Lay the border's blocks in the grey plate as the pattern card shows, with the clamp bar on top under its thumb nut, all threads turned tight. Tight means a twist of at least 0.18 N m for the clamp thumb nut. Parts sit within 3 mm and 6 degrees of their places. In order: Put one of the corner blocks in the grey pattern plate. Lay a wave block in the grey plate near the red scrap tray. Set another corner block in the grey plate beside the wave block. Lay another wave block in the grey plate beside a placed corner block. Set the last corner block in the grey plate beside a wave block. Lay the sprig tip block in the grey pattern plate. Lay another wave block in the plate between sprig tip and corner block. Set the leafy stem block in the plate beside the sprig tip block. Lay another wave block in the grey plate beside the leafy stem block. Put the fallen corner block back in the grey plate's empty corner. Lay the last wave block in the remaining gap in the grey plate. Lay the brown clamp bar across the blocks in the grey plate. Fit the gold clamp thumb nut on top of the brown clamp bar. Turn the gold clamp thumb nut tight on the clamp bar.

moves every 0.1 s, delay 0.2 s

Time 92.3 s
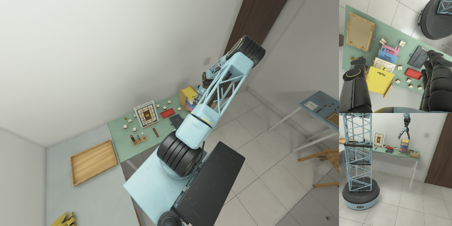C555 R581735456500600500435500424152t500408676i530590678m500590678r470590678e583577381 E450555

hold
R499500500
R498500500
B500500499
B500500498
B500500497
R498500500 B500500497
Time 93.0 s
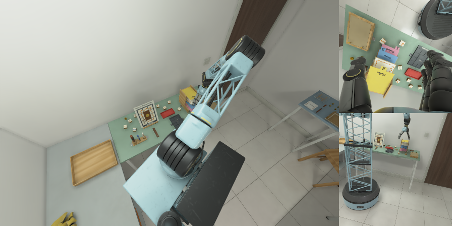C555 R580735456500600500435500424152t500408676i530590678m500590678r470590678e583577381 E450555

R497500501500499500500 B500500496
R496499501 B500500496
R496499501 B500500495
R495500501500499500500 B500500495
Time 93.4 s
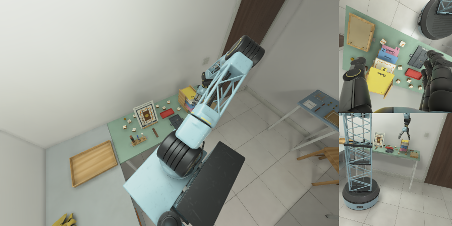C555 R579735456500600500436500423152t500408676i530590678m500590678r470590678e582577381 E450555

R494500502 B500500495
R493500502500499500500 B500500494
R493500502500499500500 B500500493
R494500501500499500500 B500500493
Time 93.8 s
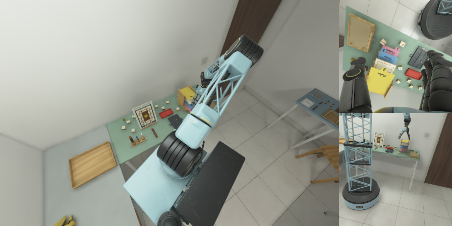C555 R577735457500600500437500422152t500408676i530590678m500590678r470590678e581577382 E450555

R493500502500499500500 B500500492
R491499502500498500500 B500500492
R490499502 B500500491
R489500503500498500500 B500500491
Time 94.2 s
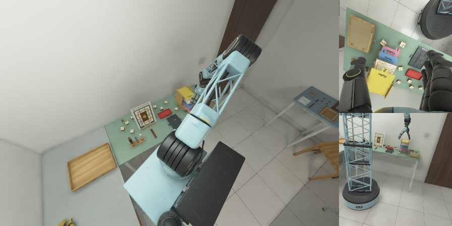C555 R574735458500600500439500421152t500408676i530590678m500590678r470590678e580577383 E450555

R490500503 B500500490
R489500503500498500500 B500500490
R488500503500498500500 B500500489
R487500503500498500500 B500500489
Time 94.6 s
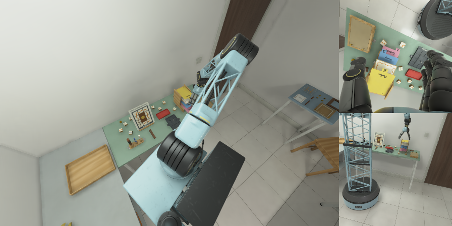C555 R569735459501600500441500419152t500408676i530590678m500590678r470590678e577577385 E450555

R487500503500498500500 B500500488
R486499503500498500500 B500500487
R486499502500498500500 B500500487
R484500503500497500500 B500500487
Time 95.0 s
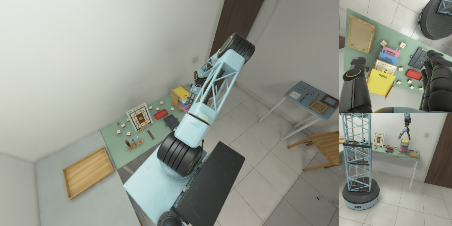C555 R563735460501600500443500418152t500408676i530590678m500590678r470590678e574577387 E450555

R483500503500497500500 B500500486
R483500503500498500500 B500500486
R484500503500498500500 B500500485
R482500503500497500500 B500500485
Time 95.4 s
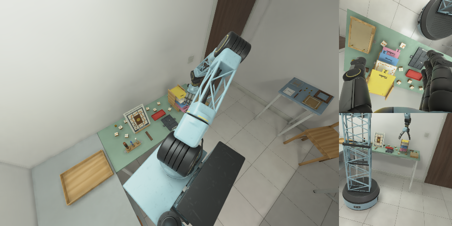C555 R557735462501600500446500416152t500408676i530590678m500590678r470590678e570576389 E450555

R481499502500497500500 B500500484
R480499502500497500500 B500500484
R480500502500497500500 B500500484
R480500502500497501500 B500500483
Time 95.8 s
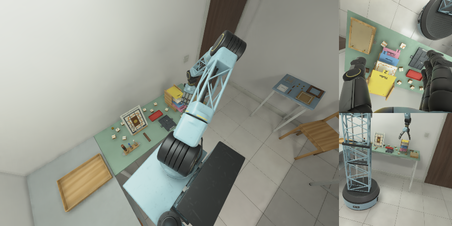C555 R549735463501600500450500413152t500408676i530590678m500590678r470590678e566576391 E450555

R480500502500497500500 B500500483
R479500502500496500500 B500500482
R477500502500496500500 B500500482
R478500501500497500500 B500500481
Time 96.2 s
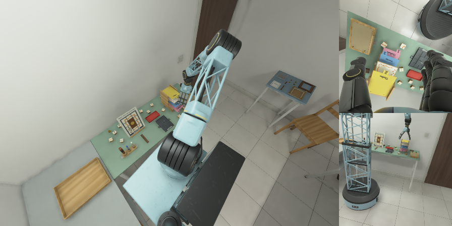C555 R539735464501600500455500411152t500408676i530590678m500590678r470590678e561576394 E450555

R477499501500496500500 B500500481
R477499501500496500500 B500500481
R475500501500496500500 B500500481
R475500501500496500500 B500500480
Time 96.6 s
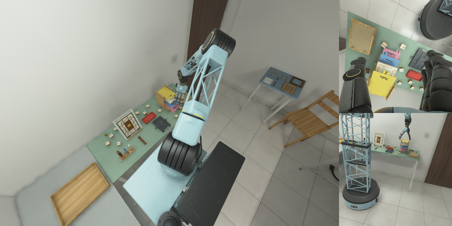C555 R530735465501600500460500408152t500408676i530590678m500590678r470590678e556576396 E450555

R475500500500497501500 B500500479
R475499499500497501500 B500500479
R475499499500496500500 B500500479
R473500499501495500500 B500500479
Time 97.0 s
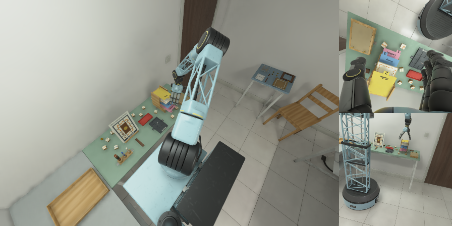C555 R519735465500600500464500407152t500408676i530590678m500590678r470590678e550576398 E450555

R472500498500496500500 B500500478
R473500497500496500500 B500500478
R474500497500496500500e488501504 B500500478
R472500497500495500500 B500500478
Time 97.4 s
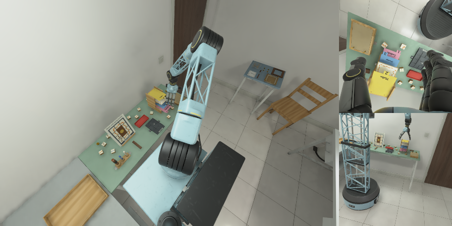C555 R507735464500600500471500404152t500408676i530590678m500590678r470590678e543575400 E450555

R472500496500495500500 B500500477
R472500496500496500500 B500500477
R472499495500496500500 B500500477
R471499495500495500500 B500500476
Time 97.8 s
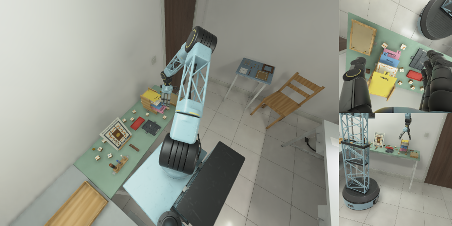C555 R495735462500600500477500403152t500408676i530590678m500590678r470590678e537576402 E450555

R471500494500495500500 B500500476
R470500494500496500500 B500500476
R470500493500496500500 B500500476
R470499492500495501500 B500500475
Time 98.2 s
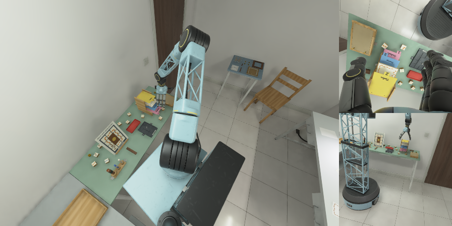C555 R481735460501600500485501401152t500408676i530590678m500590678r470590678e527576404 E450555

R471500492500495501500 B500500475
R471500491500495500500 B500500475
R469500490500495500500 B500500475
R469499489500495500500 B500500475
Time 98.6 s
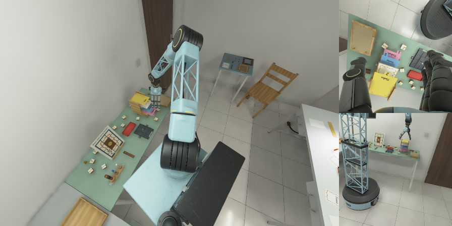C555 R468735456500600500492500400152t500408676i530590678m500590678r470590678e519576404 E450555

R470500489500495500500 B500500475
R471500489500495500500 B500500475
R470500488500495500500 B500500475
R470500487500495500500 B500500475
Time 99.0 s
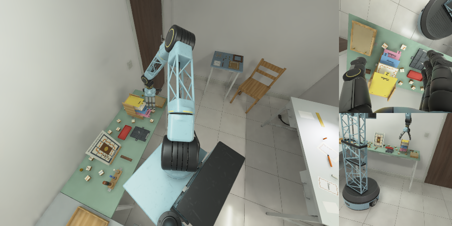C555 R455735451500600501500501400152t500408676i530590678m500590678r470590678e511576405 E450555

R471500487500495500500e484502500 B500500474
R472500487500495500500 B500500474
R472500486500495500500 B500500474
R470499484500495500500 B500500474
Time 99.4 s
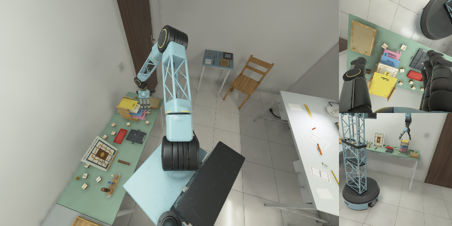C555 R442735446500600501507501400152t500408676i530590678m500590678r470590678e503576404 E450555

R470499484500495500500 B500500474
R471500484500495500500 B500500475
R472500484500495500500 B500500474
R472500483500494501500 B500500474
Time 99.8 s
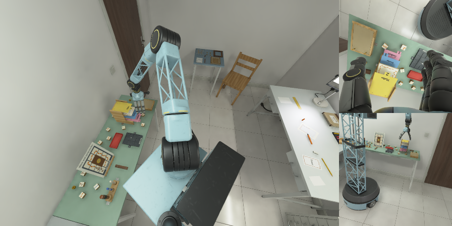C555 R429735439501600501515501401152t500408676i530590678m500590678r470590678e493576403 E450555

R473500482500494501500 B500500474
R473500481500495500500 B500500474
R473500481500495500500 B500500474
R473500481500495500500 B500500474
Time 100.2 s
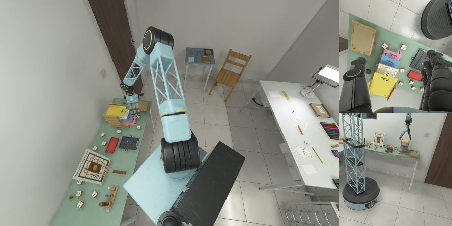C555 R419735432500600501522501402152t500408676i530590678m500590678r470590678e486576402 E450555

R474500480499495500500 B500500475
R475499479499495500500e484503497 B500500475
R475500479500495500500e484502496 B500500474
R475500479500495500500 B500500474
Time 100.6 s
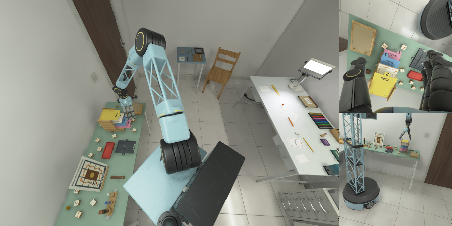C555 R406735422500600500530500405152t500408676i530590678m500590678r470590678e477577400 E450555

R476500479500495500500 B500500475
R476499478500495500500 B500500475
R477499477500495500500 B500500475
R477500477500495500500 B500500475
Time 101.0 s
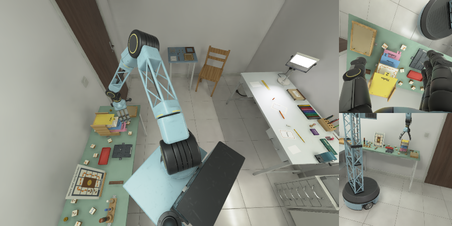C555 R397735414500600500537500407152t500408676i530590678m500590678r470590678e470577398 E450555

R478500477500495500500 B500500475
R479500477500495500500 B500500475
R479499477500495500500 B500500475
R479500476500495500500 B500500476
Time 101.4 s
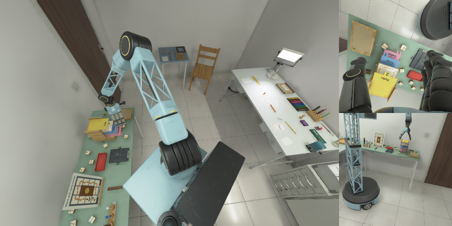C555 R386735403500600501544500410152t500408676i530590678m500590678r470590678e461577394 E450555

R480500476500495501500 B500500476
R480500475500495501500 B500500476
R482499476500495500500e486503493 B500500476
R482500475500495500500 B500500477
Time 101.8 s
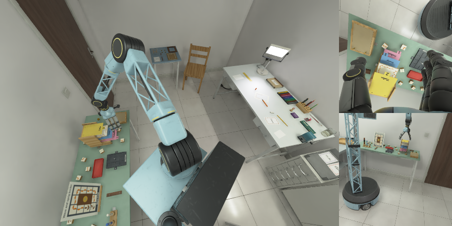C555 R377735392500600501551501414152t500408676i530590678m500590678r470590678e453578390 E450555

R483500475500495500500 B500500477
R483500475500496500500 B500500477
R484500475500496500500 B500500477
R485500476500495500500 B500500477
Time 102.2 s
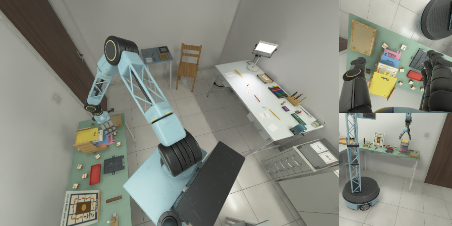C555 R371735383500600501556501417152t500408676i530590678m500590678r470590678e447578386 E450555

R485500476499495500500 B500500478
R485500476499496500500 B500500478
R486500474500496500500 B500500478
R487499475500495500500 B500500479
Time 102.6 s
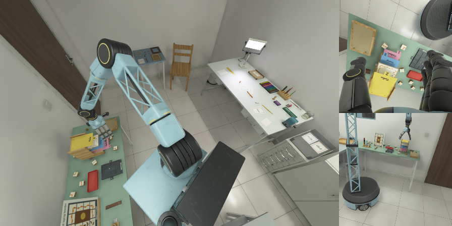C555 R364735372500600500562500421152t500408676i530590678m500590678r470590678e441579382 E450555

R487499475500495500500 B500500479
R488500476500496500500e488503492 B500500479
R489500476500496500500 B500500480
R489500476500496500500 B500500481
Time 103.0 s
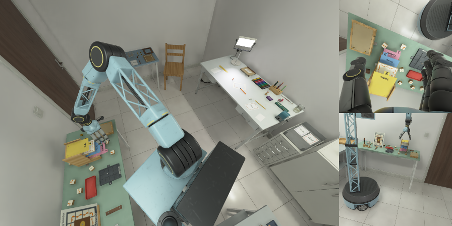C555 R358735360500600500568500426152t500408676i530590678m500590678r470590678e434580377 E450555

R489500476500496501500 B500500481
R490500477500496501500 B500500480
R491499478500496500500 B500500481
R492499479500496500500 B500500482
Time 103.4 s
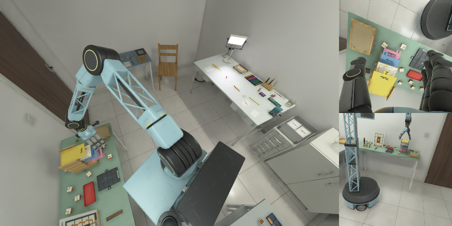C555 R354735351499600501571501430152t500408676i530590678m500590678r470590678e429581373 E450555

R491500477500496500500 B500500482
R492500477500497500500 B500500482
R493500478500497500500 B500500483
R493499479500496500500 B500500483
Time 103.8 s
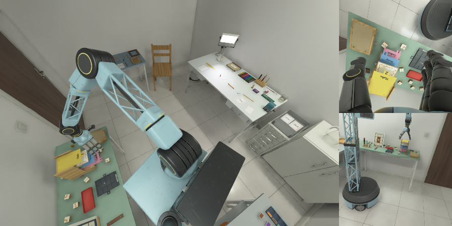C555 R350735342500600501575501434152t500408676i530590678m500590678r470590678e425581368 E450555

R493499479500496500500 B500500483
R494500479500497500500e493504493 B500500484
R495500480499497500500e493505494 B500500485
R495500480499497500500e492503492 B500500485
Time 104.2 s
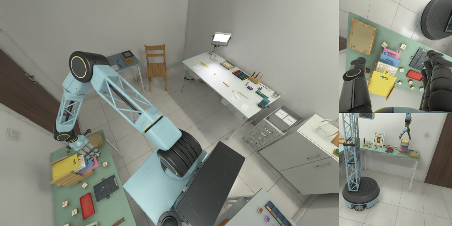C555 R347735332500600501578501438152t500408676i530590678m500590678r470590678e421582364 E450555

R495500481500497500500e492501491 B500500485
R496501481500497500500 B500500486
R496500481500497500500 B500500487
R496500482500497500500 B500500487
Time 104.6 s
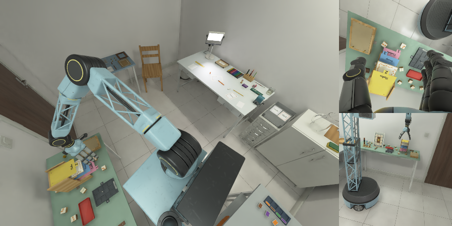C555 R344735323500600500582500442152t500408676i530590678m500590678r470590678e417583359 E450555

R497499484500497500500 B500500487
R497500485500497500500 B500500488
R497500484500498500500 B500500488
R497500484500498500500 B500500489
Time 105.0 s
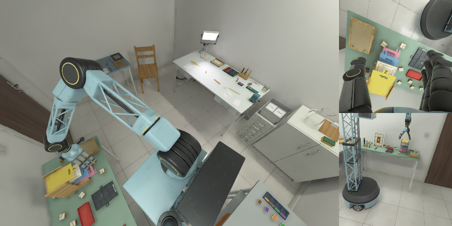C555 R343735317500600500584500445152t500408676i530590678m500590678r470590678e414583356 E450555

R498499485500497500500 B500500489
R498499486 B500500490
R498500487500498500500 B500500490
R498500487500498500500 B500500491
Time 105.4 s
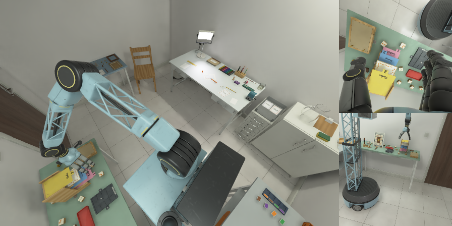C555 R342735310500600501586500448152t500408676i530590678m500590678r470590678e412584352 E450555

R498500487500498500500 B500500491
R499499488500498501500 B500500492
R499500490 B500500493
R499500490500498500500 B500500493
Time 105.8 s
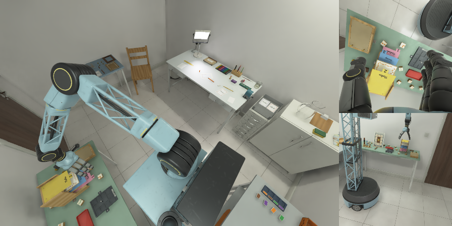C555 R341735304499600501587501451152t500408676i530590678m500590678r470590678e410584349 E450555

R499500490 B500500493
R499500491500499500500 B500500494
R500499492500499500500 B500500495
R500499493 B500500495
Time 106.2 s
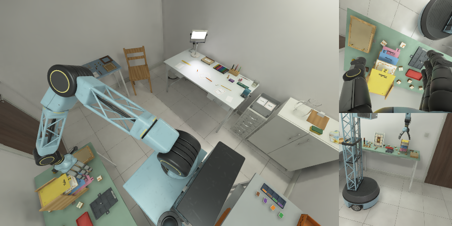C555 R341735300500600501588501453152t500408676i530590678m500590678r470590678e408584347 E450555

R499500493500499500500 B500500496
R499500494500498500500 B500500496
R500500494e499503500 B500500497
R500500496 B500500497
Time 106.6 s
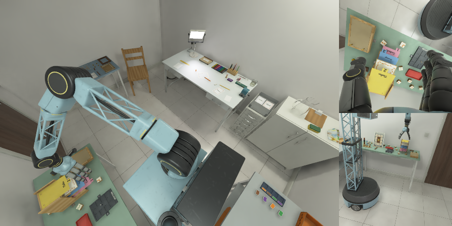C555 R340735297500600501589501455152t500408676i530590678m500590678r470590678e407584345 E450555

R500500497
R500499497 B500500498
R500500496500499500500
R500500496
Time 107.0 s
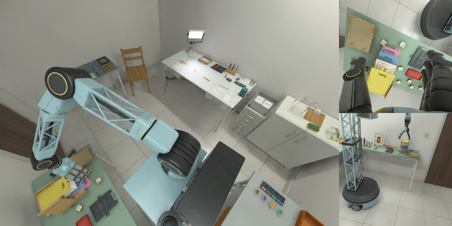C555 R340735296500600501589501455152t500408676i530590678m500590678r470590678e407585345 E450555

R501500495 B501500500
R502499496 B502500500
R503500497 B504500501
R505500497 B506500501
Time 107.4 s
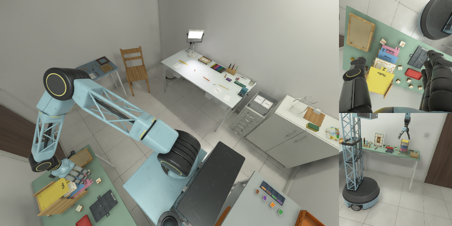C555 R340735294500600501590501456152t500408676i530590678m500590678r470590678e406584344 E450555

R506500495 B508500500
R507500494 B509500500
R508500493 B510500500
R509500492 B512500500
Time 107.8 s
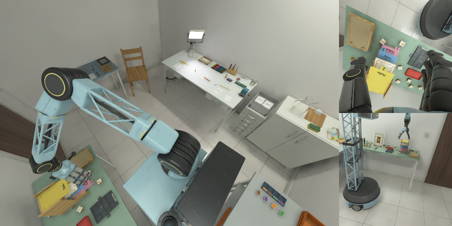C555 R343735291500600501590501456152t500408676i530590678m500590678r470590678e407583342 E450555

R511500492 B513500500
R511500492 B514500500
R512499490 B515500500
R512499489 B516500500
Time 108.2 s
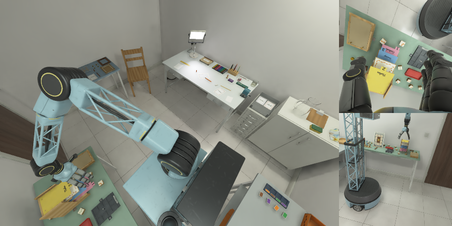C555 R348735287500600501590501456152t500408676i530590678m500590678r470590678e407581340 E450555

R512500490 B516500500
R513500490 B516500500
R513500490 B516500500
R513500490 B516500500
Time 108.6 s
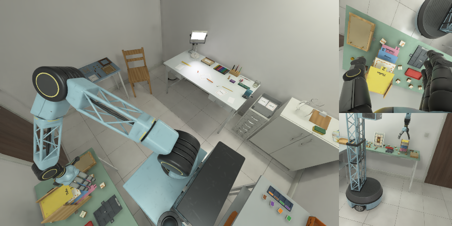C555 R352735283499600501590501456152t500408676i530590678m500590678r470590678e406578337 E450555

R512500490e500497497 B516500500
R513499490e500497497 B516500500
R512500491e500496495 B515500500
R511500491 B514500500
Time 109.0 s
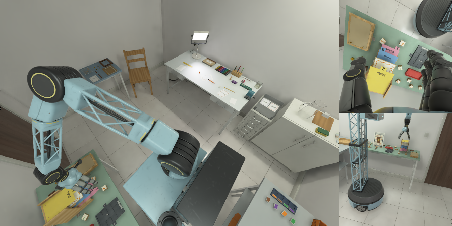C555 R358735279499600501590501456152t500408676i530590678m500590678r470590678e406576334 E450555

R510500491 B513500500
R509499492 B512500500
R509500494 B511500500
R508500495 B509500500
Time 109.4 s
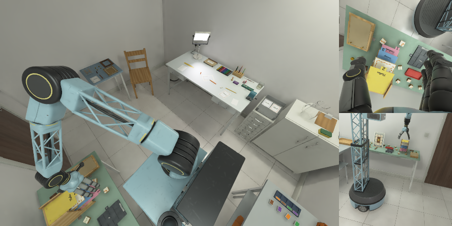C555 R362735275500600501590501456152t500408676i530590678m500590678r470590678e406574331 E450555

R506499495 B507500500
R504499496 B506500500
R503500497 B505500500
R502500499
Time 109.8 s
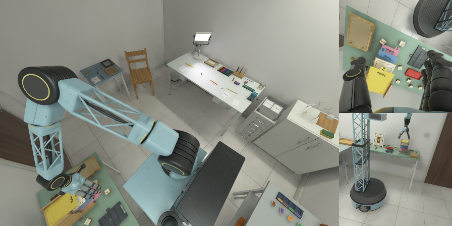C555 R365735273499600501590501456152t500408676i530590678m500590678r470590678e406573330 E450555

R501500501
hold
R500500502 B500500502
B500500504
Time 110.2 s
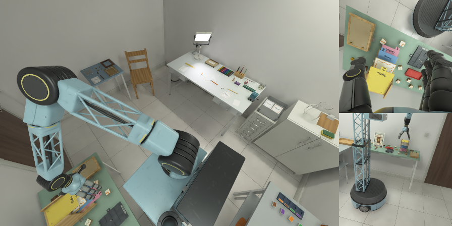C555 R365735273500600501590501456152t500408676i530590678m500590678r470590678e405573330 E450555

R500500502 B500500505
R501499503 B500500506
R500499506500501500500 B500500508
R500500507 B500500509
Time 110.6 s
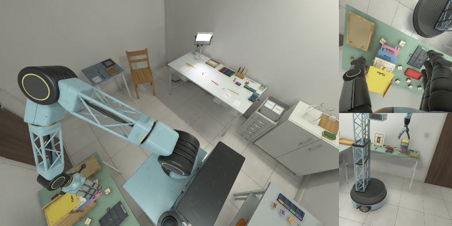C555 R365735275500600501590501456152t500408676i530590678m500590678r470590678e406573331 E450555

R500500508500502500500 B500500510
R500500509500502500500 B500500511
R500500511500502500500 B500500513
R500500513500502500500 B500500514
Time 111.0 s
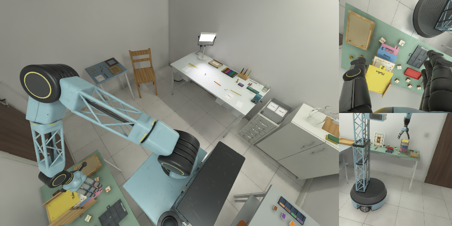C555 R365735278500600501588501453152t500408676i530590678m500590678r470590678e407572333 E450555

R500500514500502500500 B500500514
R500500515500503500500 B500500515
R501500516500503500500 B500500517
R501500517500503500500 B500500518
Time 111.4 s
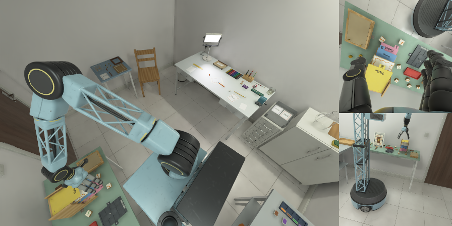C555 R365735284500600500586500450152t500408676i530590678m500590678r470590678e409572336 E450555

R501500517500503500500 B500500518
R501499519500503500500 B500500519
R501499521500504500500 B500500520
R501500521500504500500 B500500521
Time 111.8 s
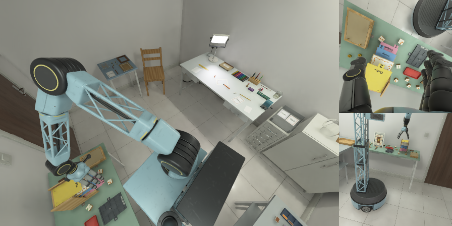C555 R365735291500600500584500446152t500408676i530590678m500590678r470590678e411571340 E450555

R502500522500504500500 B500500522
R503500523500504500500e509499515 B500500522
R503500523500504500500e509499515 B500500523
R504500525500505500500e509498514 B500500523
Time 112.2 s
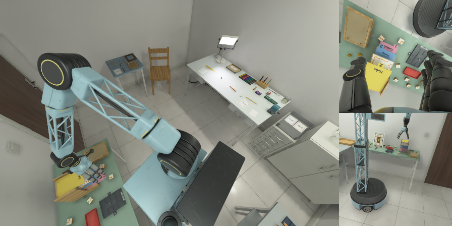C555 R366735302500600500580500441152t500408676i530590678m500590678r470590678e415570347 E450555

R504499525500505500500e509497513 B500500524
R505500525500505500500e510498514 B500500524
R505500525500505500500e510498513 B500500525
R506500526500505500500e511498513 B500500525
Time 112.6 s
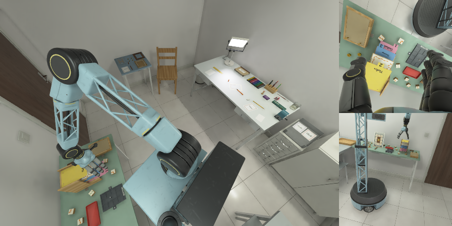C555 R368735311500600500576500436152t500408676i530590678m500590678r470590678e419570352 E450555

R506500526500504500500e511498514 B500500525
R507500526500504500500e511498514 B500500525
R508500527501505500500e512498514 B500500525
R509500527501505500500e512498513 B500500525
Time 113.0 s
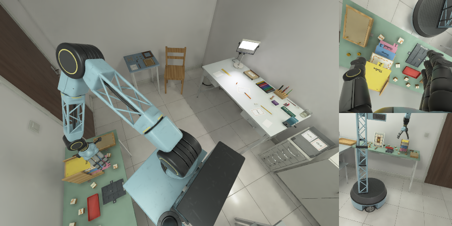C555 R370735323500600500572500430152t500408676i530590678m500590678r470590678e424569358 E450555

R509500527500505500500e512498513 B500500525
R509500526500505500500e512498513 B500500525
R509500526500505500500e513498513 B500500524
R509499525500505500500 B500500524
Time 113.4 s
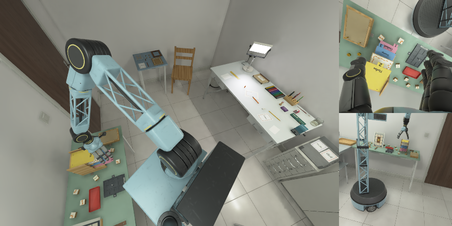C555 R374735334500600500566501425152t500408676i530590678m500590678r470590678e429568364 E450555

R510499525500505500500 B500500524
R511500524500505500500 B500500524
R511500524500505500500 B500500523
R511500524500505500500 B500500523
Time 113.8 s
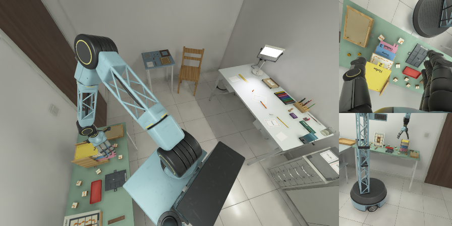C555 R378735345500600500561500420152t500408676i530590678m500590678r470590678e435567369 E450555

R511500523500505500500 B500500522
R511500522500504500500 B500500521
R512500522500504500500 B500500520
R512500521500504500500 B500500520
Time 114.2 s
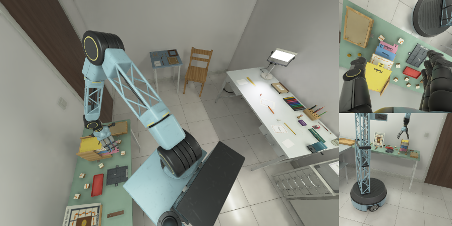C555 R383735355500600500555500416152t500408676i530590678m500590678r470590678e440566374 E450555

R511500519500504500500 B500500519
R511500519501504500500 B500500518
R511500518501504500500 B500500517
R511500517500504500500 B500500516
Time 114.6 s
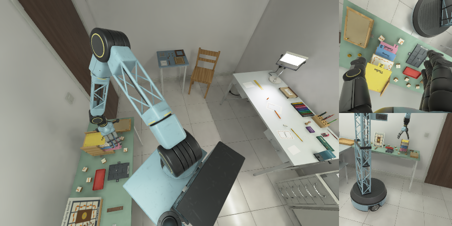C555 R389735365500600501549501413152t500408676i530590678m500590678r470590678e446565378 E450555

R511500516500504500500 B500500515
R510500515500503500500e513501510 B500500514
R509499513500503500500e512501509 B500500513
R509500513500503500500 B500500512
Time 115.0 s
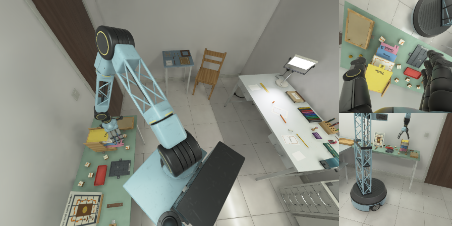C555 R393735371500600501545501411152t500408676i530590678m500590678r470590678e450565380 E450555

R509500512500503500500 B500500510
R508500511 B500500509
R507500509500502500500 B500500508
R506500508 B500500507
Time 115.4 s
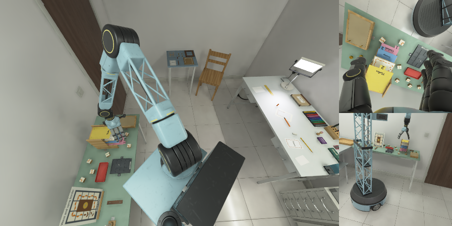C555 R397735377500600500541501409152t500408676i530590678m500590678r470590678e454565383 E450555

R505500507500502500500 B500500506
R505499506 B500500504
R504500505500501499500 B500500503
R504500504
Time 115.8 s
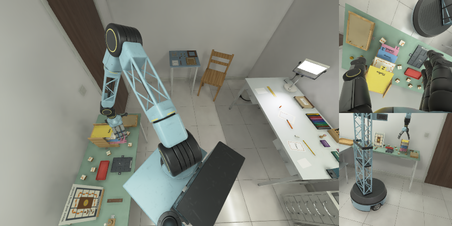C555 R399735380500600500539500408152t500408676i530590678m500590678r470590678e456565384 E450555

R503500503500501500500
R502500502
R502500502
hold
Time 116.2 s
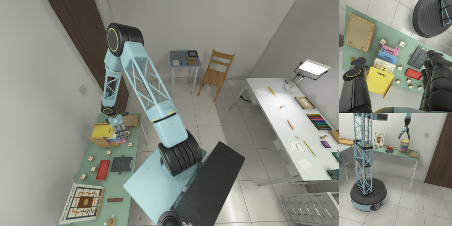C555 R400735381500600500538500407152t500408676i530590678m500590678r470590678e457565385 E450555

hold
hold
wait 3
R500499500e503501499
Re505502499
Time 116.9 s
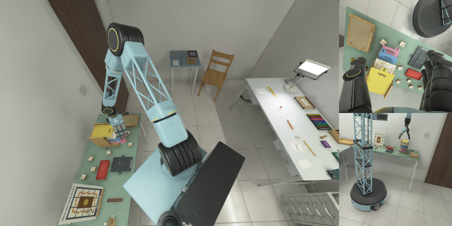C555 R400735381500600500538500407152t500408676i530590678m500590678r470590678e457565385 E450555

Re505502499
Re505502499
Re506503499
Re507504498
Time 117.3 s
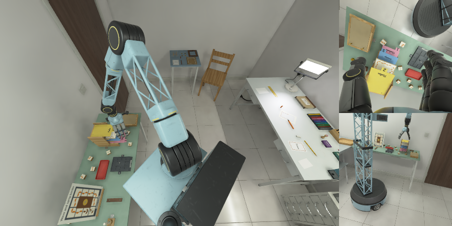C555 R400732381500600500537500407152t500408676i530590678m500590678r470590678e459563384 E450555

Re507504498
Re508505498
Re509505498
Re510506497
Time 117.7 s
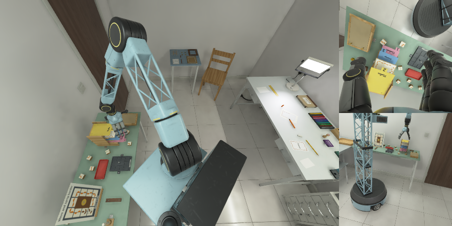C555 R400726381500600500538500407152t500408676i530590678m500590678r470590678e462559384 E450555

Re510506497
Re511507497
Re511507496
Re511508495
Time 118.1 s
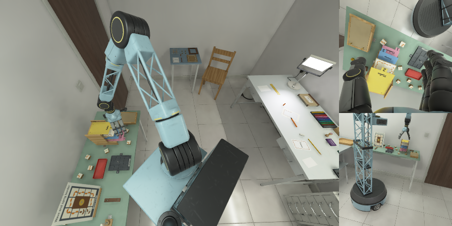C555 R400720381500600500538500407152t500408676i530590678m500590678r470590678e467555382 E450555

Re512508495
Re512509496
Re511509495
Re511509495
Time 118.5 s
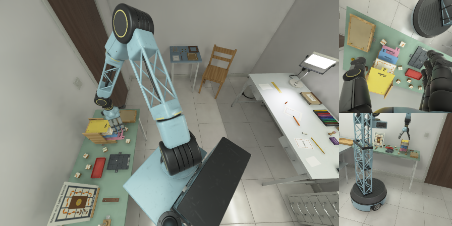C555 R400710381500600500538501407152t500408676i530590678m500590678r470590678e471549380 E450555

R500500500e511509495
Re511509494
Re511510494
Re511510494
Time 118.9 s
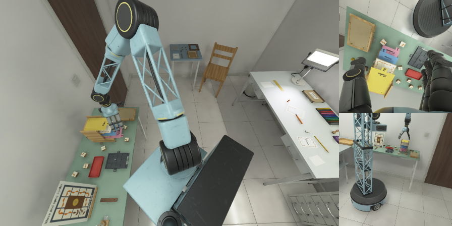C555 R400701381500600500538500407152t500408676i530590678m500590678r470590678e476544377 E450555

Re510510494
Re510510493
Re510511493
Re510511493
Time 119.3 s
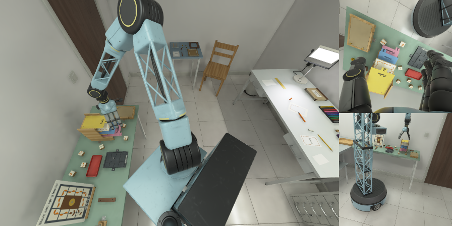C555 R400693381500600500538500407152t500408676i530590678m500590678r470590678e480540374 E450555

Re509511493
Re509511493
R500501500e509512493
Re509512492
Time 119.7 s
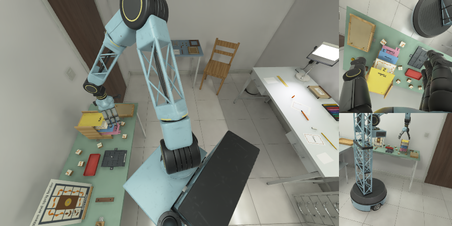C555 R400683381500600500537500407152t500408676i530590678m500590678r470590678e485535371 E450555

Re509512492
Re508512492
Re508512492
Re508513492
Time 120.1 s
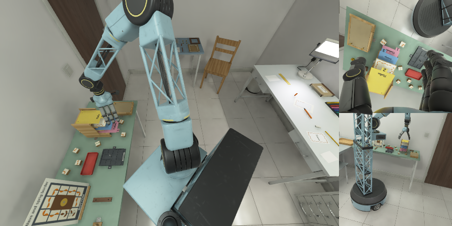C555 R400675381500600500538500407152t500408676i530590678m500590678r470590678e489532367 E450555

Re508513492
R500501500e507513492
Re507513492
Re506512492
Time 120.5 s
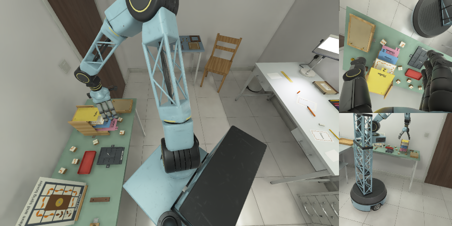C555 R400665381500600500538500407152t500408676i530590678m500590678r470590678e492527364 E450555

Re505510493
Re504509495
Re504508496
Re503507496
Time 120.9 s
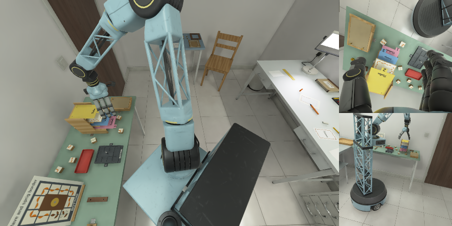C555 R400658381500600500537500407152t500408676i530590678m500590678r470590678e495524361 E450555

Re502507496
R500501500
Re501505498
hold
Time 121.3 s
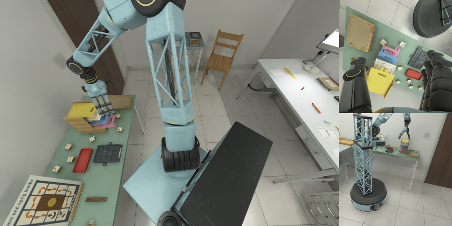C555 R400655381500600500538500407152t500408676i530590678m500590678r470590678e496523359 E450555

Re501504498
hold
hold
hold
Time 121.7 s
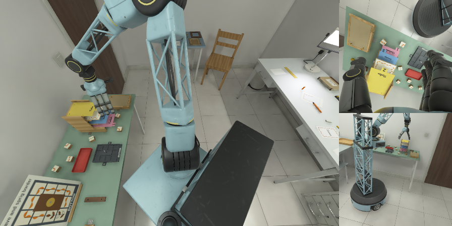C555 R400653381500600500538500407152t500408676i530590678m500590678r470590678e496522358 E450555

hold
E504500
E522500
E551500
E585500
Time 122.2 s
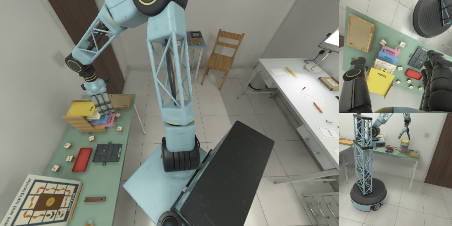C555 R404653383500600500535500406152t500408676i530590678m500590678r470590678e499522358 E451555

E616500
E638500
E649501
E649501
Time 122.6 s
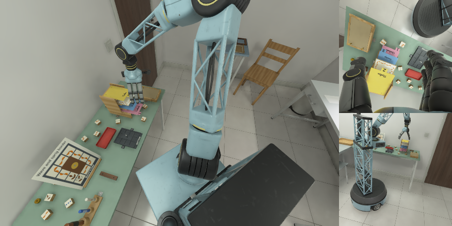C555 R476653411500600500493500400152t500408676i530590678m500590678r470590678e552522348 E476555

E637501
E614500
E582500
hold
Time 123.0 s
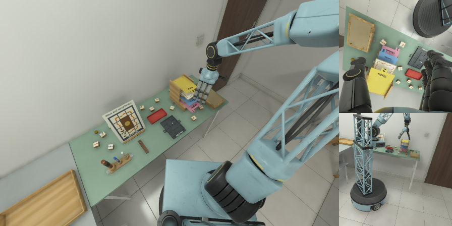C555 R590653390500600500434500425152t500408676i530590678m500590678r470590678e612522294 E514555

hold
hold
hold
hold
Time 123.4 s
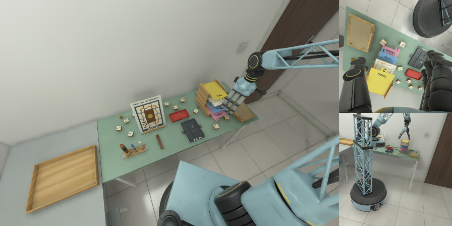C555 R607653379500600500426500433152t500408676i530590678m500590678r470590678e618522281 E520555

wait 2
Ri500501500r500501500
Ri500508497r500508497
Ri500517491r500517491
Ri500528483r500528483
hold
Ri500515488r500515488
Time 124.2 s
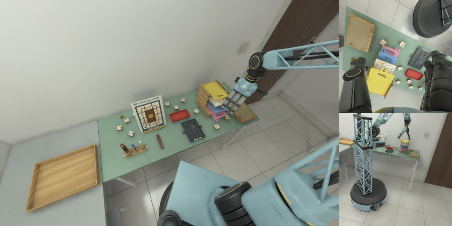C555 R607653379500600500426500433152t500408676i530608670m500590678r470608670e618522281 E520555

Ri500508493r500508493
hold
hold
R500502500t500503500m500498500
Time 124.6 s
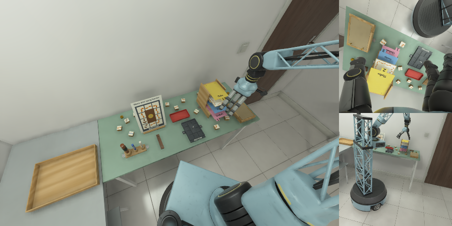C555 R607653379500600500426500433152t500407676i530625657m500590678r470625657e618522281 E520555

R499505499t500506500m500494500
R498508498t500508500m500491500
R498511498t500510500m500491500
R497515498500501499500t500510499m500491499
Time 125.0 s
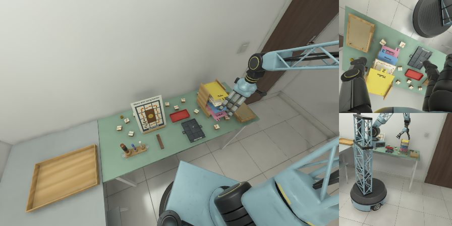C555 R606655379500600500426500433144t500415676i530625657m500582679r470625657e619523282 E520555

R496519497499503499500t500509499m500490499
R494523497499504500500t500507500m500490500
R495525497499505500500t500506500m500490500
R495526496499506499500t500507500m500489500
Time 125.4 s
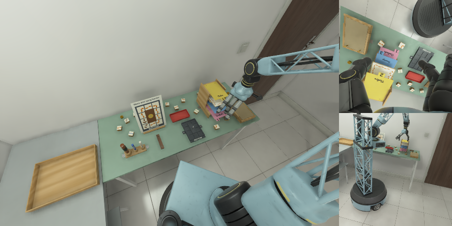C555 R605664377501600499423500436121t500425676i530625657m500569678r470625657e620525286 E520555

R494527496499507499500t500507500m500489500
R494527496499508499500t500508500m500489500
R495526496499508499500t500508500m500489500
R495526496499508499500t500508500m500489500
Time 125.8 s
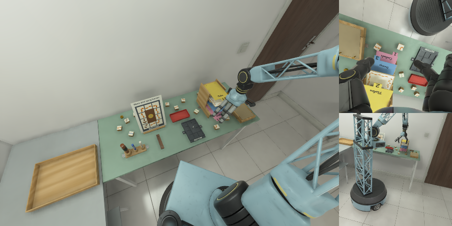C555 R602675376502600497417500444102t500432676i530625657m500557678r470625657e619528293 E520555

R494527496499508499500t500509499m500489500
R494527496499508499500t500509499m500488500
R494527496498508499500t500509500m500488500
R495526496499507499500t500509500m500495500e500513519
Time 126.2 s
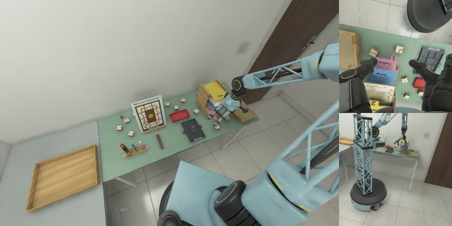C555 R600688374503600495410500456075t500443676i530625657m500542678r470625657e618532302 E520555

R495525497499507499500t500510500m500495500
R495523496499506500500t500511500
R496521497499504500500t500511500m500497500
R497518498499503499500t500502500m500499500
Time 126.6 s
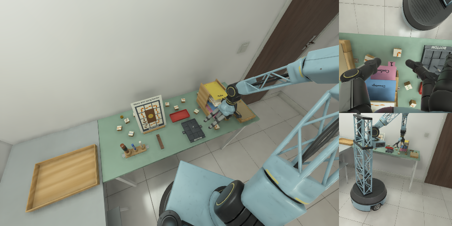C555 R598699372503600492406500465058t500454676i530625657m500536678r470625657e618537309 E520555

R498515499500503499500t500505499i500497503m500489498r500497503
R498513499500502500500t500501500i500499500m500499500r500499500
R499511498t500505500
R499508499i500501499r500501499
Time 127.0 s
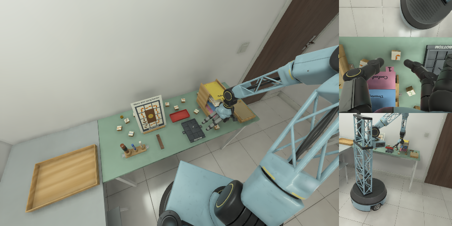C555 R597705372503600492405500468048t500458675i530624658m500530677r470624658e618541315 E520555

R499506500t500502500m500499500
R500505500t500508499i500501499m500487497r500501499
R500505500t500502500i500504496m500501500r500504496
R500503499
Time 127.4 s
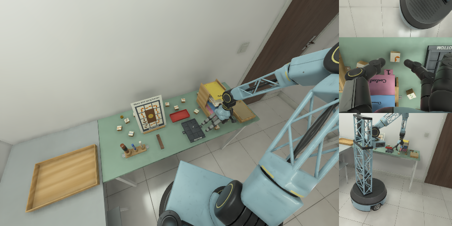C555 R597708372503600492405500469044t500462675i530622660m500530677r470622660e618543317 E520555

R500502500i500505496r500505496
R500502500i500505496r500505496
Ri500503497r500503497
hold
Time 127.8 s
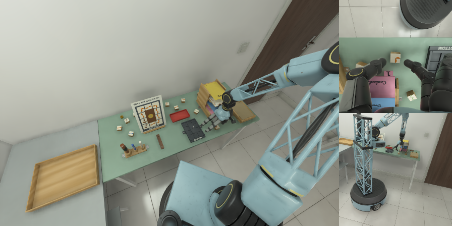C555 R596709372503600492405500468047t500464676i530625657m500534678r470625657e618544318 E520555

R500500500
Ri500503497r500503497
hold
R500501500
R499507501500501500500
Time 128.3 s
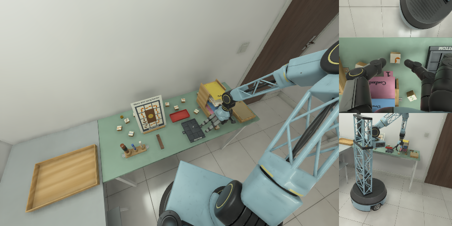C555 R597710372503600492405500468047t500464676i530622659m500534678r470622659e618544318 E520555

R499515502
R500520502
R500520501
R499514500
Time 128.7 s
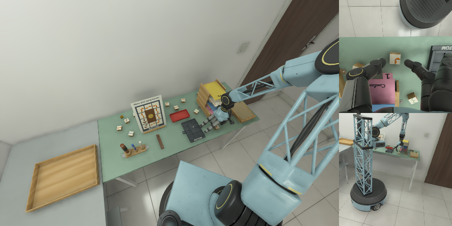C555 R596716372503600491405500469047t500464676i530622659m500534678r470622659e618548322 E520555

R500508500
hold
R500501500
hold
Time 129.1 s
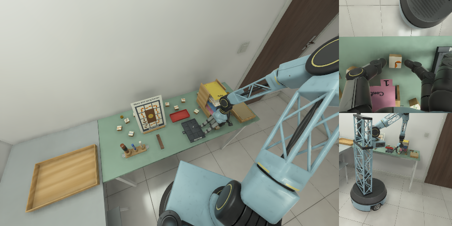C555 R596719373503600492405500469047t500464676i530622659m500534678r470622659e618550324 E520555

hold
Rt500501500i500503497m500499500r500503497
Rt500505500m500495500
Rt500508500m500492500
Rt500510500i500503497m500490500r500503497
Rt500501500m500499500
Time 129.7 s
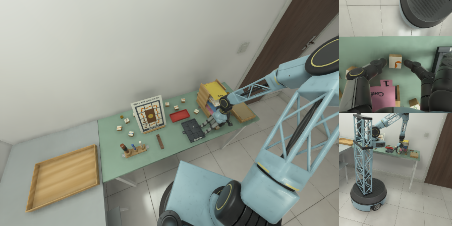C555 R596720373503600492405500469036t500469676i530622660m500528678r470622660e618550325 E520555

Rt500503499i500502498m500495498r500502498
Rt500506498i500499501m500489496r500499501
Rt500510498i500495504m500485496r500495504
R500499499t500509498i500493506r500493506
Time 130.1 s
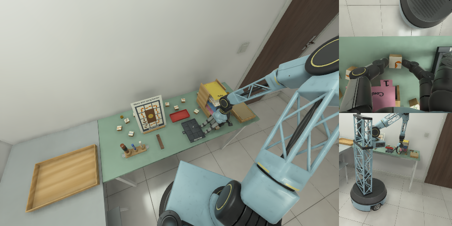C555 R596719373503600492405500469030t500471675i530620661m500525677r470620661e618550325 E520555

R501492498i500492506r500492506
R501483496t500509497i500493505r500493505
R495476492i500496503r500496503
R485474489500499500500i500499501r500499501
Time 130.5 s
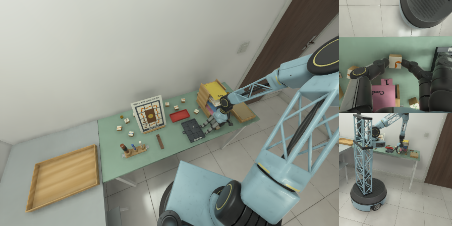C555 R596716372503600492405500469029t500472675i530609669m500524677r470609669e618548322 E520555

R467480486500498500500
R453488483500497500500e475485500
R447492482499497500500
R448493483499497500500
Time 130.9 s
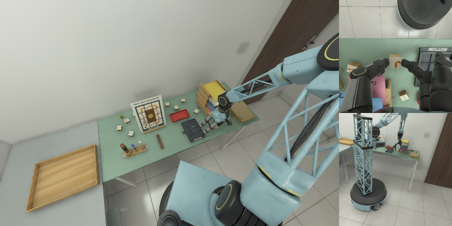C555 R584707366503600492406501467029t500472675i530608670m500524678r470608670e610539318 E520555

R457498486
R467504489500498500500
R481507494
R491509496
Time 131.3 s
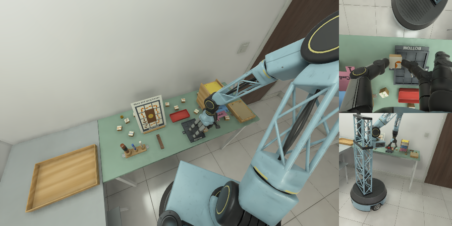C555 R565707360504600492407501463029t500472675i530608670m500524678r470608670e597536322 E520555

R497508499
R499505500
R500502500
hold
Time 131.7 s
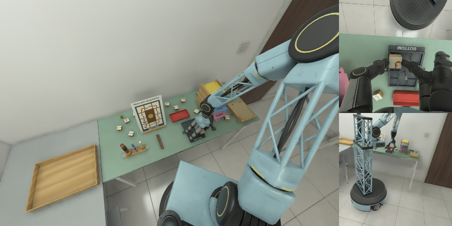C555 R562710359504600492407501463029t500472675i530608670m500524678r470608670e595538325 E520555

hold
R500500500
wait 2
R500503501499501502500
R499506501498501503500
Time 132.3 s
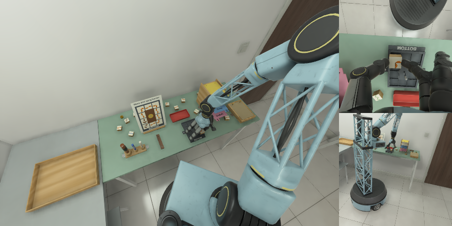C555 R562710359504600492407501463029t500472675i530608670m500524678r470608670e595538325 E520555

R500508502498500503500
R500508501499500502500
R500509501
R500508500
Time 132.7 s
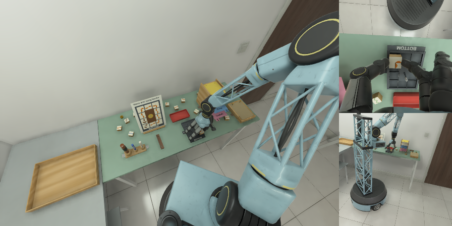C555 R562713359500599490407496464029t500472675i530608670m500524678r470608670e600542327 E520555

R500507500
R500507499
R500506500
R500504500
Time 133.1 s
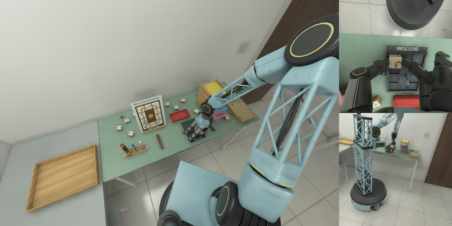C555 R562717359500599490407496464029t500472675i530608670m500524678r470608670e599544330 E520555

R500501500
hold
hold
Rt500506499m500490497
Rt500502499m500496499
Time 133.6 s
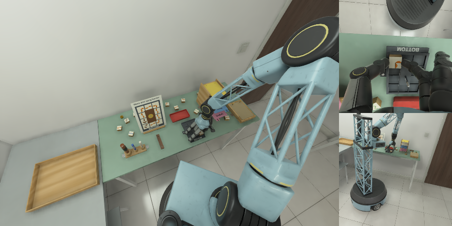C555 R562718360500599490407496464030t500472675i530608670m500525678r470608670e599545330 E520555

Rt500499500m500501500
hold
Rt500499500m500501500
hold
Rt500497500m500503500
Rt500492500i500505496m500508500r500505496
Ri500509494r500509494
Rt500496500i500510493r500510493
Ri500511491r500511491
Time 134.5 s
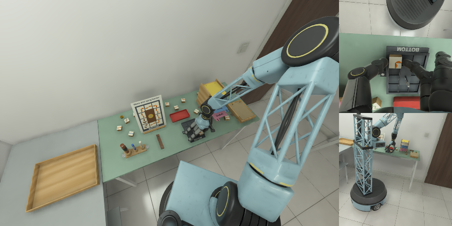C555 R562718359500599490407496464046t500464676i530614666m500533678r470614666e599545330 E520555

Ri500508493r500508493
R500498500i500505496r500505496
R500492503i500505496r500505496
R500483507i500504496r500504496
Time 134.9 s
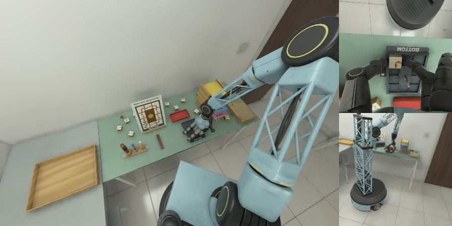C555 R562717360500599490407496464047t500464676i530622660m500534678r470622660e599545330 E520555

R500473521500501500500
R499468535501501500500i500503497r500503497
R497471548501501500500
R494477555502501500500
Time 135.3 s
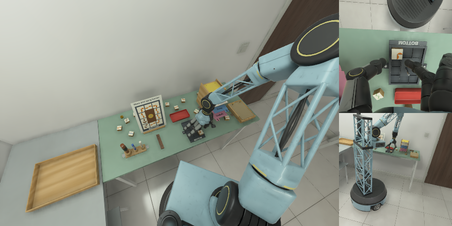C555 R561705371500600491407497465047t500464676i530621660m500534678r470621660e601541325 E520555

R488484558502502500500
R482489558503502500500i500504496r500504496
R474494555503501500500e487519523
R466498550504501500500e481520525
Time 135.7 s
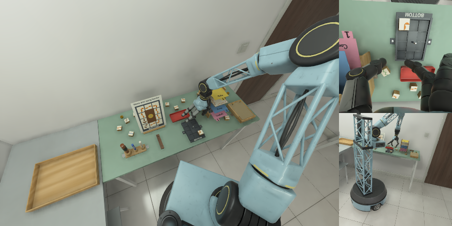C555 R557699392500600493406497467047t500464676i530622659m500534678r470622659e600546330 E520555

R458503543504502499500e473519526
R451506536504502499500i500503498r500503498
R448510529
R450512523503501500500
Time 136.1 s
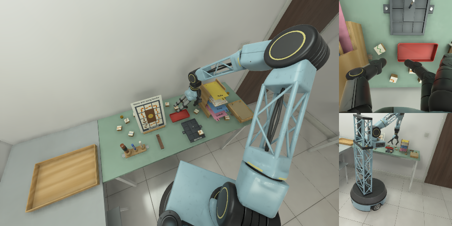C555 R537700413500600497405499469047t500464676i530623658m500534678r470623658e590555341 E520555

R457514517
R466514511
R479513507
R488511503
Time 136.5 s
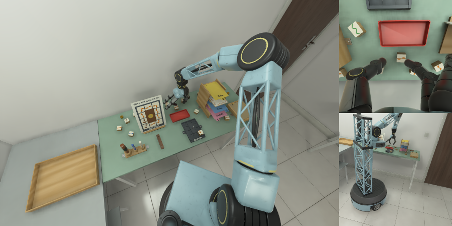C555 R520706420500600499405500470047t500464676i530625657m500534678r470625657e577563350 E520555

R495508501501500500500
R498506500
hold
hold
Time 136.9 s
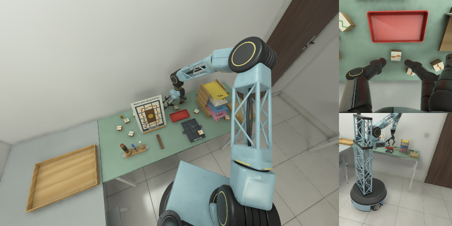C555 R517709421501600500405501470047t500464676i530625657m500534678r470625657e574566352 E520555

hold
hold
R499508499
R499515498500501501500
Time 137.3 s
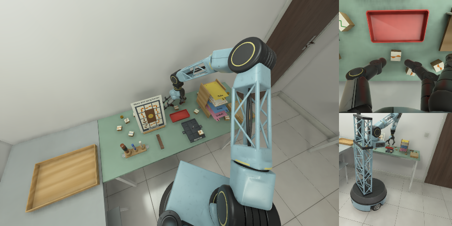C555 R517709421501600500405500470047t500464676i530625657m500534678r470625657e574566352 E520555

R500520499
R501520500
R500515499501500500500
R499508500
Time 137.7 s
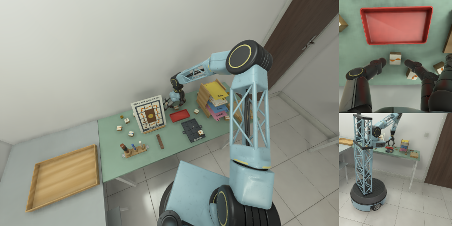C555 R517717420500600499404500471047t500464676i530625657m500534678r470625657e573570354 E520555

R499502500
hold
hold
hold
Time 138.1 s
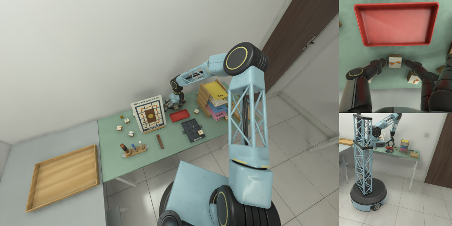C555 R517719420500600500404500471047t500464676i530625657m500534678r470625657e572571355 E520555

Rt500501500m500499500
Rt500505500m500495500
Rt500508500m500492500
Rt500510500m500489500
Rt500501500m500499500
Rt500503499i500498502m500495498r500498502
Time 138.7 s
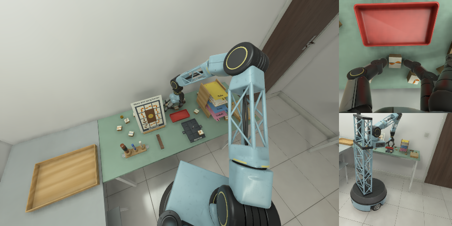C555 R517719420500600500404500471036t500469676i530625657m500529678r470625657e572571355 E520555

Rt500506498i500493506m500490496r500493506
Rt500510498i500493506m500485496r500493506
R501499500t500509498i500492506m500487497r500492506
R501491499i500492506r500492506
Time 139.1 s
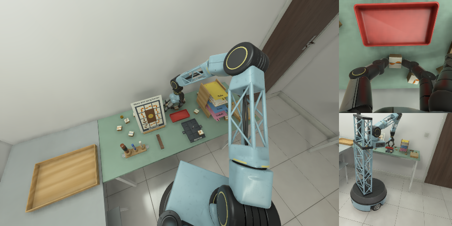C555 R517719420500600500404500471030t500472675i530621660m500525677r470621660e572571355 E520555

R503481495i500492506m500487496r500492506
R510474485500499500500i500492505r500492505
R518473473500498500500i500492505r500492505e519470480
R527480460500497500500i500492505r500492505
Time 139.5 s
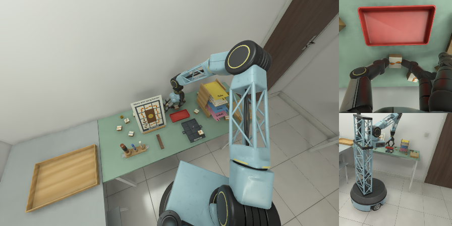C555 R518714418500600501404500471029t500472675i530611668m500524677r470611668e574565351 E520555

R532488451499497500500i500492505r500492505
R534493448499497500500i500493504r500493504
R533495449499497500500
R529499455499497500500
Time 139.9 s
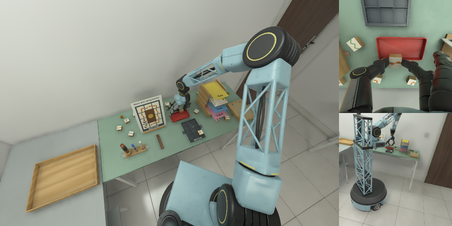C555 R532706398500600501406500466029t500472675i530600674m500524677r470600674e583550340 E520555

R523503465
R515508478
R507510489
R503509496
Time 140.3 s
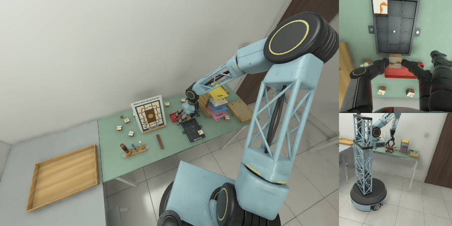C555 R542707383500600501407500464029t500472675i530598675m500524677r470598675e587543333 E520555

R501505499
R500502500
hold
hold
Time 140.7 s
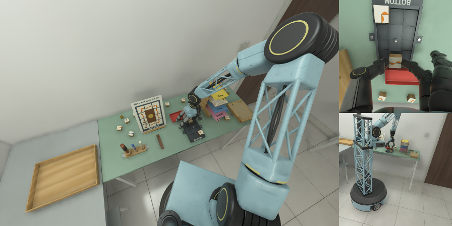C555 R542710382500600500407500464029t500472675i530598675m500524677r470598675e587544334 E520555

hold
R501503500
R501506501
R501508501
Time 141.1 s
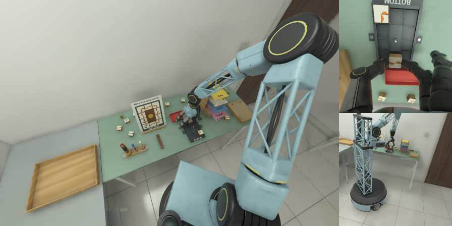C555 R543711382500600500407500464029t500472675i530598675m500524677r470598675e587545334 E520555

R500508500
R500509500
R501509500
R501508500
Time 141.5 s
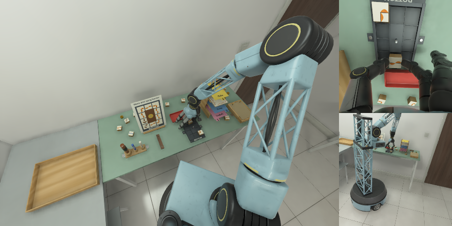C555 R543715382500600500407500464029t500472675i530598675m500524677r470598675e586547337 E520555

R500506500
R499505500
R500504499
hold
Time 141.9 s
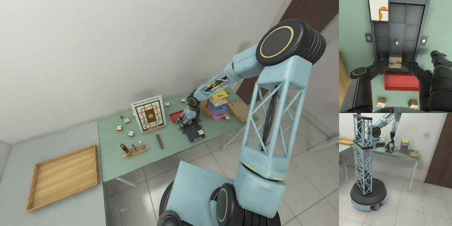C555 R543717382500600500407500464029t500472675i530598675m500524677r470598675e585549338 E520555

hold
R500501500
hold
Rt500507498i500499500m500490497r500499500
Rt500502499m500497499
Rt500499500i500501500m500501500r500501500
Ri500501500r500501500
Rt500499500
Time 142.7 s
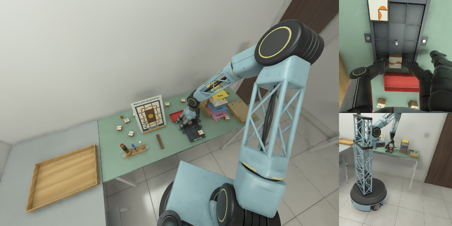C555 R543718382500600500407500464031t500471675i530599675m500526678r470599675e585549339 E520555

Rt500499500m500501500
Rt500497500m500503500
Rt500492500i500508495m500508500r500508495
Rt500493500i500515491r500515491
Rt500496500i500516490r500520487
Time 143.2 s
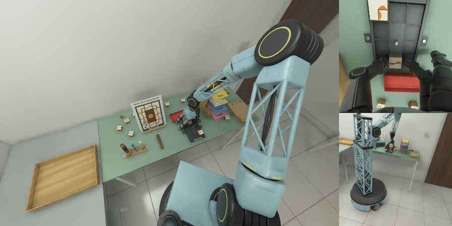C555 R543718382500600500407500464038t500468676i530600674m500529678r470600674e585549339 E520555

Ri500515489r500515489
Ri500511491r500510492
R500498500i500508493
R499490501500501500500i500505496r500505496
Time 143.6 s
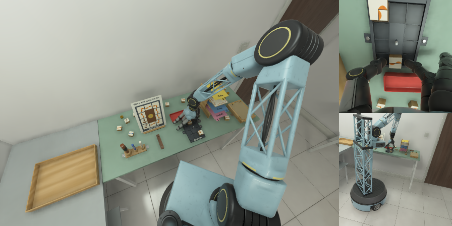C555 R543718382500600500407500464047t500464676i530619661m500534678r470619662e585549339 E520555

R497482504500504500500r500504496
R490477511498518500500i500501499
R482477518497534500500
R478484523496544500500e482499504
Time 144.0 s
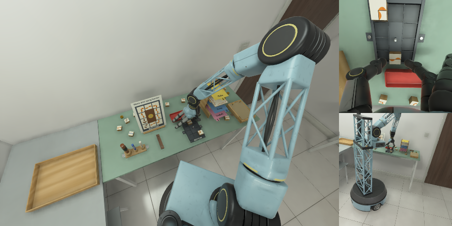C555 R540710385499600499402499482047t500464676i530623658m500534678r470624657e584546336 E520555

R478491523496547500500i500504497e480504508
R480496522496548501500
R481498520497548502500i500502498
R482498519497547502500
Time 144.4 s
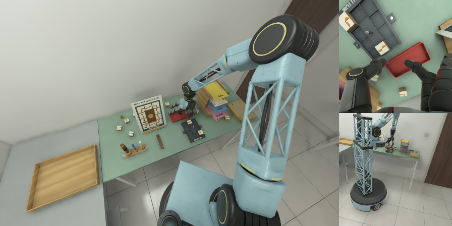C555 R531706394497600495409499543047t500464676i530624657m500534678r470625657e576547338 E520555

R483498518497547503500
R483498517498547503500
R484498517499548503500
R483498517500548504500
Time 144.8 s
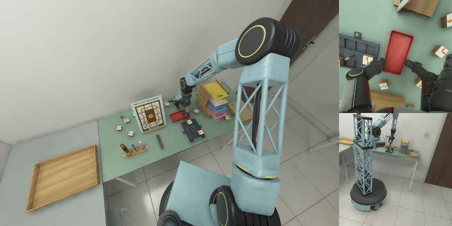C555 R522705403488599496468500595047t500464676i530624657m500534678r470625657e567548340 E520555

R483499517500547504500
R483498516501547503500
R482498516502547503500
R482498516502544503500
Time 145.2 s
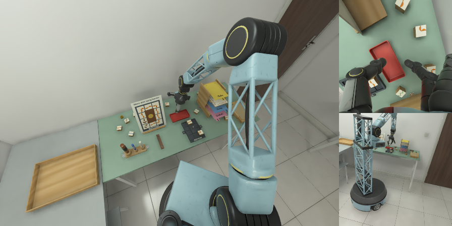C555 R515705410484598507539500592047t500464676i530624657m500534678r470625657e556546339 E520555

R484498516502541502500
R484499516503538501500
R483499515503534501500
R483500515503531501500
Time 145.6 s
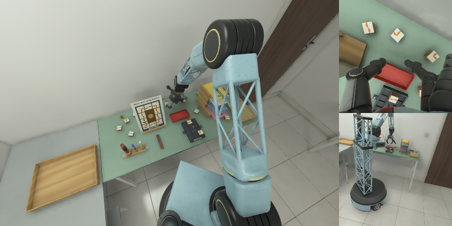C555 R509704417487598517581501558047t500464676i530624657m500534678r470625657e538545336 E520555

R483502517503530500500
R480505519503528499500
R482509516502520499500
R489511510501509500500
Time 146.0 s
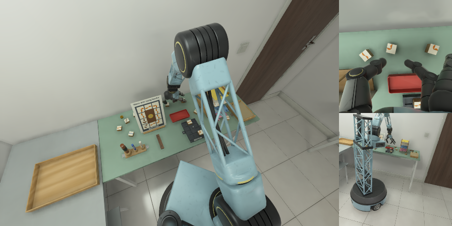C555 R501705425495597525599501516047t500464676i530624657m500534678r470625657e516550332 E520555

R496510505
R499507502
R499504500500500499500
hold
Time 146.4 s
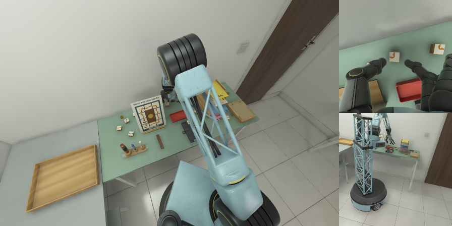C555 R498709428497597526600501508047t500464676i530624657m500534678r470625657e511555333 E520555

hold
R501502500
R500508501
R499515503
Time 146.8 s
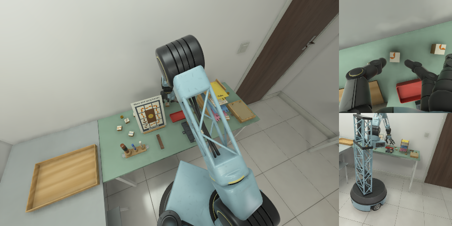C555 R498710428498597526600500508047t500464676i530624657m500534678r470625657e509556333 E520555

R499520505
R499520506501499500500
R499515504
R500509502
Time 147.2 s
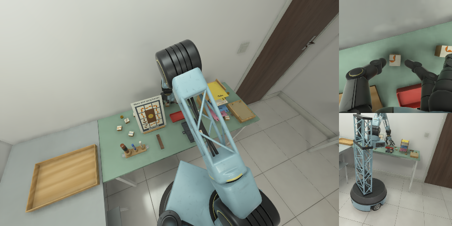C555 R497717429498597526600500509047t500464676i530624657m500534678r470625657e509562337 E520555

hold
hold
hold
hold
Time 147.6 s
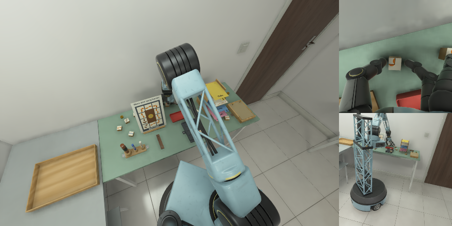C555 R497720430498596526600500509047t500464676i530624657m500534678r470625657e509564338 E520555

R500500500t500501500m500499500
Rt500505500m500496500
Rt500508500m500492500
Rt500510500m500490500
Rt500501500m500499500
Rt500503499i500498502m500495499r500498502
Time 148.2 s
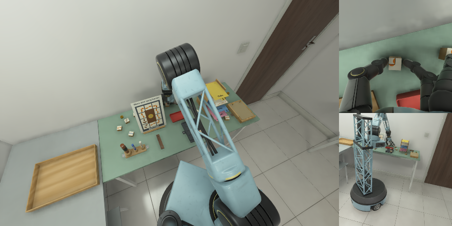C555 R497720430498596526600500509034t500470676i530624657m500527678r470625657e509564338 E520555

Rt500506498i500493506m500490497r500493506
Rt500510498i500493506m500485496r500493506
R500498499t500509498i500492506m500487496r500492506
R502491496t500509498i500492506r500492506
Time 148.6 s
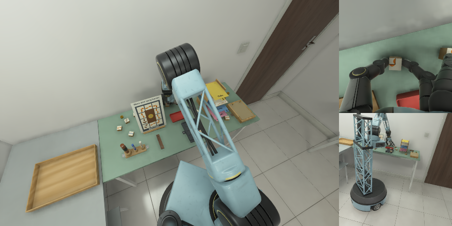C555 R497720430498596526600500509029t500472675i530618663m500525677r470619662e509564338 E520555

R505483492500498500500i500492506m500487496r500492506
R515478483500488501500i500492505r500492505
R525477476500478501500i500492505r500492505
R530481476500474500500t500509497i500493504r500492505e554470498
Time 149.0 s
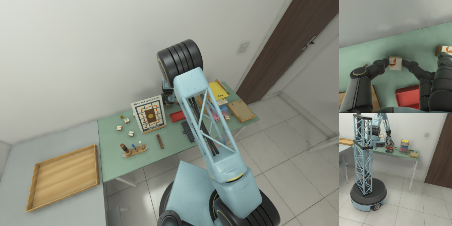C555 R500714426496596526599500516029t500473675i530609669m500525677r470610668e515556336 E520555

R527489478499473500500i500493504r500492505e548480500
R524495480499473500500i500494503r500492504e546487503
R526497482499474501500e544490503
R526497482499473501500i500496502r500496501e542492503
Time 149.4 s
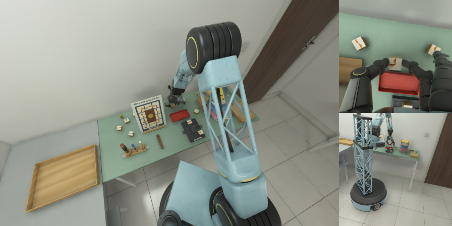C555 R512708416487596523585499553029t500473675i530601674m500525677r470600674e536546336 E520555

R524498483500472500500i500496502r500497501e543495503
R524498483500471500500e545497502
R526498482499470501500
R528497480499467501500
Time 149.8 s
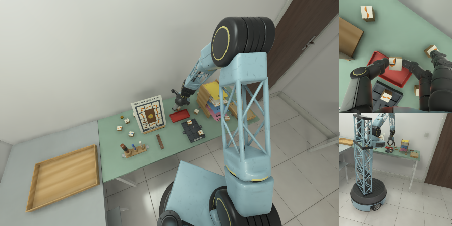C555 R522707409479596516556499583029t500473675i530596676m500525677r470595676e553543337 E520555

R530497478499465500500
R535497475500461500500
R540497471500458500500
R542499470499463500500
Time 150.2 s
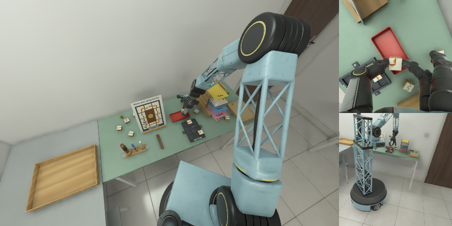C555 R535706399474597503506499600029t500473675i530596676m500525677r470595676e574543336 E520555

R537502473499472500500
R526507480499483500500
R516509488
R508509494
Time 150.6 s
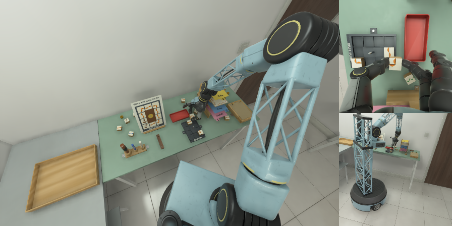C555 R550708387475597492463499593029t500473675i530596676m500525677r470595676e588543333 E520555

R503507497
R501504499
R500502500
hold
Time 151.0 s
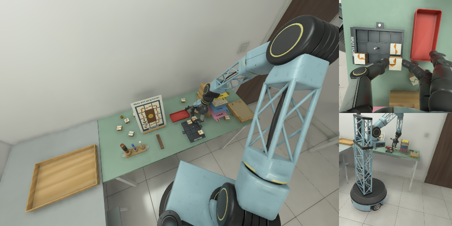C555 R552710386476597491463499593029t500473675i530596676m500525677r470595676e589545334 E520555

hold
hold
R499502499
R499505499500500499500
R499508499501500498500
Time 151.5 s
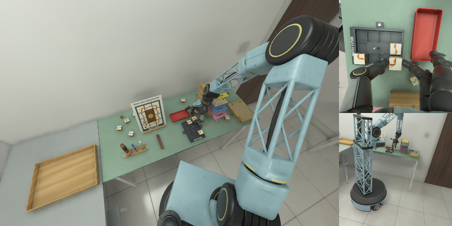C555 R552711386476597491463499593029t500473675i530596676m500525677r470595676e589545334 E520555

R499508500
R500508499
R501508500
R500508500
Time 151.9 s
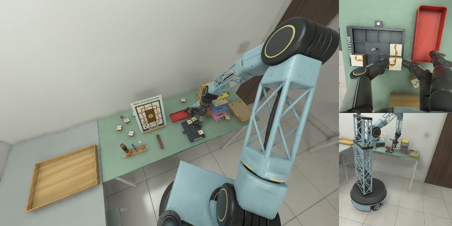C555 R551714385477597492463499593029t500473675i530596676m500525677r470595676e587547336 E520555

R500507500
R500505500
R500503500
R500502500
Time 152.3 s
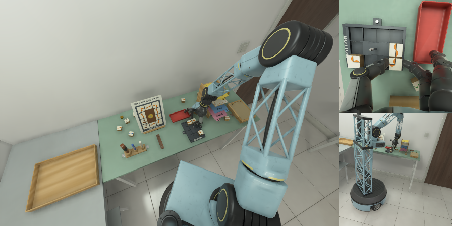C555 R551717385477597492463499593029t500473675i530596676m500525677r470595676e588549338 E520555

hold
hold
R500500500
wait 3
Rt500505499i500499500m500492498
Rt500501500i500499500m500499500
R500501500t500499500i500501500m500501500
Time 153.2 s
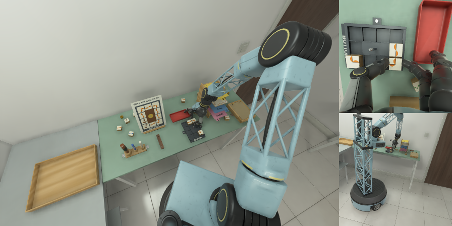C555 R551717385477597492463499593029t500472676i530595676m500525677r470595676e588549338 E520555

Ri500501500
Rt500499500m500501500
Rm500502500
Rt500496499m500505500
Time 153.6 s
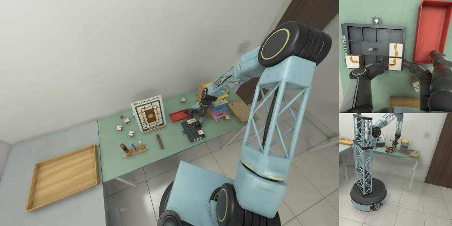C555 R551718385477597492463499593032t500470676i530596676m500526677r470595676e588549338 E520555

Rt500493500i500513493m500510501r500513493
Rt500493500i500520488m500511501r500517491
Rt500496500i500520487m500505501r500517490
Ri500513491r500515490
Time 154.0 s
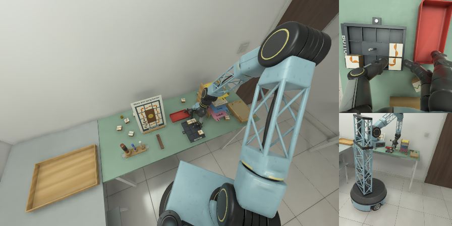C555 R551718385477597492463499593045t500465676i530607670m500534678r470605671e588549338 E520555

Ri500510492m500499500r500513490
R500496499
R499488500i500504496r500505496
R497475501r500503498
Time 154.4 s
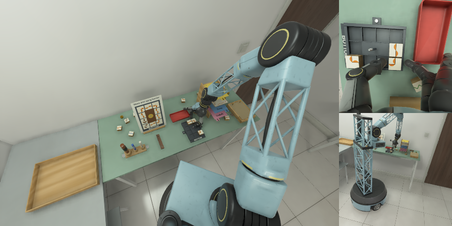C555 R551717385477597492463499593048t500463676i530622659m500535678r470622659e588549338 E520555

R492459503500502499500
R488447505500504499500
R484441506500508498500r500501499
R482440507500511498500
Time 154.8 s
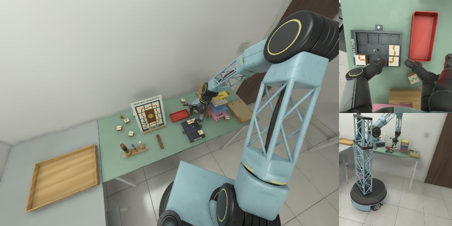C555 R548698387478597493467499595048t500463676i530624657m500535678r470623658e584538329 E520555

R479440508500513497500
R478441509500515497500
R476442510500517496500
R474444511500518496500
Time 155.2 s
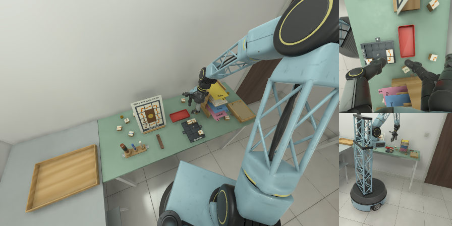C555 R539672391482598498488499599048t500463676i530624657m500535678r470623658e572523313 E520555

R470445512500518496500
R467447513499519496500
R464450515499519495500
R459456517499519495500
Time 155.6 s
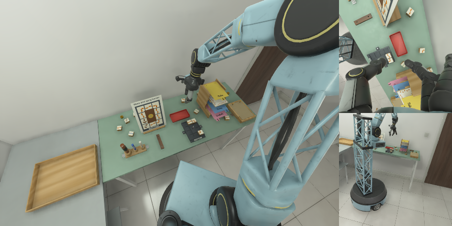C555 R527651395487599502513500599048t500463676i530624657m500535678r470623658e559516302 E520555

R453464520498519496500
R448476522498518496500
R445493524498517496500
R445511523499516497500
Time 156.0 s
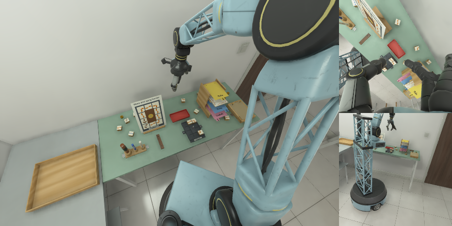C555 R508634403494600502541500591048t500463676i530624657m500535678r470623658e548517303 E520555

R451530521499514497500
R460544517499512498500
R470554513499510499500
R478559509500507500500
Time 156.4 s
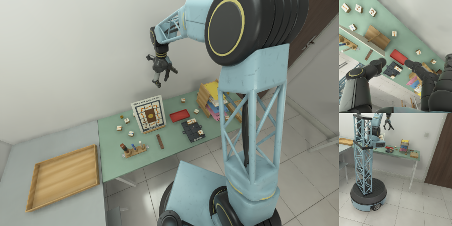C555 R486645412499600500560500580048t500463676i530624657m500535678r470623658e533528316 E520555

R484562506
R488563504
R492563503
R495560502
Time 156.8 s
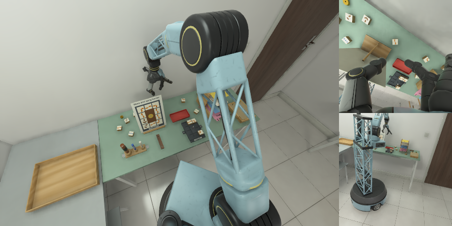C555 R478674415500600500565500576048t500463676i530624657m500535678r470623658e524541328 E520555

R497554501
R499549501
R500544500
R500538500500500500500
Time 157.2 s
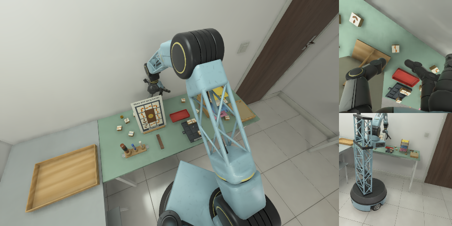C555 R476694416500600500564500576048t500463676i530624657m500535678r470623658e519553336 E520555

R500527500
R500518500
R500510500
R501506499
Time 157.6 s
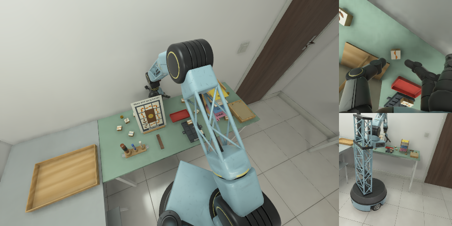C555 R476707416500600499564500576048t500463676i530624657m500535678r470623658e517560340 E520555

R501503500
hold
hold
hold
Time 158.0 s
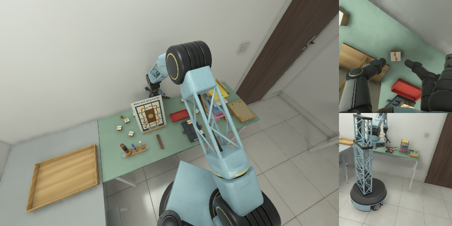C555 R476709416500600500564500576048t500463676i530624657m500535678r470623658e517561341 E520555

R501507500
R501515500
R501521501
R500521501
R501516500
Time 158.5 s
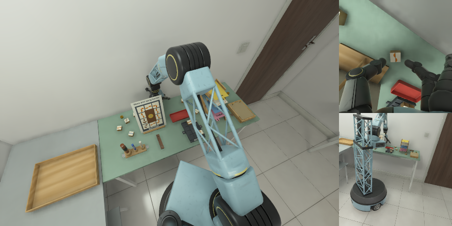C555 R476713416500600500564500576048t500463676i530624657m500535678r470623658e516565343 E520555

R500509499
hold
R500501500
hold
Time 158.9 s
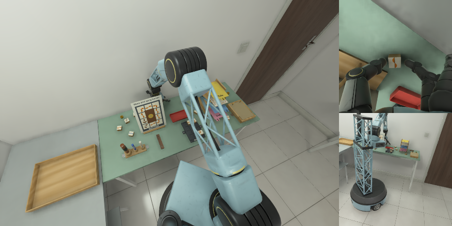C555 R476719416500600500564500576048t500463676i530624657m500535678r470623658e515568344 E520555

hold
Rt500501500m500499500
Rt500505500m500495500
Rt500508500m500492500
Rt500510500m500490500
Rt500504500m500497500
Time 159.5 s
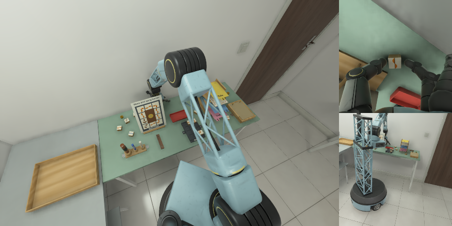C555 R476719416500600500564500576040t500467675i530624657m500531678r470623658e515568344 E520555

Rt500503500i500499502m500495499r500500499
Rt500506498i500494505m500490497r500497503
Rt500509497i500493506m500485495r500493506
R501498500i500490508m500487496r500492506
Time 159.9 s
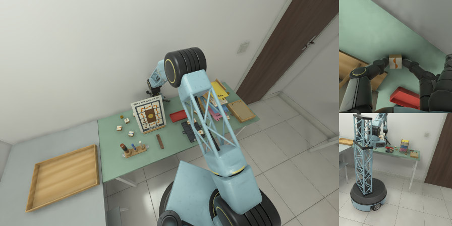C555 R476719416500600500564500576031t500471676i530625657m500526678r470621660e515568344 E520555

R503490501t500509498i500494505m500486496r500491506
R508482503i500496503r500493505
R521475509i500498501r500492505e519484498
R534472515i500498501r500492505e527483500
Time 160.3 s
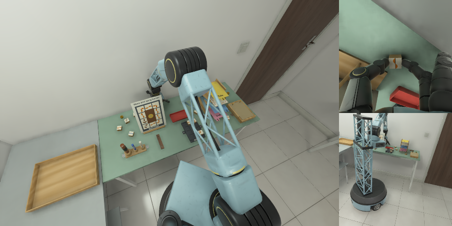C555 R478715417500600500564500576029t500472675i530611669m500525678r470611668e517565343 E520555

R545474517e531484502
R549480516500499500500i500496503r500495503
R554484515500491500500i500495503r500496502
R558487513500482500500i500497502
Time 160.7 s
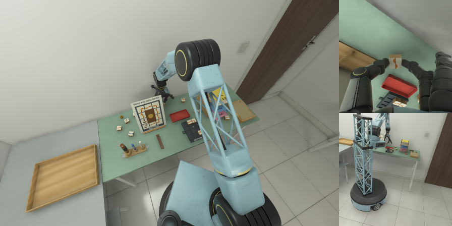C555 R492706423500600500564500577029t500472676i530608670m500525678r470604672e529559344 E520555

R558489508500472500500i500501499r500497501
R555492502499464500500
R551493497499459500500r500497501
R548494494500457500500r500496501
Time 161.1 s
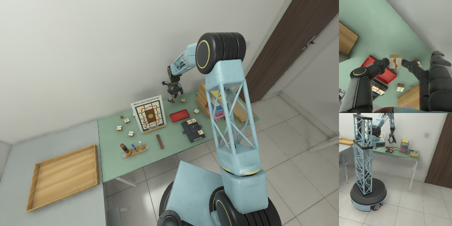C555 R520700427500600500529500596029t500472676i530602674m500525678r470599675e548555345 E520555

R544496489500457500500
R542498486500457500500
R540499482500456500500
R539500478500455500500e546493488
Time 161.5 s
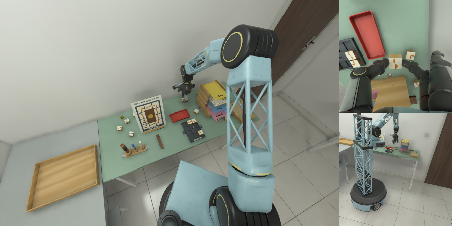C555 R537699424500600500474500596029t500472676i530602674m500525678r470595676e568551343 E520555

R535501473499455500500e545494486
R531502469499455500500
R524502464500457500500
R518504461500461500500
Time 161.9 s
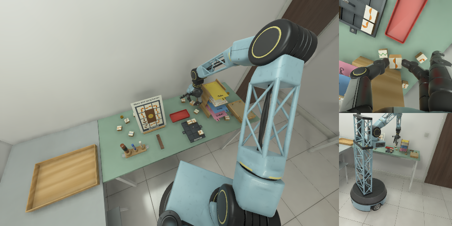C555 R553699414500600500419500558029t500472676i530602674m500525678r470594676e586547336 E520555

R509507455499462500500
R501510448499460500500
R494512447500466500500
R490513454500478500500
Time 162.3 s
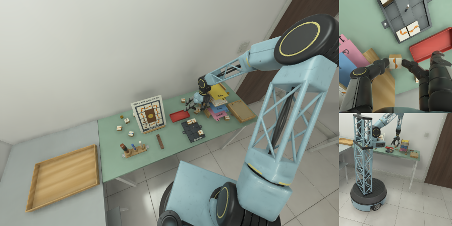C555 R559701396500600501400500501029t500472676i530602674m500525678r470594676e596542329 E520555

R490513467499489500500
R493512480499496500500
R496510490
R498507495
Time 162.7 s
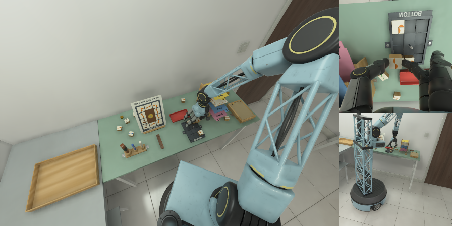C555 R556707378500600501404501472029t500472676i530602674m500525678r470594676e593540328 E520555

R499504499
R500502500
hold
hold
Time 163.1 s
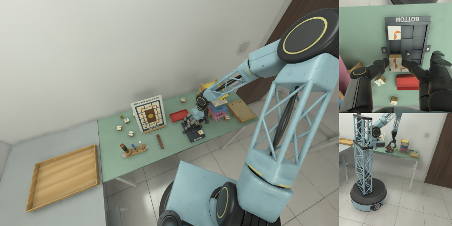C555 R555710376500600500404500472029t500472676i530602674m500525678r470594676e592541329 E520555

hold
R500503500500499500500
R500506500501499499500
R500508501501499499500
R500508500
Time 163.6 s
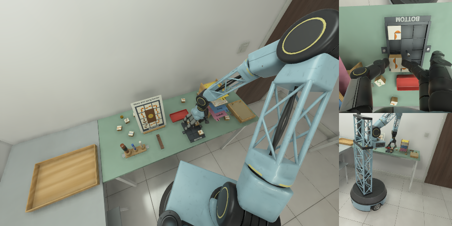C555 R555711376501600501404501471029t500472676i530602674m500525678r470594676e591542330 E520555

R501509500
R500509500e500506506
R500508500
R501507500
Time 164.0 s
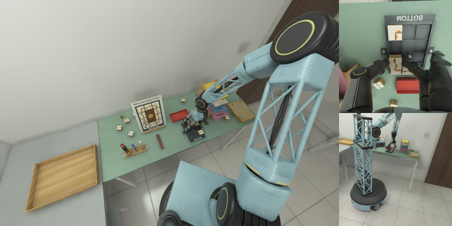C555 R555715377501600501405501470029t500472676i530602674m500525678r470594676e590544333 E520555

R500505500
R500504500
hold
hold
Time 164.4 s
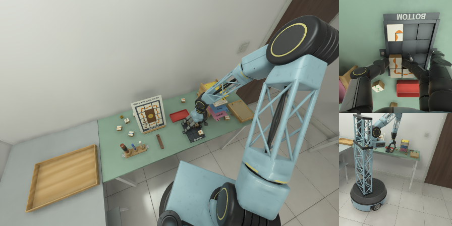C555 R555717376501600501405501470029t500472676i530602674m500525678r470594676e590546334 E520555

hold
Rt500507498i500504497m500490497
Rt500502499i500502499m500497499
Rt500499500i500501500m500501500
hold
Rt500499500m500501500
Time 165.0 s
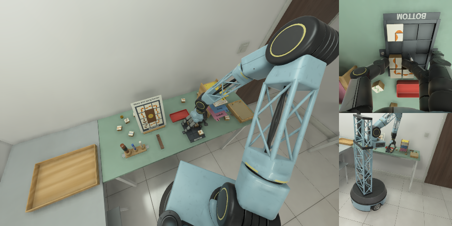C555 R555718377501600501405501470030t500472676i530602674m500525677r470594676e590546334 E520555

Rt500499500i500499500m500501500
Rt500497500i500504498m500504500r500506498
Rt500493500i500510493m500509501r500513494
Rt500493500i500515490m500511501r500517491
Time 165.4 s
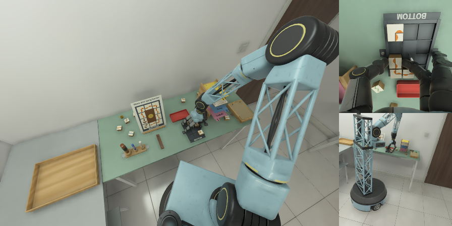C555 R555718377501600501405501470033t500470676i530602673m500527677r470596675e590546334 E520555

Rt500495500i500513491m500511501r500516490
Rt500498500i500512491m500509501r500515489
Rr500512491
R500499500i500505495
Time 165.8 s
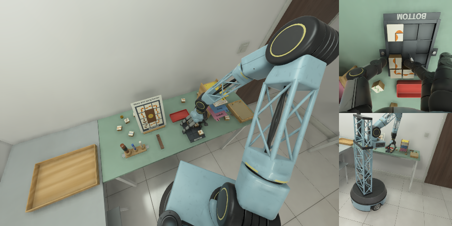C555 R555718377501600501405501470049t500463676i530619662m500535677r470616664e590546334 E520555

R500492501i500503497r500504496
R500482503m500501501
R502465502m500497500
R502451501500501501500i500501499m500495500
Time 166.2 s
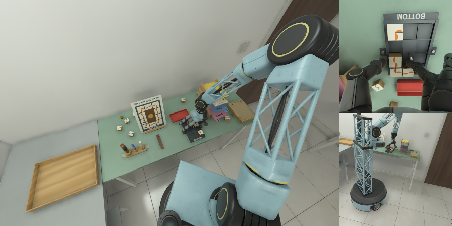C555 R555714377501600501405501470053t500463676i530623658m500539678r470623658e591544332 E520555

R503442500500503501500
R501441502499504501500
R497444512499504502500
R493451524499504502500
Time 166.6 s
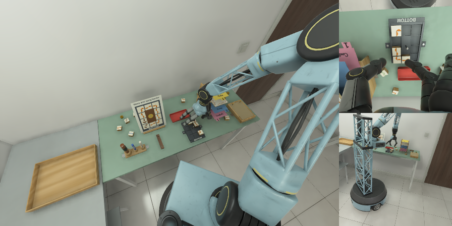C555 R556691378500600502404501474048t500463676i530624657m500535678r470624657e595531316 E520555

R488465539498505502500
R483478551498505502500e503517521
R482493558499505502500e501526534
R482504558500505502500
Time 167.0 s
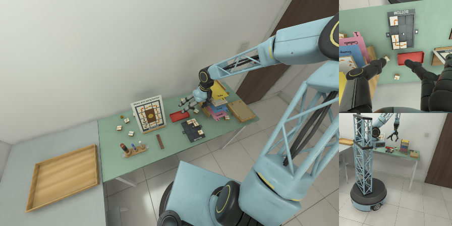C555 R551674393497600500402497480048t500463676i530624657m500535678r470624657e597531315 E520555

R482514556500505502500
R482522555500505502500
R484530552500505502500
R485536547501505502500
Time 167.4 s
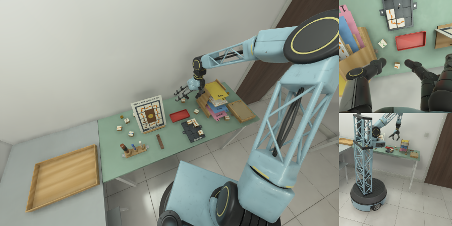C555 R542681420494600499401494488048t500463676i530624657m500535678r470624657e594546333 E520555

R486542542501504502500
R488544537502503501500
R491541528502502501500
R493534519
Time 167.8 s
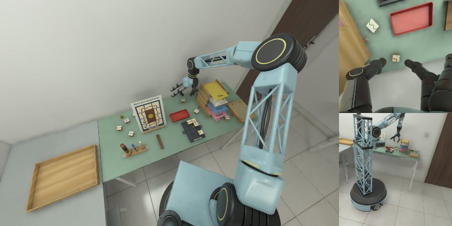C555 R537696435492600498401492493048t500463676i530624657m500535678r470624657e589566349 E520555

R496525511501501500500
R498517506
R499510502
R499506501
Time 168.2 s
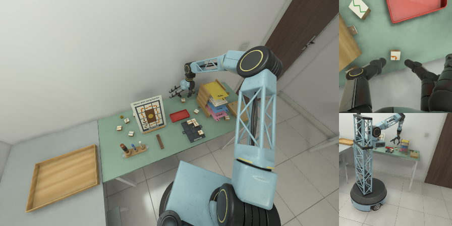C555 R535707441491600499401491495048t500463676i530624657m500535678r470624657e586575355 E520555

R500504500
R500501500
hold
hold
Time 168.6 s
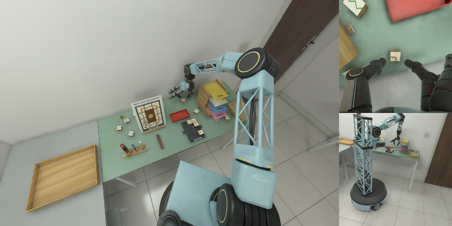C555 R535709441491600499401491495048t500463676i530624657m500535678r470624657e586576355 E520555

R499508500
R499517500500499500500
R498522500e502516506
R498521500e502515505
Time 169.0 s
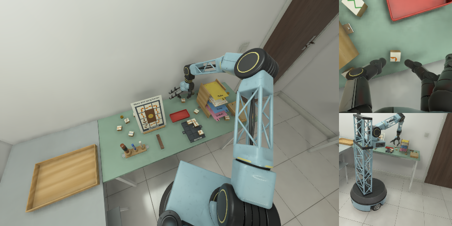C555 R535712441491600499401491494048t500463676i530624657m500535678r470624657e585579356 E520555

R499516500e500511504
R499509500e499505502
R500504499e500501500
Re500500500
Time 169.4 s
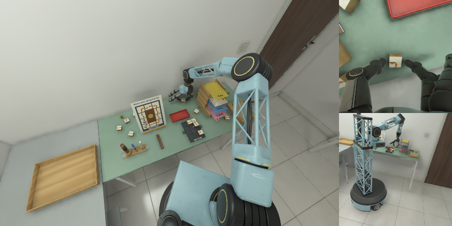C555 R534719441491600499401491494048t500463676i530624657m500535678r470624657e585584358 E520555

hold
hold
Rt500503500m500496500
Rt500507500m500492500
Rt500510500m500490500
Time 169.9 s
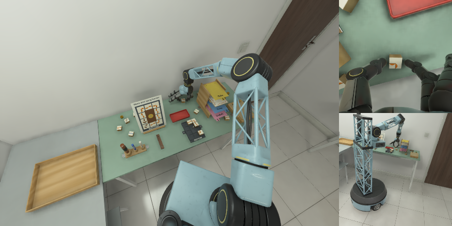C555 R534720441491600499401491494047t500464676i530624657m500534678r470624657e585584358 E520555

Rt500511500m500489500
Rt500503500i500499501m500495499r500499501
Rt500505498i500495504m500491496r500497503
R500500500t500508497i500493506m500485494r500494505
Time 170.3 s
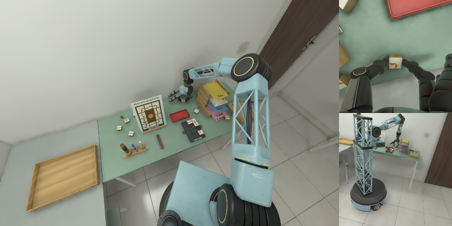C555 R534720441491600500401491494031t500471676i530624657m500525679r470624657e585584358 E520555

Rt500509497i500492506r500492506
R500494499t500510497i500492506m500486496r500492506
R500485497i500492506r500492506
R500477487500506500500i500492505r500492505
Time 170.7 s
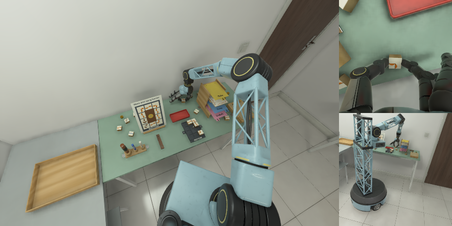C555 R534718441491600499401491494029t500472676i530614665m500524677r470615664e585583358 E520555

R501474471500515500500i500492505r500492505
R501477455500524500500i500492505r500492505
R500486446500532500500i500492505r500493504
R499493442499538501500i500492504r500493504
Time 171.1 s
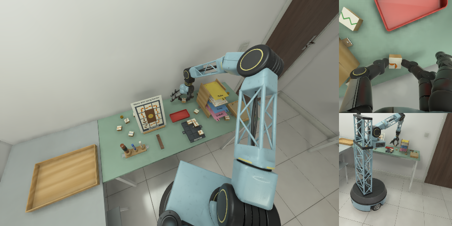C555 R534708427492600503403491521029t500472676i530604671m500524678r470605670e585567351 E520555

R500496442499540500500i500492504r500493504
R501495443499540500500
R500496441499539500500i500496502r500494503
R500497440499537500500
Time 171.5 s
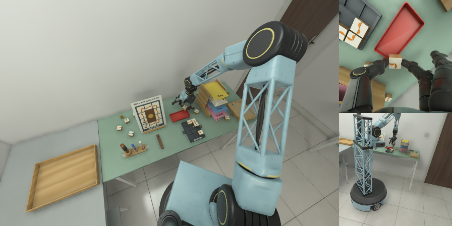C555 R534706402493599508431490572029t500472676i530596676m500524678r470598675e574546338 E520555

R500500447499528500500
R500503458498518500500
R501508473498509499500
R500510485499503499500
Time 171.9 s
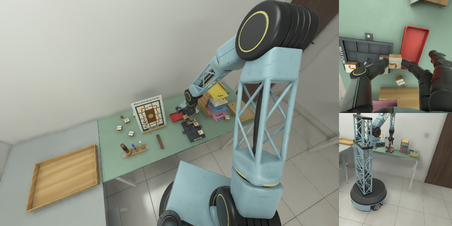C555 R534707383496599509461490591029t500472676i530595676m500524678r470595676e560535329 E520555

R499508493
R501505498
hold
R500501500
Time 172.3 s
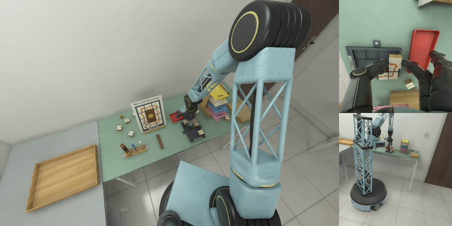C555 R534710379497600509463491593029t500472676i530595676m500524678r470594676e556535329 E520555

hold
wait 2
R499503500499500500500
R499506500498500499500
R499508500
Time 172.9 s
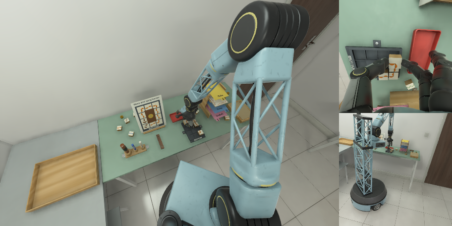C555 R534711379497600508463492593029t500472676i530595676m500524678r470594676e556536330 E520555

R499508500499500500500
R500508500
R500509500
R499508500
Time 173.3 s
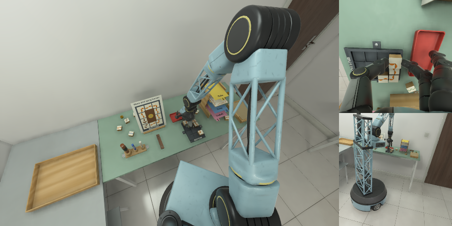C555 R534714379497600506463494593029t500472676i530595676m500524678r470594676e556539333 E520555

R500506500
R501505500
R500505499
hold
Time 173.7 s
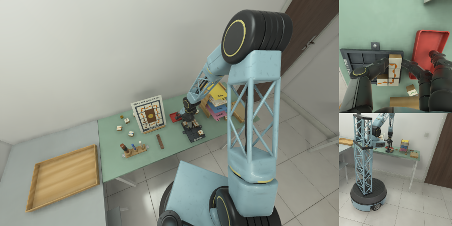C555 R534717379497600506463494593029t500472676i530595676m500524678r470594676e554541335 E520555

hold
R500501500
hold
Rt500508498m500490497
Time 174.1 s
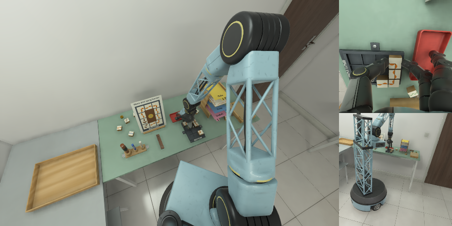C555 R534718379497600506463494593030t500472676i530595676m500525678r470594676e554541335 E520555

Rt500503499m500497499
Rt500499500m500501500
hold
Rt500499500
R500500500t500499500m500501500
Rt500497500m500503500
Rt500493500i500510495m500508500r500510495
Rt500492500i500517491m500508500r500519489
Rt500496500i500517490r500520488
Ri500516489r500518488
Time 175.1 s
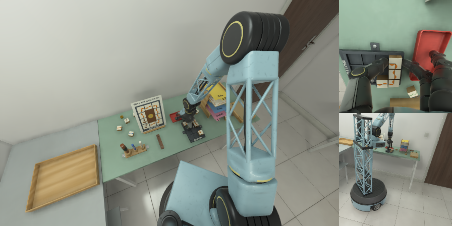C555 R534718379497600506463494593041t500466676i530600674m500531678r470600674e554541335 E520555

Ri500514490r500512491
R500498500i500510492r500508494
R501491502i500506495
R501481505r500502498
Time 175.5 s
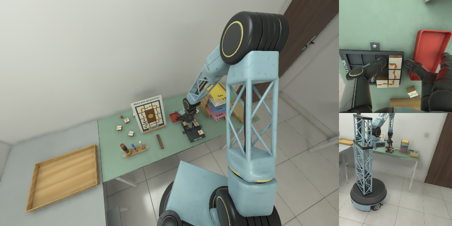C555 R534718379497600506463494593048t500463676i530622660m500534678r470622659e554541335 E520555

R503466514500503500500
R503455524500507500500r500501499
R501451534500514502500r500504496
R498453540500520504500
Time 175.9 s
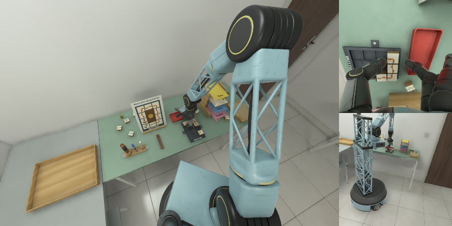C555 R535704385498600506468493594048t500463676i530624657m500535678r470621660e559534328 E520555

R492456543500524505500
R485458544501527506500r500503498
R476463543502531507500
R468468541503533507500
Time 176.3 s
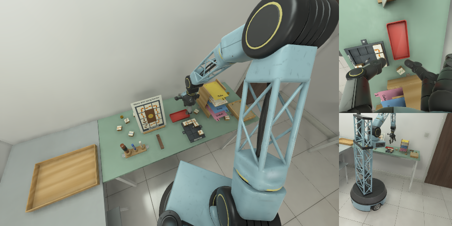C555 R532687400494600508497492600048t500463676i530624657m500535678r470622659e560530323 E520555

R459476536504533507500
R453482530505532507500
R454489522506529506500
R458495516507526505500
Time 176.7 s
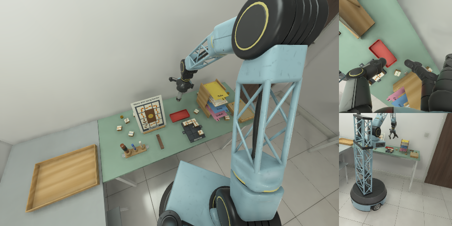C555 R514673418489598518551491586048t500463676i530625657m500535678r470624657e549530322 E520555

R460498512507524504500e465503494
R463500509506521504500e466504494
R467503506506518503500
R468504504506516502500
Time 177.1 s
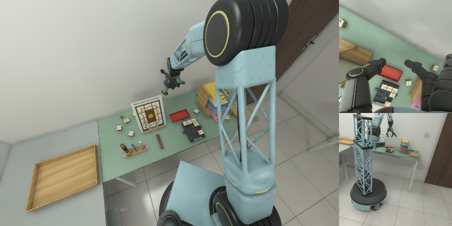C555 R497672425491595530579489561048t500463676i530625657m500535678r470625657e533531320 E520555

R467504503506516502500e460508490
R465506502506517502500e460511491
R462509501506518501500e455515490
R458511499506517501500e452518488
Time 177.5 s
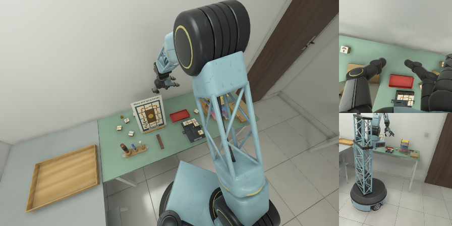C555 R482674426496592539592488538048t500463676i530625657m500535678r470625657e515535316 E520555

R458514496506515501500e453520487
R459516494507513500500e455521487
R458519491506511500500e455524487
R454523488
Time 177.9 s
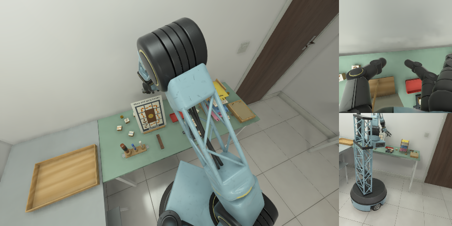C555 R464679425504588546598487515048t500463676i530625657m500535678r470625657e496543312 E520555

R453527483
R456529480498498499500
R459530476495496498500
R463531473492495497500
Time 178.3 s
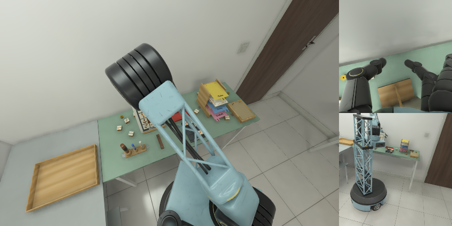C555 R447689420506588548599487510048t500463676i530625657m500535678r470625657e481554308 E520555

R469530471489494496500
R476526472488494496500
R485521476490495497500
R492516484493496499500
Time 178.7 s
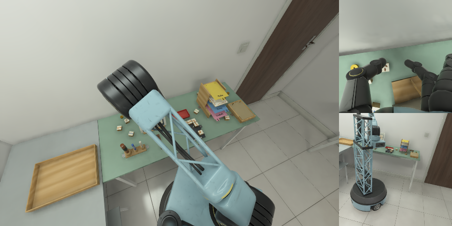C555 R431703406509593535596483521048t500463676i530625657m500535678r470625657e477563311 E520555

R496512490496498499500
R498507496498499500500
R499504497
hold
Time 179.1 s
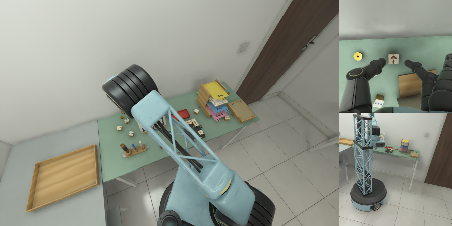C555 R428709401510595529595482525048t500463676i530625657m500535678r470625657e476566313 E520555

hold
hold
hold
hold
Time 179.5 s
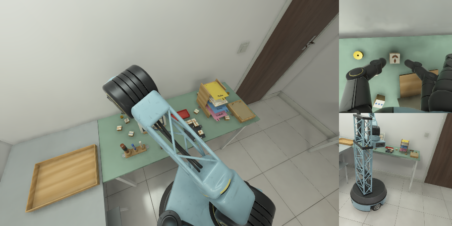C555 R428709401509595529595483526048t500463676i530625657m500535678r470625657e476566313 E520555

hold
hold
R501499500
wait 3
R500508502499500499500
R501516503
R502521504e499515511
R502519505e499514510
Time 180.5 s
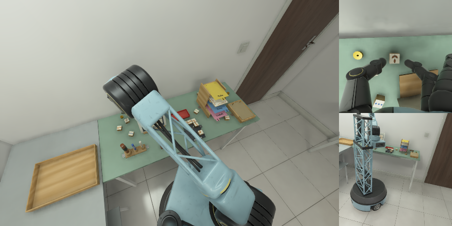C555 R428712402510596528595483526048t500463676i530625657m500535678r470625657e475569315 E520555

R502514504
R500509502
hold
hold
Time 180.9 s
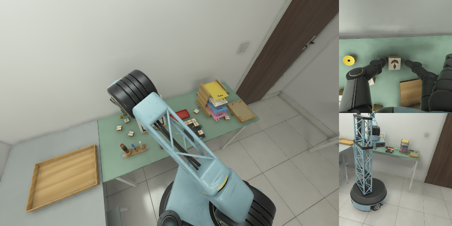C555 R429719403510596528595483526047t500464676i530625657m500535678r470625657e475574318 E520555

Rt500501500m500499500
Rt500504500m500495500
Rt500508500m500492500
Rt500511500m500490500
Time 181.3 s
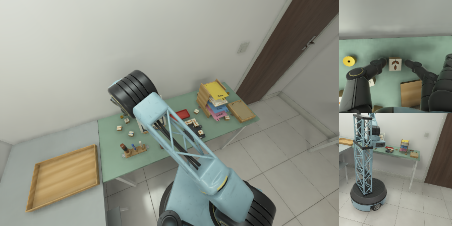C555 R429719403509596528595483526042t500466675i530625657m500532678r470625657e475574318 E520555

Rt500504500m500497500
Rt500502500i500498502m500495499r500498502
Rt500505498i500494505m500490497r500493506
Rt500508497i500493506m500485495r500493506
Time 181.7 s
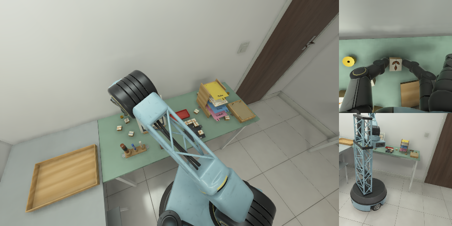C555 R429719403510596528595483526031t500472676i530624658m500526678r470624658e475574318 E520555

R501499499i500492506m500487496r500492506
R500491499t500509498i500492506m500487496r500492506
R499480498t500507498i500492506m500489497r500492506
R500463499t500504499i500492505m500494499r500492505
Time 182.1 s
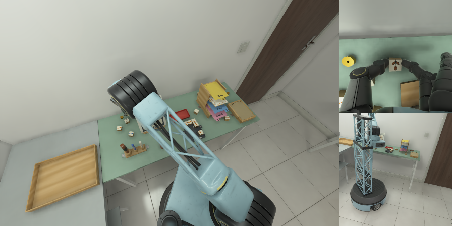C555 R429718403510596528595483526029t500472675i530615665m500525677r470615665e475573318 E520555

R503451501i500492505m500495499r500492505
R505446504r500493504
R506448505t500505499i500493504m500492498r500493504
R507450506t500506498i500494503m500490497r500493503
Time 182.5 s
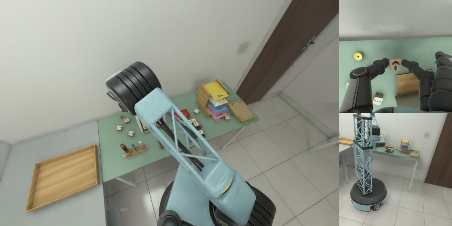C555 R430699404510595528595483526030t500472675i530606671m500526678r470605671e480561314 E520555

R509452506t500507498i500495503m500489497r500494503
R511453506t500506498i500495502m500491497r500495503e521476496
R512454505t500505499m500492498r500496502
R515454505500498500500t500504499m500494498r500499500
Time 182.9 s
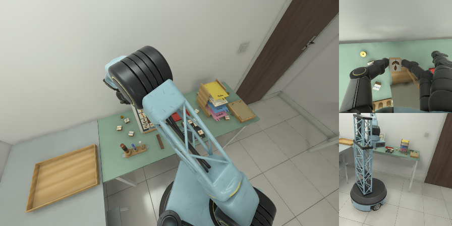C555 R434678406510596528595483526030t500472675i530599675m500525678r470598675e488549311 E520555

R518453504500494500500i500502499m500495499r500503498
R523450503499487500500t500504499i500504498r500505497
R529448502499479500500i500504498m500494499r500504498
R535452499500474500500t500505499i500501500m500492498r500501500
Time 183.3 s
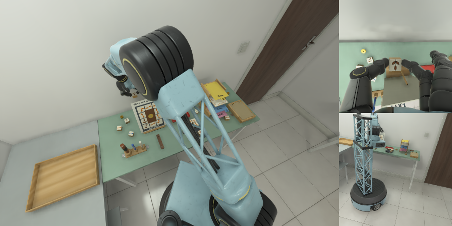C555 R441658408507596529592483535030t500472675i530598674m500526678r470598674e500537307 E520555

R539459496500472500500t500507498i500498501m500490497r500498501
R538469494499473500500t500508498i500496502m500489497r500496502
R537478493499474500500t500509498i500496502m500487496r500496502
R536484491499474500500t500509497
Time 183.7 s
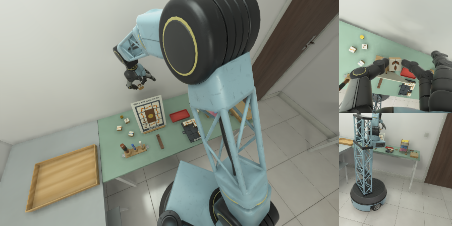C555 R458639406494596529567482572029t500472676i530598675m500525678r470598675e521523302 E520555

R535488490499475500500i500498501m500486495r500498501
R534494490499476500500
R533498490499476500500
R533500489499476500500
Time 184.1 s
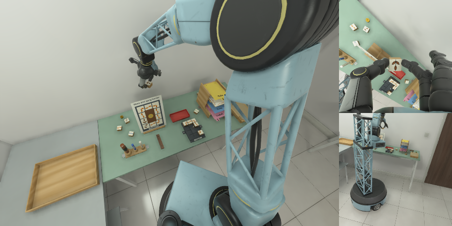C555 R473635402484596525536482592029t500472675i530595676m500525677r470595676e539516298 E520555

R532502488499475501500
R531506488499475501500
R531508489499475500500
R531510488499474500500
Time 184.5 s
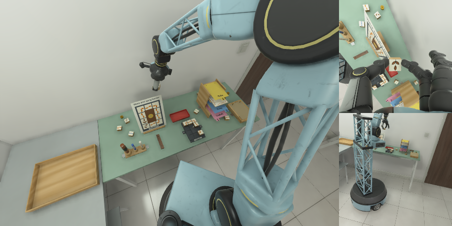C555 R487636397476596517500483598029t500472675i530595676m500525677r470595676e552514297 E520555

R531514486499471500500
R532518485499469500500
R533520485499468500500
R534525484499466500500e533511517
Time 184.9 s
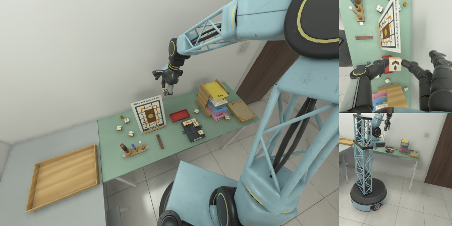C555 R500643390471596505458483589029t500472675i530595676m500525677r470595676e563514299 E520555

R534530483499463501500e533515521
R534535481499461501500e531518524
R533540479499459500500e529520527
R533545478500458500500
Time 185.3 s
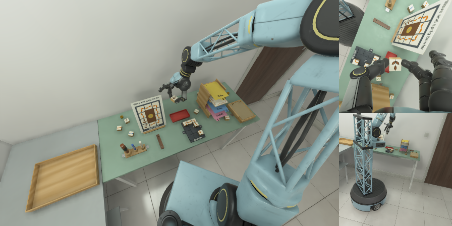C555 R515656382473595488417483553029t500472675i530595676m500525677r470595676e577520307 E520555

R532548477500459500500
R529549478500463500500
R526550478500466499500
R525552479500470499500
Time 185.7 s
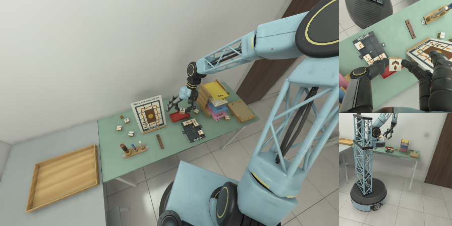C555 R527675373482595476402482504029t500472675i530595676m500525677r470595676e588531319 E520555

R523552479500475500500
R520548481500483500500
R516542485500492499500
R511532490
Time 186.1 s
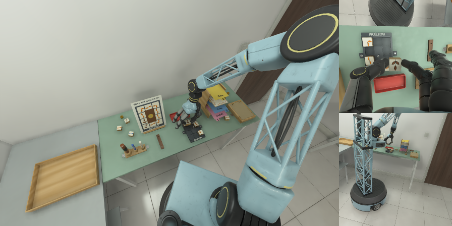C555 R537698364492595471407482468029t500472675i530595676m500525677r470595676e592542330 E520555

R507522493
R504513495
R502508498i500499500m500487496
R501505500t500506498m500492498r500499500
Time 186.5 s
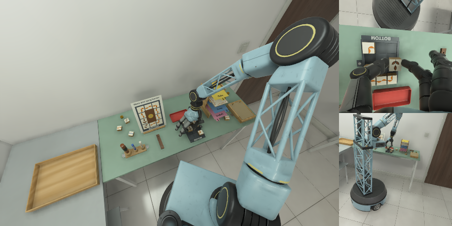C555 R541709361493595471408483466029t500472675i530595676m500525677r470595676e593547335 E520555

Rt500504499i500501499m500496499r500501500
Ri500505498r500504498
Ri500506497r500505498
Ri500505498m500494499r500505498
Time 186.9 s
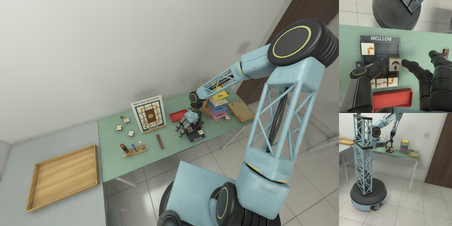C555 R541710361493595471407483466030t500472675i530596675m500526678r470596676e593548335 E520555

hold
Ri500502499r500502499
R500500499501499500500
R501500499
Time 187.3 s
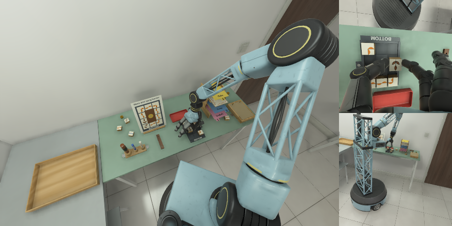C555 R541710361493595471407483466030t500472675i530601673m500526678r470602673e593548335 E520555

R501501498502500500500
R502503498502500500500
R501505498502499500500
R501508499
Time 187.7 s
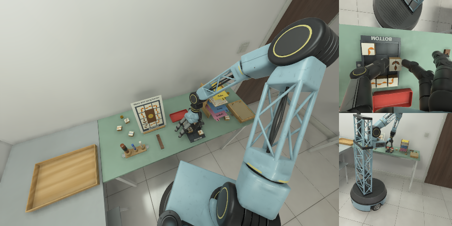C555 R542711360494596473408484465030t500472675i530602673m500526678r470602673e592547335 E520555

R500509500
R500508500
R500507500
R500506500
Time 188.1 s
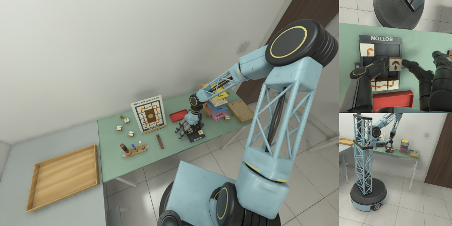C555 R542714360494596474408484464030t500472675i530602673m500526678r470602673e591549337 E520555

R500505500
R500504500
R500503500
Rm500493498
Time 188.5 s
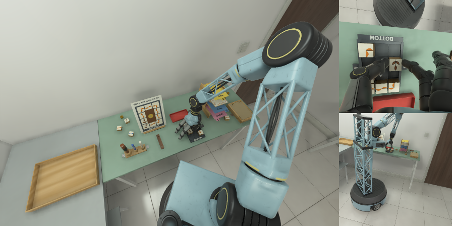C555 R542716360494596474408484464030t500472675i530602673m500526678r470602673e591550338 E520555

Rt500504499i500498501m500491497r500498501
Rt500505499i500496502m500489497r500497501
R500500500500500500500t500507498i500495502m500488496r500496502
Ri500496502m500488496r500495502
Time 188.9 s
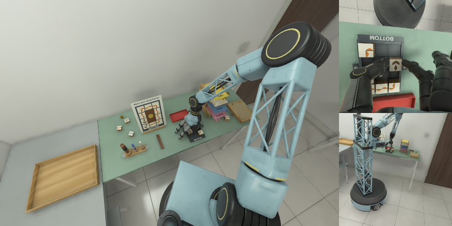C555 R542716360494596474408485464030t500473675i530600674m500526678r470600674e591550338 E520555

Rt500508498i500497502m500487496
hold
hold
Rt500504499m500493498
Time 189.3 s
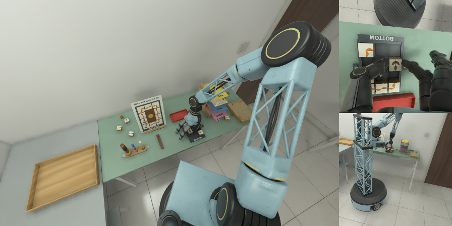C555 R542716360494596474408485464029t500473675i530595676m500525678r470595676e590550338 E520555

R500501500500500501500t500501500i500501499m500499500
Rt500499500m500501500
hold
Rt500498500m500500499
Rt500497500
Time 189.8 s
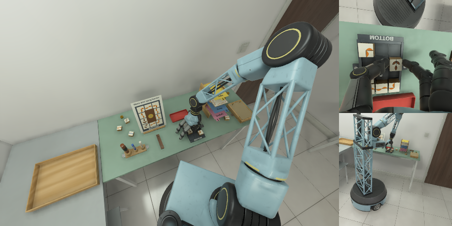C555 R542716360494596474408485464032t500472675i530596675m500528678r470595676e591550338 E520555

Rt500494500m500504499
R500501500t500489501i500513493m500508500r500514493
Rt500488501i500520488r500517491
Rt500488502i500519488m500503501r500516490
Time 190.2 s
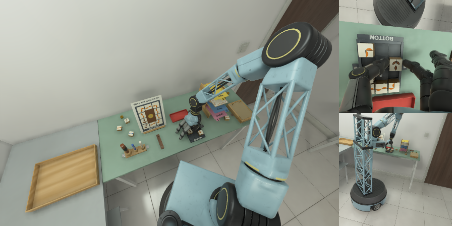C555 R542716360494596474408485464038t500470674i530599674m500531677r470599674e591550338 E520555

Rt500489502i500515489r500515489
Rt500490502i500510493r500513490
R500498498t500490502i500506495
R499490496
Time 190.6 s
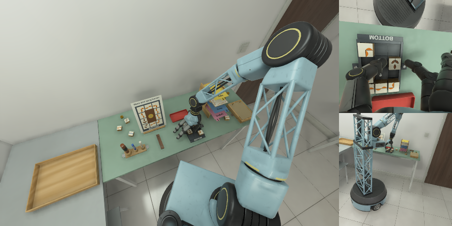C555 R542716360494597475408485464047t500464675i530621660m500535678r470620661e591550338 E520555

R492478492t500495501i500502499r500502498
R479464488500497500500t500504500
R465458485500493500500t500507499
R455459486501489499500
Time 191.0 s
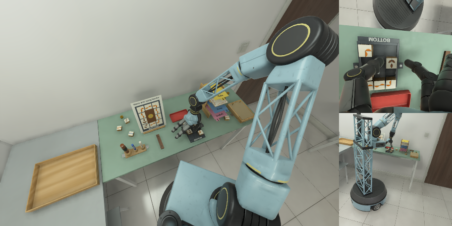C555 R535705356495597475409485461053t500458677i530625657m500534678r470624657e589543332 E520555

R450463487502485499500
R446466488502482499500
R444470490502479499500
R442473492503478500500
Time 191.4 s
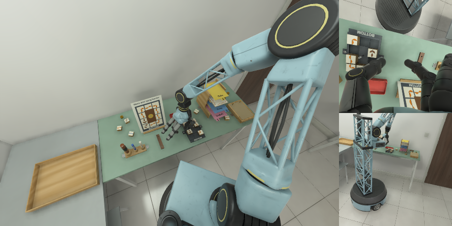C555 R516690351501597477418487444049t500462676i530623658m500534678r470625657e576533325 E520555

R440476493503477500500
R439479493504476500500
R438483495504475501500
R437486497504475501500
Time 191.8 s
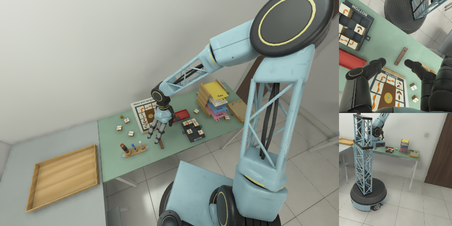C555 R487679348509598485447492416049t500463676i530623658m500534678r470625657e561531324 E520555

R437488499503476502500
R436490500503477502500
R436493502503478502500
R435496503504480502500
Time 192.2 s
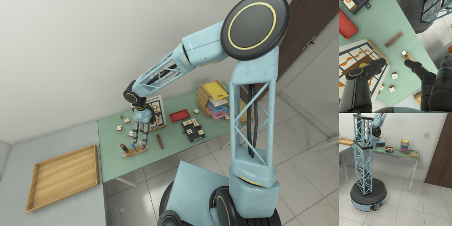C555 R463674347511599492476495403049t500463676i530623658m500534678r470625657e545536328 E520555

R436499504503482503500
R436501505502484503500
R437505508502487502500
R437509511502492502500
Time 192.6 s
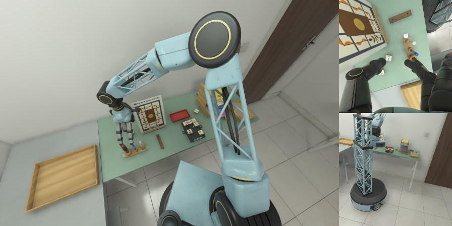C555 R435673349510600499504498400049t500463676i530623658m500534678r470625657e527546334 E520555

R440516514e455539509
R445524518501499501500e456544509
R455534522e460546508
R468544526e469546509
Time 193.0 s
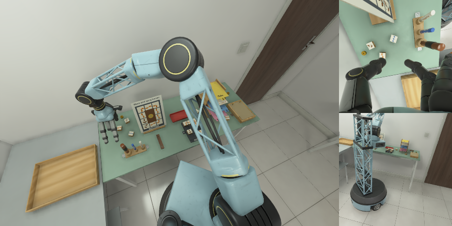C555 R409680355509600500512499401049t500463676i530623658m500534678r470625657e507564338 E520555

R484549527
R497546524
R504537517
R506525511
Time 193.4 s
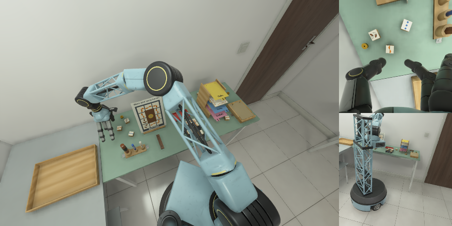C555 R400701366510600500512499401049t500463676i530623658m500534678r470625657e497582341 E520555

R505516506
R503511502
R502506501
R501502500
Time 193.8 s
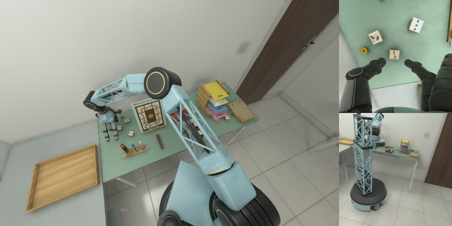C555 R402708368509600501512500401049t500463676i530623658m500534678r470625657e496587343 E520555

hold
hold
hold
R502507501500501500500
R503516502
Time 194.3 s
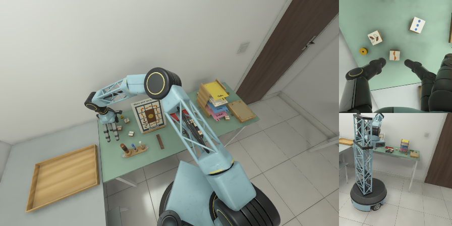C555 R402709368509600501512500401049t500463676i530623658m500534678r470625657e496587343 E520555

R502522502500501500500
R502522501
R502517500
R502509500
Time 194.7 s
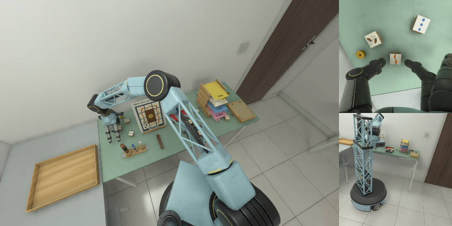C555 R403718369509600501510500401049t500463676i530623658m500534678r470625657e495591344 E520555

R501503500
hold
hold
hold
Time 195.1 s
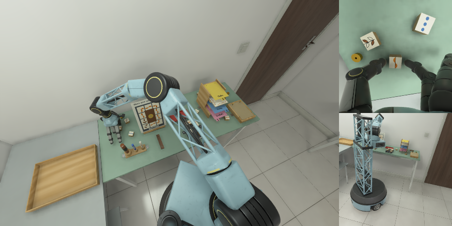C555 R403719369509600501510500401049t500463676i530623658m500534678r470625657e495593345 E520555

Rt500502500m500498500
Rt500505500m500494500
Rt500508500m500491500
Rt500510500m500489500
Rt500511500m500494500
Rt500505500m500494500
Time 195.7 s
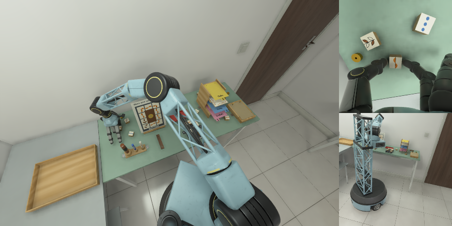C555 R403719369509600501510500401031t500471676i530623658m500525679r470625657e495593345 E520555

Rt500502499i500501499m500494498r500499501
Rt500504497i500497502m500487495r500494505
R500499499t500508496i500493506m500483493r500493506
R500491499t500509497i500491507m500485495r500492506
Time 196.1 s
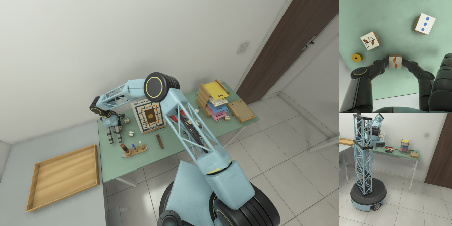C555 R403719369509600501510500401030t500471676i530622660m500524678r470623658e495593345 E520555

R501480497t500510497i500493505r500492506
R503463494500502500500i500494504r500492506e510476497
R504450490500503500500i500493504r500492505e514467495
R508443486500505500500i500493504r500492505e517460492
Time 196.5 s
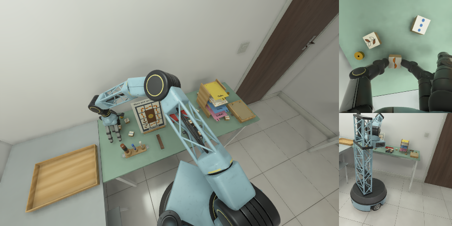C555 R404708367508600501509500400029t500471675i530610668m500523678r470612667e497587344 E520555

R512442483500508500500i500493504r500492505e519456490
R520443482499511499500i500493504r500492505
R526445482499512499500i500493503r500492504
R535451484499513499500r500493503
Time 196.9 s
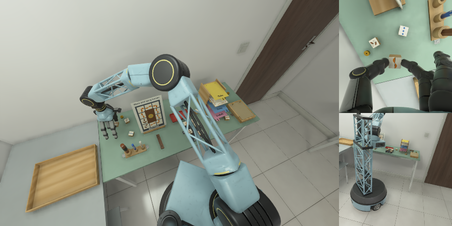C555 R408687361508600500498501400029t500471675i530603673m500523678r470603672e506568339 E520555

R542457485499514500500i500496502r500494502
R550466488499515500500i500497502
R557474491499516499500
R560483495499517499500
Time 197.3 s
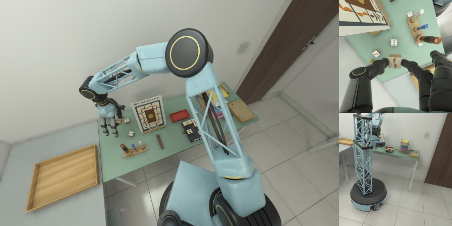C555 R426668355507600499478501402029t500471675i530597676m500523678r470595676e522547332 E520555

R562489497499517499500
R564495499499517499500e543474483
R564500501499518499500
R563506503499518499500
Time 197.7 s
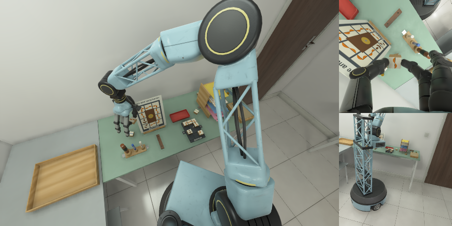C555 R455663353507600497452500413029t500471675i530595677m500523678r470594676e541533324 E520555

R562509504499517499500
R561513505499517500500
R561517507499517500500
R558522508499516499500
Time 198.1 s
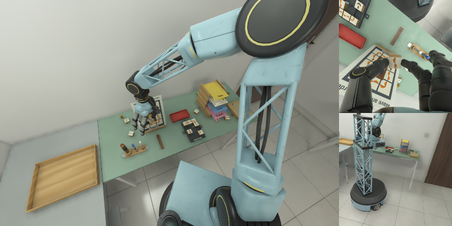C555 R479666355506600495433500426029t500471675i530595677m500523678r470594676e555525317 E520555

R556525510500515499500
R554528511500515499500
R553531512500514500500
R550534514500512500500
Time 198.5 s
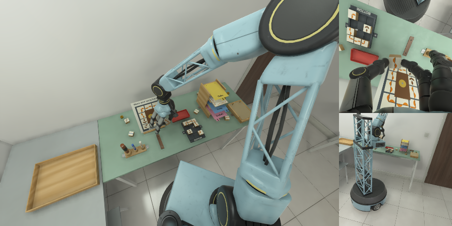C555 R503677359505600493417500444029t500471675i530595677m500523678r470594676e565525316 E520555

R548536514500511500500
R544538514500510500500
R541539514501508499500
R534537512501505499500
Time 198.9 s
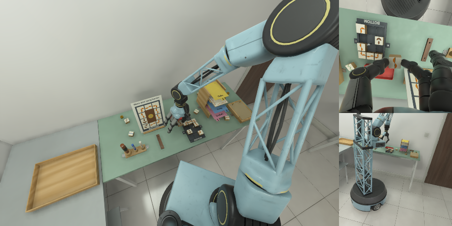C555 R524693365503600491409499459029t500471675i530595677m500523678r470594676e573531323 E520555

R526531509
R517523506
R509515504
R504509502
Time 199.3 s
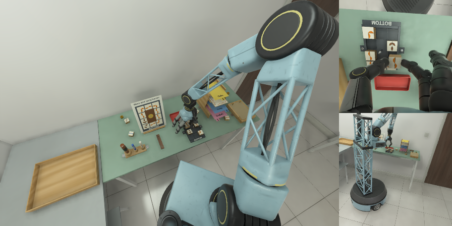C555 R536708369503600491407499463029t500471675i530595677m500523678r470594676e576539331 E520555

R502506501
hold
R500501500
hold
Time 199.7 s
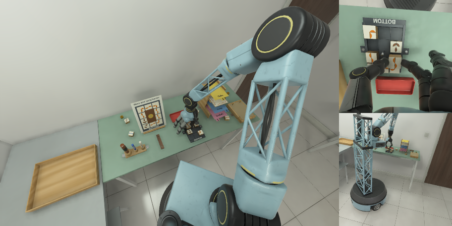C555 R537710370503600492407500463029t500471675i530595677m500523678r470594676e576541333 E520555

hold
R500503499
R499506499500501500500
R499508500
R499508500501500500500
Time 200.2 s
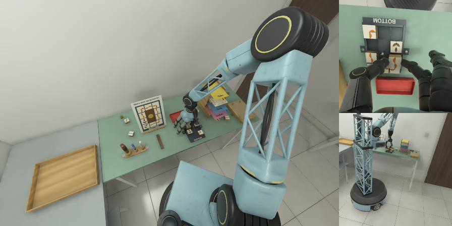C555 R537712370503600492407500464029t500471675i530595677m500523678r470594676e575542334 E520555

R500508500
R500508500
R500508500
R500507500
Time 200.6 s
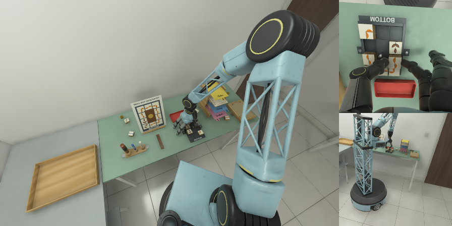C555 R537715370503600493407500464029t500471675i530595677m500523678r470594676e574544336 E520555

R500505500
R500503500
R500502500
hold
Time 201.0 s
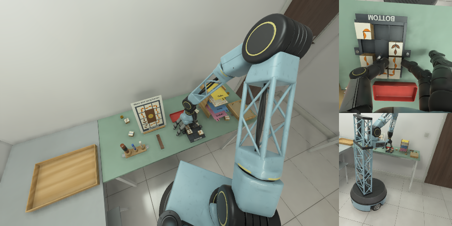C555 R537718370503600493407500464029t500471675i530595677m500523678r470594676e573545338 E520555

hold
R500500500
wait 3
Rt500506499m500491498
Rt500501500m500498500
Rt500499500m500501500
hold
Rt500499500m500501500
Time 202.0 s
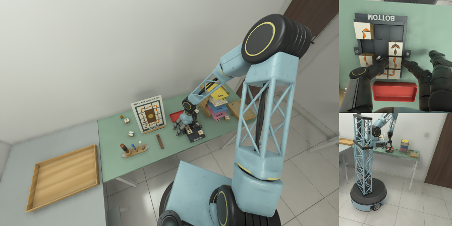C555 R537718370503600493407500464032t500470676i530595677m500525678r470594676e573545338 E520555

Rt500499500m500501500
Rt500495500i500504498m500505500r500504498
Rt500491500i500515491m500509500r500516492
Rt500490500i500517490r500520489
Rt500491500i500518488r500516490
Rt500494500i500516489r500513491
Rt500496500r500510493
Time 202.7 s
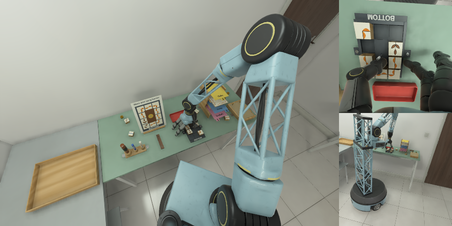C555 R537718370503600493407500464048t500462676i530610668m500534678r470611667e573545338 E520555

R499497500t500501500i500507495r500508494
R497489500t500503500
R490477498t500504500i500502498
R480464493t500504500
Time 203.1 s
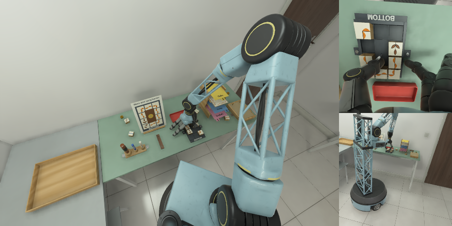C555 R537717370503600493407500464053t500458676i530623659m500534678r470624658e573544337 E520555

R471457486
R464455481499499500500
R459456480
R457459479498499500500
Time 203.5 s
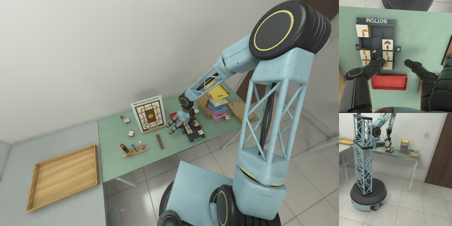C555 R527701366503600493407500464049t500462676i530624657m500534678r470624657e570533326 E520555

R454461478498498499500
R452463479
R449466481498498500500
R447469483498497500500
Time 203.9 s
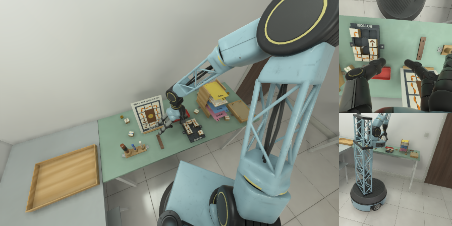C555 R505681355504600492408501461049t500462676i530624657m500534678r470624657e562524315 E520555

R445472486498497500500
R443475487498498500500
R441479490498498500500
R439483494499497500500
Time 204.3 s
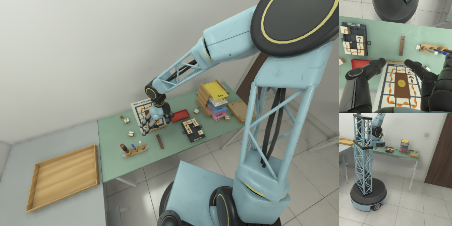C555 R485670349505599490409501458049t500462676i530624657m500535678r470624657e552522312 E520555

R438487498499497500500
R437491501499498500500
R437495505499498500500
R437500509499497500500
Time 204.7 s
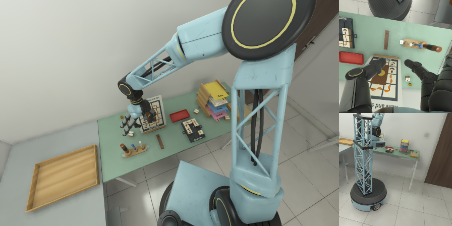C555 R454662347506599488411500454049t500462676i530624657m500535678r470624657e538528318 E520555

R438506513499497500500
R441513518499498500500
R447521524499498501500
R456530530500498501500
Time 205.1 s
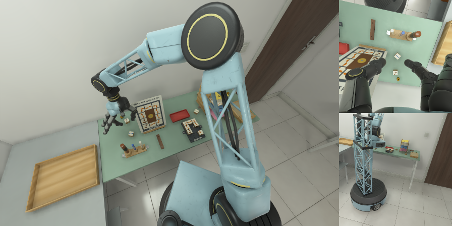C555 R428664353508599486413501451049t500462676i530624657m500535678r470624657e519543327 E520555

R466537536500498501500
R478544539500498501500
R489548541501498501500
R499549541501499500500
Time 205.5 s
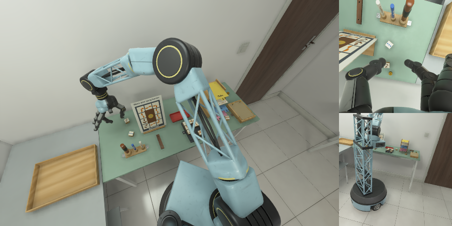C555 R413677365509598485414500449049t500462676i530624657m500535678r470624657e504565337 E520555

R504548537501499501500e494543519
R507543531501499501500e498537517
R508535524
R507524516
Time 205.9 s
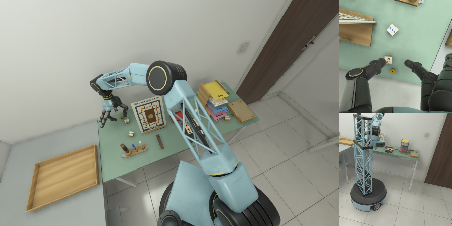C555 R412698380510598485415500447049t500462676i530624657m500535678r470624657e500584344 E520555

R505516509
R503510505
R501506502
hold
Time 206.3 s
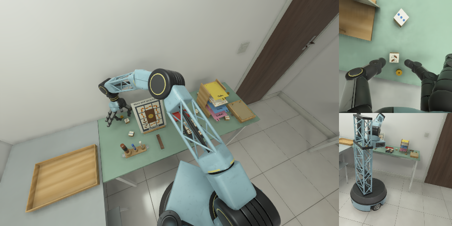C555 R414708387509598485415500447049t500462676i530624657m500535678r470624657e499590346 E520555

hold
hold
R501508500
R501517500
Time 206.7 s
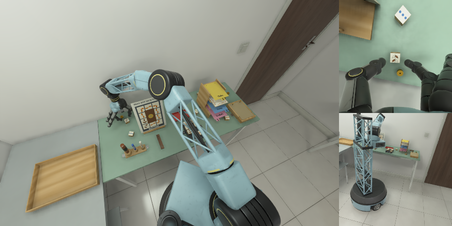C555 R414709387509599486415500447049t500462676i530624657m500535678r470624657e499590347 E520555

R501522500
R500521500
R500516499
R500510499
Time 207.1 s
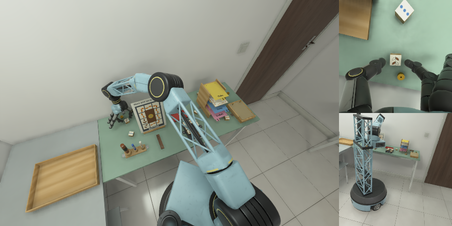C555 R414717387509598485415500447049t500462676i530624657m500535678r470624657e498595347 E520555

R501503500
hold
hold
R500500500
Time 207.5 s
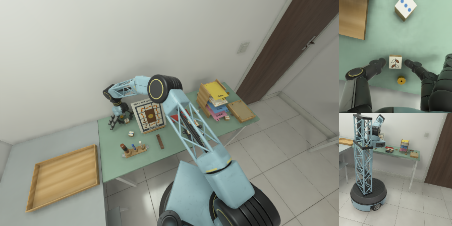C555 R414720387509599486415500447049t500462676i530624657m500535678r470624657e498597348 E520555

Rt500501500m500498500
Rt500505500m500494500
Rt500508500m500491500
Rt500511500m500490500
Rt500511500m500495500
Rt500504500m500495500
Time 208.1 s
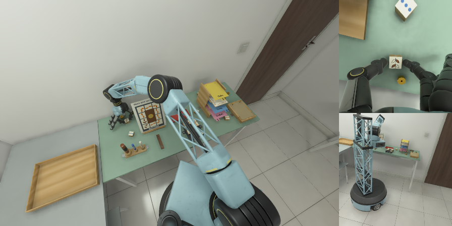C555 R414720387509599486415500447034t500469676i530624657m500526678r470624657e498597348 E520555

Rt500500499i500499500m500494498
Rt500503498i500495504m500488496r500497502
Rt500508497i500493506m500484494r500493506
Rt500510497i500492506r500493506
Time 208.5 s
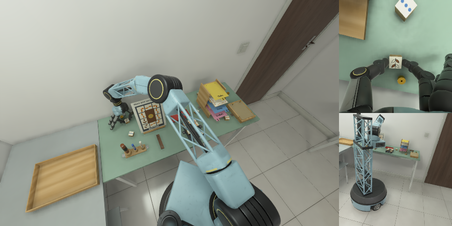C555 R414720387509599486415500447030t500471676i530621659m500524678r470622659e498597348 E520555

R500498499i500492506r500492506
R500491498i500492506r500492506
R500480496i500492505r500492506
R499465488i500492505r500492505
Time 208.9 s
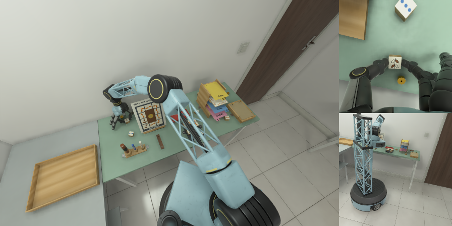C555 R414717386509599486415500447029t500471675i530612667m500523678r470613667e498596347 E520555

R498454479i500492505r500494504
R499448472500501500500i500492505
R501448468i500492504r500496502
R505449465499501500500i500493503r500497501
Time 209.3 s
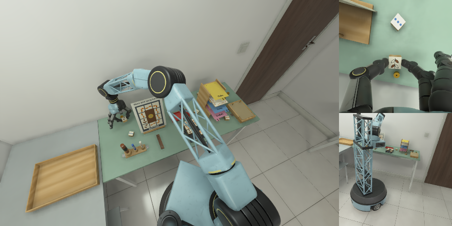C555 R414701379509599486415500447029t500471675i530603672m500523678r470606671e501580343 E520555

R510451462499502500500i500494502m500486496r500498501e519456485
R517454461499502499500r500496502
R523457461499502499500
R531462463
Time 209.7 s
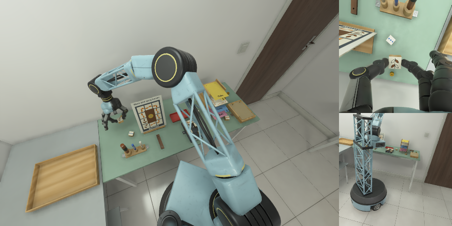C555 R418680363508599486414500449029t500471675i530595676m500524678r470602673e509559336 E520555

R540468465499502500500r500497501
R548475469499503499500
R553482472499502499500r500497501
R556489476498502499500
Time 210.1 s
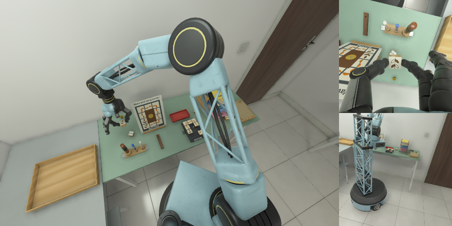C555 R434666348508599486412500452029t500471675i530594676m500523678r470597675e524539326 E520555

R559494481498503499500
R561500485
R561505488499502500500
R561509492499503500500
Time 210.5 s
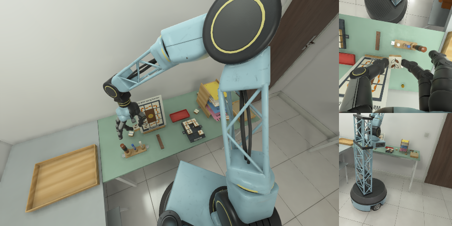C555 R458663339507599485411500455029t500471675i530594676m500523678r470596676e540526315 E520555

R561512495
R560516498499502499500
R559519501500502499500
R557523505500502499500
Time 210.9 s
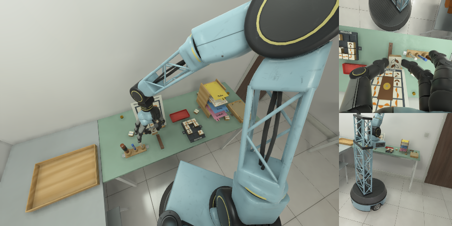C555 R485668337507599485409499458029t500471675i530594676m500523678r470596676e554519308 E520555

R555525508500502500500
R554528511500502500500
R552530512500502499500
R550532513500502499500
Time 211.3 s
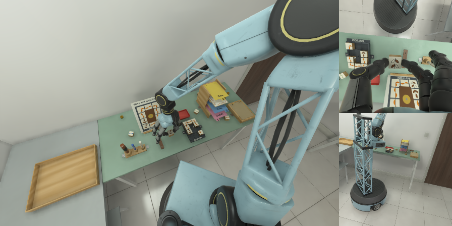C555 R509679340506599484408499461029t500471675i530594676m500523678r470596676e563520309 E520555

R548534515
R546536516500501500500
R543536516
R535533515
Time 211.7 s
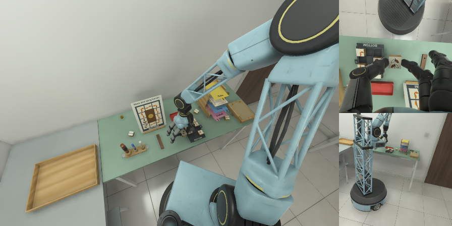C555 R530694346506598483407499463029t500471675i530594676m500523678r470596676e572527319 E520555

R527529513
R518521509
R510515505e503510511
R504509502
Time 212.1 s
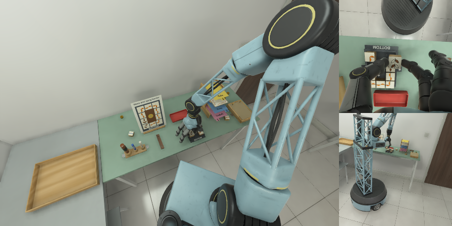C555 R543708352506598483407499463029t500471675i530594676m500523678r470596676e577535327 E520555

R502506502
R501503501
hold
hold
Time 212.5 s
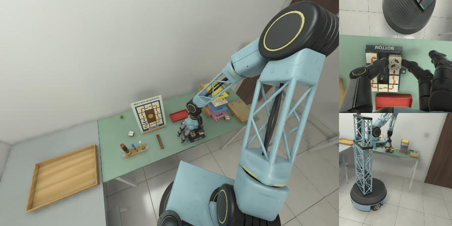C555 R544710353506598484407500463029t500471675i530594676m500523678r470596676e578538330 E520555

R500500500
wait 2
R499503500500501500500
R499506500501501500500
R499508500
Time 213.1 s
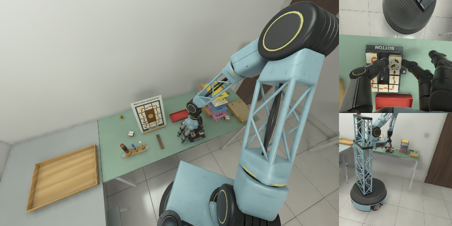C555 R544711353506598484407500463029t500471675i530594676m500523678r470596676e577538330 E520555

R500508500
R500508501
R500508500
R500508500
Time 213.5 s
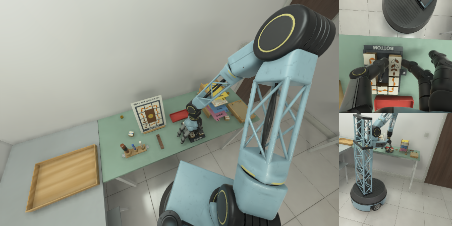C555 R544714353506599484407500464029t500471675i530594676m500523678r470596676e576540333 E520555

R500507500
R500505500
R500503500
R500502500
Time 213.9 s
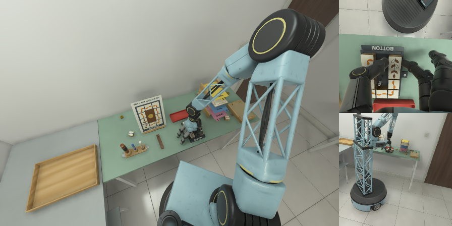C555 R544717353506599484407500464029t500471675i530594676m500523678r470596676e575542335 E520555

hold
hold
R500500500
hold
hold
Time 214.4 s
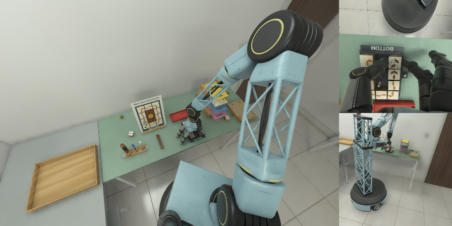C555 R544718353506599485407500464029t500471675i530594676m500523678r470596676e575542335 E520555

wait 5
Rt500507498m500490497r500499500
Rt500502499m500497499
R500501500t500499500m500501500r500501500
Rr500501500
Rt500499500m500501500
Rm500502500
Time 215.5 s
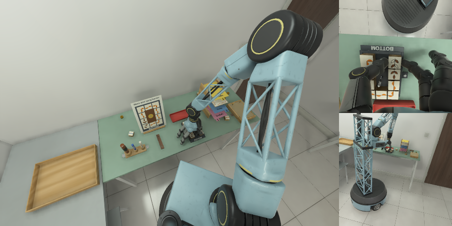C555 R544718353506599485407500464031t500469676i530594676m500524678r470596676e575543335 E520555

Rt500497500i500504498m500505501r500503498
Rt500493500i500513494m500511501r500513493
Rt500489500i500520489m500517501r500517490
Rt500488500i500521487m500515500r500516490
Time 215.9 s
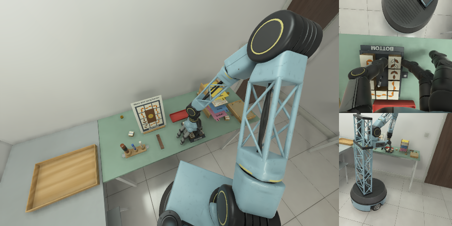C555 R544718353506599485407500464038t500466676i530599674m500528678r470600673e575543335 E520555

Rt500488500i500516489m500511500r500514490
Rt500489500i500510492m500509500r500511492
Rt500488500i500505496m500509500r500508494
Rt500488500i500503497m500511500r500504496
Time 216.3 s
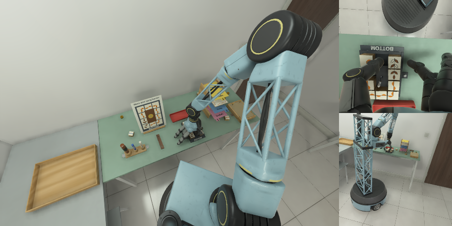C555 R544718353506599485407500464068t500453676i530621660m500544678r470620661e575543335 E520555

R501500500t500484500m500511500
Rt500479500m500511500r500502498
Rt500474499m500511500
Rt500469497m500511500
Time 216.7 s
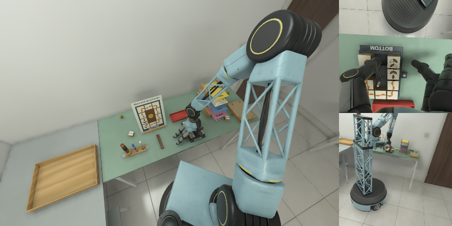C555 R543717353507599485407501464090t500446676i530624657m500559679r470621660e574542335 E520555

Rt500465495m500512500
Rt500460492m500511499
Rt500459491m500511500
R509503503t500459490m500509500
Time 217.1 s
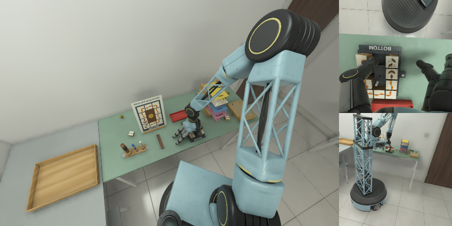C555 R542717352507599485407501464109t500439678i530624657m500572678r470623659e573542335 E520555

Rt500459489
Rt500459489
Rt500459488
hold
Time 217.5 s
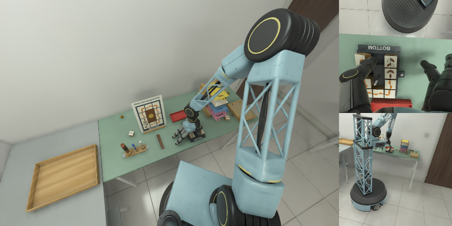C555 R542717352507599485407502464121t500436678i530624657m500581678r470623659e572541335 E520555

Rt500459487
Rt500458487
Rt500458487
R511506504t500458487
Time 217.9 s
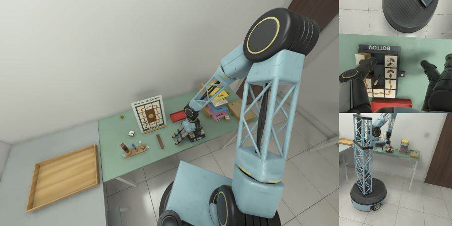C555 R542716352508599486407502464122t500436677i530624657m500581678r470623658e572541335 E520555

R511506504t500458486
Rt500458486
Rt500458487
Rt500458488
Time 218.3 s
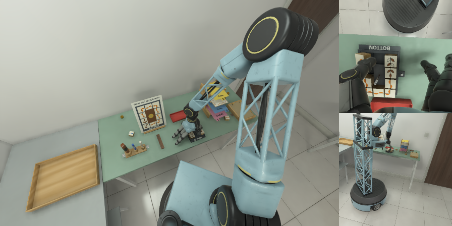C555 R542716352509599486407503464124t500434675i530624657m500581678r470623658e571541335 E520555

R511505504
R511498507
R510488513
R508476527t500460488
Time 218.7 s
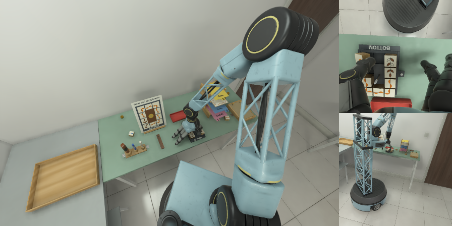C555 R542715352508599486407502464125t500432676i530624657m500581678r470623658e572540334 E520555

R504470540t500468490
R496468547t500506504
R492471552500500501500t500519509
R493478557502501501500t500519509
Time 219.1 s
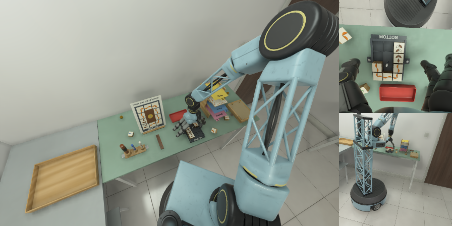C555 R542703367506599485407501464152t500398667i530624657m500581678r470623658e580538330 E520555

R494484559505502501500t500512505
R495490560507502501500
R495496560508503501500
R496503561508503501500
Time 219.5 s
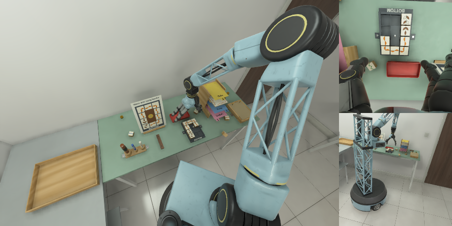C555 R540695396505600491406501467141t500416676i530624657m500581678r470623658e581542333 E520555

R495508560509503501500
R495515559510503501500
R494519557509503501500
R495524555508503501500
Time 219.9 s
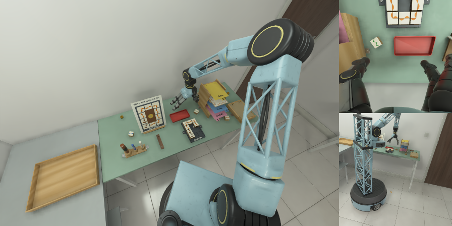C555 R538699421503600503404504471140t500418676i530624657m500581678r470623658e578552342 E520555

R497526552507502501500
R498524543506501500500
R499521533
R500515522503500500500
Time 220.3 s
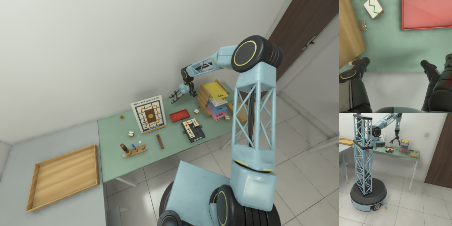C555 R536709442502599510403505474140t500418676i530624657m500581678r470623658e575567352 E520555

R501511514
R500506508
R499504504
R500502502
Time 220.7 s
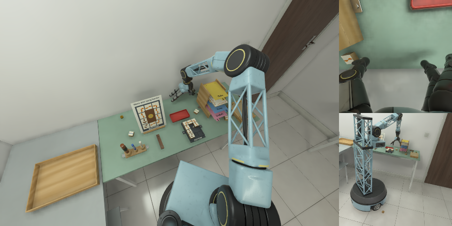C555 R537713448502599511403505474140t500418676i530624657m500581678r470623658e574574356 E520555

hold
hold
hold
hold
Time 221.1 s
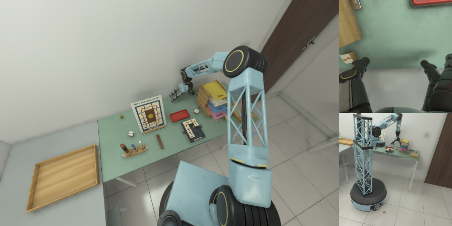C555 R537714448502599512403505474140t500418677i530624657m500581679r470623658e573574356 E520555

Rt500502502i500501499m500500501
Rt500499501m500507498
Rt500498500
Rt500497499m500507497
Rt500497499m500507497
Ri500500501m500507497
Rt500498499m500507497
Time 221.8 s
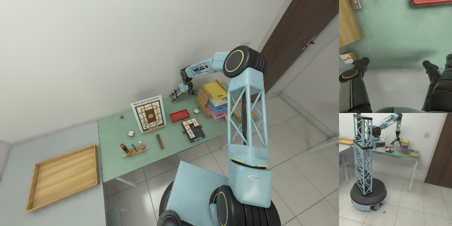C555 R537714448502599512403505474149t500416677i530625656m500588676r470623658e573574356 E520555

Rt500497499i500501500m500507497
Rt500497500m500507497
Rt500496500i500501499m500507497
Rt500496499i500502498m500507496
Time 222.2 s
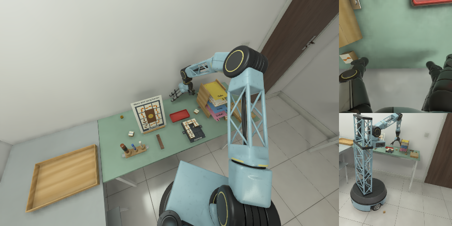C555 R537714448502599512403505474152t500413676i530626656m500597673r470623658e573574356 E520555

Rt500495498i500502498m500507496
Rt500499500i500502498m500506496
Rt500495498i500502498m500505497
Rt500495498
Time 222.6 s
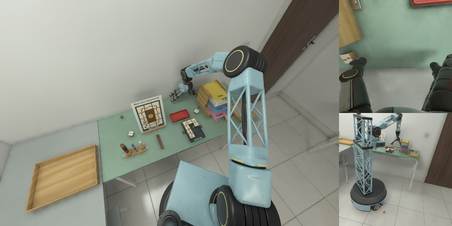C555 R537714448502599512403505474152t500408675i530626656m500605668r470623658e573574356 E520555

Rt500495498
Rt500496499i500502498m500501500
Rt500497499m500501500
Rt500497499i500502498m500501500
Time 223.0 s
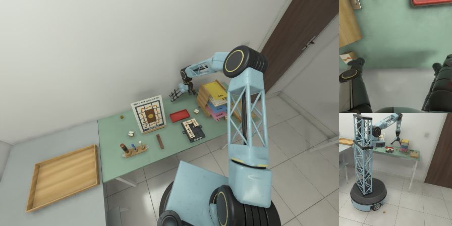C555 R537714448502599512403505474152t500401672i530627655m500610666r470623658e573574356 E520555

Rt500497498i500502498m500502499
Rt500497498i500502498m500502499
Rm500502499
Rm500502499
Rm500502499
Rm500502499
Rt500499500m500502499
R503500501t500498499m500502499
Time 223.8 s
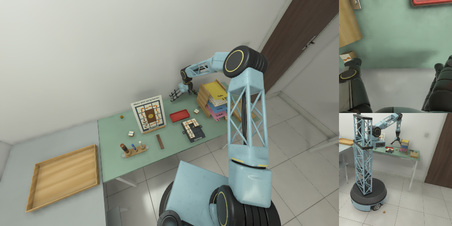C555 R537714448502599512403505474152t500398670i530629653m500614664r470623658e573574356 E520555

R506501503t500496498m500502498
R509501505m500502499
R511501507t500498499
R513501508
R515502508m500502499
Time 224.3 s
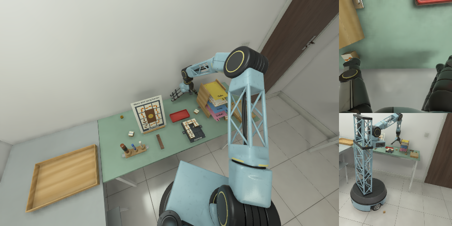C555 R540714450502599512403505474152t500395669i530629653m500617662r470623658e575576357 E520555

R514502508m500503498
R513501508m500503498
R511500507m500503498
R510500506m500503498
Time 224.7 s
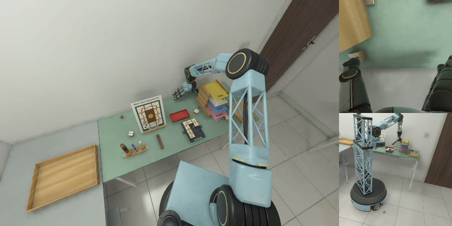C555 R546715454502599512403505474152t500395669i530629653m500620660r470623658e578579358 E520555

R509501505m500503498
R507501504m500504497
R504501502
R502500501m500502498
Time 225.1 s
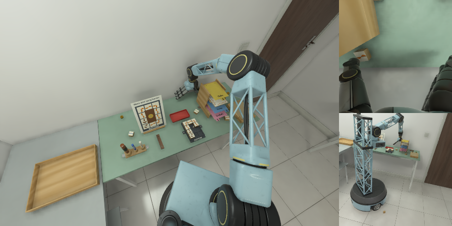C555 R550715456502599512403505474152t500395669i530629653m500624657r470623658e580580358 E520555

hold
hold
hold
R505501503
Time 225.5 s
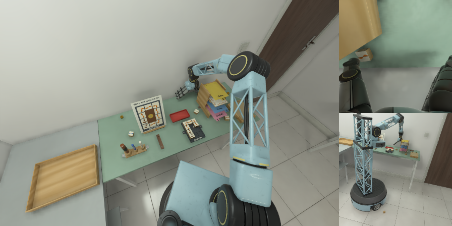C555 R550715456502599512403505474152t500395669i530629653m500625657r470623658e581581358 E520555

R509503505
R511505505
R509505505
R508505505
R507506504
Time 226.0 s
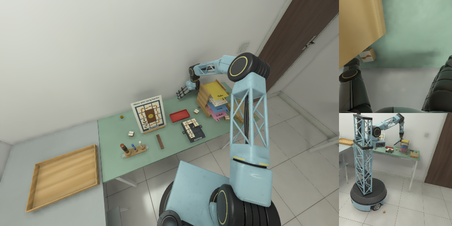C555 R554717458502599512403505474152t500395669i530629653m500625657r470623658e582584359 E520555

R505508502
R503508501
R501507501
R500506500
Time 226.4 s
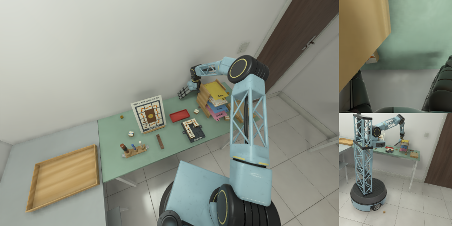C555 R557721460502599512403505474152t500395669i530629653m500625657r470623658e583587360 E520555

R499504499
R499503499
R497501498
R495500497
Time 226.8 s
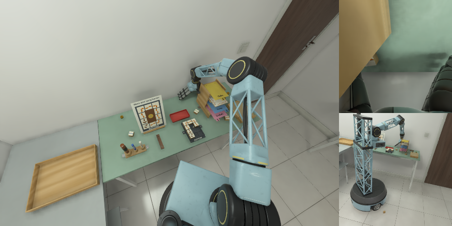C555 R556722460502599512403505474152t500395669i530629653m500625657r470623658e583588360 E520555

R493499496
R492500496
R491500495
R490500494
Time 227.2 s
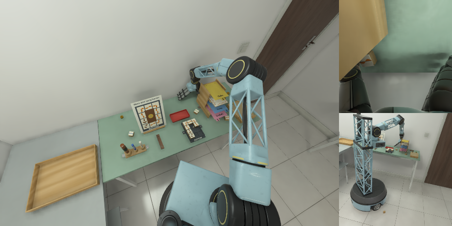C555 R554723458502599512403505474152t500395669i530629653m500625657r470623658e581587360 E520555

R488499493
R488499493e499497499
R488500493e498497499
R489500493
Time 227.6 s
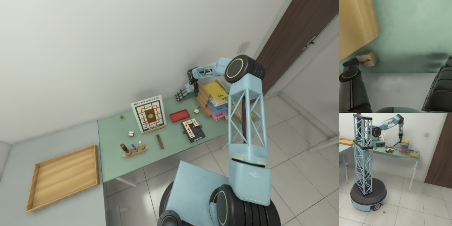C555 R549723456502599512404505474152t500395669i530629653m500625657r470623658e580585360 E520555

R490499495
R492500495
R496500497
R497500498
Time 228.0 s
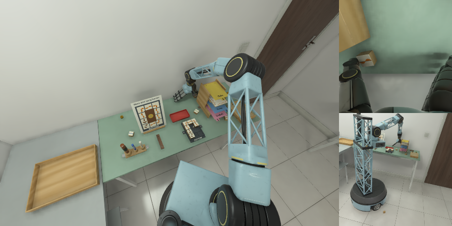C555 R545722453502599512403505475152t500395669i530629653m500625657r470623658e578583359 E520555

hold
hold
hold
R498499499
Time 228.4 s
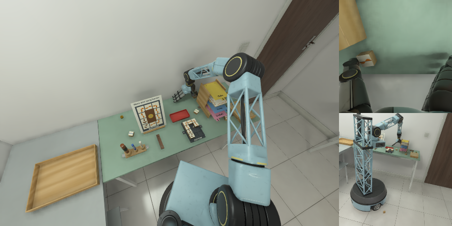C555 R544723452502599512403505474152t500395669i530629653m500625657r470623658e577583359 E520555

R495499497499500500500
R491500494
R487500492
R484500490
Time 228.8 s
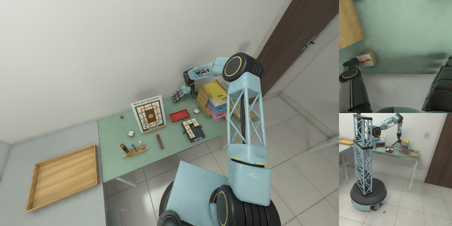C555 R541723451502599511403505474152t500395669i530629653m500625657r470623658e576582359 E520555

R483499490
R482499490
R482500490
R483500490
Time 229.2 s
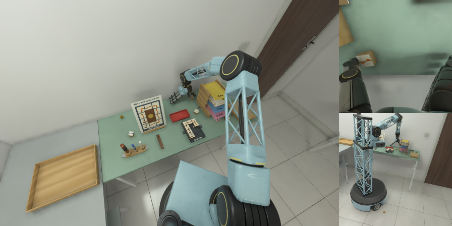C555 R533722447502599511403505474152t500395669i530629653m500625657r470623658e572580359 E520555

R484500491
R487500492
R489499494
R491499495
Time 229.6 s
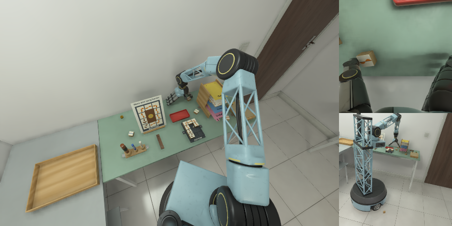C555 R528723443502599511403505474152t500395669i530629653m500625657r470624658e567578358 E520555

R494500497
R498499499
R501497500
R501492500
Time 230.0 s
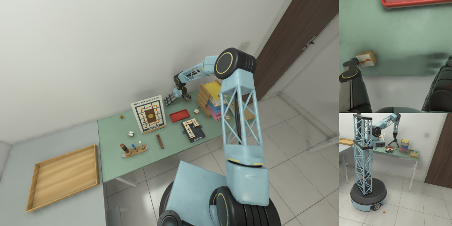C555 R525722442502599511403505474152t500395669i530629653m500625657r470624658e566577358 E520555

R501488500
R500486500
R499486499
R499490499
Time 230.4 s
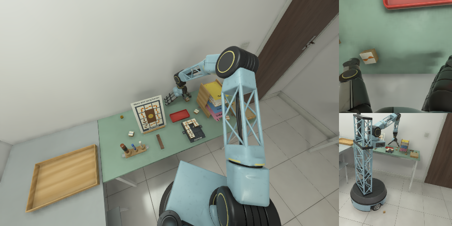C555 R525717442502599511403505474152t500395669i530629653m500625657r470624658e566574357 E520555

hold
R500500500
hold
hold
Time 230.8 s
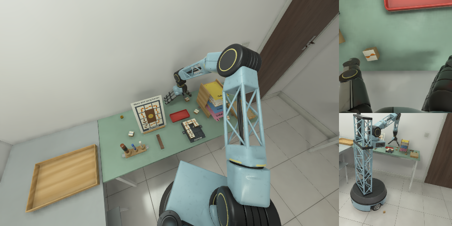C555 R525715442502599511403505474152t500395669i530629653m500625657r470624658e567572356 E520555

hold
R501493499t500516507i500496504m500462521r500501499
R502484496t500520507m500458521
R506470491500502500500t500520506m500463515
R510461486500505500500t500515502m500481503
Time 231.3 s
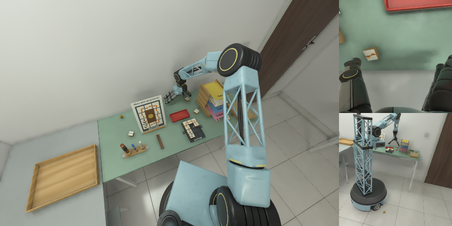C555 R525712441502599511403505474152t500406674i530626656m500596675r470623659e567570355 E520555

R516455482501513501500m500488501
R519454479501522501500t500506500m500489500
R522454477501530500500m500490500
R524456476501535499500t500504500m500489500
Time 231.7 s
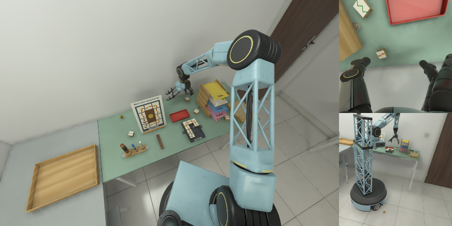C555 R531694434503599512400504493130t500421676i530625657m500574678r470623659e569553344 E520555

R525458476502538499500t500506499m500489500
R527460476502540499500t500508499m500489500
R528463477501542498500t500510499m500489500
R528466478501542498500t500510500m500489500
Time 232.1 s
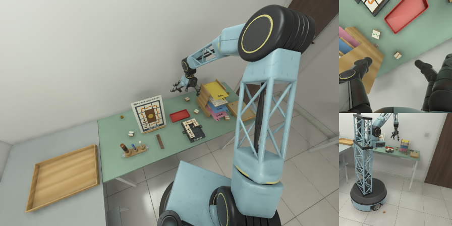C555 R544674422511599512416503554107t500428676i530625657m500559678r470623659e564535329 E520555

R529470479501542498500t500509500m500489500
R530473479501542497500t500509500m500489500
R530476480500542497500t500510500m500488500
R530479481500542497500t500510500m500488500
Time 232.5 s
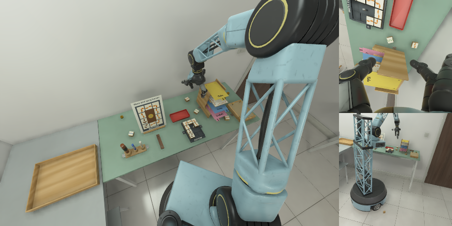C555 R556661413519598504464503593083t500439676i530625657m500545678r470623659e559526318 E520555

R532482482499542496500t500510500m500495500
R533483482499542496500t500510500m500496500
R534486483499542496500t500510500m500497500e504499499
R535488483498542497500t500511500
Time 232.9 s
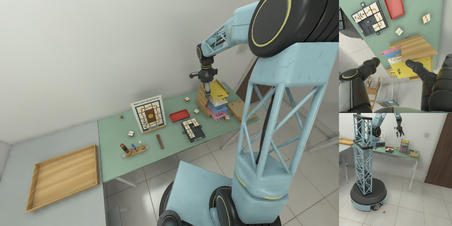C555 R568654406522597493519503598065t500449676i530625657m500537678r470623659e558523313 E520555

R537491483498541497500t500512500
R536493484498541497500t500502500m500495500
R536496484497542497500t500501500m500499500
R539499484497542498500t500502500m500501500
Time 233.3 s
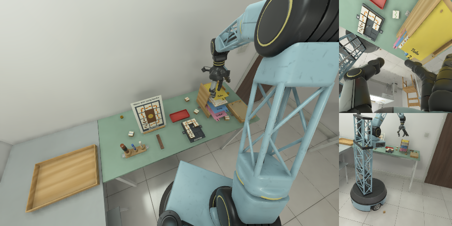C555 R586649397515596477579502562050t500459676i530625657m500533678r470623659e561523314 E520555

R540502485497541498500t500502500m500499500
R540503485497541499500t500505499i500498502m500493498r500500499
R540508486496541500500t500502500i500499500m500501500r500502498
R541512487496541500500t500502500r500504496
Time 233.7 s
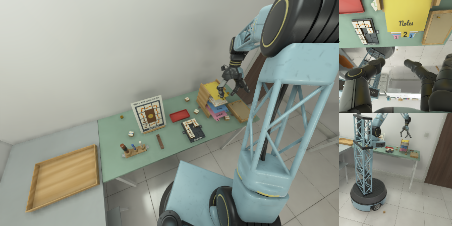C555 R602650390499595468600502503045t500462676i530624658m500530677r470621661e567526318 E520555

R541518489497541500500i500502498r500505496
R539524490497541500500r500505496
R536531494497541501500r500503497
R532538498498541501500i500505496
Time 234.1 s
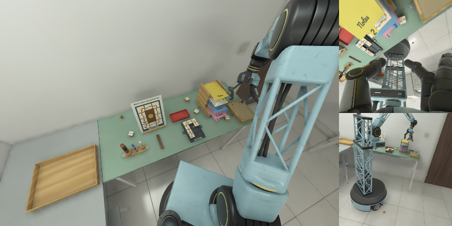C555 R617657386481593469587501450048t500463676i530621660m500534678r470624658e577532324 E520555

R527545502498541501500r500502498
R522549504498539501500i500502498
R516553508499536502500
R509553510500532502500
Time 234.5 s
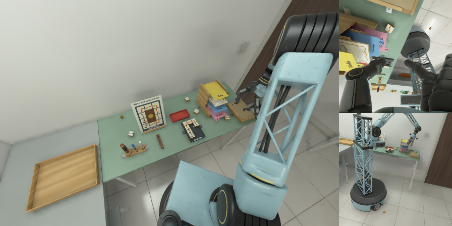C555 R629676387464591483542500409048t500463676i530625657m500534678r470623659e589543332 E520555

R504551511500526501500
R501548511500520500500
R498540510501511500500
R496531508
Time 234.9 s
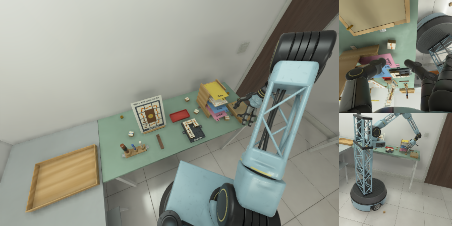C555 R632698391457590498503499400048t500463676i530625657m500534678r470623658e597556340 E520555

R496521505
R497514503
R497508502
R497505501
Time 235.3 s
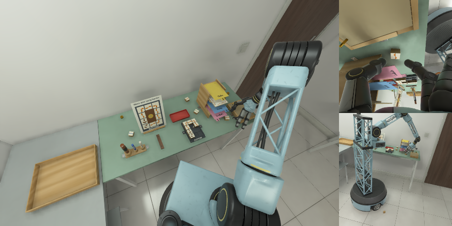C555 R631709394457590500500500400048t500463676i530625657m500534678r470623658e599562343 E520555

R498503500
hold
hold
hold
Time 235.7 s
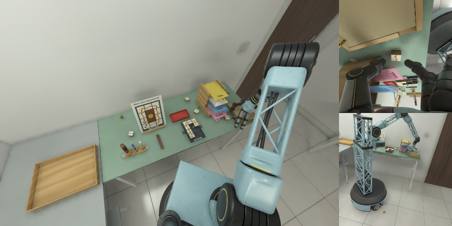C555 R630710394457590500500500400048t500463676i530625657m500534678r470623658e599563344 E520555

R497507499
R493515498500499500500
R491520498
R491519499
R493514499
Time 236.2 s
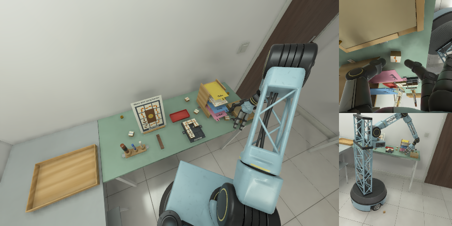C555 R627716394457590499501500400048t500463676i530625657m500534678r470623658e599565345 E520555

R496508499
R498503500
hold
hold
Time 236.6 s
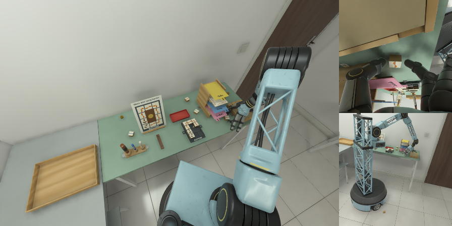C555 R625720394457590500501500400048t500463676i530625657m500534678r470623658e599567347 E520555

hold
Rt500503500m500497500r500502498
Rt500507500m500493500
Rt500510500m500490500
Rt500511500m500489500r500502498
Rt500502500i500499501m500497500r500502498
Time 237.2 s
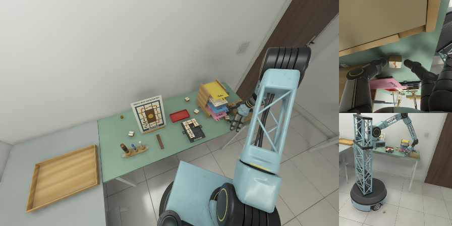C555 R625720394457590500501500400040t500467676i530625657m500530678r470623659e599567347 E520555

Rt500504499i500495504m500493498r500500499
Rt500507497i500493506m500488495r500496503
Rt500509497i500493506m500486495r500493505
R503498496t500510497i500492506m500486495r500494505
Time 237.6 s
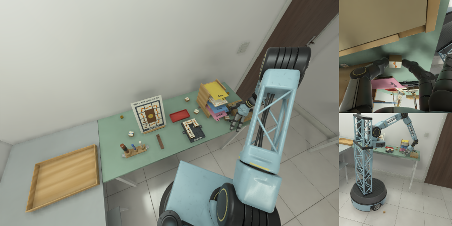C555 R625720394457590500501500400030t500471676i530622659m500525678r470620661e599567347 E520555

R508494490i500492506m500486496r500496503
R514489481500499500500i500492506
R518484471500498500500i500492505r500498501
R510483463500497500500i500492505
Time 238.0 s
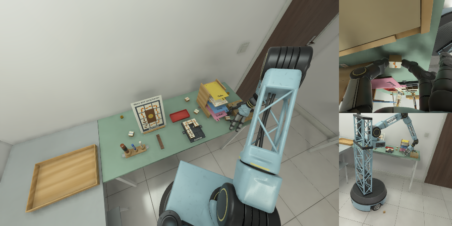C555 R629718389457590499501500400029t500472675i530612667m500524678r470610669e601565344 E520555

R494486455500496500500i500493504r500498501
R477490453499494500500i500493504r500496502
R464492454499492500500r500495503
R455493460499491500500i500496502r500495503
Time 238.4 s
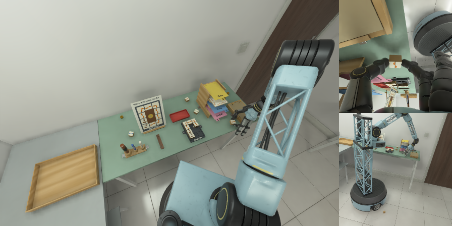C555 R627712371457590497507500400029t500472675i530602673m500524678r470607671e601554337 E520555

R448493466499491500500i500497501r500495503
R443493474499491500500
R440493482499491500500i500497501r500498501
R439494490499491500500
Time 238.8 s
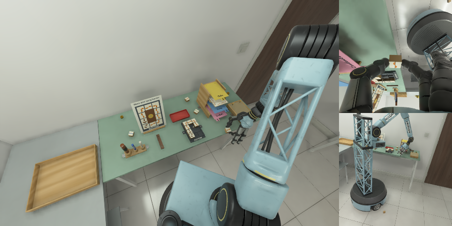C555 R609709357458591493518500402029t500472675i530598675m500524678r470601674e591543331 E520555

R438494496499492501500
R438495501500493501500
R439496504500493500500
R446499507500495500500
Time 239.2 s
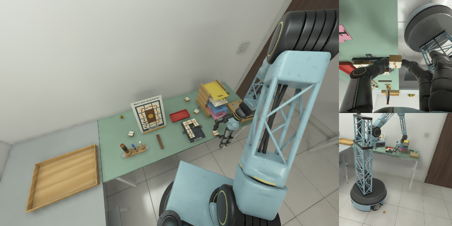C555 R582707353459591487530500405029t500472675i530596676m500524678r470600675e577537329 E520555

R455502507500497501500
R469505505500498501500
R481507504
R490507503
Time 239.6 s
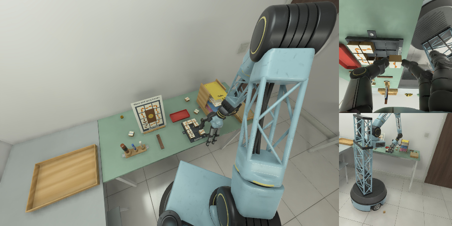C555 R560707356460591484536500407029t500472675i530596676m500524678r470600675e566536330 E520555

R496506501
R499504500
hold
hold
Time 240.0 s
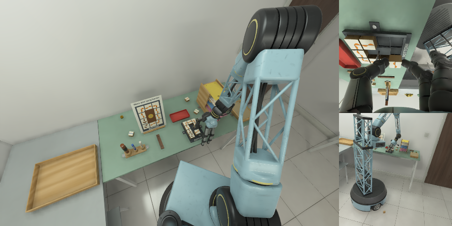C555 R556710357460590484537500407029t500472675i530596676m500524678r470600675e566538332 E520555

hold
R500503499
R500507499499500501500
R500509499
R500509500499500501500
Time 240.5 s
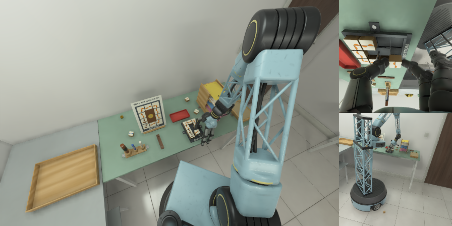C555 R556711357460590484537500407029t500472675i530596676m500524678r470600675e567540333 E520555

R500509500
R500509500
R500508500
R500507500
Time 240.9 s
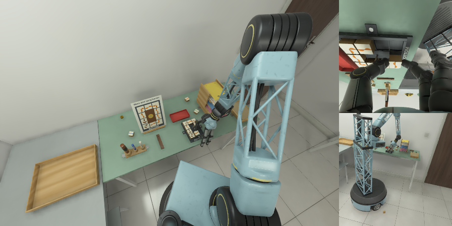C555 R556715356459590483537499407029t500472675i530596676m500524678r470600675e568543336 E520555

R500505500
R500504500
hold
hold
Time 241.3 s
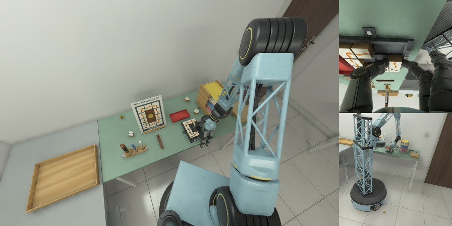C555 R556718357459590483537499407029t500473675i530596676m500525678r470600675e569545338 E520555

R500500500
hold
hold
hold
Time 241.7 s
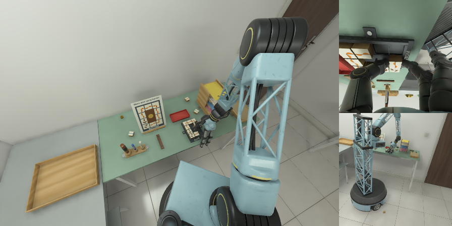C555 R556718357459590483537500407029t500473675i530596676m500525678r470600675e569545338 E520555

R500500500500500500500
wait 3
Rt500506499i500499500m500489497r500499500
R500501500t500502499m500497499r500499500
R500502500t500499500i500501500m500501500r500501500
Ri500501500r500501500
Rt500498500
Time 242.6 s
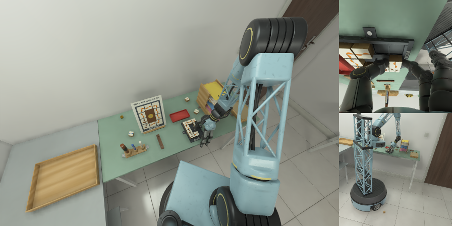C555 R556718357459590483537500407031t500473675i530595676m500526678r470600675e569545338 E520555

Rm500500499
Rt500495501m500503500
Rt500490501i500511494m500508500r500509494
Rt500487501i500517490m500508500r500516489
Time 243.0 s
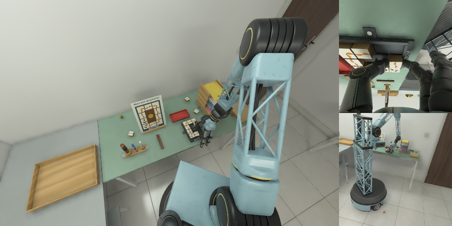C555 R556718357459590483537500407034t500472675i530596676m500529678r470600674e569545338 E520555

Rt500487501i500519488m500505500r500518487
Rt500489501i500517488m500501500r500515489
Rt500491501r500510493
R502500500i500507494r500505496
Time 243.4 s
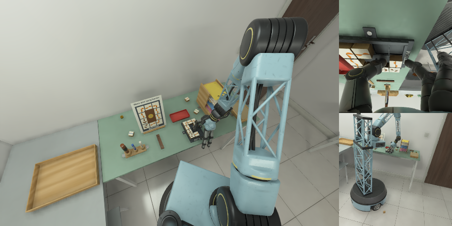C555 R556718357459590484537500407051t500461675i530619662m500535678r470621660e569545338 E520555

R506493500t500495501i500504497r500502498
R515485497499499500500t500498501i500503498r500502498
R530479488499494501500t500505500r500504496
R543479480499489501500t500507500
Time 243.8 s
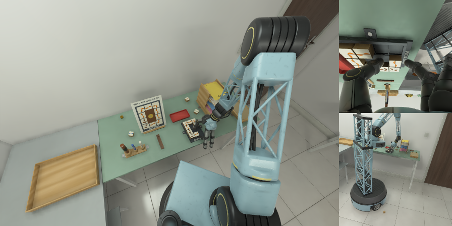C555 R559715356459590483537499407055t500456676i530625657m500535678r470622660e569543336 E520555

R551485472498483502500
R552491467497478503500t500504500r500504496
R553496465496473503500r500503497
R553497464495470503500
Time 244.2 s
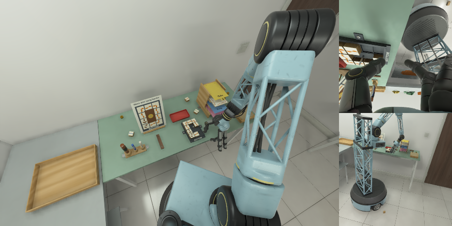C555 R580708345462588472558499419049t500462676i530624657m500535678r470622660e577539332 E520555

R552497463494469502500
R551498463494468502500
R551498463493467501500r500503497
R551498463493467500500
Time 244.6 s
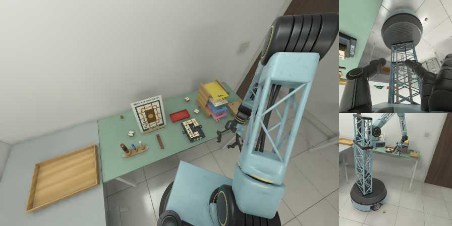C555 R603706329476584452588498452048t500463676i530624657m500535678r470621660e581542334 E520555

R551498463494469499500
R551498463495471499500r500503497
R550497463495474499500
R548497464496478498500r500503497
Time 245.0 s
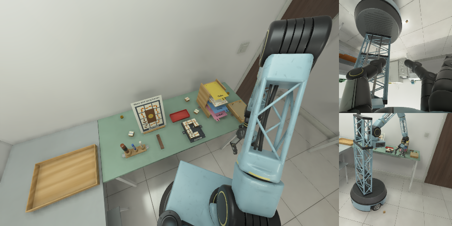C555 R625705312500580439600496495048t500463676i530624657m500535678r470620661e581544335 E520555

R543498468497484498500r500503497
R535499474498490498500r500503497
R524499482r500503497
R515499489r500503497
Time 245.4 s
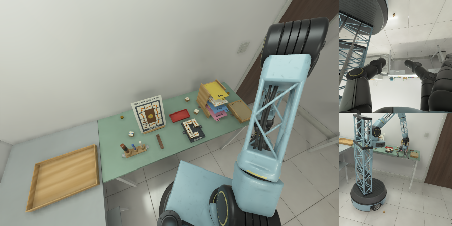C555 R644704299516577438598495519048t500463676i530624657m500534678r470617663e584546336 E520555

R509500493r500504496
R506501496
R503500498r500506495
hold
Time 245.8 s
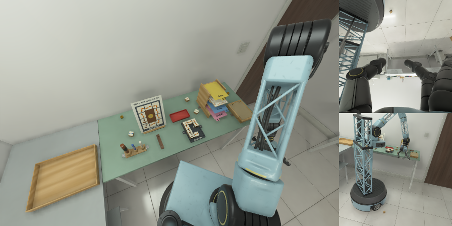C555 R649704295517576438598495520048t500463676i530624657m500534678r470615665e586547336 E520555

hold
Rr500505496
Rr500505496
Rr500505496
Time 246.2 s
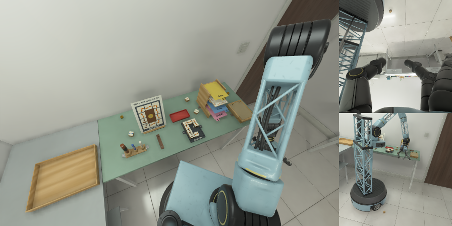C555 R649704295517576438598494520048t500463676i530624657m500534678r470619662e586547336 E520555

R499500500r500504496
hold
hold
hold
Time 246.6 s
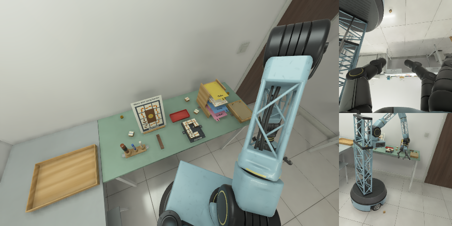C555 R649704295517576438598494520048t500463676i530624657m500534678r470624658e586547337 E520555

B497500503
B490500512
R500500499 B481500525
R499500499 B471499537
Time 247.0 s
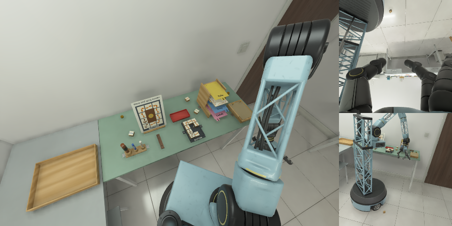C555 R649704295517576438598495520048t500463676i530624657m500534678r470624657e587547337 E520555

R499500500500499500500 B463498548
B456498556
R499499500 B450497562
B445497568
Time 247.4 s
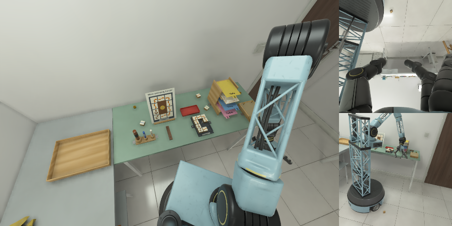C555 R649704295518576438598495521048t500463676i530624657m500534678r470624657e589547338 E520555

B443496571
B442496572
B443496571
B446496567
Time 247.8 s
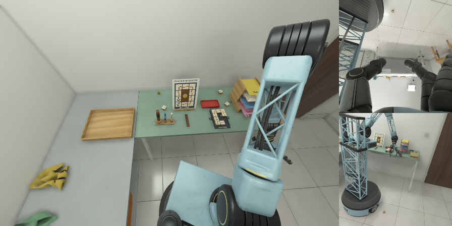C555 R649704295518576438598495521048t500463676i530624657m500534678r470624657e586547336 E520555

B450497562
B456497553
B464498545
B472499534
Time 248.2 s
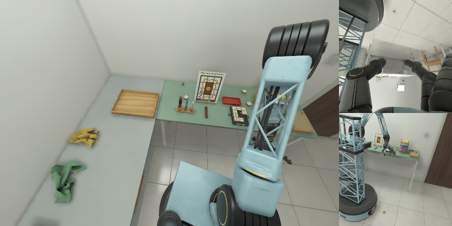C555 R649704295518576438598494521048t500463676i530624657m500534678r470624657e586547337 E520555

R501501500 B481499522
B490499512
R501500500
hold
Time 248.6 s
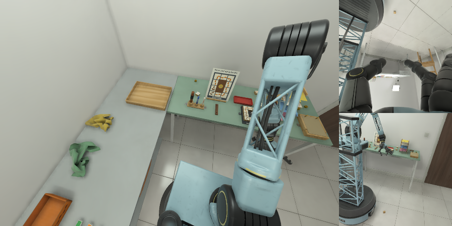C555 R649704295518576438598494521048t500463676i530624657m500534678r470624657e586547337 E520555

hold
hold
B500500500
R500502500
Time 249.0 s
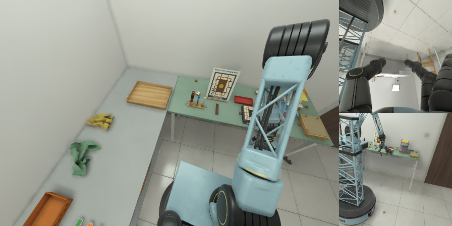C555 R649704295518576438598495521048t500463676i530624657m500534678r470624657e586547337 E520555

R500505500e500506500
R500509500e500509499
R500512500e499512499
R500514500e500515500
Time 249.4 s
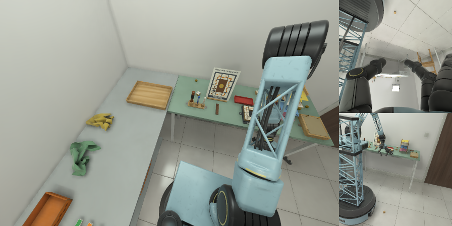C555 R649704295518576438598495521048t500463676i530624657m500534678r470624657e586547337 E520555

R500518500e500518500
R500521500e500521500
R500523499e500523501
R500526500e501525503
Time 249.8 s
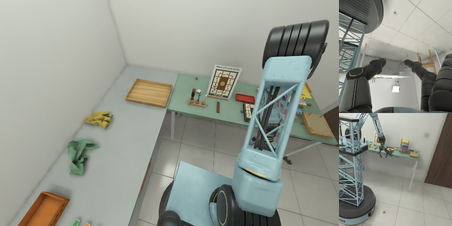C555 R649704295518576438598495521048t500463676i530624657m500534678r470624657e586547337 E520555

R500525500e501524502
R500522500e500522500
R500521500e500521500
R500521500e500521500
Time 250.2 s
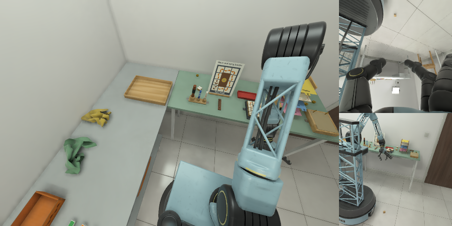C555 R649705295518576438598495521048t500463676i530624657m500534678r470624657e586548338 E520555

R500521500e500521500
R500520499e500520499
R500520500e500520499
R500521500e500521500
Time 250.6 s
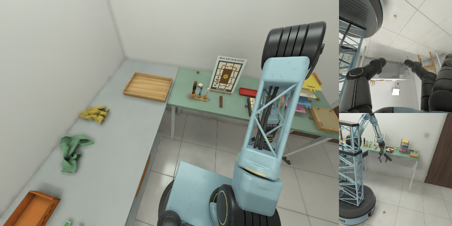C555 R649705295518576438598495521048t500463676i530624657m500534678r470624657e586547338 E520555

R500521500e500521500
R500522500e500522500
R500522500e500522500
R500521500e500521500
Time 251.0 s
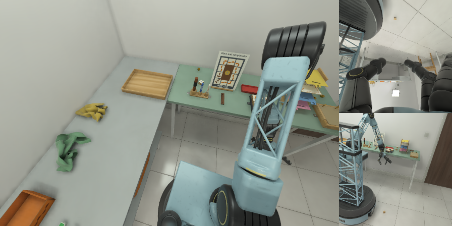C555 R649705295518576438598495521048t500463676i530624657m500534678r470624657e586549338 E520555

R500520500e500520500
R500520500e500520500
R500520500e500520500
R500520500e500520500
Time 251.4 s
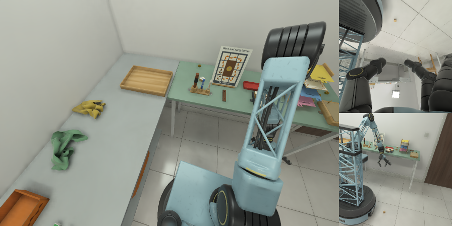C555 R649706295518576438598495521048t500463676i530624657m500534678r470624657e586549338 E520555

R500519500e500519499
R500519500e500519499
R500519500e500520500
R500520500e500520500
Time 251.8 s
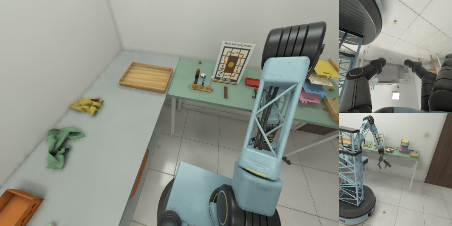C555 R649705295518576438598495521048t500463676i530624657m500534678r470624657e586548338 E520555

R500521500e500521500
R500521499e500521500
R500521500e500521500
R500520500e500520499
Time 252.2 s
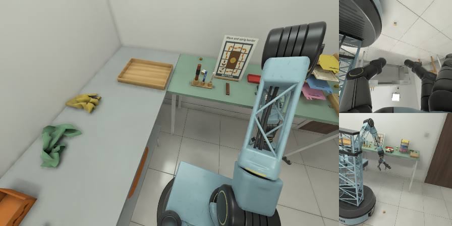C555 R649706295518576438598495521048t500463676i530624657m500534678r470624657e586549338 E520555

R500520500e500520499
R500520500e500520500
R500520500e500520500
R500520500e500520500
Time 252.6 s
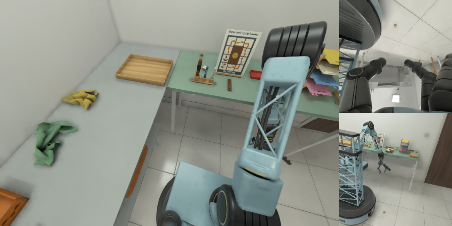C555 R649705295518576438598495521048t500463676i530624657m500534678r470624657e586547338 E520555

R500521500e500521500
R500521500e500521500
R500520500e500520500
R500519500e499519500
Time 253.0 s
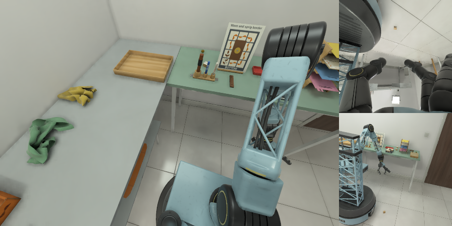C555 R649705295518576438598495521048t500463676i530624657m500534678r470624657e586548338 E520555

R500520500e500520500
R500520500e500520500
R500519500e500519499
R500517500e499518498
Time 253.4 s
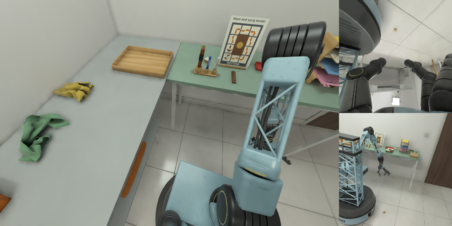C555 R649705295518576438598495521048t500463676i530624657m500534678r470624657e586547338 E520555

R500515500e498516496
R500511500e499512497
R500508500e500508499
R500505500e500505501
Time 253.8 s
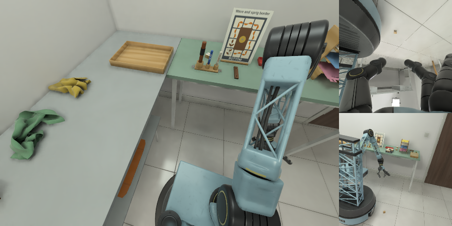C555 R649703295518576438598495521048t500463676i530624657m500534678r470624657e586547336 E520555

hold
hold
R502508495
R503518489
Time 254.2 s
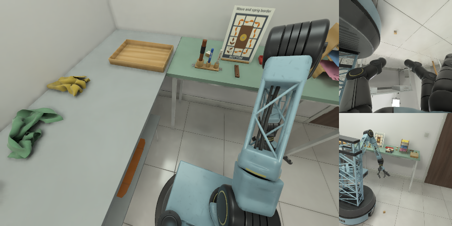C555 R649704295518576438598495521048t500463676i530624657m500534678r470624657e586547337 E520555

R506532480
R507542473
R509550469500499500500
R509552468
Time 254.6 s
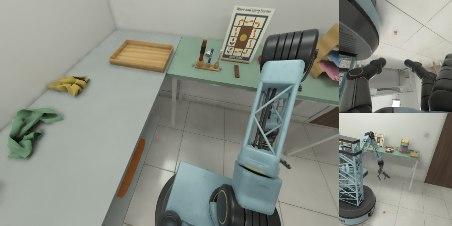C555 R651716287517576437598495521048t500463676i530624657m500534678r470624657e592559344 E520555

R509553468
R509552468
R509552468501499500500
R508552468
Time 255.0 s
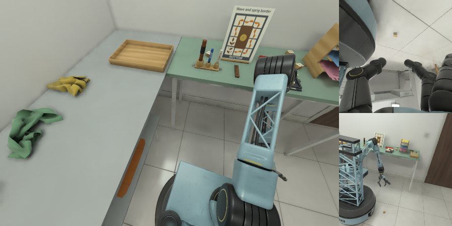C555 R656742271518576437597495522048t500463676i530624657m500534678r470624657e604584353 E520555

R509552468
R509552467501499499500
R509553468
R509552468
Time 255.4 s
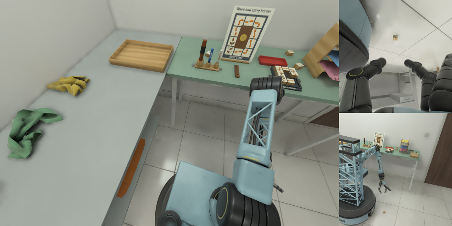C555 R660762259518576437597495523048t500463676i530624657m500534678r470624657e614612355 E520555

R509552468501499500500
R509552467
R509552468
R509549469
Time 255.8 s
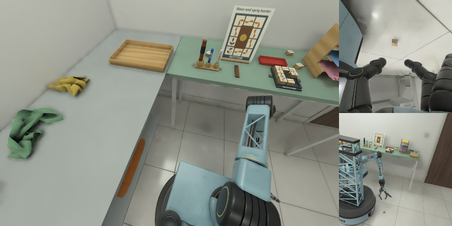C555 R664785245519576438597495523048t500463676i530624657m500534678r470624657e623640351 E520555

R508542473
R506533478
R505523485
R504514489
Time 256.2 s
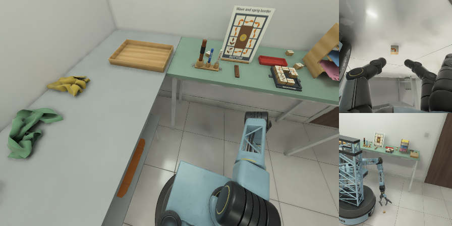C555 R667804233519576438597495523048t500463676i530624657m500534678r470624657e628661343 E520555

R502508494
R501505496
hold
hold
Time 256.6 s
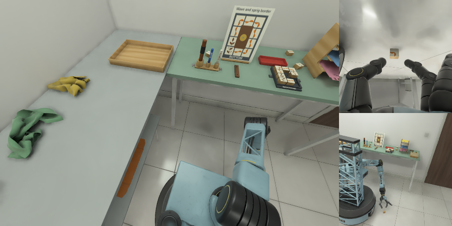C555 R668809229519576438597495524048t500463676i530624657m500534678r470624657e629666340 E520555

hold
hold
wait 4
R501505495
R501511490
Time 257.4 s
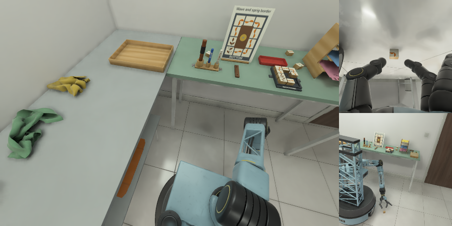C555 R668809229519576438597495524048t500463676i530624657m500534678r470624657e629666340 E520555

R502516486
R503519483
R503518484
R503515487
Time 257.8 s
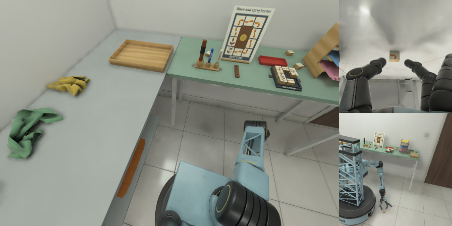C555 R669815224519576438597495524048t500463676i530624657m500534678r470624657e631673336 E520555

R503510493
R501506495
hold
hold
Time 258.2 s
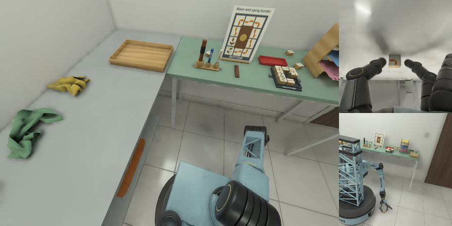C555 R671820220519576438597495524048t500463676i530624657m500534678r470624657e632678332 E520555

hold
Rt500504500m500497500
R500500500500501500500t500508500m500493500
Rt500510500m500490500
Rt500511500m500489500
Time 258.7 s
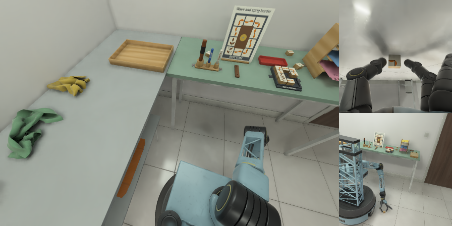C555 R671820220519576438597495523042t500466676i530624657m500532678r470624657e633678332 E520555

Rt500504499m500496499r500499501
Rt500506498i500497502m500492497r500495505
Rt500509497i500493506m500486495r500493506
Rt500509497i500490508m500486495r500493506
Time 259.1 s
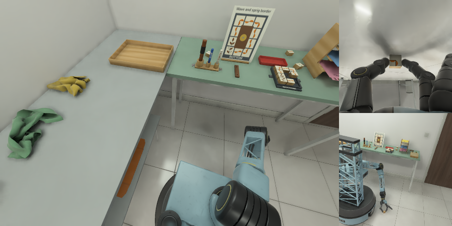C555 R670820220519576438597495523030t500472676i530623659m500526678r470623658e633678332 E520555

R499495501t500510497i500492506m500485496r500492506
R499486504i500495504r500492506
R500473510i500498501r500492506
R499459518r500492505
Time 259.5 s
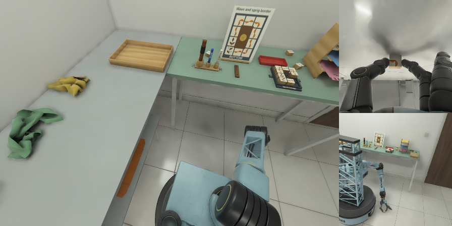C555 R670816221519576438597495523029t500473676i530609670m500525678r470612667e633675333 E520555

R498449525i500499501r500493504
R496446529i500495503r500495503
R495446531i500495503r500494503
R495446533i500498501r500494503
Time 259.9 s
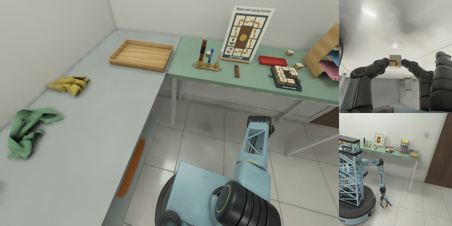C555 R669794232519577439597494523029t500473676i530606671m500525678r470604672e631655343 E520555

R494446534i500498501
R493446534i500497501r500496502
R492447534
R492447534i500497502r500496501
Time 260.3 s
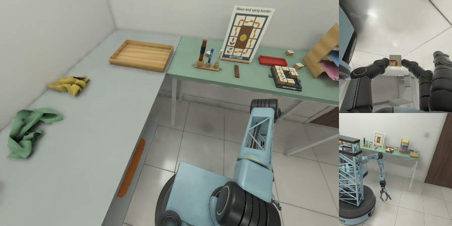C555 R667774245519577439597494523029t500473676i530603673m500525678r470599675e624628351 E520555

R491448535i500495502
R491448536e468440505
R490449536i500498501e466440502
R489449536i500498501
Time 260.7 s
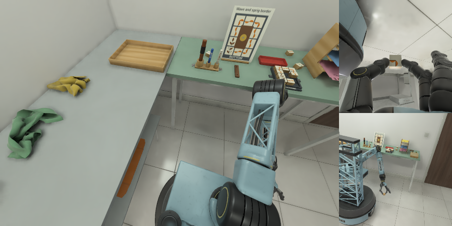C555 R662748262519577439597494523029t500473676i530596676m500525678r470595676e613601354 E520555

R488449536
R487449537
R487450537499500500500
R486451537
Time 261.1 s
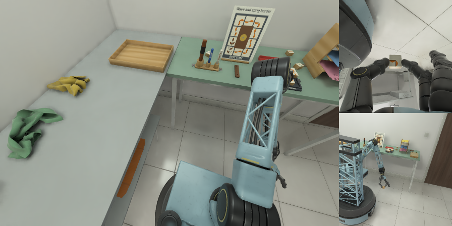C555 R657729276519577439597494523029t500473676i530595676m500525678r470595676e597575352 E520555

R486456534
R488463528
R492472521
R494481515
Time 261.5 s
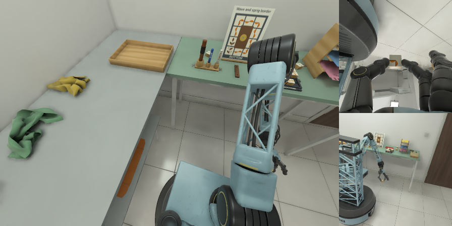C555 R651708291519577439597494523029t500473676i530595676m500525678r470595676e582557345 E520555

R496489510
R498494506
R500497503
R500498501
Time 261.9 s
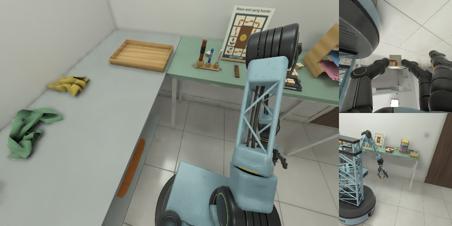C555 R649704295519576438597494523029t500473676i530595676m500525678r470595676e577552342 E520555

hold
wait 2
R500499500
R500497500e503495498
R500494500e503492498
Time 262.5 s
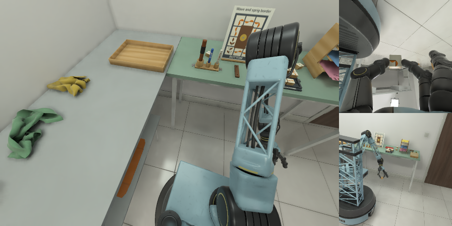C555 R649704295519576438597494523029t500473676i530595676m500525678r470595676e577551342 E520555

R500491500e502489499
R500487501e501487500
R500484500e500484500
R500481500e500481500
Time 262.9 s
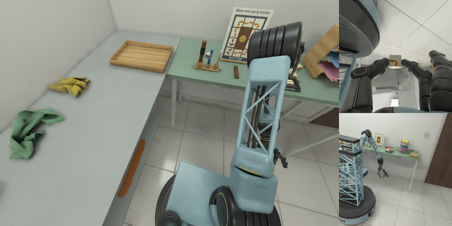C555 R649703295519576438597494523029t500473676i530595676m500525678r470595676e578551341 E520555

R500478500e499478499
R500475500e499476498
R500475500e498475497
R500478500e499478499
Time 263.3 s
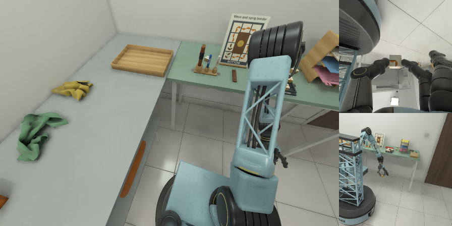C555 R649703295519576438597494523029t500473676i530595676m500525678r470595676e577549341 E520555

R500481500e500481501
R500481500e500481501
R500480500e500480500
R500479500e500480500
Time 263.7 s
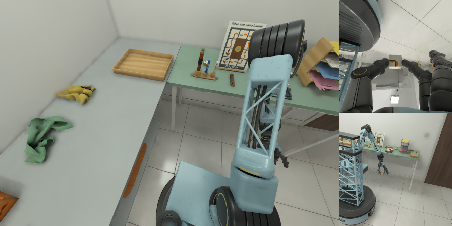C555 R649702295519576438597494523029t500473676i530595676m500525678r470595676e577549340 E520555

R500480500e500480501
R500480500e500480501
R500479500e500479500
R500479500e500479500
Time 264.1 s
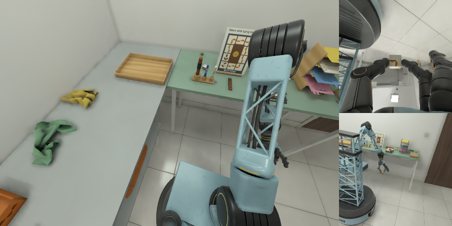C555 R649702295519576438597494523029t500473676i530595676m500525678r470595676e577549340 E520555

R500479500e500479500
R500479500e500480500
R500480500e500480500
R500481500e500481500
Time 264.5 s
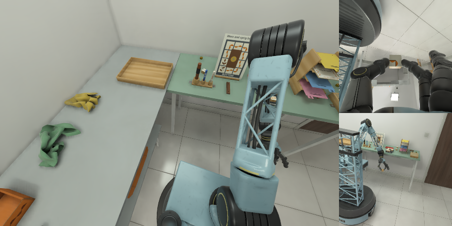C555 R649702295519576438597494523029t500473676i530595676m500525678r470595676e577548340 E520555

R501480500e500481500
R500480499e500480500
R500480500e500480500
R500480500e500480500
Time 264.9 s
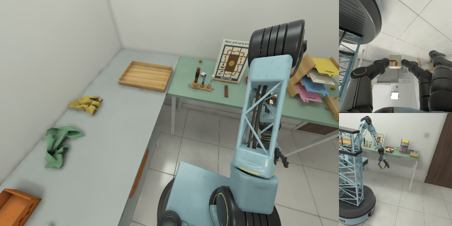C555 R649701295519576438597494523029t500473676i530595676m500525678r470595676e577548340 E520555

R500480500e500480500
R500480500e500480501
R500481500e500480501
R500481500e500481501
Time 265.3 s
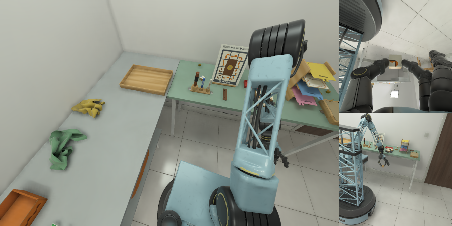C555 R649702295519576438597494523029t500473676i530595676m500525678r470595676e577548340 E520555

R500479500e499479500
R500479500e500479500
R500479500e500479500
R500479500e500479500
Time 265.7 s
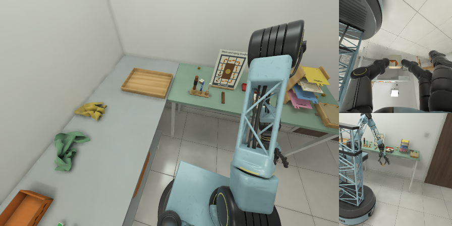C555 R649702295519576438597494523029t500473676i530595676m500525678r470595676e577549341 E520555

R500478500e500478500
R500479499e500479500
R500480500e500480500
R500481500e500481500
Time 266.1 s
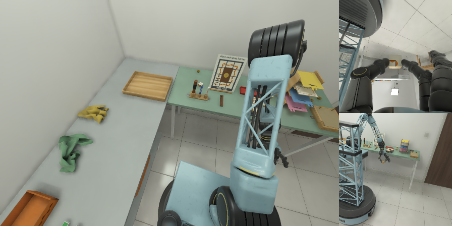C555 R649702295519576438597494523029t500473676i530595676m500525678r470595676e577548340 E520555

R500481500e500481500
R500480500e500481500
R500480500e500480501
R500479500e500479501
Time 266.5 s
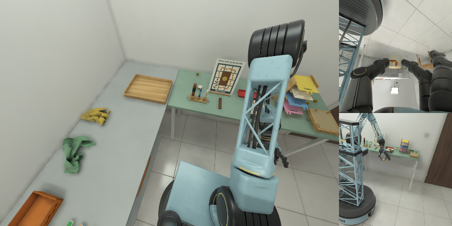C555 R649702295519576438597494523029t500473676i530595676m500525678r470595676e577549340 E520555

R500479500e500479501
R500479500e500479500
R500481500e501481501
R500484500e502483503
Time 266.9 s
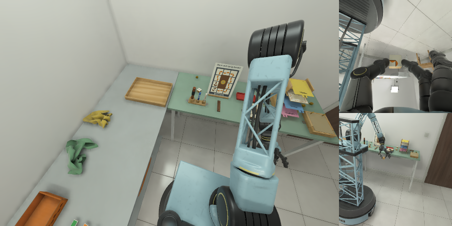C555 R649702295519576438597494523029t500473676i530595676m500525678r470595676e577550341 E520555

R500488500e502487503
R500491500e500490501
R500493500e499494500
hold
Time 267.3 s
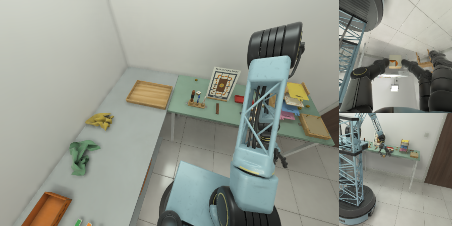C555 R649704295519576438597494523029t500473676i530595676m500525678r470595676e578551342 E520555

hold
hold
hold
B502500498
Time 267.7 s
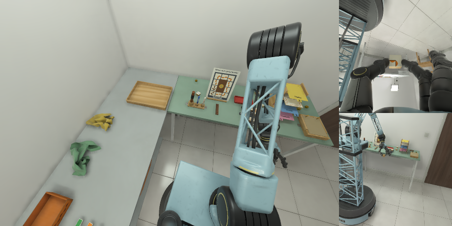C555 R649704295519576438597494523029t500473676i530595676m500525678r470595676e578551342 E520555

B508500490
B517500478
R502500500 B527499466
B536499455
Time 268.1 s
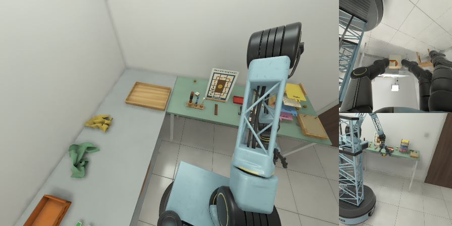C555 R649704295519576438597494523029t500473676i530595676m500525678r470595676e578551342 E520555

B543498446
R500500500 B549497438
B553497433
B556496431
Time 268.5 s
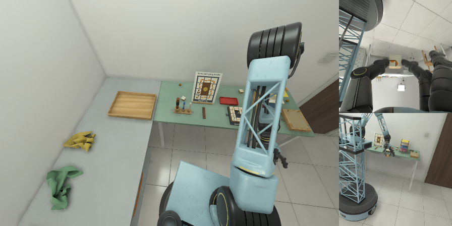C555 R649704295519576438597494523029t500473676i530595676m500525678r470595676e574551339 E520555

B558496428
R501500499 B558496429
B556496432
B551497436
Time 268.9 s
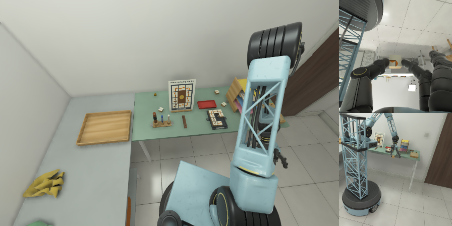C555 R649704294519576438597494523029t500473676i530595676m500525678r470595676e574551339 E520555

B546497444
B539498452
B531498462
R499499500 B522499473
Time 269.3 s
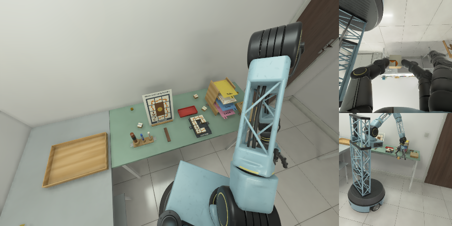C555 R649704294519576438597495523029t500473676i530595676m500525678r470595676e578551341 E520555

R499499500 B512499486
hold
hold
hold
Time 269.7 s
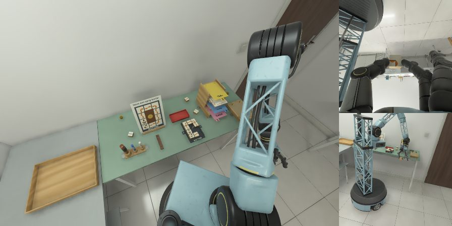C555 R649704295519576438597495523029t500473676i530595676m500525678r470595676e578551341 E520555

R500500501
hold
hold
hold
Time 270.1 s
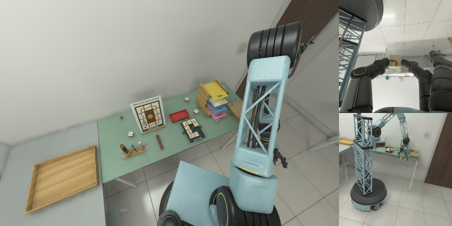C555 R649704295519576438597494523029t500473676i530595676m500525678r470595676e578551342 E520555

R501492505
R502483511500499500500
R504474525502495500500
R503468538504489501500
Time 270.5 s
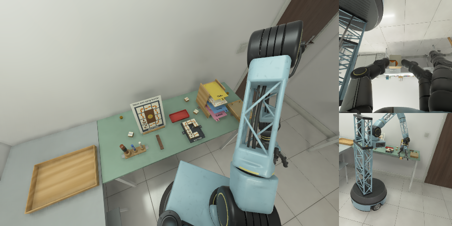C555 R650699299520577439597494524029t500473676i530595676m500525678r470595676e576548340 E520555

R497467546507479503500
R490469547509470505500
R481475544510465506500
R475480539510463508500e478463453
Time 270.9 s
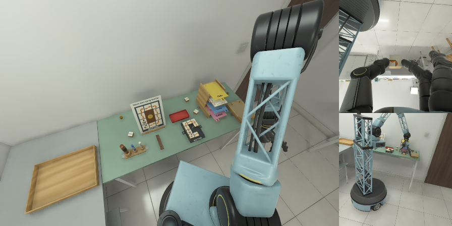C555 R648685319534584458583495556029t500473676i530595676m500525678r470595676e567533326 E520555

R471484534509462510500e485467453
R468488528508462511500
R467492523507463512500
R472495517505469511500e520480461
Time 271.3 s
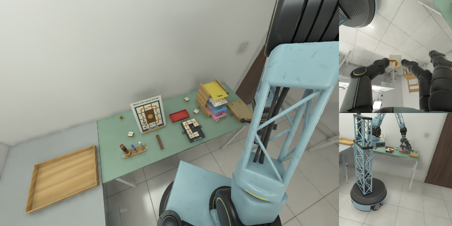C555 R637679332537592486547495588029t500473676i530595676m500525678r470595676e561518306 E520555

R477497513503474510500e517487473
R478499511502476509500e518491478
R480499509501477509500e519493480
R480499508500478509500e519495483
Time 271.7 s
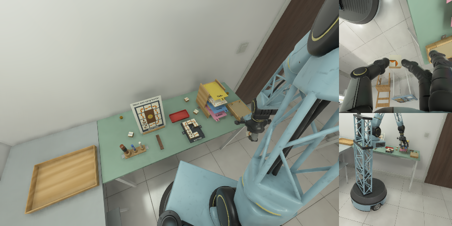C555 R625678339526596504506494600029t500473676i530595676m500525678r470595676e568511292 E520555

R480500508499478509500e518497487
R480500507499478509500e516499492
R479501507498477510500e515500496
R476502508497474510500e518502500
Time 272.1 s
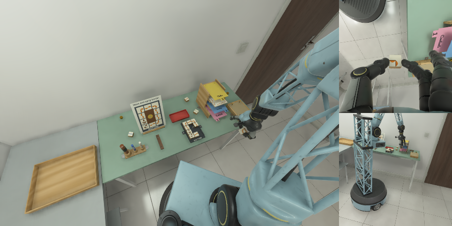C555 R616677343512599509473494596029t500473676i530595676m500525678r470595676e574510287 E520555

R473503510495470511500e520505504
R470504510493467511500e517507511
R466505509491464511500e512510520
R463506509489461511500e509513526
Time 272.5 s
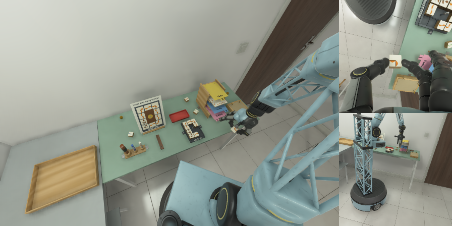C555 R604678347495600503435495576029t500473676i530595676m500525678r470595676e580511289 E520555

R460508509487458510500e506517534
R457510508485456508500e499520540
R454512506484454505500
R453514504483454502500
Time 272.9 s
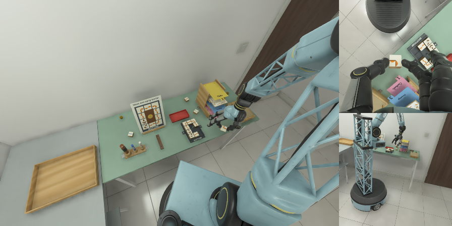C555 R586681350488597478403494524029t500473676i530595676m500525678r470595676e581518302 E520555

R454515502484457499500
R455516500486459497500
R457516498488462495500
R459517496489464493500
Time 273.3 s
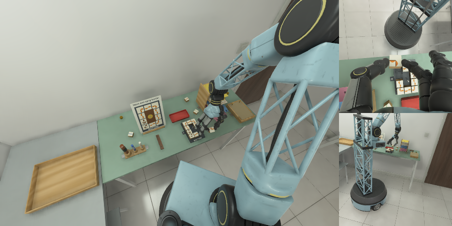C555 R567687350512589455408492461029t500473676i530595676m500525678r470595676e570528320 E520555

R459518495490465492500
R455522491491464491500e452529527
R451526488492462490500e459537531
R452527487495466490500e462542530
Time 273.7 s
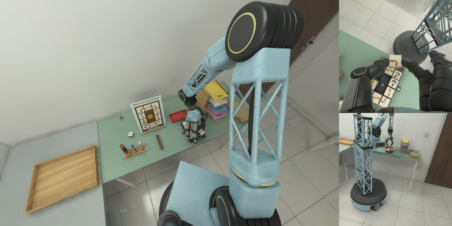C555 R547697347551576460447491416029t500473676i530595676m500525678r470595676e550539333 E520555

R456527487497471491500e454539521
R460526487498476492500e446535512
R464526487499485495500
R470525489500492498500
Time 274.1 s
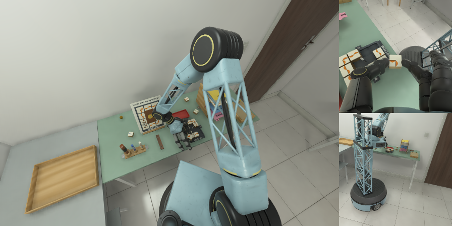C555 R528708342573566482484491402029t500473676i530595676m500525678r470595676e530556343 E520555

R480520492
R488514495500499500500
R494509497
R498506499
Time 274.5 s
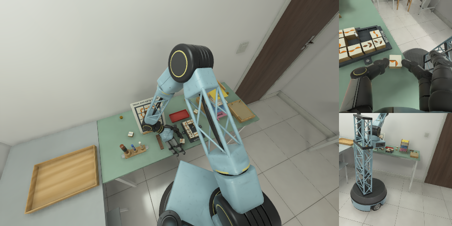C555 R521716340574565485488491401029t500473676i530595676m500525678r470595676e519566345 E520555

hold
R500501500
hold
hold
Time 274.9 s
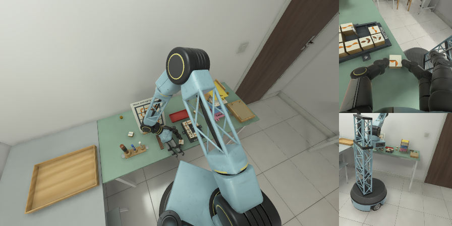C555 R520717339574565485488491401029t500473676i530595676m500525678r470595676e518567345 E520555

hold
R500502500
R500504500
R500506500
R500506500
R501505499
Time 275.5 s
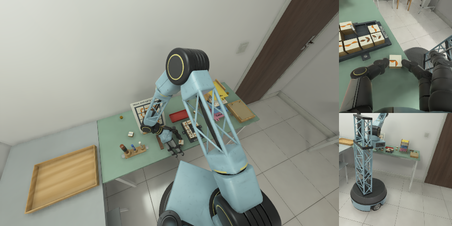C555 R520719339574565485488491401029t500473676i530595676m500525678r470595676e517569346 E520555

R501505499
R500506500
R500499500m500485494r500500501 B500500500
hold
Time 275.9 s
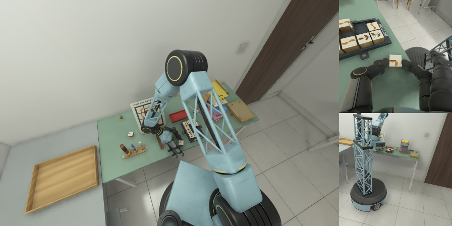C555 R520721339574565485488491401029t500473676i530595676m500525678r470595676e516570346 E520555

hold
hold
hold
R500500500
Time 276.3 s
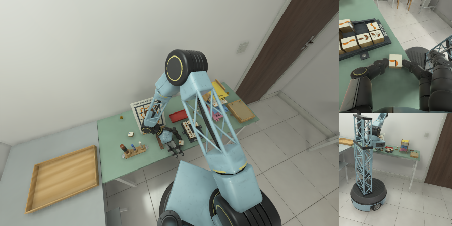C555 R520721339574565485488491401029t500473676i530595676m500525677r470595677e517570346 E520555

Rt500508498m500487496
Rt500503499m500495498
Rt500499500m500501500
hold
Rt500499500
Rt500499500m500501500
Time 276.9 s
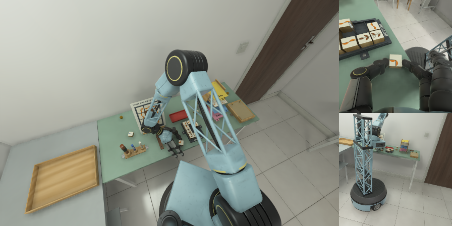C555 R520721339574565485488491401032t500472676i530595676m500527678r470595677e517570346 E520555

Rt500498500m500502500
Rt500493500i500507497m500506500r500507496
Rt500493500i500517491m500507500r500517491
Ri500517490r500519489
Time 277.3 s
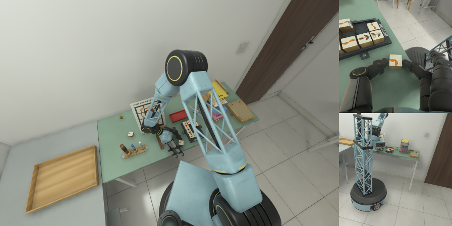C555 R520721339574565485488491401035t500470676i530595676m500528678r470595676e517570346 E520555

Ri500514491r500515490
Ri500511492r500509493
R500499500i500510492r500509492
R501496501501500504500r500508494
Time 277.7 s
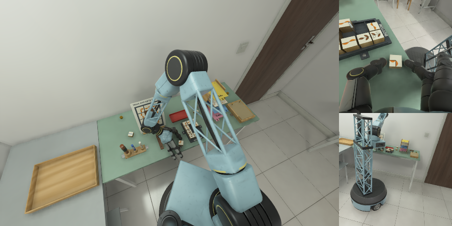C555 R520721339574565485488491401047t500464676i530615665m500534678r470615665e517570346 E520555

R502491501501500510500i500505495
R504488500502501517500i500503497
R505487501503501524500i500503497
R505487501503501527500i500503497r500501499
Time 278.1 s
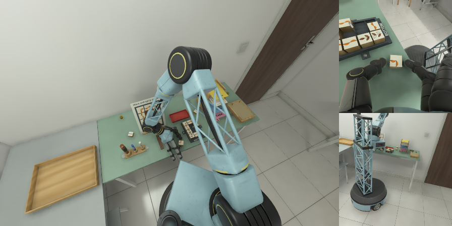C555 R520718339567572486489491401048t500464676i530622660m500535678r470623658e525561344 E520555

R505487500502501528500e552453475
R505488500502501528500e541455469
R504488501502501524500i500503497e535464472
R503490501501500518500e534478483
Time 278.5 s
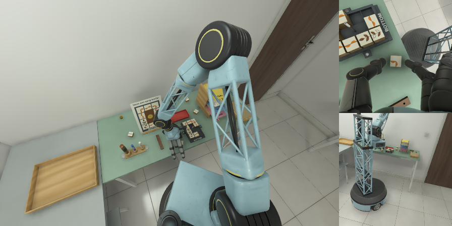C555 R522713340530595489491492401048t500464676i530620661m500535678r470624657e545541334 E520555

R503494501501500512500i500503497
R502495501i500503497
R500497500500500502500i500503497
R500499501499500501500i500503497
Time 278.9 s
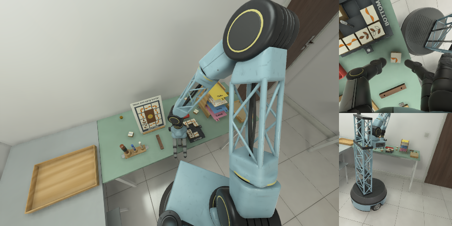C555 R522710341512599491492492401048t500464676i530618663m500535678r470625657e555535328 E520555

Ri500503497
hold
R500500499i500505496
R500505499500501500500i500506495
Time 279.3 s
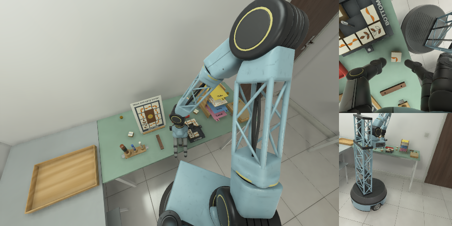C555 R522709341511599490493491401048t500464676i530615665m500535678r470625657e557535329 E520555

R500512497500503500500i500506495
R500518497500503500500i500505496
R500521497i500505496
R502518498i500505496
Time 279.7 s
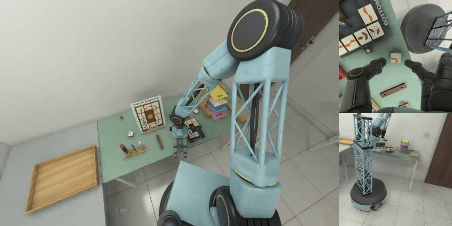C555 R522713340511599490490491401048t500464676i530619662m500535678r470625657e554538332 E520555

R501511498
R501504499
hold
R500500500
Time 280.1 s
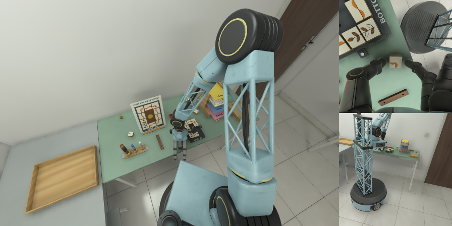C555 R523720339511599490489491401048t500464676i530624657m500535678r470625657e551541335 E520555

R500500500500501500500
hold
R500500500t500501500
Rt500504500m500497501
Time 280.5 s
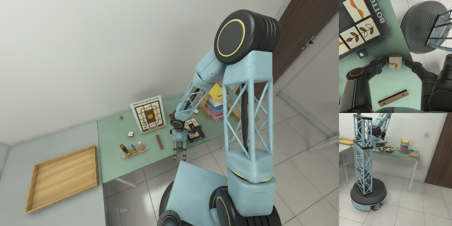C555 R523720339511599490488491401048t500464676i530625657m500535678r470625657e551542335 E520555

Rt500508500m500493501
Rt500510500m500490500
Rt500507500m500489500
Rt500505500m500494500
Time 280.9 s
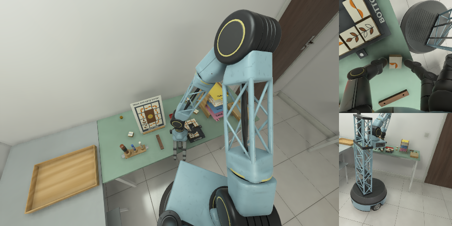C555 R523720339511599490488491401038t500468676i530625657m500530679r470625657e551542335 E520555

Rt500502499m500497499
Rt500506498i500496504m500491497r500496504
Rt500510497i500493506m500486495r500493506
R500494500t500510497i500493506m500485495r500493506
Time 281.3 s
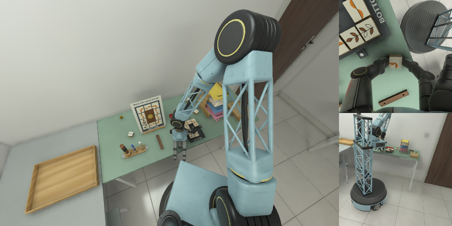C555 R523720339511599490488491401030t500472676i530624658m500526679r470624657e551542335 E520555

R501485501t500511497i500492506m500484495r500492506
R502478504500508500500i500492506r500492506
R502475508500521500500i500492506r500492506
R502474512500534500500i500492505r500492505
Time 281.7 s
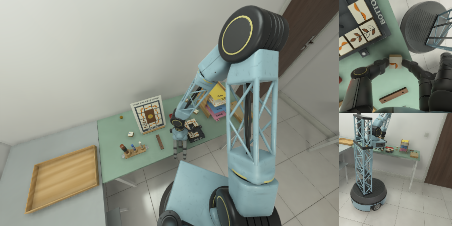C555 R523713340510599489480491402029t500473676i530613666m500525678r470613666e555538332 E520555

R503475513500543500500i500492505r500492505
R504477513500547500500i500494504r500492505
R504479513500547500500i500493504r500492505
R505482512500547500500i500496502r500494503
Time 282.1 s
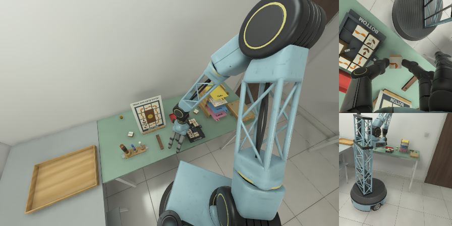C555 R524702346502599486425492434029t500473676i530605672m500525678r470603673e563531324 E520555

R505484512499547500500
R505484512500547500500i500498501
R504485512500547500500i500497501r500497501
R504486511500547500500
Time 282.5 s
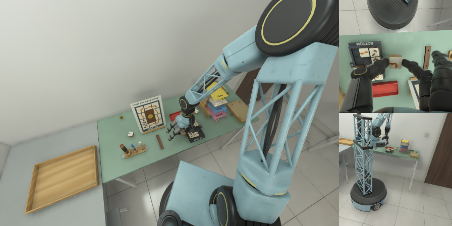C555 R526695351492599488400492500029t500473676i530600674m500525678r470598675e565525317 E520555

R505487511500547500500
R506488510500547500500i500497501r500498501
R506488510500547500500
R507489511500546500500
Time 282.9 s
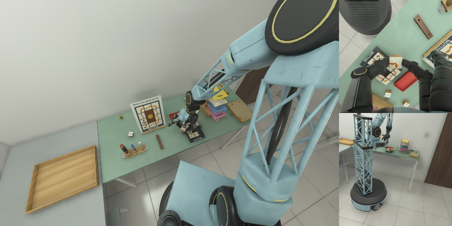C555 R528690356486599495419492559029t500473676i530597675m500525678r470596676e563520309 E520555

R508489511500546500500
R509490510500547500500
R510492509500547499500
R511495509500546499500e472495488
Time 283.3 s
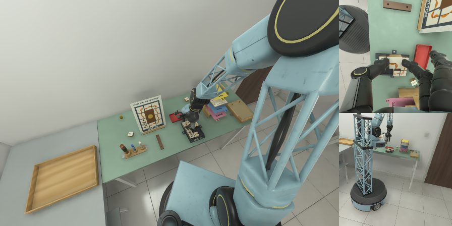C555 R531685361486599505477492597029t500473676i530595676m500525678r470594677e558516302 E520555

R512498507500544499500
R513501505501543499500
R514504503501542499500
R513506502500541499500
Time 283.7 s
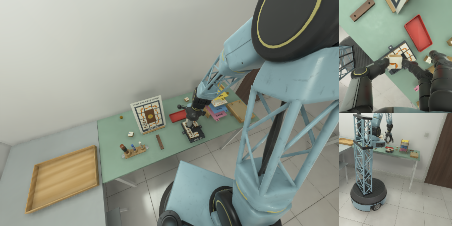C555 R537684364493599514550492586029t500473676i530595676m500525678r470594677e547515298 E520555

R513507501500541499500
R513509500500542499500
R514511498500545499500
R514512497500547499500
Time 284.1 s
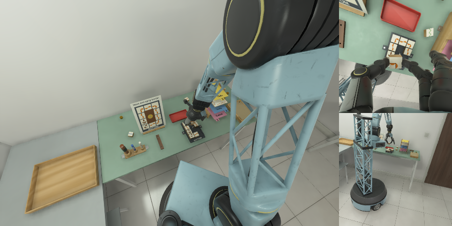C555 R542687365501599515588492547029t500473676i530595676m500525678r470594677e535517299 E520555

R514513497500547499500
R514514496499547499500
R515516496499547499500
R515517496500547499500
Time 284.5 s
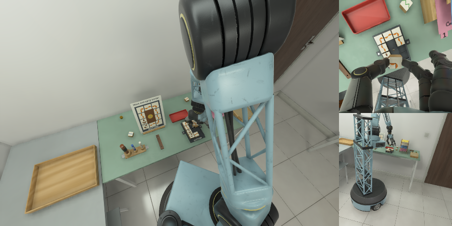C555 R549692363510599510597492478029t500473676i530595676m500525678r470594677e518525302 E520555

R516519494500546499500
R517520494500544499500
R516521495500537499500
R514521495500528499500e485527521
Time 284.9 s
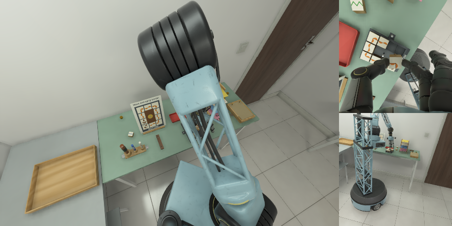C555 R556700361514599501560492421029t500473676i530595676m500525678r470594677e504537310 E520555

R511518495500516499500
R506515496
R503510497
R502506499
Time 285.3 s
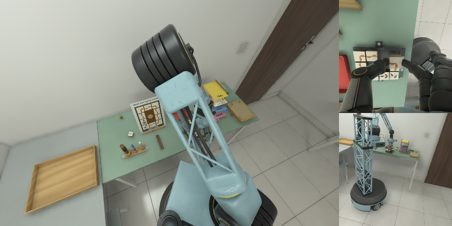C555 R560709359515599497536491407029t500473676i530595676m500525678r470594677e500545317 E520555

hold
R500501500
R500500500500500501500
hold
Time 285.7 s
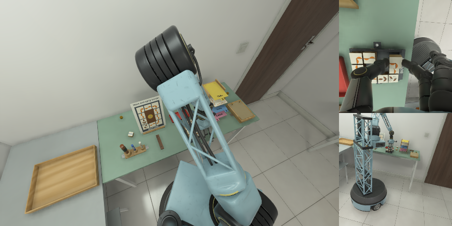C555 R561710359515599497537491407029t500473676i530595676m500525678r470594677e501546319 E520555

hold
hold
R501503500
R501506501500501500500
R501507501
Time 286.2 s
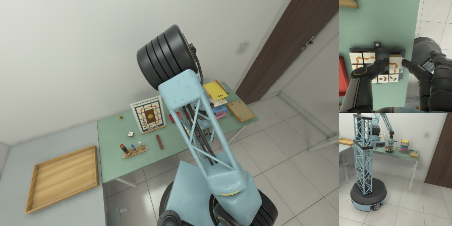C555 R561711359514599497537492407029t500473676i530595676m500525678r470594677e502546320 E520555

R500507500
R500508500
R500508500
R500507500
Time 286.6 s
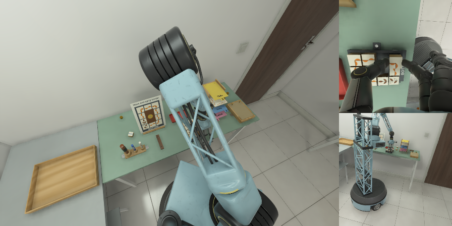C555 R561714359514599496536491407029t500473676i530595676m500525678r470594677e503548322 E520555

R500506500
R501505500
R500504500
hold
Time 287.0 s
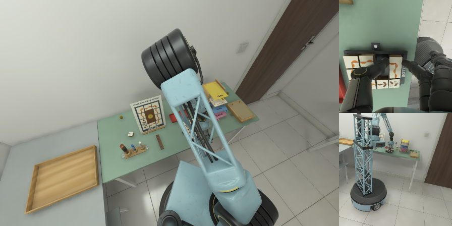C555 R561717359514599496536491407029t500473676i530595676m500525678r470594677e503550324 E520555

R500500500
hold
hold
Rt500505499m500492498
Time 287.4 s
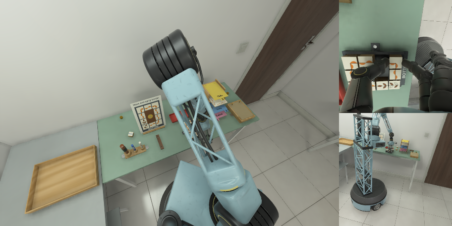C555 R561718359514599497536492407029t500473676i530595676m500525678r470594677e504550325 E520555

Rt500499500m500499500
Rm500501500
hold
Rt500499500m500501500
hold
Rt500495500i500502499m500504500r500502499
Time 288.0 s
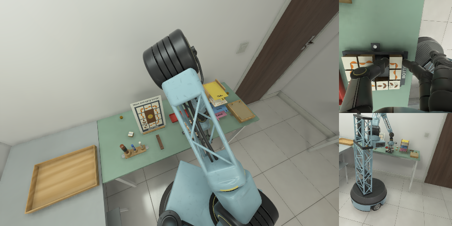C555 R561718359514599497536492407033t500471676i530595676m500528679r470594677e504550325 E520555

Rt500492499i500515492m500508499r500516492
Ri500517491m500506499r500520489
Rt500496500i500516490r500516490
Rt500498500i500515489r500511492
Ri500512491r500511491
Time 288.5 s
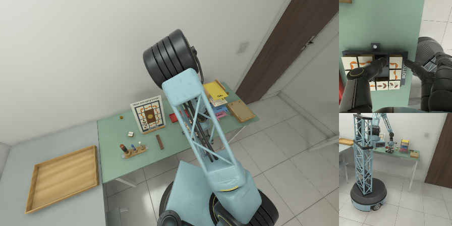C555 R561718359514599497536492407047t500464676i530613666m500534678r470614666e504550325 E520555

R499495501i500508493r500509492
R498487503i500504497
R496476510
R493466522500499501500i500504496
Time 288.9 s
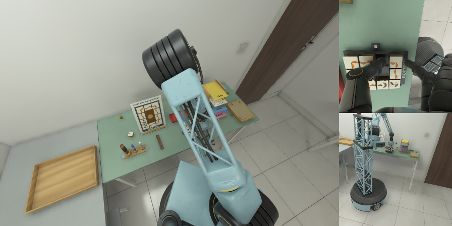C555 R560715360514599497536492407047t500463676i530622660m500534678r470623658e503549323 E520555

R490463535500499502500i500503497
R489466546500498503500i500503497r500501500
R489472553500497504500
R489478556500497505500i500504496e504508512
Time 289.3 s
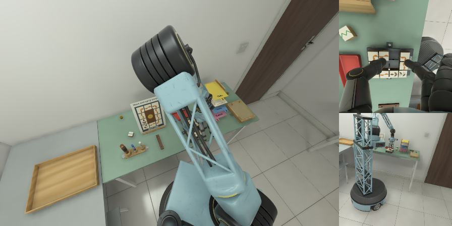C555 R556700374512599497538493408048t500463676i530622659m500534678r470625657e499545316 E520555

R489483558500497505500
R488488560500497506500
R488492560500497506500
R489495561501497506500
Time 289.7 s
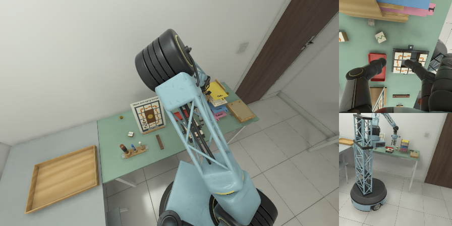C555 R551692398505600496543495410048t500463676i530622659m500534678r470625657e502550323 E520555

R488499561501497506500
R488504561500497506500e516532533
R489511559500497505500e516538534
R489520555501497505500e517540533
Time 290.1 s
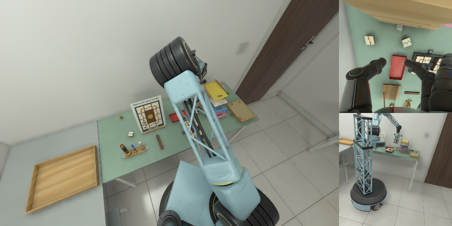C555 R545691424497600495547497412048t500463676i530622659m500534678r470625657e507562337 E520555

R492527543
R495531527501499503500
R497529513
R500522505502500501500
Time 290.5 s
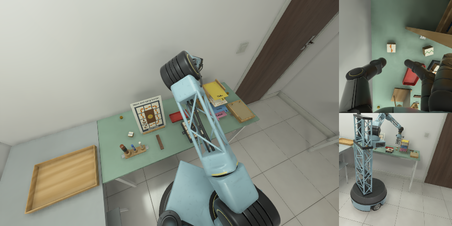C555 R541701442493600494550498413048t500463676i530622659m500534678r470625657e513579349 E520555

R500514501
R500508500
R500505500
hold
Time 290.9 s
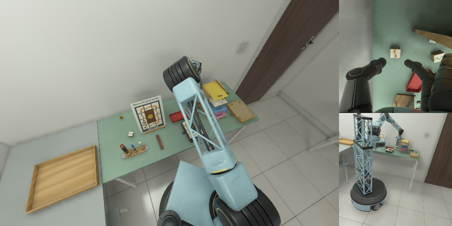C555 R541708444493600496550500413048t500463676i530622659m500534678r470625657e514583351 E520555

hold
hold
R501508500
R501516500500499500500
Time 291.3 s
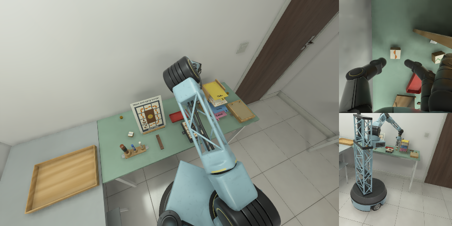C555 R541709444492600496550500413048t500463676i530622659m500534678r470625657e514583351 E520555

R501522500
R500521501
R500516500
R500509500
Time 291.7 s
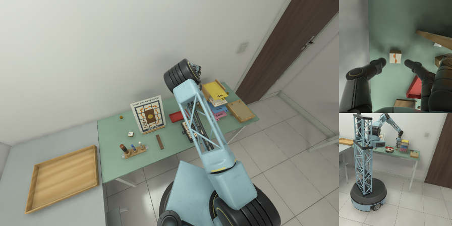C555 R541717444493600495551500414048t500463676i530622659m500534678r470625657e515588354 E520555

R501503500
hold
hold
hold
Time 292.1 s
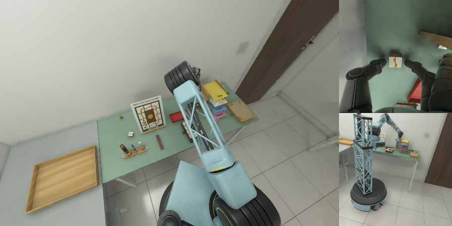C555 R541720444492600496551500414048t500463676i530622659m500534678r470625657e515589354 E520555

Rt500501500i500503497m500499500
Rt500505500m500495500
Rt500508500m500492500
Rt500511500i500503497m500490500
Rt500501500m500499500
Rt500504499i500502498m500495499r500498501
Rt500506498i500499501m500489497r500495504
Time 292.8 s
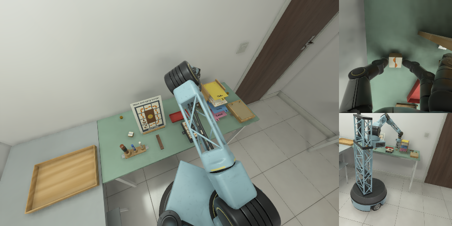C555 R541720444493600496551500414032t500471676i530621660m500527678r470625657e515589354 E520555

Rt500510497i500495504m500485495r500493506
R500498499i500493505m500487496r500492506
R499491497t500510498i500492506m500487496r500492506
R497481494500498500500i500492505r500492506e494486492
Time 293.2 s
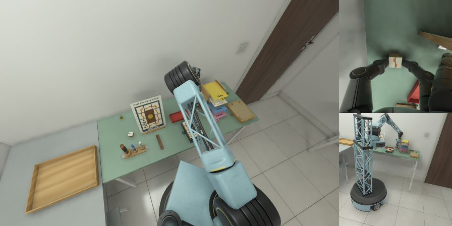C555 R541720444493600496551500414029t500472675i530617664m500524677r470619662e515589354 E520555

R492470481500490500500i500492505r500492505e489471484
R487465466500480500500t500509497i500493504r500492505e486457475
R483467453500468500500i500493504r500492505e487450469
R484475445499459500500i500493504r500492505e490451467
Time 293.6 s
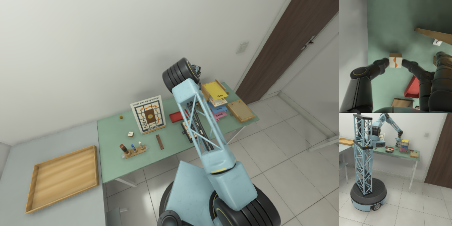C555 R538708436493600495563501422029t500473676i530606671m500525678r470607670e511577347 E520555

R488482443499455500500i500494503r500492504
R492487442499454500500
R500492440499454500500i500497501r500496502
R509496438499455499500i500497501r500497501
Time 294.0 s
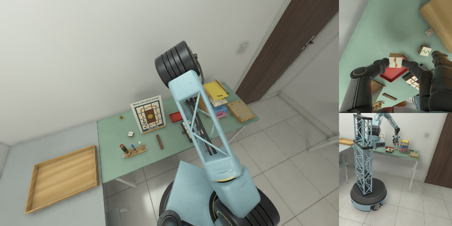C555 R534700416497600493594501467029t500473675i530599675m500525678r470599675e510555333 E520555

R520500440499461499500
R528504443499470500500
R534509448499483500500
R537511453e521487497
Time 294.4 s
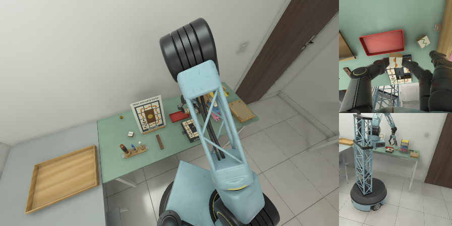C555 R541700387503600493595500532029t500473675i530595676m500525678r470595676e518540323 E520555

R533513462e518494502
R527514471e517499506
R519513482e513503508
R511511490499500500500e508505508
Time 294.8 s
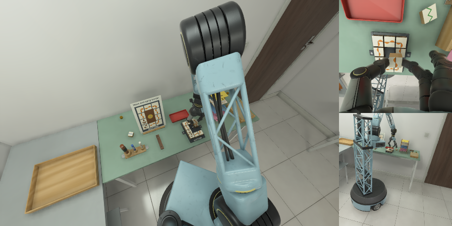C555 R554705371503600493593500537029t500473675i530595676m500525678r470595676e527536323 E520555

R505509495
R502506498
hold
R500501500
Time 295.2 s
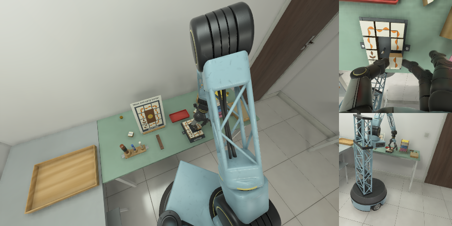C555 R558709367503600492593500537029t500473675i530595676m500525678r470595676e530537326 E520555

hold
hold
hold
R500503500
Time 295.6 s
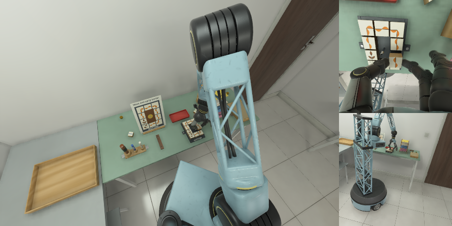C555 R558710367503600492593500537029t500473675i530595676m500525678r470595676e530538326 E520555

R500506500501500499500
R500508501
R500509500
R501509500
R501508500
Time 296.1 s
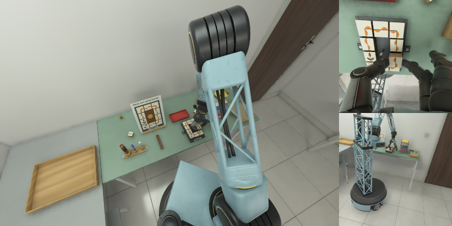C555 R558713367504600493593499537029t500473675i530595676m500525678r470595676e530540328 E520555

R500507500
R500507500
R500506500
R500504500
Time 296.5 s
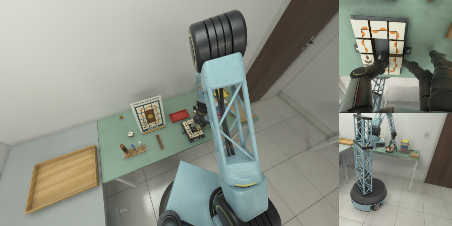C555 R558716367504600493593499537029t500473675i530595676m500525678r470595676e530542331 E520555

R500501500501500500500
hold
hold
R500500500500500500500
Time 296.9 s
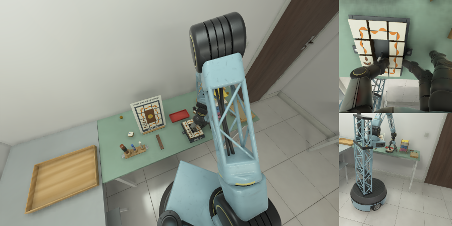C555 R558717367504600493593499537028t500473675i530595676m500525678r470595676e531542331 E520555

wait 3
Rt500507498i500499500m500488496
Rt500503499m500495498
R500501500t500499500i500501500m500500501
Ri500501500m500501500
Rt500499500
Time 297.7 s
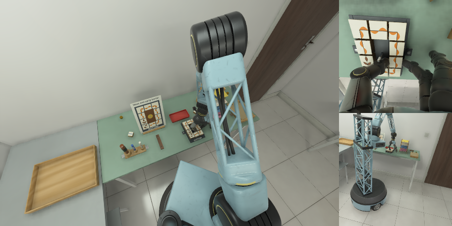C555 R558717367504600493593499537030t500473675i530594676m500526678r470595676e531542331 E520555

Rt500499500m500501500
Rt500497500m500502500
Rt500493500i500507497m500507500r500507497
Rt500490501i500517491m500509500r500516491
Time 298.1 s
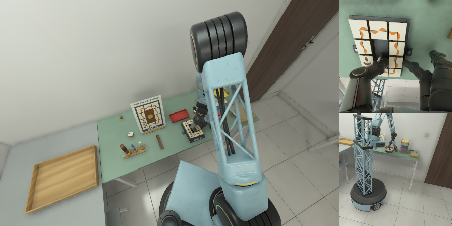C555 R558717367504600493593499537032t500472675i530596676m500527678r470595676e531542331 E520555

Rt500489501i500518489m500506500r500517490
Rt500490501i500514490m500502500r500516490
Rt500492501i500512491r500512491
Ri500510492r500510492
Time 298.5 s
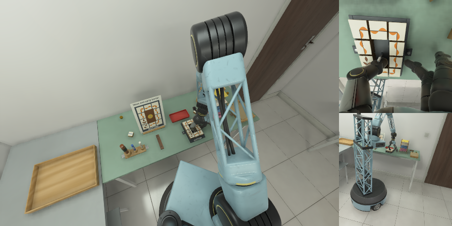C555 R558717367504600493593499537049t500463675i530614666m500535678r470613666e531542331 E520555

R500494500500498500500r500508494
R499484500499496500500i500502498
R498469499500505500500t500503500i500504496
R498459499501517500500t500505500
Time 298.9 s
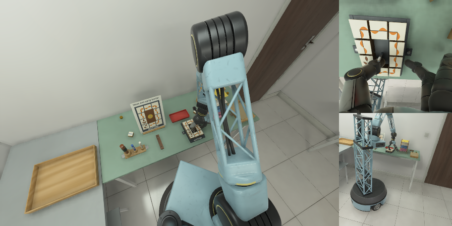C555 R558715367503600493592499539053t500458676i530621660m500535678r470624657e531540329 E520555

R501461501502522501500
R504472505502521501500i500503497
R508488510501518500500
R509501513501515500500
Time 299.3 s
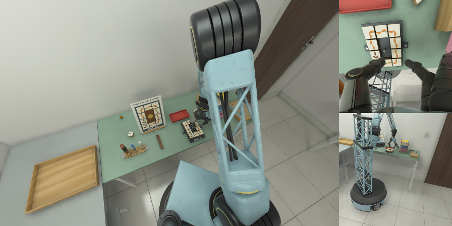C555 R558699368501600495599500513050t500462676i530621660m500535678r470624657e529531318 E520555

R508509512501511500500i500503497
R506511509501507500500
R504509504i500503497
R502506502500501499500i500503497
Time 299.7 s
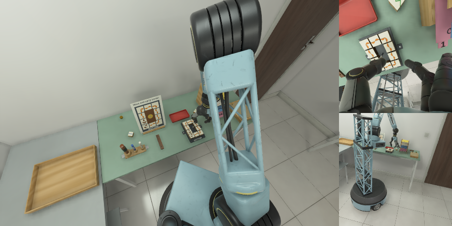C555 R561701373500600497600500496049t500463676i530619662m500535678r470624657e529534322 E520555

R501503501i500503497
Ri500507494
hold
Ri500507493
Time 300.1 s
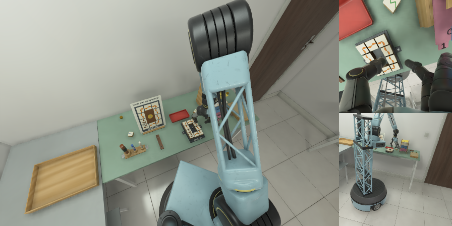C555 R562703374501600496600499495049t500463676i530618663m500535678r470624657e528536323 E520555

Ri500503497
Rt500495502i500502498m500505502
Rt500478505i500503498m500521504
Rt500462504i500504496m500540503
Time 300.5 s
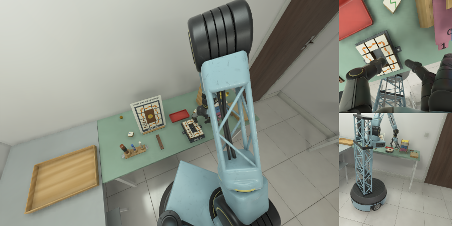C555 R562703374501600497600499495049t500462676i530622659m500535678r470624657e528536323 E520555

Rt500453498i500502498m500544499
Rt500467496m500533496
Rm500518496
Rt500490497
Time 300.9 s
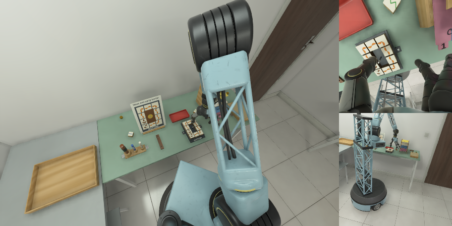C555 R562703374501600497600499495143t500417679i530625656m500583681r470624657e528536323 E520555

Rt500492497
R501499500t500497498m500500499
R502492501t500503499m500496499
R505483503t500507500m500492500
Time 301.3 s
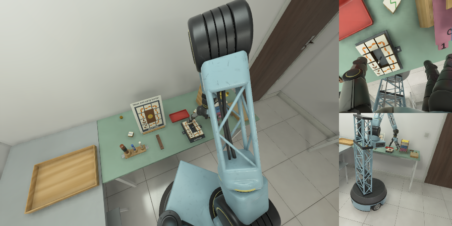C555 R562703374501600497600499495152t500408676i530625657m500590678r470624657e528536323 E520555

R513470509500501501500t500509500m500491500
R522459516501502500500t500510500m500490500
R530454523501504500500t500510500m500490500e506487486
R533454527501507500500t500508500m500490500
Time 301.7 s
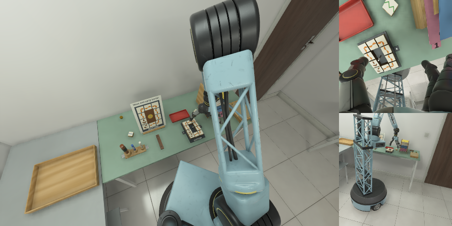C555 R566693377500600497600500494140t500417676i530625657m500580678r470624657e531530318 E520555

R535458531501508500500t500506500m500490500
R537460534502509499500t500506500m500489500
R538463537502510499500t500506499m500489499
R538467539502511499500t500507499m500489500
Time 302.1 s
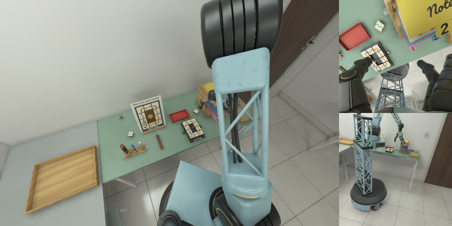C555 R580674388500600499599500484118t500426677i530625657m500567678r470624657e534528316 E520555

R538472543502512499500t500508499m500489500
R538476546503513499500t500508500m500489500
R537480548503513498500t500509500m500489496e509523529
R537485550503513498500t500509500m500489491e510528533
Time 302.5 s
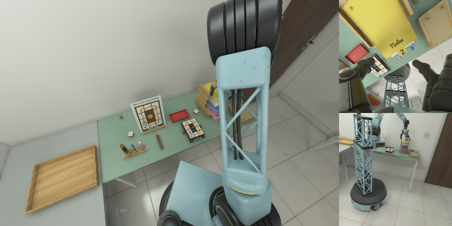C555 R596659406501600502594499467096t500435676i530625657m500554678r470624657e540533324 E520555

R535491553503513498500t500510500m500489487
R535496555503514498500t500509500m500495493
R532504555503514498500t500509498m500496492
R529511556504513498500t500510493
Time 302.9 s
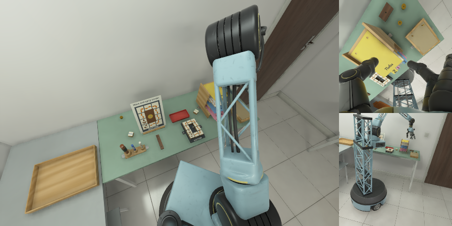C555 R612654428505600504586498449070t500445676i530625657m500538667r470624657e546547339 E520555

R525520554504512498500t500511488
R521527551503512498500t500510487m500500499
R513538546503512498500t500505492
R506549540503511497500t500502495e513556525
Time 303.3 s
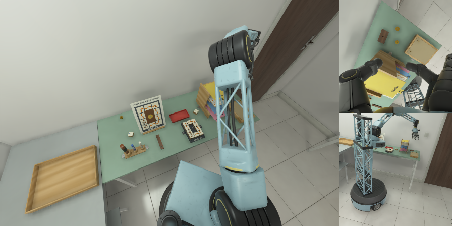C555 R624659451509599506574497433054t500458667i530625657m500535661r470624657e557569354 E520555

R499557531503510497500t500501500m500499500e505553520
R493561523503510498500t500499504i500497503m500495499r500499501e499547515
R488562516503509498500t500499501i500499500m500500501r500500499e494541512
R486562511503507498500t500499499m500501500e491536509
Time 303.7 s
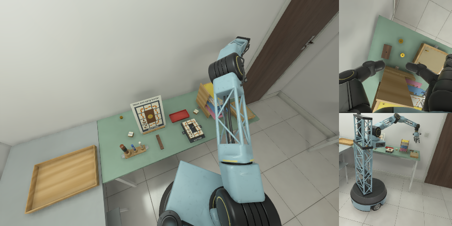C555 R625684468514599506561496420048t500462661i530625657m500534661r470624657e562592364 E520555

R485556507502505499500t500501497i500501499r500502498e491533507
R487548503i500503497r500505496
R491535501i500503497m500501500
R495524500i500505496r500502498
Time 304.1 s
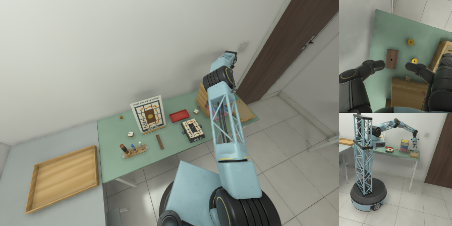C555 R620705471516599506554497416049t500462660i530621661m500535661r470621660e559607367 E520555

R497515499i500503497
R499509499i500505496
R499504500i500505496
R500501500
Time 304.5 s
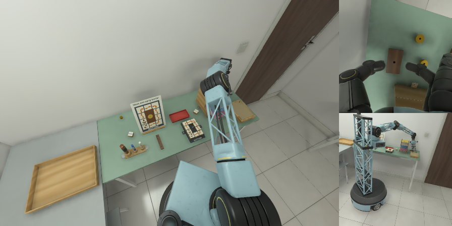C555 R618715471516599507554497416049t500463659i530621661m500535661r470624657e559611367 E520555

Ri500502498
hold
hold
R500505499
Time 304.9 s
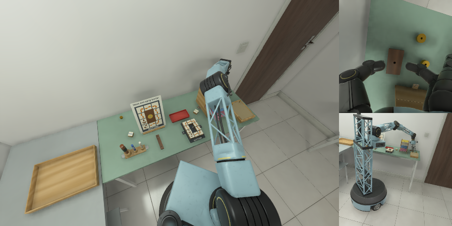C555 R618716471516599507554498416049t500463659i530625657m500535661r470624657e559611368 E520555

R499513498
R499520498
R499522499
R500517500
R500510500
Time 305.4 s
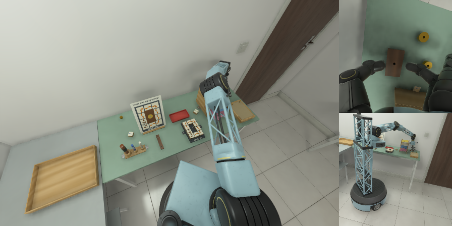C555 R618722471516599507554497416049t500463659i530625657m500535661r470624657e559615368 E520555

R500505500
hold
R500503499
Rt500499501
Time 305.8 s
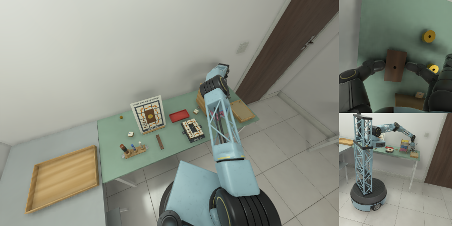C555 R618725471515599508554498416049t500463658i530625657m500535661r470624657e560617368 E520555

Rt500499500m500499499
Rt500504500m500496499
Rt500507500m500492499
Rt500511500m500490500
Rt500499500m500498499
Rt500500499i500496503m500495497r500497503
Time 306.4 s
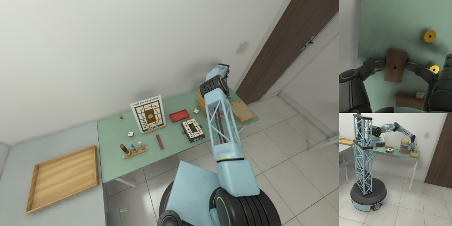C555 R618725471515599508554498416043t500466658i530625657m500532661r470624657e560617368 E520555

Rt500502499i500493506m500492496r500493506
R500495499i500492506r500493506
R501485498t500505499i500492506m500490497r500492506
R504471496500499499500t500506498i500492506r500492506
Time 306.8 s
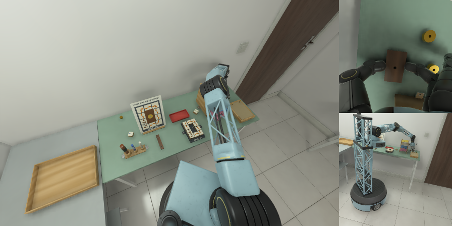C555 R618725471515599507554498416043t500465658i530620661m500531660r470621661e559616368 E520555

R510458493500497500500t500506498i500492505m500493499r500492506
R515448491500490500500i500492505m500495499r500492505e498459493
R519444488500482500500t500505498i500492505m500496500r500493505e501453490
R519443485500474500500t500505498i500492505m500495499r500495503
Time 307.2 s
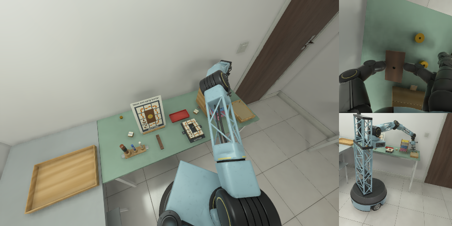C555 R621711469515598508557498418040t500465659i530609668m500529659r470611668e558603366 E520555

R520443482499470500500t500506497i500492505m500494498r500496502
R520445480499468500500i500493504m500493497r500499501
R517450479499466500500r500497501
R514453477500465501500t500506497r500498501
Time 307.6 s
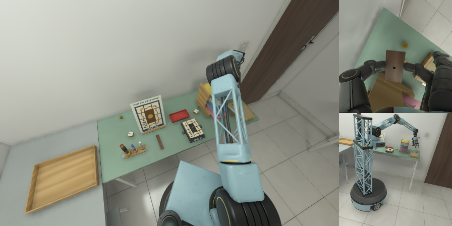C555 R629687462512598514585497447040t500466658i530600674m500529660r470604672e562579359 E520555

R511456474500465501500m500493498r500499500e518456476
R509459472499464500500i500499500r500497501
R502464470499463500500
R498467466499463501500i500499500r500496502
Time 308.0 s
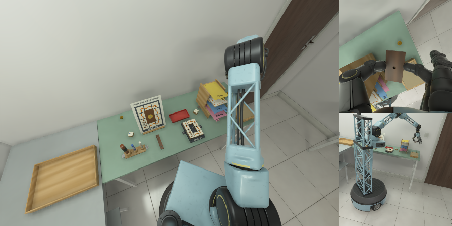C555 R635667452503598518600497497040t500466658i530597676m500529660r470602673e570559349 E520555

R494471462500462501500i500498500r500496502
R489476460500461500500
R484481459499459500500
R480487458499458501500
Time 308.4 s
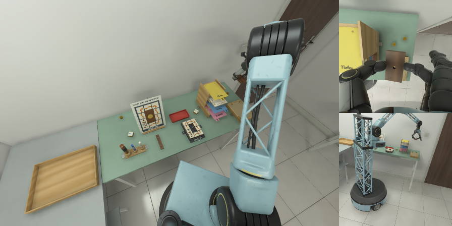C555 R633654436494598517586497551040t500466658i530594676m500529660r470597675e576542334 E520555

R477492458499457501500e503476473
R473497457499456500500
R468502457499454500500
R466507458498453500500
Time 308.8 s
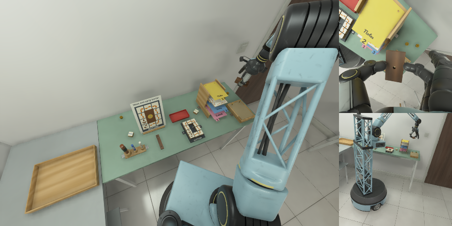C555 R622649416485598509531496595040t500466658i530594676m500529660r470596676e577530321 E520555

R465511460498453501500
R462515463499453501500
R461519464499453500500
R459524465499453500500e490494492
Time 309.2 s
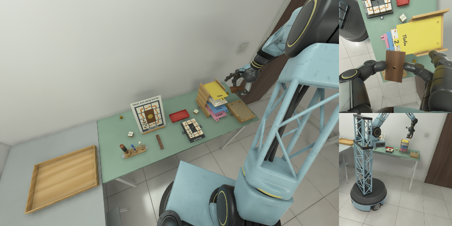C555 R607653398483598497462496592040t500466658i530594676m500529660r470596676e577523311 E520555

R457528468499453500500e488496496
R456531471499454500500
R456533474499456500500
R456536476500459500500
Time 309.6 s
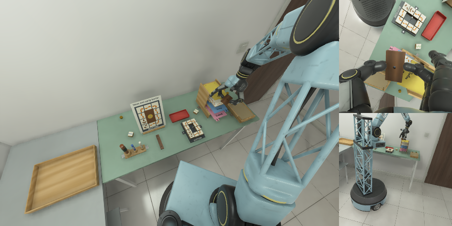C555 R591663385489599487415497553040t500466658i530594676m500529660r470596676e573520309 E520555

R456539478500461500500
R457541481500464500500
R457542483500468501500
R458543485500472501500
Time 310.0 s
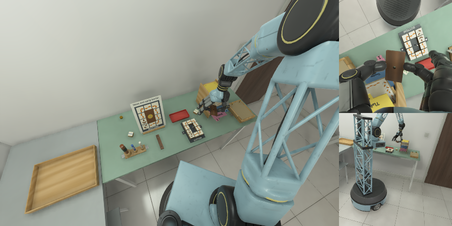C555 R573679375499598483400498494040t500466658i530594676m500529660r470596676e568523314 E520555

R461543486500477500500e478518525
R467539489500486500500e477519524
R473534492500494500500
R483525495
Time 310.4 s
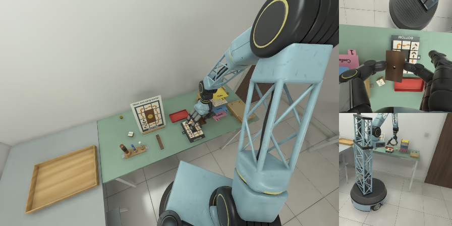C555 R554700368506598483411498455040t500466658i530594676m500529660r470596676e559531324 E520555

R490518498
R495511499
R498507499t500505497m500496500r500498500
R499503499t500504498i500504499m500498500r500502499
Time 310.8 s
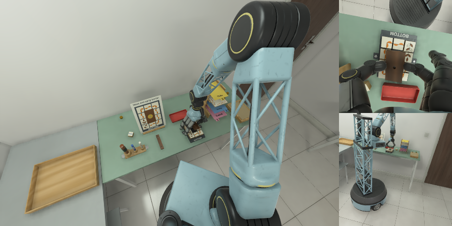C555 R548709367506598483412498453040t500466658i530594676m500529660r470596676e555536330 E520555

R499501500i500508497m500497500r500507497
Ri500509496m500496499r500509496
Ri500507496r500507496
hold
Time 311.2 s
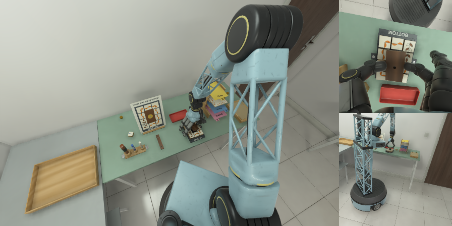C555 R548710367506598483411498454041t500466658i530600674m500531661r470600674e555537331 E520555

Rt500503499i500503498r500503498
R501500499501500500500
R501501498504503496500e486497496
R500502498508507490500e469496493
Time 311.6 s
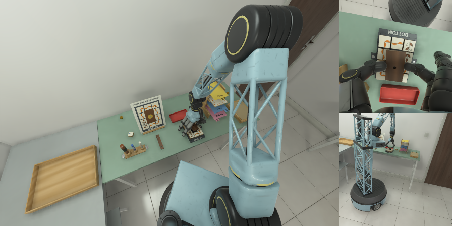C555 R548710367506598483411498454041t500466658i530605671m500530661r470605671e555537330 E520555

R498503498508507490500i500501500r500501499
R499504498t500504498i500499501m500494498r500499500
R501505499i500496502r500496502
R501505500i500494503r500495503
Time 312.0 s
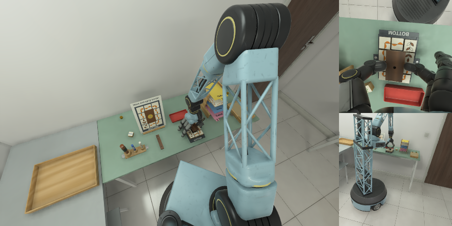C555 R548711367516598492408511461041t500466658i530607670m500530661r470606670e544536328 E520555

R499505500t500503499i500498501m500496499r500498501
R500505500i500502499r500502499
R501505500i500504498r500504498
R500505500r500504498
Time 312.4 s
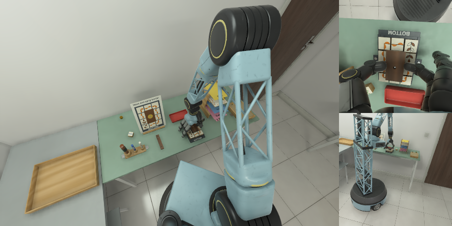C555 R548714366516598492409511461041t500466658i530603672m500530661r470603672e543538330 E520555

R500505500
R500505500
R500505500
R500505500i500502499r500501499
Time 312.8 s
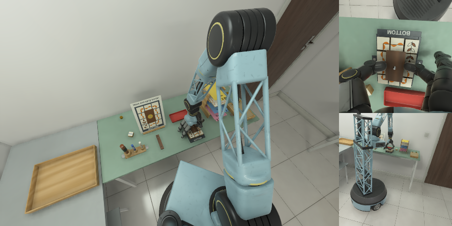C555 R548716366516598492409511461041t500466658i530606671m500530661r470606670e543539332 E520555

R500503500
R500500500
Ri500499500m500495499r500499501
Ri500497501r500498501
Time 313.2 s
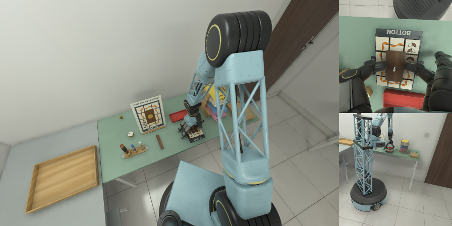C555 R548717366516598492409511461041t500466658i530607670m500530661r470607670e542540332 E520555

Rr500497502
Ri500498501
hold
Ri500499501
Rt500502499m500498499
Rt500499500i500501500m500499500
Rm500501500
Rt500499500
Rt500498500m500502500
Rm500502500
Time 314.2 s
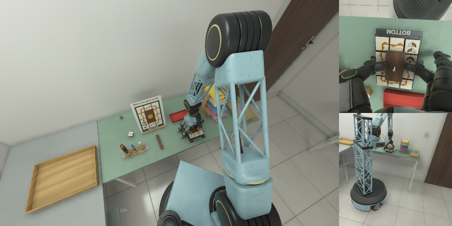C555 R548717366516598492409511461044t500465658i530605671m500531660r470604672e542540332 E520555

Rt500496502m500505501
Rm500506501
hold
Rt500499500m500505501
R502495500
R504486500m500504502
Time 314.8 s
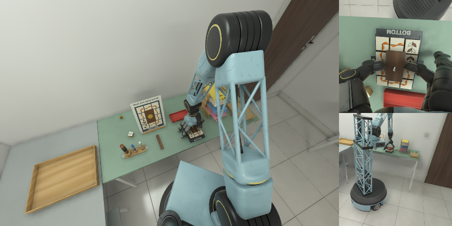C555 R548717367516598492409511461051t500461660i530605671m500535660r470604672e543540332 E520555

R513473500500501500500i500506496m500500501r500507496
R524462500500504500500t500501500i500513491m500498500r500514491
R535456502501509501500i500515489m500497500r500515490
R543456504501515502500i500512491r500512491
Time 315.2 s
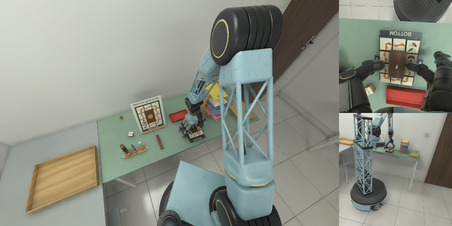C555 R552709367516598492408511462053t500461660i530608669m500538662r470608670e549532325 E520555

R547458506501520503500i500508494r500507494
R549460508502524504500r500504497
R550463511503527504500i500502498r500504496
R551466513503528504500r500503497e523489480
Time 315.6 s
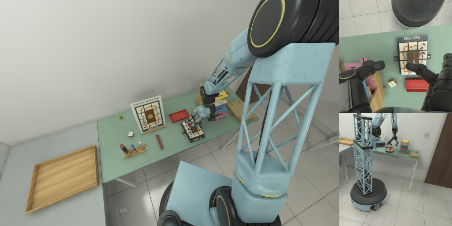C555 R570690369510599491401508486050t500462659i530624658m500536662r470621660e565522312 E520555

R552469517504528503500i500501499
R552472519504528503500i500504496
R553475522504527502500i500504496
R553479527504524501500
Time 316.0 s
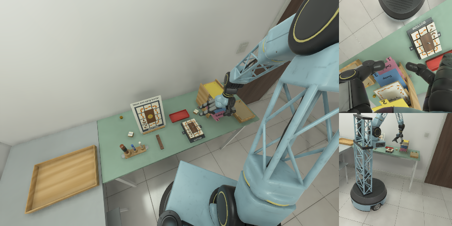C555 R595674376500600495406501533050t500462659i530622659m500536662r470624657e575518305 E520555

R551483531504520501500i500504496
R550487534503516501500i500503497
R549491538502510500500
R546495542501504499500
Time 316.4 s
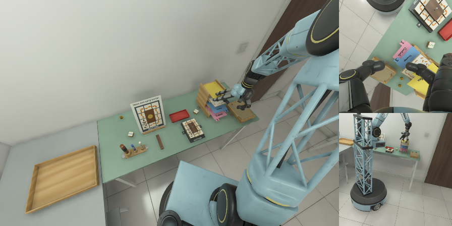C555 R615666387497600501419497559050t500462659i530622660m500536662r470624657e583522308 E520555

R543501545501501499500
R540506547i500503497e520533534
R535514549e519538537
R527521552e518543539
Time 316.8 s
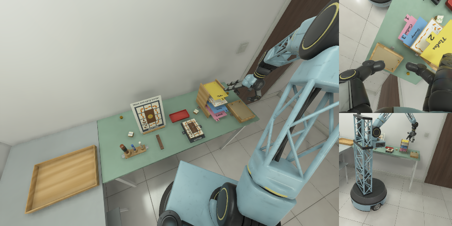C555 R634665405497600502423496564050t500462659i530621660m500536662r470624657e592534321 E520555

R517530551i500503497e515546538
R506538548e510548537
R495545543i500503497e504547534
R486549538i500503497e498545531
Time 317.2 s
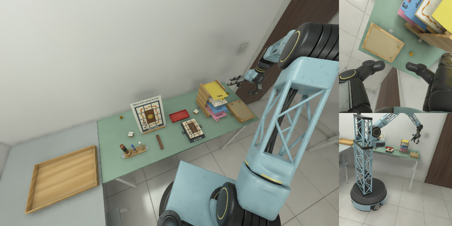C555 R645677429497600501423497564050t500462659i530619662m500536662r470624657e599554338 E520555

R479551533i500503497
R475551528i500507494
R475547522
R478541516i500507493
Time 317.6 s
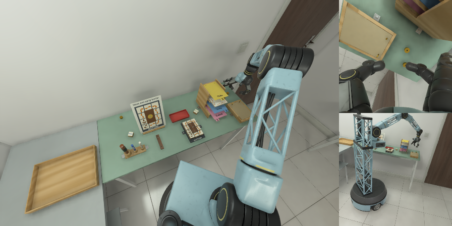C555 R639696443497600501423497564050t500462659i530617663m500536662r470624657e598573350 E520555

R482531511i500503497
R488521506i500502498
R494514503i500503498
R497509501i500504496
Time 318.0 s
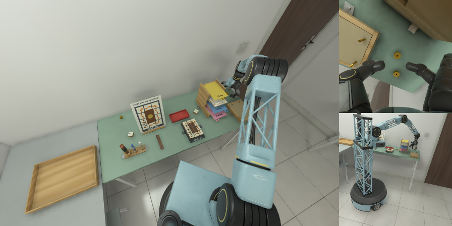C555 R631712449497600502423497564050t500462659i530622659m500536662r470624657e595584355 E520555

R498505500i500502498
hold
hold
R500500500
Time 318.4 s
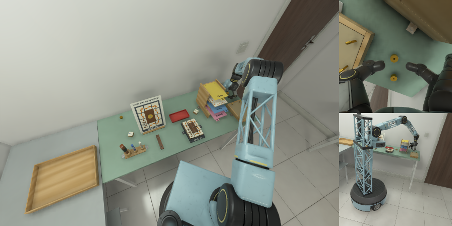C555 R629715450498600502423497564050t500462659i530625656m500536662r470624657e595585356 E520555

hold
R500505500t500504498m500496498
R501513500500500501500t500505498m500495498
R501520499
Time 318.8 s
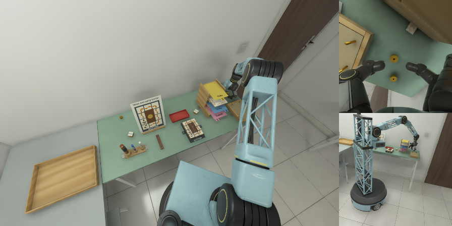C555 R629716450497600503423496564049t500463659i530625657m500535661r470624657e595585356 E520555

R501522499m500496500
R500517500m500495500
R500511501t500503500
R501505500i500499501m500499499
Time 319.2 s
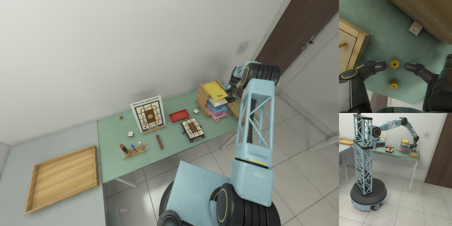C555 R629724450496600502423496564039t500467657i530625657m500529660r470624657e597591358 E520555

Rt500505499i500496504m500497498r500496503
Rt500502500i500499500m500499500r500501500
Rt500501500i500499500m500498500r500501500
Rt500499501i500502498m500501501r500503498
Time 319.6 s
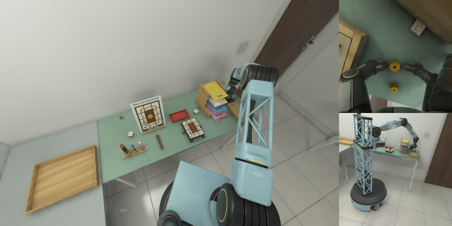C555 R630726450497600502423496564032t500471657i530622659m500526659r470622659e597592358 E520555

R500500500t500502501m500498501
Rt500505500m500496500
Rt500505500m500495500
Rt500504500m500495500
Rt500503500m500495500
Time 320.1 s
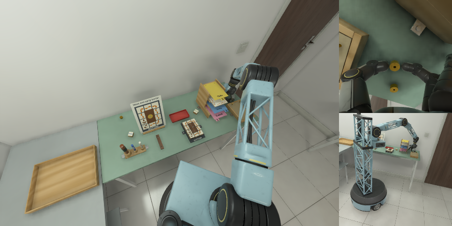C555 R630726450497600502423496564027t500473658i530625657m500523660r470625657e597592358 E520555

Rt500499500m500499500
Rt500501499i500498502m500497498r500498501
Rt500503497i500493506m500493496r500494505
R500500500t500505497i500493506m500492495r500491507
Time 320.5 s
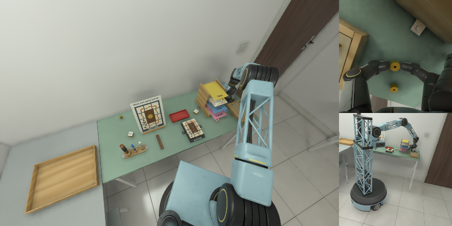C555 R630726450497600502423496564023t500475658i530625657m500521660r470625657e597592358 E520555

Ri500492506m500493497r500492506
R500494500t500506498i500492506m500492497r500495504
R501485500i500492506r500497502
R502471501i500492505m500491497r500499501
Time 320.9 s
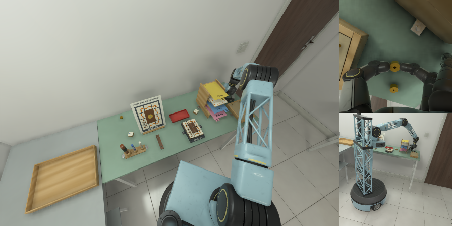C555 R629725450497600503423496563020t500476657i530616664m500519659r470611668e597592358 E520555

R502455502i500492505e494474493
R502444502i500492505r500501499e493469491
R502439502i500492505e494468489
R501438501i500493504r500499500
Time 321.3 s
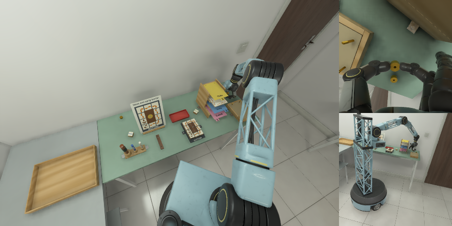C555 R630708450497600503423496563020t500476657i530605671m500519660r470608670e595581355 E520555

R500438500i500496502r500496502
R498438498i500498501r500495503
R497439497i500498501r500494503
R493439494499497500500
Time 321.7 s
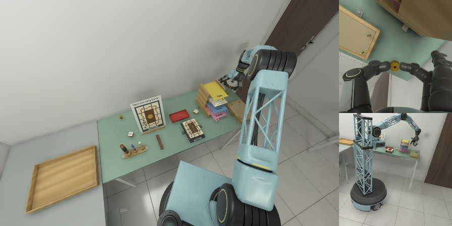C555 R631684450497600503423496563019t500476657i530599675m500519660r470605671e593567349 E520555

R490440491499491500500r500496502
R485442486500485500500r500496502
R481446482500481500500
R474451476499478500500e487463472
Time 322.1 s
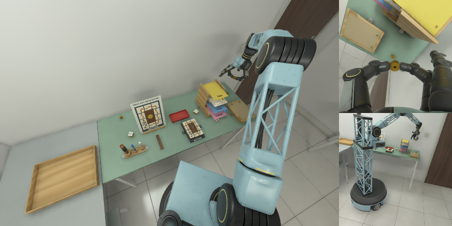C555 R627658447497600503418496556019t500476657i530597676m500519660r470600674e590553340 E520555

R467459470499476501500e484462469
R462469464499474501500i500499500r500498501
R459479460499472500500
R457489458499470500500
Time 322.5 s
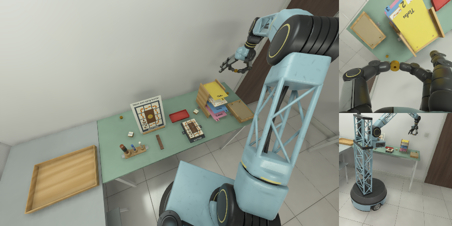C555 R613637434496600502402496521019t500476657i530597676m500519660r470597676e584535326 E520555

R455498458499469501500t500505498i500498500r500499500
R456507458499468501500
R457515458500467500500
R457521459500467500500
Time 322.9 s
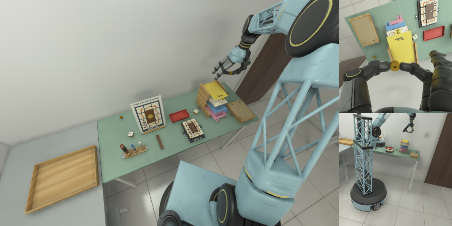C555 R594635416496600500403496476019t500476657i530594676m500519660r470595676e579522310 E520555

R458525461499467501500
R462531464499468501500
R465536466499469501500
R466539467499469500500
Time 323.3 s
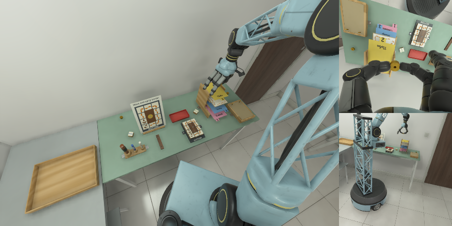C555 R579644401497600498423497437019t500476657i530594676m500519660r470595676e576517302 E520555

R468542469500470500500e495501504
R470545471500472501500e496504509
R472547472500474501500
R474548474499476500500
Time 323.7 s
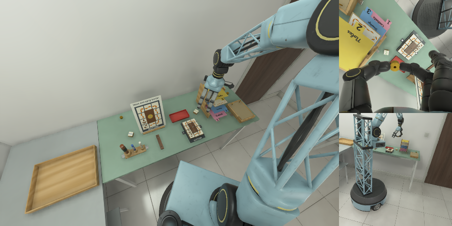C555 R564662387499600497459497409019t500476657i530594676m500519660r470595676e574517303 E520555

R475549476500478500500
R476551477500481500500e502519528
R478551479500484501500
R482547482500489501500
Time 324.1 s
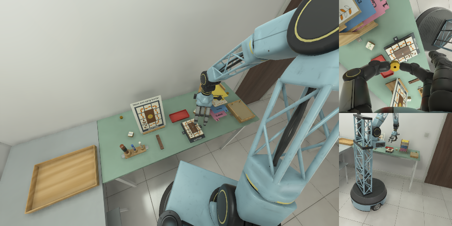C555 R553684376500600496493496400019t500476657i530594676m500519660r470595676e574524313 E520555

R486541486
R490531489
R494521494
R497513497
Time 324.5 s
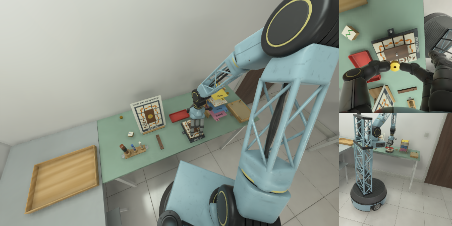C555 R545705369500600496506496400019t500476657i530594676m500519660r470595676e570532325 E520555

R499508498
R499504499
R499502500
hold
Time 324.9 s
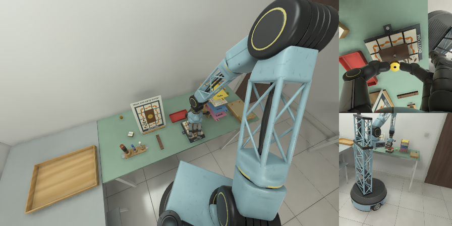C555 R544709368500600496506496400019t500476657i530594676m500519660r470595676e568535328 E520555

hold
hold
R501499499
R503500500
R505501500
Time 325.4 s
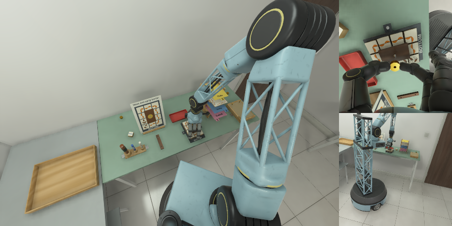C555 R544709368500600496506496400019t500476657i530594676m500519660r470595676e568535328 E520555

R506502500
R505502500
R505502500m500490495
R504502500
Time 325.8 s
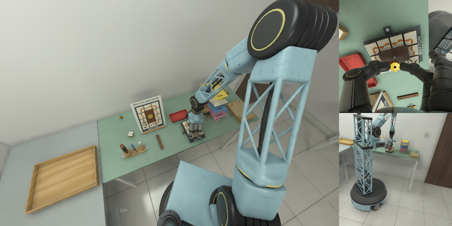C555 R546710368500600496506496400019t500476657i530594676m500519660r470595676e569535329 E520555

R503503500
R502504500
R501505500
R500505500
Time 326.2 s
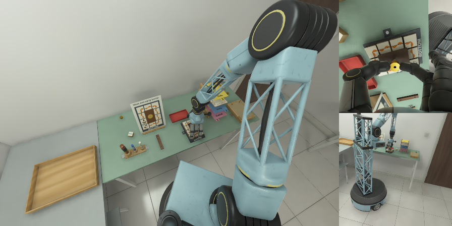C555 R548711368500600496506496400019t500476657i530594676m500519659r470595676e570536329 E520555

R500505500
R500505500
R500505500
R500505500
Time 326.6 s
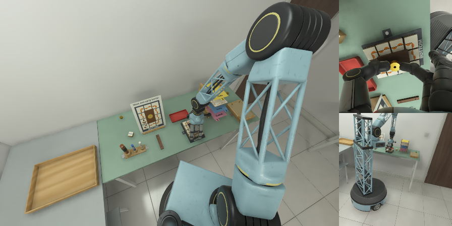C555 R548714368500600496506496400019t500476657i530594676m500519659r470595676e569538331 E520555

R500504500
R500499500
hold
R500500500
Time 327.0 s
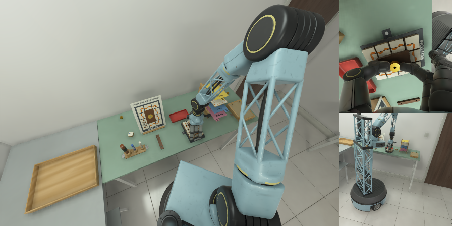C555 R548715368500600496506496400019t500476657i530594676m500519659r470595676e569538332 E520555

hold
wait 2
R500500500500504500500m500489495
R500500500500509500500t500506498
R500500500500519500500
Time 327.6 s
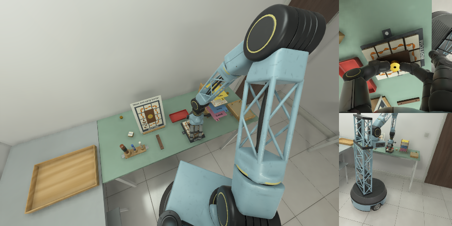C555 R547715368500600496504496400019t500476657i530594676m500519659r470595676e569538332 E520555

R500499500500529500500
R499499500500541500500
R499499501500550500500
R500499501499554500500e480497497
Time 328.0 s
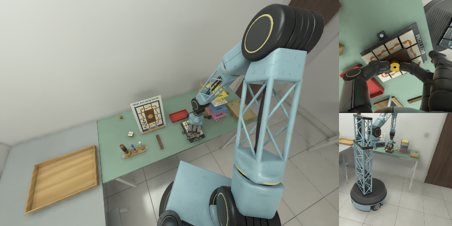C555 R547715368499600497471496404019t500476657i530594676m500519659r470595676e565537331 E520555

R500499501499555499500
R500499501500555499500
R500499501500555500500
R500499500500555500500
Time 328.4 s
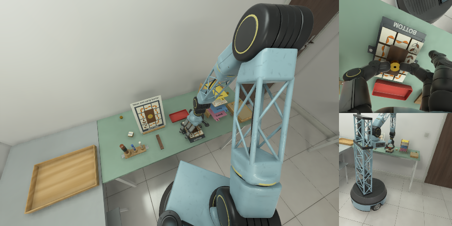C555 R547714368497600498411496456019t500476658i530594676m500519659r470595676e556536330 E520555

R500499500500555500500
R500499500500554499500
R501500500499554499500
R501500500499555500500
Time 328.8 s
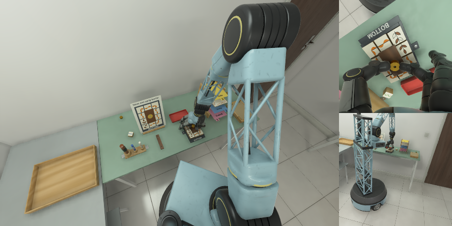C555 R547714369496600502411496546019t500476658i530594676m500518660r470595676e548536329 E520555

R501500500500555500500e470502496
R501500500500554499500
R500500500500554499500
R501500500500553499500
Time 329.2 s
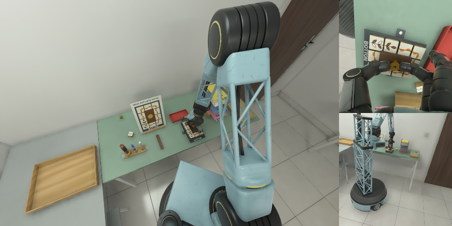C555 R547714369499600504474496596019t500476658i530594676m500518659r470595676e535537327 E520555

R501500499500551500500
R501500499500548499500e463510494
R501500499500546499500
R500500500500545499500
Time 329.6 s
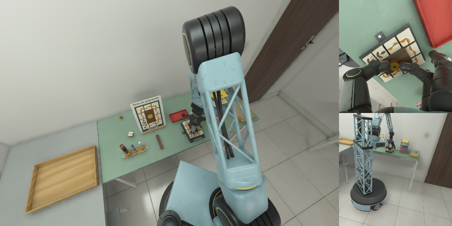C555 R548714369502600503549496587019t500476658i530594676m500518659r470595676e521540325 E520555

R501500500500544500500e466514495
R501500499500544499500
R500500499500544499500
R501500500500544499500
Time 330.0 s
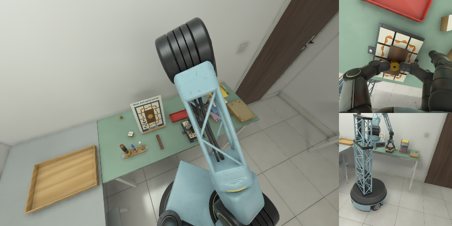C555 R548714369503600502589496545019t500476658i530594676m500518659r470595676e505546323 E520555

R501500500500544500500e475516496
R500500500500544499500
R500500500500544499500
R500500500500544500500e482515498
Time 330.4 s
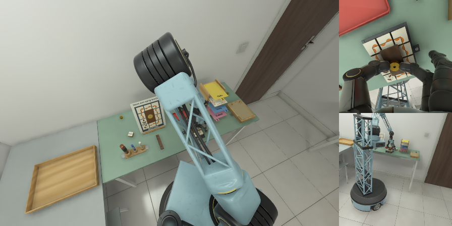C555 R548714368504600499598496480019t500476658i530594676m500518659r470595676e495553321 E520555

R500500500500544500500
R500500500500544499500
R501500500500544499500e486515499
R501500500500544500500
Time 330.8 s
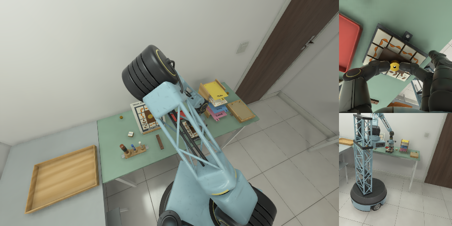C555 R548714368503600497558496419019t500476658i530594676m500518659r470595676e487559320 E520555

R500500500500544500500e489513500
R501500500500544500500
R501500500500541500500e492511501
R501500500500534500500
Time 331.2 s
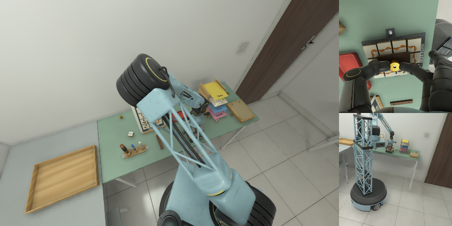C555 R547714368500600496504496400019t500476658i530594676m500518659r470595676e482565319 E520555

R501500500500524500500
R501500500499512500500
hold
hold
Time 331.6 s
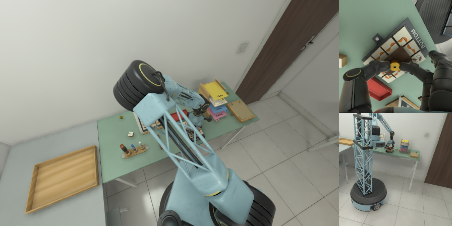C555 R547715368499600496459496409019t500476658i530594676m500518660r470595676e480567319 E520555

R501500500500499500500t500505498m500491496
Rt500502499m500496498
R501500500500498500500t500499500m500499500
R501500500500496500500m500501500
R501499500500491501500t500499500e502499501
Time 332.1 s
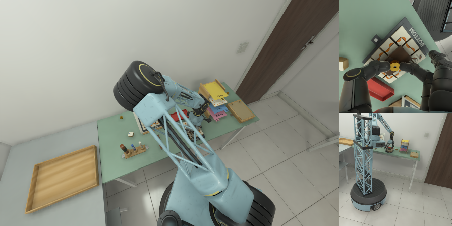C555 R547715368499600496460496408020t500476658i530594676m500519660r470595676e480567319 E520555

R501499500500483501500t500499500
R501499500500471500500t500497500i500502499m500502500r500502499
R501499499500460500500t500495500m500503499e507491500
R501499500500456500500m500503499
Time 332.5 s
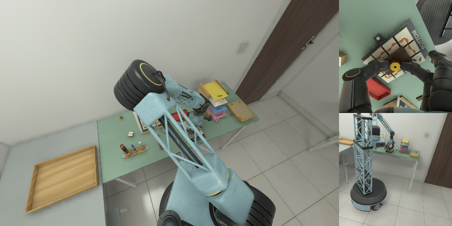C555 R547714368499600496486496401024t500474658i530594676m500522660r470595676e482565319 E520555

R500498500500456500500t500499500i500509496r500509496
R500498500500457500500t500501500i500515492r500518490e511487499
R501499500500457501500t500502500i500520488r500518489
R500500500500457501500i500518488r500514490e513488501
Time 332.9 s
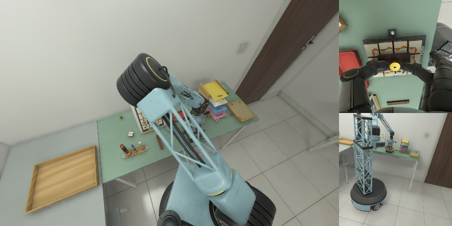C555 R548714368502600497549496413030t500471658i530604672m500524659r470605671e486560319 E520555

R500499501500457500500i500513490r500511491
R500499500500457500500i500508494r500508493
R500500500500457500500r500505495e520484503
R501500500500457501500r500503498e520485503
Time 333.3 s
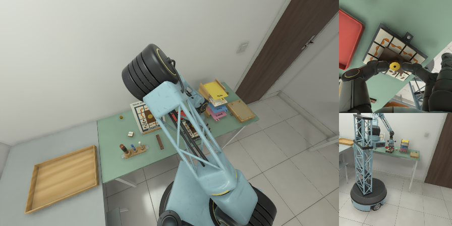C555 R548713369504600498589496454029t500473658i530621660m500525659r470620661e493554320 E520555

R500500500500457501500
R501500500500457500500
R500499501501457500500
R499499500500456501500i500500499e529485504
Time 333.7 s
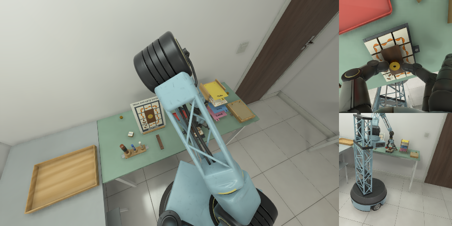C555 R548714369504600500598496517029t500473658i530624657m500525659r470625657e503547322 E520555

R500499500500455501500r500501499
R500500500500454501500i500502498
R500499500500453501500e533488506
R500499500500451500500
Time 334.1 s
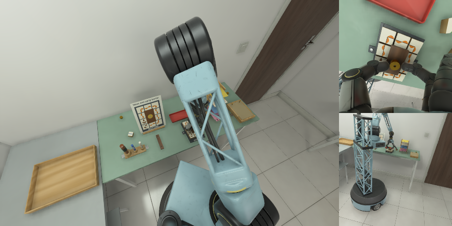C555 R548713369503600503566496575029t500473658i530621661m500525659r470624658e517541324 E520555

R499500500500450500500
R500500500500447501500r500502498
R500500500500445501500
R499499500500445501500
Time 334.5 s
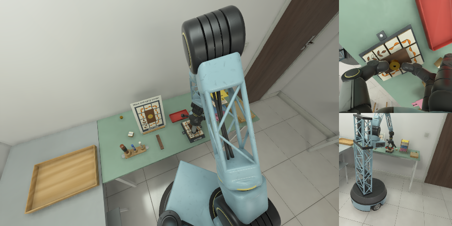C555 R547714369500600504487496599029t500473658i530623659m500525659r470623658e532537326 E520555

R499499500500445501500e529497504
R500500499500444501500
R500500499500444500500
R500500499500444500500
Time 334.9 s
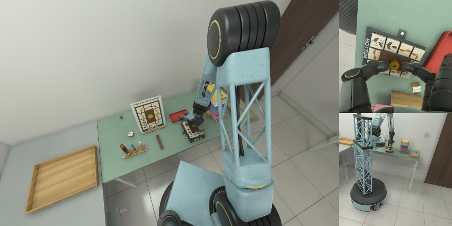C555 R547714369497600503424496564029t500473658i530623658m500525659r470623659e545535328 E520555

R500500499500445501500
R501500499500445501500
R501500500500444500500e518502503
R500500500500444500500
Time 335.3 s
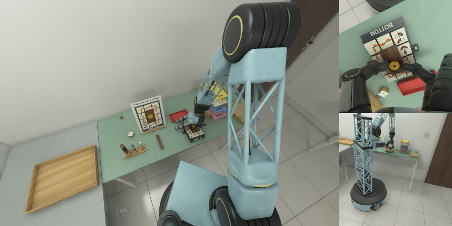C555 R547714368496600499403496475029t500473658i530623658m500525659r470623659e556536329 E520555

R500500499500445500500e517502502
R502500499500445501500
R501499499500445501500e518503502
R501500500500445500500
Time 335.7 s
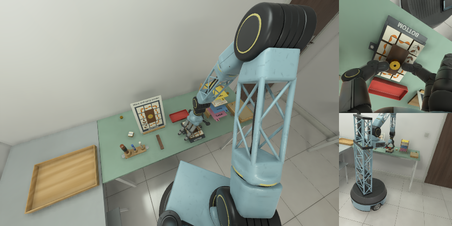C555 R547714368498600497455496411029t500473658i530623658m500525659r470623659e564537331 E520555

R500500500500446500500
R500500500500456500500e523505503
R501500501500469500500e525506502
R501501500500484500500
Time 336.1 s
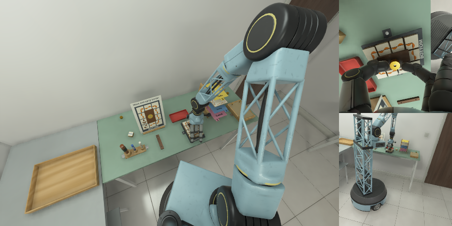C555 R548714368501600496531496405029t500473658i530623658m500525659r470623659e572538331 E520555

hold
hold
hold
Rt500502500i500502498m500499500r500502498
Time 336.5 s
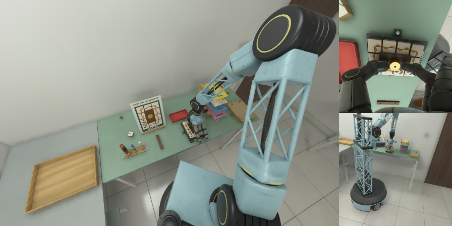C555 R548714368502600496544496410029t500473658i530623658m500525659r470623659e576539332 E520555

R500500500500501500500t500505500m500496500e507501501
R500500500500503500500e509502501
R500500500500506500500t500504500i500502498m500496500e506501500
R500500499500515500500t500498500m500496501
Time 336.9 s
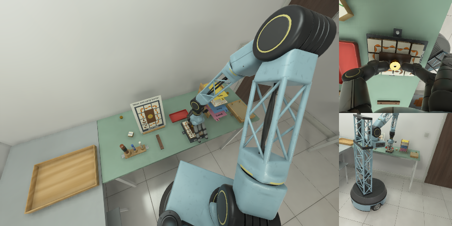C555 R548714368502600496543496410024t500475658i530623659m500522659r470622659e578540332 E520555

R500500499500525500500t500500499m500499499
R500500499500539500500t500503498i500499500m500495497r500499500
R499500500500550500500t500507497i500496503m500492495r500496504
R499500500500555500500t500507497i500493505m500491496r500493506
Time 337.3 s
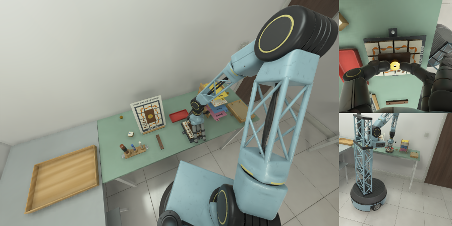C555 R548714368501600496515496401022t500475658i530622660m500520660r470622660e575539332 E520555

R499499500500555500500t500507497i500494504m500490496r500493505e477494497
R499499500500555500500t500507497i500497502r500493505
R499500500500555499500i500499500r500493505
R499500500500555499500t500508497r500493505
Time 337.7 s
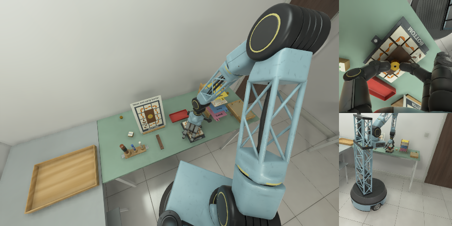C555 R547714368497600497430496429019t500477657i530607671m500519659r470612667e566537331 E520555

R499500500500555500500m500490496r500495503
R499500500500554500500i500504497r500499500
R500500500499554500500
R500500500499555499500
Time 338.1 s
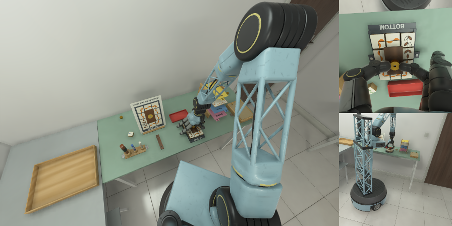C555 R547714368496600500400496494018t500477658i530603674m500519659r470604673e558536329 E520555

R500500500500555499500e470500497
R500500500500555499500
R500501500500555500500
R500501500500555500500
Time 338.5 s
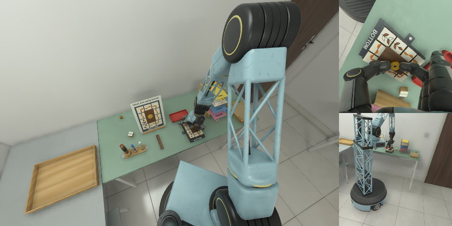C555 R547714369497600503436496577018t500477658i530602674m500519659r470602674e547535328 E520555

R500500500500555499500e464504495
R501501500499555499500
R501501500500554499500e459508495
R501501500500553499500
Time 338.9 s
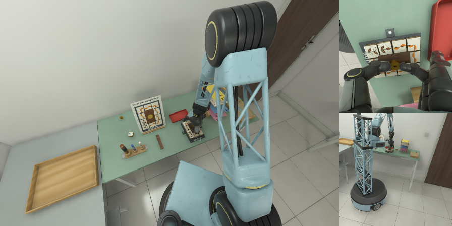C555 R548714369500600504514496599018t500477658i530602674m500519659r470601674e534537327 E520555

R501501499500551499500
R501501499500549500500
R501501499500547500500e464514494
R501501499499545499500
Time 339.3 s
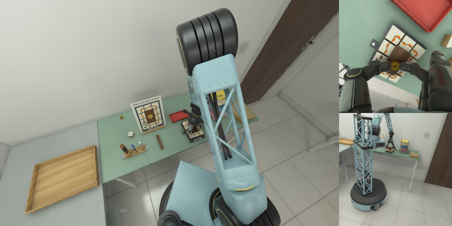C555 R548714369503600503580496560018t500477658i530602674m500519659r470601674e518541324 E520555

R501501499499544499500
R501501499500544500500
R501501499500544500500
R501501499500544499500e474517497
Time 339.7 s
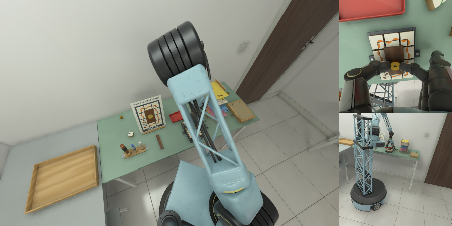C555 R548714369504600500600496505018t500477658i530602674m500519659r470601674e504547322 E520555

R501501499500544499500
R501501499500544500500
R501501499499544500500e481516499
R500501499499544500500
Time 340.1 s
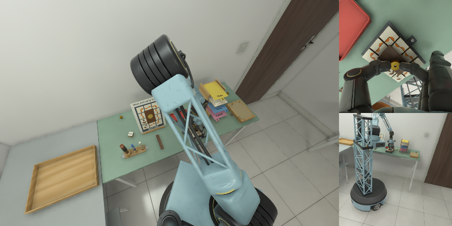C555 R548714368503600498576497436018t500477658i530602674m500519659r470601674e494553321 E520555

R500501499500544499500e484515499
R501501499500544500500
R500501499500544500500e488514500
R500501499499543500500
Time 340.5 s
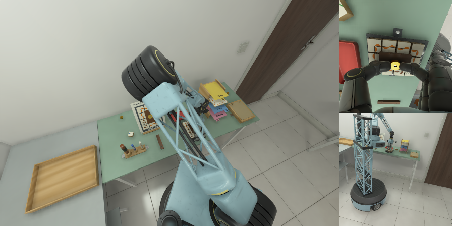C555 R547714368501600497520496402018t500477658i530602674m500519659r470601674e487560320 E520555

R500501499499538500500
R500501499500530500500e487514498
R500501499500518500500
hold
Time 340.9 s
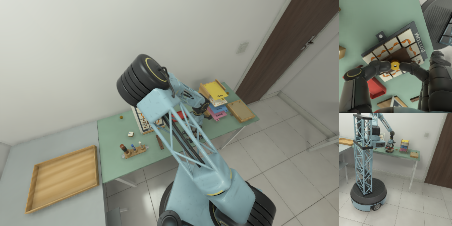C555 R547714368498600496465496407018t500477658i530602674m500519659r470601674e482565319 E520555

hold
hold
Rt500505497i500506497m500491496r500506497
R500501499500499500500t500502499i500502499m500497499r500502499
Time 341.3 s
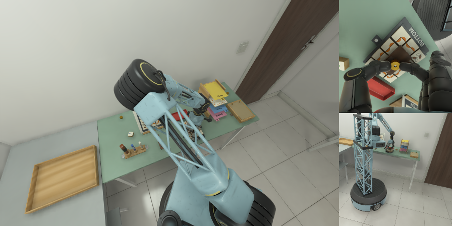C555 R547714368498600496459496409018t500477658i530602674m500519659r470601674e481566319 E520555

R500501499500498500500t500499500i500499500m500500501r500499500
R500501499500496500500i500497502m500501500
R501500499500490500500r500498501e499501500
R501500499500483500500t500499500i500497502m500501500r500497502
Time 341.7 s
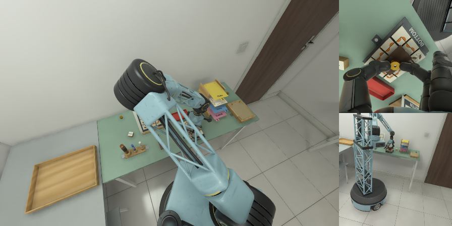C555 R547714368498600496460496408020t500476658i530603674m500520660r470602674e481566319 E520555

R500500499500471500500t500497500i500504498m500503500r500501500
R500500500500461500500t500496500m500504500r500502499
R500499500500457500500r500505497e508490499
R500499500500457500500t500498500
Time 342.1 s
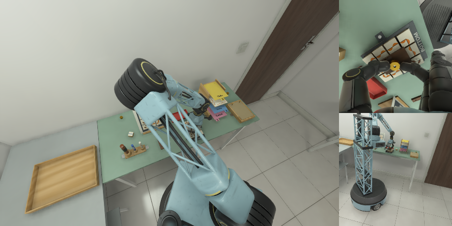C555 R547714368499600496493496400025t500474658i530603674m500522660r470602674e484563319 E520555

R501500499500457500500t500500501i500509494r500509494e510489500
R502500500500457501500t500501500i500515489r500511493
R501500500500457500500i500511492r500515489e513487501
R500499501501457500500
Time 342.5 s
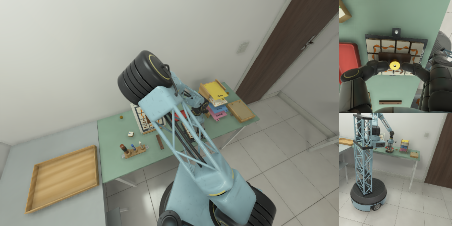C555 R548714368502600496562496421029t500472658i530611668m500524660r470609670e488558320 E520555

R500499500500457500500i500505496r500508493e516486502
R500499500500457501500i500505496r500505495
R500500500500457501500i500505496r500505496e520486503
R500500500500457501500i500505496r500503497
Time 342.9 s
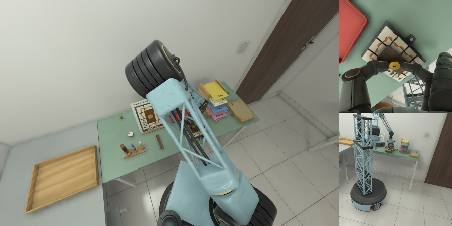C555 R548714368504600498594496467029t500473658i530616665m500525660r470619662e496552321 E520555

R500500500500457500500i500505496r500503497
R500499501500457500500i500505495r500505496
R500499500500456501500r500503497e529486504
R500500500500455501500i500504496r500504497
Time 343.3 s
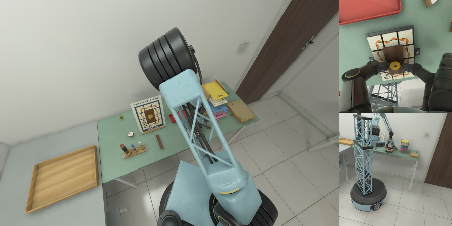C555 R548714369504600501592496539029t500473658i530621660m500525660r470618663e506545322 E520555

R500500500500454501500r500505496
R500499500500453500500r500508493
R499499500500452501500r500505495
R499500500500450501500r500502498e535491506
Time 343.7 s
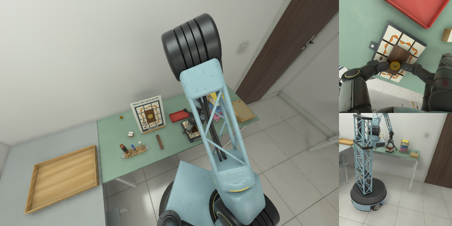C555 R548714369502600503545496589029t500473658i530621660m500525660r470623659e520540324 E520555

R500500500500447501500i500505496
R499500500500445501500
R500499500500445501500i500503497
R500499500500445501500
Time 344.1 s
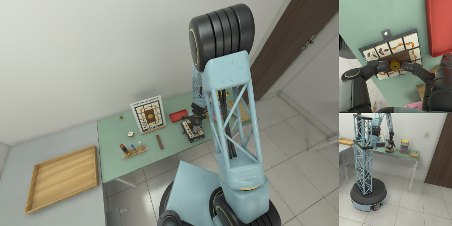C555 R547714369499600504478496598029t500473658i530623658m500525660r470625657e536536327 E520555

R500500499500444501500
R500500499500444501500e524499504
R500500499500445501500
R499500499500445500500
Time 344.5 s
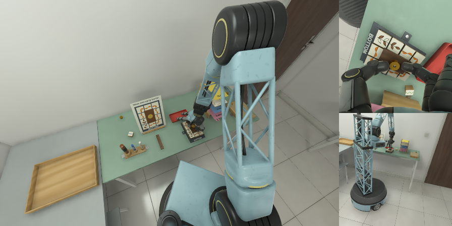C555 R547714368496600501408496539029t500473658i530625657m500525660r470625657e548535328 E520555

R501500500500444500500
R501500500500444501500
R501500500500445501500
R501500499500445501500
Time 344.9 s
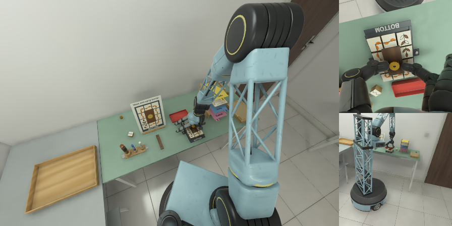C555 R547714368497600498406496466029t500473658i530625657m500525660r470625657e558536330 E520555

R500500499500445500500e516502502
R501500500500445500500
R500500500500444501500e516503502
R501500500500446501500
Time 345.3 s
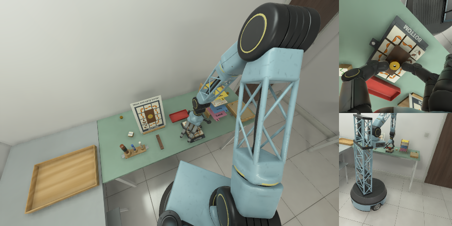C555 R547714368499600496463496407029t500473658i530625657m500525660r470625657e566537331 E520555

R501500500500455500500e521504502
R500500500501467500500e525506502
R501500500501483500500
R500500500500495501500
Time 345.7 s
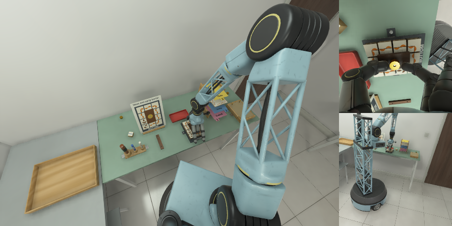C555 R548714368502600496540496408029t500473658i530625657m500525660r470625657e575539332 E520555

hold
hold
Rt500501500m500499500
R499500499500501500500t500505500m500495500e504501501
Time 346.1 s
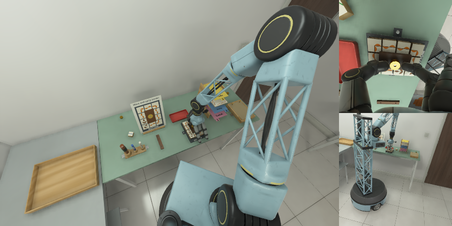C555 R548714368501600496544496410029t500473658i530625657m500525660r470625657e577540332 E520555

R500500500500503500500e506502501
R501500500500507500500t500504500m500495500e504501500
R500500500500515500500t500498500m500495500
R500500499500525499500t500500499i500499501m500498499r500499501
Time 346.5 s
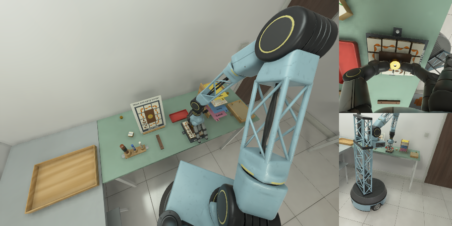C555 R547714368501600496539496408021t500476658i530625657m500520660r470625657e578540332 E520555

R500500500500539499500t500503498i500494505m500494497r500494505
R498500500500550500500t500507497i500493506m500490495r500493506
R499500500500554500500t500507497i500492506m500490495r500492506
R499500500500555500500t500508497i500492506m500489495r500492506
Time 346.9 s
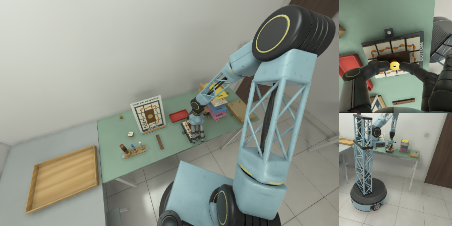C555 R547714368500600496496496400020t500475657i530622659m500519660r470622660e573538332 E520555

R499500500500555500500i500492506r500492506
R499500500500555500500i500492505r500492505
R499500500499555500500i500492505r500492505
R499500500499555499500i500492505r500492505
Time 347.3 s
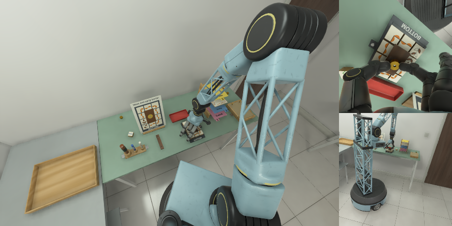C555 R547714368496600498417496445019t500476658i530611668m500518659r470611668e565537331 E520555

R500500500500555499500i500492505r500492505e473497497
R500500500500555499500i500492505r500492505
R500500500500555500500i500493504r500493503
R500501500500555500500
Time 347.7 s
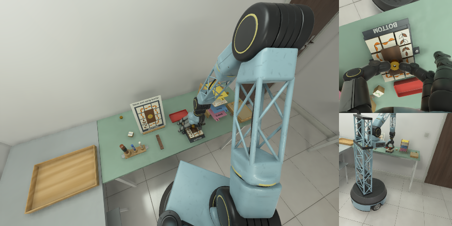C555 R547714369496600501401496515018t500476658i530602673m500518660r470602673e555536329 E520555

R500500500500555499500
R500500500499554499500i500499500r500498501e468501496
R500501499500554500500
R500501499500555500500
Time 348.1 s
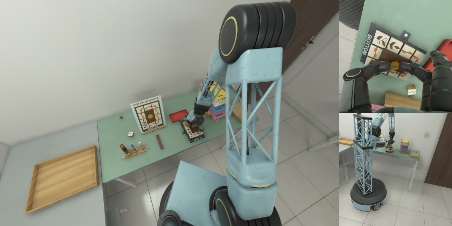C555 R547714369498600503445496583018t500476658i530597676m500518660r470596675e544536328 E520555

R500500499500555499500i500498500e460506495
R500501499499555499500
R500501499500553499500
R500501499500551499500
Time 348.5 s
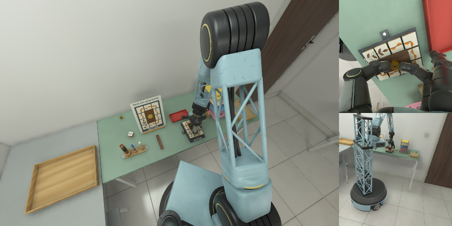C555 R548714369501600504534496594018t500477657i530594676m500519660r470595676e530538326 E520555

R500501499500548499500e460513494
R500501499500546499500
R500501499500546500500
R500501499500546500500
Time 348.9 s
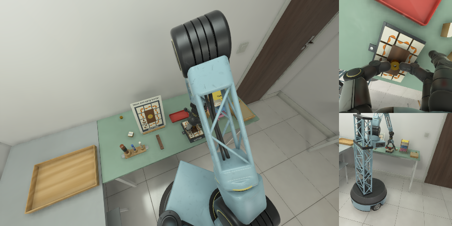C555 R548714369503600502589496546018t500477657i530594676m500519660r470595676e514542324 E520555

R500501499499546499500e467518495
R500501499499545499500
R500501499500544499500e472517496
R500501499500544500500
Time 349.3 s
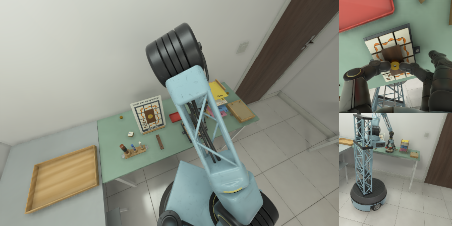C555 R548714368504600499598496479018t500477657i530594676m500519660r470595676e501549322 E520555

R500501499500544500500e478517498
R500501499499544500500
R500501499499544499500
R500501499500544499500
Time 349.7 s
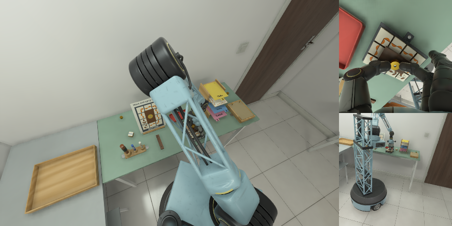C555 R547714368502600497570497428018t500477657i530594676m500519660r470595676e492556320 E520555

R500501499500543499500e486513499
R500501499500544500500
R500501499500543500500e489513500
R500501499500537500500
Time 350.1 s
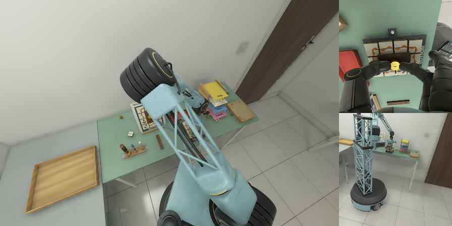C555 R547714368500600496502496400018t500477657i530594676m500519660r470595676e486561320 E520555

R500501499499529500500e487515498
R500501499499516500500
R500501499500505500500
hold
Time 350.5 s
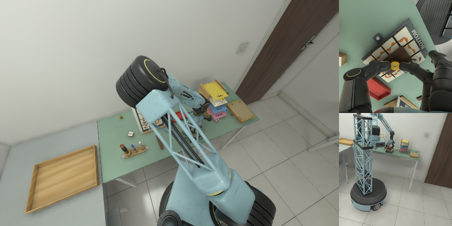C555 R547714368498600496461496408018t500477657i530594676m500519660r470595676e481566319 E520555

hold
Rt500505498m500491496
Rt500502499m500497499
R500501499500498500500t500499500m500500501
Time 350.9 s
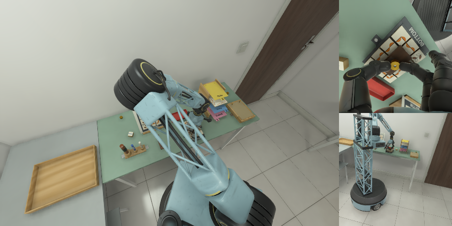C555 R547714368498600497459496409018t500477657i530594676m500519660r470595676e481566319 E520555

R500501499500496500500m500501500
R501500499500490500500t500499500e499500500
R501500499500482500500t500499500m500501500
R500500499500470500500t500497500i500504498m500504500r500504498
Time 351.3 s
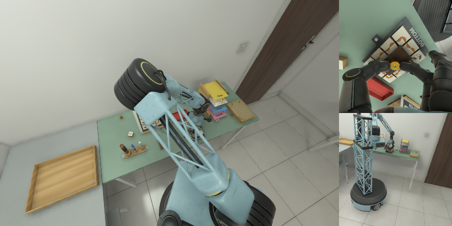C555 R547714368499600496469496405022t500475657i530594676m500520660r470595676e481566319 E520555

R500500500500460500500t500496500e508491500
R501499500500456500500
R500499500500456500500i500505498r500505498e509489500
R501499500500457500500t500501500i500515492r500514492
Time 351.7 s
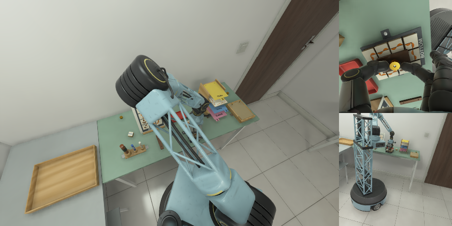C555 R547714368501600496519496402029t500472657i530597674m500524660r470598675e485562319 E520555

R501500500500457500500i500518489m500501500r500518489e512488501
R501500500500457501500i500518488r500516489
R500500500500457501500i500513491r500513490e516486502
R501500500500457500500i500508494r500508493
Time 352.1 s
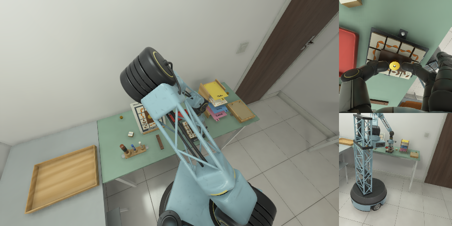C555 R547714368503600497575496434029t500472657i530616664m500525660r470615664e491556320 E520555

R500499500500457500500i500504497r500505496
R500499500500457500500r500503498e521485503
R500500501500457501500i500501499
R499500501500457501500e525486504
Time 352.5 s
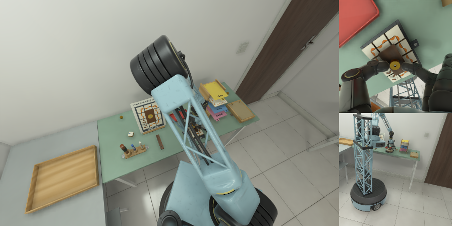C555 R548714368504600499600496493029t500473657i530624657m500525660r470625657e498550321 E520555

R500499501500457501500
R500499500501456500500i500502498r500501499
R500500500501455500500e531486505
R500500500500454501500
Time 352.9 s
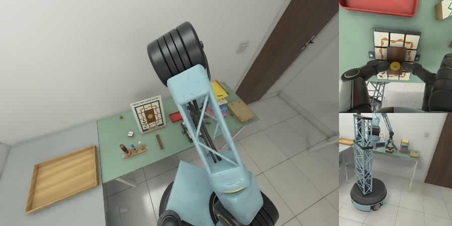C555 R547714369504600503578495562029t500473657i530623659m500525660r470623658e511543323 E520555

R500500500499453501500i500503497
R501499500500451501500
R500499500500450501500r500502498
R499499500500448501500
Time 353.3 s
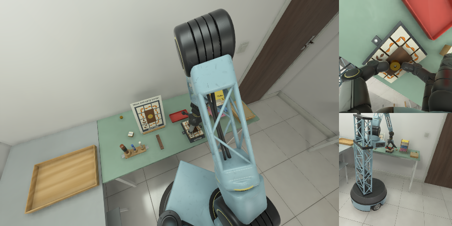C555 R547714369501600504517496599029t500473657i530622659m500525660r470623658e526539325 E520555

R499500500500445500500e531495505
R500500500500444500500
R499500499500444501500
R500500499500445501500
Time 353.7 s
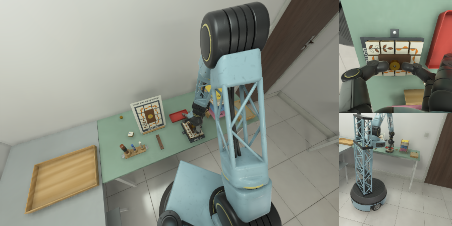C555 R547714369499600503447496585029t500473657i530622659m500525660r470623659e540536328 E520555

R501499500500445501500e525499503
R500499500500444501500
R500500499500444501500
R501500499500445500500
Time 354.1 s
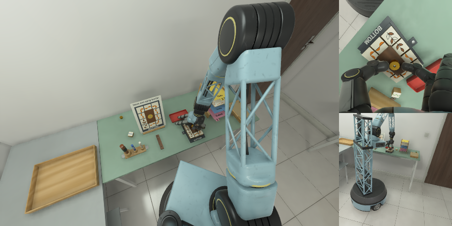C555 R547714368496600500400496506029t500473657i530622659m500525660r470623659e551536329 E520555

R500500499500445500500
R499500500500444500500e518503503
R501500500500444501500
R501500499500445501500e518503502
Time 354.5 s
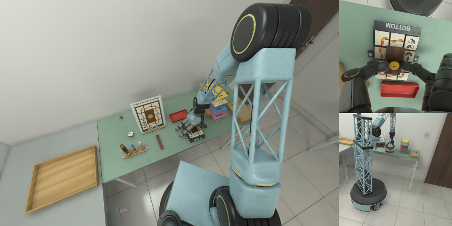C555 R547714368497600498423496437029t500473657i530622659m500525660r470623659e560536330 E520555

R501500499500445500500
R500500500500445500500
R501500501500447501500
R502500500500456501500e522505503
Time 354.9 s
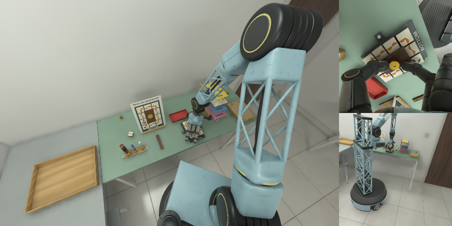C555 R547714368500600496506496400029t500473657i530622659m500525660r470623659e568538331 E520555

R500501500500469500500e522506503
R499501500500484500500
R500500500
hold
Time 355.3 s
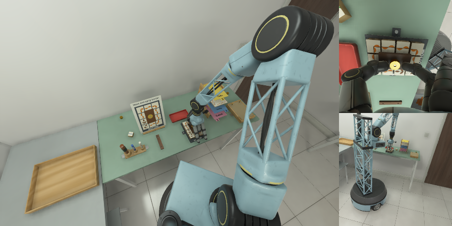C555 R547714368502600496544496410029t500473657i530622659m500525660r470623659e577540332 E520555

hold
Rt500502501i500502498m500498500r500502498e503501500
Rt500505501m500495500e506501501
R501500500500503500500m500495500e506501501
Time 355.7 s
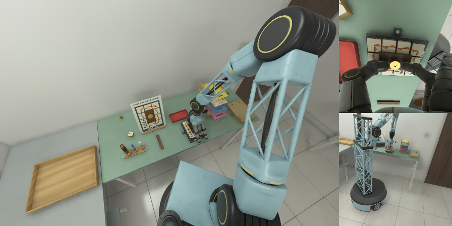C555 R547714368502600496544496410028t500473658i530622659m500525660r470623659e577540332 E520555

R500500500500507500500t500504500m500495500e504501500
R500500500500515500500t500498500m500495500
R500500499500525500500t500503497i500502498m500492496r500501499
R500500499500538500500t500509494i500498501m500484490r500498502
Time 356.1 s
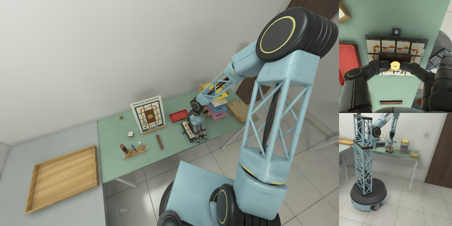C555 R547714368501600496533496406021t500476659i530621660m500520661r470622659e579540332 E520555

R500500500500549499500t500515492i500495504m500478486r500494505
R500500500500554499500i500493505m500480488r500492506
R500499500500555500500t500515493i500495504m500479488r500492506
R500499500500554500500i500497502r500494504
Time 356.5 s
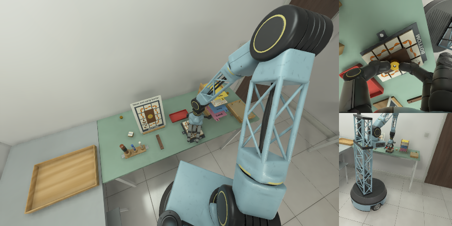C555 R547714368498600496456496410018t500477657i530611668m500518659r470613667e572538332 E520555

R500500500500554500500i500499500r500498501
R500500500500554500500m500478488
R500500500499554500500e476497497
R500500500499554499500
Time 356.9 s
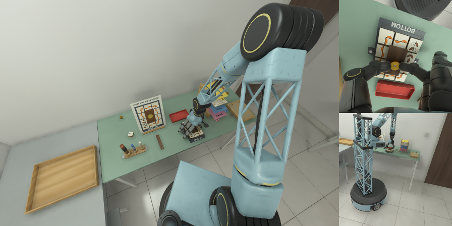C555 R547714368496600499408496461017t500477657i530604673m500518659r470604673e564537330 E520555

R500500500500554499500
R500500500500554500500
R500500500500554500500
R501500500500554499500
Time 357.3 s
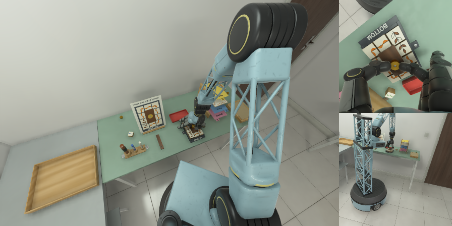C555 R547714369496600502409496541017t500477658i530603674m500518659r470603673e553536329 E520555

R501500500500554499500
R501500500500555500500
R501500499500555500500
R501500499499554500500
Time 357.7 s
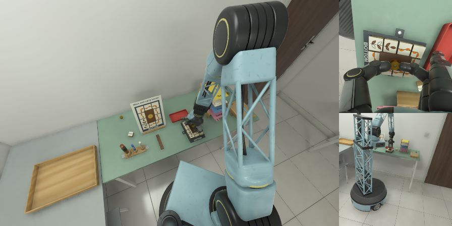C555 R547714369499600504479496598017t500477658i530602674m500518659r470603673e543536328 E520555

R501500499499552499500e462506496
R501500499500544499500
R501500499500535499500e472506496
R501501499500531500500
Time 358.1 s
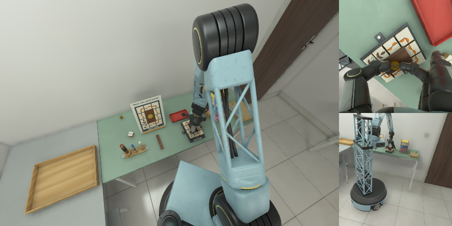C555 R548714369502600504543496590017t500478658i530602674m500518660r470603673e529538326 E520555

R501501499500530500500
R501501499500530499500e475508496
R501501499500530499500
R501501499500530499500
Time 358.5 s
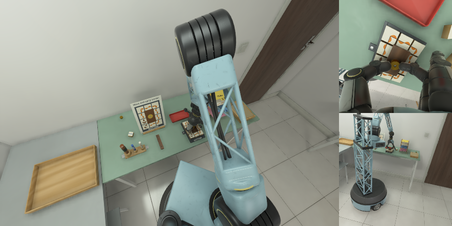C555 R548714369503600502579496561017t500477658i530602674m500518660r470603673e518541324 E520555

R501501499500530500500e476510497
R501501499500530500500
R501501499500530499500
R501501499500531499500
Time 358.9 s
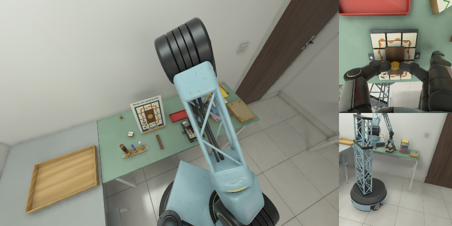C555 R548714369504600501598496520017t500477658i530602674m500518660r470603673e509545323 E520555

R501501499500531500500
R501501499500530500500
R501501499499529500500e482512498
R501501499499523499500
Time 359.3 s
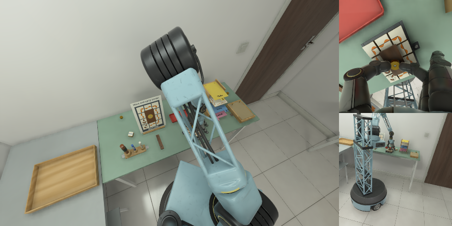C555 R548714368503600499597497474018t500477658i530602674m500518660r470603673e501549322 E520555

R501501499500515499500
R501500500500499500500
hold
hold
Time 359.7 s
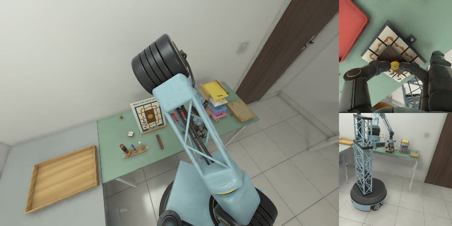C555 R548714368503600498590496457018t500477658i530602674m500518660r470603673e498551321 E520555

hold
hold
Rt500513493i500506496m500481489r500505497
Rt500505497i500502499m500491496r500502499
Rt500499500i500501500m500499500r500499500
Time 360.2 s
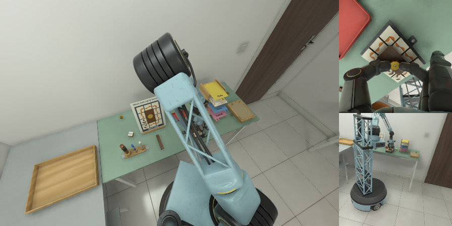C555 R548714368504600498591496459018t500477658i530602674m500518660r470603673e498551321 E520555

Rm500501500r500498501
R500500500
Rt500499500i500499501m500501500r500497502
Rt500498500i500504498m500503500r500502499
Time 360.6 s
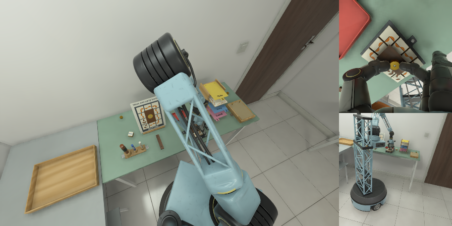C555 R548714368504600498591496458023t500475658i530603673m500521660r470602674e498551321 E520555

Rt500494500i500508495m500507499r500509495
Rt500490501i500509494m500510499r500515489
Rt500490500i500509494m500510500r500511492
Rt500495500i500508494
Rr500513490
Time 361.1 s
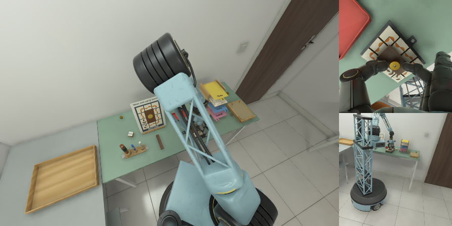C555 R548714368503600498591496458042t500466658i530613667m500531660r470612668e498551321 E520555

Ri500505496
R500494499i500505496
R500486499i500505496
R501472498i500505496r500505496e498483481
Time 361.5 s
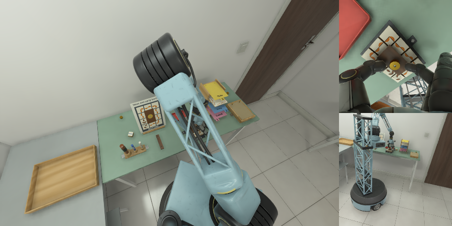C555 R548712368503600498591496458044t500465658i530618663m500533660r470621660e498550320 E520555

R501460496i500505495e498476471
R501454491i500504496r500502498e500472465
R502454487i500505496e501471463
R502462487e502476468
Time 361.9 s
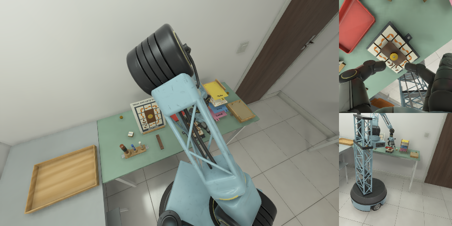C555 R548695365503600499591496458044t500465658i530620661m500533660r470625657e498540309 E520555

R501471490i500504496e502482475
R501480493i500501499e501489482
R501487495e501493488
R500492497e501496493
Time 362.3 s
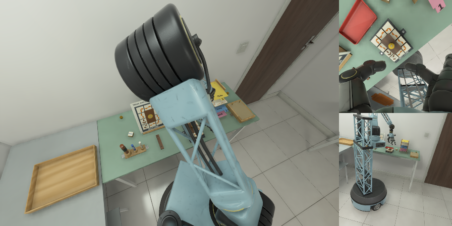C555 R548684362503600499591496458044t500465658i530625657m500533660r470624657e499531298 E520555

R500495499e500498496
R500497500e499499499
Re499500500
hold
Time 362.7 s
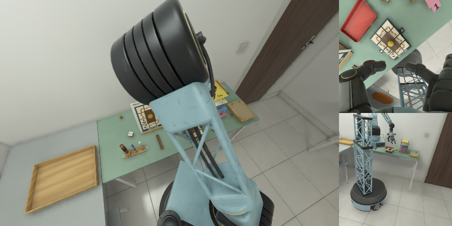C555 R548681361504600498591496458044t500465658i530625657m500533660r470624657e500530295 E520555

hold
hold
hold
hold
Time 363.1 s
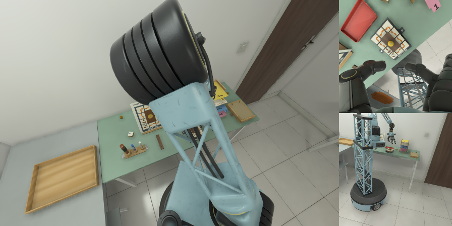C555 R548681361504600498591496458044t500465658i530625657m500533660r470624657e500530295 E520555

hold
hold
hold
hold
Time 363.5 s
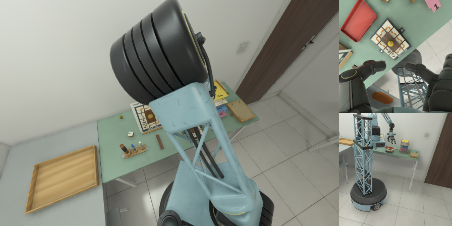C555 R548681361504600498591496458044t500465658i530625657m500533660r470624657e500530295 E520555

done
